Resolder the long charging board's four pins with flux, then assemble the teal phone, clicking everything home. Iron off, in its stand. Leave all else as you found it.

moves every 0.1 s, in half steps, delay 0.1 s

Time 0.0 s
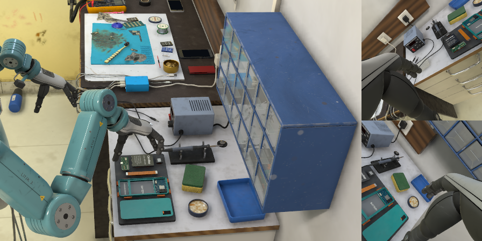C537 R485726518500600500592500539096t515488623i521606624m504606625e444712446 L417738584500600500408500461096t515512623i521394624m504394625e326713579

hold
B501503499
B505510495
B511520490
B516530486
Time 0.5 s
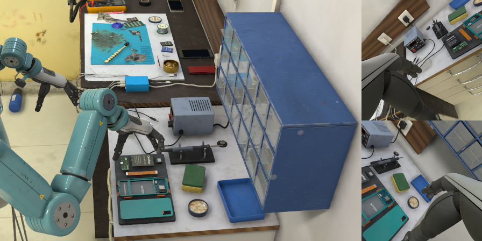C537 R485726519500600500593500538096t515488623i521606624m504606625e443712448 L418738586500600500408500462096t515512623i521394624m504394625e326713581

B521539483
B525545479
B528550476
B529554475
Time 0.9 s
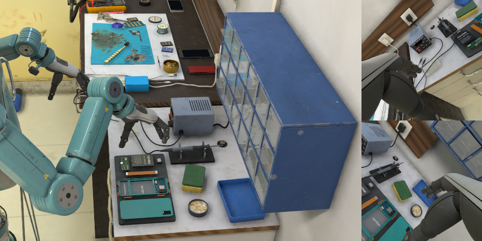C537 R489726533500600500595500533096t515488623i521606624m504606625e443712462 L426738604500600500405500467096t515512623i521394624m504394625e333713602

B530556474
B531556474
B530554475
B528550476
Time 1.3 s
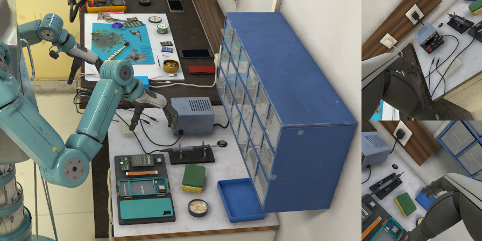C537 R495726552500600500597500525096t515488623i521606624m504606625e443712485 L438738628500600500403500475096t515512623i521394624m504394625e345713633

B524545479
B520538482
B516530486
B512521490
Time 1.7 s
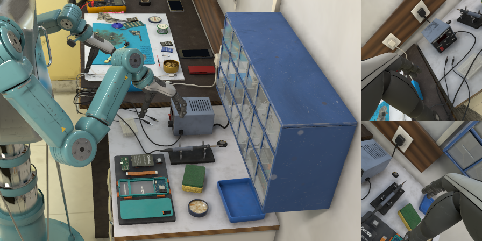C537 R501726566500600500598500519096t515488623i521606624m504606625e445712503 L449738645500600500402500481096t515512623i521394624m504394625e357713657

B506511494
hold
hold
hold
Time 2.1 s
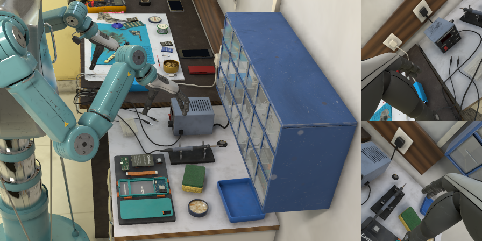C537 R502726568500600500599500517096t515488623i521606624m504606625e446712508 L451738648500600500402500483096t515512623i521394624m504394625e361713664

hold
hold
hold
hold
R500504500 L500504500
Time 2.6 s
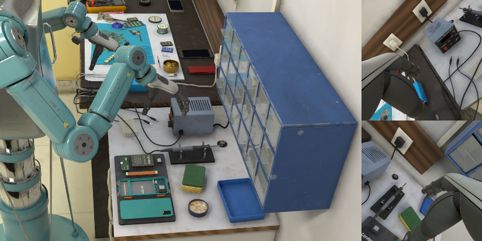C537 R502726568500600500599500517096t515488623i521606624m504606625e446712508 L451738648500600500402500483096t515512623i521394624m504394625e361713664

R500514500e491522511 L500514500e500514497
R500530500e487544519 L500530500e502532493
R500546500e486558520 L501548502500500503500e501546489
R501554502e485558516 L501560502e501544492
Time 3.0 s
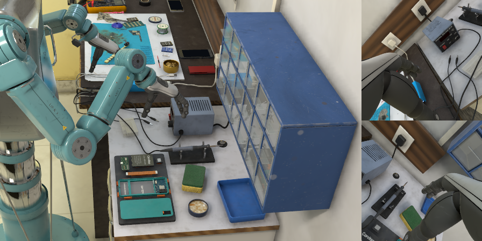C537 R502730568500600500599500517096t515488623i521606624m504606625e444717510 L451742648500600500402500483096t515512623i521394624m504394625e360716663

R500554500500500500500e485556516 L500562500500500503500e499542496
R500546500e491552514 L500554500498500504500e503540500
R500542500e493550514 L500550500e506540500
R500540500e496550514 L501548502500500503500e504540502
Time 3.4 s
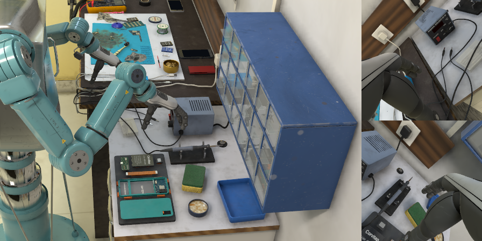C537 R502741568500600500599500517096t515488623i521606624m504606625e441729513 L451754648497600499402497483096t515512623i521394624m504394625e361725662

R500540500e493552514 L500550500500500503500e506542500
R500538500e493552517 L500548500500500503500e507542502
R500530500e497550521 L500540500500500503500e508542503
R500514500e494532521 L500520500500500503500e508526503
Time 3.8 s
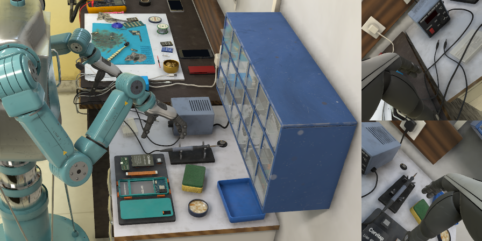C537 R502749568500600500599500517096t515488623i521606624m504606625e440740516 L451765648495600499402495483096t515512623i521394624m504394625e361734662

Re493512514
hold
hold
hold
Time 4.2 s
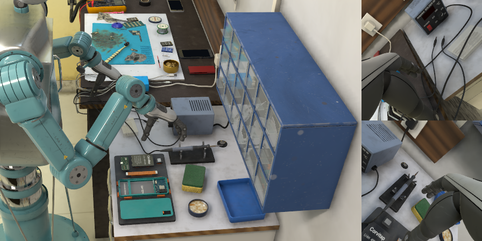C537 R502751568500600500599500517096t515488623i521606624m504606625e439744519 L451767648494600499402494483096t515512623i521394624m504394625e362737663

hold
Lt509495502i500496498m500499500
R500500500 Lt540471500i501488494m500489498
Lt558440485i504472483m500473493
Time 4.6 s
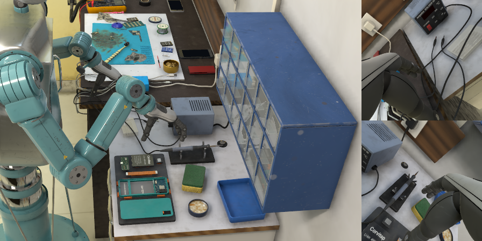C537 R502751568500600500599500517096t515488623i521606624m504606625e439744519 L451767648494600499402494483096t517511624i521394624m504394625e362737663

Lt546417464i505465474m500466486
Lt504414453i504472477m500473485
Lt481441465i502487487m500485489
Lt483475485m500491492
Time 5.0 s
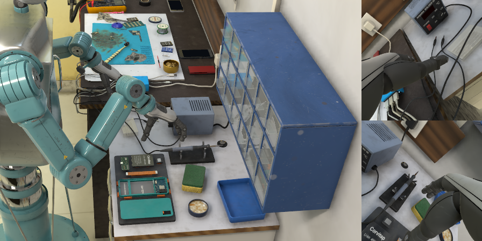C537 R502751568500600500599500517096t515488623i521606624m504606625e439744519 L451767648494600499402494483050t580425590i526362603m504358613e362737663

Lt491494499i499504504m500498498
Lt495508507i493527520m500529516
Lt490522512i491559527m500576513
Lt479535510i493577516m502596475
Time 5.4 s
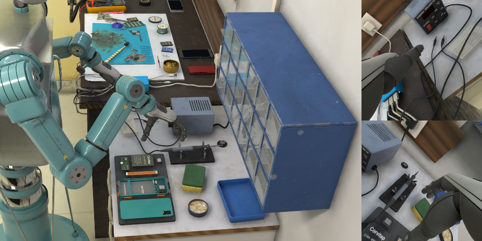C537 R502751568500600500599500517096t515488623i521606624m504606625e439744519 L451767648494600499402494483022t561401579i523369610m504359613e362737663

Lt466541499i498557504m502568455
Lt465544496m502526462
Lt469542495i500511498
Lt473541492
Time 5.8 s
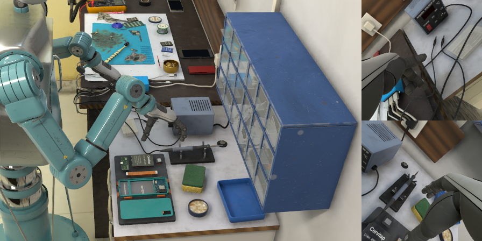C537 R502751568500600500599500517096t515488623i521606624m504606625e439744519 L451767648494600499402494483000t552413590i516440628m506455582e362737663

Lt475541490i499506498m500501498
Lt475541491m500501498
Ri501500500 Lt474542490i498506498m500501498
Ri502500500m501500500 Lt476541491i497504498m500500498
Ri502500500m502500500 Lt477542490
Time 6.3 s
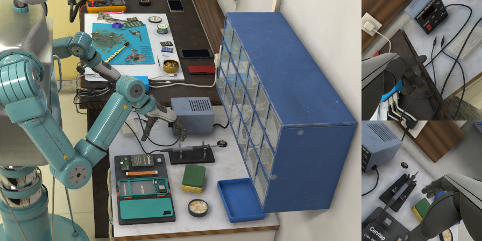C537 R502751568500600500599500517096t515488623i521606624m504606625e439744519 L451768648494600499402494483000t552413590i515440627m506457577e362737663

Rm502500500 Lt477541490i496504498m500500498
Lt477543489
Lt477543489i495504498
Lt480541490
Rt500501500i500497501m500499500 Lt478543489
R497500500500496500500t500506501i500490501m500493500 L514494495500498497500t478543489i495504498
R494502500498490501500t500511501i500486501m500488500e507498483 L535486488502496490500t479541490
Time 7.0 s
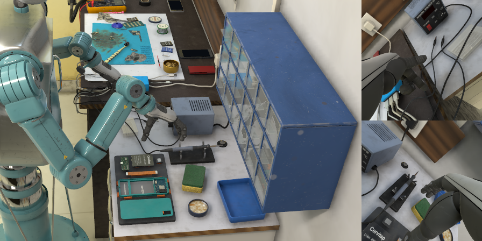C537 R502751568500600500598500518096t515489623i523603625m506606625e439744519 L451767648494600499402494483000t552413590i515440627m506457574e362737663

R492504499494484502500t500515501i501488500m500488500e519494470 L558478478504496486500t480541490
R487504498493478504500t500513500i501490500m500488500e525490462 L574472472504494483500t478543488
R483506499494472505500t500512500i500489500m500488500e526488456 L584466469506492479500t479541490
R480508499492468507500t500513500i500489500m500488500e521488460 L587464466504492478500t479541490
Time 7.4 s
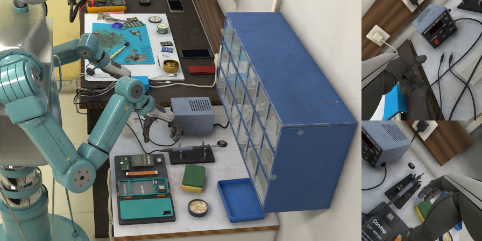C537 R500752568498600496595503531068t515505624i524587626m506590625e442743514 L465762644505600501402505479000t552413590i515440627m506457574e372743658

R477510498491466508500t500512500i500489500m500488500 L586466468504492478500t478543489
R477508498491464508500t500510500i500489500m500488500 L580468470504492480500t479541490
R477508498492464507500t500508500i500494500m500495500 L562474477504494483500t480542489
R479508497492466507500t500502500i500496500m500495500 L544482483504496489500t478543489
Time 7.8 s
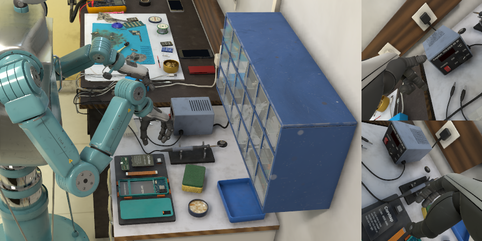C537 R495754567495599488584510553039t515519624i524572626m506574625e446741507 L483755637519598506406520473000t552413590i515440627m506457574e389748649

R479508500491466508500t500503500 L523492490502498493500t478543489
R479508500490464506500t500503499i500497499m500497499 Lt478543489
R477508498490464506500t499500500i500500499m500499500 L501500502t479541490
R477510498491466508500t500501500i500501500 Lt480541489
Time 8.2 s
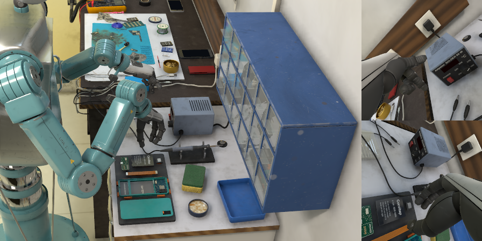C537 R490755567495598480566518572032t515523624i524569625m506571625e448740504 L488753635523597507407524472000t552413590i515440627m506457574e394748646

R477510498491466508500 Lt478543489
R477508498492464507500 Lt479541490
R477508498492464507500 Lt479541490
R477508498491466508500 Lt478543489
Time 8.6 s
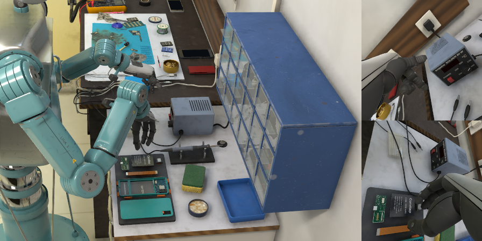C537 R486757566496596473547526584033t515523624i524571625m506571625e450738502 L488753635523597507407524472000t552413590i515440627m506457574e393748646

R477508498490466506500 Lt479541490
R477508498491464505500 Lt480541489
R477510498491464508500e516488494 Lt478543489
R477510498491466508500e526482490 Lt478543489
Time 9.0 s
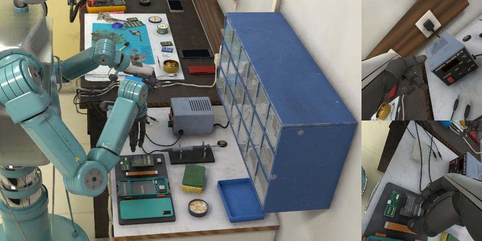C537 R481759566500594466523533592032t515523624i524571625m506571625e452736502 L488753635523597507407524472000t552413590i515440627m506457574e393748646

R477508498492468507500e529476488 Lt479542489
R477508498492468507500e529476488 Lt479541490
R483506499494474505500e522480494 Lt480541489
R489504499495484504500 Lt479541490
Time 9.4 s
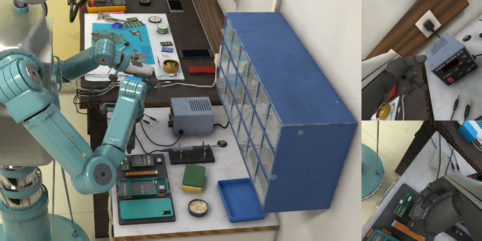C537 R476761565505591460495540591032t515523624i524571625m506571625e458732499 L488753635523597507407524472000t552413590i515440627m506457574e393748646

R493502498497490503500 Lt479542489
R494502500498492501500e509492498 Lt479541490
R497502500498494501500e510490496 Lt478543489
Lt479541490
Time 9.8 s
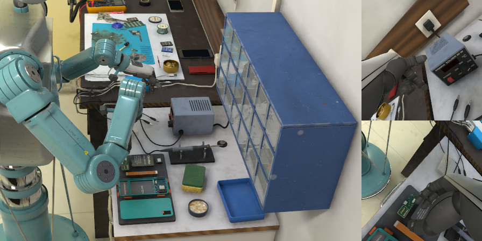C537 R474761565507591458487542590032t515523624i524571625m506571625e460730499 L488753635523597507407524472000t552413590i515440627m506457574e393748646

Lt480541490
Lt478543489
Lt478543489
R498502504506500500500 L501504502502502496500t479542489
R497506508513500502500 L503510500502508490500t480541490
R496510511520500504500 L504516502501512483500t478543488
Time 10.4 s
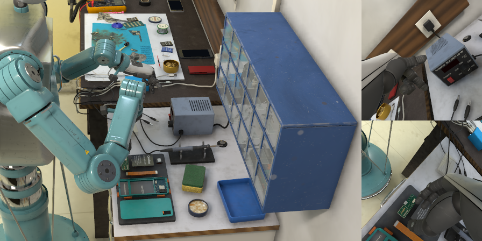C537 R474762565506591459486541590032t515523624i524571625m506571625e460730498 L488754635524597507407525473000t552413590i515440627m506457574e393748647

R496514514527500503500 L505520503502516477500t479541490
R493518517530500503500 L507524505503520473500t479542489
R495518518531500505500 L508524503503520470500t478543489
R496516517531500505500 L508526503503520470500t479541490
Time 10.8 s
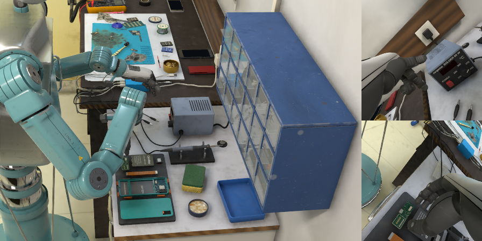C537 R473765569504597476485524596032t515523624i524571625m506571625e455732494 L490758636540592505410540484000t552413590i515440627m506457574e383746653

R496516514528502505500 L510526505503520470500t479541490
R496514511521502503500 L508524503502520472500t480541490
R497510508515500502500 L507522502502518475500t478543489
R498504504510500502500 L505516503501514480500t478543489
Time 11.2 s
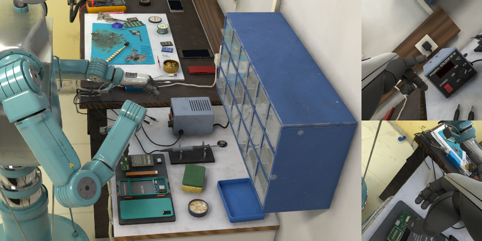C537 R472768573501600496486504599032t515523624i524571625m506571625e449735489 L492763637558581500419558498000t552413590i515440627m506457574e375743657

L504512502501510486500t479541490
L503506500502506493500t480541490
Lt478543488
Lt479541490
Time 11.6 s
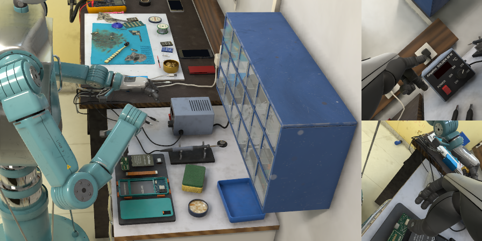C537 R472769574500600500486500599032t515523624i524571625m506571625e447735488 L493765637566575496426567505000t552413590i515440627m506457574e373743658

L500500500t479541490
Lt478543489
R500514503 Lt479541490
R500534503502498499500 Lt480541489
R500540503 Lt478543489
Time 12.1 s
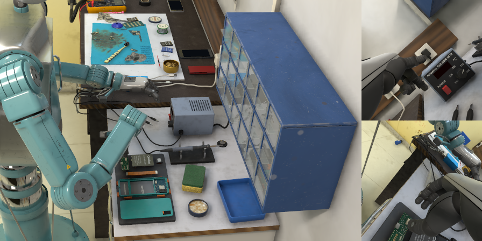C537 R472771574500600500486500599032t515523624i524571625m506571625e447735488 L493765637566575496426567505000t552413590i515440627m506457574e373743658

R500530503 Lt478543489
R500518506 Lt478543489
R498508510 Lt479541490
R496506514 Lt480541489
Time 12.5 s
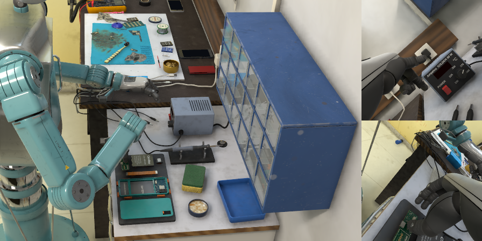C537 R472776575500600501485499599034t515522624i524571625m506571625e445736489 L493765637566575496426567505000t552413590i515440627m506457574e373743658

R498506515 Lt478543489
R498506515 Lt479541490
R496504514500500500500 Lt479541490
R499496508 Lt478543489
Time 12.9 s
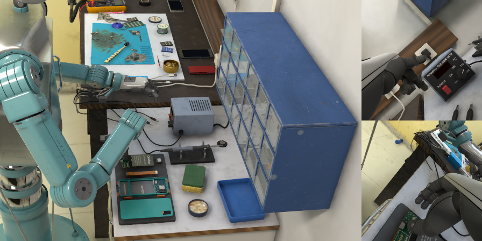C537 R471776578500600500485500599033t515523624i524571625m506571625e446737491 L493765637566575496426567505000t552413590i515440627m506457574e373743658

R504484499t500502500 Lt479541490
R516468494t500501500 Lt480541489
R526458490 Lt478543489
R529460491t500499500 Lt478543489
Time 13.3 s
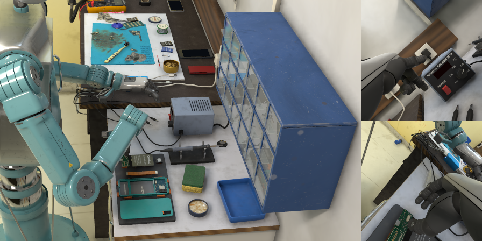C537 R474771578501600500485500599032t515524624i524571625m506571625e448736492 L493765637566575496426567505000t552413590i515440627m506457574e373743658

R525466492 Lt479541489
R514478495 Lt479541490
Lt480541489
Lt479541490
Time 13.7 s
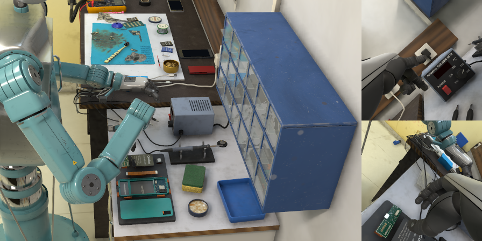C537 R478765576500600501485500599032t515523624i524571625m506571625e452734492 L493765637566575496426567505000t552413590i515440627m506457574e373743658

R500500500 Lt479542489
Lt479541490
R509484511503504500500 Lt478543489
R522464526504510499500 Lt479541490
R535444543509516498500 Lt480541490
R545430554511522498500 Lt478543489
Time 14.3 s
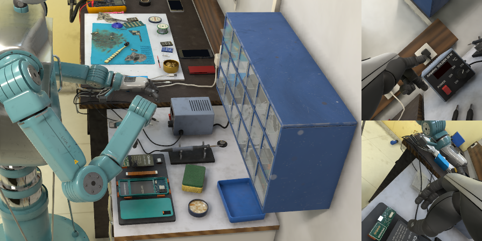C537 R480761579501600502488498599033t515523624i524571625m506571625e454733494 L493765637566575496426567505000t552413590i515440627m506457574e373743658

R551432562514526498500 Lt478543489
R558442569516528497500 Lt479542489
R563458575517530495500 Lt480541490
R565476581519532497500e517492556 Lt478543488
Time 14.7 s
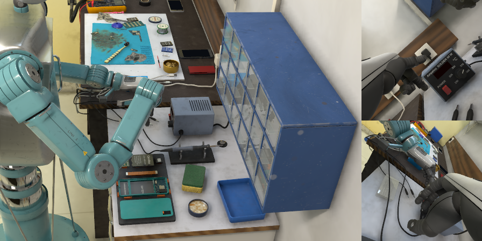C537 R491748592503599511506488599033t515523624i524571625m506571625e460731505 L493765637566575496426567505000t552413590i515440627m506457574e373743658

R567490582519534497500e525482544 Lt479541490
R568498584519534494500e520482547 Lt479542489
R568500584519534494500e506492561 Lt478543489
R565502584519534494500e492498573 Lt479541490
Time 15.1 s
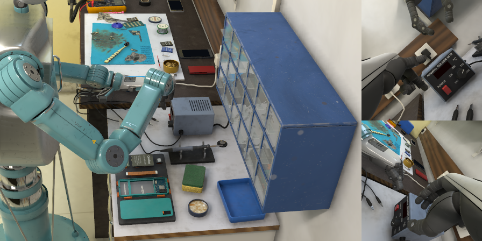C537 R504744608509597521527477594033t515523624i524571625m506571625e465728516 L493765637566575496426567505000t552413590i515440627m506457574e373743658

R556512570517530495500 L511514491t479541490
R542526554514522495500 L525532480499500498500t480541490
R525542531507514496500e497498521 L539540474t478543489
R511550512e500498500 L543538476t478543489
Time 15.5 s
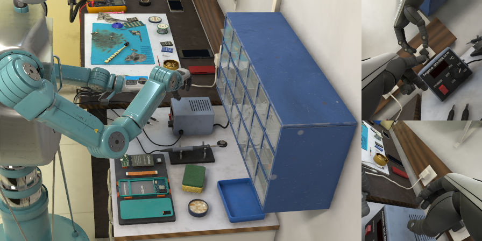C537 R518746626518593531547464581033t515523624i524571625m506571625e463727530 L496768635567574496426567505000t552413590i515440627m506457574e376745655

R506548500 L545524487t479541490
R500542497 L544506499t480541490
R499526498 L531498505t478543488i496504498
L522504504t479541490i496504498
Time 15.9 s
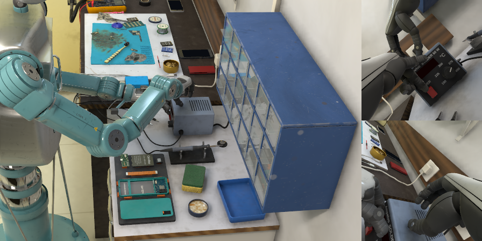C537 R519754627520593532548462579030t515525624i524571625m506571625e463727531 L504773632567574495426567504000t552413590i516446626m506457574e384747650

R503522500t501495502 Lt479541490i496505498
Rt502493502 L511506504t477542489i496505498m500499501
Rt502491502 L496506501t479541490i496506497
Rt502490502 L476504500t479540490i496505498m501498502
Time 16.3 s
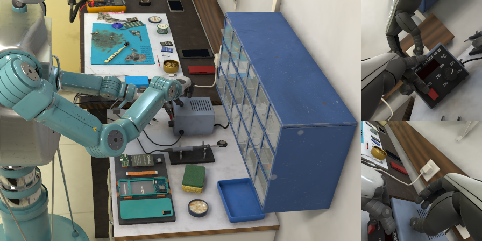C537 R519754627520593532548462579027t514529623i524571625m506571625e463727531 L506772632568574496427568505000t552413590i516449626m506458573e386747650

Rt502490502 L461492510t478542489
Rt502489502 L453474525t478542489i496507497m500499500
Rt502488502 L460468530t479541490i496504498m500500499
L470472526500500500500t479541490
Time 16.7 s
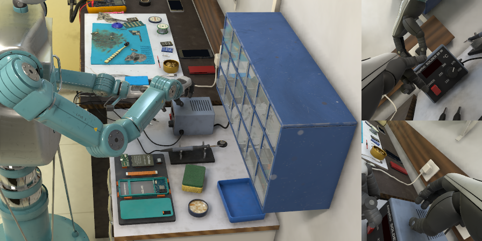C537 R520754627520593532548462579028t515528623i524571625m506571625e463727531 L499770634567574496426567505000t552413590i516445626m507456575e378745653

Rt502487503 L483482517t478543489
Rt502486503 Lt479541490
Lt480541490
Rt502485502 Lt478543489
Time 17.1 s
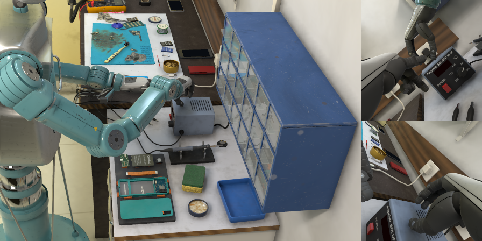C537 R520754627520593532548462579029t515527624i524571625m506571625e463727531 L494766638567574496426567505000t552413590i516443626m507456574e374743658

Lt479541490
Rt502484501 L501500502t480542489
Lt478543489
Rt503483501 Lt478543489
Lt478543489
Rt503483501 Lt480541490i496504499
Rt503482501 Lt480542489
Lt478543489i496505498
Rt503482502 Lt479542490i496506498
Rt503481502 Lt479542490i496506498
Lt478543489i496507498
L505508496t479542490i496506498
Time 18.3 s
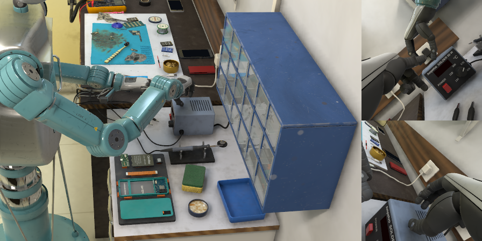C537 R520754628520592532548462579031t515525624i524571625m506571625e463727531 L494766638567574496426567505000t552413590i515441627m507456574e374743658

R496530495t503480502 L513526481500502500500t480542489
R496534495 L523540469t478543489
L532540470500502500500t478543488i496506498
L537530478t479542489
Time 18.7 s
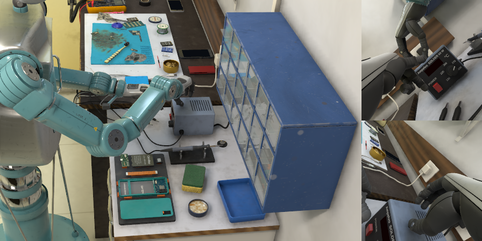C537 R520754628520592533548461579031t515525624i524571625m506571625e463727531 L496771634567574495426567505000t552413590i515441627m507456574e376745653

Rt503479501 L539516493500502503500t479542490
L534504502t480542489
Rt504478501 L521500506t479542490
R497534497 Lt479542489i495503499
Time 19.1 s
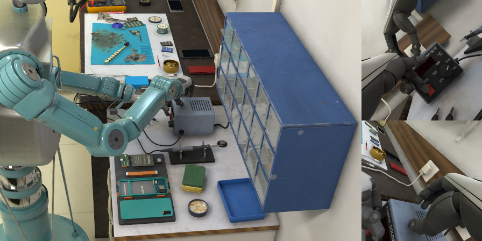C537 R520754628520592533548462579030t515525624i524571625m506571625e463727531 L503774632566575494426567506000t552413590i516446626m507456574e384747651

L507502502500500500500t479541490i495503499
L500502503t478543489
L483502502t479542490i496502498
L464494505t479541490i496503498
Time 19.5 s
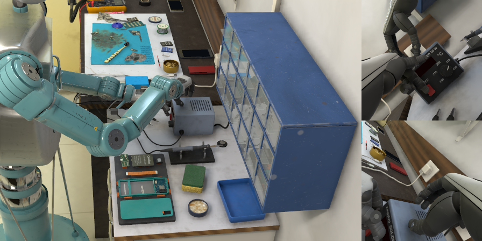C537 R520754628520592533548462579031t515525624i524571625m506571625e463727531 L503774632567574494426567506000t552413590i516446626m507456574e384747652

L455482518t478543489i496505498
Rt504478502 L457472530t478543489i495504499
L465472530t479542489i495504499
L477478523t480541490i496504498
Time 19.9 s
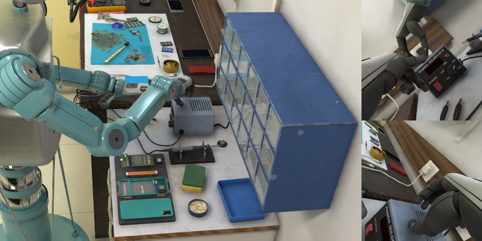C537 R520754628520592533548462579031t515524624i524571625m506571625e463727531 L494770636567574494426567506000t552413590i515442627m507456574e376744655

Rt505478501 L491490514t478543488i496505498
Lt479542490i496506498
Lt479542489
Lt478543489i496507498
R496536495 Lt479542490i496506498
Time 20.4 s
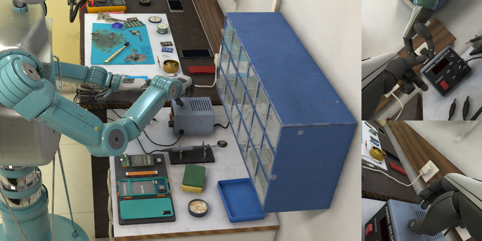C537 R520754628520592533548462579031t515524624i524571625m506571625e463727531 L492768638567574494426567506000t552413590i515441627m507456574e372742659

Lt479542490i496506498
L503502500t479541490i496506498
Lt478543489
Lt478543489
Lt479541490
Rt505478500 Lt479541490
Lt478543488
L509512492t479542490
L518524479t479541490
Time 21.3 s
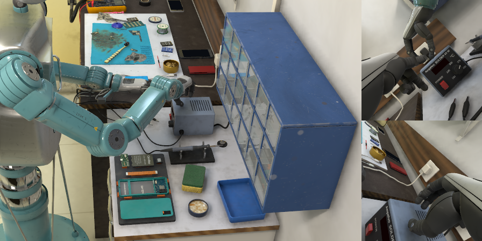C537 R520754628520592532548462579031t515524623i524571625m506571625e463727531 L492768638567574494426567506000t552413590i515440627m507456574e372742659

Rt505478502 L525532470t478543489
L528532468t479541490
L528524478500498500500t479542489
L530512492t478543489i495505498
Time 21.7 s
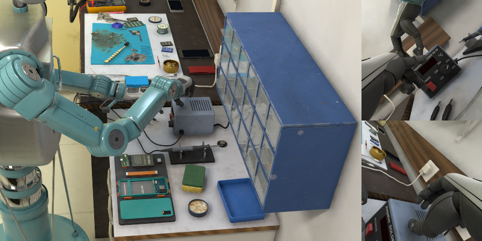C537 R520754628520592533548462579031t515524623i524571625m506571625e463727531 L497774632567574494426567506000t552413590i515441627m507456574e377746652

Rt505479502 L521504500500500500500t478543489i496505498
L510502502t478543489
Lt479541490
Lt479541489i495505498
Lt478543489
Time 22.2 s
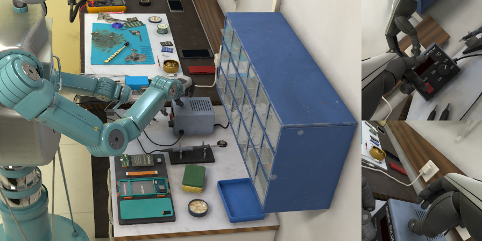C537 R520754628520592533548462579031t515525623i524571625m506571625e463727531 L501775631567574495426567506000t552413590i515441627m507456574e381747650

L507502499t479541490
L513504497t479541490i496504498
Rt505479503 L517504498t478543489
L518500503t479541490
Rt505479502 L517498504t479541489i496504498
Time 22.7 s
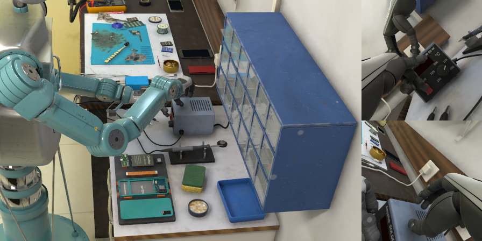C537 R520754628520592533548462579031t515525623i524571625m506571625e463727531 L503775631567574495426567506000t552413590i516443627m507456574e383747649

Lt477542489i496505498
Lt477543489i496506498
Rt505478501 Lt479541490i496507497
Lt479541490i496506497
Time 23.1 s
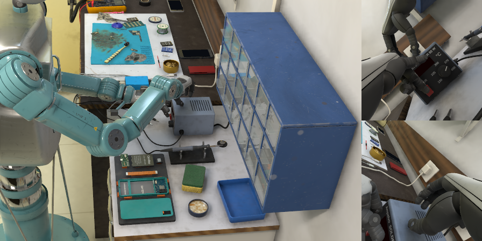C537 R520754628520592533548462579031t515525624i524571625m506571625e463727531 L504775631567574495426567506000t552413590i516448626m507456574e384747650

Lt477542489i497508497
Lt477541490i498509497
Rt505478501 L492502499t476540491i498509496
L476500497t474542490i498507497
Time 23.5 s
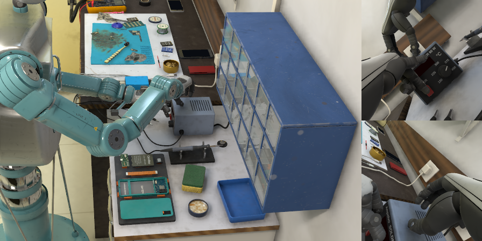C537 R520754628520592533548462579031t515525624i524571625m506571625e463727531 L504775631567574495426567506000t552413590i517450625m507456574e384747650

L466498495t474540491i498504498
L465498496t474540491i498502499
L477500498t472542490i499502500
Rt505477501 L492502499t472542490
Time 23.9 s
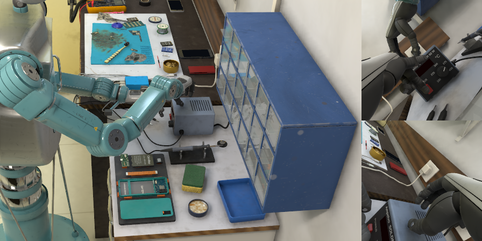C537 R520754628520592533548462579031t515525624i524571625m506571625e463727531 L498774630567574495426567506000t552413590i516448625m507456574e378746649

Rt505477500 Lt473540491i499504499
Lt473540492i500505499
L501500502t474540491i499505499
L495488504500500506500t473542490i499505499e500494527
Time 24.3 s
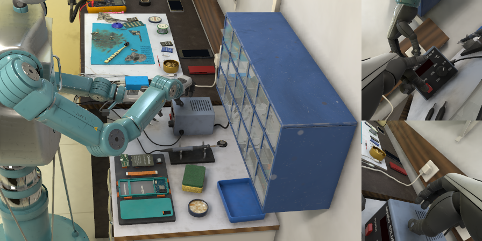C537 R520754628520592533548462579031t516524623i524571625m506571625e463727531 L497774630567574495426567506000t552413590i516443627m507456574e377746648

L487470509501500513500t475540491i498505498e498486555
L481452514500500518500t475540491e502478575
Rt504478502 L475442517501500523500t475542490i497505498
L475448514501500523500t476541490i497503498
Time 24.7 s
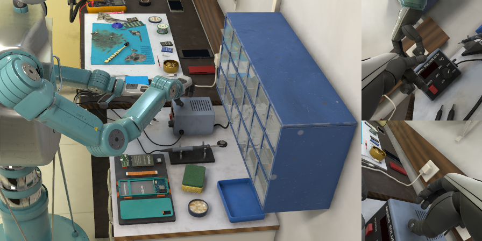C537 R520754628520592533548462579032t516524623i524571625m506571625e463727531 L494768632561579495421561506000t552413590i516443627m507456574e377744658

L481462509502500517500t477541490i496503498
Rt504479502 L491478505501500510500t476542489i495503498
L497492503t477542489
Lt479541489i494503498
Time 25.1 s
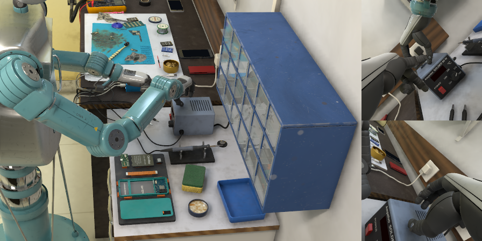C537 R520754628520592533548462579031t516524623i524571625m506571625e463727531 L489760633551586496414551507000t552413590i515443627m507456574e379739669

Lt479541490
Lt480539493
Lt481538495i494499499m499500502
Rt503479502 Lt479546514i493485500m499498516
Lt479557526i495469499m498486536
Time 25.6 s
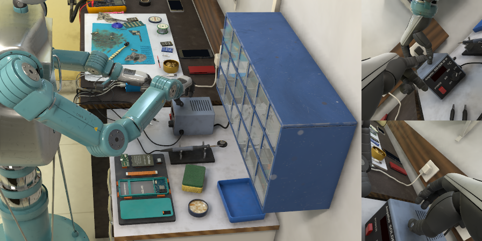C537 R520754628520592533548462579031t516525623i524571625m506571625e463727531 L489759634550586496414550507000t552413590i515440627m506456576e379739669

Lt474582535i498461496m498455545
Lt473598537i499468495m498442532
Rt503479502 Lt467603537i500479495m499461513
Lt471602538i500489497m501480500
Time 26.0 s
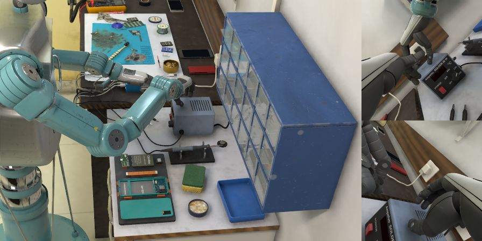C537 R520754628520592533548462579031t515525623i524571625m506571625e463727531 L489759634550586496414551507000t555409584i513405626m503417624e379739669

Lt469604536m502490499
Lt469607535
Lt469608534
Lt473599537i496500499m501498500
Rt502479502 Lt483598537i499497499m501498500
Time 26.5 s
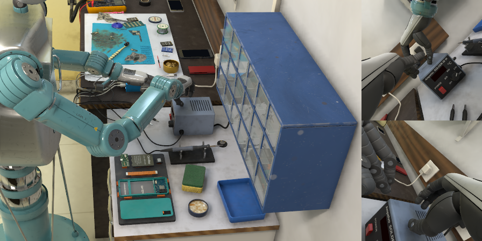C537 R520754628520592533548462579031t515525624i524571625m506571625e463727531 L489759634550586496414551507000t553409585i514393623m503395625e379739669

Lt512570533i500487493m501489499
Lt515536525i502475486m501471492
Lt518511503i504470478m501463484
Lt501467472i501479482m502468481
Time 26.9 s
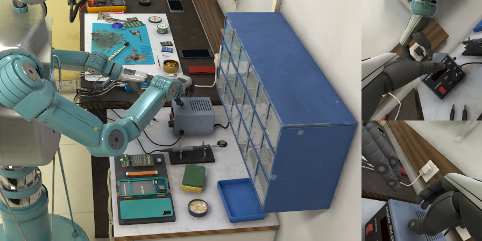C537 R520754628520592533548462579031t515525624i524571625m506571625e463727531 L489759634550586496414551507055t569443609i516374613m503373621e379739669

Lt491459468i503489489m502486490
Lt490476481i504494494m501493493
Lt490491495i503502502m500500499
Lt493506506i497526519m499529517
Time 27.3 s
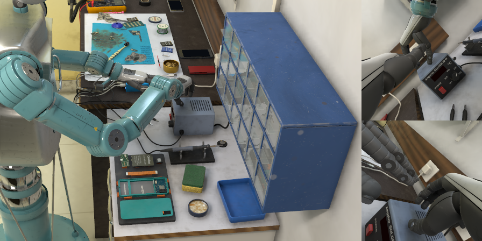C537 R520754628520592533548462579031t515525624i524571625m506571625e463727531 L489759634550586496414551507033t567404577i519361602m505351606e379739669

Lt487521512i493558526m499576515
Lt478535509i496577516m501597477
Rt502478501 Lt467543497i500557505m503568454
Lt473533492i502529497m502528462
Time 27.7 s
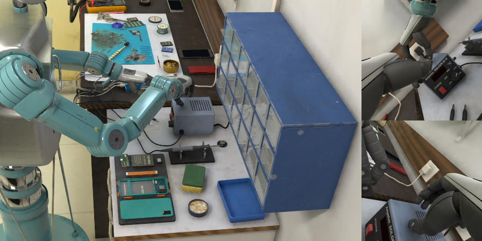C537 R520754628520592533548462579031t515525624i524571625m506571625e463727531 L489759634550586496414551507000t544429589i514431629m505443605e379739669

Lt484519495i500507498
Lt494507498i499503499m500501496
Lt499502498i499503499m500501494
L511518498499500493500t499502498
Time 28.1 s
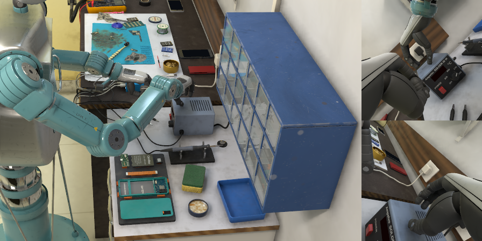C537 R520754628520592533548462579031t515525624i524571625m506571625e463727531 L489759634550586496414551507000t524455581i517449625m506456578e379739669

L526542493500500484500t499501499i499501499
Rt502478501 L536560490499500477500t498500500
L542568487498500473500t499500500
L542556490499500480500t499500500
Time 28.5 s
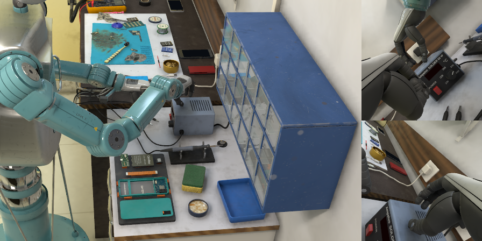C537 R520754628520592533548462579031t515525624i524571625m506571625e463727531 L495768632561579496421561506000t523456580i517454624m506457574e378743661

L540534497499502490500t499500500
L531512502
hold
hold
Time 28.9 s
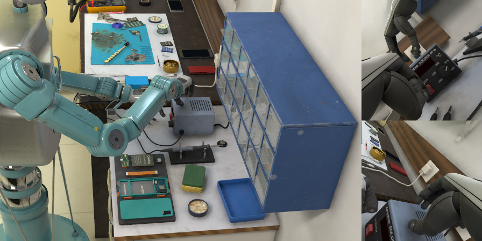C537 R520754628520592533548462579031t514524624i524571625m506571625e463727531 L502774631567574495426567507000t522456580i517454624m506457574e382747651

L501502502
hold
L511500504500498500500
L522498504
L530498503
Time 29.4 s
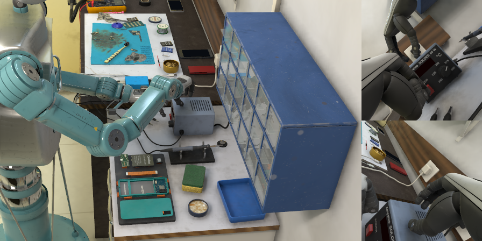C537 R520754628520592533548462579031t514524624i524571625m506571625e463727531 L502774631567574495426567506000t522456580i517454624m506457574e383747651

L530498503
L520498504i499498501
L517500504i499497501
L515502505498500501500i498496501m501499502
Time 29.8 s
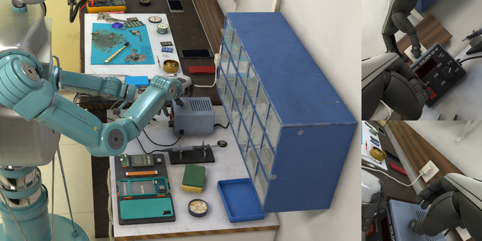C537 R520754628520592533548462579031t514525624i524571625m506571625e463727531 L506773631567574495426567506000t522457580i518457623m506458572e386747651

Rt503478501 L514502504i498493502m501497504
Li498491503
Li498490504m500496505
Lm500496505
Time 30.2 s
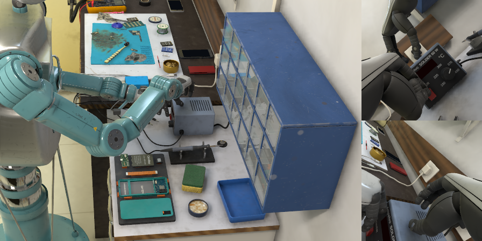C537 R519754628520592533548461579031t514525624i524571625m506571625e463727531 L506773631568574495427568506000t521456580i518457622m507459572e386747650

Lm499495505
Rt503477501
L498500504i499492502m499496504
L476494500i499493502m500496504
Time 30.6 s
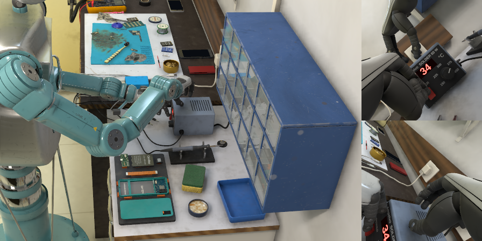C537 R520754628521592533548461579031t514525624i524571625m506571625e463727531 L506773631567574495426568506000t521456580i518454624m506458573e386747650

L463476506502506511500m500497503
Rt503477501 L459450514504514523500i500503500m500501499
R499516496t503477501 L463434519507518529500m500502498
R499490493 L463430519509520532500i501504499
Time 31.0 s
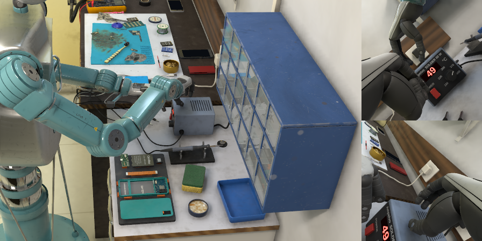C537 R520754628520592533548461579031t514525624i524571625m506571625e463727531 L499768633561579493422562510000t521456580i517448626m506454577e383743663

R500464484497498503500 L462426520509522532500m500501499
R502446475496492501500t501489500 L460424521508522533500
R502456456491482502500t498511500 L462424520506520532500
R502484435487474503500t498518500 L462424520506520532500
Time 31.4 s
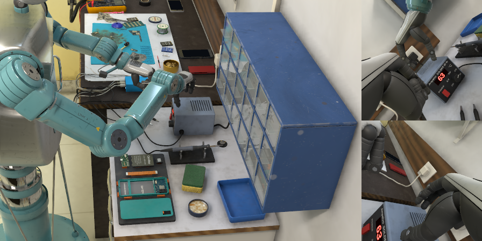C537 R520747625518594530547465581052t517504625i524571625m506571625e466725529 L490753637541591491413541526000t521456580i518452625m506456575e391724690

R501504422484470506500t498517500 L465428517508520530500
R500510421482468507500t499509499 L469434516507518526500
R500510421482466507500 L476450513504514520500
R501514422483466505500 L484466509502510514500
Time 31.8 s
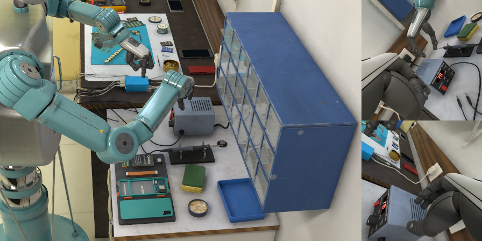C537 R519746609509597523530476592034t515522625i524571625m506571625e472720517 L482738641519598493410520540000t521456580i518452625m506456575e397704702

R506518428483468502500 L493482504501506507500
R510526435482468500500 L498494501500502503500
R514532443482468497500
R518536450483470493500
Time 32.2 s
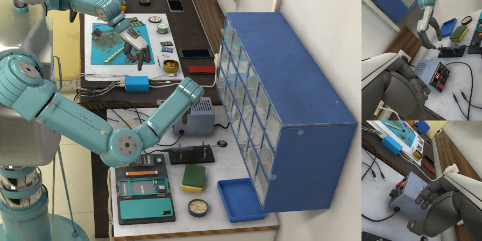C537 R520750593503599512506488599033t515523624i524571625m506571625e475716510 L479733642512599494411514544000t521456580i518452625m506456575e398700704

R517532459486474493500
R513526470488480495500 L500500500
R508514482492488497500
hold
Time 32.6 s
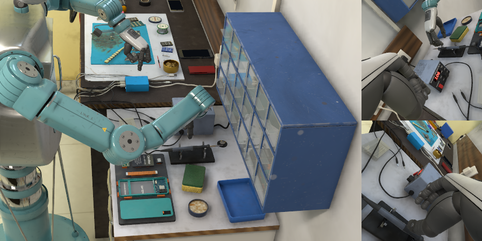C537 R523756584506600502487499599033t515523624i524571625m506571625e477713510 L479733642512599493411514544000t521456580i518452625m506456575e398700704

hold
hold
hold
hold
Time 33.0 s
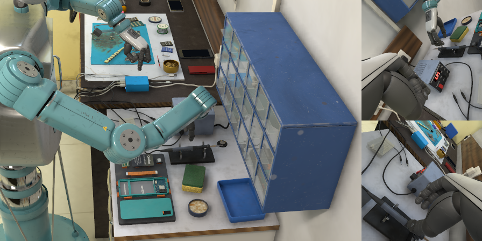C537 R524757583507600501485500599033t515523624i524571625m506571625e477713510 L479733642512599493411514544000t521456580i518452625m506456575e398700704

L499500498
hold
hold
R504524502
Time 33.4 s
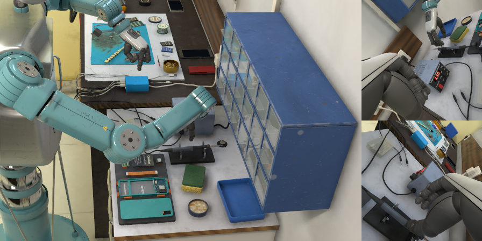C537 R524757583507600501485500599033t515523624i524571625m506571625e477713510 L479733642512599493411514544000t521456580i518452625m506456575e398700704

R510548502501502502500
R510554502
R508548501501502502500
R504542502
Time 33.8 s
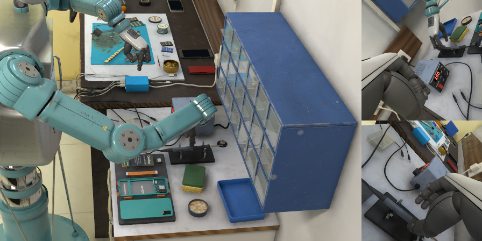C537 R525765583506600501486500599033t515523624i524571625m506571625e476714513 L479733642512599493411514544000t521456580i518452625m506456575e398700704

R501534502
R500518500
hold
hold
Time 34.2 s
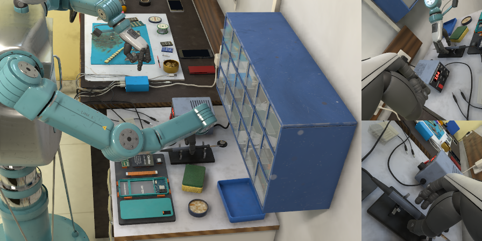C537 R526772584505600502486499599033t515523624i524571625m506571625e475716516 L479733642512599493411514544000t521456580i518452625m506456575e398700704

R500500500t500501500i500497500m500497500
Rt500503500i500495500m500495500
Rt500504500i500495500m500495500
Rt500504500i500495500m500495500
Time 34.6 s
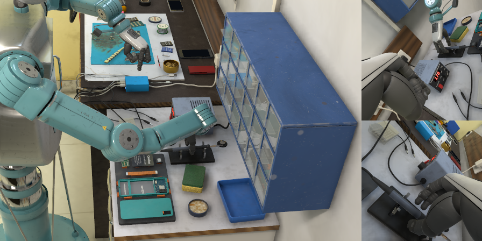C537 R526772584505600502486499599029t515524624i524568625m506568625e475716516 L479733642512599493411514544000t521456580i518452625m506456575e398700704

Rt500504500i500495500m500495500
Rt500504500i500495500m500495500
Rt500504500i500495500m500495500
Rt500504500i500494500m500495500
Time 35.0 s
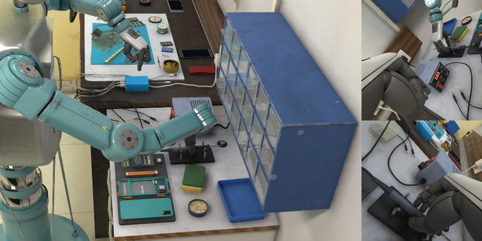C537 R526772584505600502486499599018t515529624i524562626m506562625e475716516 L479733642512599493411514544000t521456580i518452625m506456575e398700704

Rt500504500i500494500m500495500
Rt500502500i500494500m500494500
Rt500505499i499497499m500498499
Rt501515495i498494497m500495496
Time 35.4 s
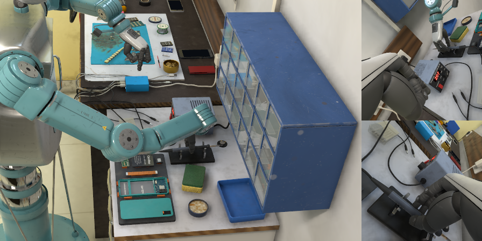C537 R526772584505600502486499599011t515531625i524556626m506557626e475716516 L479733642512599493411514544000t521456580i518452625m506456575e398700704

Rt502525491i497490495m499491494
Rt503526490i497488495m499489495
Ri498487495m499489495
Rt503525490i498487495
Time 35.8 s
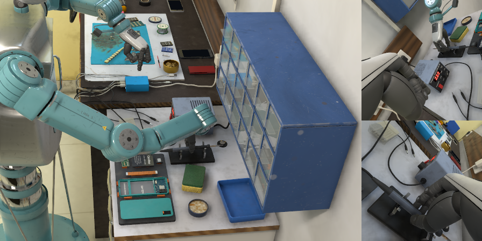C537 R526772583505600502486499599008t515533624i523556625m506556625e475716516 L479733642512599493411514544000t521456580i518452625m506456575e398700704

R500496500
R500476500
R500456500
R500448500
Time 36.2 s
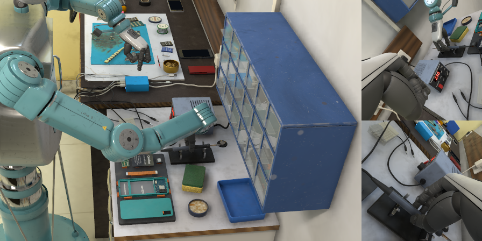C537 R526770583505600501486499599008t515533624i524556625m505556625e475716515 L479733642512599493411514544000t521456580i518452625m506456575e398700704

R500452500
R500470500
hold
hold
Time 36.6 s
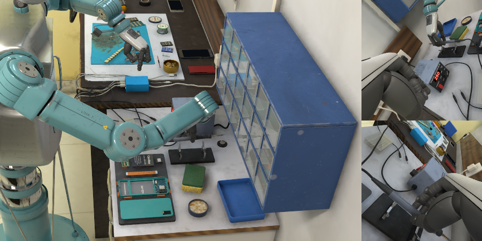C537 R526760583506600501486499599008t515533624i524556625m505556625e477713513 L479733642512599493411514544000t521456580i518452625m506456575e398700704

hold
R495496491502506506500
R491492481506512513500
R488488471510518518500
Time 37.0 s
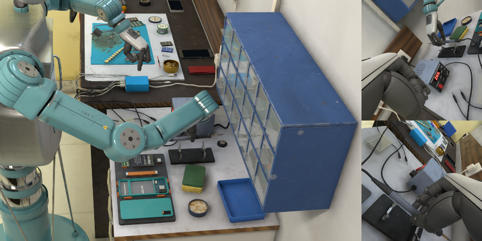C537 R525760583504600502488498599008t515533624i524556625m505556625e476714512 L479733642512599493411514544000t521456580i518452625m506456575e398700704

R484486463513522521500
R481486460514524522500e484512445
R481484460514524525500e481512448
R484484461514524525500e478514450
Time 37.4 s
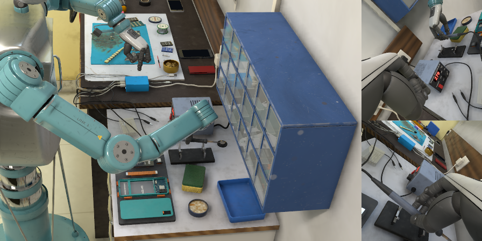C537 R522757576491599511504489599008t515533624i524556625m505556625e473716502 L479733642512599493411514544000t521456580i518452625m506456575e398700704

R484486461515524524500e475516453
R486488459514524522500
R489488460513524524500
R494488460514524525500
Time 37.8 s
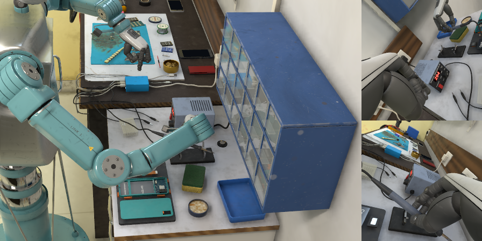C537 R518754568477594525525481595008t515533624i524556625m505556625e468719492 L479733642512599493411514544000t521456580i518452625m506456575e398700704

R497490460514524525500
R500492460515524524500
R501492459514524522500
R506494458513524524500
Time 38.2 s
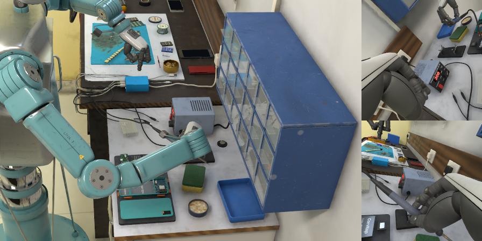C537 R516751560467586540545478586008t515533624i524556625m505556625e462722484 L479733642512599493411514544000t521456580i518452625m506456575e398700704

R508496461514524525500
R511496461514526525500
R514496458513526524500
R517498459514524522500
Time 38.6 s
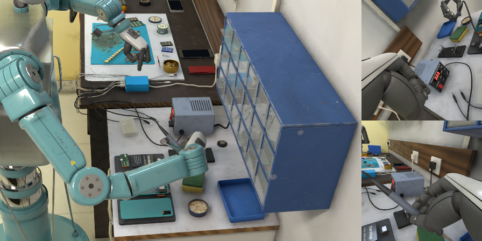C537 R518750552461574555564479574008t515533624i524556625m505556625e457723479 L479733642512599493411514544000t521456580i518452625m506456575e398700704

R518500460515524524500
R518500460514524525500
R517498459513524524500
R518498460513524524500
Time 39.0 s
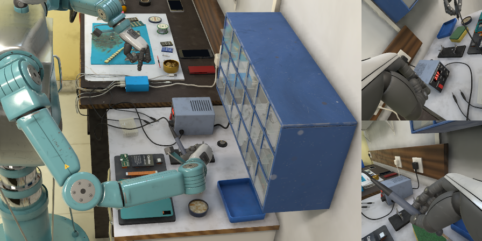C537 R521749544460561569579485559008t515533624i524556625m505556625e454723476 L479733642512599493411514544000t521456580i518452625m506456575e398700704

R517500461513524524500
R517498461513524521500
R515498466511522519500
R510500475509516516500
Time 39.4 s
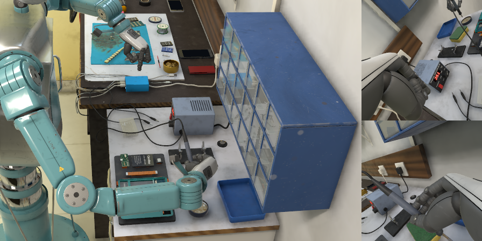C537 R525748536465547581590494543008t515533624i524556625m505556625e451724473 L479733642512599493411514544000t521456580i518452625m506456575e398700704

R507500483506510510500
hold
hold
R500500500500500500500
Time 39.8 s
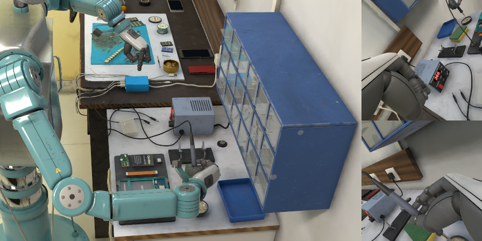C537 R527747532468540586594500535008t515533624i524556625m505556625e449724472 L479733642512599493411514544000t521456580i518452625m506456575e398700704

hold
hold
hold
hold
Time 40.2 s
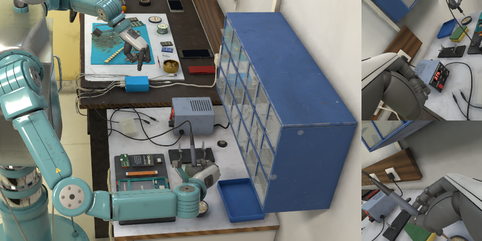C537 R527747532468540586594500535008t515533624i524556625m505556625e449724472 L479733642512599493411514544000t521456580i518452625m506456575e398700704

Ri497486494
hold
R503510503
R504526505
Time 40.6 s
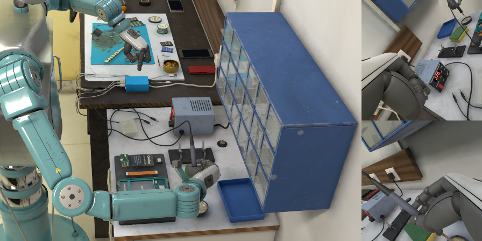C537 R527747532468540586594500535008t515533624i525555625m505556625e449724472 L479733642512599493411514544000t521456580i518452625m506456575e398700704

R502532506
R501526504
R501520502
R500518500
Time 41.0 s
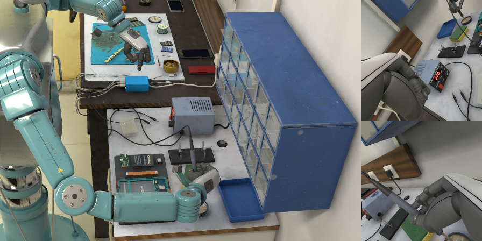C537 R527753533468540586594500535008t515533624i525555625m505556625e450726475 L479733642512599493411514544000t521456580i518452625m506456575e398700704

R500514500
hold
hold
hold
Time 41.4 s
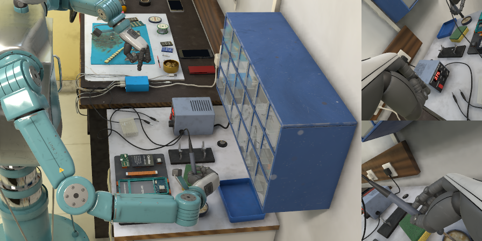C537 R528756533468540586594500535007t515533624i525555625m505556625e450726476 L479733642512599493411514544000t521456580i518452625m506456575e398700704

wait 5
Rt504526490i496486494m500490496
hold
hold
R500474500e498488483
R498448501
R484432509504500502500
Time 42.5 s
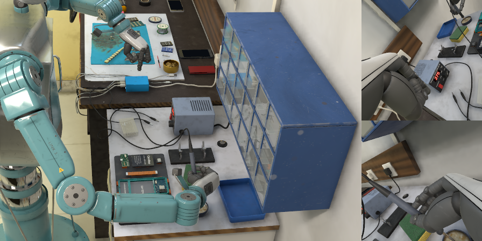C537 R527754533468540586594500535008t515533624i525555625m506556625e450726475 L479733642512599493411514544000t521456580i518452625m506456575e398700704

R462434523508498503500
R438456536512496505500
R422484544517496507500
R416498550518496508500
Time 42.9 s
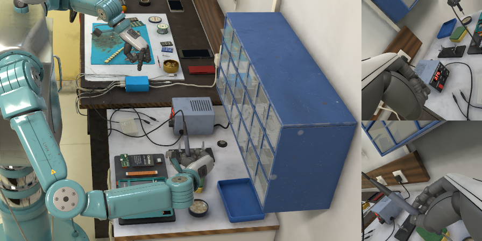C537 R520741538466536587593500536008t515533624i525555625m506556625e444724468 L479733642512599493411514544000t521456580i518452625m506456575e398700704

R416498550518494508500
R414498551518494508500
R413500549518496508500
R413500549518496508500e446518502
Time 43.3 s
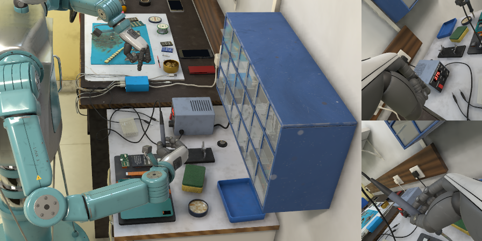C537 R501740548462523590592501539008t515533624i525555625m506556625e432729467 L479733642512599493411514544000t521456580i518452625m506456575e398700704

R416500550518494508500e448518508
R416500550518494508500e448520514
R419504547517494507500e446520518
R438522536512496505500e456522523
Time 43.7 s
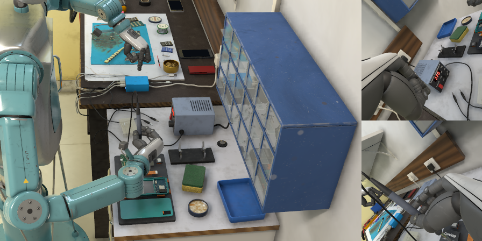C537 R485740558458510590591501542008t515533624i525555625m506556625e420733468 L479733642512599493411514544000t521456580i518452625m506456575e398700704

R460540524508498503500
R481548511504498502500
R494544502
R500528500
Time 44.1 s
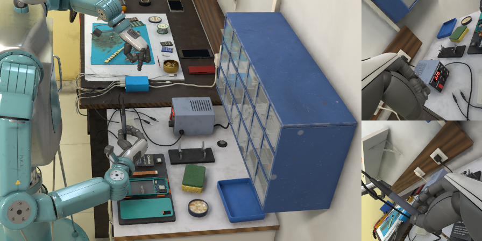C537 R473746565456501590590500544008t515533624i525555625m506556625e412737474 L479733642512599493411514544000t521456580i518452625m506456575e398700704

hold
hold
hold
hold
R499504493
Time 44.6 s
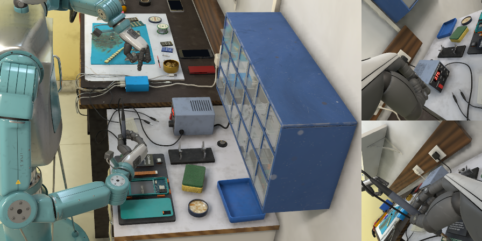C537 R473750565456501590590500544008t515533624i525555625m506556625e412738475 L479733642512599493411514544000t521456580i518452625m506456575e398700704

R498510489
R498512491
R500508497
R500504500
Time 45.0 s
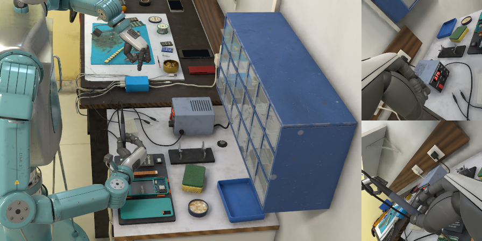C537 R473751563456501590590500544008t515533624i525555625m506556625e411738475 L479733642512599493411514544000t521456580i518452625m506456575e398700704

hold
hold
R500496500
R500492500
R500492500
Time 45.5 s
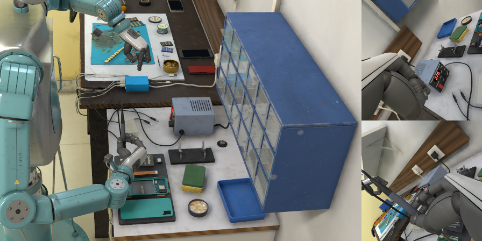C537 R473751563456501590590500544008t515533624i525555625m506556625e411738475 L479733642512599493411514544000t521456580i518452625m506456575e398700704

hold
R500498500
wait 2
R500504500501500502500t505526489m500490495
R498506501
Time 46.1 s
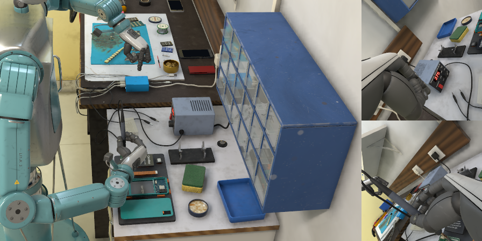C537 R473750563456501590590500544008t515533624i525555625m506556625e411738475 L479733642512599493411514544000t521456580i518452625m506456575e398700704

R500506503
R500506500
R500504500
hold
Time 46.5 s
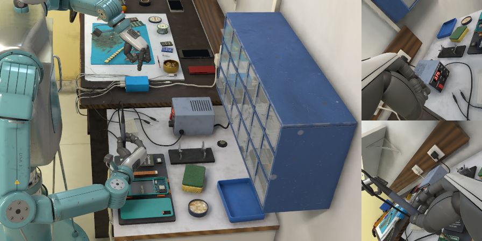C537 R473752564456500590590501544007t516533624i525555625m507556625e411739476 L479733642512599493411514544000t521456580i518452625m506456575e398700704

hold
hold
R500494500
R500488500
R500490500
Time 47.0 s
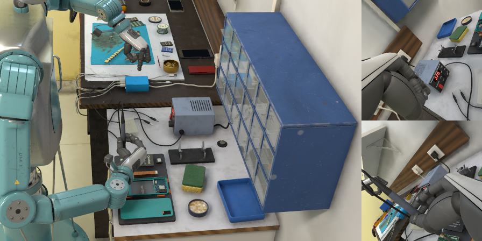C537 R473751564456500590590501544007t516533624i525555625m507556625e411739476 L479733642512599493411514544000t521456580i518452625m506456575e398700704

hold
hold
hold
R500504500
R502508499
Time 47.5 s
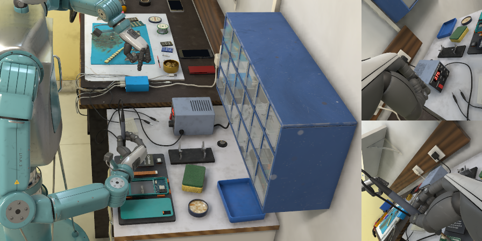C537 R473750564456500590590501544007t516533624i525555625m507556625e411738475 L479733642512599493411514544000t521456580i518452625m506456575e398700704

R503508500
R501506502499500498500
R500504500
hold
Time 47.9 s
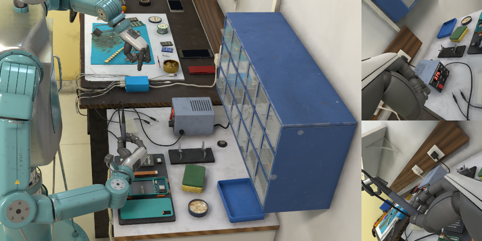C537 R473752564456501590590501544007t516533624i525555625m507556625e412739476 L479733642512599493411514544000t521456580i518452625m506456575e398700704

hold
hold
hold
hold
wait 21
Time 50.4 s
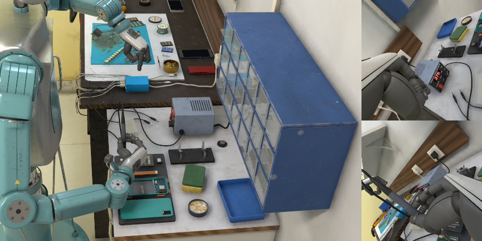C537 R473752563456501590590500544007t516533624i525555625m507556625e411739476 L479733642512599493411514544000t521456580i518452625m506456575e398700704

hold
R500486500
R500468500
R506444498
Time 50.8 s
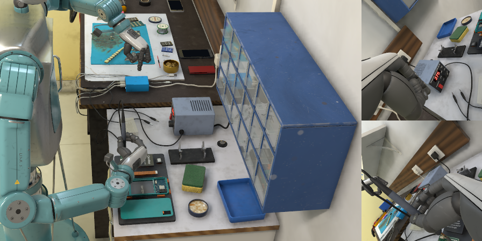C537 R473751564456501590590500544007t516533624i525555625m507556625e412738475 L479733642512599493411514544000t521456580i518452625m506456575e398700704

R518434490497502500500t506526489
R546450473492504497500e541470462
R574476457486504493500
R587494448482504492500
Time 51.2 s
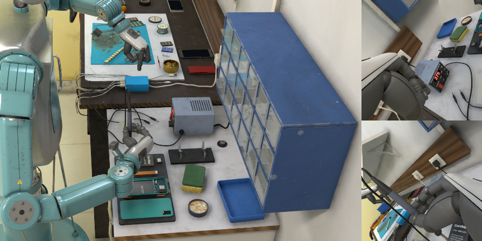C537 R480739560457506590590501543007t517533624i525555625m507556625e416734469 L479733642512599493411514544000t521456580i518452625m506456575e398700704

R590500445482504492500
R590502448482506492500
R590502448482506492500
R590502448482506492500
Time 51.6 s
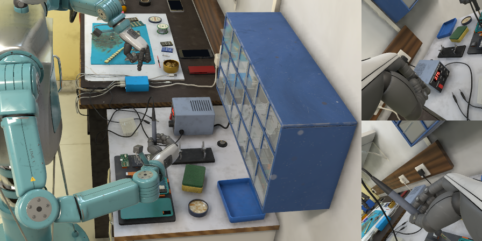C537 R497740549461519590592501540007t517533624i525555625m507556625e429729466 L479733642512599493411514544000t521456580i518452625m506456575e398700704

R590504448482506492500
R588504449482506492500
R586506449482504492500
R568524459486504493500
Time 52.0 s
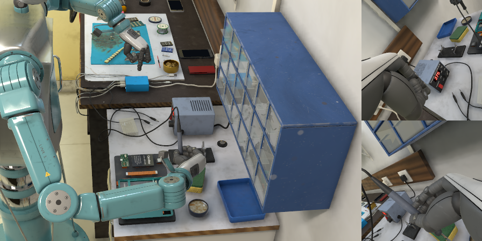C537 R519741537466534588593500536007t517533624i525555625m507556625e441725467 L479733642512599493411514544000t521456580i518452625m506456575e398700704

R546544473489504496500
R524552487
R507550496
R500542500
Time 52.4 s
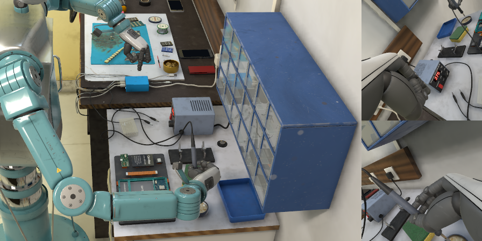C537 R527750531468540586594500534007t517533624i525555625m507556625e450724472 L479733642512599493411514544000t521456580i518452625m506456575e398700704

R498528501
R498514501t504526489
hold
hold
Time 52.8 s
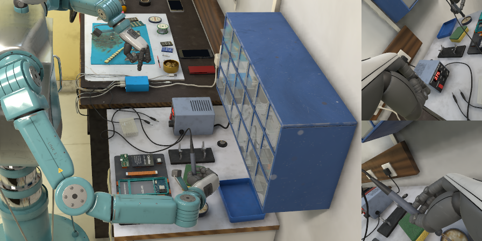C537 R527755532469540586594500534007t517533624i525555625m507556625e450726475 L479733642512599493411514544000t521456580i518452625m506456575e398700704

hold
hold
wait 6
R502474499
R498448501e496482474
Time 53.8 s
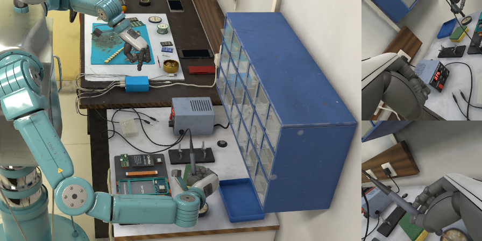C537 R527755532469541586594500534007t517533624i525555625m507556625e450726475 L479733642512599493411514544000t521456580i518452625m506456575e398700704

R481432511504498502500e485480465
R460436524508498503500
R439458537512498505500
R423484546517496507500
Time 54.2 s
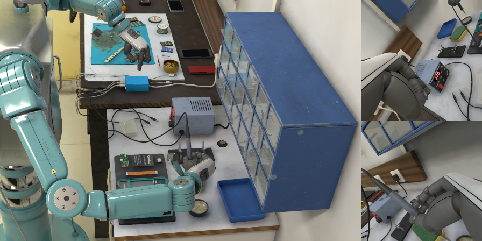C537 R522742535467537587594500535007t517533624i525555625m507556625e446723468 L479733642512599493411514544000t521456580i518452625m506456575e398700704

R414498551518494508500
R414500551518494508500
R416500552517496507500
R416500552517496507500
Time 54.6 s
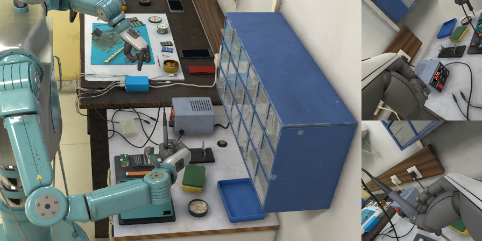C537 R503740546463525589592501538007t517533624i525555625m507556625e434727466 L479733642512599493411514544000t521456580i518452625m506456575e398700704

R413500552515494508500
R414500551515494508500e450514504
R416500552518494508500e451516508
R419504550517496507500
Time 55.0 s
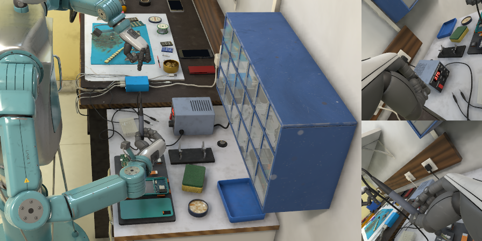C537 R487740556459514590591502541007t517533624i525555625m507556625e423731466 L479733642512599493411514544000t521456580i518452625m506456575e398700704

R438520538512496505500
R460538524507496505500
R481548511
R493546504
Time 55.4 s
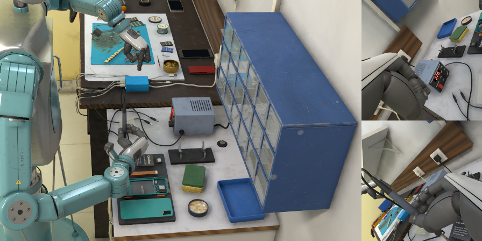C537 R473745565456503590590502544007t517533624i525555625m507556625e414735471 L479733642512599493411514544000t521456580i518452625m506456575e398700704

R498528501500500500500t503526489
R500510500
R502502499
hold
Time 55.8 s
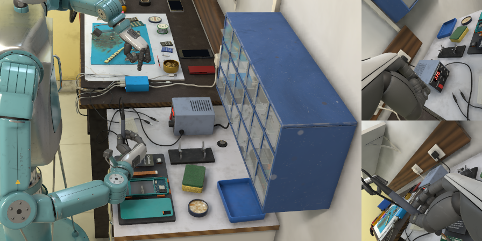C537 R473750565456503590590502544007t516533624i525555625m507556625e412737474 L479733642512599493411514544000t521456580i518452625m506456575e398700704

hold
R503504503
R502510506502500499500
R501512504
R501508502
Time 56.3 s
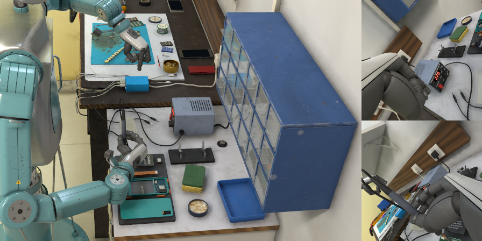C537 R473751565456503590590502544007t516533624i525555625m507556625e412738475 L479733642512599493411514544000t521456580i518452625m506456575e398700704

R500504500
hold
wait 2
R500496500
R500490500
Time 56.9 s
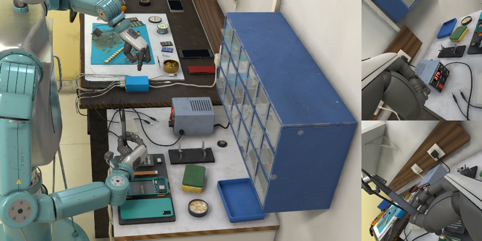C537 R473752566456503590590501544007t516533624i525555625m507556625e412739476 L479733642512599493411514544000t521456580i518452625m506456575e398700704

R500490500
hold
hold
hold
R499504498
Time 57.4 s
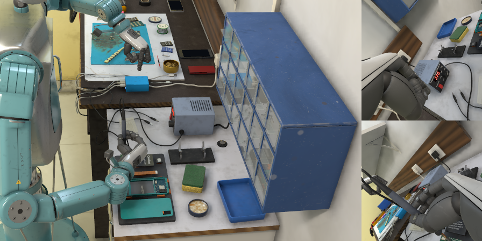C537 R473751566456503590590501544007t516533624i525555625m507556625e412738475 L479733642512599493411514544000t521456580i518452625m506456575e398700704

R499506498
R500506500498500501500
R500506500
R500504500
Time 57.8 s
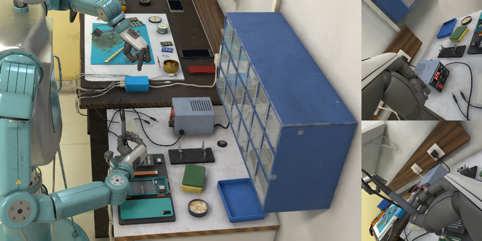C537 R473752566456503590590502544007t516533624i525555625m507556625e412738475 L479733642512599493411514544000t521456580i518452625m506456575e398700704

hold
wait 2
R500494500
R500490500
R499492498
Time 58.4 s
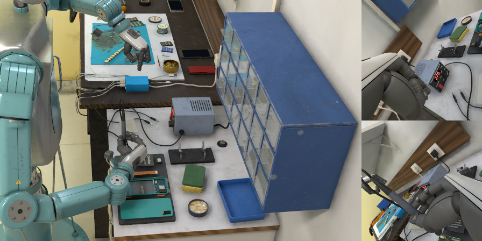C537 R473751566456503590590502544007t516533624i525555625m507556625e412738475 L479733642512599493411514544000t521456580i518452625m506456575e398700704

hold
R500498500
hold
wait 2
R500504503
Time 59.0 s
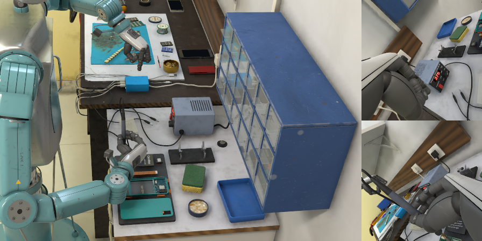C537 R473751565456503590590502544007t516533624i525555625m507556625e412738474 L479733642512599493411514544000t521456580i518452625m506456575e398700704

R500506503502500499500
R500506503
R500506500
R500504500
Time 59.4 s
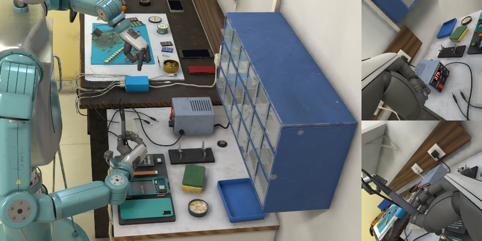C537 R473752566456503590590501544007t516533624i525555625m507556625e412738475 L479733642512599493411514544000t521456580i518452625m506456575e398700704

R500502500
hold
hold
hold
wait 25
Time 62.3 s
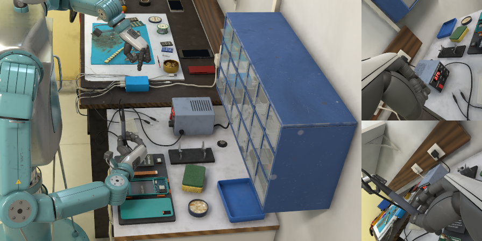C537 R473752566456503590590501544007t516533624i525555625m507556625e412739476 L479733642512599493411514544000t521456580i518452625m506456575e398700704

hold
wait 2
R500486500
R500468500
R507444496
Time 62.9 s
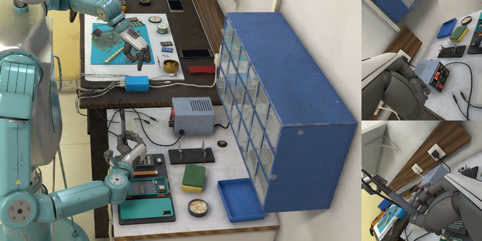C537 R473750566456503590590501544007t516533624i525555625m507556625e412738475 L479733642512599493411514544000t521456580i518452625m506456575e398700704

R518432490497500500500
R547450472492502497500
R574476454486504493500
R589494444485506492500e557474480
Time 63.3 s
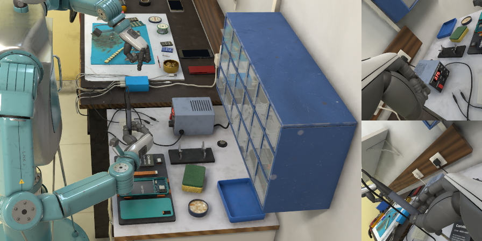C537 R480739562457508590590501543007t516533624i525555625m507556625e417734469 L479733642512599493411514544000t521456580i518452625m506456575e398700704

R590500445485506492500
R590504445485506492500
R590504445482504492500
R589504444482504492500
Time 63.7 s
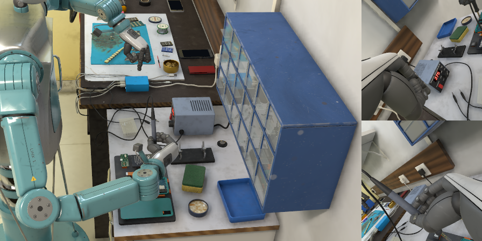C537 R499740550461521590592501539007t516533624i525555625m507556625e429729466 L479733642512599493411514544000t521456580i518452625m506456575e398700704

R589504444482506492500
R590504445483506493500
R587506448485506492500t505527489
R569524458486504493500
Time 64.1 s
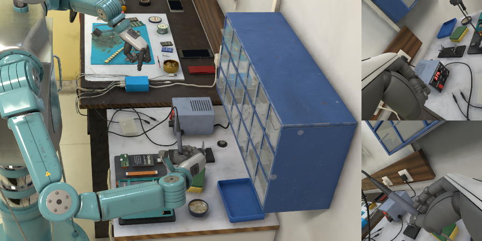C537 R516741539465532588593501537007t516533624i525555625m507556625e442725468 L479733642512599493411514544000t521456580i518452625m506456575e398700704

R549542471490504495500
R524552485495502497500
R507552496
R500540500
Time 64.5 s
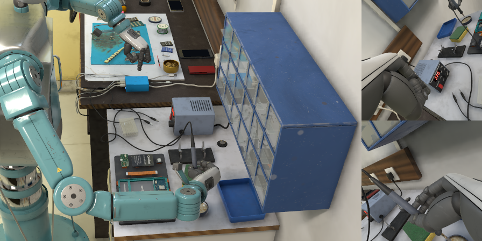C537 R527750532468540586594500535007t516533624i525555625m507556625e450724473 L479733642512599493411514544000t521456580i518452625m506456575e398700704

R498528501
R498516501
hold
hold
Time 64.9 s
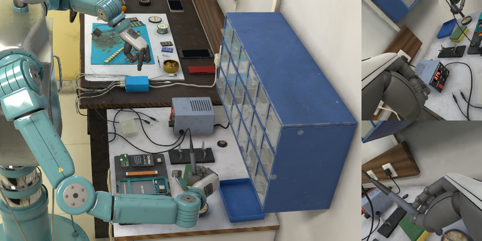C537 R527755532468540586594499535007t517533624i525555625m507556625e450726476 L479733642512599493411514544000t521456580i518452625m506456575e398700704

hold
hold
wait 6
R502474499
R497448500
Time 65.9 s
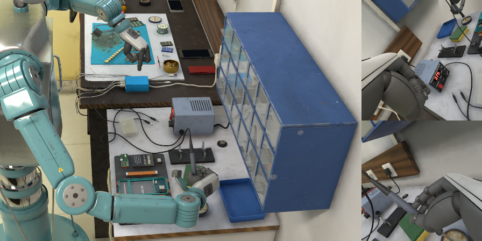C537 R527755532468540586594500535007t517533624i525555625m507556625e450726476 L479733642512599493411514544000t521456580i518452625m506456575e398700704

R481432511504500502500e483482462
R460434527508498503500
R436458540511496506500
R423484549514496507500
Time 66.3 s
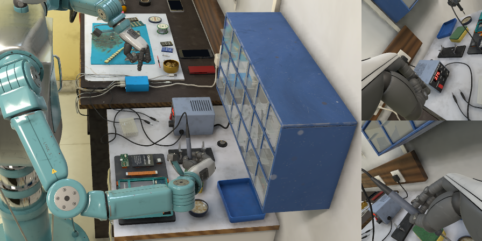C537 R522742536467537587594500535007t517533624i525555625m507556625e446723469 L479733642512599493411514544000t521456580i518452625m506456575e398700704

R414498554517496507500
R414498554518494508500
R414500554518494508500
R415500555517496507500
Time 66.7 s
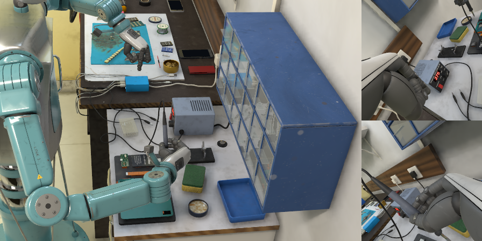C537 R503740547462525589592501539007t517533624i525555625m507556625e435727466 L479733642512599493411514544000t521456580i518452625m506456575e398700704

R414500554515496508500
R414500554515494508500
R414500554515494508500e454516508
R420504551514494507500e455516513
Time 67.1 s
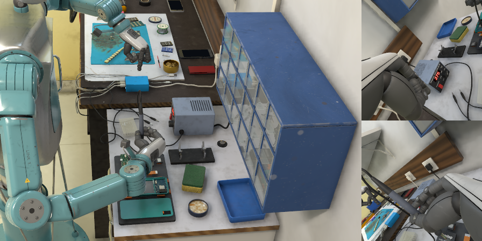C537 R487740558459514590591502541007t517533624i525555625m507556625e423731467 L479733642512599493411514544000t521456580i518452625m506456575e398700704

R436520540512496505500e460522521
R459538526508498503500
R479548513
R494546505
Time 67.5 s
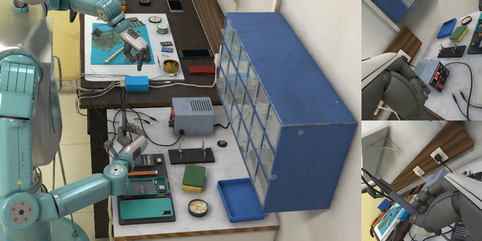C537 R473744566456504590590501544007t517533624i525555625m507556625e414736471 L479733642512599493411514544000t521456580i518452625m506456575e398700704

R498530501
hold
hold
R502500499
hold
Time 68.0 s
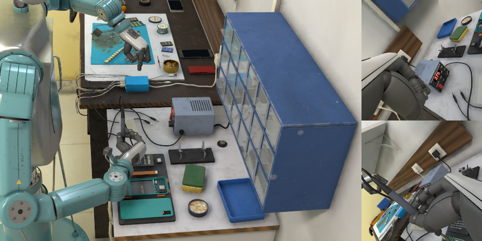C537 R472750567456504590590501544007t517533624i525555625m507556625e413738474 L479733642512599493411514544000t521456580i518452625m506456575e398700704

Rt503527489i496486494m499491496
hold
R502500499
hold
hold
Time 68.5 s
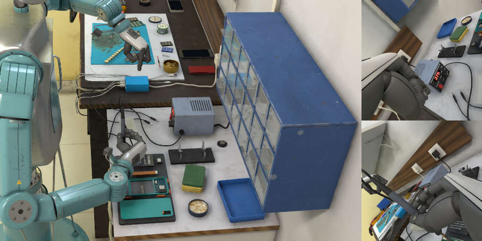C537 R473750567456504590590501544007t516533624i525555625m507556625e413738474 L479733642512599493411514544000t521456580i518452625m506456575e398700704

hold
R500502500
R500506500
hold
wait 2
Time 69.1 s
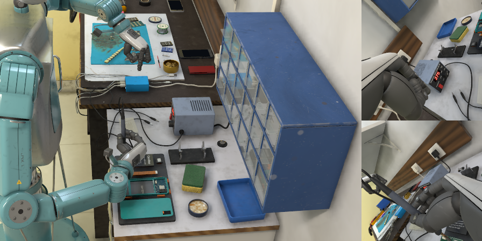C537 R473751567456504590590501544007t516533624i525555625m507556625e413738475 L479733642512599493411514544000t521456580i518452625m506456575e398700704

hold
hold
R497500500
hold
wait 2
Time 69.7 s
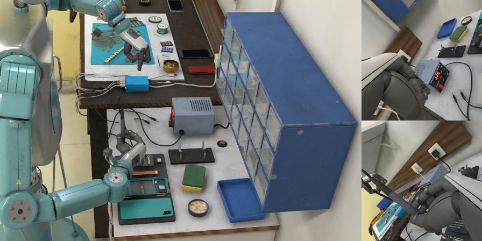C537 R472751567456504590590501544007t516533624i525555625m507556625e412738475 L479733642512599493411514544000t521456580i518452625m506456575e398700704

R500502500
R500504500
R500506500
R500506500
hold
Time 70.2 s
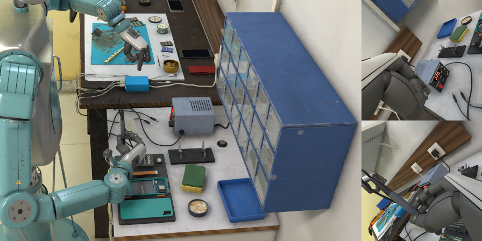C537 R472752567456504590590502544007t516533624i525555625m507556625e412738475 L479733642512599493411514544000t521456580i518452625m506456575e398700704

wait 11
Rt505527488i496487494m498490495
hold
hold
hold
hold
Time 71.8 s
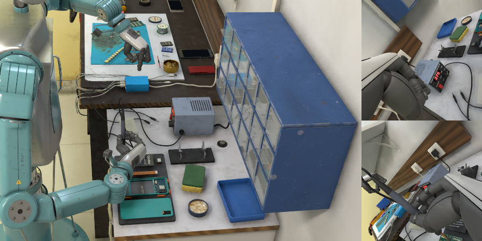C537 R472752567456504590590501544007t516534624i524556625m506557626e412738475 L479733642512599493411514544000t521456580i518452625m506456575e398700704

hold
hold
Rt504526489
hold
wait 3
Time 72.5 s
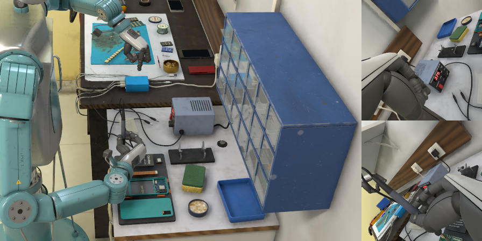C537 R472752567456504590590501544007t516534624i524556625m506557626e412738475 L479733642512599493411514544000t521456580i518452625m506456575e398700704

hold
hold
hold
hold
hold
hold
hold
Rt503525489
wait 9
R500486500
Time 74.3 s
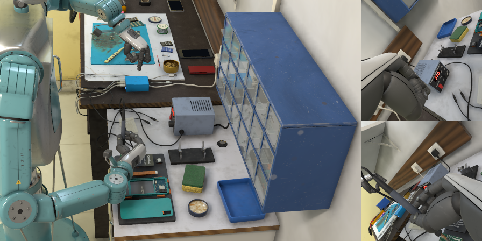C537 R472752567456504590590501544007t516534624i524556625m506556625e412738475 L479733642512599493411514544000t521456580i518452625m506456575e398700704

R502468499
R507442496
R519430489497500500500
R549450471492502497500
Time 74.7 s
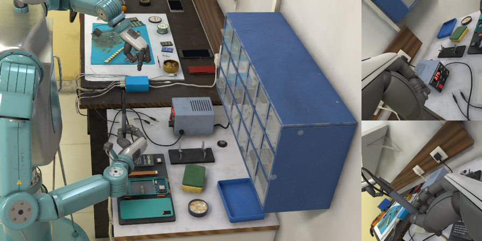C537 R473743566456505590590502544007t516534624i524556625m506556625e414736472 L479733642512599493411514544000t521456580i518452625m506456575e398700704

R577478454488504492500
R590496445485504492500
R592502444485504492500
R592504444485506492500t502525490m500489495
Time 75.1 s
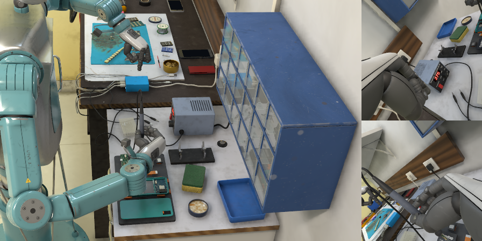C537 R489739556459516590591501542007t516534624i524556625m506556625e424731467 L479733642512599493411514544000t521456580i518452625m506456575e398700704

R592504444485506492500e557476495
R592504444483506493500e560474498
R592502444483506493500
R590504445483506493500
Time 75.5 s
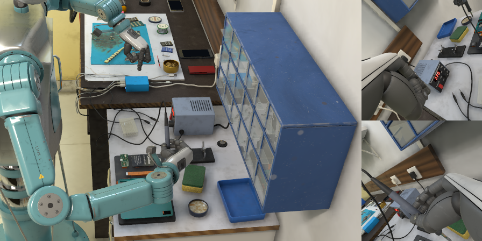C537 R509741544463528589593501538007t515534624i524556625m507556625e436727466 L479733642512599493411514544000t521456580i518452625m506456575e398700704

R587506448485504492500
R571522457486504493500
R550540469490504495500
R527552485495502497500
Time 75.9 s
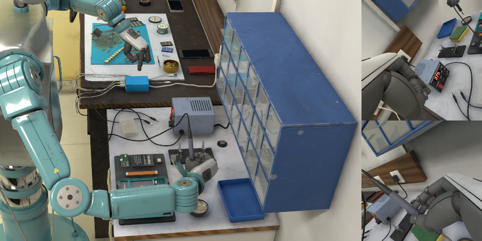C537 R526744533467538586594500535007t515534624i524556625m507556625e448723470 L479733642512599493411514544000t521456580i518452625m506456575e398700704

R509554495
R500544500
R500528500
R500514500
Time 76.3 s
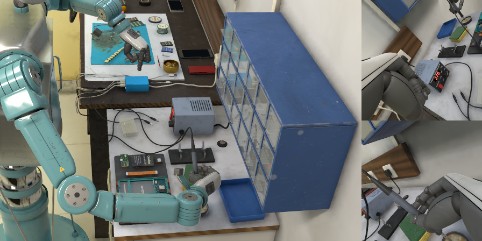C537 R528754532468540586594500535007t515534624i524556625m507556625e451725475 L479733642512599493411514544000t521456580i518452625m506456575e398700704

hold
hold
hold
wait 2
Rt504526489i497487495
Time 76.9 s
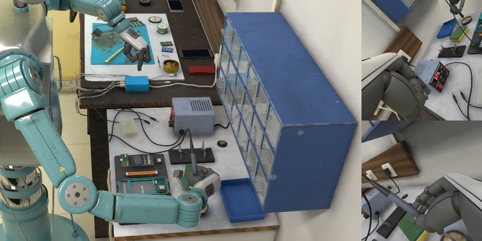C537 R528756532468540586594500535007t515534624i524556625m507556625e451726476 L479733642512599493411514544000t521456580i518452625m506456575e398700704

hold
hold
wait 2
R500474500
R497446503
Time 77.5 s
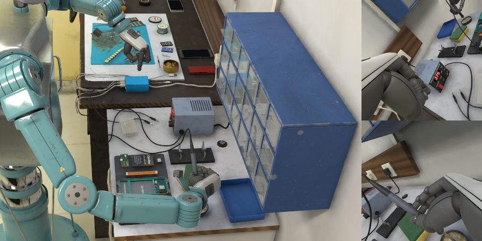C537 R528755532468540586594500535007t516534624i525556625m507556625e451726476 L479733642512599493411514544000t521456580i518452625m506456575e398700704

R481432511503500500500
R459436526508498503500e469490461
R435460538512496505500
R420486548515494505500
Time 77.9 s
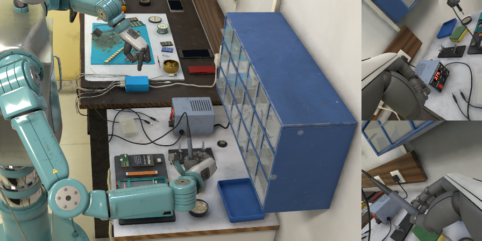C537 R522742536467537587593500536007t516534624i525556625m507556625e447723470 L479733642512599493411514544000t521456580i518452625m506456575e398700704

R413498552518494505500
R413498552518496505500
R413500552517496507500
R414500554517494507500
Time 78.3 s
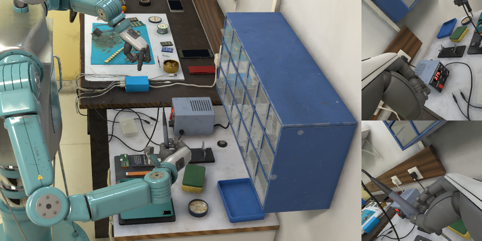C537 R504741547463525589592499538007t516534624i525556625m507556625e435728466 L479733642512599493411514544000t521456580i518452625m506456575e398700704

R414500554517494507500
R414500554517494507500
R413500552515494505500
R416502550515494505500e449518515
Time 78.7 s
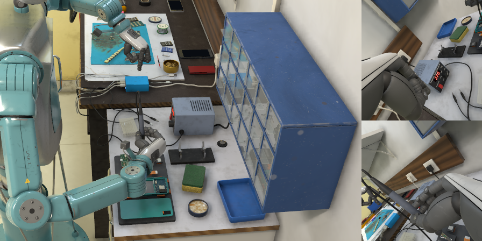C537 R485740559458513590591499542007t516534624i525556625m507556625e423732468 L479733642512599493411514544000t521456580i518452625m506456575e398700704

R435520541512496505500e457518521
R457538527508498503500e466520527
R479548513e477520528
R493546504e489516523 L500500500
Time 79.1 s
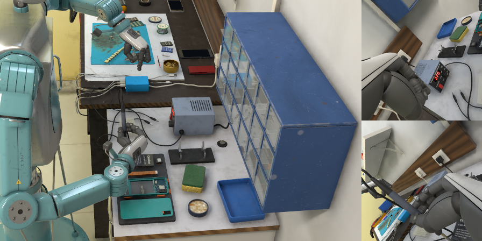C537 R473745567456504590590498544007t516534624i525556625m507556625e413736472 L479733642512599493411514544000t521456580i518452625m506456575e398700704

R500530500500498500500e498508513
hold
hold
R500500500
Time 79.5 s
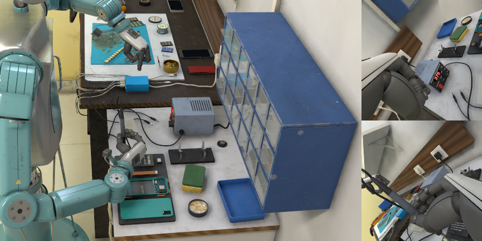C537 R472750567456504590590498544007t516534624i525556625m507556625e412738476 L479733642512599493411514544000t521456580i518452625m506456575e398700704

hold
R497504500
R494506500
hold
hold
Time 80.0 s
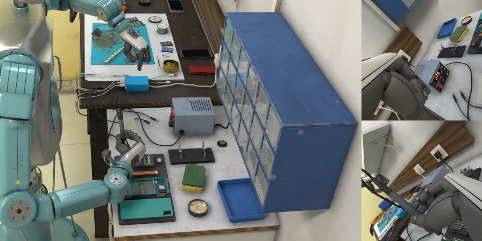C537 R471751567456504590590498545007t516534624i525556625m507556625e412739476 L479733642512599493411514544000t521456580i518452625m506456575e398700704

hold
hold
R500500500
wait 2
R500502500
R500506500
R500506500
R500506500t504526490m498488494
hold
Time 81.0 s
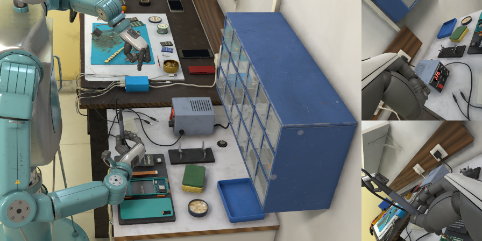C537 R472752567456504590590498544007t516534624i525556625m507556625e411739476 L479733642512599493411514544000t521456580i518452625m506456575e398700704

hold
hold
hold
hold
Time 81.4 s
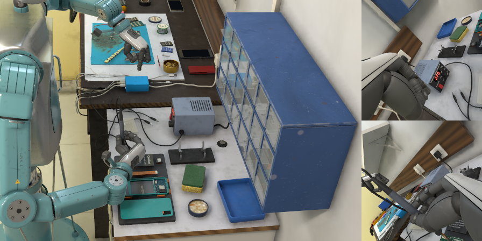C537 R472752567456504590590497544007t516534624i525556625m505556625e411739476 L479733642512599493411514544000t521456580i518452625m506456575e398700704

hold
hold
hold
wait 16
R499498498t502525489
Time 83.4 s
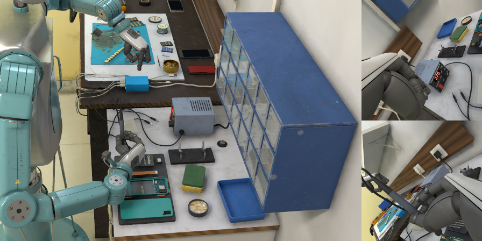C537 R472752567456504590590498544007t516534624i525556626m505556625e411739476 L479733642512599493411514544000t521456580i518452625m506456575e398700704

R499494498
R500494500
R500496500
hold
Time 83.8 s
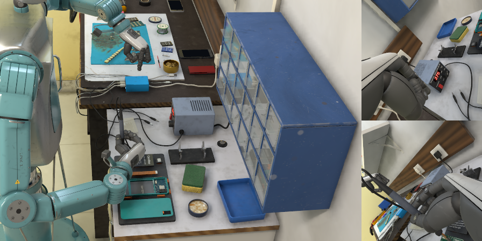C537 R471751567456504590590498544007t515534624i524556625m505556625e411739476 L479733642512599493411514544000t521456580i518452625m506456575e398700704

hold
R501500502
R503500503
hold
hold
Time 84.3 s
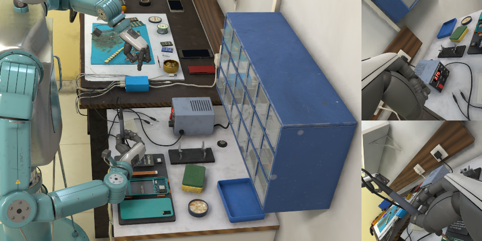C537 R472751567456504589590498545007t515534624i524556625m505556625e412739476 L479733642512599493411514544000t521456580i518452625m506456575e398700704

hold
R498500501
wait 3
R501504502
R501508502
R500506500
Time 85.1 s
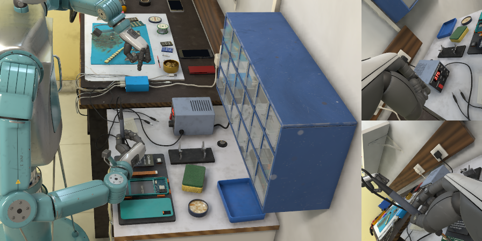C537 R472751567456504590590498545007t515534624i524556625m505556625e412739476 L479733642512599493411514544000t521456580i518452625m506456575e398700704

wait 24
Ri496486494
hold
hold
hold
hold
hold
hold
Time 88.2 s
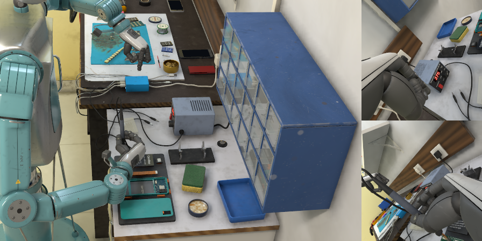C537 R472752567456504590590497545007t515534624i523556625m505556625e412739477 L479733642512599493411514544000t521456580i518452625m506456575e398700704

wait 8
Rt502525490
hold
hold
hold
R500488500
R502468499
R507442496499502498500
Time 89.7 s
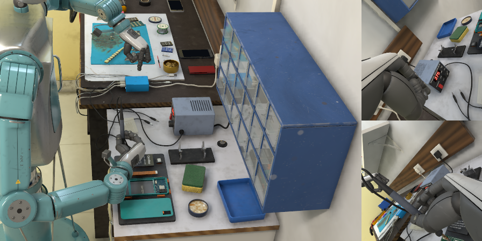C537 R472751567456504589590498545007t515534624i523556625m505556625e412739476 L479733642512599493411514544000t521456580i518452625m506456575e398700704

R518430490497502497500
R547450472492504497500
R577480454488504495500
R592496444485504495500
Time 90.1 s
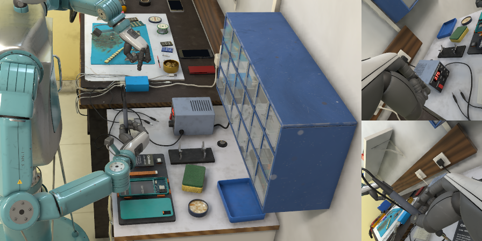C537 R476739564457508590590498543007t515534624i523556625m505556625e416734469 L479733642512599493411514544000t521456580i518452625m506456575e398700704

R593502442485506495500e561476484
R592502444483506493500
R591504447483506493500
R593504445482506495500
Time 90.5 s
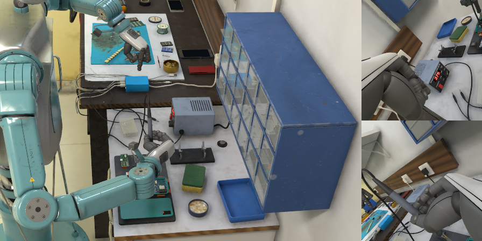C537 R494740554460518590591499541007t515534624i523556625m505556625e429729466 L479733642512599493411514544000t521456580i518452625m506456575e398700704

R592504444482506495500
R592504444483506493500
R587508448485506495500
R572522458486504496500
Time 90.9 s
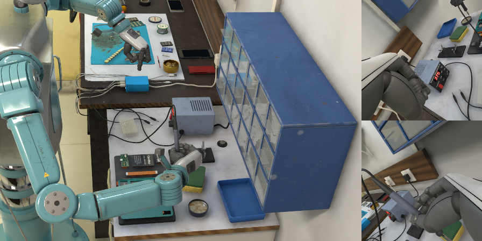C537 R516741540466533588593499537007t515534624i523556625m505556625e442725468 L479733642512599493411514544000t521456580i518452625m506456575e398700704

R552540468489504496500
R527552485
R509552495
R500544500
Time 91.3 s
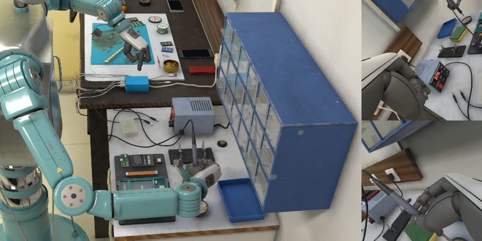C537 R528747533468540586594500534007t515534624i523556625m505556625e450724473 L479733642512599493411514544000t521456580i518452625m506456575e398700704

R500530500
R500516500t502525490i498487495
hold
hold
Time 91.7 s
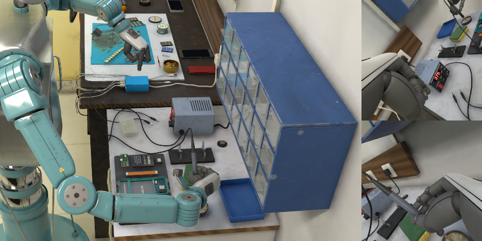C537 R528755533469540586594500534007t515534624i523556625m505556625e451726476 L479733642512599493411514544000t521456580i518452625m506456575e398700704

hold
hold
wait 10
R498474504
R494448508
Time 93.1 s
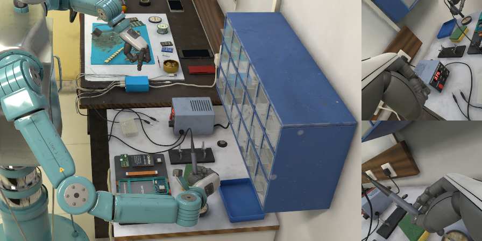C537 R528756533469540586594500534007t515534624i523556626m505556625e451726476 L479733642512599493411514544000t521456580i518452625m506456575e398700704

R477436520504500502500e481486466
R455440531510498502500
R435462541515496505500
R422484547519494507500
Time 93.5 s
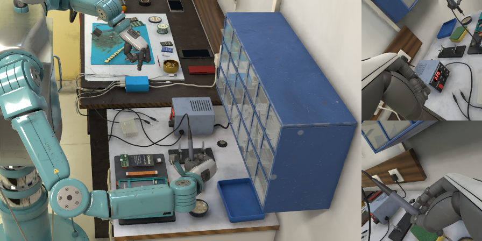C537 R525745536468539587594500534007t514534624i523556626m505556625e446724470 L479733642512599493411514544000t521456580i518452625m506456575e398700704

R416496550521494508500
R415498548521494508500
R413500549521494508500
R414498551521496508500t501524490
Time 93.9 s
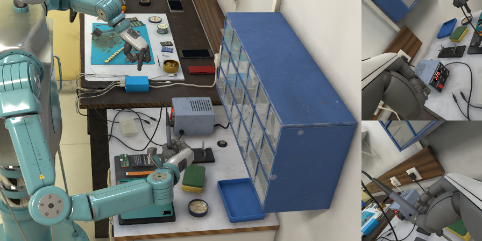C537 R505741547463523590592500538007t514534624i523556626m505556625e434729468 L479733642512599493411514544000t521456580i518452625m506456575e398700704

R414498551521496508500e443522507
R413498549521494508500e444522512
R413500549521494508500e443524520
R419504547519494507500e443524526
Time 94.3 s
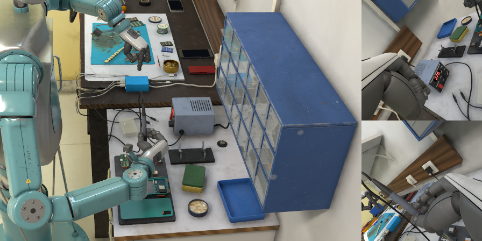C537 R489740557460509591591500540007t514534624i523556626m505556625e422734470 L479733642512599493411514544000t521456580i518452625m506456575e398700704

R437520537515496505500e454522530
R460538524511498504500
R481548511
R494546502
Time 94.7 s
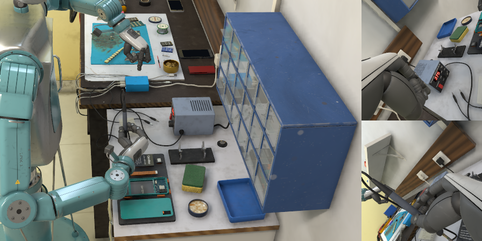C537 R473744566457495590590498543007t514533624i523556625m505556625e411739476 L479733642512599493411514544000t521456580i518452625m506456575e398700704

R500528500
hold
hold
R500500500
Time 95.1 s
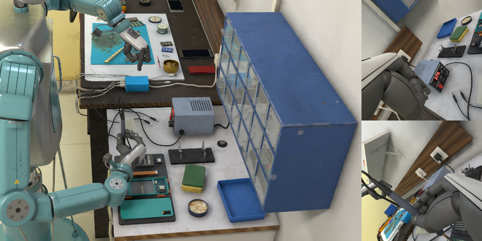C537 R472750567457494590590498543007t514533624i523556625m505556625e410741479 L479733642512599493411514544000t521456580i518452625m506456575e398700704

hold
R502502493
R502504487
R502504490
hold
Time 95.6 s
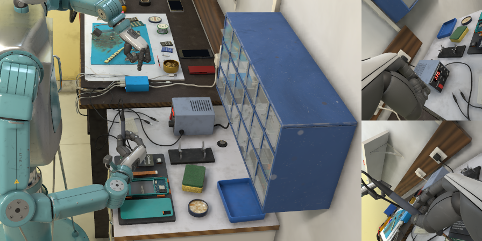C537 R473750565457494590590498543007t514533624i523556625m505556625e410740479 L479733642512599493411514544000t521456580i518452625m506456575e398700704

hold
R500500500
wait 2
R500506500
R500510500
hold
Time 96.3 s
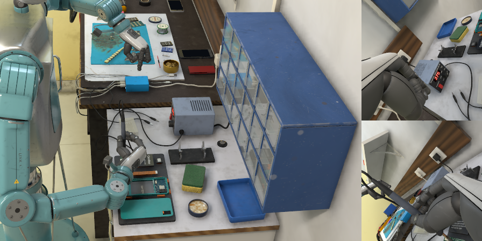C537 R473751565457494590590498543007t514533624i523556625m505556625e410740479 L479733642512599493411514544000t521456580i518452625m506456575e398700704

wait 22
R499502498
hold
R499502498
hold
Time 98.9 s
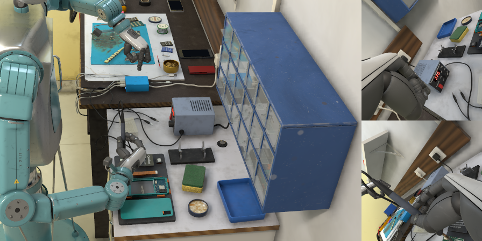C537 R472752565457494590590498543007t514533624i523556625m505556625e410741479 L479733642512599493411514544000t521456580i518452625m506456575e398700704

hold
R500502497
R499502496
hold
Rt503525490
hold
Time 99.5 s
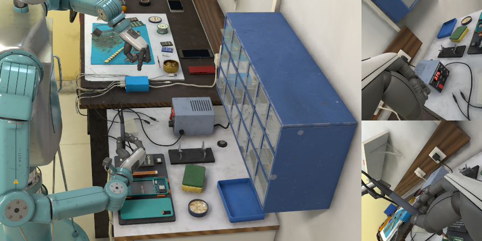C537 R472752564457494590590498543007t514533624i523556625m505556625e410740479 L479733642512599493411514544000t521456580i518452625m506456575e398700704

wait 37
R500486500
R500468500
R507446496497498500500
R518434490496498498500
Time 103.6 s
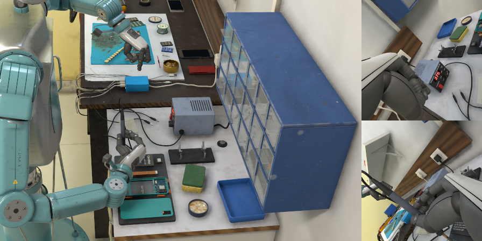C537 R472747564456495590590498544007t514533624i523556625m505556625e410740477 L479733642512599493411514544000t521456580i518452625m506456575e398700704

R546450473490502498500
R574476457485504495500
R587494448479504492500e566472472
R591500447479506492500e565470477
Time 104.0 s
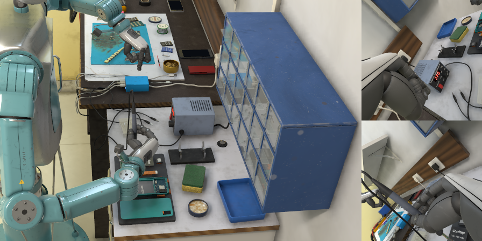C537 R484739557457504590590499543007t514533624i523556625m505556625e418735470 L479733642512599493411514544000t521456580i518452625m506456575e398700704

R591502447479506492500
R589502446479506492500
R590504448479506492500
R590504448479506492500
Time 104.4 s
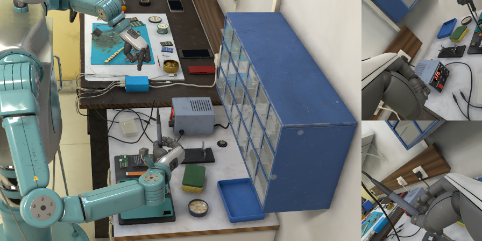C537 R503740546462521590592500539007t514533624i523556625m505556625e431729467 L479733642512599493411514544000t521456580i518452625m506456575e398700704

R590504448478506490500
R586506449479506492500
R568522459483504493500
R547542472488502495500
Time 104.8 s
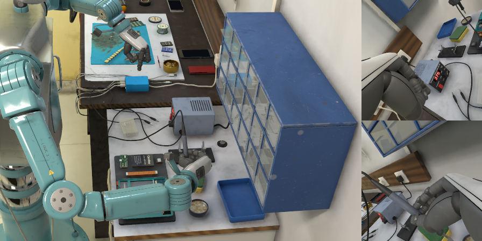C537 R522742535467536587593500536007t514533624i523556625m505556625e444724468 L479733642512599493411514544000t521456580i518452625m506456575e398700704

R525552486493502498500
R507552496
R500542500
R498528501
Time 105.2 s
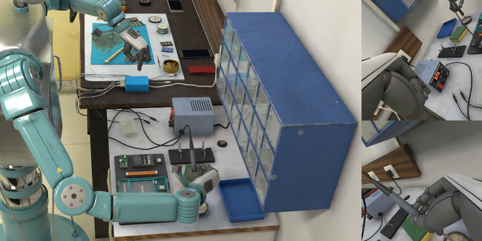C537 R527753532468540586594500535007t514533624i523556625m505556625e450725474 L479733642512599493411514544000t521456580i518452625m506456575e398700704

R500514503
hold
hold
hold
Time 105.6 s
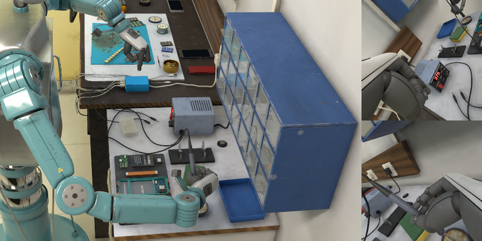C537 R527755532468540586594500535007t514533624i523556626m505556625e450726475 L479733642512599493411514544000t521456580i518452625m506456575e398700704

hold
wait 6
R500474503
R497448508
R480436520504500502500e482486468
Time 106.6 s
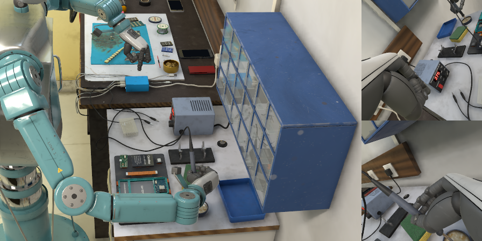C537 R527752533468540586594500535007t514533624i523556626m505556625e450726474 L479733642512599493411514544000t521456580i518452625m506456575e398700704

R458442534510498505500e471492467
R436464542515496505500
R422484547519496507500
R416496550519496510500
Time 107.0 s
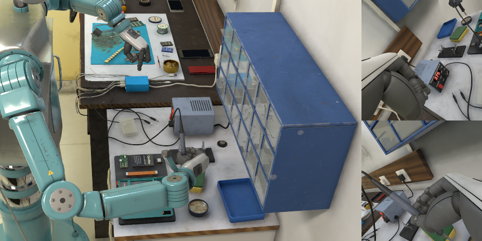C537 R516742540466533588593500536007t514533624i523556626m505556625e444724468 L479733642512599493411514544000t521456580i518452625m506456575e398700704

R414498551519494510500
R414500551521494508500
R416498550521496508500
R416498550519496510500
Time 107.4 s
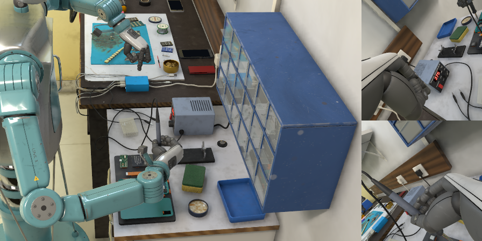C537 R498741551461517590592501540007t514533624i523556626m505556625e431730467 L479733642512599493411514544000t521456580i518452625m506456575e398700704

R414500551519494510500e447520509
R414500551521494508500
R420502548519496510500
R439520537514496507500
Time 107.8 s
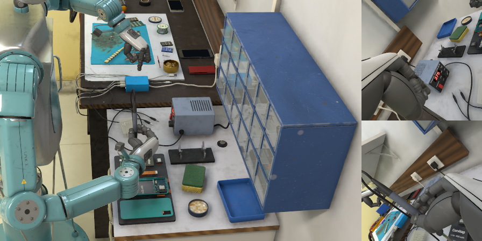C537 R480740562457502590590501543007t514533624i523556626m505556625e419734470 L479733642512599493411514544000t521456580i518452625m506456575e398700704

R460538524508496503500
R481548511504498502500
R493546504
R500528500
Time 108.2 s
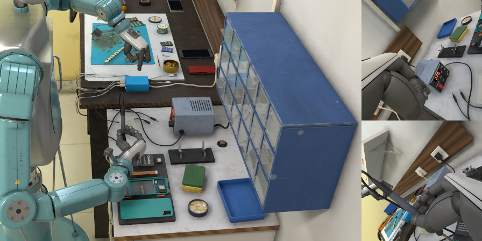C537 R472746567456495590590501544007t514533624i523556626m505556625e411739476 L479733642512599493411514544000t521456580i518452625m506456575e398700704

hold
Rt504524491i499487495
hold
R500500500
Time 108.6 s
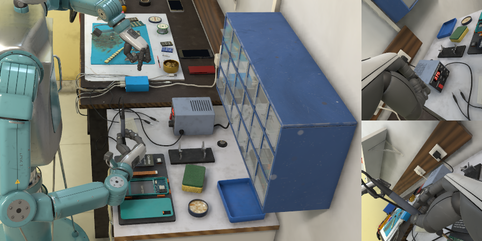C537 R472750567456495590590501544007t515533624i524555625m505556625e411740478 L479733642512599493411514544000t521456580i518452625m506456575e398700704

Rt503525490i497489495
hold
R499502496
R501504492
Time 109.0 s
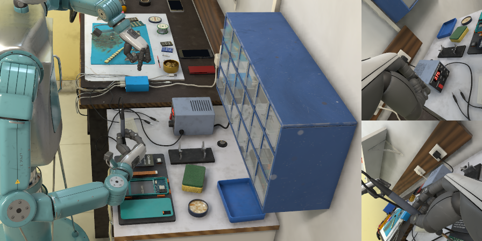C537 R472750567456496590590501544008t515533624i524555625m505556625e411740478 L479733642512599493411514544000t521456580i518452625m506456575e398700704

R501504489
R499504487
R499504490
hold
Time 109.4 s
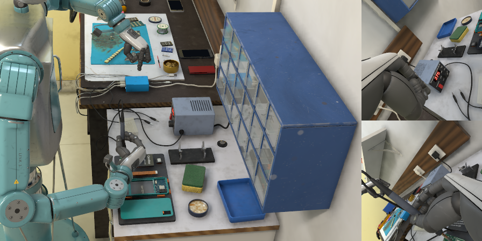C537 R472751564456496590590501544008t515533624i524555625m505556625e410739477 L479733642512599493411514544000t521456580i518452625m506456575e398700704

hold
R500500500
R502500499
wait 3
R499502498
R499506498
R500506500
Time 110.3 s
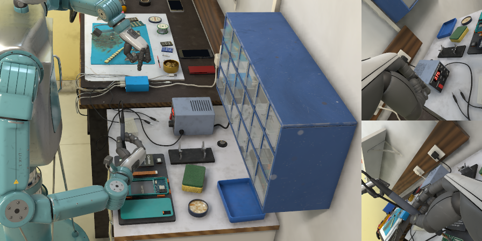C537 R472751564456496590590501544008t515533624i524555625m505556625e410739477 L479733642512599493411514544000t521456580i518452625m506456575e398700704

hold
hold
R498498501
R500494503
hold
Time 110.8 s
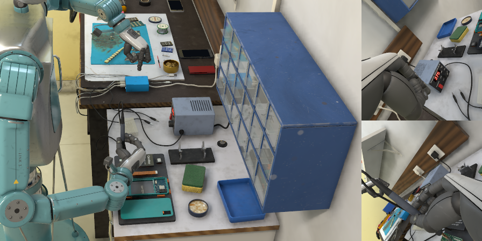C537 R472752564456496590590501544008t515533624i524555625m505556625e410740477 L479733642512599493411514544000t521456580i518452625m506456575e398700704

hold
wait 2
R500500503
hold
hold
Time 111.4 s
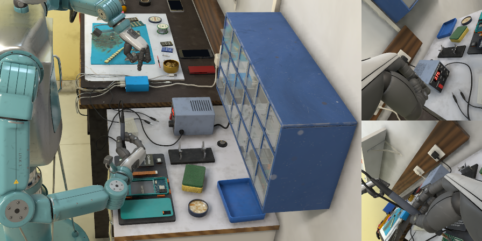C537 R472751564456496590590501544008t515533624i524555625m505556625e410740477 L479733642512599493411514544000t521456580i518452625m506456575e398700704

hold
R500502500
R500506500
hold
hold
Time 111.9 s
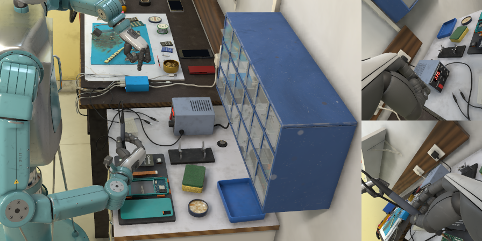C537 R472752564456495590590501544008t515533624i524555625m505556625e410740478 L479733642512599493411514544000t521456580i518452625m506456575e398700704

hold
hold
hold
hold
hold
hold
hold
hold
hold
hold
hold
hold
Rt504526490m500489495
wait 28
R500498500
R500486500
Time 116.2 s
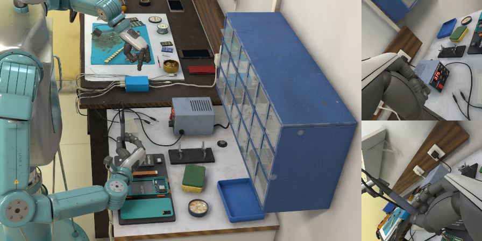C537 R472752564456496590590501544007t515533624i524556625m506556625e410740478 L479733642512599493411514544000t521456580i518452625m506456575e398700704

R502468499
R507446496
R518432490499502498500e521474460
R547450472490504495500e541472459
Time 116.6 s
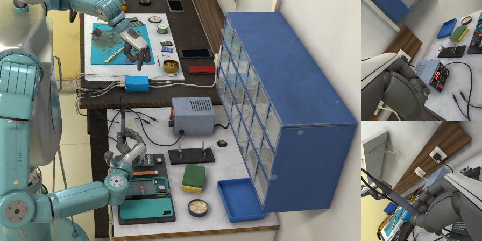C537 R473745564456496590590501544007t515533624i524556625m506556625e411738475 L479733642512599493411514544000t521456580i518452625m506456575e398700704

R575476455483504493500e555474468
R590494448482504492500e561476479
R591500447481504490500
R591504447481506490500
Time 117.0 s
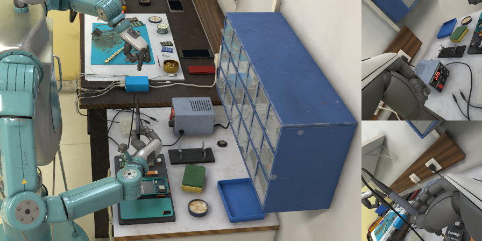C537 R487739556458507591591501542007t515533624i524556625m506556625e422732468 L479733642512599493411514544000t521456580i518452625m506456575e398700704

R591504447479506492500
R591502447479506492500
R590502448478506490500
R590502448479506489500
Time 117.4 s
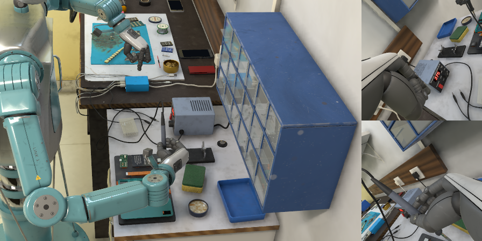C537 R507740544463523590592501538007t515533624i524556625m506556625e435727467 L479733642512599493411514544000t521456580i518452625m506456575e398700704

R586506449481504490500
R569524461483504493500
R549542474488504495500
R525552486
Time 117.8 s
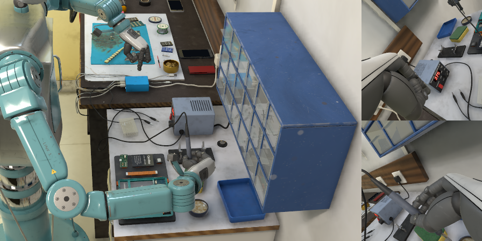C537 R524743534467537587594500535007t515533624i524556625m506556625e447723470 L479733642512599493411514544000t521456580i518452625m506456575e398700704

R507552496
R500542500
R500528500
R500514500
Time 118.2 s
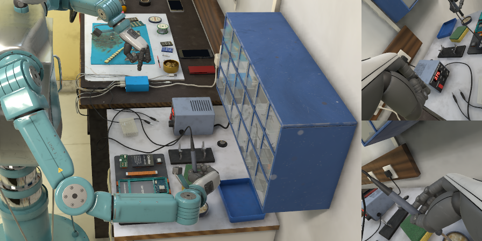C537 R528754532469540586594500534007t515533624i524556625m506556625e450725475 L479733642512599493411514544000t521456580i518452625m506456575e398700704

hold
hold
hold
hold
hold
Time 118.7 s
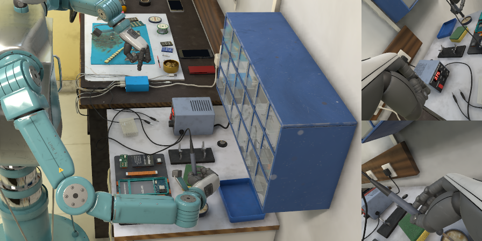C537 R528755532469540586594500534007t515533624i524556625m506556625e450726475 L479733642512599493411514544000t521456580i518452625m506456575e398700704

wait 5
R500474500
R496448501
R481432511504500502500e484482463
R460436524507498505500
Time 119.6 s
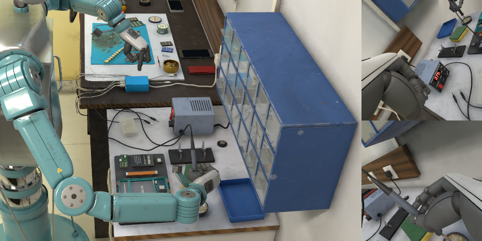C537 R527750532469540586594500534007t515533624i524556625m506556625e449725473 L479733642512599493411514544000t521456580i518452625m506456575e398700704

R436458540511496506500
R423484549515496508500
R414498554516496510500
R414498554515496508500
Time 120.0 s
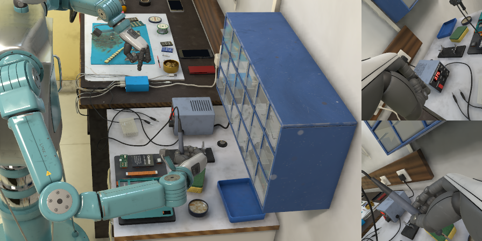C537 R515741540465533588593502536007t515533624i524556625m506556625e441724466 L479733642512599493411514544000t521456580i518452625m506456575e398700704

R414500554515496508500
R414500554515494508500
R414500554515494511500
R414500554515496511500e454514503
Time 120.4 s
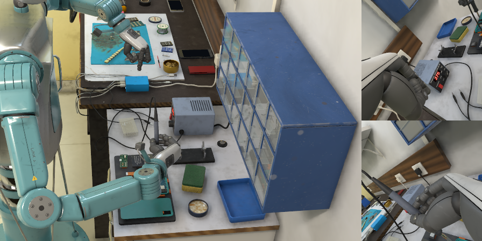C537 R496740551461521590592503539007t515533624i524556625m506556625e429728465 L479733642512599493411514544000t521456580i518452625m506456575e398700704

R414500554515496508500e454514505
R418504553514496507500
R436520540511496506500
R459538526507496505500
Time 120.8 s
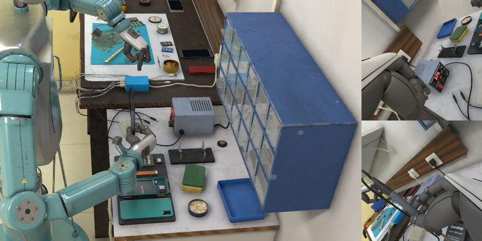C537 R480740562458510590591505542007t515533624i524556625m506556625e419732466 L479733642512599493411514544000t521456580i518452625m506456575e398700704

R479548513
R494546505501500502500
R500530500
hold
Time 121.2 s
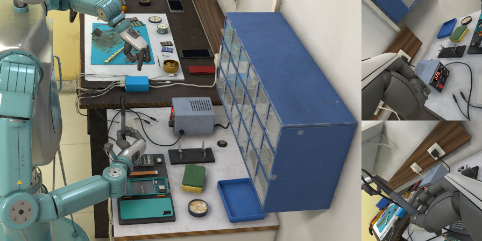C537 R472749567456504590590505543007t515533624i524556625m506556625e413736472 L479733642512599493411514544000t521456580i518452625m506456575e398700704

hold
hold
R502504499
R503508500
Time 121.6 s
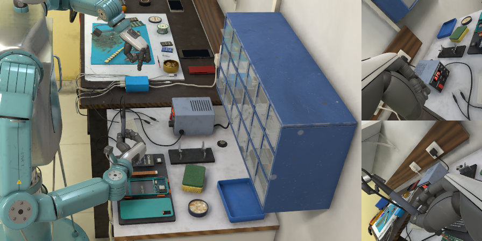C537 R472750567456504590590506543007t515533624i524556625m506556625e413737473 L479733642512599493411514544000t521456580i518452625m506456575e398700704

hold
hold
hold
R502500499
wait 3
R500504500
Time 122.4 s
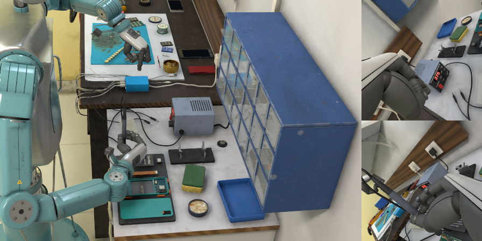C537 R473751567456504590590506543007t515533624i524556625m506556625e413737473 L479733642512599493411514544000t521456580i518452625m506456575e398700704

R500506500
R498506501
hold
R500502500
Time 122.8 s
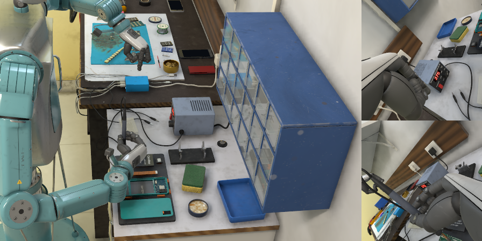C537 R473752567456504590590506543007t516533624i524556625m506556625e413737474 L479733642512599493411514544000t521456580i518452625m506456575e398700704

hold
R500500500
R500498500
R500494500
R498494501
hold
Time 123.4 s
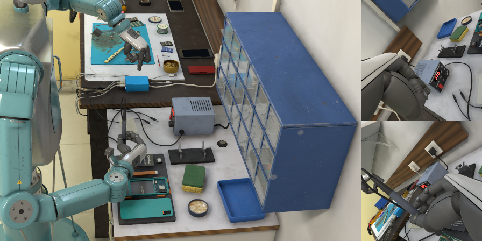C537 R473751567456504590590506543007t516533624i524556625m506556625e413737473 L479733642512599493411514544000t521456580i518452625m506456575e398700704

R500500503
hold
hold
hold
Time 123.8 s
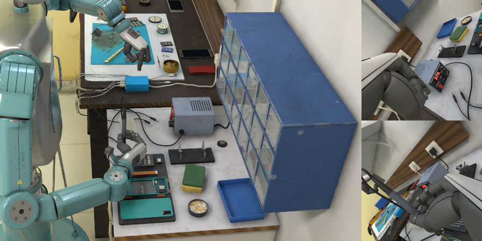C537 R473751567456504590590506543007t516533624i524556625m506556625e413737474 L479733642512599493411514544000t521456580i518452625m506456575e398700704

R500504500
R500506500
hold
R500502500
hold
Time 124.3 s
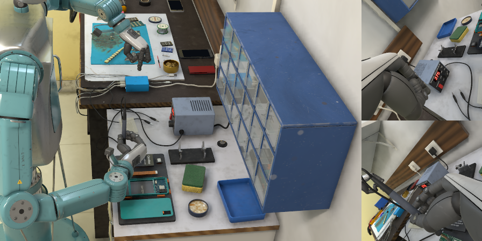C537 R473752567456504590590506543007t516533624i524556625m506556625e413738474 L479733642512599493411514544000t521456580i518452625m506456575e398700704

hold
hold
hold
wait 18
R500486500
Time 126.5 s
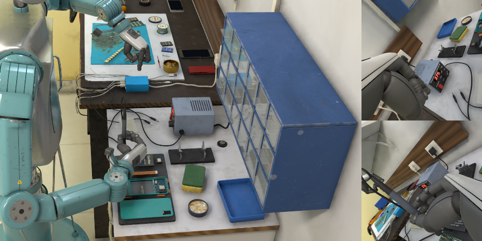C537 R473752567456504590590506543007t516533624i524556625m506556625e413738474 L479733642512599493411514544000t521456580i518452625m506456575e398700704

R502466499
R506442495499500498500
R516432488497500497500
R547450472492502494500
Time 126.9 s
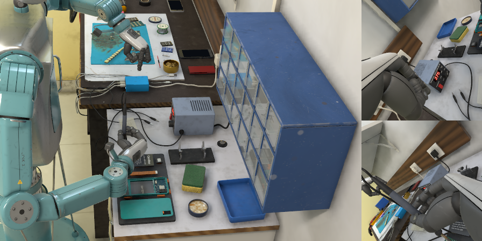C537 R473745567456505590590506543007t516533624i524556625m506556625e415735471 L479733642512599493411514544000t521456580i518452625m506456575e398700704

R575478453488502492500
R589494444486504491500
R590502442486504491500m499488493e552478489
R590504442485504492500
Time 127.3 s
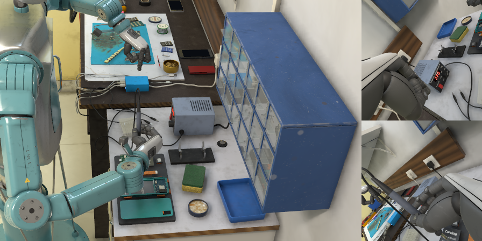C537 R487739558458515590591504541007t516533624i524556625m506556625e424730466 L479733642512599493411514544000t521456580i518452625m506456575e398700704

R590504442484506490500
R592502444485506489500
R589502444486504491500t502526489m500489495
R589504444485504492500
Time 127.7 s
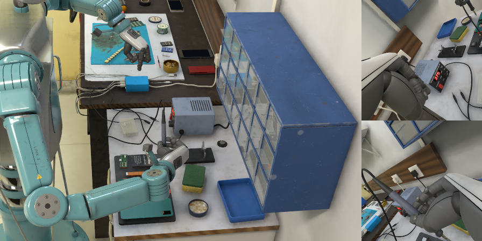C537 R504740547462526589592502538007t516533624i524556625m505555625e436726466 L479733642512599493411514544000t521456580i518452625m506456575e398700704

R586508446484506490500
R571522457488504492500
R550540469490502495500
R527552485495502497500
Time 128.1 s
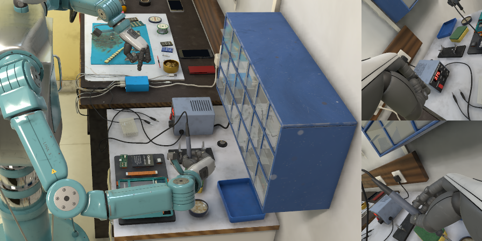C537 R524743534467538587594500535007t515533624i524556625m505556625e448723470 L479733642512599493411514544000t521456580i518452625m506456575e398700704

R509552495
R500544500
R499530498
R500516500
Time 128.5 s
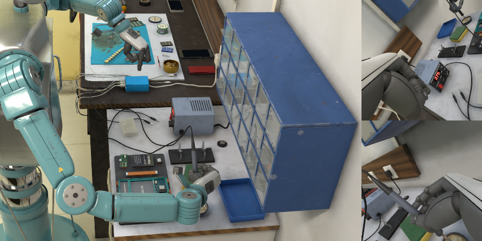C537 R528753532468540586594499535007t515533624i524556625m505556625e451725475 L479733642512599493411514544000t521456580i518452625m506456575e398700704

R500504500
hold
hold
hold
hold
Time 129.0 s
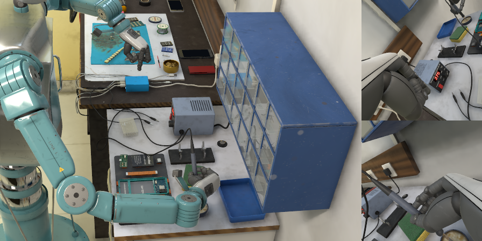C537 R528755532468541586594499535007t515533624i524556625m505556625e451726476 L479733642512599493411514544000t521456580i518452625m506456575e398700704

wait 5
R500474500
R497446503
R479432513504500502500e483482462
R459436526507498505500e470488460
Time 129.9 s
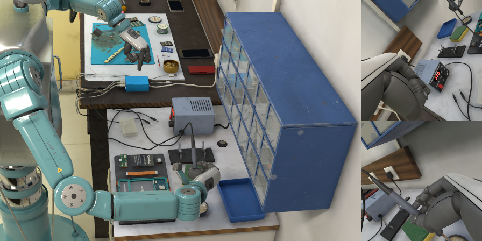C537 R527748532469540586594500535007t515533624i524556625m505556625e450724473 L479733642512599493411514544000t521456580i518452625m506456575e398700704

R436458540511496506500
R422484550514496507500
R413498555515496508500
R414500554516496510500
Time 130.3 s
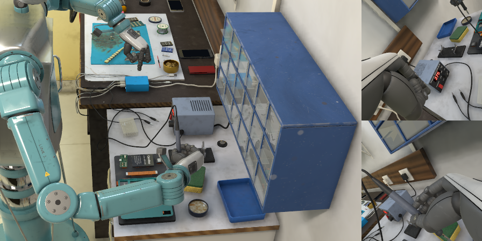C537 R513741542465532588593501537007t515533624i524556625m505556625e441724466 L479733642512599493411514544000t521456580i518452625m506456575e398700704

R414500554516496510500
R414500557515494508500
R414500557515494508500
R413500555515496508500e453516504
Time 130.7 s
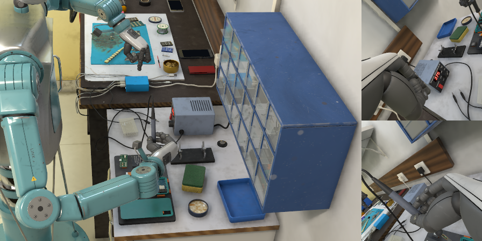C537 R494740554460520590592503540007t515533624i524556625m505556625e429729465 L479733642512599493411514544000t521456580i518452625m506456575e398700704

R413500555515496508500e453514507
R417504551515494508500
R435520541511496506500
R458538528507498505500
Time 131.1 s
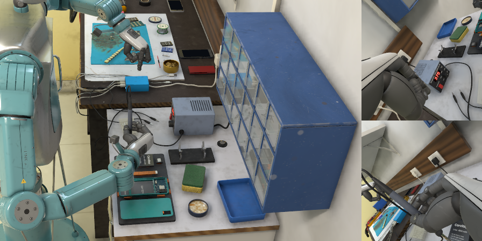C537 R478740564457509590590503543007t515533624i524556625m505556625e419732467 L479733642512599493411514544000t521456580i518452625m506456575e398700704

R481548514504498502500
R493546504i497487495
R499528498
R500512500
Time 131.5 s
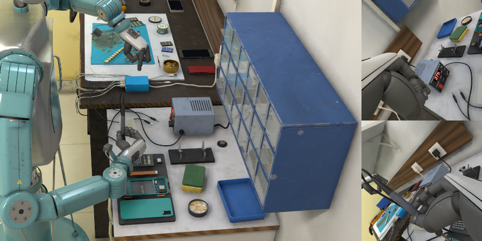C537 R472749568456505590590504544007t515533624i524556625m505556625e413737473 L479733642512599493411514544000t521456580i518452625m506456575e398700704

hold
R500500500
hold
R502500499501500502500
R502502499
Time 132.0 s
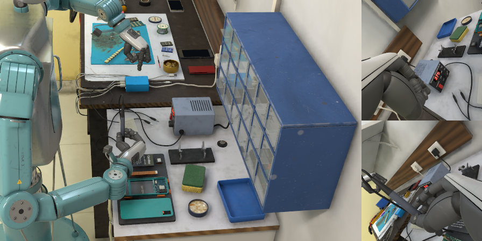C537 R472750568456505590590504544007t515533624i525556625m505556625e413737474 L479733642512599493411514544000t521456580i518452625m506456575e398700704

R503504500504502502500
R501504502506502500500
hold
hold
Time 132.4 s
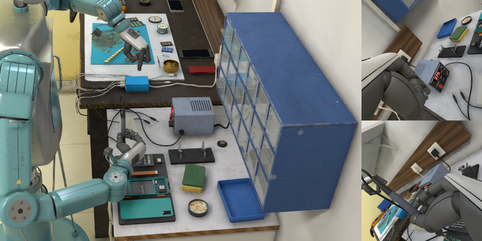C537 R472751568456502590590503543007t515533624i525556625m505556625e412738475 L479733642512599493411514544000t521456580i518452625m506456575e398700704

hold
R500504500
R500506500
R500506500
R500504500
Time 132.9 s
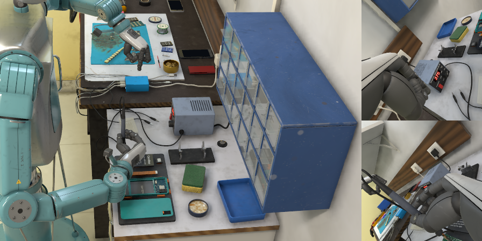C537 R472751568457502590590503543007t515533624i525556625m505556625e412739476 L479733642512599493411514544000t521456580i518452625m506456575e398700704

hold
R500502500
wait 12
Ri496486494m500490495
hold
hold
hold
hold
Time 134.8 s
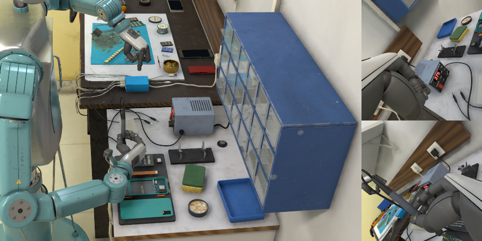C537 R472752568457502590590503543007t515534624i523556625m506556625e412739476 L479733642512599493411514544000t521456580i518452625m506456575e398700704

hold
hold
hold
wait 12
R500486500
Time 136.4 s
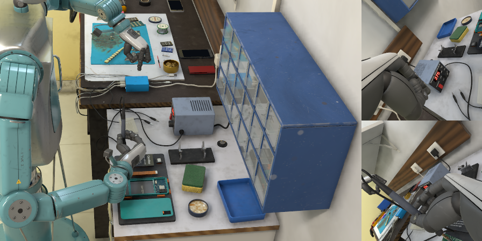C537 R472752568457502590590503543007t515534624i523556625m506556625e412739476 L479733642512599493411514544000t521456580i518452625m506456575e398700704

R502472499499498498500
R510464502496494493500
R521466506492488485500
R529476509489484478500
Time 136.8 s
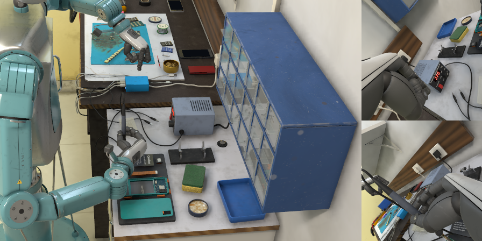C537 R473747568455504589589502545007t515534624i523556625m506556625e414737474 L479733642512599493411514544000t521456580i518452625m506456575e398700704

R535490509486482472500
R535498509486482472500
R535500509486480472500
R533500511486480472500
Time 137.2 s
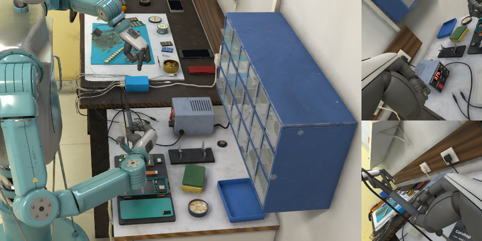C537 R479745569446521582582491556007t515534624i523556625m506556625e427736475 L479733642512599493411514544000t521456580i518452625m506456575e398700704

R533498511485482471500
R533498511485482471500t501526489i498487495m500490495
R533498511486480472500
R533500511486480472500
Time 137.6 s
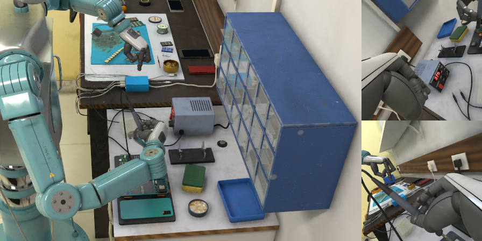C537 R486746571442542570570481569007t515534624i524556625m506556625e440734479 L479733642512599493411514544000t521456580i518452625m506456575e398700704

R533500511485482471500 L500502500
R532502512485482471500 L504512499499496496500
R533504514486480472500 L509524498498492489500
R533504514486480472500t504525490 L516538497496488480500
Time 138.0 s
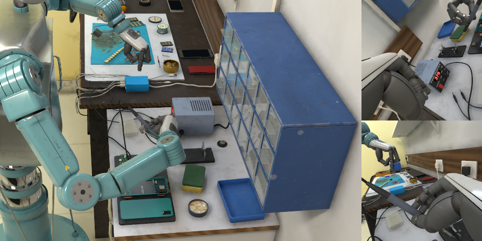C537 R494747573444561556554476580007t513534624i524555625m507557625e452730484 L479734642513599493411515543000t521456580i518452625m506456575e398700704

R533506514485482471500 L522550494493484474500
R533508514485482471500 L522556492492482473500
R535508512486482472500 L522558492492482473500
R535510512486480472500t505526490 L523560493493482471500
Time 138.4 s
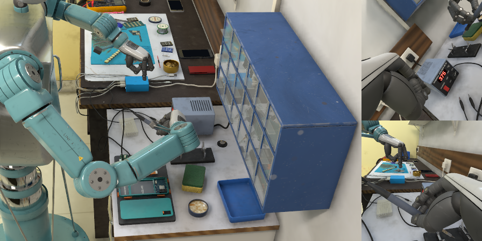C537 R501749575451577541537475590007t513534624i524555625m507557625e461726491 L484744641531595491411532532000t521456580i518452625m506456575e392709700

R534512515485480471500 L523560493493482471500
R536514517485482471500 L523560493492480470500
R536516517486482472500 L523558493493480471500
R537520515488482471500 L522554494495482473500
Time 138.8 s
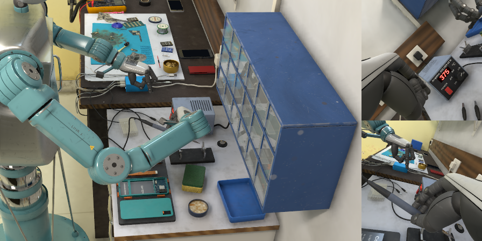C537 R509752578464590526518480596007t514534624i525555625m507557625e469721499 L490756639551586491416552518000t521456580i518452625m506456575e383728685

R537522515486480469500 L519546494496486477500
R537522515485480471500 L514534495497490484500
R537522515485482471500 L509522498499492490500
R536522517486482472500 L504510499500496494500
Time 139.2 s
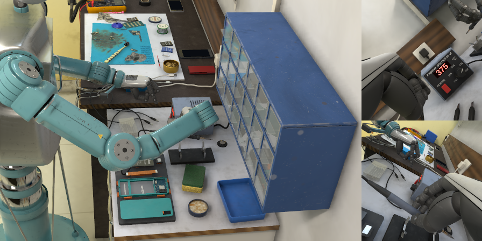C537 R518757580481597512500488599007t514534624i525555625m507557625e474716507 L494766638565576494424565507000t521456580i518452625m506456575e376741664

R532522515488484474500t505526489i496487494m499488494
R526516512490488479500
R518510508494492487500
R508506503496496493500 L500500500
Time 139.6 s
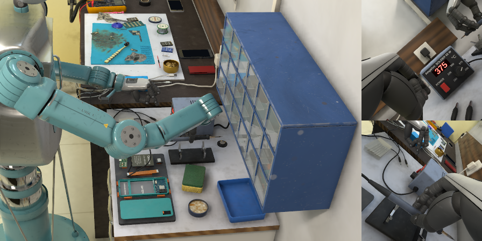C537 R525761583498600502487498599007t515534624i523556625m507557625e477712515 L495767638567574495426567506000t521456580i518452625m506456575e375742660

hold
hold
hold
R492480491506502500500 L512520487499500498500
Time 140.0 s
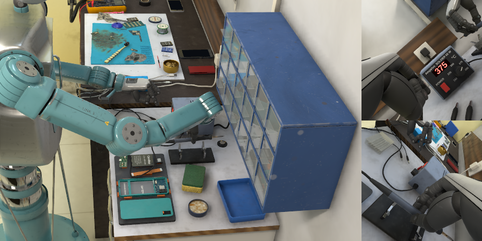C537 R527762583502600500485500599007t515534624i523556625m507557625e477712516 L495767638567574495426567506000t521456580i518452625m506456575e375742660

R483460480511504501500 L526540472499502496500
R476450473514504501500e490510431 L535548464500502494500
R474450470516504500500 L537544470500502494500
R473448473516504500500 L539528484
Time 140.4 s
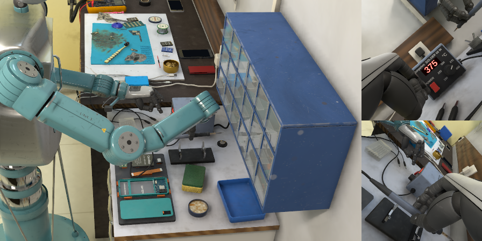C537 R524755580502600507488494599007t515534624i523556625m507557625e476713507 L500774633568573494427569506000t521456580i518452625m506456575e379746652

R472448474517504501500t505526489i498487495 L540514497
R471450473517502501500 L525504502
R469454471518500503500 L505500503i499497501
R468454472518500503500 L484494503i499496501
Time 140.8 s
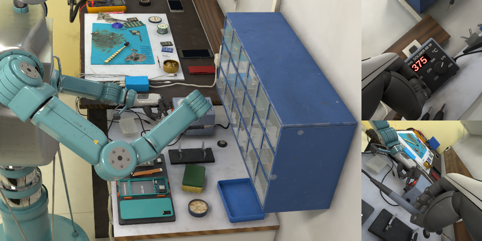C537 R517744575503598519490482598007t516534624i524556626m507557625e472715494 L506778631570572494429570507000t521456580i518455623m506457574e386748648

R466454474518500503500 L464484505500500503500i499496501
R469458477517498504500 L455468518
R476466481515498502500 L460454530500500506500i500501500
R488482489 L468454530i500501500
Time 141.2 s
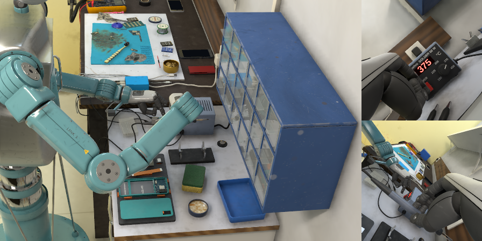C537 R511734569501595531491469595007t516534624i524556626m507557625e467717485 L501774633569572494428569507000t521456580i517451624m506456575e380746652

R496494495 L476464521500500503500
L486482512
hold
hold
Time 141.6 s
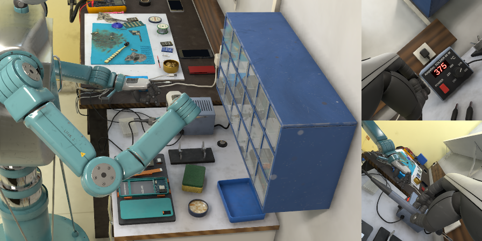C537 R509732568501594535490465593007t516534624i524556626m507557625e465717482 L495767638567574494426567506000t521456580i517452625m506456575e376742662

hold
R498476504506500500500
R498452507513500502500
R498440507515500502500 L500498500
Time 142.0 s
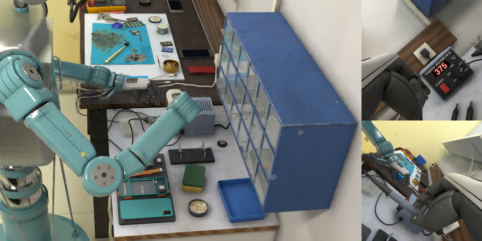C537 R509729569500593538490463592007t516534624i524556626m507557625e466717483 L495767638567574494426567506000t521456580i517452625m506456575e376742661

R497440508515498502500
R496438511517498501500
R499438514516500500500
R499440517514500501500
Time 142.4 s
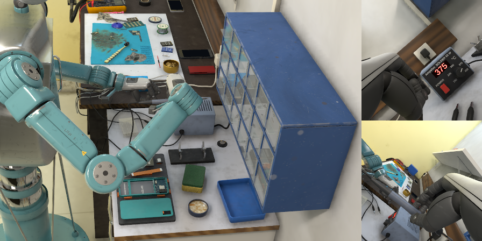C537 R508715571499588548490452587007t516534624i524556626m507557625e467715483 L495767638567574494426567506000t521456580i517452625m506456575e376742662

R497442521513500502500
R498444525514500501500
R498446528514500501500
R496448532513498502500
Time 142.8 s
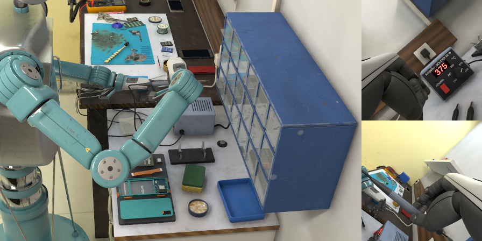C537 R508703576498582557490443582007t516534624i524556626m507557625e470714487 L495767638567574494426567506000t521456580i517452625m506456575e376742662

R496452538511498501500
R493460546510500502500
R491468550507500502500
R490474549506500500500
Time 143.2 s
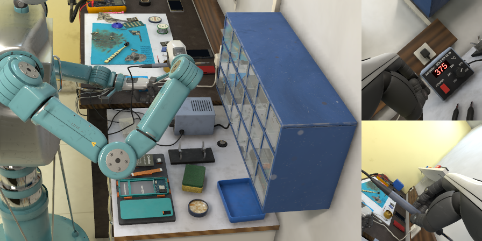C537 R506693586497578563491437577007t516534624i524556626m507557625e474712493 L495767638567574494426567506000t521456580i517452625m506456575e376742661

R490480543504500499500e511490525
R494488527e506492513 Le502496509
R498496510e503498503
R501500502501500502500
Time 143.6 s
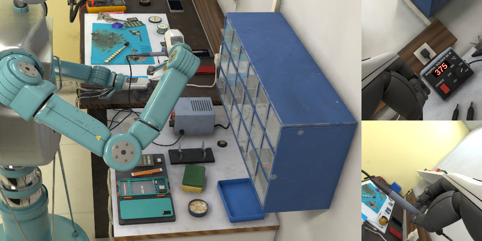C537 R505689593497576564490436576007t516534624i524556626m507557625e476710498 L495767638567574494426567506000t521456580i517452625m506456575e376742662

hold
L500500500
hold
R496502501
R477512510496500498500
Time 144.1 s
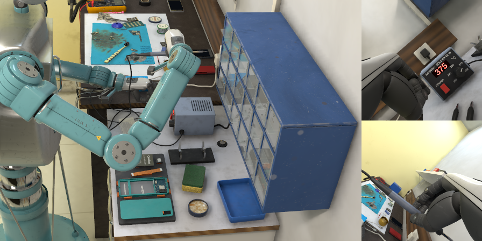C537 R505689593497576565491435576007t516534624i524556626m507557625e476710499 L495767638567574494426567506000t521456580i517452625m506456575e376742663

R455524518490502498500
R435536525486502499500
R423544530484500500500
R421552532483500499500
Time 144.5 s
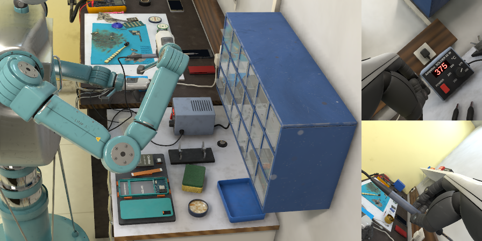C537 R496694596498580560491440580007t516534624i524556626m507557625e475712498 L495767638567574494426567506000t521456580i517452625m506456575e376742663

R428558531480500499500
R446570523480500499500
R463578516480500499500
R478584511479500497500
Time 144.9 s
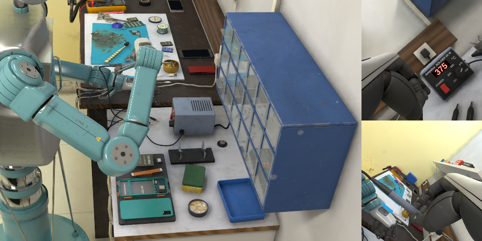C537 R482707602499588548491452587007t516534624i524556626m507557625e474715499 L495767638567574494426567506000t521456580i517452625m506456575e376742663

R488586508479500497500
R491588505479500497500
R493588504480500499500
R494588505479502500500
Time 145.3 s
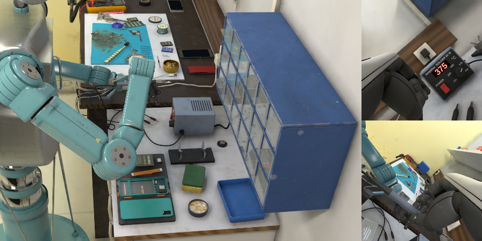C537 R478726604501594534490466593007t516534624i524556626m507557625e471719501 L495767638567574494426567506000t521456580i517452625m506456575e376742663

R501586502477502498500
R520576493482500497500
R541562483485500498500
R558544476486500499500
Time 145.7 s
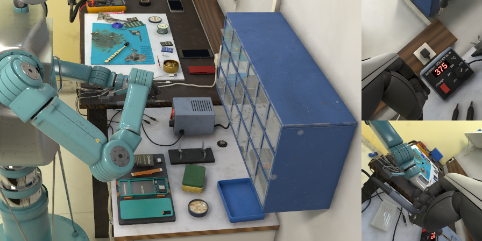C537 R479744603502598520490480598007t516534624i524556626m507557625e469722503 L495767638567574494426567506000t521456580i517452625m506456575e376742663

R567530471489500499500
R572522469490502498500
R572520469490502498500
R571520472492500499500i498488495
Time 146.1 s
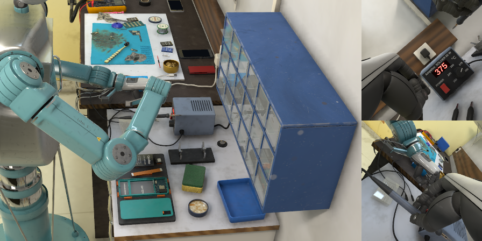C537 R493752597502599511491489599007t516534624i524556626m507557625e471719502 L495767638567574494426567506000t521456580i517452625m506456575e376742663

R571522472493500498500
R573522471493500498500
R574520472
R574520475496500498500
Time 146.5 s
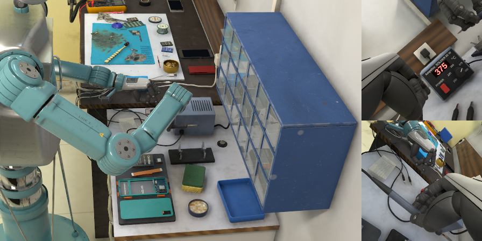C537 R508757590503600505490495599007t516534624i525556626m507557625e474716504 L495767638567574494426567506000t521456580i517452625m506456575e376742663

R571518475493502498500
R562516477
R548512482
R526508490499500498500
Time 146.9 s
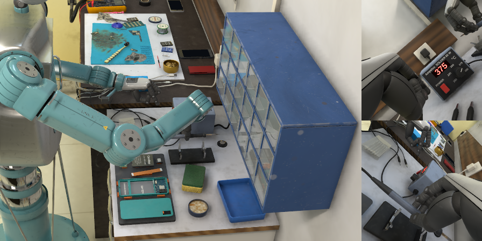C537 R523761585503600502491498600007t516534624i525556626m507557625e477712510 L495767638567574494426567506000t521456580i517452625m506456575e376742663

R509502498
hold
hold
hold
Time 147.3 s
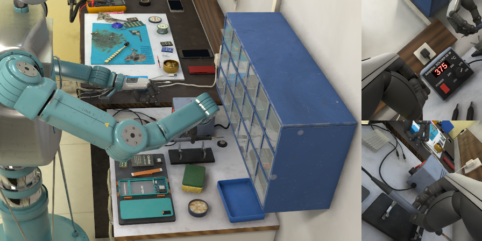C537 R527762583504600501491499600007t516534624i525556626m507557625e478711512 L495767638567574494426567506000t521456580i517452625m506456575e376742663

hold
hold
hold
hold
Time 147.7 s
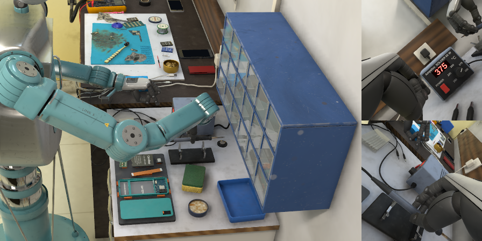C537 R527762583504600501491499600007t516534624i525556626m507557625e478711512 L495767638567574494426567506000t521456580i517452625m506456575e376742663

hold
hold
hold
hold
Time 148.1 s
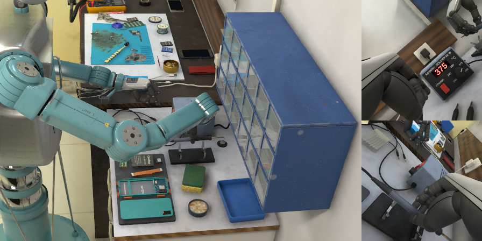C537 R527762583504600501491499600007t516534624i525556626m507557625e478711512 L495767638567574494426567506000t521456580i517452625m506456575e376742663

R506516500498494501500
R510532502497490503500
R507534502
R500526500
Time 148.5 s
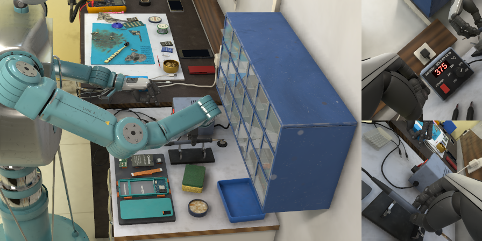C537 R527764583503600501488500599007t516534624i525556626m507557625e478711515 L495767638567574494426567506000t521456580i517452625m506456575e376742663

R496522498
R496520498t502519493i498491497m498491497
R497512500t501507498i499497499m499497499
R498504501500498500500t500499500i500501500m501500500
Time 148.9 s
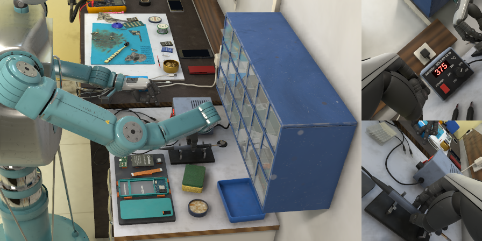C537 R527771583502600500487500599008t516534624i525557626m507557625e477712517 L495767638567574494426567506000t521456580i517452625m506456575e376742663

Rt500499500i500501500m501501500
Rt500499500i500502500m501502500
Rt500499500i500502500m500503500
Rt500495499i500507499m500507499
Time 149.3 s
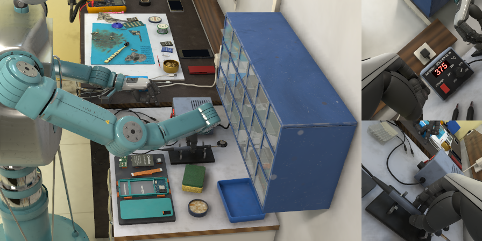C537 R527771584502600500486500599012t516531624i525559626m508559626e477712518 L495767638567574494426567506000t521456580i517452625m506456575e376742663

Rt499490500i499511500m499511500
Rt499493500m499509500
hold
hold
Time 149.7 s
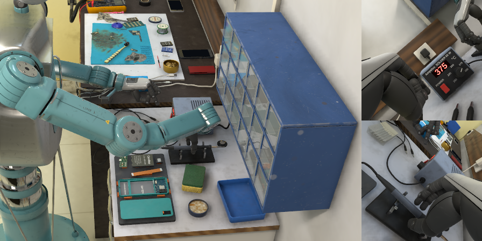C537 R527771584502600500486500599030t515524624i524569626m507569626e477712518 L495767638567574494426567506000t521456580i517452625m506456575e376742663

hold
R502496499
R502476499
R500452500
R500444500
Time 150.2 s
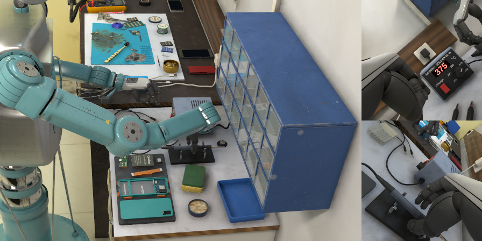C537 R527769583502600500486500599032t515523624i524570626m507570625e477712517 L495767638567574494426567506000t521456580i517452625m506456575e376742663

R500450500
R500470500
hold
hold
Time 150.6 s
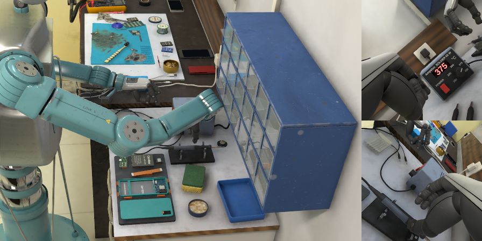C537 R527759583503600500486500599032t515523624i524570626m507570625e479709514 L495767638567574494426567506000t521456580i517452625m506456575e376742663

hold
R497480518504508499500
R495458536510518499500e501494489
R489446552514526498500
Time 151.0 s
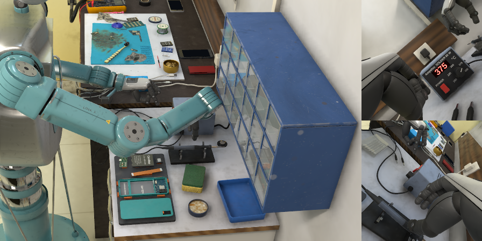C537 R527756586503600502490498599032t515523624i524570626m507570625e479709514 L495767638567574494426567506000t521456580i517452625m506456575e376742663

R487444562517530498500
R488456566519530497500
R490470567519532497500
R488486569519532497500
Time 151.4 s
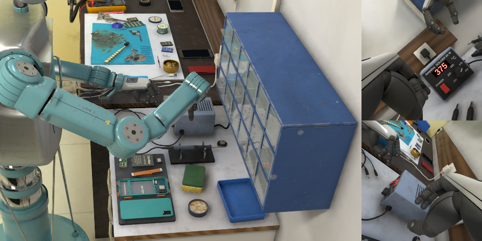C537 R525746599507599513511486598032t515523624i524570626m507570625e479709513 L495767638567574494426567506000t521456580i517452625m506456575e376742662

R485494568519532497500
R487500567520532499500
R487500567520532499500
R486502566519530497500
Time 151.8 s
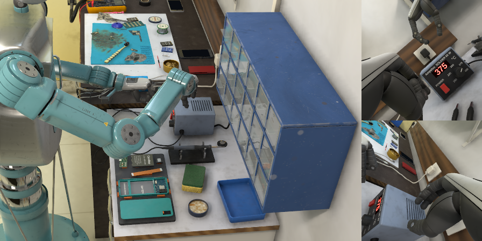C537 R523745615513596525534473590032t515523624i524570626m507570625e476715518 L495767638567574494426567506000t521456580i517452625m506456575e376742662

R486508560516528497500
R490526543511520498500
R495542525507512499500
R501546510
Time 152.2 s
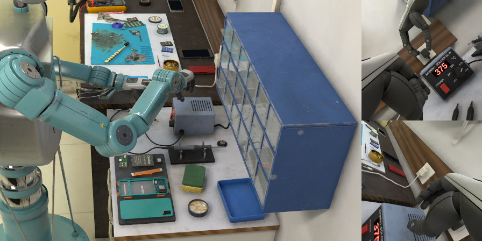C537 R520748626519593531548463580032t515523624i524570626m507570625e469721526 L495767638567574494426567506000t521456580i517452625m506456575e376742662

R501544502 L502502499
R500538500 L509516492
R499534498 L518530481500502497500
R500534500 L526542472
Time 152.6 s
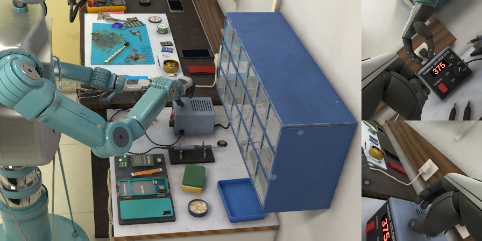C537 R520754627520592533549462578028t515527623i524570626m507570625e467724528 L496769636567574494426567507000t521456580i517452625m506456575e377742661

Rt500493503 L532546472500502497500
R502528499t500489504 L537534481500502497500
Rt500486504 L537520491
Rt499482504 L537510500
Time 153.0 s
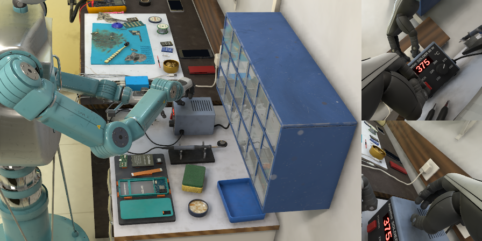C537 R520755627520592533549462578021t516534622i524570626m507570625e466724528 L503776631569572493428569508000t521456580i517452625m506456575e382746652

Rt499479504 L532506504500500500500
Rt499477504 L520504504
Rt499475503 Li499496502
Rt499473503 Li499495502
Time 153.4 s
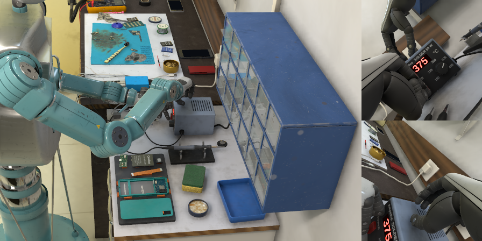C537 R520755627520592533549461578022t515534623i524570626m507570625e466724529 L507777631570571493429570508000t521456580i518457623m506457573e387747650

Rt499472503 L508502503
Rt499470502 L490500504i499494502
Rt499468502 L468494506i499492503
Rt499467501 L456472520500500506500
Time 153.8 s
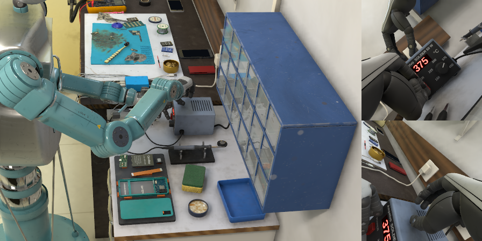C537 R521755628520592534549461578024t516531623i524570626m507570625e466724529 L505777632569572493429570508000t521456580i517452624m506456574e386747650

R498530491496502501500t499467501 L458454531500500506500i500501500
Rt499466501 L467454532500500506500
Rt499466500 L477464525501500504500
Rt499466500 L489478515
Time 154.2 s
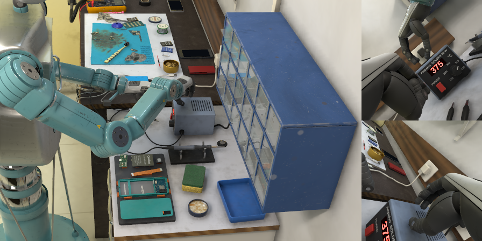C537 R520754628521592534549460578028t515527624i524570626m507570625e466725529 L497768637567574493426567508000t521456580i517451625m506456575e378743661

hold
Rt499467500
hold
Rt500469500
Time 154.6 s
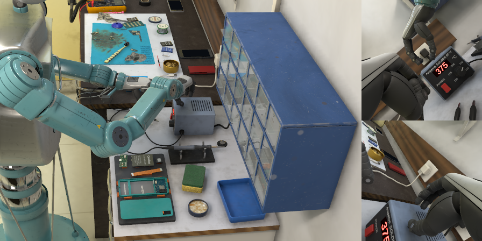C537 R520754628521592534549461578032t515523624i524570626m507570625e466724529 L496766638566574493426567508000t521456580i517452625m506456575e377741665

Rt500471499
R502540490 L503502500
Rt500473499
Rt499474500
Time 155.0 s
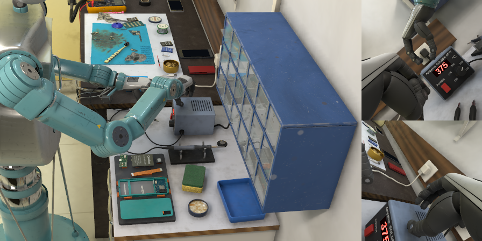C537 R520754628520592533549461578033t516522624i524570626m507570625e466724529 L496767638566574493426567508000t521456580i517452625m506456575e377741664

Rt499475500 L504502502
Rt499476500
Rt499477500
Rt499478501
Rt498479501
Rt498480501
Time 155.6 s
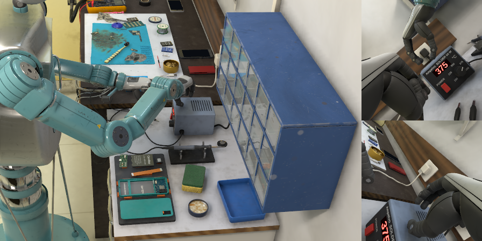C537 R520754628520592533549461578033t516522623i524570626m507570625e466724529 L496767639566574493426567508000t521456580i517452625m506456575e377741664

Rt498480501
Rt499481501
L503506497
Rt498481502 L512520487499500498500
Rt498482502 L521534476
L528546468499500496500
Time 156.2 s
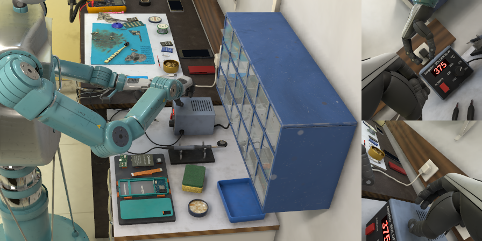C537 R520754628520592533549461578032t516524622i524570626m507570625e466724529 L496767638567574493426567508000t521456580i517452625m506456575e378742662

Rt498483503 L531548468
L533534480500500497500
L537516494
L537508502
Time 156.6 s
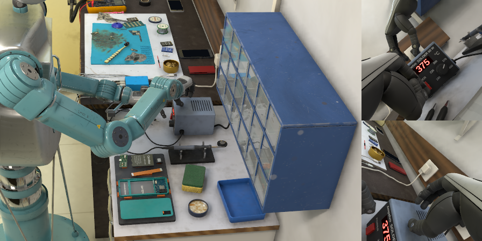C537 R520754628520592533549461578030t516525623i524570626m507570625e466724529 L503776631569572493428569508000t521456580i517452625m506456575e383747651

L531504505
L520504504i500499500
R503536495 L517504504498500501500i500498501
L514506504i499496502
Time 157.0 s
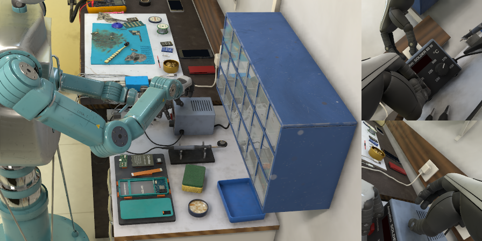C537 R520754628520592533549461578030t515525624i524570626m507570625e466724529 L507777631570571493429570508000t521456580i518456623m506458573e387747650

Li499495502
Li499494502
Li499495502
Rt499481502 L508504503i499494502m500498503
L487500503500500506500i499493502m500497503
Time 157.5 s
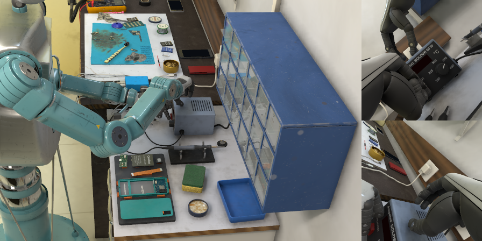C537 R520754628520592533549461578030t515525624i524570626m507570625e466724529 L507777631570571493430571508000t521456580i518456623m506458573e387748649

R505532493 L466488506499500508500i499493502
R502516493 L454462514500500516500m500499501
R503496495t498481501 L456444523501502520500i500501500m500501499
R503472495t498481501 L463444522502502517500
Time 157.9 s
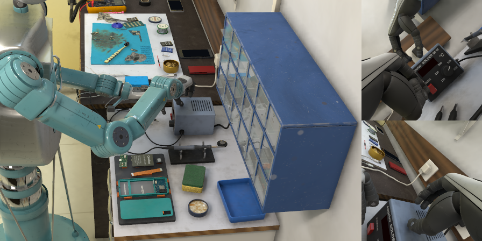C537 R520753627520593532549462578033t516522625i524570626m507570625e467724529 L500771633565576493425565508000t521456580i517449625m506455576e382745656

R502454496 L471458515501500513500i500503499
R500450497t500505500 L482478507499500508500
R500464500t501514500 L494494502
R500482500t501514499
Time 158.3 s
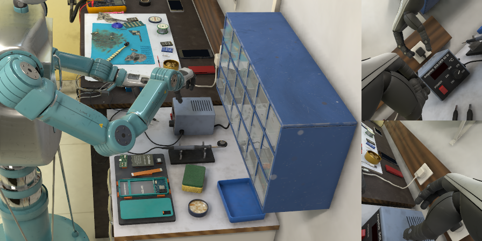C537 R520745627520593532549462578044t514511626i524570626m507570625e468722528 L494764636558581493419559508000t521456580i517452624m506456574e380738671

R500494500t501509499
Li500501500
hold
Li500501500
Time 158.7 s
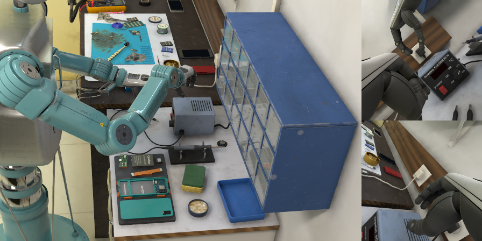C537 R520743627520593532549462578033t515522625i524570626m507570625e469722528 L494764636558581493419559509000t521456580i517452625m506456574e380738671

Li500499500
Li500499500
L497500500
Li500498501
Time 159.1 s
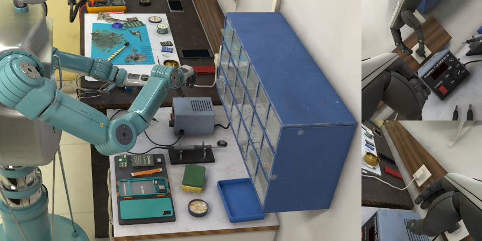C537 R520743627520593532549462578033t515522625i524570626m507570625e469722528 L494764636558581493419559509000t521456580i518454624m506456574e380738671

Li500498501
hold
hold
Rt500499500i500503500m499499499
Rt499491502i498512502m499489492
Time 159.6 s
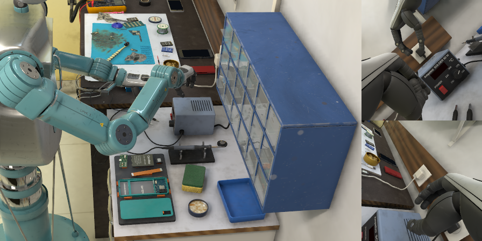C537 R520743627520593532549462578033t515522625i524570626m507570625e469722528 L494764636558581493419559509000t521456580i518452625m506456574e380738671

Rt499479501i496524501m498476475
Rt500471499i495529498m500476463
Rt501475497i494522496m500488464
Rm501496479
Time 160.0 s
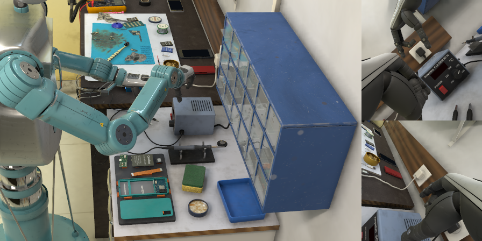C537 R520743627520593532549462578059t515497626i520599626m505544592e469722528 L494764636558581493419559509000t521456580i518452625m506456574e380738671

Ri497503498m501500489
Rm500500494
Ri499501500
hold
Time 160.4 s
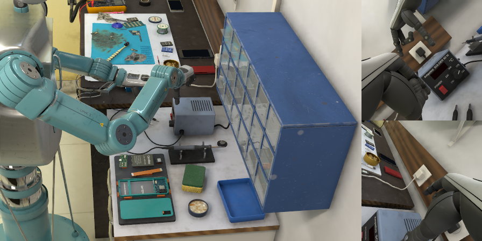C537 R520743627520593532549462578071t515488623i515605623m506544575e469722528 L494764636558581493419559509000t521456580i518452625m506456574e380738671

hold
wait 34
R497500497500498500500t500503501i500497501
R486504481496494501500t500510501i500488502e507498475
R473508460493490501500t500515501i500484499
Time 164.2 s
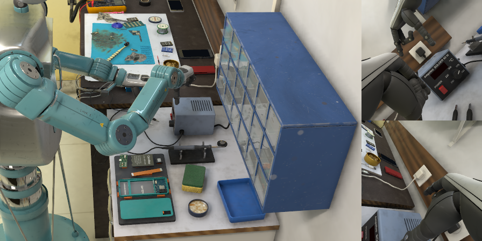C537 R520743626519593532549463579069t516490624i515604624m506544574e469722528 L494764636558581493419559509000t521456580i518452625m506456574e380738671

R459512441490484504500t500512499i500486496
R447516427488478505500t499509494i500489488
R443518420486476505500t500510487i501488484
R440518417483476505500t500511484i501490488
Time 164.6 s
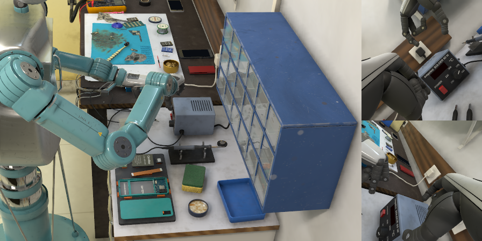C537 R510746613514595527539470587041t515507621i515582616m506544574e470723515 L494764636558581493419559509000t521456580i518452625m506456574e380738671

R440520419483476505500t501510488i501490495 L498498494503504503500
R440524422486476505500t501511494i501491499 L492496485505510506500
R441528429486476505500t501510498i501489500 L487494476506518510500e528468553
R443534438486478505500t501511499i501495500 L484492469509524513500e541458565
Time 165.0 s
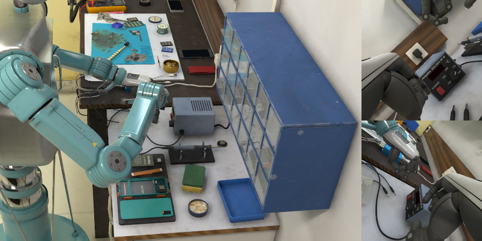C537 R497751595508598518524481595021t517521607i517569608m506544574e468722498 L493764634556583492418556514000t521456580i518452625m506456574e381737673

R450536448488482505500i501495500 L481492466510528518500e548454561
R452538457488482505500 L481490463511530519500e550456552
R453542461490482504500t499495500i500498499 L480490462511532519500
R454544466490484504500t500500498i501494497m500500498 L480492462511532519500
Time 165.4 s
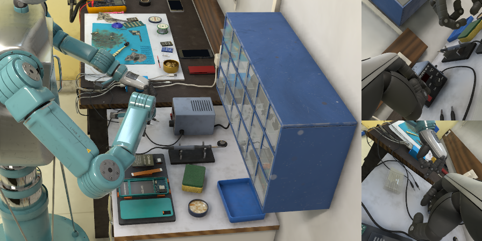C537 R487758586504599511512489599009t517530606i518564608m506543574e464722488 L489762627545589490417546532000t521456580i518452625m506456574e390728686

R455546467490484504500t501502500i499500500m501500500 L480490462511530519500
R455546470490484504500i500501501m500500501 L479490460511530519500
R461540473491486502500t500502500i500499500m500500501 L479490460511530519500
R467530478493490501500t500501500i500501500 L480490462511530519500
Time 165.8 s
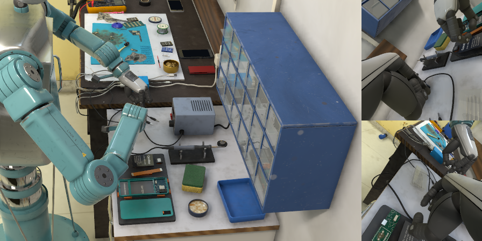C537 R476769577501600503499497600008t518530606i518562608m506543574e461722483 L483760618528596490423528557000t521456580i518452625m506456574e402721691

R483516486496494501500 L481490460511530519500
L480490459510532518500
L480492459510530518500
L480492462510528518500
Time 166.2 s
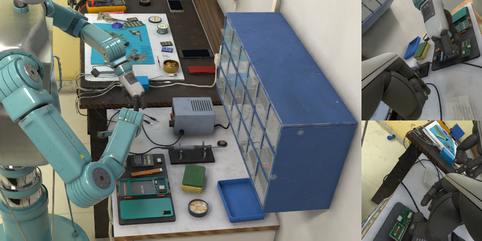C537 R473772575500600500495500600007t518531606i518563608m506543574e459723481 L478758610513599494435513575000t521456580i518452625m506456574e414718690

L482492468509524516500
L488492474506520513500
L491496481505514509500
L495498488502508506500
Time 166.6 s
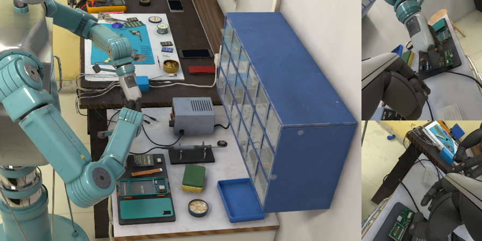C537 R473772575500600500495500600007t518531606i518563608m506543574e459723481 L475757603502600499448502585000t521456580i518452625m506456574e424717686

L496498495503504503500
hold
hold
hold
R500516500
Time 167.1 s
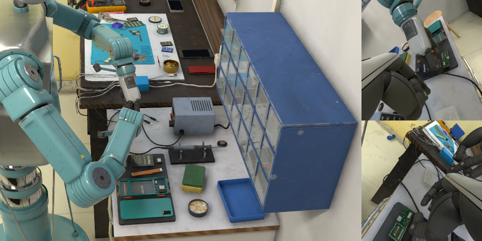C537 R473772575500600500495500600007t518531606i518563608m506543574e459723482 L474757602500600500450500587000t521456580i518452625m506456574e426716685

R500532500500502500500
R500534500
R500526500
R500522500
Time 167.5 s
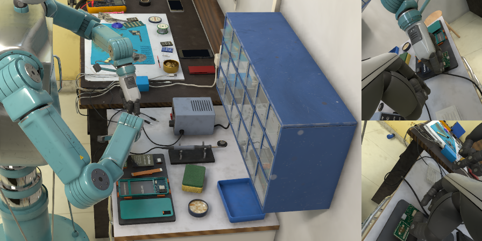C537 R473777575500600500496500600007t518531606i518563608m506543574e458724482 L474757602500600500450500587000t521456580i518452625m506456574e426716685

R502520499
hold
hold
R500500500
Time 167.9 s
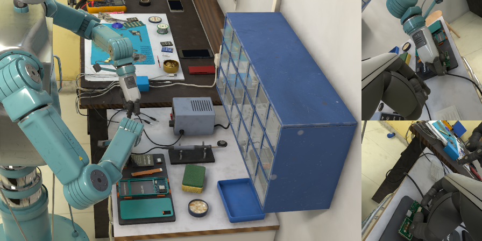C537 R473780575500600500496500600007t518531606i518563608m506543574e457726482 L474757602500600500450500587000t521456580i518452625m506456574e426716685

Rt500505500i501495500
hold
Ri500495500
Ri500495500
Ri500498500
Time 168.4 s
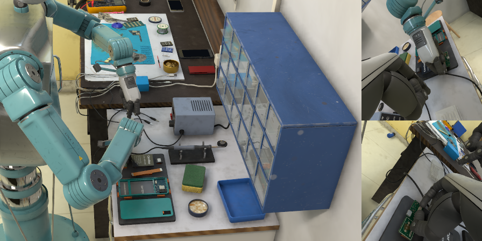C537 R473780575500600500496500600001t518535606i519559608m506543574e457726482 L474757602500600500450500587000t521456580i518452625m506456574e426716685

Rt500498499i500498499
Rt500500498i501497497m500500497
hold
Rt500503499i500497499m500500497
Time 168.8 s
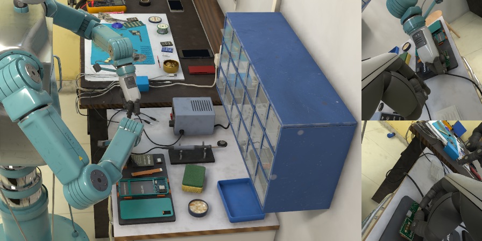C537 R473780575500600500496500600001t518534606i519557607m506543573e457726482 L474757602500600500450500587000t521456580i518452625m506456574e426716685

Rm500500497
Rm500500497
Rm500500497
Rt501504499i501496499m500500497
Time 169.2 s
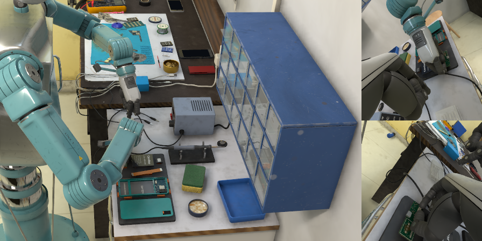C537 R473780575500600500496500600001t518534606i518557608m506543569e457726482 L474757602500600500450500587000t521456580i518452625m506456574e426716685

hold
Rm500501498
R500496500
R500488500
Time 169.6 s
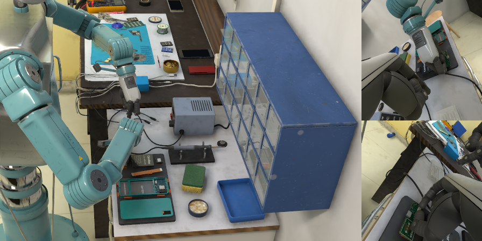C537 R473780575500600500496500600001t518534606i519557609m506544566e457725482 L474757602500600500450500587000t521456580i518452625m506456574e426716685

R502480493499500498500
R503472479500498497500
R505476451503496495500
R507488420505492490500
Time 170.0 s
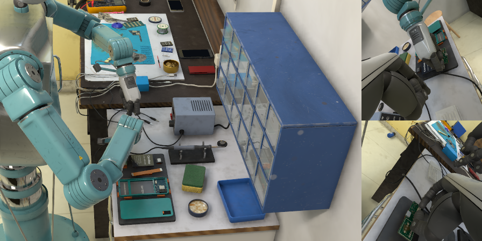C537 R473776573501600500495500600001t518534607i519556608m506544565e457724480 L474757602500600500450500587000t521456580i518452625m506456574e426716685

R507498401508490488500
R507500396508490488500
R508506408506492489500
R507516435503494492500
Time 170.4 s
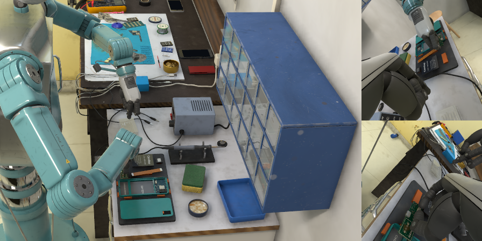C537 R475775554509599505489496599001t518534607i519556608m506544565e450713463 L474757602500600500450500587000t521456580i518452625m506456574e426716685

R502518463
R501510486
hold
hold
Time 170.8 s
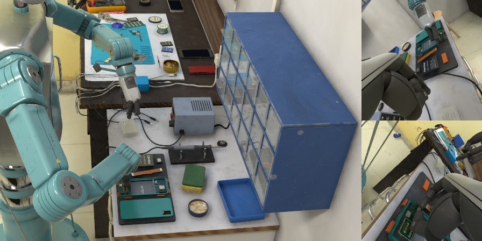C537 R476777544513599507486495599001t518534607i519556608m506544565e446709457 L474757602500600500450500587000t521456580i518452625m506456574e426716685

hold
hold
R500502500503498500500
R500502500504498502500
R499502498505498503500
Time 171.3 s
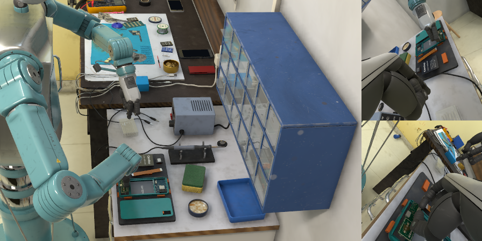C537 R476777545512599508485493599001t518534607i519556608m506544565e446709457 L474757602500600500450500587000t521456580i518452625m506456574e426716685

R500502500505498503500
R500502500505500503500
R500502500504500505500
R500506500
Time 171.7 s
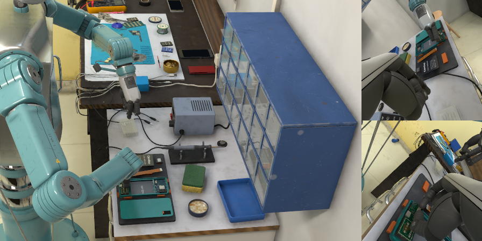C537 R476778545510599512485489598001t518534607i519556608m506544565e446709457 L474757602500600500450500587000t521456580i518452625m506456574e426716685

R500508500
R500506497
hold
R500500497
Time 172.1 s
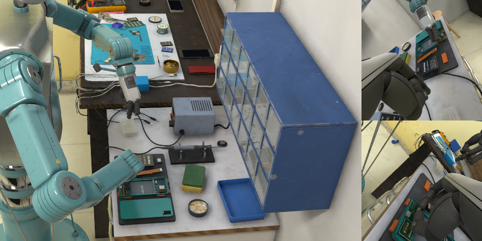C537 R476779544509599513484489598001t518534607i519556608m506544565e446709457 L474757602500600500450500587000t521456580i518452625m506456574e426716685

R499500498499500498500
R500502500497500500500
R500502500497500500500
R501500502497500500500
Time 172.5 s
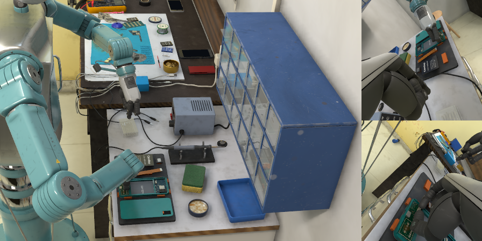C537 R476779544509599511484490598001t518534607i519556608m506544565e446709457 L474757602500600500450500587000t521456580i518452625m506456574e426716685

R501500502497500500500
R498502501497500500500
hold
R500500500497500500500
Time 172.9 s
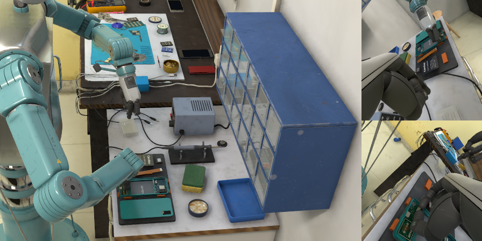C537 R476780544509599510484492598001t518534607i519556608m506544565e446709457 L474757602500600500450500587000t521456580i518452625m506456574e426716685

R500500500
R498500501
R497502500
hold
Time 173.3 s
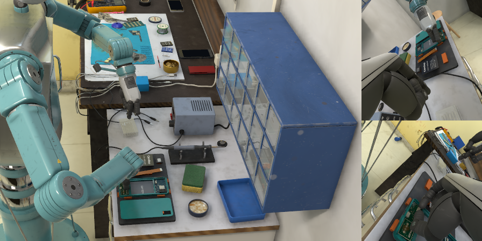C537 R475780544509599508484493599001t518534607i519556608m506544565e446710457 L474757602500600500450500587000t521456580i518452625m506456574e426716685

R499500498498500501500
hold
R498500501500500503500
R500502500500500503500
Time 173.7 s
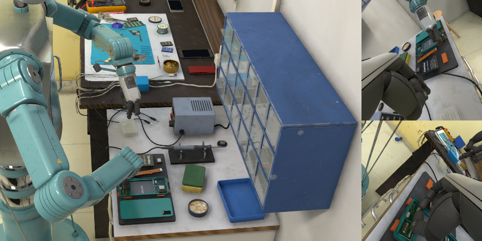C537 R475780544508599508484494599001t518535607i519556609m506544565e446710458 L474757602500600500450500587000t521456580i518452625m506456574e426716685

R500502500498500504500
hold
R500500500500500503500
R500500500500500503500
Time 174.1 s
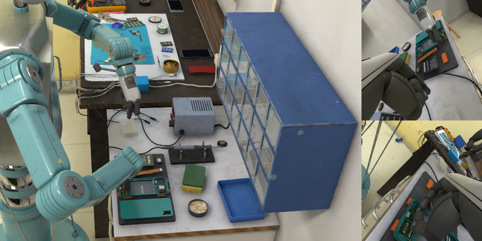C537 R475780544506600507485494599001t518535607i519556609m506544565e447710458 L474757602500600500450500587000t521456580i518452625m506456574e426716685

R500500500500500503500
R500502500500500503500
R500502500500500503500
R500500500500500503500
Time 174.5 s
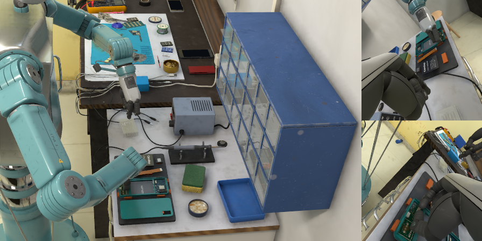C537 R475780544504600507485494599001t518535607i519556609m506544565e447710458 L474757602500600500450500587000t521456580i518452625m506456574e426716685

hold
R500500500500500503500
hold
R500502500500500503500
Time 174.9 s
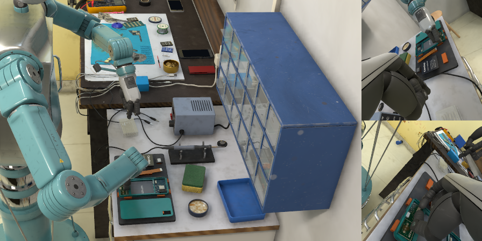C537 R475780544502600507485493599001t518535607i519556609m506544565e448710459 L474757602500600500450500587000t521456580i518452625m506456574e426716685

R500502500500500503500
R500500500500500503500
R500500500500500503500t500503498i500497498m500500499
Rt500501499i500499499m500500499
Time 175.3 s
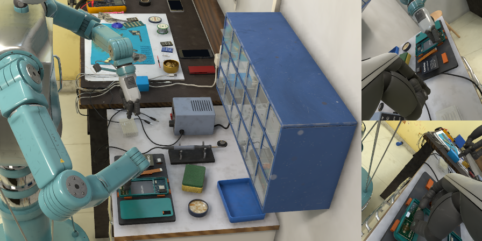C537 R475780544500600507485493599001t518535607i519556609m506544565e448711459 L474757602500600500450500587000t521456580i518452625m506456574e426716685

Rt500499500i500501500m500500501
Ri500502500m500500501
Rt500497500i500503500
Rt500497500i499505500m500499504
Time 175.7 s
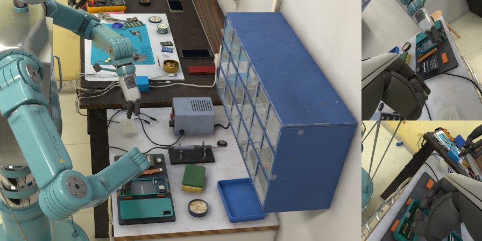C537 R475780544499600507485493599002t518534606i519558608m506544565e448711459 L474757602500600500450500587000t521456580i518452625m506456574e426716685

Rt500498500i499505500m500499505
hold
hold
Ri500501500
hold
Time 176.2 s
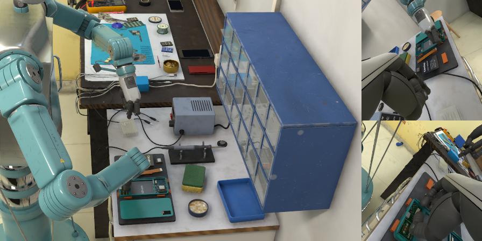C537 R475780544499600507485493599007t518531606i518563608m506543570e448711459 L474757602500600500450500587000t521456580i518452625m506456574e426716685

hold
R500492500
R500484500499500498500i500499500
R502474499496500498500m500500502
R501468502494500500500m500500503e513482497
R501466502492502499500
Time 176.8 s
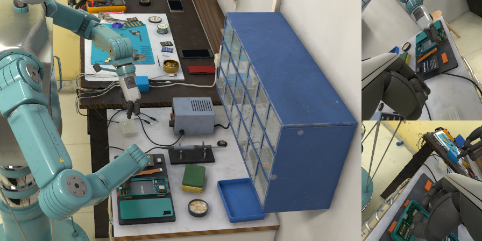C537 R475777544500600505485495599007t518531606i518563608m506543571e449709459 L474757602500600500450500587000t521456580i518452625m506456574e426716685

R500470500492502499500t500501500m500500502
R500482500
hold
hold
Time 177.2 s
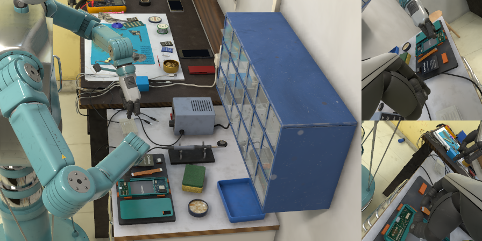C537 R475771544500600500486500599006t518532606i518562608m506543574e451706458 L474757602500600500450500587000t521456580i518452625m506456574e426717685

hold
Rt500499501i500501502
Rt500492509i498509511
Rt500477517i497525517
Rt498464515i498534512
Rt500466507i500528504
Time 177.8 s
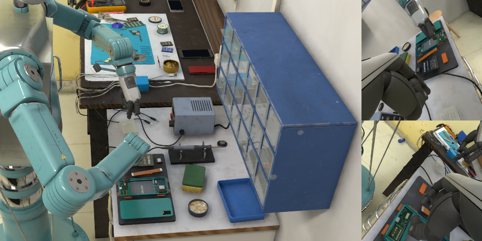C537 R476771544500600501486500599022t518522617i516575621m506543574e451706458 L474757602500600500450500587000t521456580i518452625m506456574e426717685

Rt498479500i501517498
Rt498491498
Ri500503499
hold
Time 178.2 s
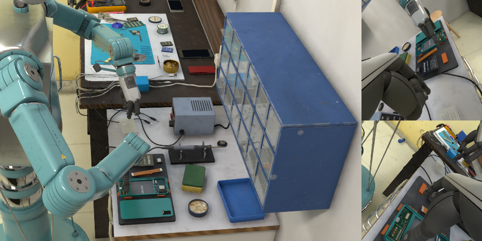C537 R475771544500600501486499599069t517489624i516604624m506543574e451706458 L474757602500600500450500587000t521456580i518452625m506456574e426717685

hold
hold
R513494515t500510502i500489502
R527490527t500515502i500484502
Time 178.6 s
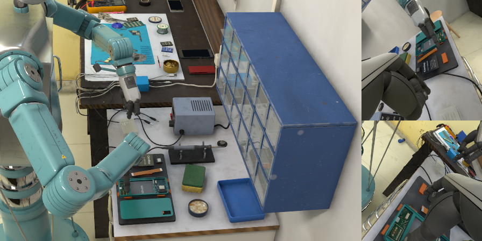C537 R476771544500600500486500599071t515488623i515605624m506543574e451706458 L474757602500600500450500587000t521456580i518452625m506456574e426717685

R533488535t500516501i500484501
R534490536t500511500i500488500
R536488535t500510500i500489500
R535488534t500512500i500488500
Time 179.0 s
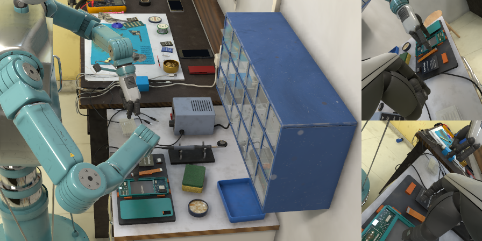C537 R483769552500600500486500599043t515506625i516585626m506543574e456709464 L474757602500600500450500587000t521456580i518452625m506456574e426717685

R535488534t500512500i500488500
R535490534t500510500i500488500
R534490536t500509500i500489500
R534488536t500509500i500494500
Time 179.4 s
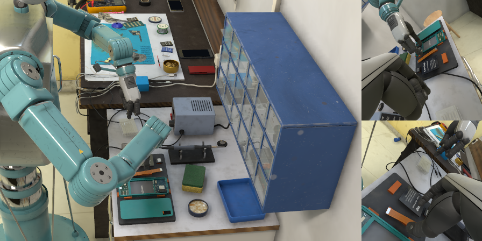C537 R490766559500600501486500599022t515520625i516570626m506543574e462711472 L474757602500600500450500587000t521456580i518452625m506456574e426717685

R533488535t500501499i500497499
R533490532t500509498i501488497m500500498
R529494530t500504500i500498500m500500501
R525500529m500500501
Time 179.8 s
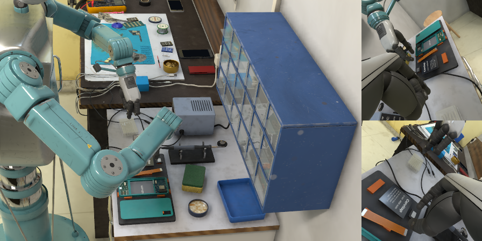C537 R498764566500600500486500599009t515528624i516560624m506543573e468712480 L474757602500600500450500587000t521456580i518452625m506456574e426717685

R516506521t500501500i500501500
R506508513t500501500i499502500
R501510507
R500514506
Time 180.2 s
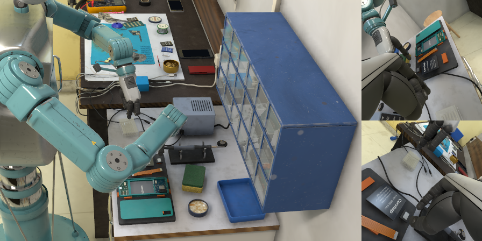C537 R500765570500600500486500599008t515530624i516562625m506543574e470713486 L474757602500600500450500587000t521456580i518452625m506456574e426717685

R500514506
R498514507
R500514506
R500512506
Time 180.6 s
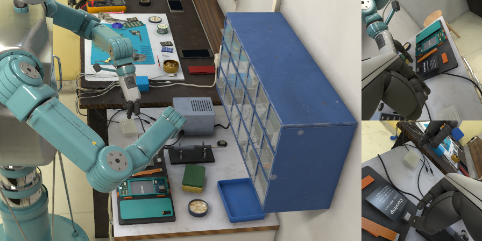C537 R500768572500600500486500599008t515530624i515563625m506543574e470714487 L474757602500600500450500587000t521456580i518452625m506456574e426717685

hold
R500502503
hold
hold
R502516499
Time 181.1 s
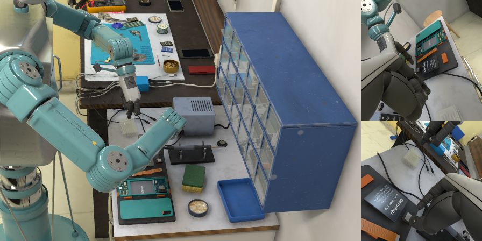C537 R500769572500600501486500599008t515530624i515563625m506543574e470715488 L474757602500600500450500587000t521456580i518452625m506456574e426717685

R502530499498498501500
R500532497
R502524499
R500514500
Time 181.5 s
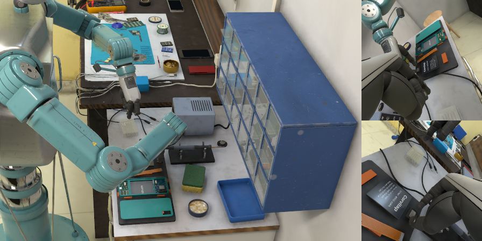C537 R500774572500600500485500599008t515530624i515563625m506543574e469717489 L474757602500600500450500587000t521456580i518452625m506456574e426717685

hold
R500502500
Rt500502500i500499500
Rt500504500i501496500
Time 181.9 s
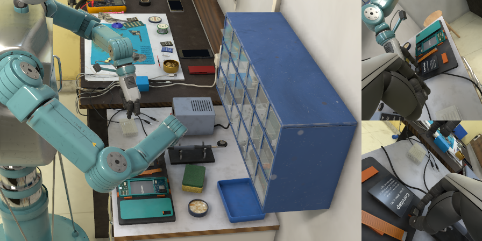C537 R500776572500600500485500599008t515530624i515563625m506543574e469717490 L474757602500600500450500587000t521456580i518452625m506456574e426717685

Rt500504500
Rt499499500i500496500
Rt500502499i500498499
Rt501507498i501495498m500500497
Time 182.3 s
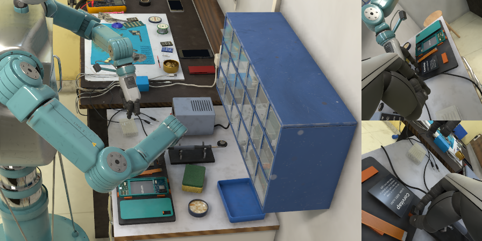C537 R500776572500600500485500599006t515531625i516561626m506543574e469717490 L474757602500600500450500587000t521456580i518452625m506456574e426717685

hold
Rt500506499m500500497
Rt500503499i500496499m500500497
Rm500500497
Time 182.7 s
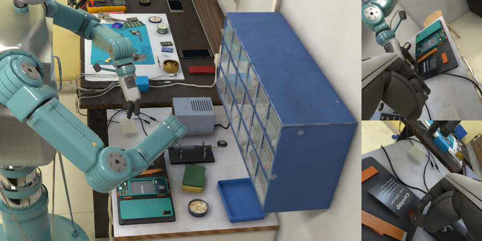C537 R500776572500600500485500599001t516536623i516560625m507543572e469717490 L474757602500600500450500587000t521456580i518452625m506456574e426717685

Ri500495499m500500497
Rt500501500i501497499
Ri500499500m500500501
Rt500499500i500501500
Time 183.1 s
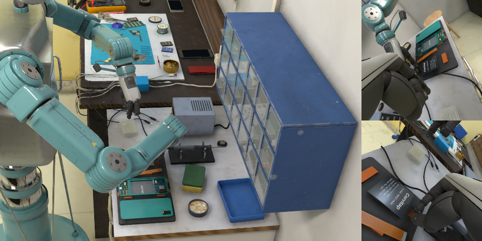C537 R500776572500600500485500599001t516536623i516559625m507544568e469717490 L474757602500600500450500587000t521456580i518452625m506456574e426717685

R500500500t500499500i500502500
Rt500498500i500502500
R500500500
Rt500498500i500502500
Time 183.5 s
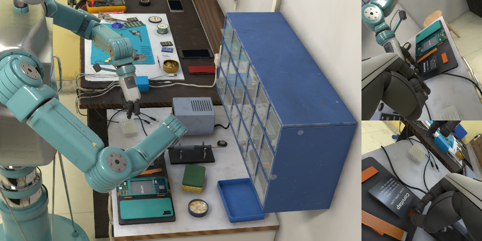C537 R500776572500600500485500599003t515535623i516561625m507544570e469717490 L474757602500600500450500587000t521456580i518452625m506456574e426717685

Rt500494500i499506500m500500502
Rt500493501i499506501
Rt500494501m500500502
Ri500502500m500500502
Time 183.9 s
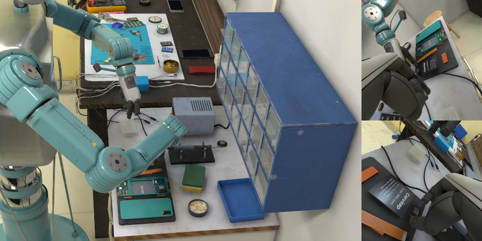C537 R500776572500600500485500599011t515529624i515566625m507544571e469717490 L474757602500600500450500587000t521456580i518452625m506456574e426717685

Rt500498500
Ri500501500m499500502
Rt500499500
Rt500499500m500500501
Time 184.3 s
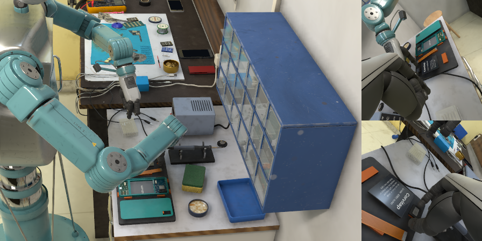C537 R500776572500600500485500599015t515526624i515568625m506544573e469717490 L474757602500600500450500587000t521456580i518452625m506456574e426717685

hold
hold
hold
R500500500502500499500
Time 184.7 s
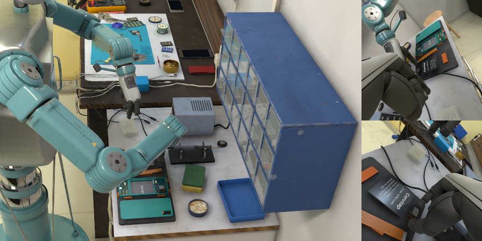C537 R500776572500600500485500599016t515525624i515569626m506544574e469717490 L474757602500600500450500587000t521456580i518452625m506456574e426717685

R500500500503500500500
R500502500503498500500
R500502500503498500500
R500504503503498500500
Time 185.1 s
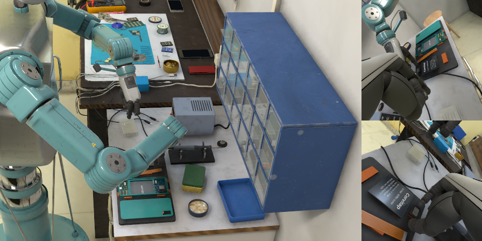C537 R500776572500600501484499599016t515525624i515569626m507544574e468718489 L474757602500600500450500587000t521456580i518452625m506456574e426717685

R500506500
hold
R500500500
Rt500502500i500497500
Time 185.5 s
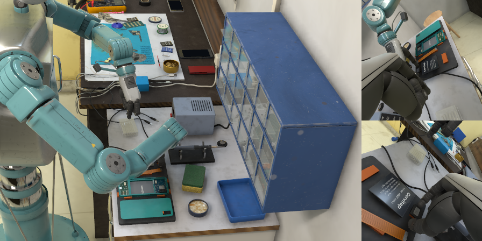C537 R500777572500600503484497599016t515525624i515569626m507544574e468718490 L474757602500600500450500587000t521456580i518452625m506456574e426717685

Rt500504500i500495500
Rt500504500i500494500
Rt500504500i500494500
Rt500499500i500498499
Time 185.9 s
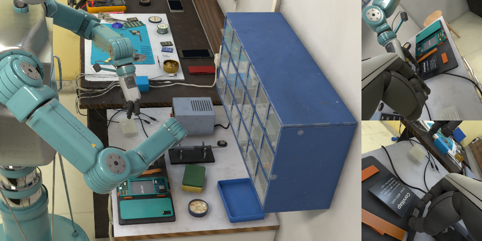C537 R500777572500600503484497599011t515528624i515565626m507544574e468718490 L474757602500600500450500587000t521456580i518452625m506456574e426717685

Rt501504499i501495498m500500499
Ri501495498m500500497
Rt500506499
Rt500505499m500500497
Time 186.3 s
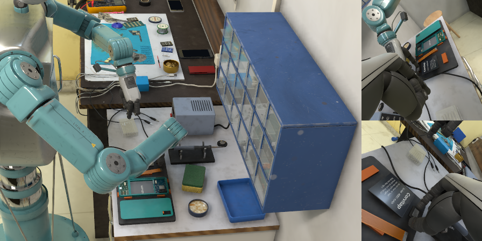C537 R500777572500600503484497599010t515528624i516562625m507544573e468718490 L474757602500600500450500587000t521456580i518452625m506456574e426717685

Rm500500497
Rm500500497
hold
R502494499m500500497
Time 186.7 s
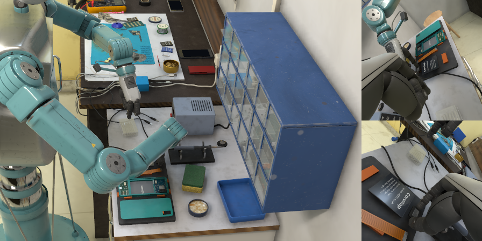C537 R500777572500600503484497599010t515528624i516563625m507544569e468718490 L474757602500600500450500587000t521456580i518452625m506456574e426717685

R502486499
R499474496
R491470487e503480479
R476480463494500500500
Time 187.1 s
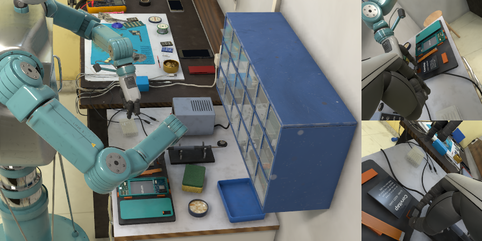C537 R500773572500600503484497599010t515528624i516562625m507544566e468717489 L474757602500600500450500587000t521456580i518452625m506456574e426717685

R457494439492502499500
R445500425490502501500i500498500
R444500421490500501500t500499501i499503501m499500508
R446500423490500501500t500501501i500500501
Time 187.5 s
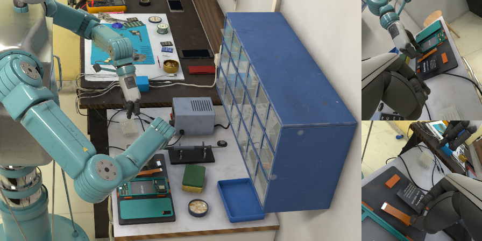C537 R491771558500600497485503599004t515532623i516559624m507544566e464713477 L474757602500600500450500587000t521456580i518452625m506456574e426716685

R446502423490500501500t500502501i500499501
R446502423489500502500t500504500i500497500m500500502
R451502429490500501500t500505500i500496500
R472502458493500501500t499505500i500496500
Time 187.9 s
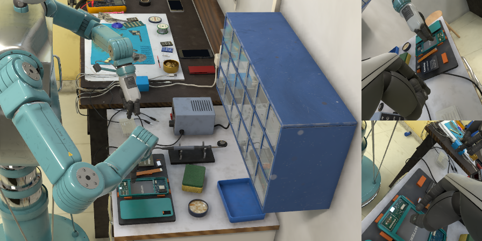C537 R479771541500599489485511598001t515535624i516558625m506543574e455707463 L474757602500600500450500587000t521456580i518452625m506456574e426716685

R491502487t500504500i501496500
Rt500504500i501496500
R501500502500500500500t500501500i500498500
R511496512506498500500t500492500i499508500
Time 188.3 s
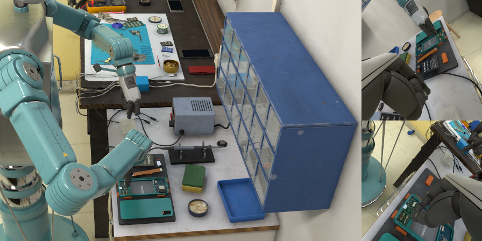C537 R477772538500599487485513598000t515540624i517554626m506543574e452705459 L474757603500600500450500587000t521456580i518452625m506456574e426716685

R524492527513496499500
R536490541519492497500
R541488547521492497500
R541490547523492499500
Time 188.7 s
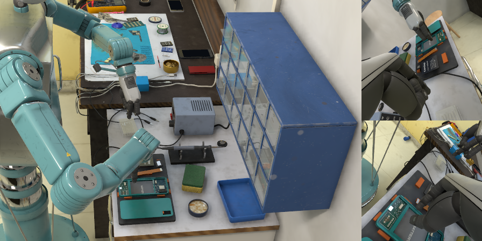C537 R482770545501600497481503598005t515532624i516561625m506543574e454707461 L474757602500600500450500587000t521456580i518452625m506456574e426716685

R539492545523490499500
R537496542521492500500
R534502536520494499500
R529506533517494498500
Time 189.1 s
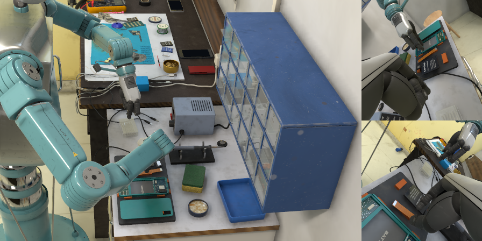C537 R490768553501599512475489596006t515531624i516562625m506543574e458711468 L474757602500600500450500587000t521456580i518452625m506456574e426716685

R526508530517492498500
R525510529517492498500
R525512529517494498500
R522512528516494500500
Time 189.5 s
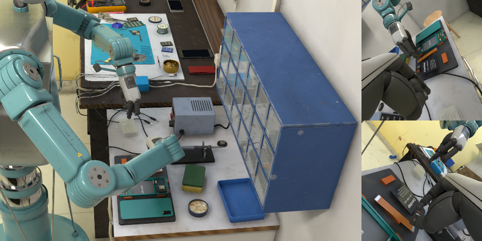C537 R497770562501596526470475592006t515531624i516562625m506543574e460716475 L474757602500600500450500587000t521456580i518452625m506456574e426716685

R521510524514494498500
R514506517510496499500
hold
hold
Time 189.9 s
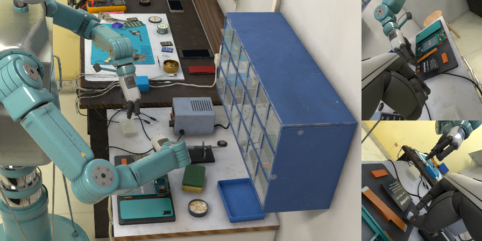C537 R500772566500594535466467588006t515531624i516562625m506543574e462720481 L474757602500600500450500587000t521456580i518452625m506456574e426716685

hold
R500510503500500497500t500502500i500499500
R500518506t500504499i500497499
R500518506502500499500t500501500i499500500
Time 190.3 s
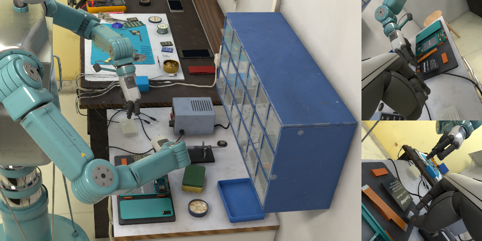C537 R500773567501594535466467588005t515532624i516561625m506543574e461720482 L474757602500600500450500587000t521456580i518452625m506456574e426716685

R500514503i499500500
R500510503
R500508503
hold
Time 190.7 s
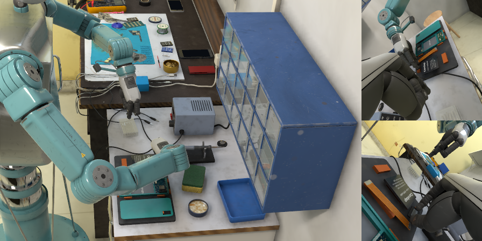C537 R500776568501593536466467588004t515533624i515561625m506543574e461722483 L474757602500600500450500587000t521456580i518452625m506456574e426716685

hold
hold
hold
hold
R500502500501500502500
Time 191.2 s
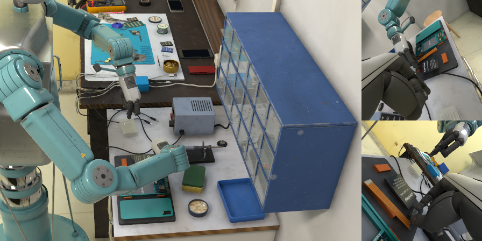C537 R500776568501593536466467588004t515533624i516560625m506543574e461722484 L474757602500600500450500587000t521456580i518452625m506456574e426716685

R500502500503500500500
R500502500503500500500
hold
hold
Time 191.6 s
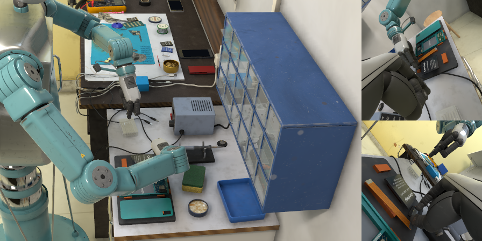C537 R500776568501593537466466587004t515533624i515560625m506543574e461722484 L474757602500600500450500587000t521456580i518452625m506456574e426716685

hold
Rt500505500i501496500
hold
Rt500505500i501495500
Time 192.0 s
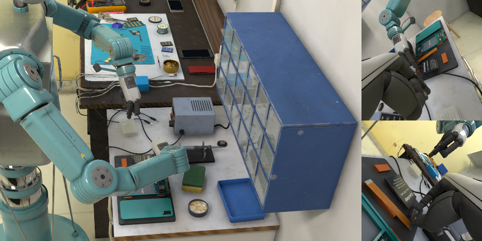C537 R500776568501593537466465587002t515534625i516560626m506543574e461722484 L474757602500600500450500587000t521456580i518452625m506456574e426716685

Rt500506500i500499500
Rt500506499
Rt500507499
Rt501504498i501494498
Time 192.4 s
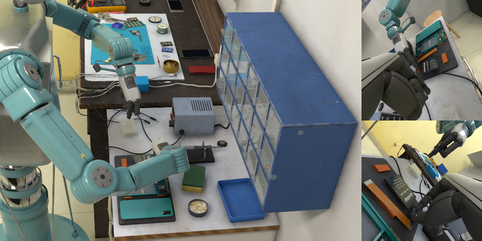C537 R500776567501593537466465587000t515538625i516559626m506543574e461722484 L474757602500600500450500587000t521456580i518452625m506456574e426716685

Rt501507497i501490497m500500497
hold
Rm500500497
Rm500500497
hold
Rm500500497
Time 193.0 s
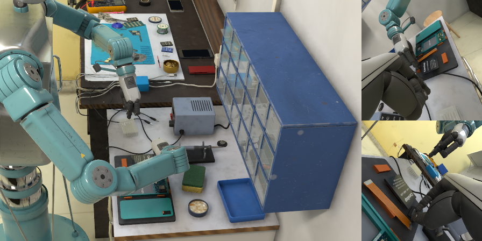C537 R500776568501593537466465587000t515537624i516559626m506544570e461722484 L474757602500600500450500587000t521456580i518452625m506456574e426716685

hold
Rm500500497
hold
R500500500m500500497
hold
R500498500
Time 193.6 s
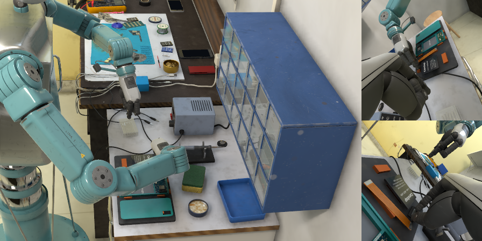C537 R500776568501593537466465587000t515537625i516558626m506544565e461722484 L474757602500600500450500587000t521456580i518452625m506456574e426716685

R500496500
R500494500
R500492500
R500490500
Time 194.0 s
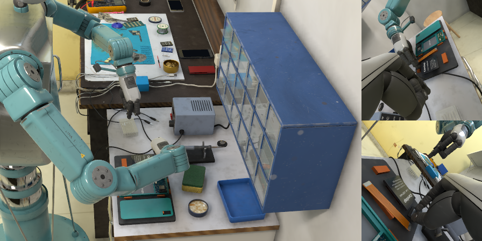C537 R500775568501593537466465587000t515537625i516558626m506544565e461722483 L474757602500600500450500587000t521456580i518452625m506456574e426716685

hold
hold
hold
R496488493
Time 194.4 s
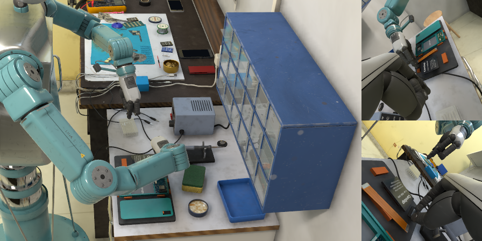C537 R500774568501593537466465587000t515537625i516558626m506544565e461722483 L474757602500600500450500587000t521456580i518452625m506456574e426716685

R490478482496504501500e498480470
R474482464489508502500
R460492448483510502500
R450500440480510501500
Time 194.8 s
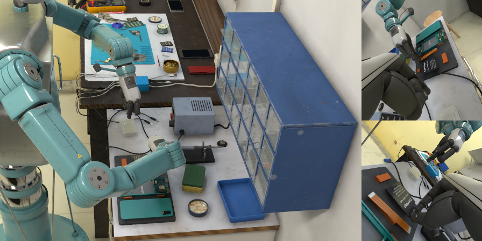C537 R496771562502595532470470591000t515537625i516558626m506544565e460718477 L474757602500600500450500587000t521456580i518452625m506456574e426716685

R450500437480512501500
R449500436479512503500
R449500436479512503500
R450500437479512503500
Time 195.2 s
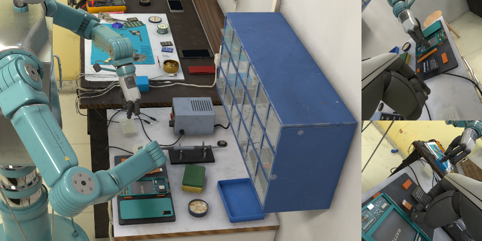C537 R485771548503599516478485596000t515537625i516558626m506544565e453711463 L474757602500600500450500587000t521456580i518452625m506456574e426716685

R452502439481512503500
R462508454484508503500
R475516469489506502500
R488514484
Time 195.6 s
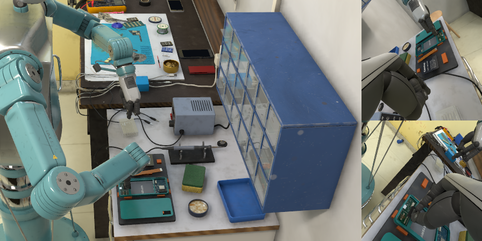C537 R476772536502600503486497599000t515537625i516558626m506544565e446703454 L474757602500600500450500587000t521456580i518452625m506456574e426716685

hold
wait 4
R501500502
hold
hold
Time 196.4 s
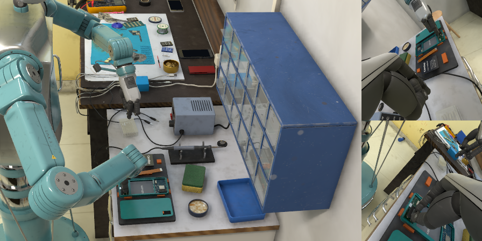C537 R475773535502600502487498599000t515537625i516558626m506544565e445703453 L474757602500600500450500587000t521456580i518452625m506456574e426716685

hold
R500500500500500503500
R500502500
R500502500501500504500
R500502500502500506500
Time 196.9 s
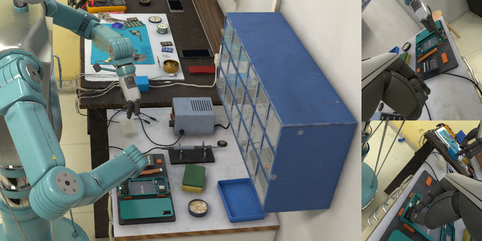C537 R476774535501600502487498599000t515537625i516558626m506544565e445703453 L474757602500600500450500587000t521456580i518452625m506456574e426716685

R500502500500500506500
R500504500500498506500
R500504500
R502504499501500502500
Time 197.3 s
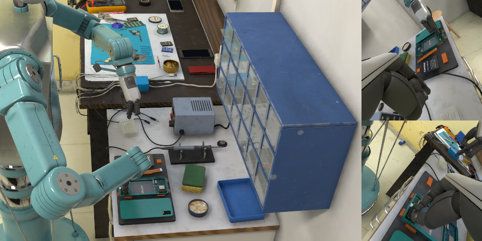C537 R475774535496600502486497599000t515537625i516558626m506544565e446704454 L474757602500600500450500587000t521456580i518452625m506456574e426716685

R502506499
R500506500
R498504501
hold
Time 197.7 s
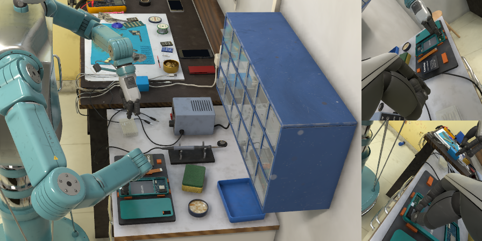C537 R475775535496600503486497599000t515537625i516558626m506544565e446705454 L474757602500600500450500587000t521456580i518452625m506456574e426716685

hold
R500500500m500501500
Rt501506498i501495498m500500502
Rt500500499i500499499m500498504
Rt501497500i500502500m500499507
Rt501496500i500503500m500500504
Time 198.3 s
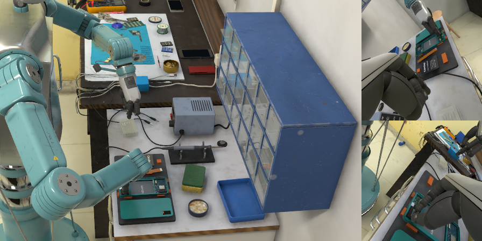C537 R475775535496600503486497599000t515536624i516558625m506543567e446705455 L474757602500600500450500587000t521456580i518452625m506456574e426716685

Rm500500503
Rt500498500m500500502
R500494500m500500502
R500488500498502501500m500500502
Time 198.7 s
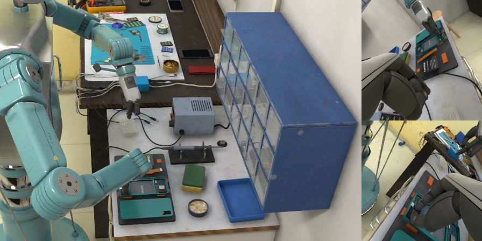C537 R475775535496600503486497599003t515534624i516561625m506543572e446705455 L474757602500600500450500587000t521456580i518452625m506456574e426716685

R501486502498510501500m500501502
R500486503500516500500
R497486505500520500500
R498486507500522500500
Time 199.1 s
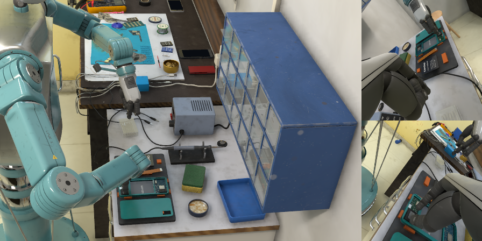C537 R475773535496600502493497600004t515533624i516561625m506544574e445703453 L474757602500600500450500587000t521456580i518452625m506456574e426716685

R501486507500524500500
R500484506500524500500
R498484507500524500500
R498486507500522500500
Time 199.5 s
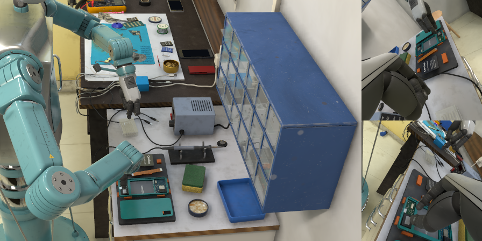C537 R475770536496600503508497600005t515533624i516561625m506544575e443701452 L474757602500600500450500587000t521456580i518452625m506456574e426716685

R500490506500520500500
R500492503500514500500
R498494501500508500500
R500498500
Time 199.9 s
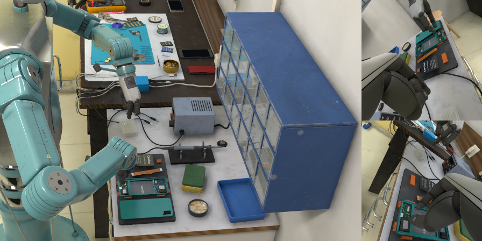C537 R475767538496600503524498597005t515533624i516561625m506544575e442700450 L474757602500600500450500587000t521456580i518452625m506456574e426716685

hold
hold
Rt500499500i499502500
Rt499490502i500513502m499501509
Rt499474502i499529502m498512533
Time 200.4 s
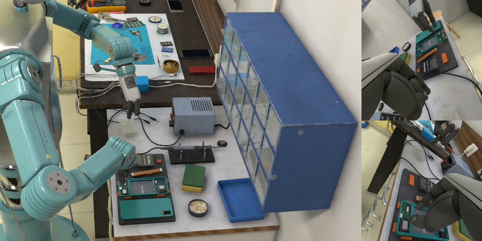C537 R475767538497600503525498597005t515533624i516561625m506544575e442700450 L474757602500600500450500587000t521456580i518452625m506456574e426716685

Rt500463500i502535500m497541547
Rt501466497i503529497m498554538
Ri506517497m500546516
Rm501526501
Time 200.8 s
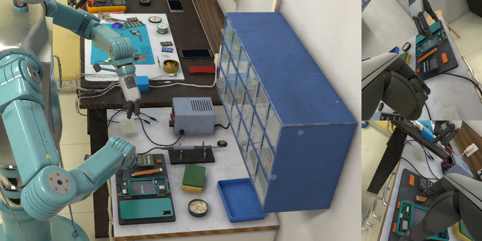C537 R475767538497600503525498597087t515493625i518602625m503589626e442700450 L474757602500600500450500587000t521456580i518452625m506456574e426716685

hold
Rm500505499
hold
hold
R501502507500506500500t500509501i500490501m500494500
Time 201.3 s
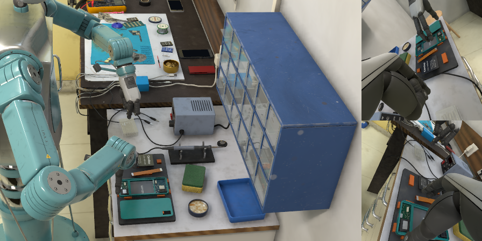C537 R475767538497600503525498597096t515488623i521606624m504606625e442700450 L474757602500600500450500587000t521456580i518452625m506456574e426716685

R503502513498512501500m500488500e508508506
R506502522497520500500t500508501i500492501m500488500
R509500529499526498500t500506500i500495500m500495500
R509502535499532498500t500502500i500498500
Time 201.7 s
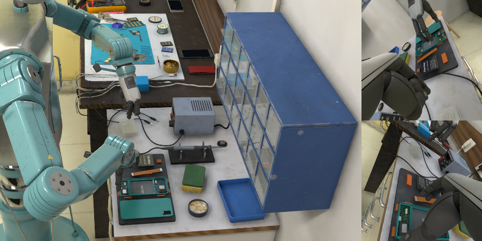C537 R476767540497600502533499594084t515497624i521596625m504596625e443702452 L474757602500600500450500587000t521456580i518452625m506456574e426716685

R510502536500534500500t500508501i500494501m500498500
R512502538500534500500t500502500i500499500
R512502538499536498500t500507500i500495500
R512502538497536500500t500513500i500491500m500496500
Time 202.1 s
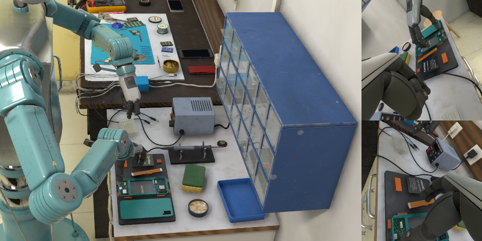C537 R478768548497600503555499584074t516503625i521591626m504593625e444712457 L474757602500600500450500587000t521456580i518452625m506456574e426716685

R512500538499536498500t500498500i500502500m500499500
R512502538499536498500
R512502538499534498500
R512502538497534500500
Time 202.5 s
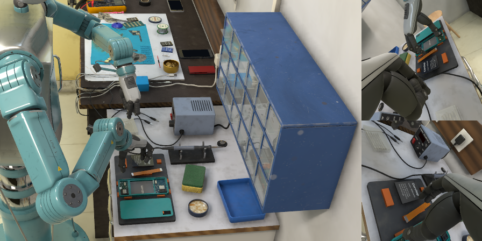C537 R481768556499600502575500566070t515505625i521590626m504591625e444724468 L474757602500600500450500587000t521456580i518452625m506456574e426716685

R512502538497536500500
R510502536499536498500
R510502536499534498500
R510502536499534498500e507526568
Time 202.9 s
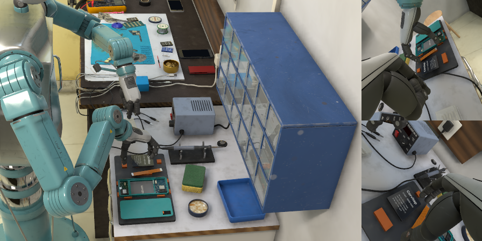C537 R483768564499600501590500544074t515502625i521592626m504591625e445734482 L474757602500600500450500587000t521456580i518452625m506456574e426716685

R510502536499532498500e505522567
R509502529499526498500
R506500522500518500500
R505500514500514500500
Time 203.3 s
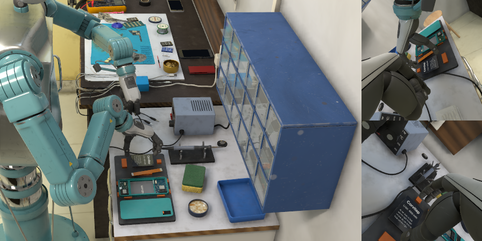C537 R486769571500600500598500522074t515502625i521592626m504591625e445739496 L474757602500600500450500587000t521456580i518452625m506456574e426716685

R504500510500510500500
hold
hold
hold
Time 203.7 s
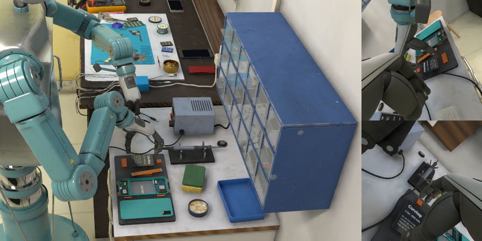C537 R486769573500600500599500514074t515502625i521592626m504591625e445740500 L474757602500600500450500587000t521456580i518452625m506456574e426716685

R500516500m500499500
R500530500499500498500t500504500i500497500m500498500
R500534500t500501500i500498500
R500528500t500501500
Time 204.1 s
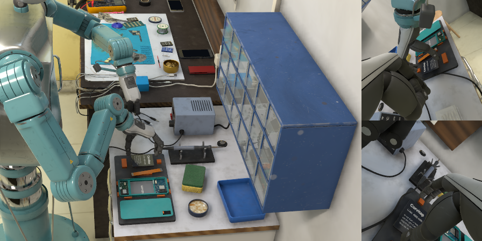C537 R486772573500600500599500514073t515503625i521591626m504591625e444740500 L474757602500600500450500587000t521456580i518452625m506456574e426716685

R500522500t500505500i500496500m500497500
R502518499t499500500i500499500m500499500
Ri500501500m500501500
hold
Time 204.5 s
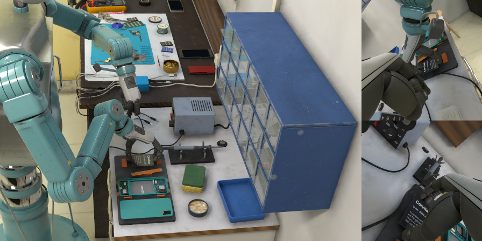C537 R486777573501600500599499514068t515505625i521588625m504588625e443741499 L474757602500600500450500587000t521456580i518452625m506456574e426716685

hold
R500502500t500503500i500496500m500500501
hold
Rt500498500i500496500
Rt500501500i500499500m500499500
Rt500506500i500498500m500498500
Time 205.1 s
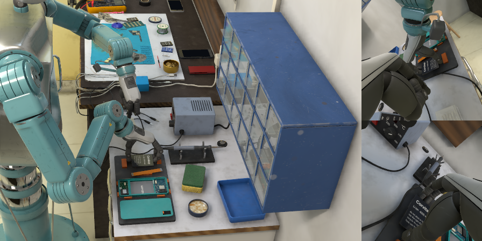C537 R486777573501600500599499514069t515503625i521587625m504587626e442741499 L474757602500600500450500587000t521456580i518452625m506456574e426716685

Rt501510500i500497500
Ri500496500m500498500
Ri500495500m500496500
Rt500508500i500494500
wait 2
R499492498
R499482496
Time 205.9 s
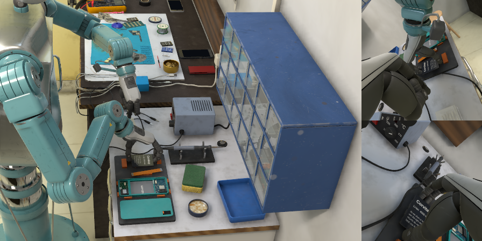C537 R486777573501600500599499514066t515506625i521586625m504587626e442741499 L474757602500600500450500587000t521456580i518452625m506456574e426716685

R499472487
R502468472504502499500e506488471
R505476439511500498500
R508492408517500498500
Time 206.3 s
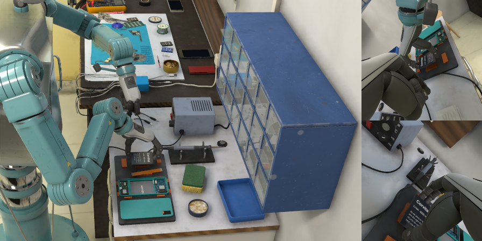C537 R486771569501600502599498514066t515506625i521586625m504587626e443740496 L474757603500600500450500587000t521456580i518452625m506456574e426716685

R507500393520500499500
R506502397519498497500
R504508422513498497500e468442406
R503516449509500498500
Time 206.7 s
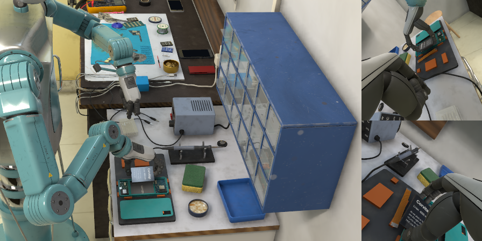C537 R488771548503599516599495514066t515506625i521586625m504587626e435730471 L474757602500600500450500587000t521456580i518452625m506456574e426716685

R502514475
hold
R500500500500500500500
hold
hold
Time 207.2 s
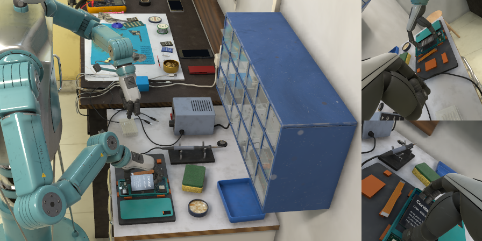C537 R488773543504598519599494514066t515506625i521586625m504587626e432725463 L474757602500600500450500587000t521456580i518452625m506456574e426716685

R501502502497500500500
R501506502494500500500
R500510500
R500510500
R497506500
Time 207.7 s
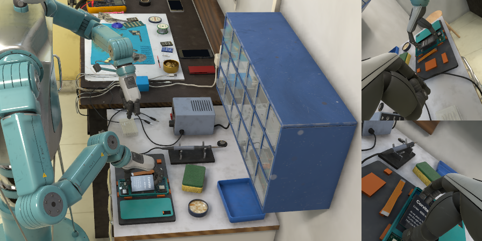C537 R488775543504599516599494514066t515506625i521586625m504587626e432726464 L474757602500600500450500587000t521456580i518452625m506456574e426716685

hold
R497502500
R500502500500500503500
hold
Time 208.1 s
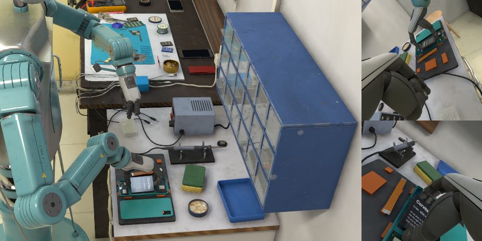C537 R488775543504599516599494514066t515505625i521586625m504587626e432726464 L474757602500600500450500587000t521456580i518452625m506456574e426716685

R500500500500500503500
R500500500500500503500
R501500502500500503500
R501500502500500503500
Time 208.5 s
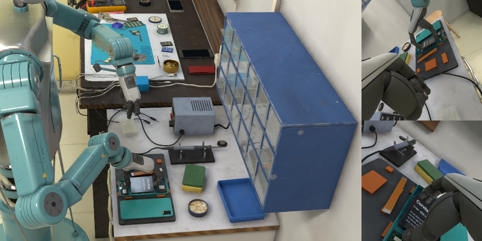C537 R488776543501599516599496514066t515506625i521586625m504587626e433726464 L474757602500600500450500587000t521456580i518452625m506456574e426716685

hold
R502502499500500503500
R502502499498500504500
R500500497
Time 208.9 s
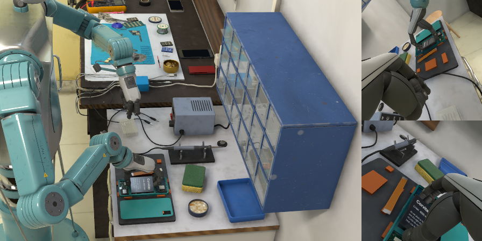C537 R488776543500599516599498514066t515505625i521586625m504587626e433726465 L474757602500600500450500587000t521456580i518452625m506456574e426716685

R502502496497500500500
hold
hold
hold
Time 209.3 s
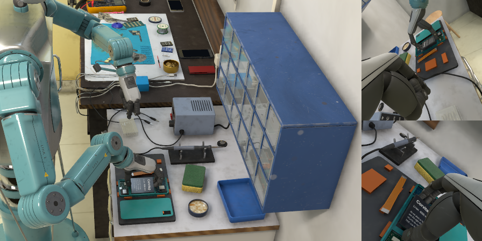C537 R488776543499599514599499514066t515505625i521586625m505587626e434726465 L474757602500600500450500587000t521456580i518452625m506456574e426716685

R499502498
R497502497
hold
Rt500507500i500496500m500497499
Rt500502500i500499500m500499500
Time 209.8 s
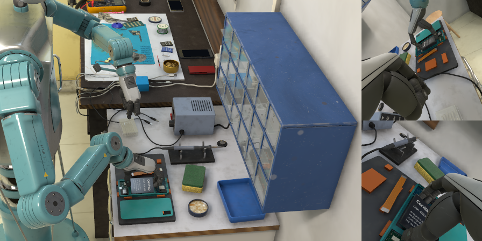C537 R488776542499599514599499514066t515506625i521586625m505587626e433726464 L474757602500600500450500587000t521456580i518452625m506456574e426716685

Rt500499500i500501500m500501500
Rt500498500i500501500
Rt500498500i500502500m500502500
Rt500498500i500502500m500503500
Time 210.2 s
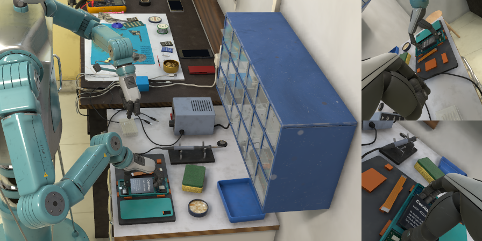C537 R488776542499599514599499514069t515504625i522588625m505588625e433726464 L474757602500600500450500587000t521456580i518452625m506456574e426716685

Rt500498500
hold
Rt500498500
hold
Rt499499500
hold
Rt500501500
R500498500
R502488499
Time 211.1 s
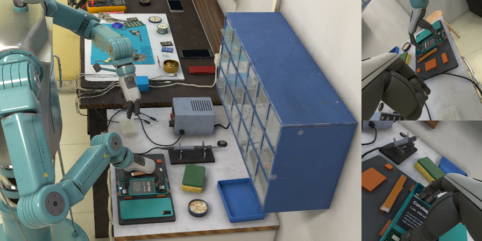C537 R488776542499599514599499514074t515501625i522590625m505591625e433726464 L474757602500600500450500587000t521456580i518452625m506456574e426716685

R500474497i500502500m500501500
R499462498t500501500
R500458500m499501500
R500472500m499500500
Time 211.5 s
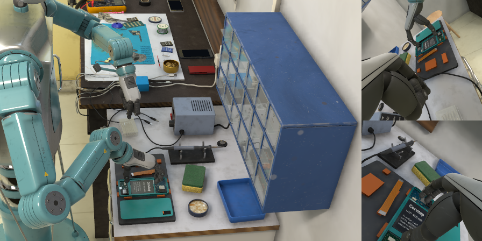C537 R488770542499599514599499514074t515502625i522591625m505591625e434724464 L474757602500600500450500587000t521456580i518452625m506456574e426716685

hold
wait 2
Rt500499500i499501500m500499500
Rt500496500i498504500m500486497
Rt500491500i496509500m501465482
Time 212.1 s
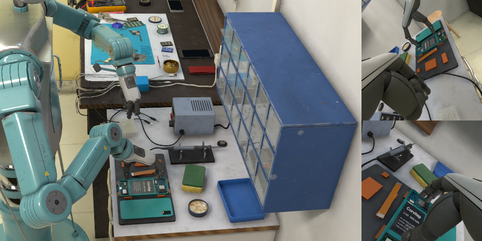C537 R488768542499599514599499514074t515502625i521592625m504591625e435724463 L474757602500600500450500587000t521456580i518452625m506456574e426716685

Rt500488499i495512499m502459463
Rt500490498i496509498m502470455
hold
hold
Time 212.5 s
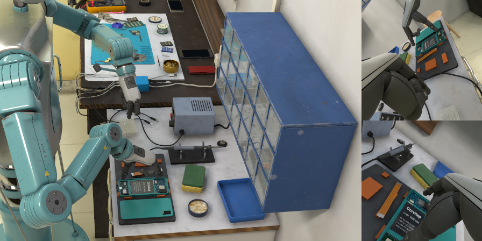C537 R488768542499599514599499514070t515489623i516604624m506545582e435724463 L474757602500600500450500587000t521456580i518452625m506456574e426716685

Rm500500496
hold
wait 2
R501500502500494500500t500509502i499496501
R501502504500488500500t500514502i499491501
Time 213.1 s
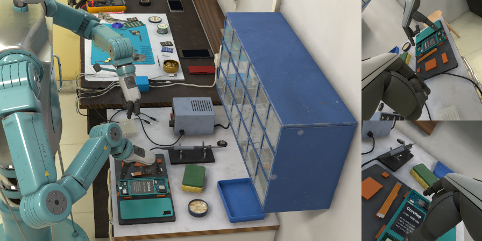C537 R488768542499599514599499514071t515488623i515604624m506544574e435724463 L474757602500600500450500587000t521456580i518452625m506456574e426716685

R501502504500482497500t500515500i500488501
R501502507500476497500t500512494
R499502508499470498500t500511487i500496497
R501504510497464497500t501511484i500494490
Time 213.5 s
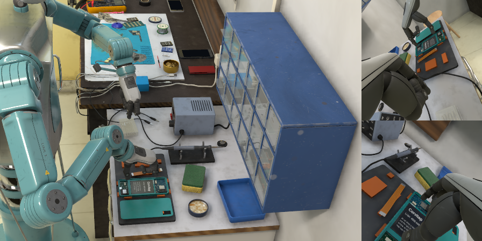C537 R488768543498599514596498527047t515505623i515590627m506544574e436721462 L474757602500600500450500587000t521456580i518452625m506456574e426716685

R502504511497462497500t501509488i501489483
R499504511499462498500t501511494i501490485
R499502511500464497500t501510498i501491492
R499504511499464496500t501511499i501490497
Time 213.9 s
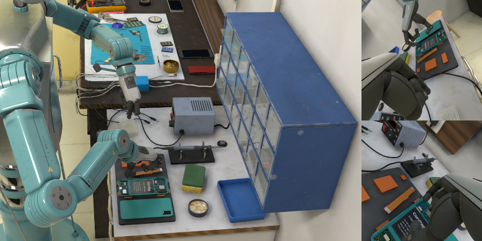C537 R488769545497599511585497552027t516518607i516578610m506544574e440717460 L474757602500600500450500587000t521456580i518452625m506456574e426716685

R501504513497462497500i501490499
R502504511497462497500i501495500
R501502510499464498500t501502500i501495500
R499502511499464498500t499494500i500497499
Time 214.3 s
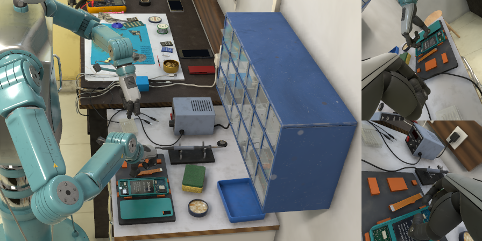C537 R488770548496600509568496573011t517529606i517567608m506544574e444714460 L474757602500600500450500587000t521456580i518452625m506456574e426716685

R501504513499462496500t500499498i501492497m500500498
R501504513499462496500t500501500i500499500m500500501
R499504511497462497500m500500501
R499504511497462497500t500501500i500499500m500500501
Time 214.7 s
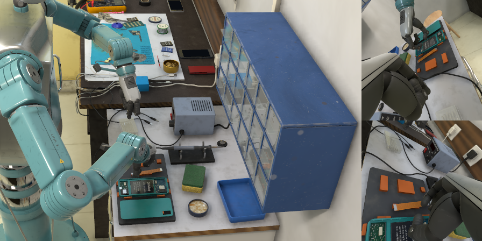C537 R488771550496600507545496589009t517528606i518562606m506544573e449712461 L474757602500600500450500587000t521456580i518452625m506456574e426716685

R499504511497462497500t500506497i501493497m500500497
R499504511497464497500t500501500i500499500m500499500
R499502511497464497500i499503501m500500501
R501502513500462497500i499504502e527496522
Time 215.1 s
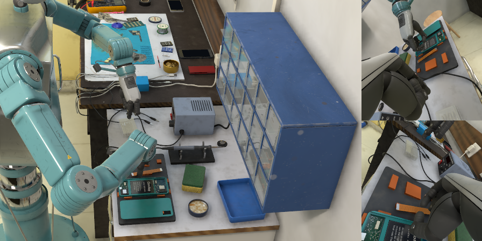C537 R488772552497600504519497598004t517532605i518559606m506543573e454711464 L474757602500600500450500587000t521456580i518452625m506456574e426716685

R499504511499462498500
R499504511497462497500
R499504511497466497500
R501504510499470496500
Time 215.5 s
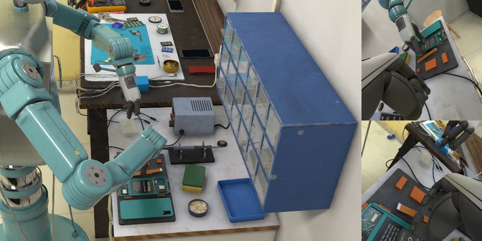C537 R488772555498600502491498600008t517531606i518563608m506544574e460711469 L474757602500600500450500587000t521456580i518452625m506456574e426716685

R500502506499478498500
R500500503499486498500
R500502503499490498500
R500502503499492498500
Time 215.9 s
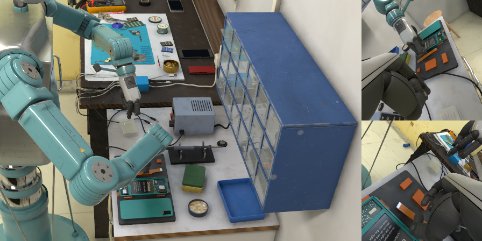C537 R488773556500600501474499596008t517531606i518563608m506544574e462711473 L474757602500600500450500587000t521456580i518452625m506456574e426716685

hold
R500500500500498500500
hold
hold
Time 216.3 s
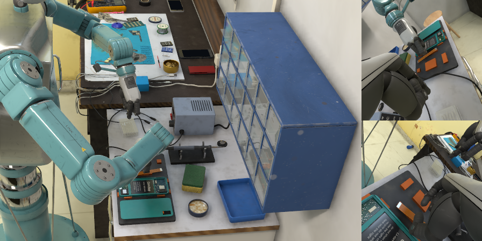C537 R488773557500600500470500595008t517531606i518563608m506544574e463712474 L474757602500600500450500587000t521456580i518452625m506456574e426716685

R501522502
R501540502
R500542500
R500530500
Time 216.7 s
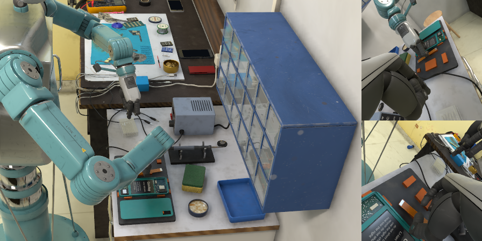C537 R488777557500600500470500595008t517531606i518563608m506544574e463713475 L474757602500600500450500587000t521456580i518452625m506456574e426716685

R500518500
hold
hold
Rt500502501i500497500
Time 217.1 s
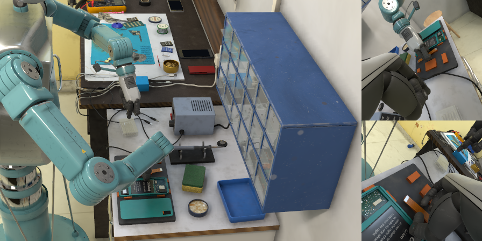C537 R488781557500600500470500595007t517531605i518563608m506544574e462715476 L474757602500600500450500587000t521456580i518452625m506456574e426716685

Rt500504501i500495500
Rt500504501
Ri500495500
Rt500499500i500499500
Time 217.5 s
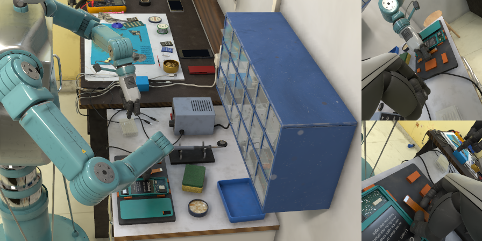C537 R488781557500600500470500595002t517534606i518559608m506544574e462715476 L474757602500600500450500587000t521456580i518452625m506456574e426716685

Rt500500499i500498499m500500499
Rm500500497
Ri500498499
Rm500500497
Rm500500497
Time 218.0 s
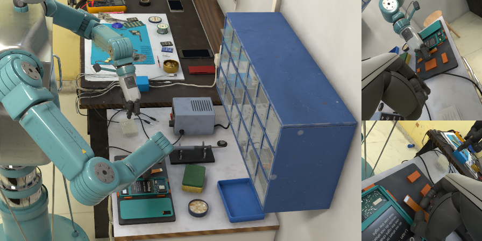C537 R488781557500600500470500595002t517534605i518558608m506544572e462715476 L474757602500600500450500587000t521456580i518452625m506456574e426716685

hold
hold
R499492498498498501500
R498482494500498503500
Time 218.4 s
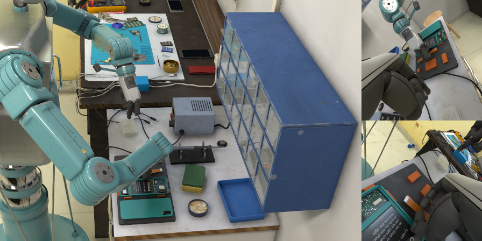C537 R488781557500600500470500595002t517534605i518558608m506544569e462715476 L474757602500600500450500587000t521456580i518452625m506456574e426716685

R495474486505504503500
R490474474513512502500
R486484459518518503500
R483496451522522504500
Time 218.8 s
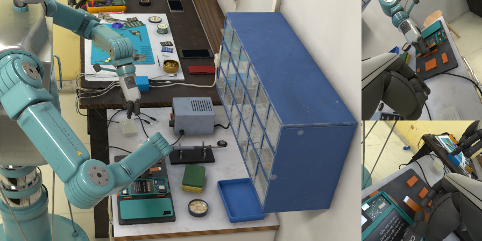C537 R486776553499600506475494597002t517534606i518558608m506544569e460713472 L474757602500600500450500587000t521456580i518452625m506456574e426716685

R486510457520518504500
R492518470513512502500
R497514484506506500500
hold
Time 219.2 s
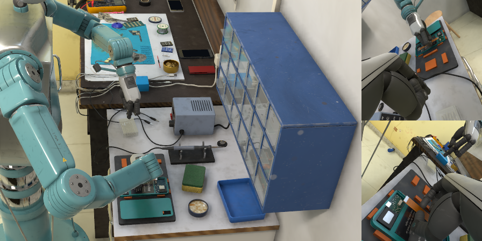C537 R484778546498598518486482597002t517534606i518558608m506544569e450711462 L474757602500600500450500587000t521456580i518452625m506456574e426716685

hold
hold
R500506503501502502500
R500510503
R500510500
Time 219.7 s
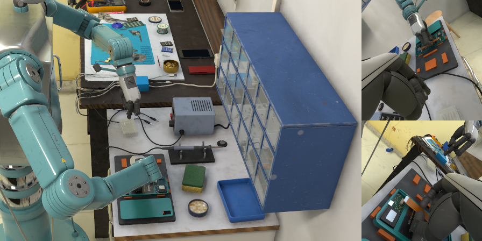C537 R484779546497598519487481597002t517534606i518558608m506544569e449712461 L474757602500600500450500587000t521456580i518452625m506456574e426716685

R500508500
Ri500499500
R500502500t500499500i500501500
Rt500498500i500502500
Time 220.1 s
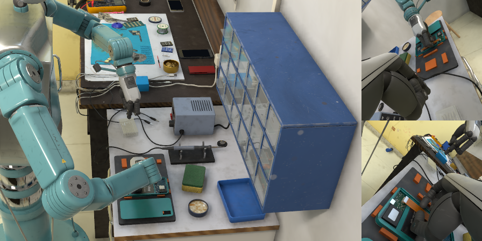C537 R484780546497598519487481597002t517534606i518558608m506544569e449713462 L474757602500600500450500587000t521456580i518452625m506456574e426716685

Rt500497501i500503500
Rt500496501i500503500
Rt500496501
Rt500496500
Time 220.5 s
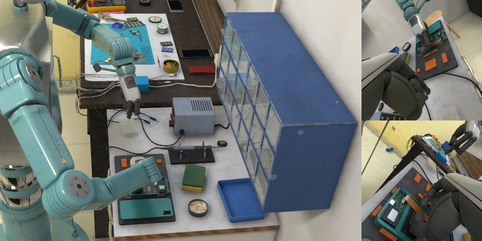C537 R484780546498598519487481597005t517532606i518561608m506544569e449713462 L474757602500600500450500587000t521456580i518452625m506456574e426716685

hold
R499504498501500502500
Rt500497501
hold
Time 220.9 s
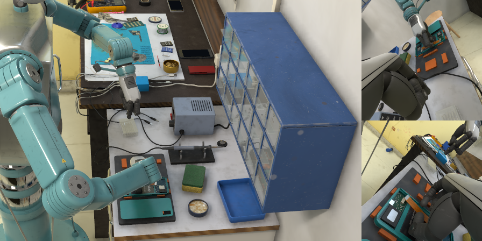C537 R484780546497598519487481597007t517530605i518561608m506544569e449713462 L474757602500600500450500587000t521456580i518452625m506456574e426716685

Rt500497501
R500502497
R500494497
R497482497t500498501e503486492
R497468500501500502500t500500501i499502500m500500501
R500462500t500503500m500500503
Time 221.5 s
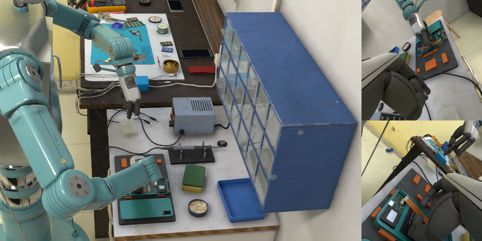C537 R483778545497598519487481597010t517528606i518561608m506544569e450711461 L474757602500600500450500587000t521456580i518452625m506456574e426716685

R500476500m500500504
R500492500m500500502
Rm500500502
Rm500500502
hold
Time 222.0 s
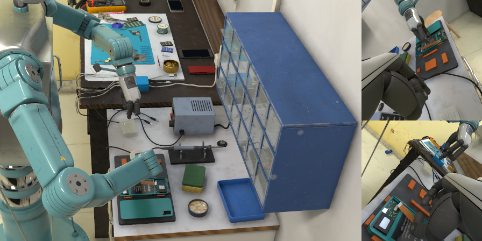C537 R483773545497598519487480597008t517530606i518564608m506543572e450709460 L474757602500600500450500587000t521456580i518452625m506456574e426716685

Rt501497505i499504506m500500505
Rt501486514i498517515m499505522
Rt502470518i500531516m497528544
Rt499466512i503532509m497552543
Rt498474503i506523500m498551525
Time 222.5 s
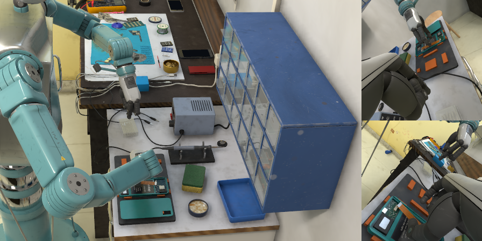C537 R483773546497598519487480597035t519516621i516583624m505549600e450709460 L474757602500600500450500587000t521456580i518452625m506456574e426716685

Rt497486498m501536506
Rt497492498i502504499m501517500
Rt497492498
Rt497491497
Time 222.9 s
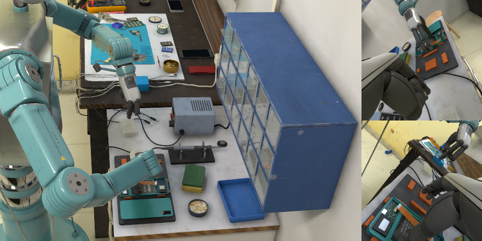C537 R483773546496598520487480597096t517494625i521606624m504604625e450709460 L474757603500600500450500587000t521456580i518452625m506456574e426716685

Rt498490497
R502500496t498495498i500496501m500499500
R507498481496500498500t499503500i500491501m500495500
R514496461492500499500i500492501
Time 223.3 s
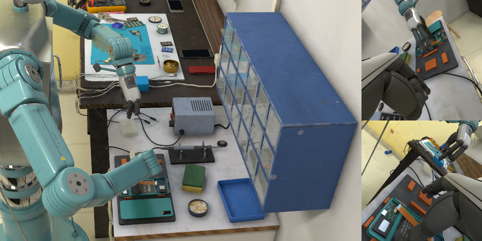C537 R483773546496598520488480597096t516493625i521606624m504606625e450709460 L474757603500600500450500587000t521456580i518452625m506456574e426716685

R519492443487498498500m500495500
R525490428485498498500m500495500
R528490420482500497500
R527490421482500497500
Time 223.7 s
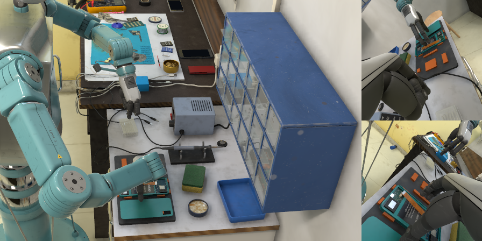C537 R487772534498599512487488598087t515496625i521597625m504599625e449704456 L474757602500600500450500587000t521456580i518452625m506456574e426716685

R521492436486498496500t500497499i500499500 L501502489495498497500
R516494454490498498500t500504501i500495501m500497500 L500504473488494492500
R509496474t500499500i500499500m500499500 L500506455480492486500
R504498489497500500500t500505500i500498500m500498500 L502510442476490481500
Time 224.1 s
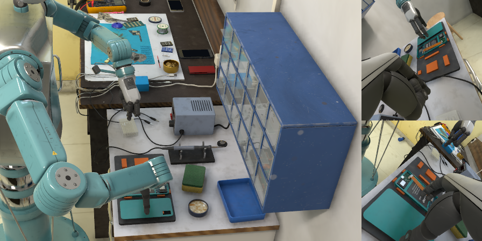C537 R492770520500600501486499599085t515496625i521595626m504597625e447699453 L474757600503600496448505586000t521456580i518452625m506456574e425718684

Rt500499499i500503499m500501500 L503512436473488478500
L503512434470488478500
L506514428470488478500
Ri500501500 L512518420470486478500
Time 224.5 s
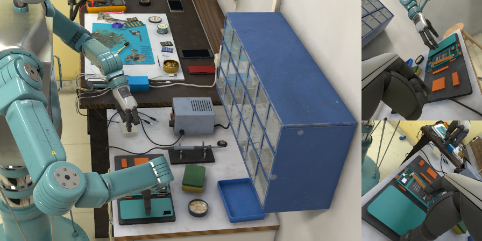C537 R492770518500600500486500599083t515498624i521596625m504596625e447699452 L475759586518596478444529578000t521456580i518452625m506456574e418728678

L523522414473488481500
L533526407478490484500
L547530408488494489500
L556534412495496494500
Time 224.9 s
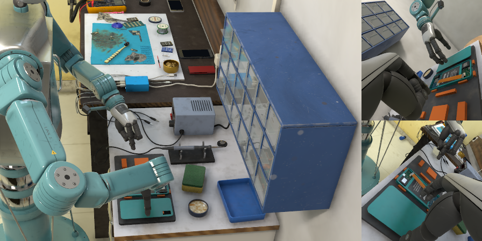C537 R492770518500600500486500599085t515497624i521597625m504597625e447699453 L480763567533587462443550565000t521456580i518452625m506456574e411741661

L560532416
L558532420
L550526432
L536520450
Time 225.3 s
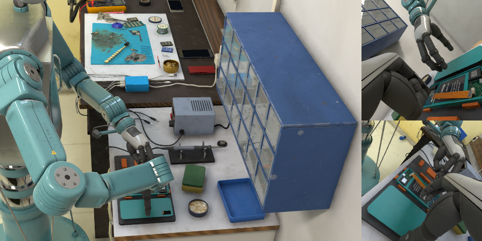C537 R492770518500600500486500599085t515497624i521597625m504597625e447699453 L491769551535585460443553563000t521456580i518452625m506456574e419743641

L522510473
L511504491
hold
hold
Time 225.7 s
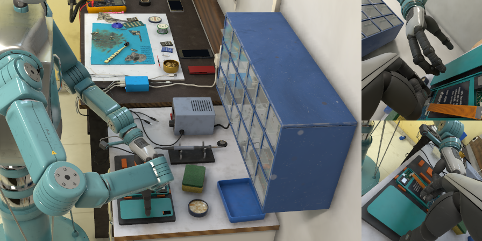C537 R492770518500600500486500599085t515497624i521597625m504597625e447699453 L497773541535585461444553563000t521456580i518452625m506456574e424742633

L494512502
L491522505500502500500
L492522507
L497514508
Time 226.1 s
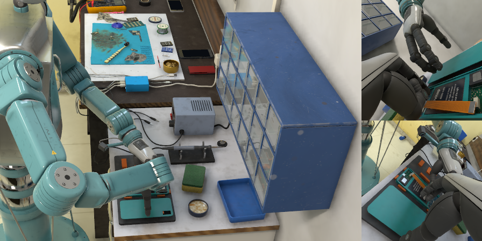C537 R492770518500600500486500599085t515497624i521597625m504597625e447699453 L496775542535585460444553564000t521456580i518452625m506456574e423742634

L497506505
L498502507
L499500508
L499500508i499500500
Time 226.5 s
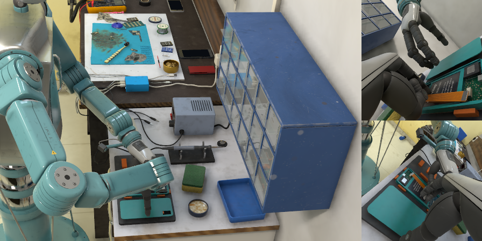C537 R492770518500600500486500599085t515497624i521597625m504597625e447699453 L496777543535585460444553564000t521456580i518452625m506456574e422742635

Li499501500
hold
hold
L500500503i500501500
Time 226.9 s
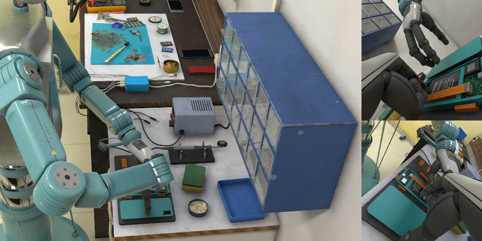C537 R492770518500600500486500599085t515497624i521597625m504597625e447699453 L496777544535585460444553564000t521456580i517452625m506456574e422742636

Li500502499
L497492500i500501500
L493484498
L480482501i500499500
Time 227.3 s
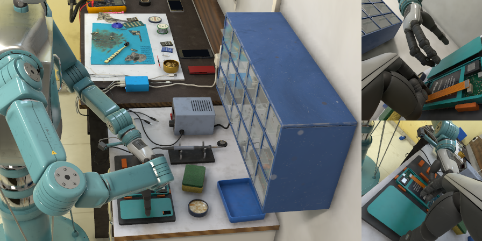C537 R492770518500600500486500599085t515497624i521597625m504597625e447699453 L495776545535585460444553564000t521456580i518454624m506456574e422742637

L468486506i500498501
L463492509i500498501
L465498509i500498501
L477502504
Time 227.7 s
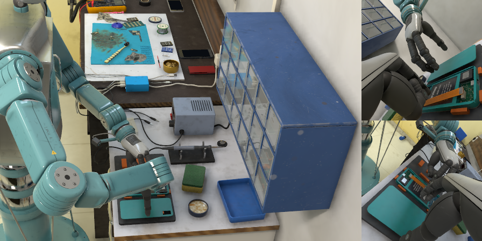C537 R492770518500600500486500599085t515497624i521597625m504597625e447699453 L490774546535585460444553564000t521456580i518453624m506456574e417744639

hold
hold
hold
L500508497501498502500
L499516496i499499500
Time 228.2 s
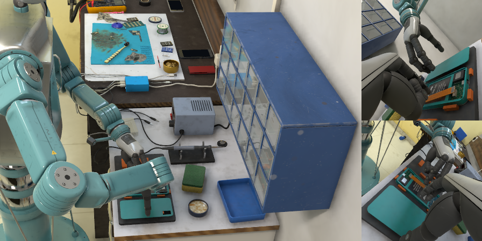C537 R492770518500600500486500599085t515497624i521597625m504597625e447699453 L487774546535585460444553564000t521456580i518453624m506456574e414745640

L499518496
L500512500
L500506500498504501500
L500506500500508500500
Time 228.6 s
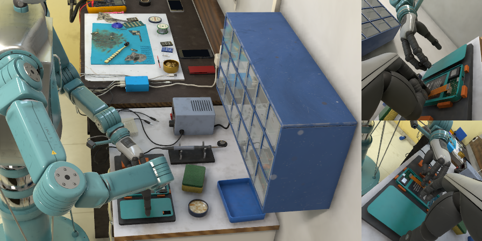C537 R492770518500600500486500599085t515497624i521597625m504597625e447699453 L487776546535585461443553563000t521456580i518454624m506456574e413746638

L501504502500508500500
L501504502501508502500
L500504500501510502500i500497501
L501504502500510500500
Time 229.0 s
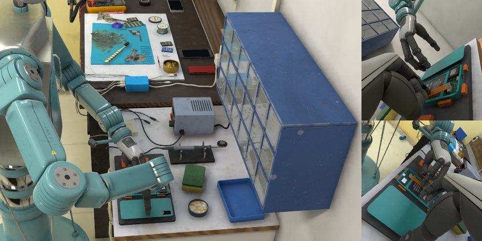C537 R492770518500600500486500599085t515497624i521597625m504597625e447699453 L487777546533585459447553566000t521456580i517454624m506456574e418744641

Li499496501
hold
Li499496501
hold
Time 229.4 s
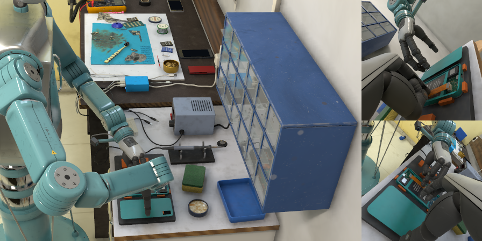C537 R492770518500600500486500599085t515497624i521597625m504597625e447699453 L487777546531585457450553568000t521456580i517453624m506456574e421742643

Li499495502
L500504500501502502500
L501506502501504502500
L501506502500506500500i500498501
L501504502500506500500
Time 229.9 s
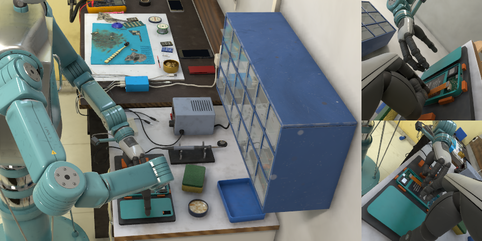C537 R492770519500600500486500599085t515497624i521597625m504597625e447699453 L487777546530585457451553569000t521456580i517451625m506456574e423741644

L500504500501506502500
L500506500501506502500
L501506502500504500500
Li499498500
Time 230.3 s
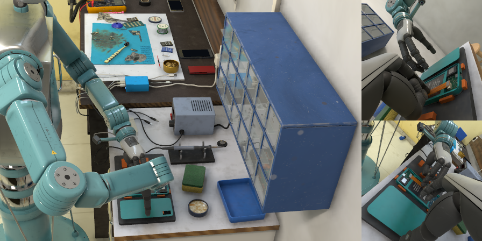C537 R492770518500600500486500599085t515497624i521597625m504597625e447699453 L487777546528585455454553571000t521456580i517451625m506456574e426739646

hold
L500506500
L500504500i499497501
L500498500i499496501
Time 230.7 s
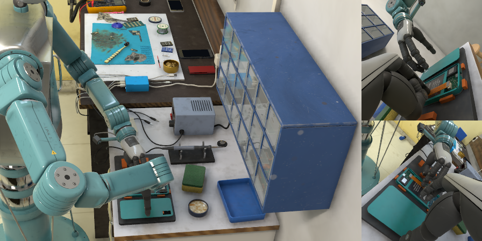C537 R492770518500600500486500599085t515497624i521597625m504597625e447699453 L487777546528585455454553571000t521456580i517452624m506456574e427739647

L496492498i499497501
L483492493i499498500
L469494492i499500500
L467498492i500502500
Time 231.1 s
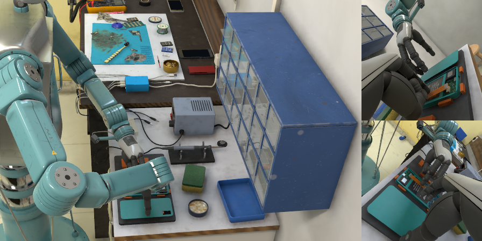C537 R492770518500600500486500599085t515497624i521597625m504597625e447699453 L484776545528585455454552572000t521456580i517450625m506456574e426740646

L473504494
L485510495
L495512497i500501500
hold
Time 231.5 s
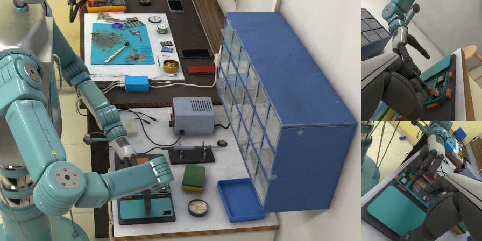C537 R492770518500600500486500599085t515497624i521597625m504597625e447699453 L480777544528585455454553571000t521456580i517452624m506456574e420742646

L498504501
hold
hold
L500504503
hold
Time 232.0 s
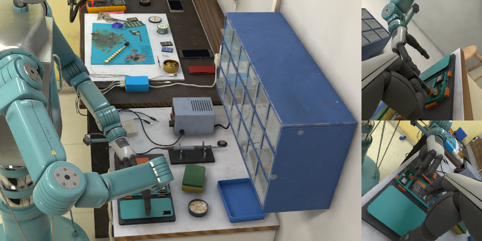C537 R492770518500600500486500599085t515497624i521597625m504597625e447699453 L479777544528585455454553571000t521456580i517452625m506456574e420742645

L498504504
L500504506
hold
hold
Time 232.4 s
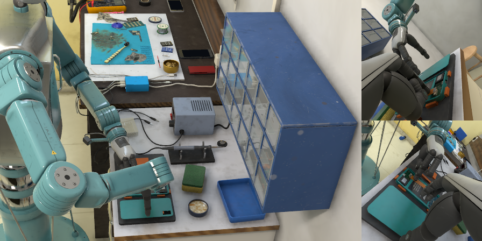C537 R492770518500600500486500599085t515497624i521597625m504597625e447699453 L479777545528585455454553571000t521456580i517451625m506456574e420742646

hold
L501498502
L500492500
L499490487i500502499
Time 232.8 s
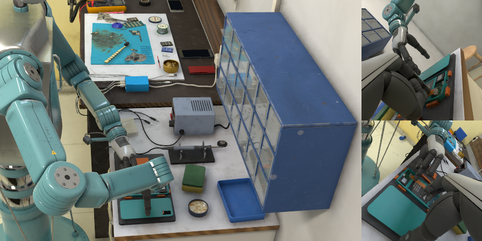C537 R492770518500600500486500599085t515497624i521597625m504597625e447699453 L479776545528585455454553572000t521456580i517452625m506456574e420742646

L497494476i500501500
L497502476i500499500
L498510483
L499508493
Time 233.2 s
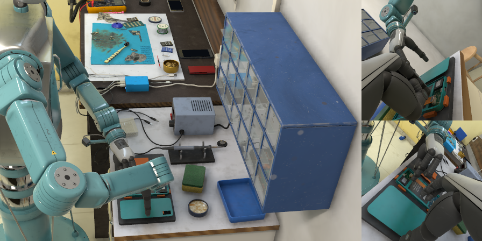C537 R492770518500600500486500599085t515497624i521597625m504597625e447699453 L479776541528585455454553572000t521456580i517453624m506456574e420743643

L498506501i500501500
L500504506i500502500
L498502507i500501500
L500502506i500499500
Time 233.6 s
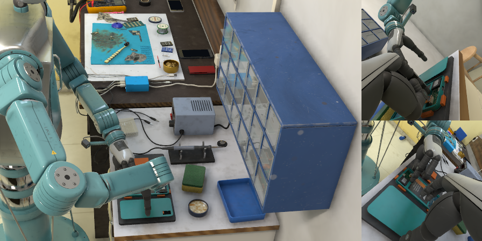C537 R492770518500600500486500599085t515497624i521597625m504597625e447699453 L479777541528585455454553571000t521456580i517452624m506456574e420743642

L500502506
hold
L500502503
hold
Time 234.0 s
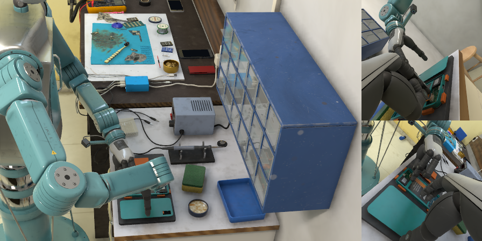C537 R492770518500600500486500599085t515497624i521597625m504597625e447699453 L478777542528585455454553571000t521456580i517453624m506456574e419743643

Li499498501
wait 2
L500498497i500499500
L503496495
L509490498
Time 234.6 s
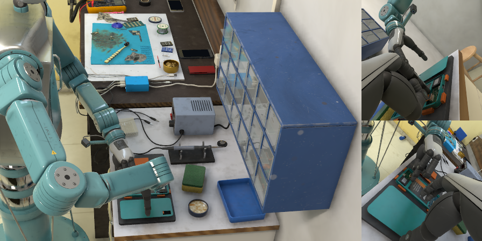C537 R492770518500600500486500599085t515497624i521597625m504597625e447699453 L478777541528585455454552572000t521456580i517453624m506456574e419743643

L514486504
L526488515i500498501
L533496522
L531502521
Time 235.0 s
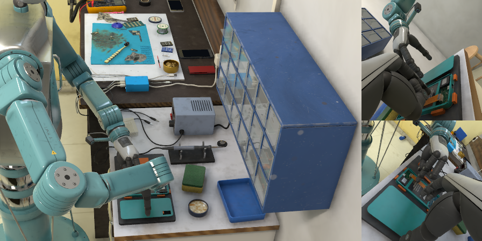C537 R492770518500600500486500599085t515497624i521597625m504597625e447699453 L483775543528585455454553572000t521456580i518453624m506456574e422741644

L523506514
L512504508
hold
hold
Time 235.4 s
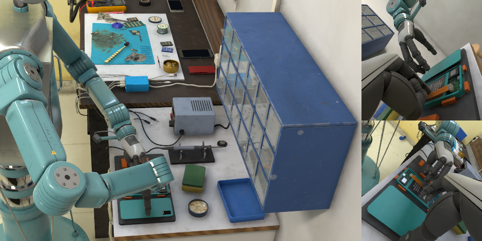C537 R492770518500600500486500599085t515497624i521597625m504597625e447699453 L487776546528585455454553571000t521456580i518452625m506456574e427739647

L500500500
hold
L501506502
L501512502502502499500
L501518502
L501526502
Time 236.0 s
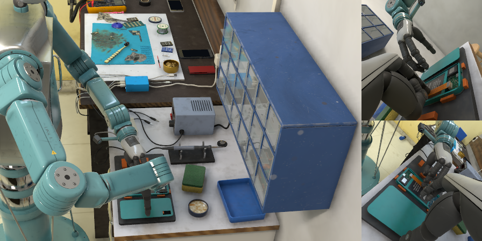C537 R492770518500600500486500599085t515497624i521597625m504597625e447699453 L487777546528585455455553572000t521456580i518452625m506456574e427739647

L500534503
L500544503
L500544503i499501500
L500540503
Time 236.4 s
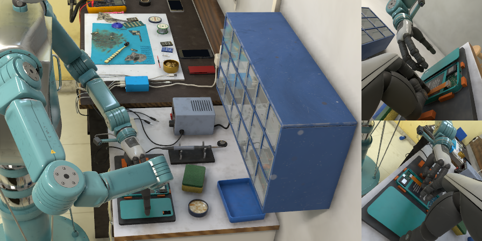C537 R492769519500600500486500599085t515497624i521597625m504597625e447699453 L487777546529583453456555571000t521456580i517451625m506456574e427738646

L501522504i500502499
L498500501
L492482491504496502500i500503499
L480472477501492502500i501507498
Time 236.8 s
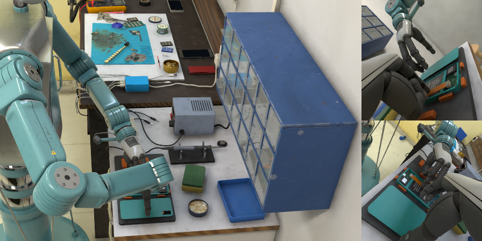C537 R492770518500600500486500599085t515497624i521597625m504597625e447699453 L487777546528585455455553572000t521456580i517450625m506456574e427739647

L464478465500486500500i500503499
L456492459500482500500i500499500
L457500460500480500500
L465502466500484500500i500498501
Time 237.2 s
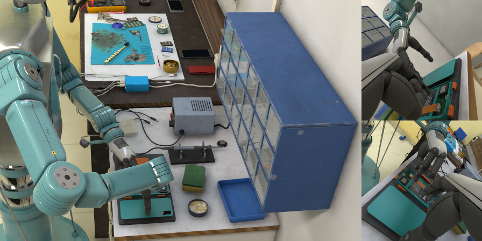C537 R492770518500600500486500599085t515497624i521597625m504597625e447699452 L479773539532585459447553567000t521456580i518455624m506456574e415745638

L480502480
L493500492
L500500500502498499500
hold
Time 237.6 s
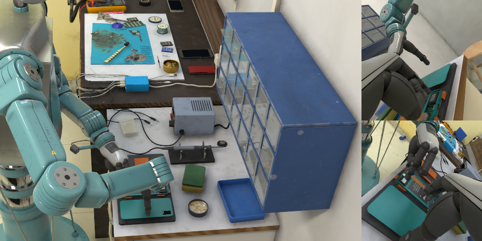C537 R492770518500600500486500599085t515497624i521597625m504597625e447699453 L475774535535585461444552564000t521456580i518453624m506456574e405748629

L500500500500500500500
L500500500
hold
L500502500
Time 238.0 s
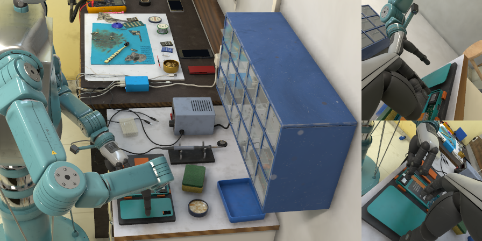C537 R492770518500600500486500599085t515497624i521597625m504597625e447699453 L476774535535585461444552564000t521456580i518453624m506456574e404748629

L500514500
L498526501497500500500
L497530500
L498530501
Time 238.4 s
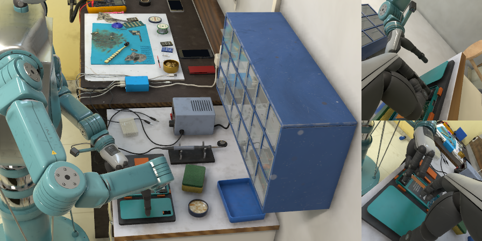C537 R492770518500600500486500599085t515497624i521597625m504597625e447699453 L475777535535584460444554563000t521456580i518453624m506456574e404748629

L498538501i499499500
L498546501
L500546503505500503500
L500542503i499498501
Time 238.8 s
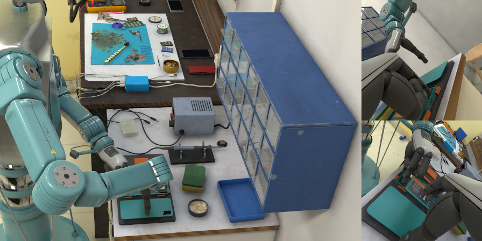C537 R492769519500600500486500599085t515497624i521597625m504597625e447699453 L475777535537583457445556562000t521456580i517452624m506456574e403748629

L501528502
L501510502i500499500
L503490500i500502499e512498505
L503472500i500502500
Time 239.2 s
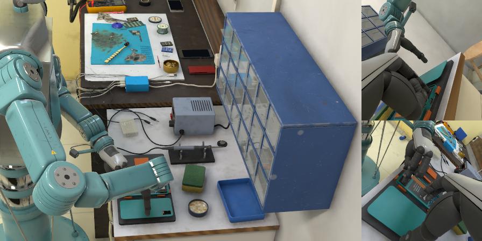C537 R492770518500600500486500599085t515497624i521597625m504597625e447699453 L475777535535584459444554563000t521456580i517450625m506456574e403748629

L502460499i500503499
L500462500i500501500
L500478500
hold
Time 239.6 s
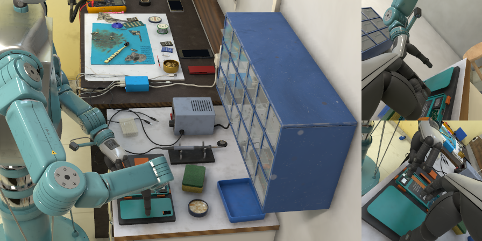C537 R492770518500600500486500599085t515497624i521597625m504597625e447699452 L475770535535585460444553563000t521456580i517454624m506456574e405748630

L500500500
hold
R500504500t500503500i500496500m500497500 L500498503
R500514500t500504501i500497501m500499500 L498492525
R500526500t500507501i500495501m500497500 L498486552
R500530500t500501500i500498500m500499500 L496480578
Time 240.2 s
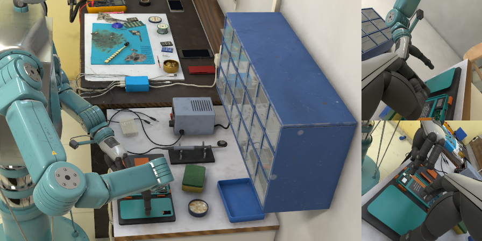C537 R492771518500600500486500599081t515499625i521594625m504595625e447699453 L475769537535585460444553563000t521456580i517453624m506456574e405748632

R499528498t500504500i500497500m500498500 L495474595
R500524497t500503500i500498500 L494472603503500503500
R500520500t500499500i500500499 L497472603507502505500
R500512500t500503500i500497500m500497500 L499476602514506509500
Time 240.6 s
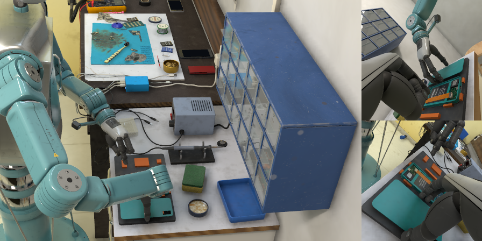C537 R492777518500600500486500599073t515504625i521591626m504593625e447702454 L474764556535585461444553564000t521456580i517453624m506456574e405746651

R500506500 L500480601519508513500
Rt500505500 L501482592523510517500
Ri500497500m500497500 L501486584527512522500
Ri500496500 L505490575530512522500
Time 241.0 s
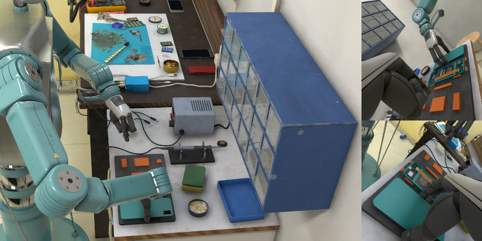C537 R492778518500600501486499599072t515504625i521590626m504592625e447703455 L474759578525592470443539573000t521456580i517453624m506456574e411736671

Rm500497500 L505492570530512522500
Rt500504500m500496500 L503492564527512522500
L504494560526510520500
L504496547522508516500
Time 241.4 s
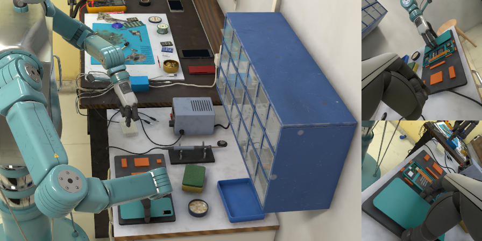C537 R492778518500600501486499599071t515504625i521590625m504592625e447703455 L474757592511599487446517582000t521456580i517453624m506456574e421723681

L504496531515506511500
L500498516
hold
hold
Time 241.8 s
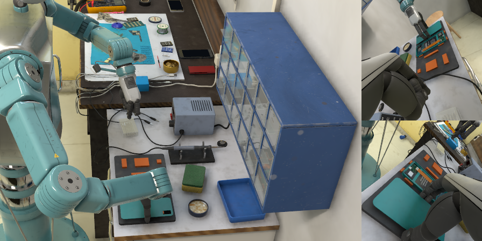C537 R492778518500600501486499599071t515504625i521590625m504591625e447703455 L474757602500600500449500586000t521456580i517453624m506456574e425718684

L502500499
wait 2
R500496497
R499486498498500501500e505486496
R500474506t501506500i500496500
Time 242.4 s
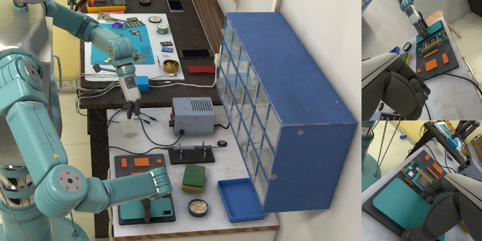C537 R492777518500600500486500599071t515504625i521589625m504590625e447703454 L474757602500600500449500586000t521456580i517453624m506456574e425718684

R496468517
R493478543
R491492572
R487500586
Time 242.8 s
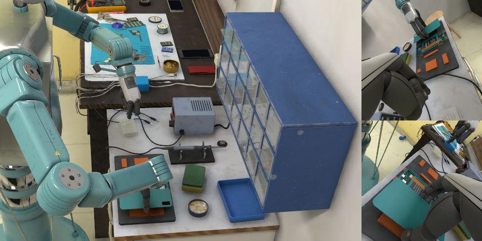C537 R491772522499600500486500599070t516504624i521589625m504590625e449701454 L474756602500600500449500586000t521456580i517453624m506456574e425718684

R487500583503500500500
R490508562
R493516538
R497514518
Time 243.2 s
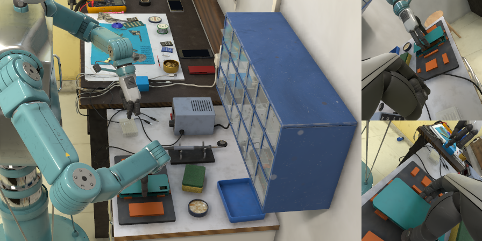C537 R489774540499600501486499599070t516504624i521589625m504590625e454707461 L474757602500600500449500586000t521456580i517453624m506456574e425718684

hold
hold
hold
R500506497499500498500
R500510497
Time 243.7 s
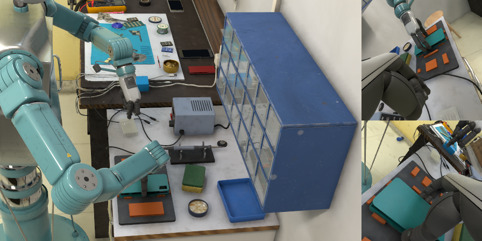C537 R489775541499600501486499599070t516504624i521589625m504590625e454708462 L474757602500600500449500586000t521456580i517453624m506456574e425718684

R502510499
R503508500t499504500i500497500m500499500
R500506500t500501500i500499500
Rt500499500i500501500m500501500
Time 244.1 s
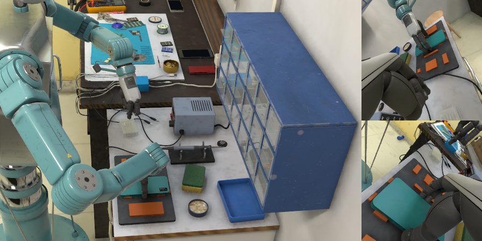C537 R489777541500600501486499599071t516504624i521589625m504590625e454709463 L474757602500600500449500586000t521456580i517453624m506456574e425718684

Rt500499500i500502500m500502500
Rt500498500i500502500m500502500
Rt500497500i500503500m500503500
Rt500496500i500505500m500504500
Ri500503500
hold
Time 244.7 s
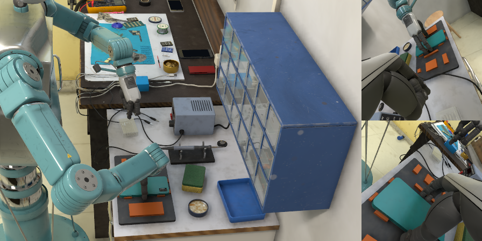C537 R489777541500600500486499599080t516499624i521595625m504595625e454709463 L474757602500600500449500586000t521456580i517453624m506456574e425718684

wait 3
R502488499
R500474494500502500500t500501500i500499500m500499500
R499460477500504500500
R499452456500508500500
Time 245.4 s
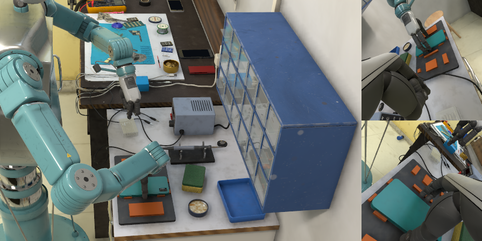C537 R489775540500600500486500599082t515498624i521595625m504595625e454708462 L474757602500600500449500586000t521456580i517453624m506456574e425718684

R502456429500512500500
R502464408500516500500
R501468398500518500500
R500470397498518501500 L500500497
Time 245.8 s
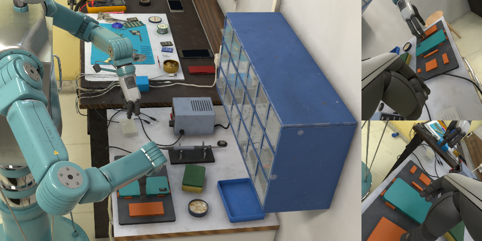C537 R489765526500600500495500600080t516499624i521594625m504595625e447698452 L474757602500600500449500586000t521456580i517453624m506456574e425718684

R501472401498518501500 L501502486495498497500
R503474410500516500500 L501504470486494491500
R502480429500512500500 L502506453481492485500
R500486452500508500500 L501508443476490481500
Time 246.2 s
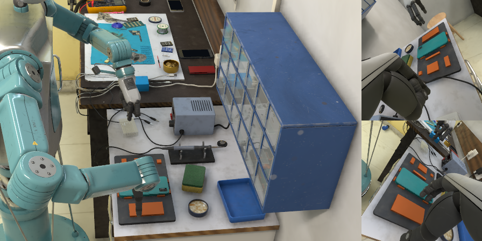C537 R489759505500600500508500600080t516499624i521594625m504595625e436684444 L474757599503600495448506585000t521456580i517453624m506456574e424720683

R502494477500504500500 L501510438473488481500
R500498494 L502512435472488480500
L503514431473488478500
L506516425474490480500
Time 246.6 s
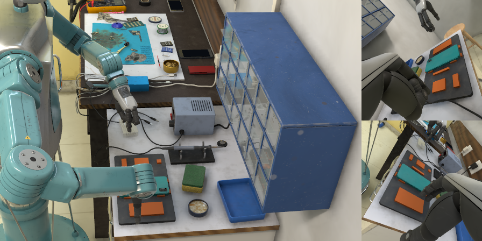C537 R489757499500600500512500599080t516499624i521594625m504595625e433680442 L475759585518596477443529577000t521456580i517453624m506456574e417730676

L514520416476490481500
R500500500 L522522409478492484500
L528526407485494489500
L534526409
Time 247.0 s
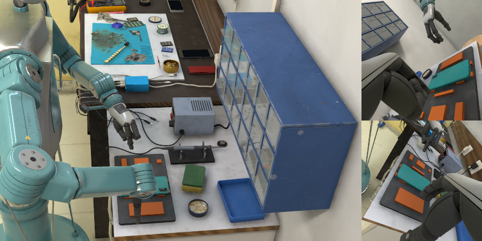C537 R489757499500600500512500599080t516499624i521594625m504595625e433680442 L478763567532587463443549566000t521456580i517453624m506456574e410741660

L537528412497498497500
L538526419
L530520434
L521514455
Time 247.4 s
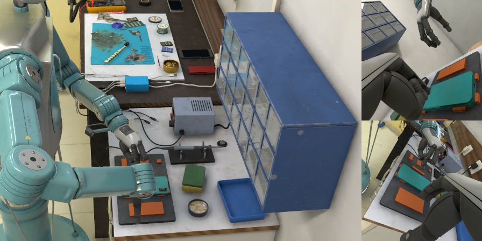C537 R489757499500600500512500599080t516499624i521594625m504595625e433680442 L486768548535585460444553563000t521456580i517453624m506456574e414745641

L511508477
hold
hold
hold
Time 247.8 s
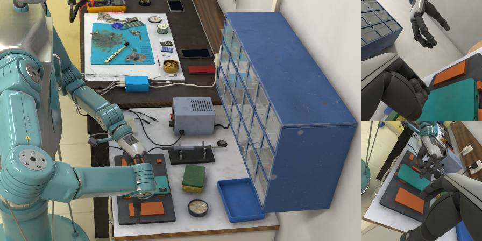C537 R489757499500600500512500599080t516499624i521594625m504595625e433680442 L489770541535585460444553564000t521456580i517453624m506456574e416745634

hold
hold
L501500502
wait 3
L498516501
L498532501
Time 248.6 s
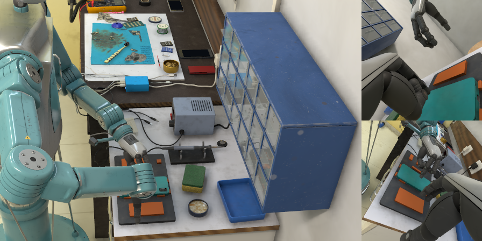C537 R489757499500600500512500599080t516499624i521594625m504595625e433680442 L489770542535585460444553563000t521456580i517453624m506456574e416745635

L500534500
L500528500
L500524500
L498528501
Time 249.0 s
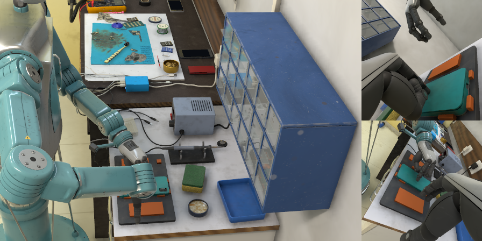C537 R489757499500600500512500599080t516499624i521594625m504595625e433680442 L489776542536584460444554563000t521456580i517452624m506456574e416745634

L498538501
L498546501
L498546501
L500542500
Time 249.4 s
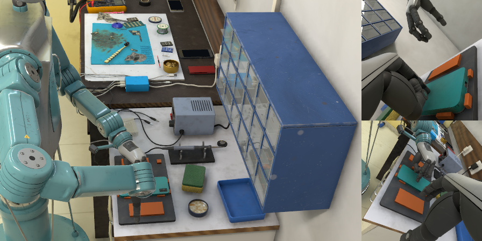C537 R489757499501600500512500599080t516499624i521594625m504595625e433680442 L489777542537583458445556562000t521456580i517452625m506456574e415745634

L500522500
L500498500
L502474499
L502458499
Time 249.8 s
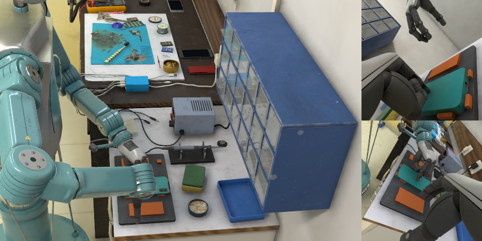C537 R489757499500600500512500599080t516499624i521594625m504595625e433680442 L489776542535585460444553563000t521456580i517452625m506456574e415745634

L500466500
hold
hold
hold
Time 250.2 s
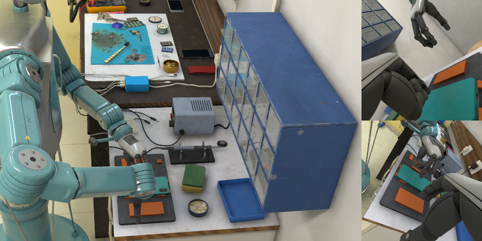C537 R489757499500600500512500599080t516499624i521594625m504595625e433680442 L489770542535585460444553564000t521456580i517452624m506456574e416745635

L487492522
L476482545
L463476567e475500572
L455472579
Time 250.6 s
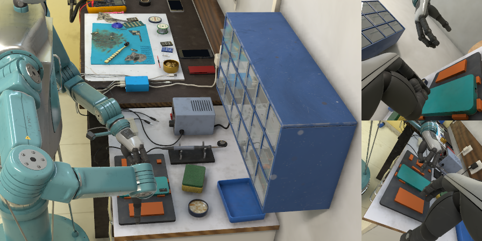C537 R489757499500600500512500599080t516499624i521594625m504595625e433680442 L486768548535585460444553563000t521456580i517452624m506456574e414745639

L455470585503502503500
L460470588507504505500
L468474591515506511500
L478478593522508516500
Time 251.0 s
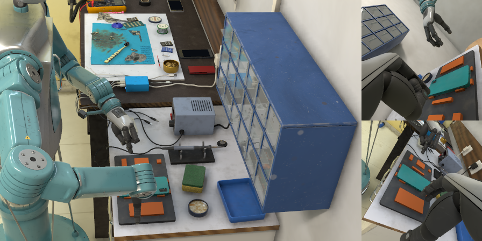C537 R489757499500600500512500599080t516499624i521594625m504595625e433680442 L476762567532587463444549566000t521456580i517452624m506456574e408743658

L488482587524510519500
L496488578526512520500
L501490571528512520500
L503492567530512522500
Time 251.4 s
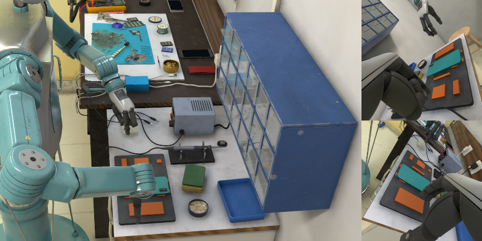C537 R489757499500600500512500599080t516499624i521594625m504595625e433680442 L474758585518596478444529578000t521456580i517452624m506456574e415732675

L504492563527512522500
L506492559524510519500
L503494546520508514500
L501498531515506511500
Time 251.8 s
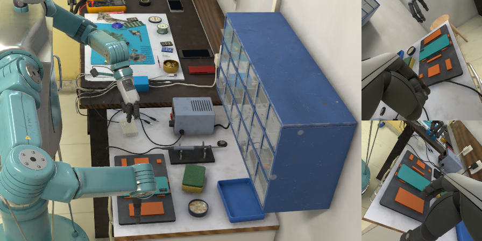C537 R489757499500600500512500599080t516499624i521594625m504595625e433680442 L474757599504600496448506585000t521456580i517452624m506456574e423721683

L500500516
L501500504
hold
hold
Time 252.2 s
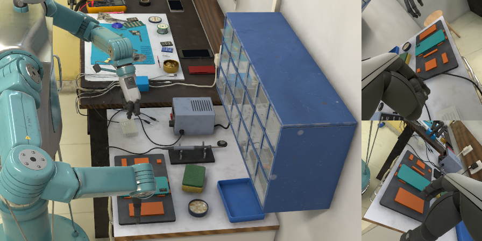C537 R489757499500600500512500599080t516499624i521594625m504595625e433680442 L474757602500600500450500586000t521456580i517452624m506456574e425718684

hold
hold
hold
L500500500
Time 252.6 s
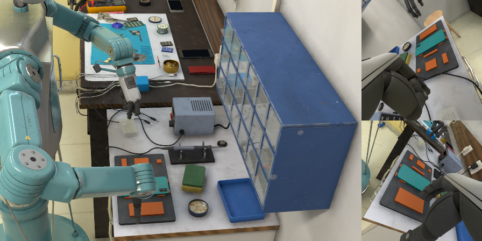C537 R489757499500600500512500599080t516499624i521594625m504595625e433680442 L474757602500600500449500586000t521456580i517452624m506456574e425718684

hold
hold
hold
hold
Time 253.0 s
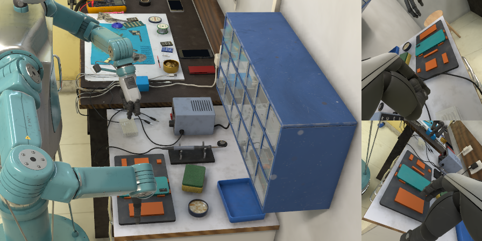C537 R489757499500600500512500599080t516499624i521594625m504595625e433680442 L474757602500600500449500586000t521456580i517452624m506456574e425718684

done
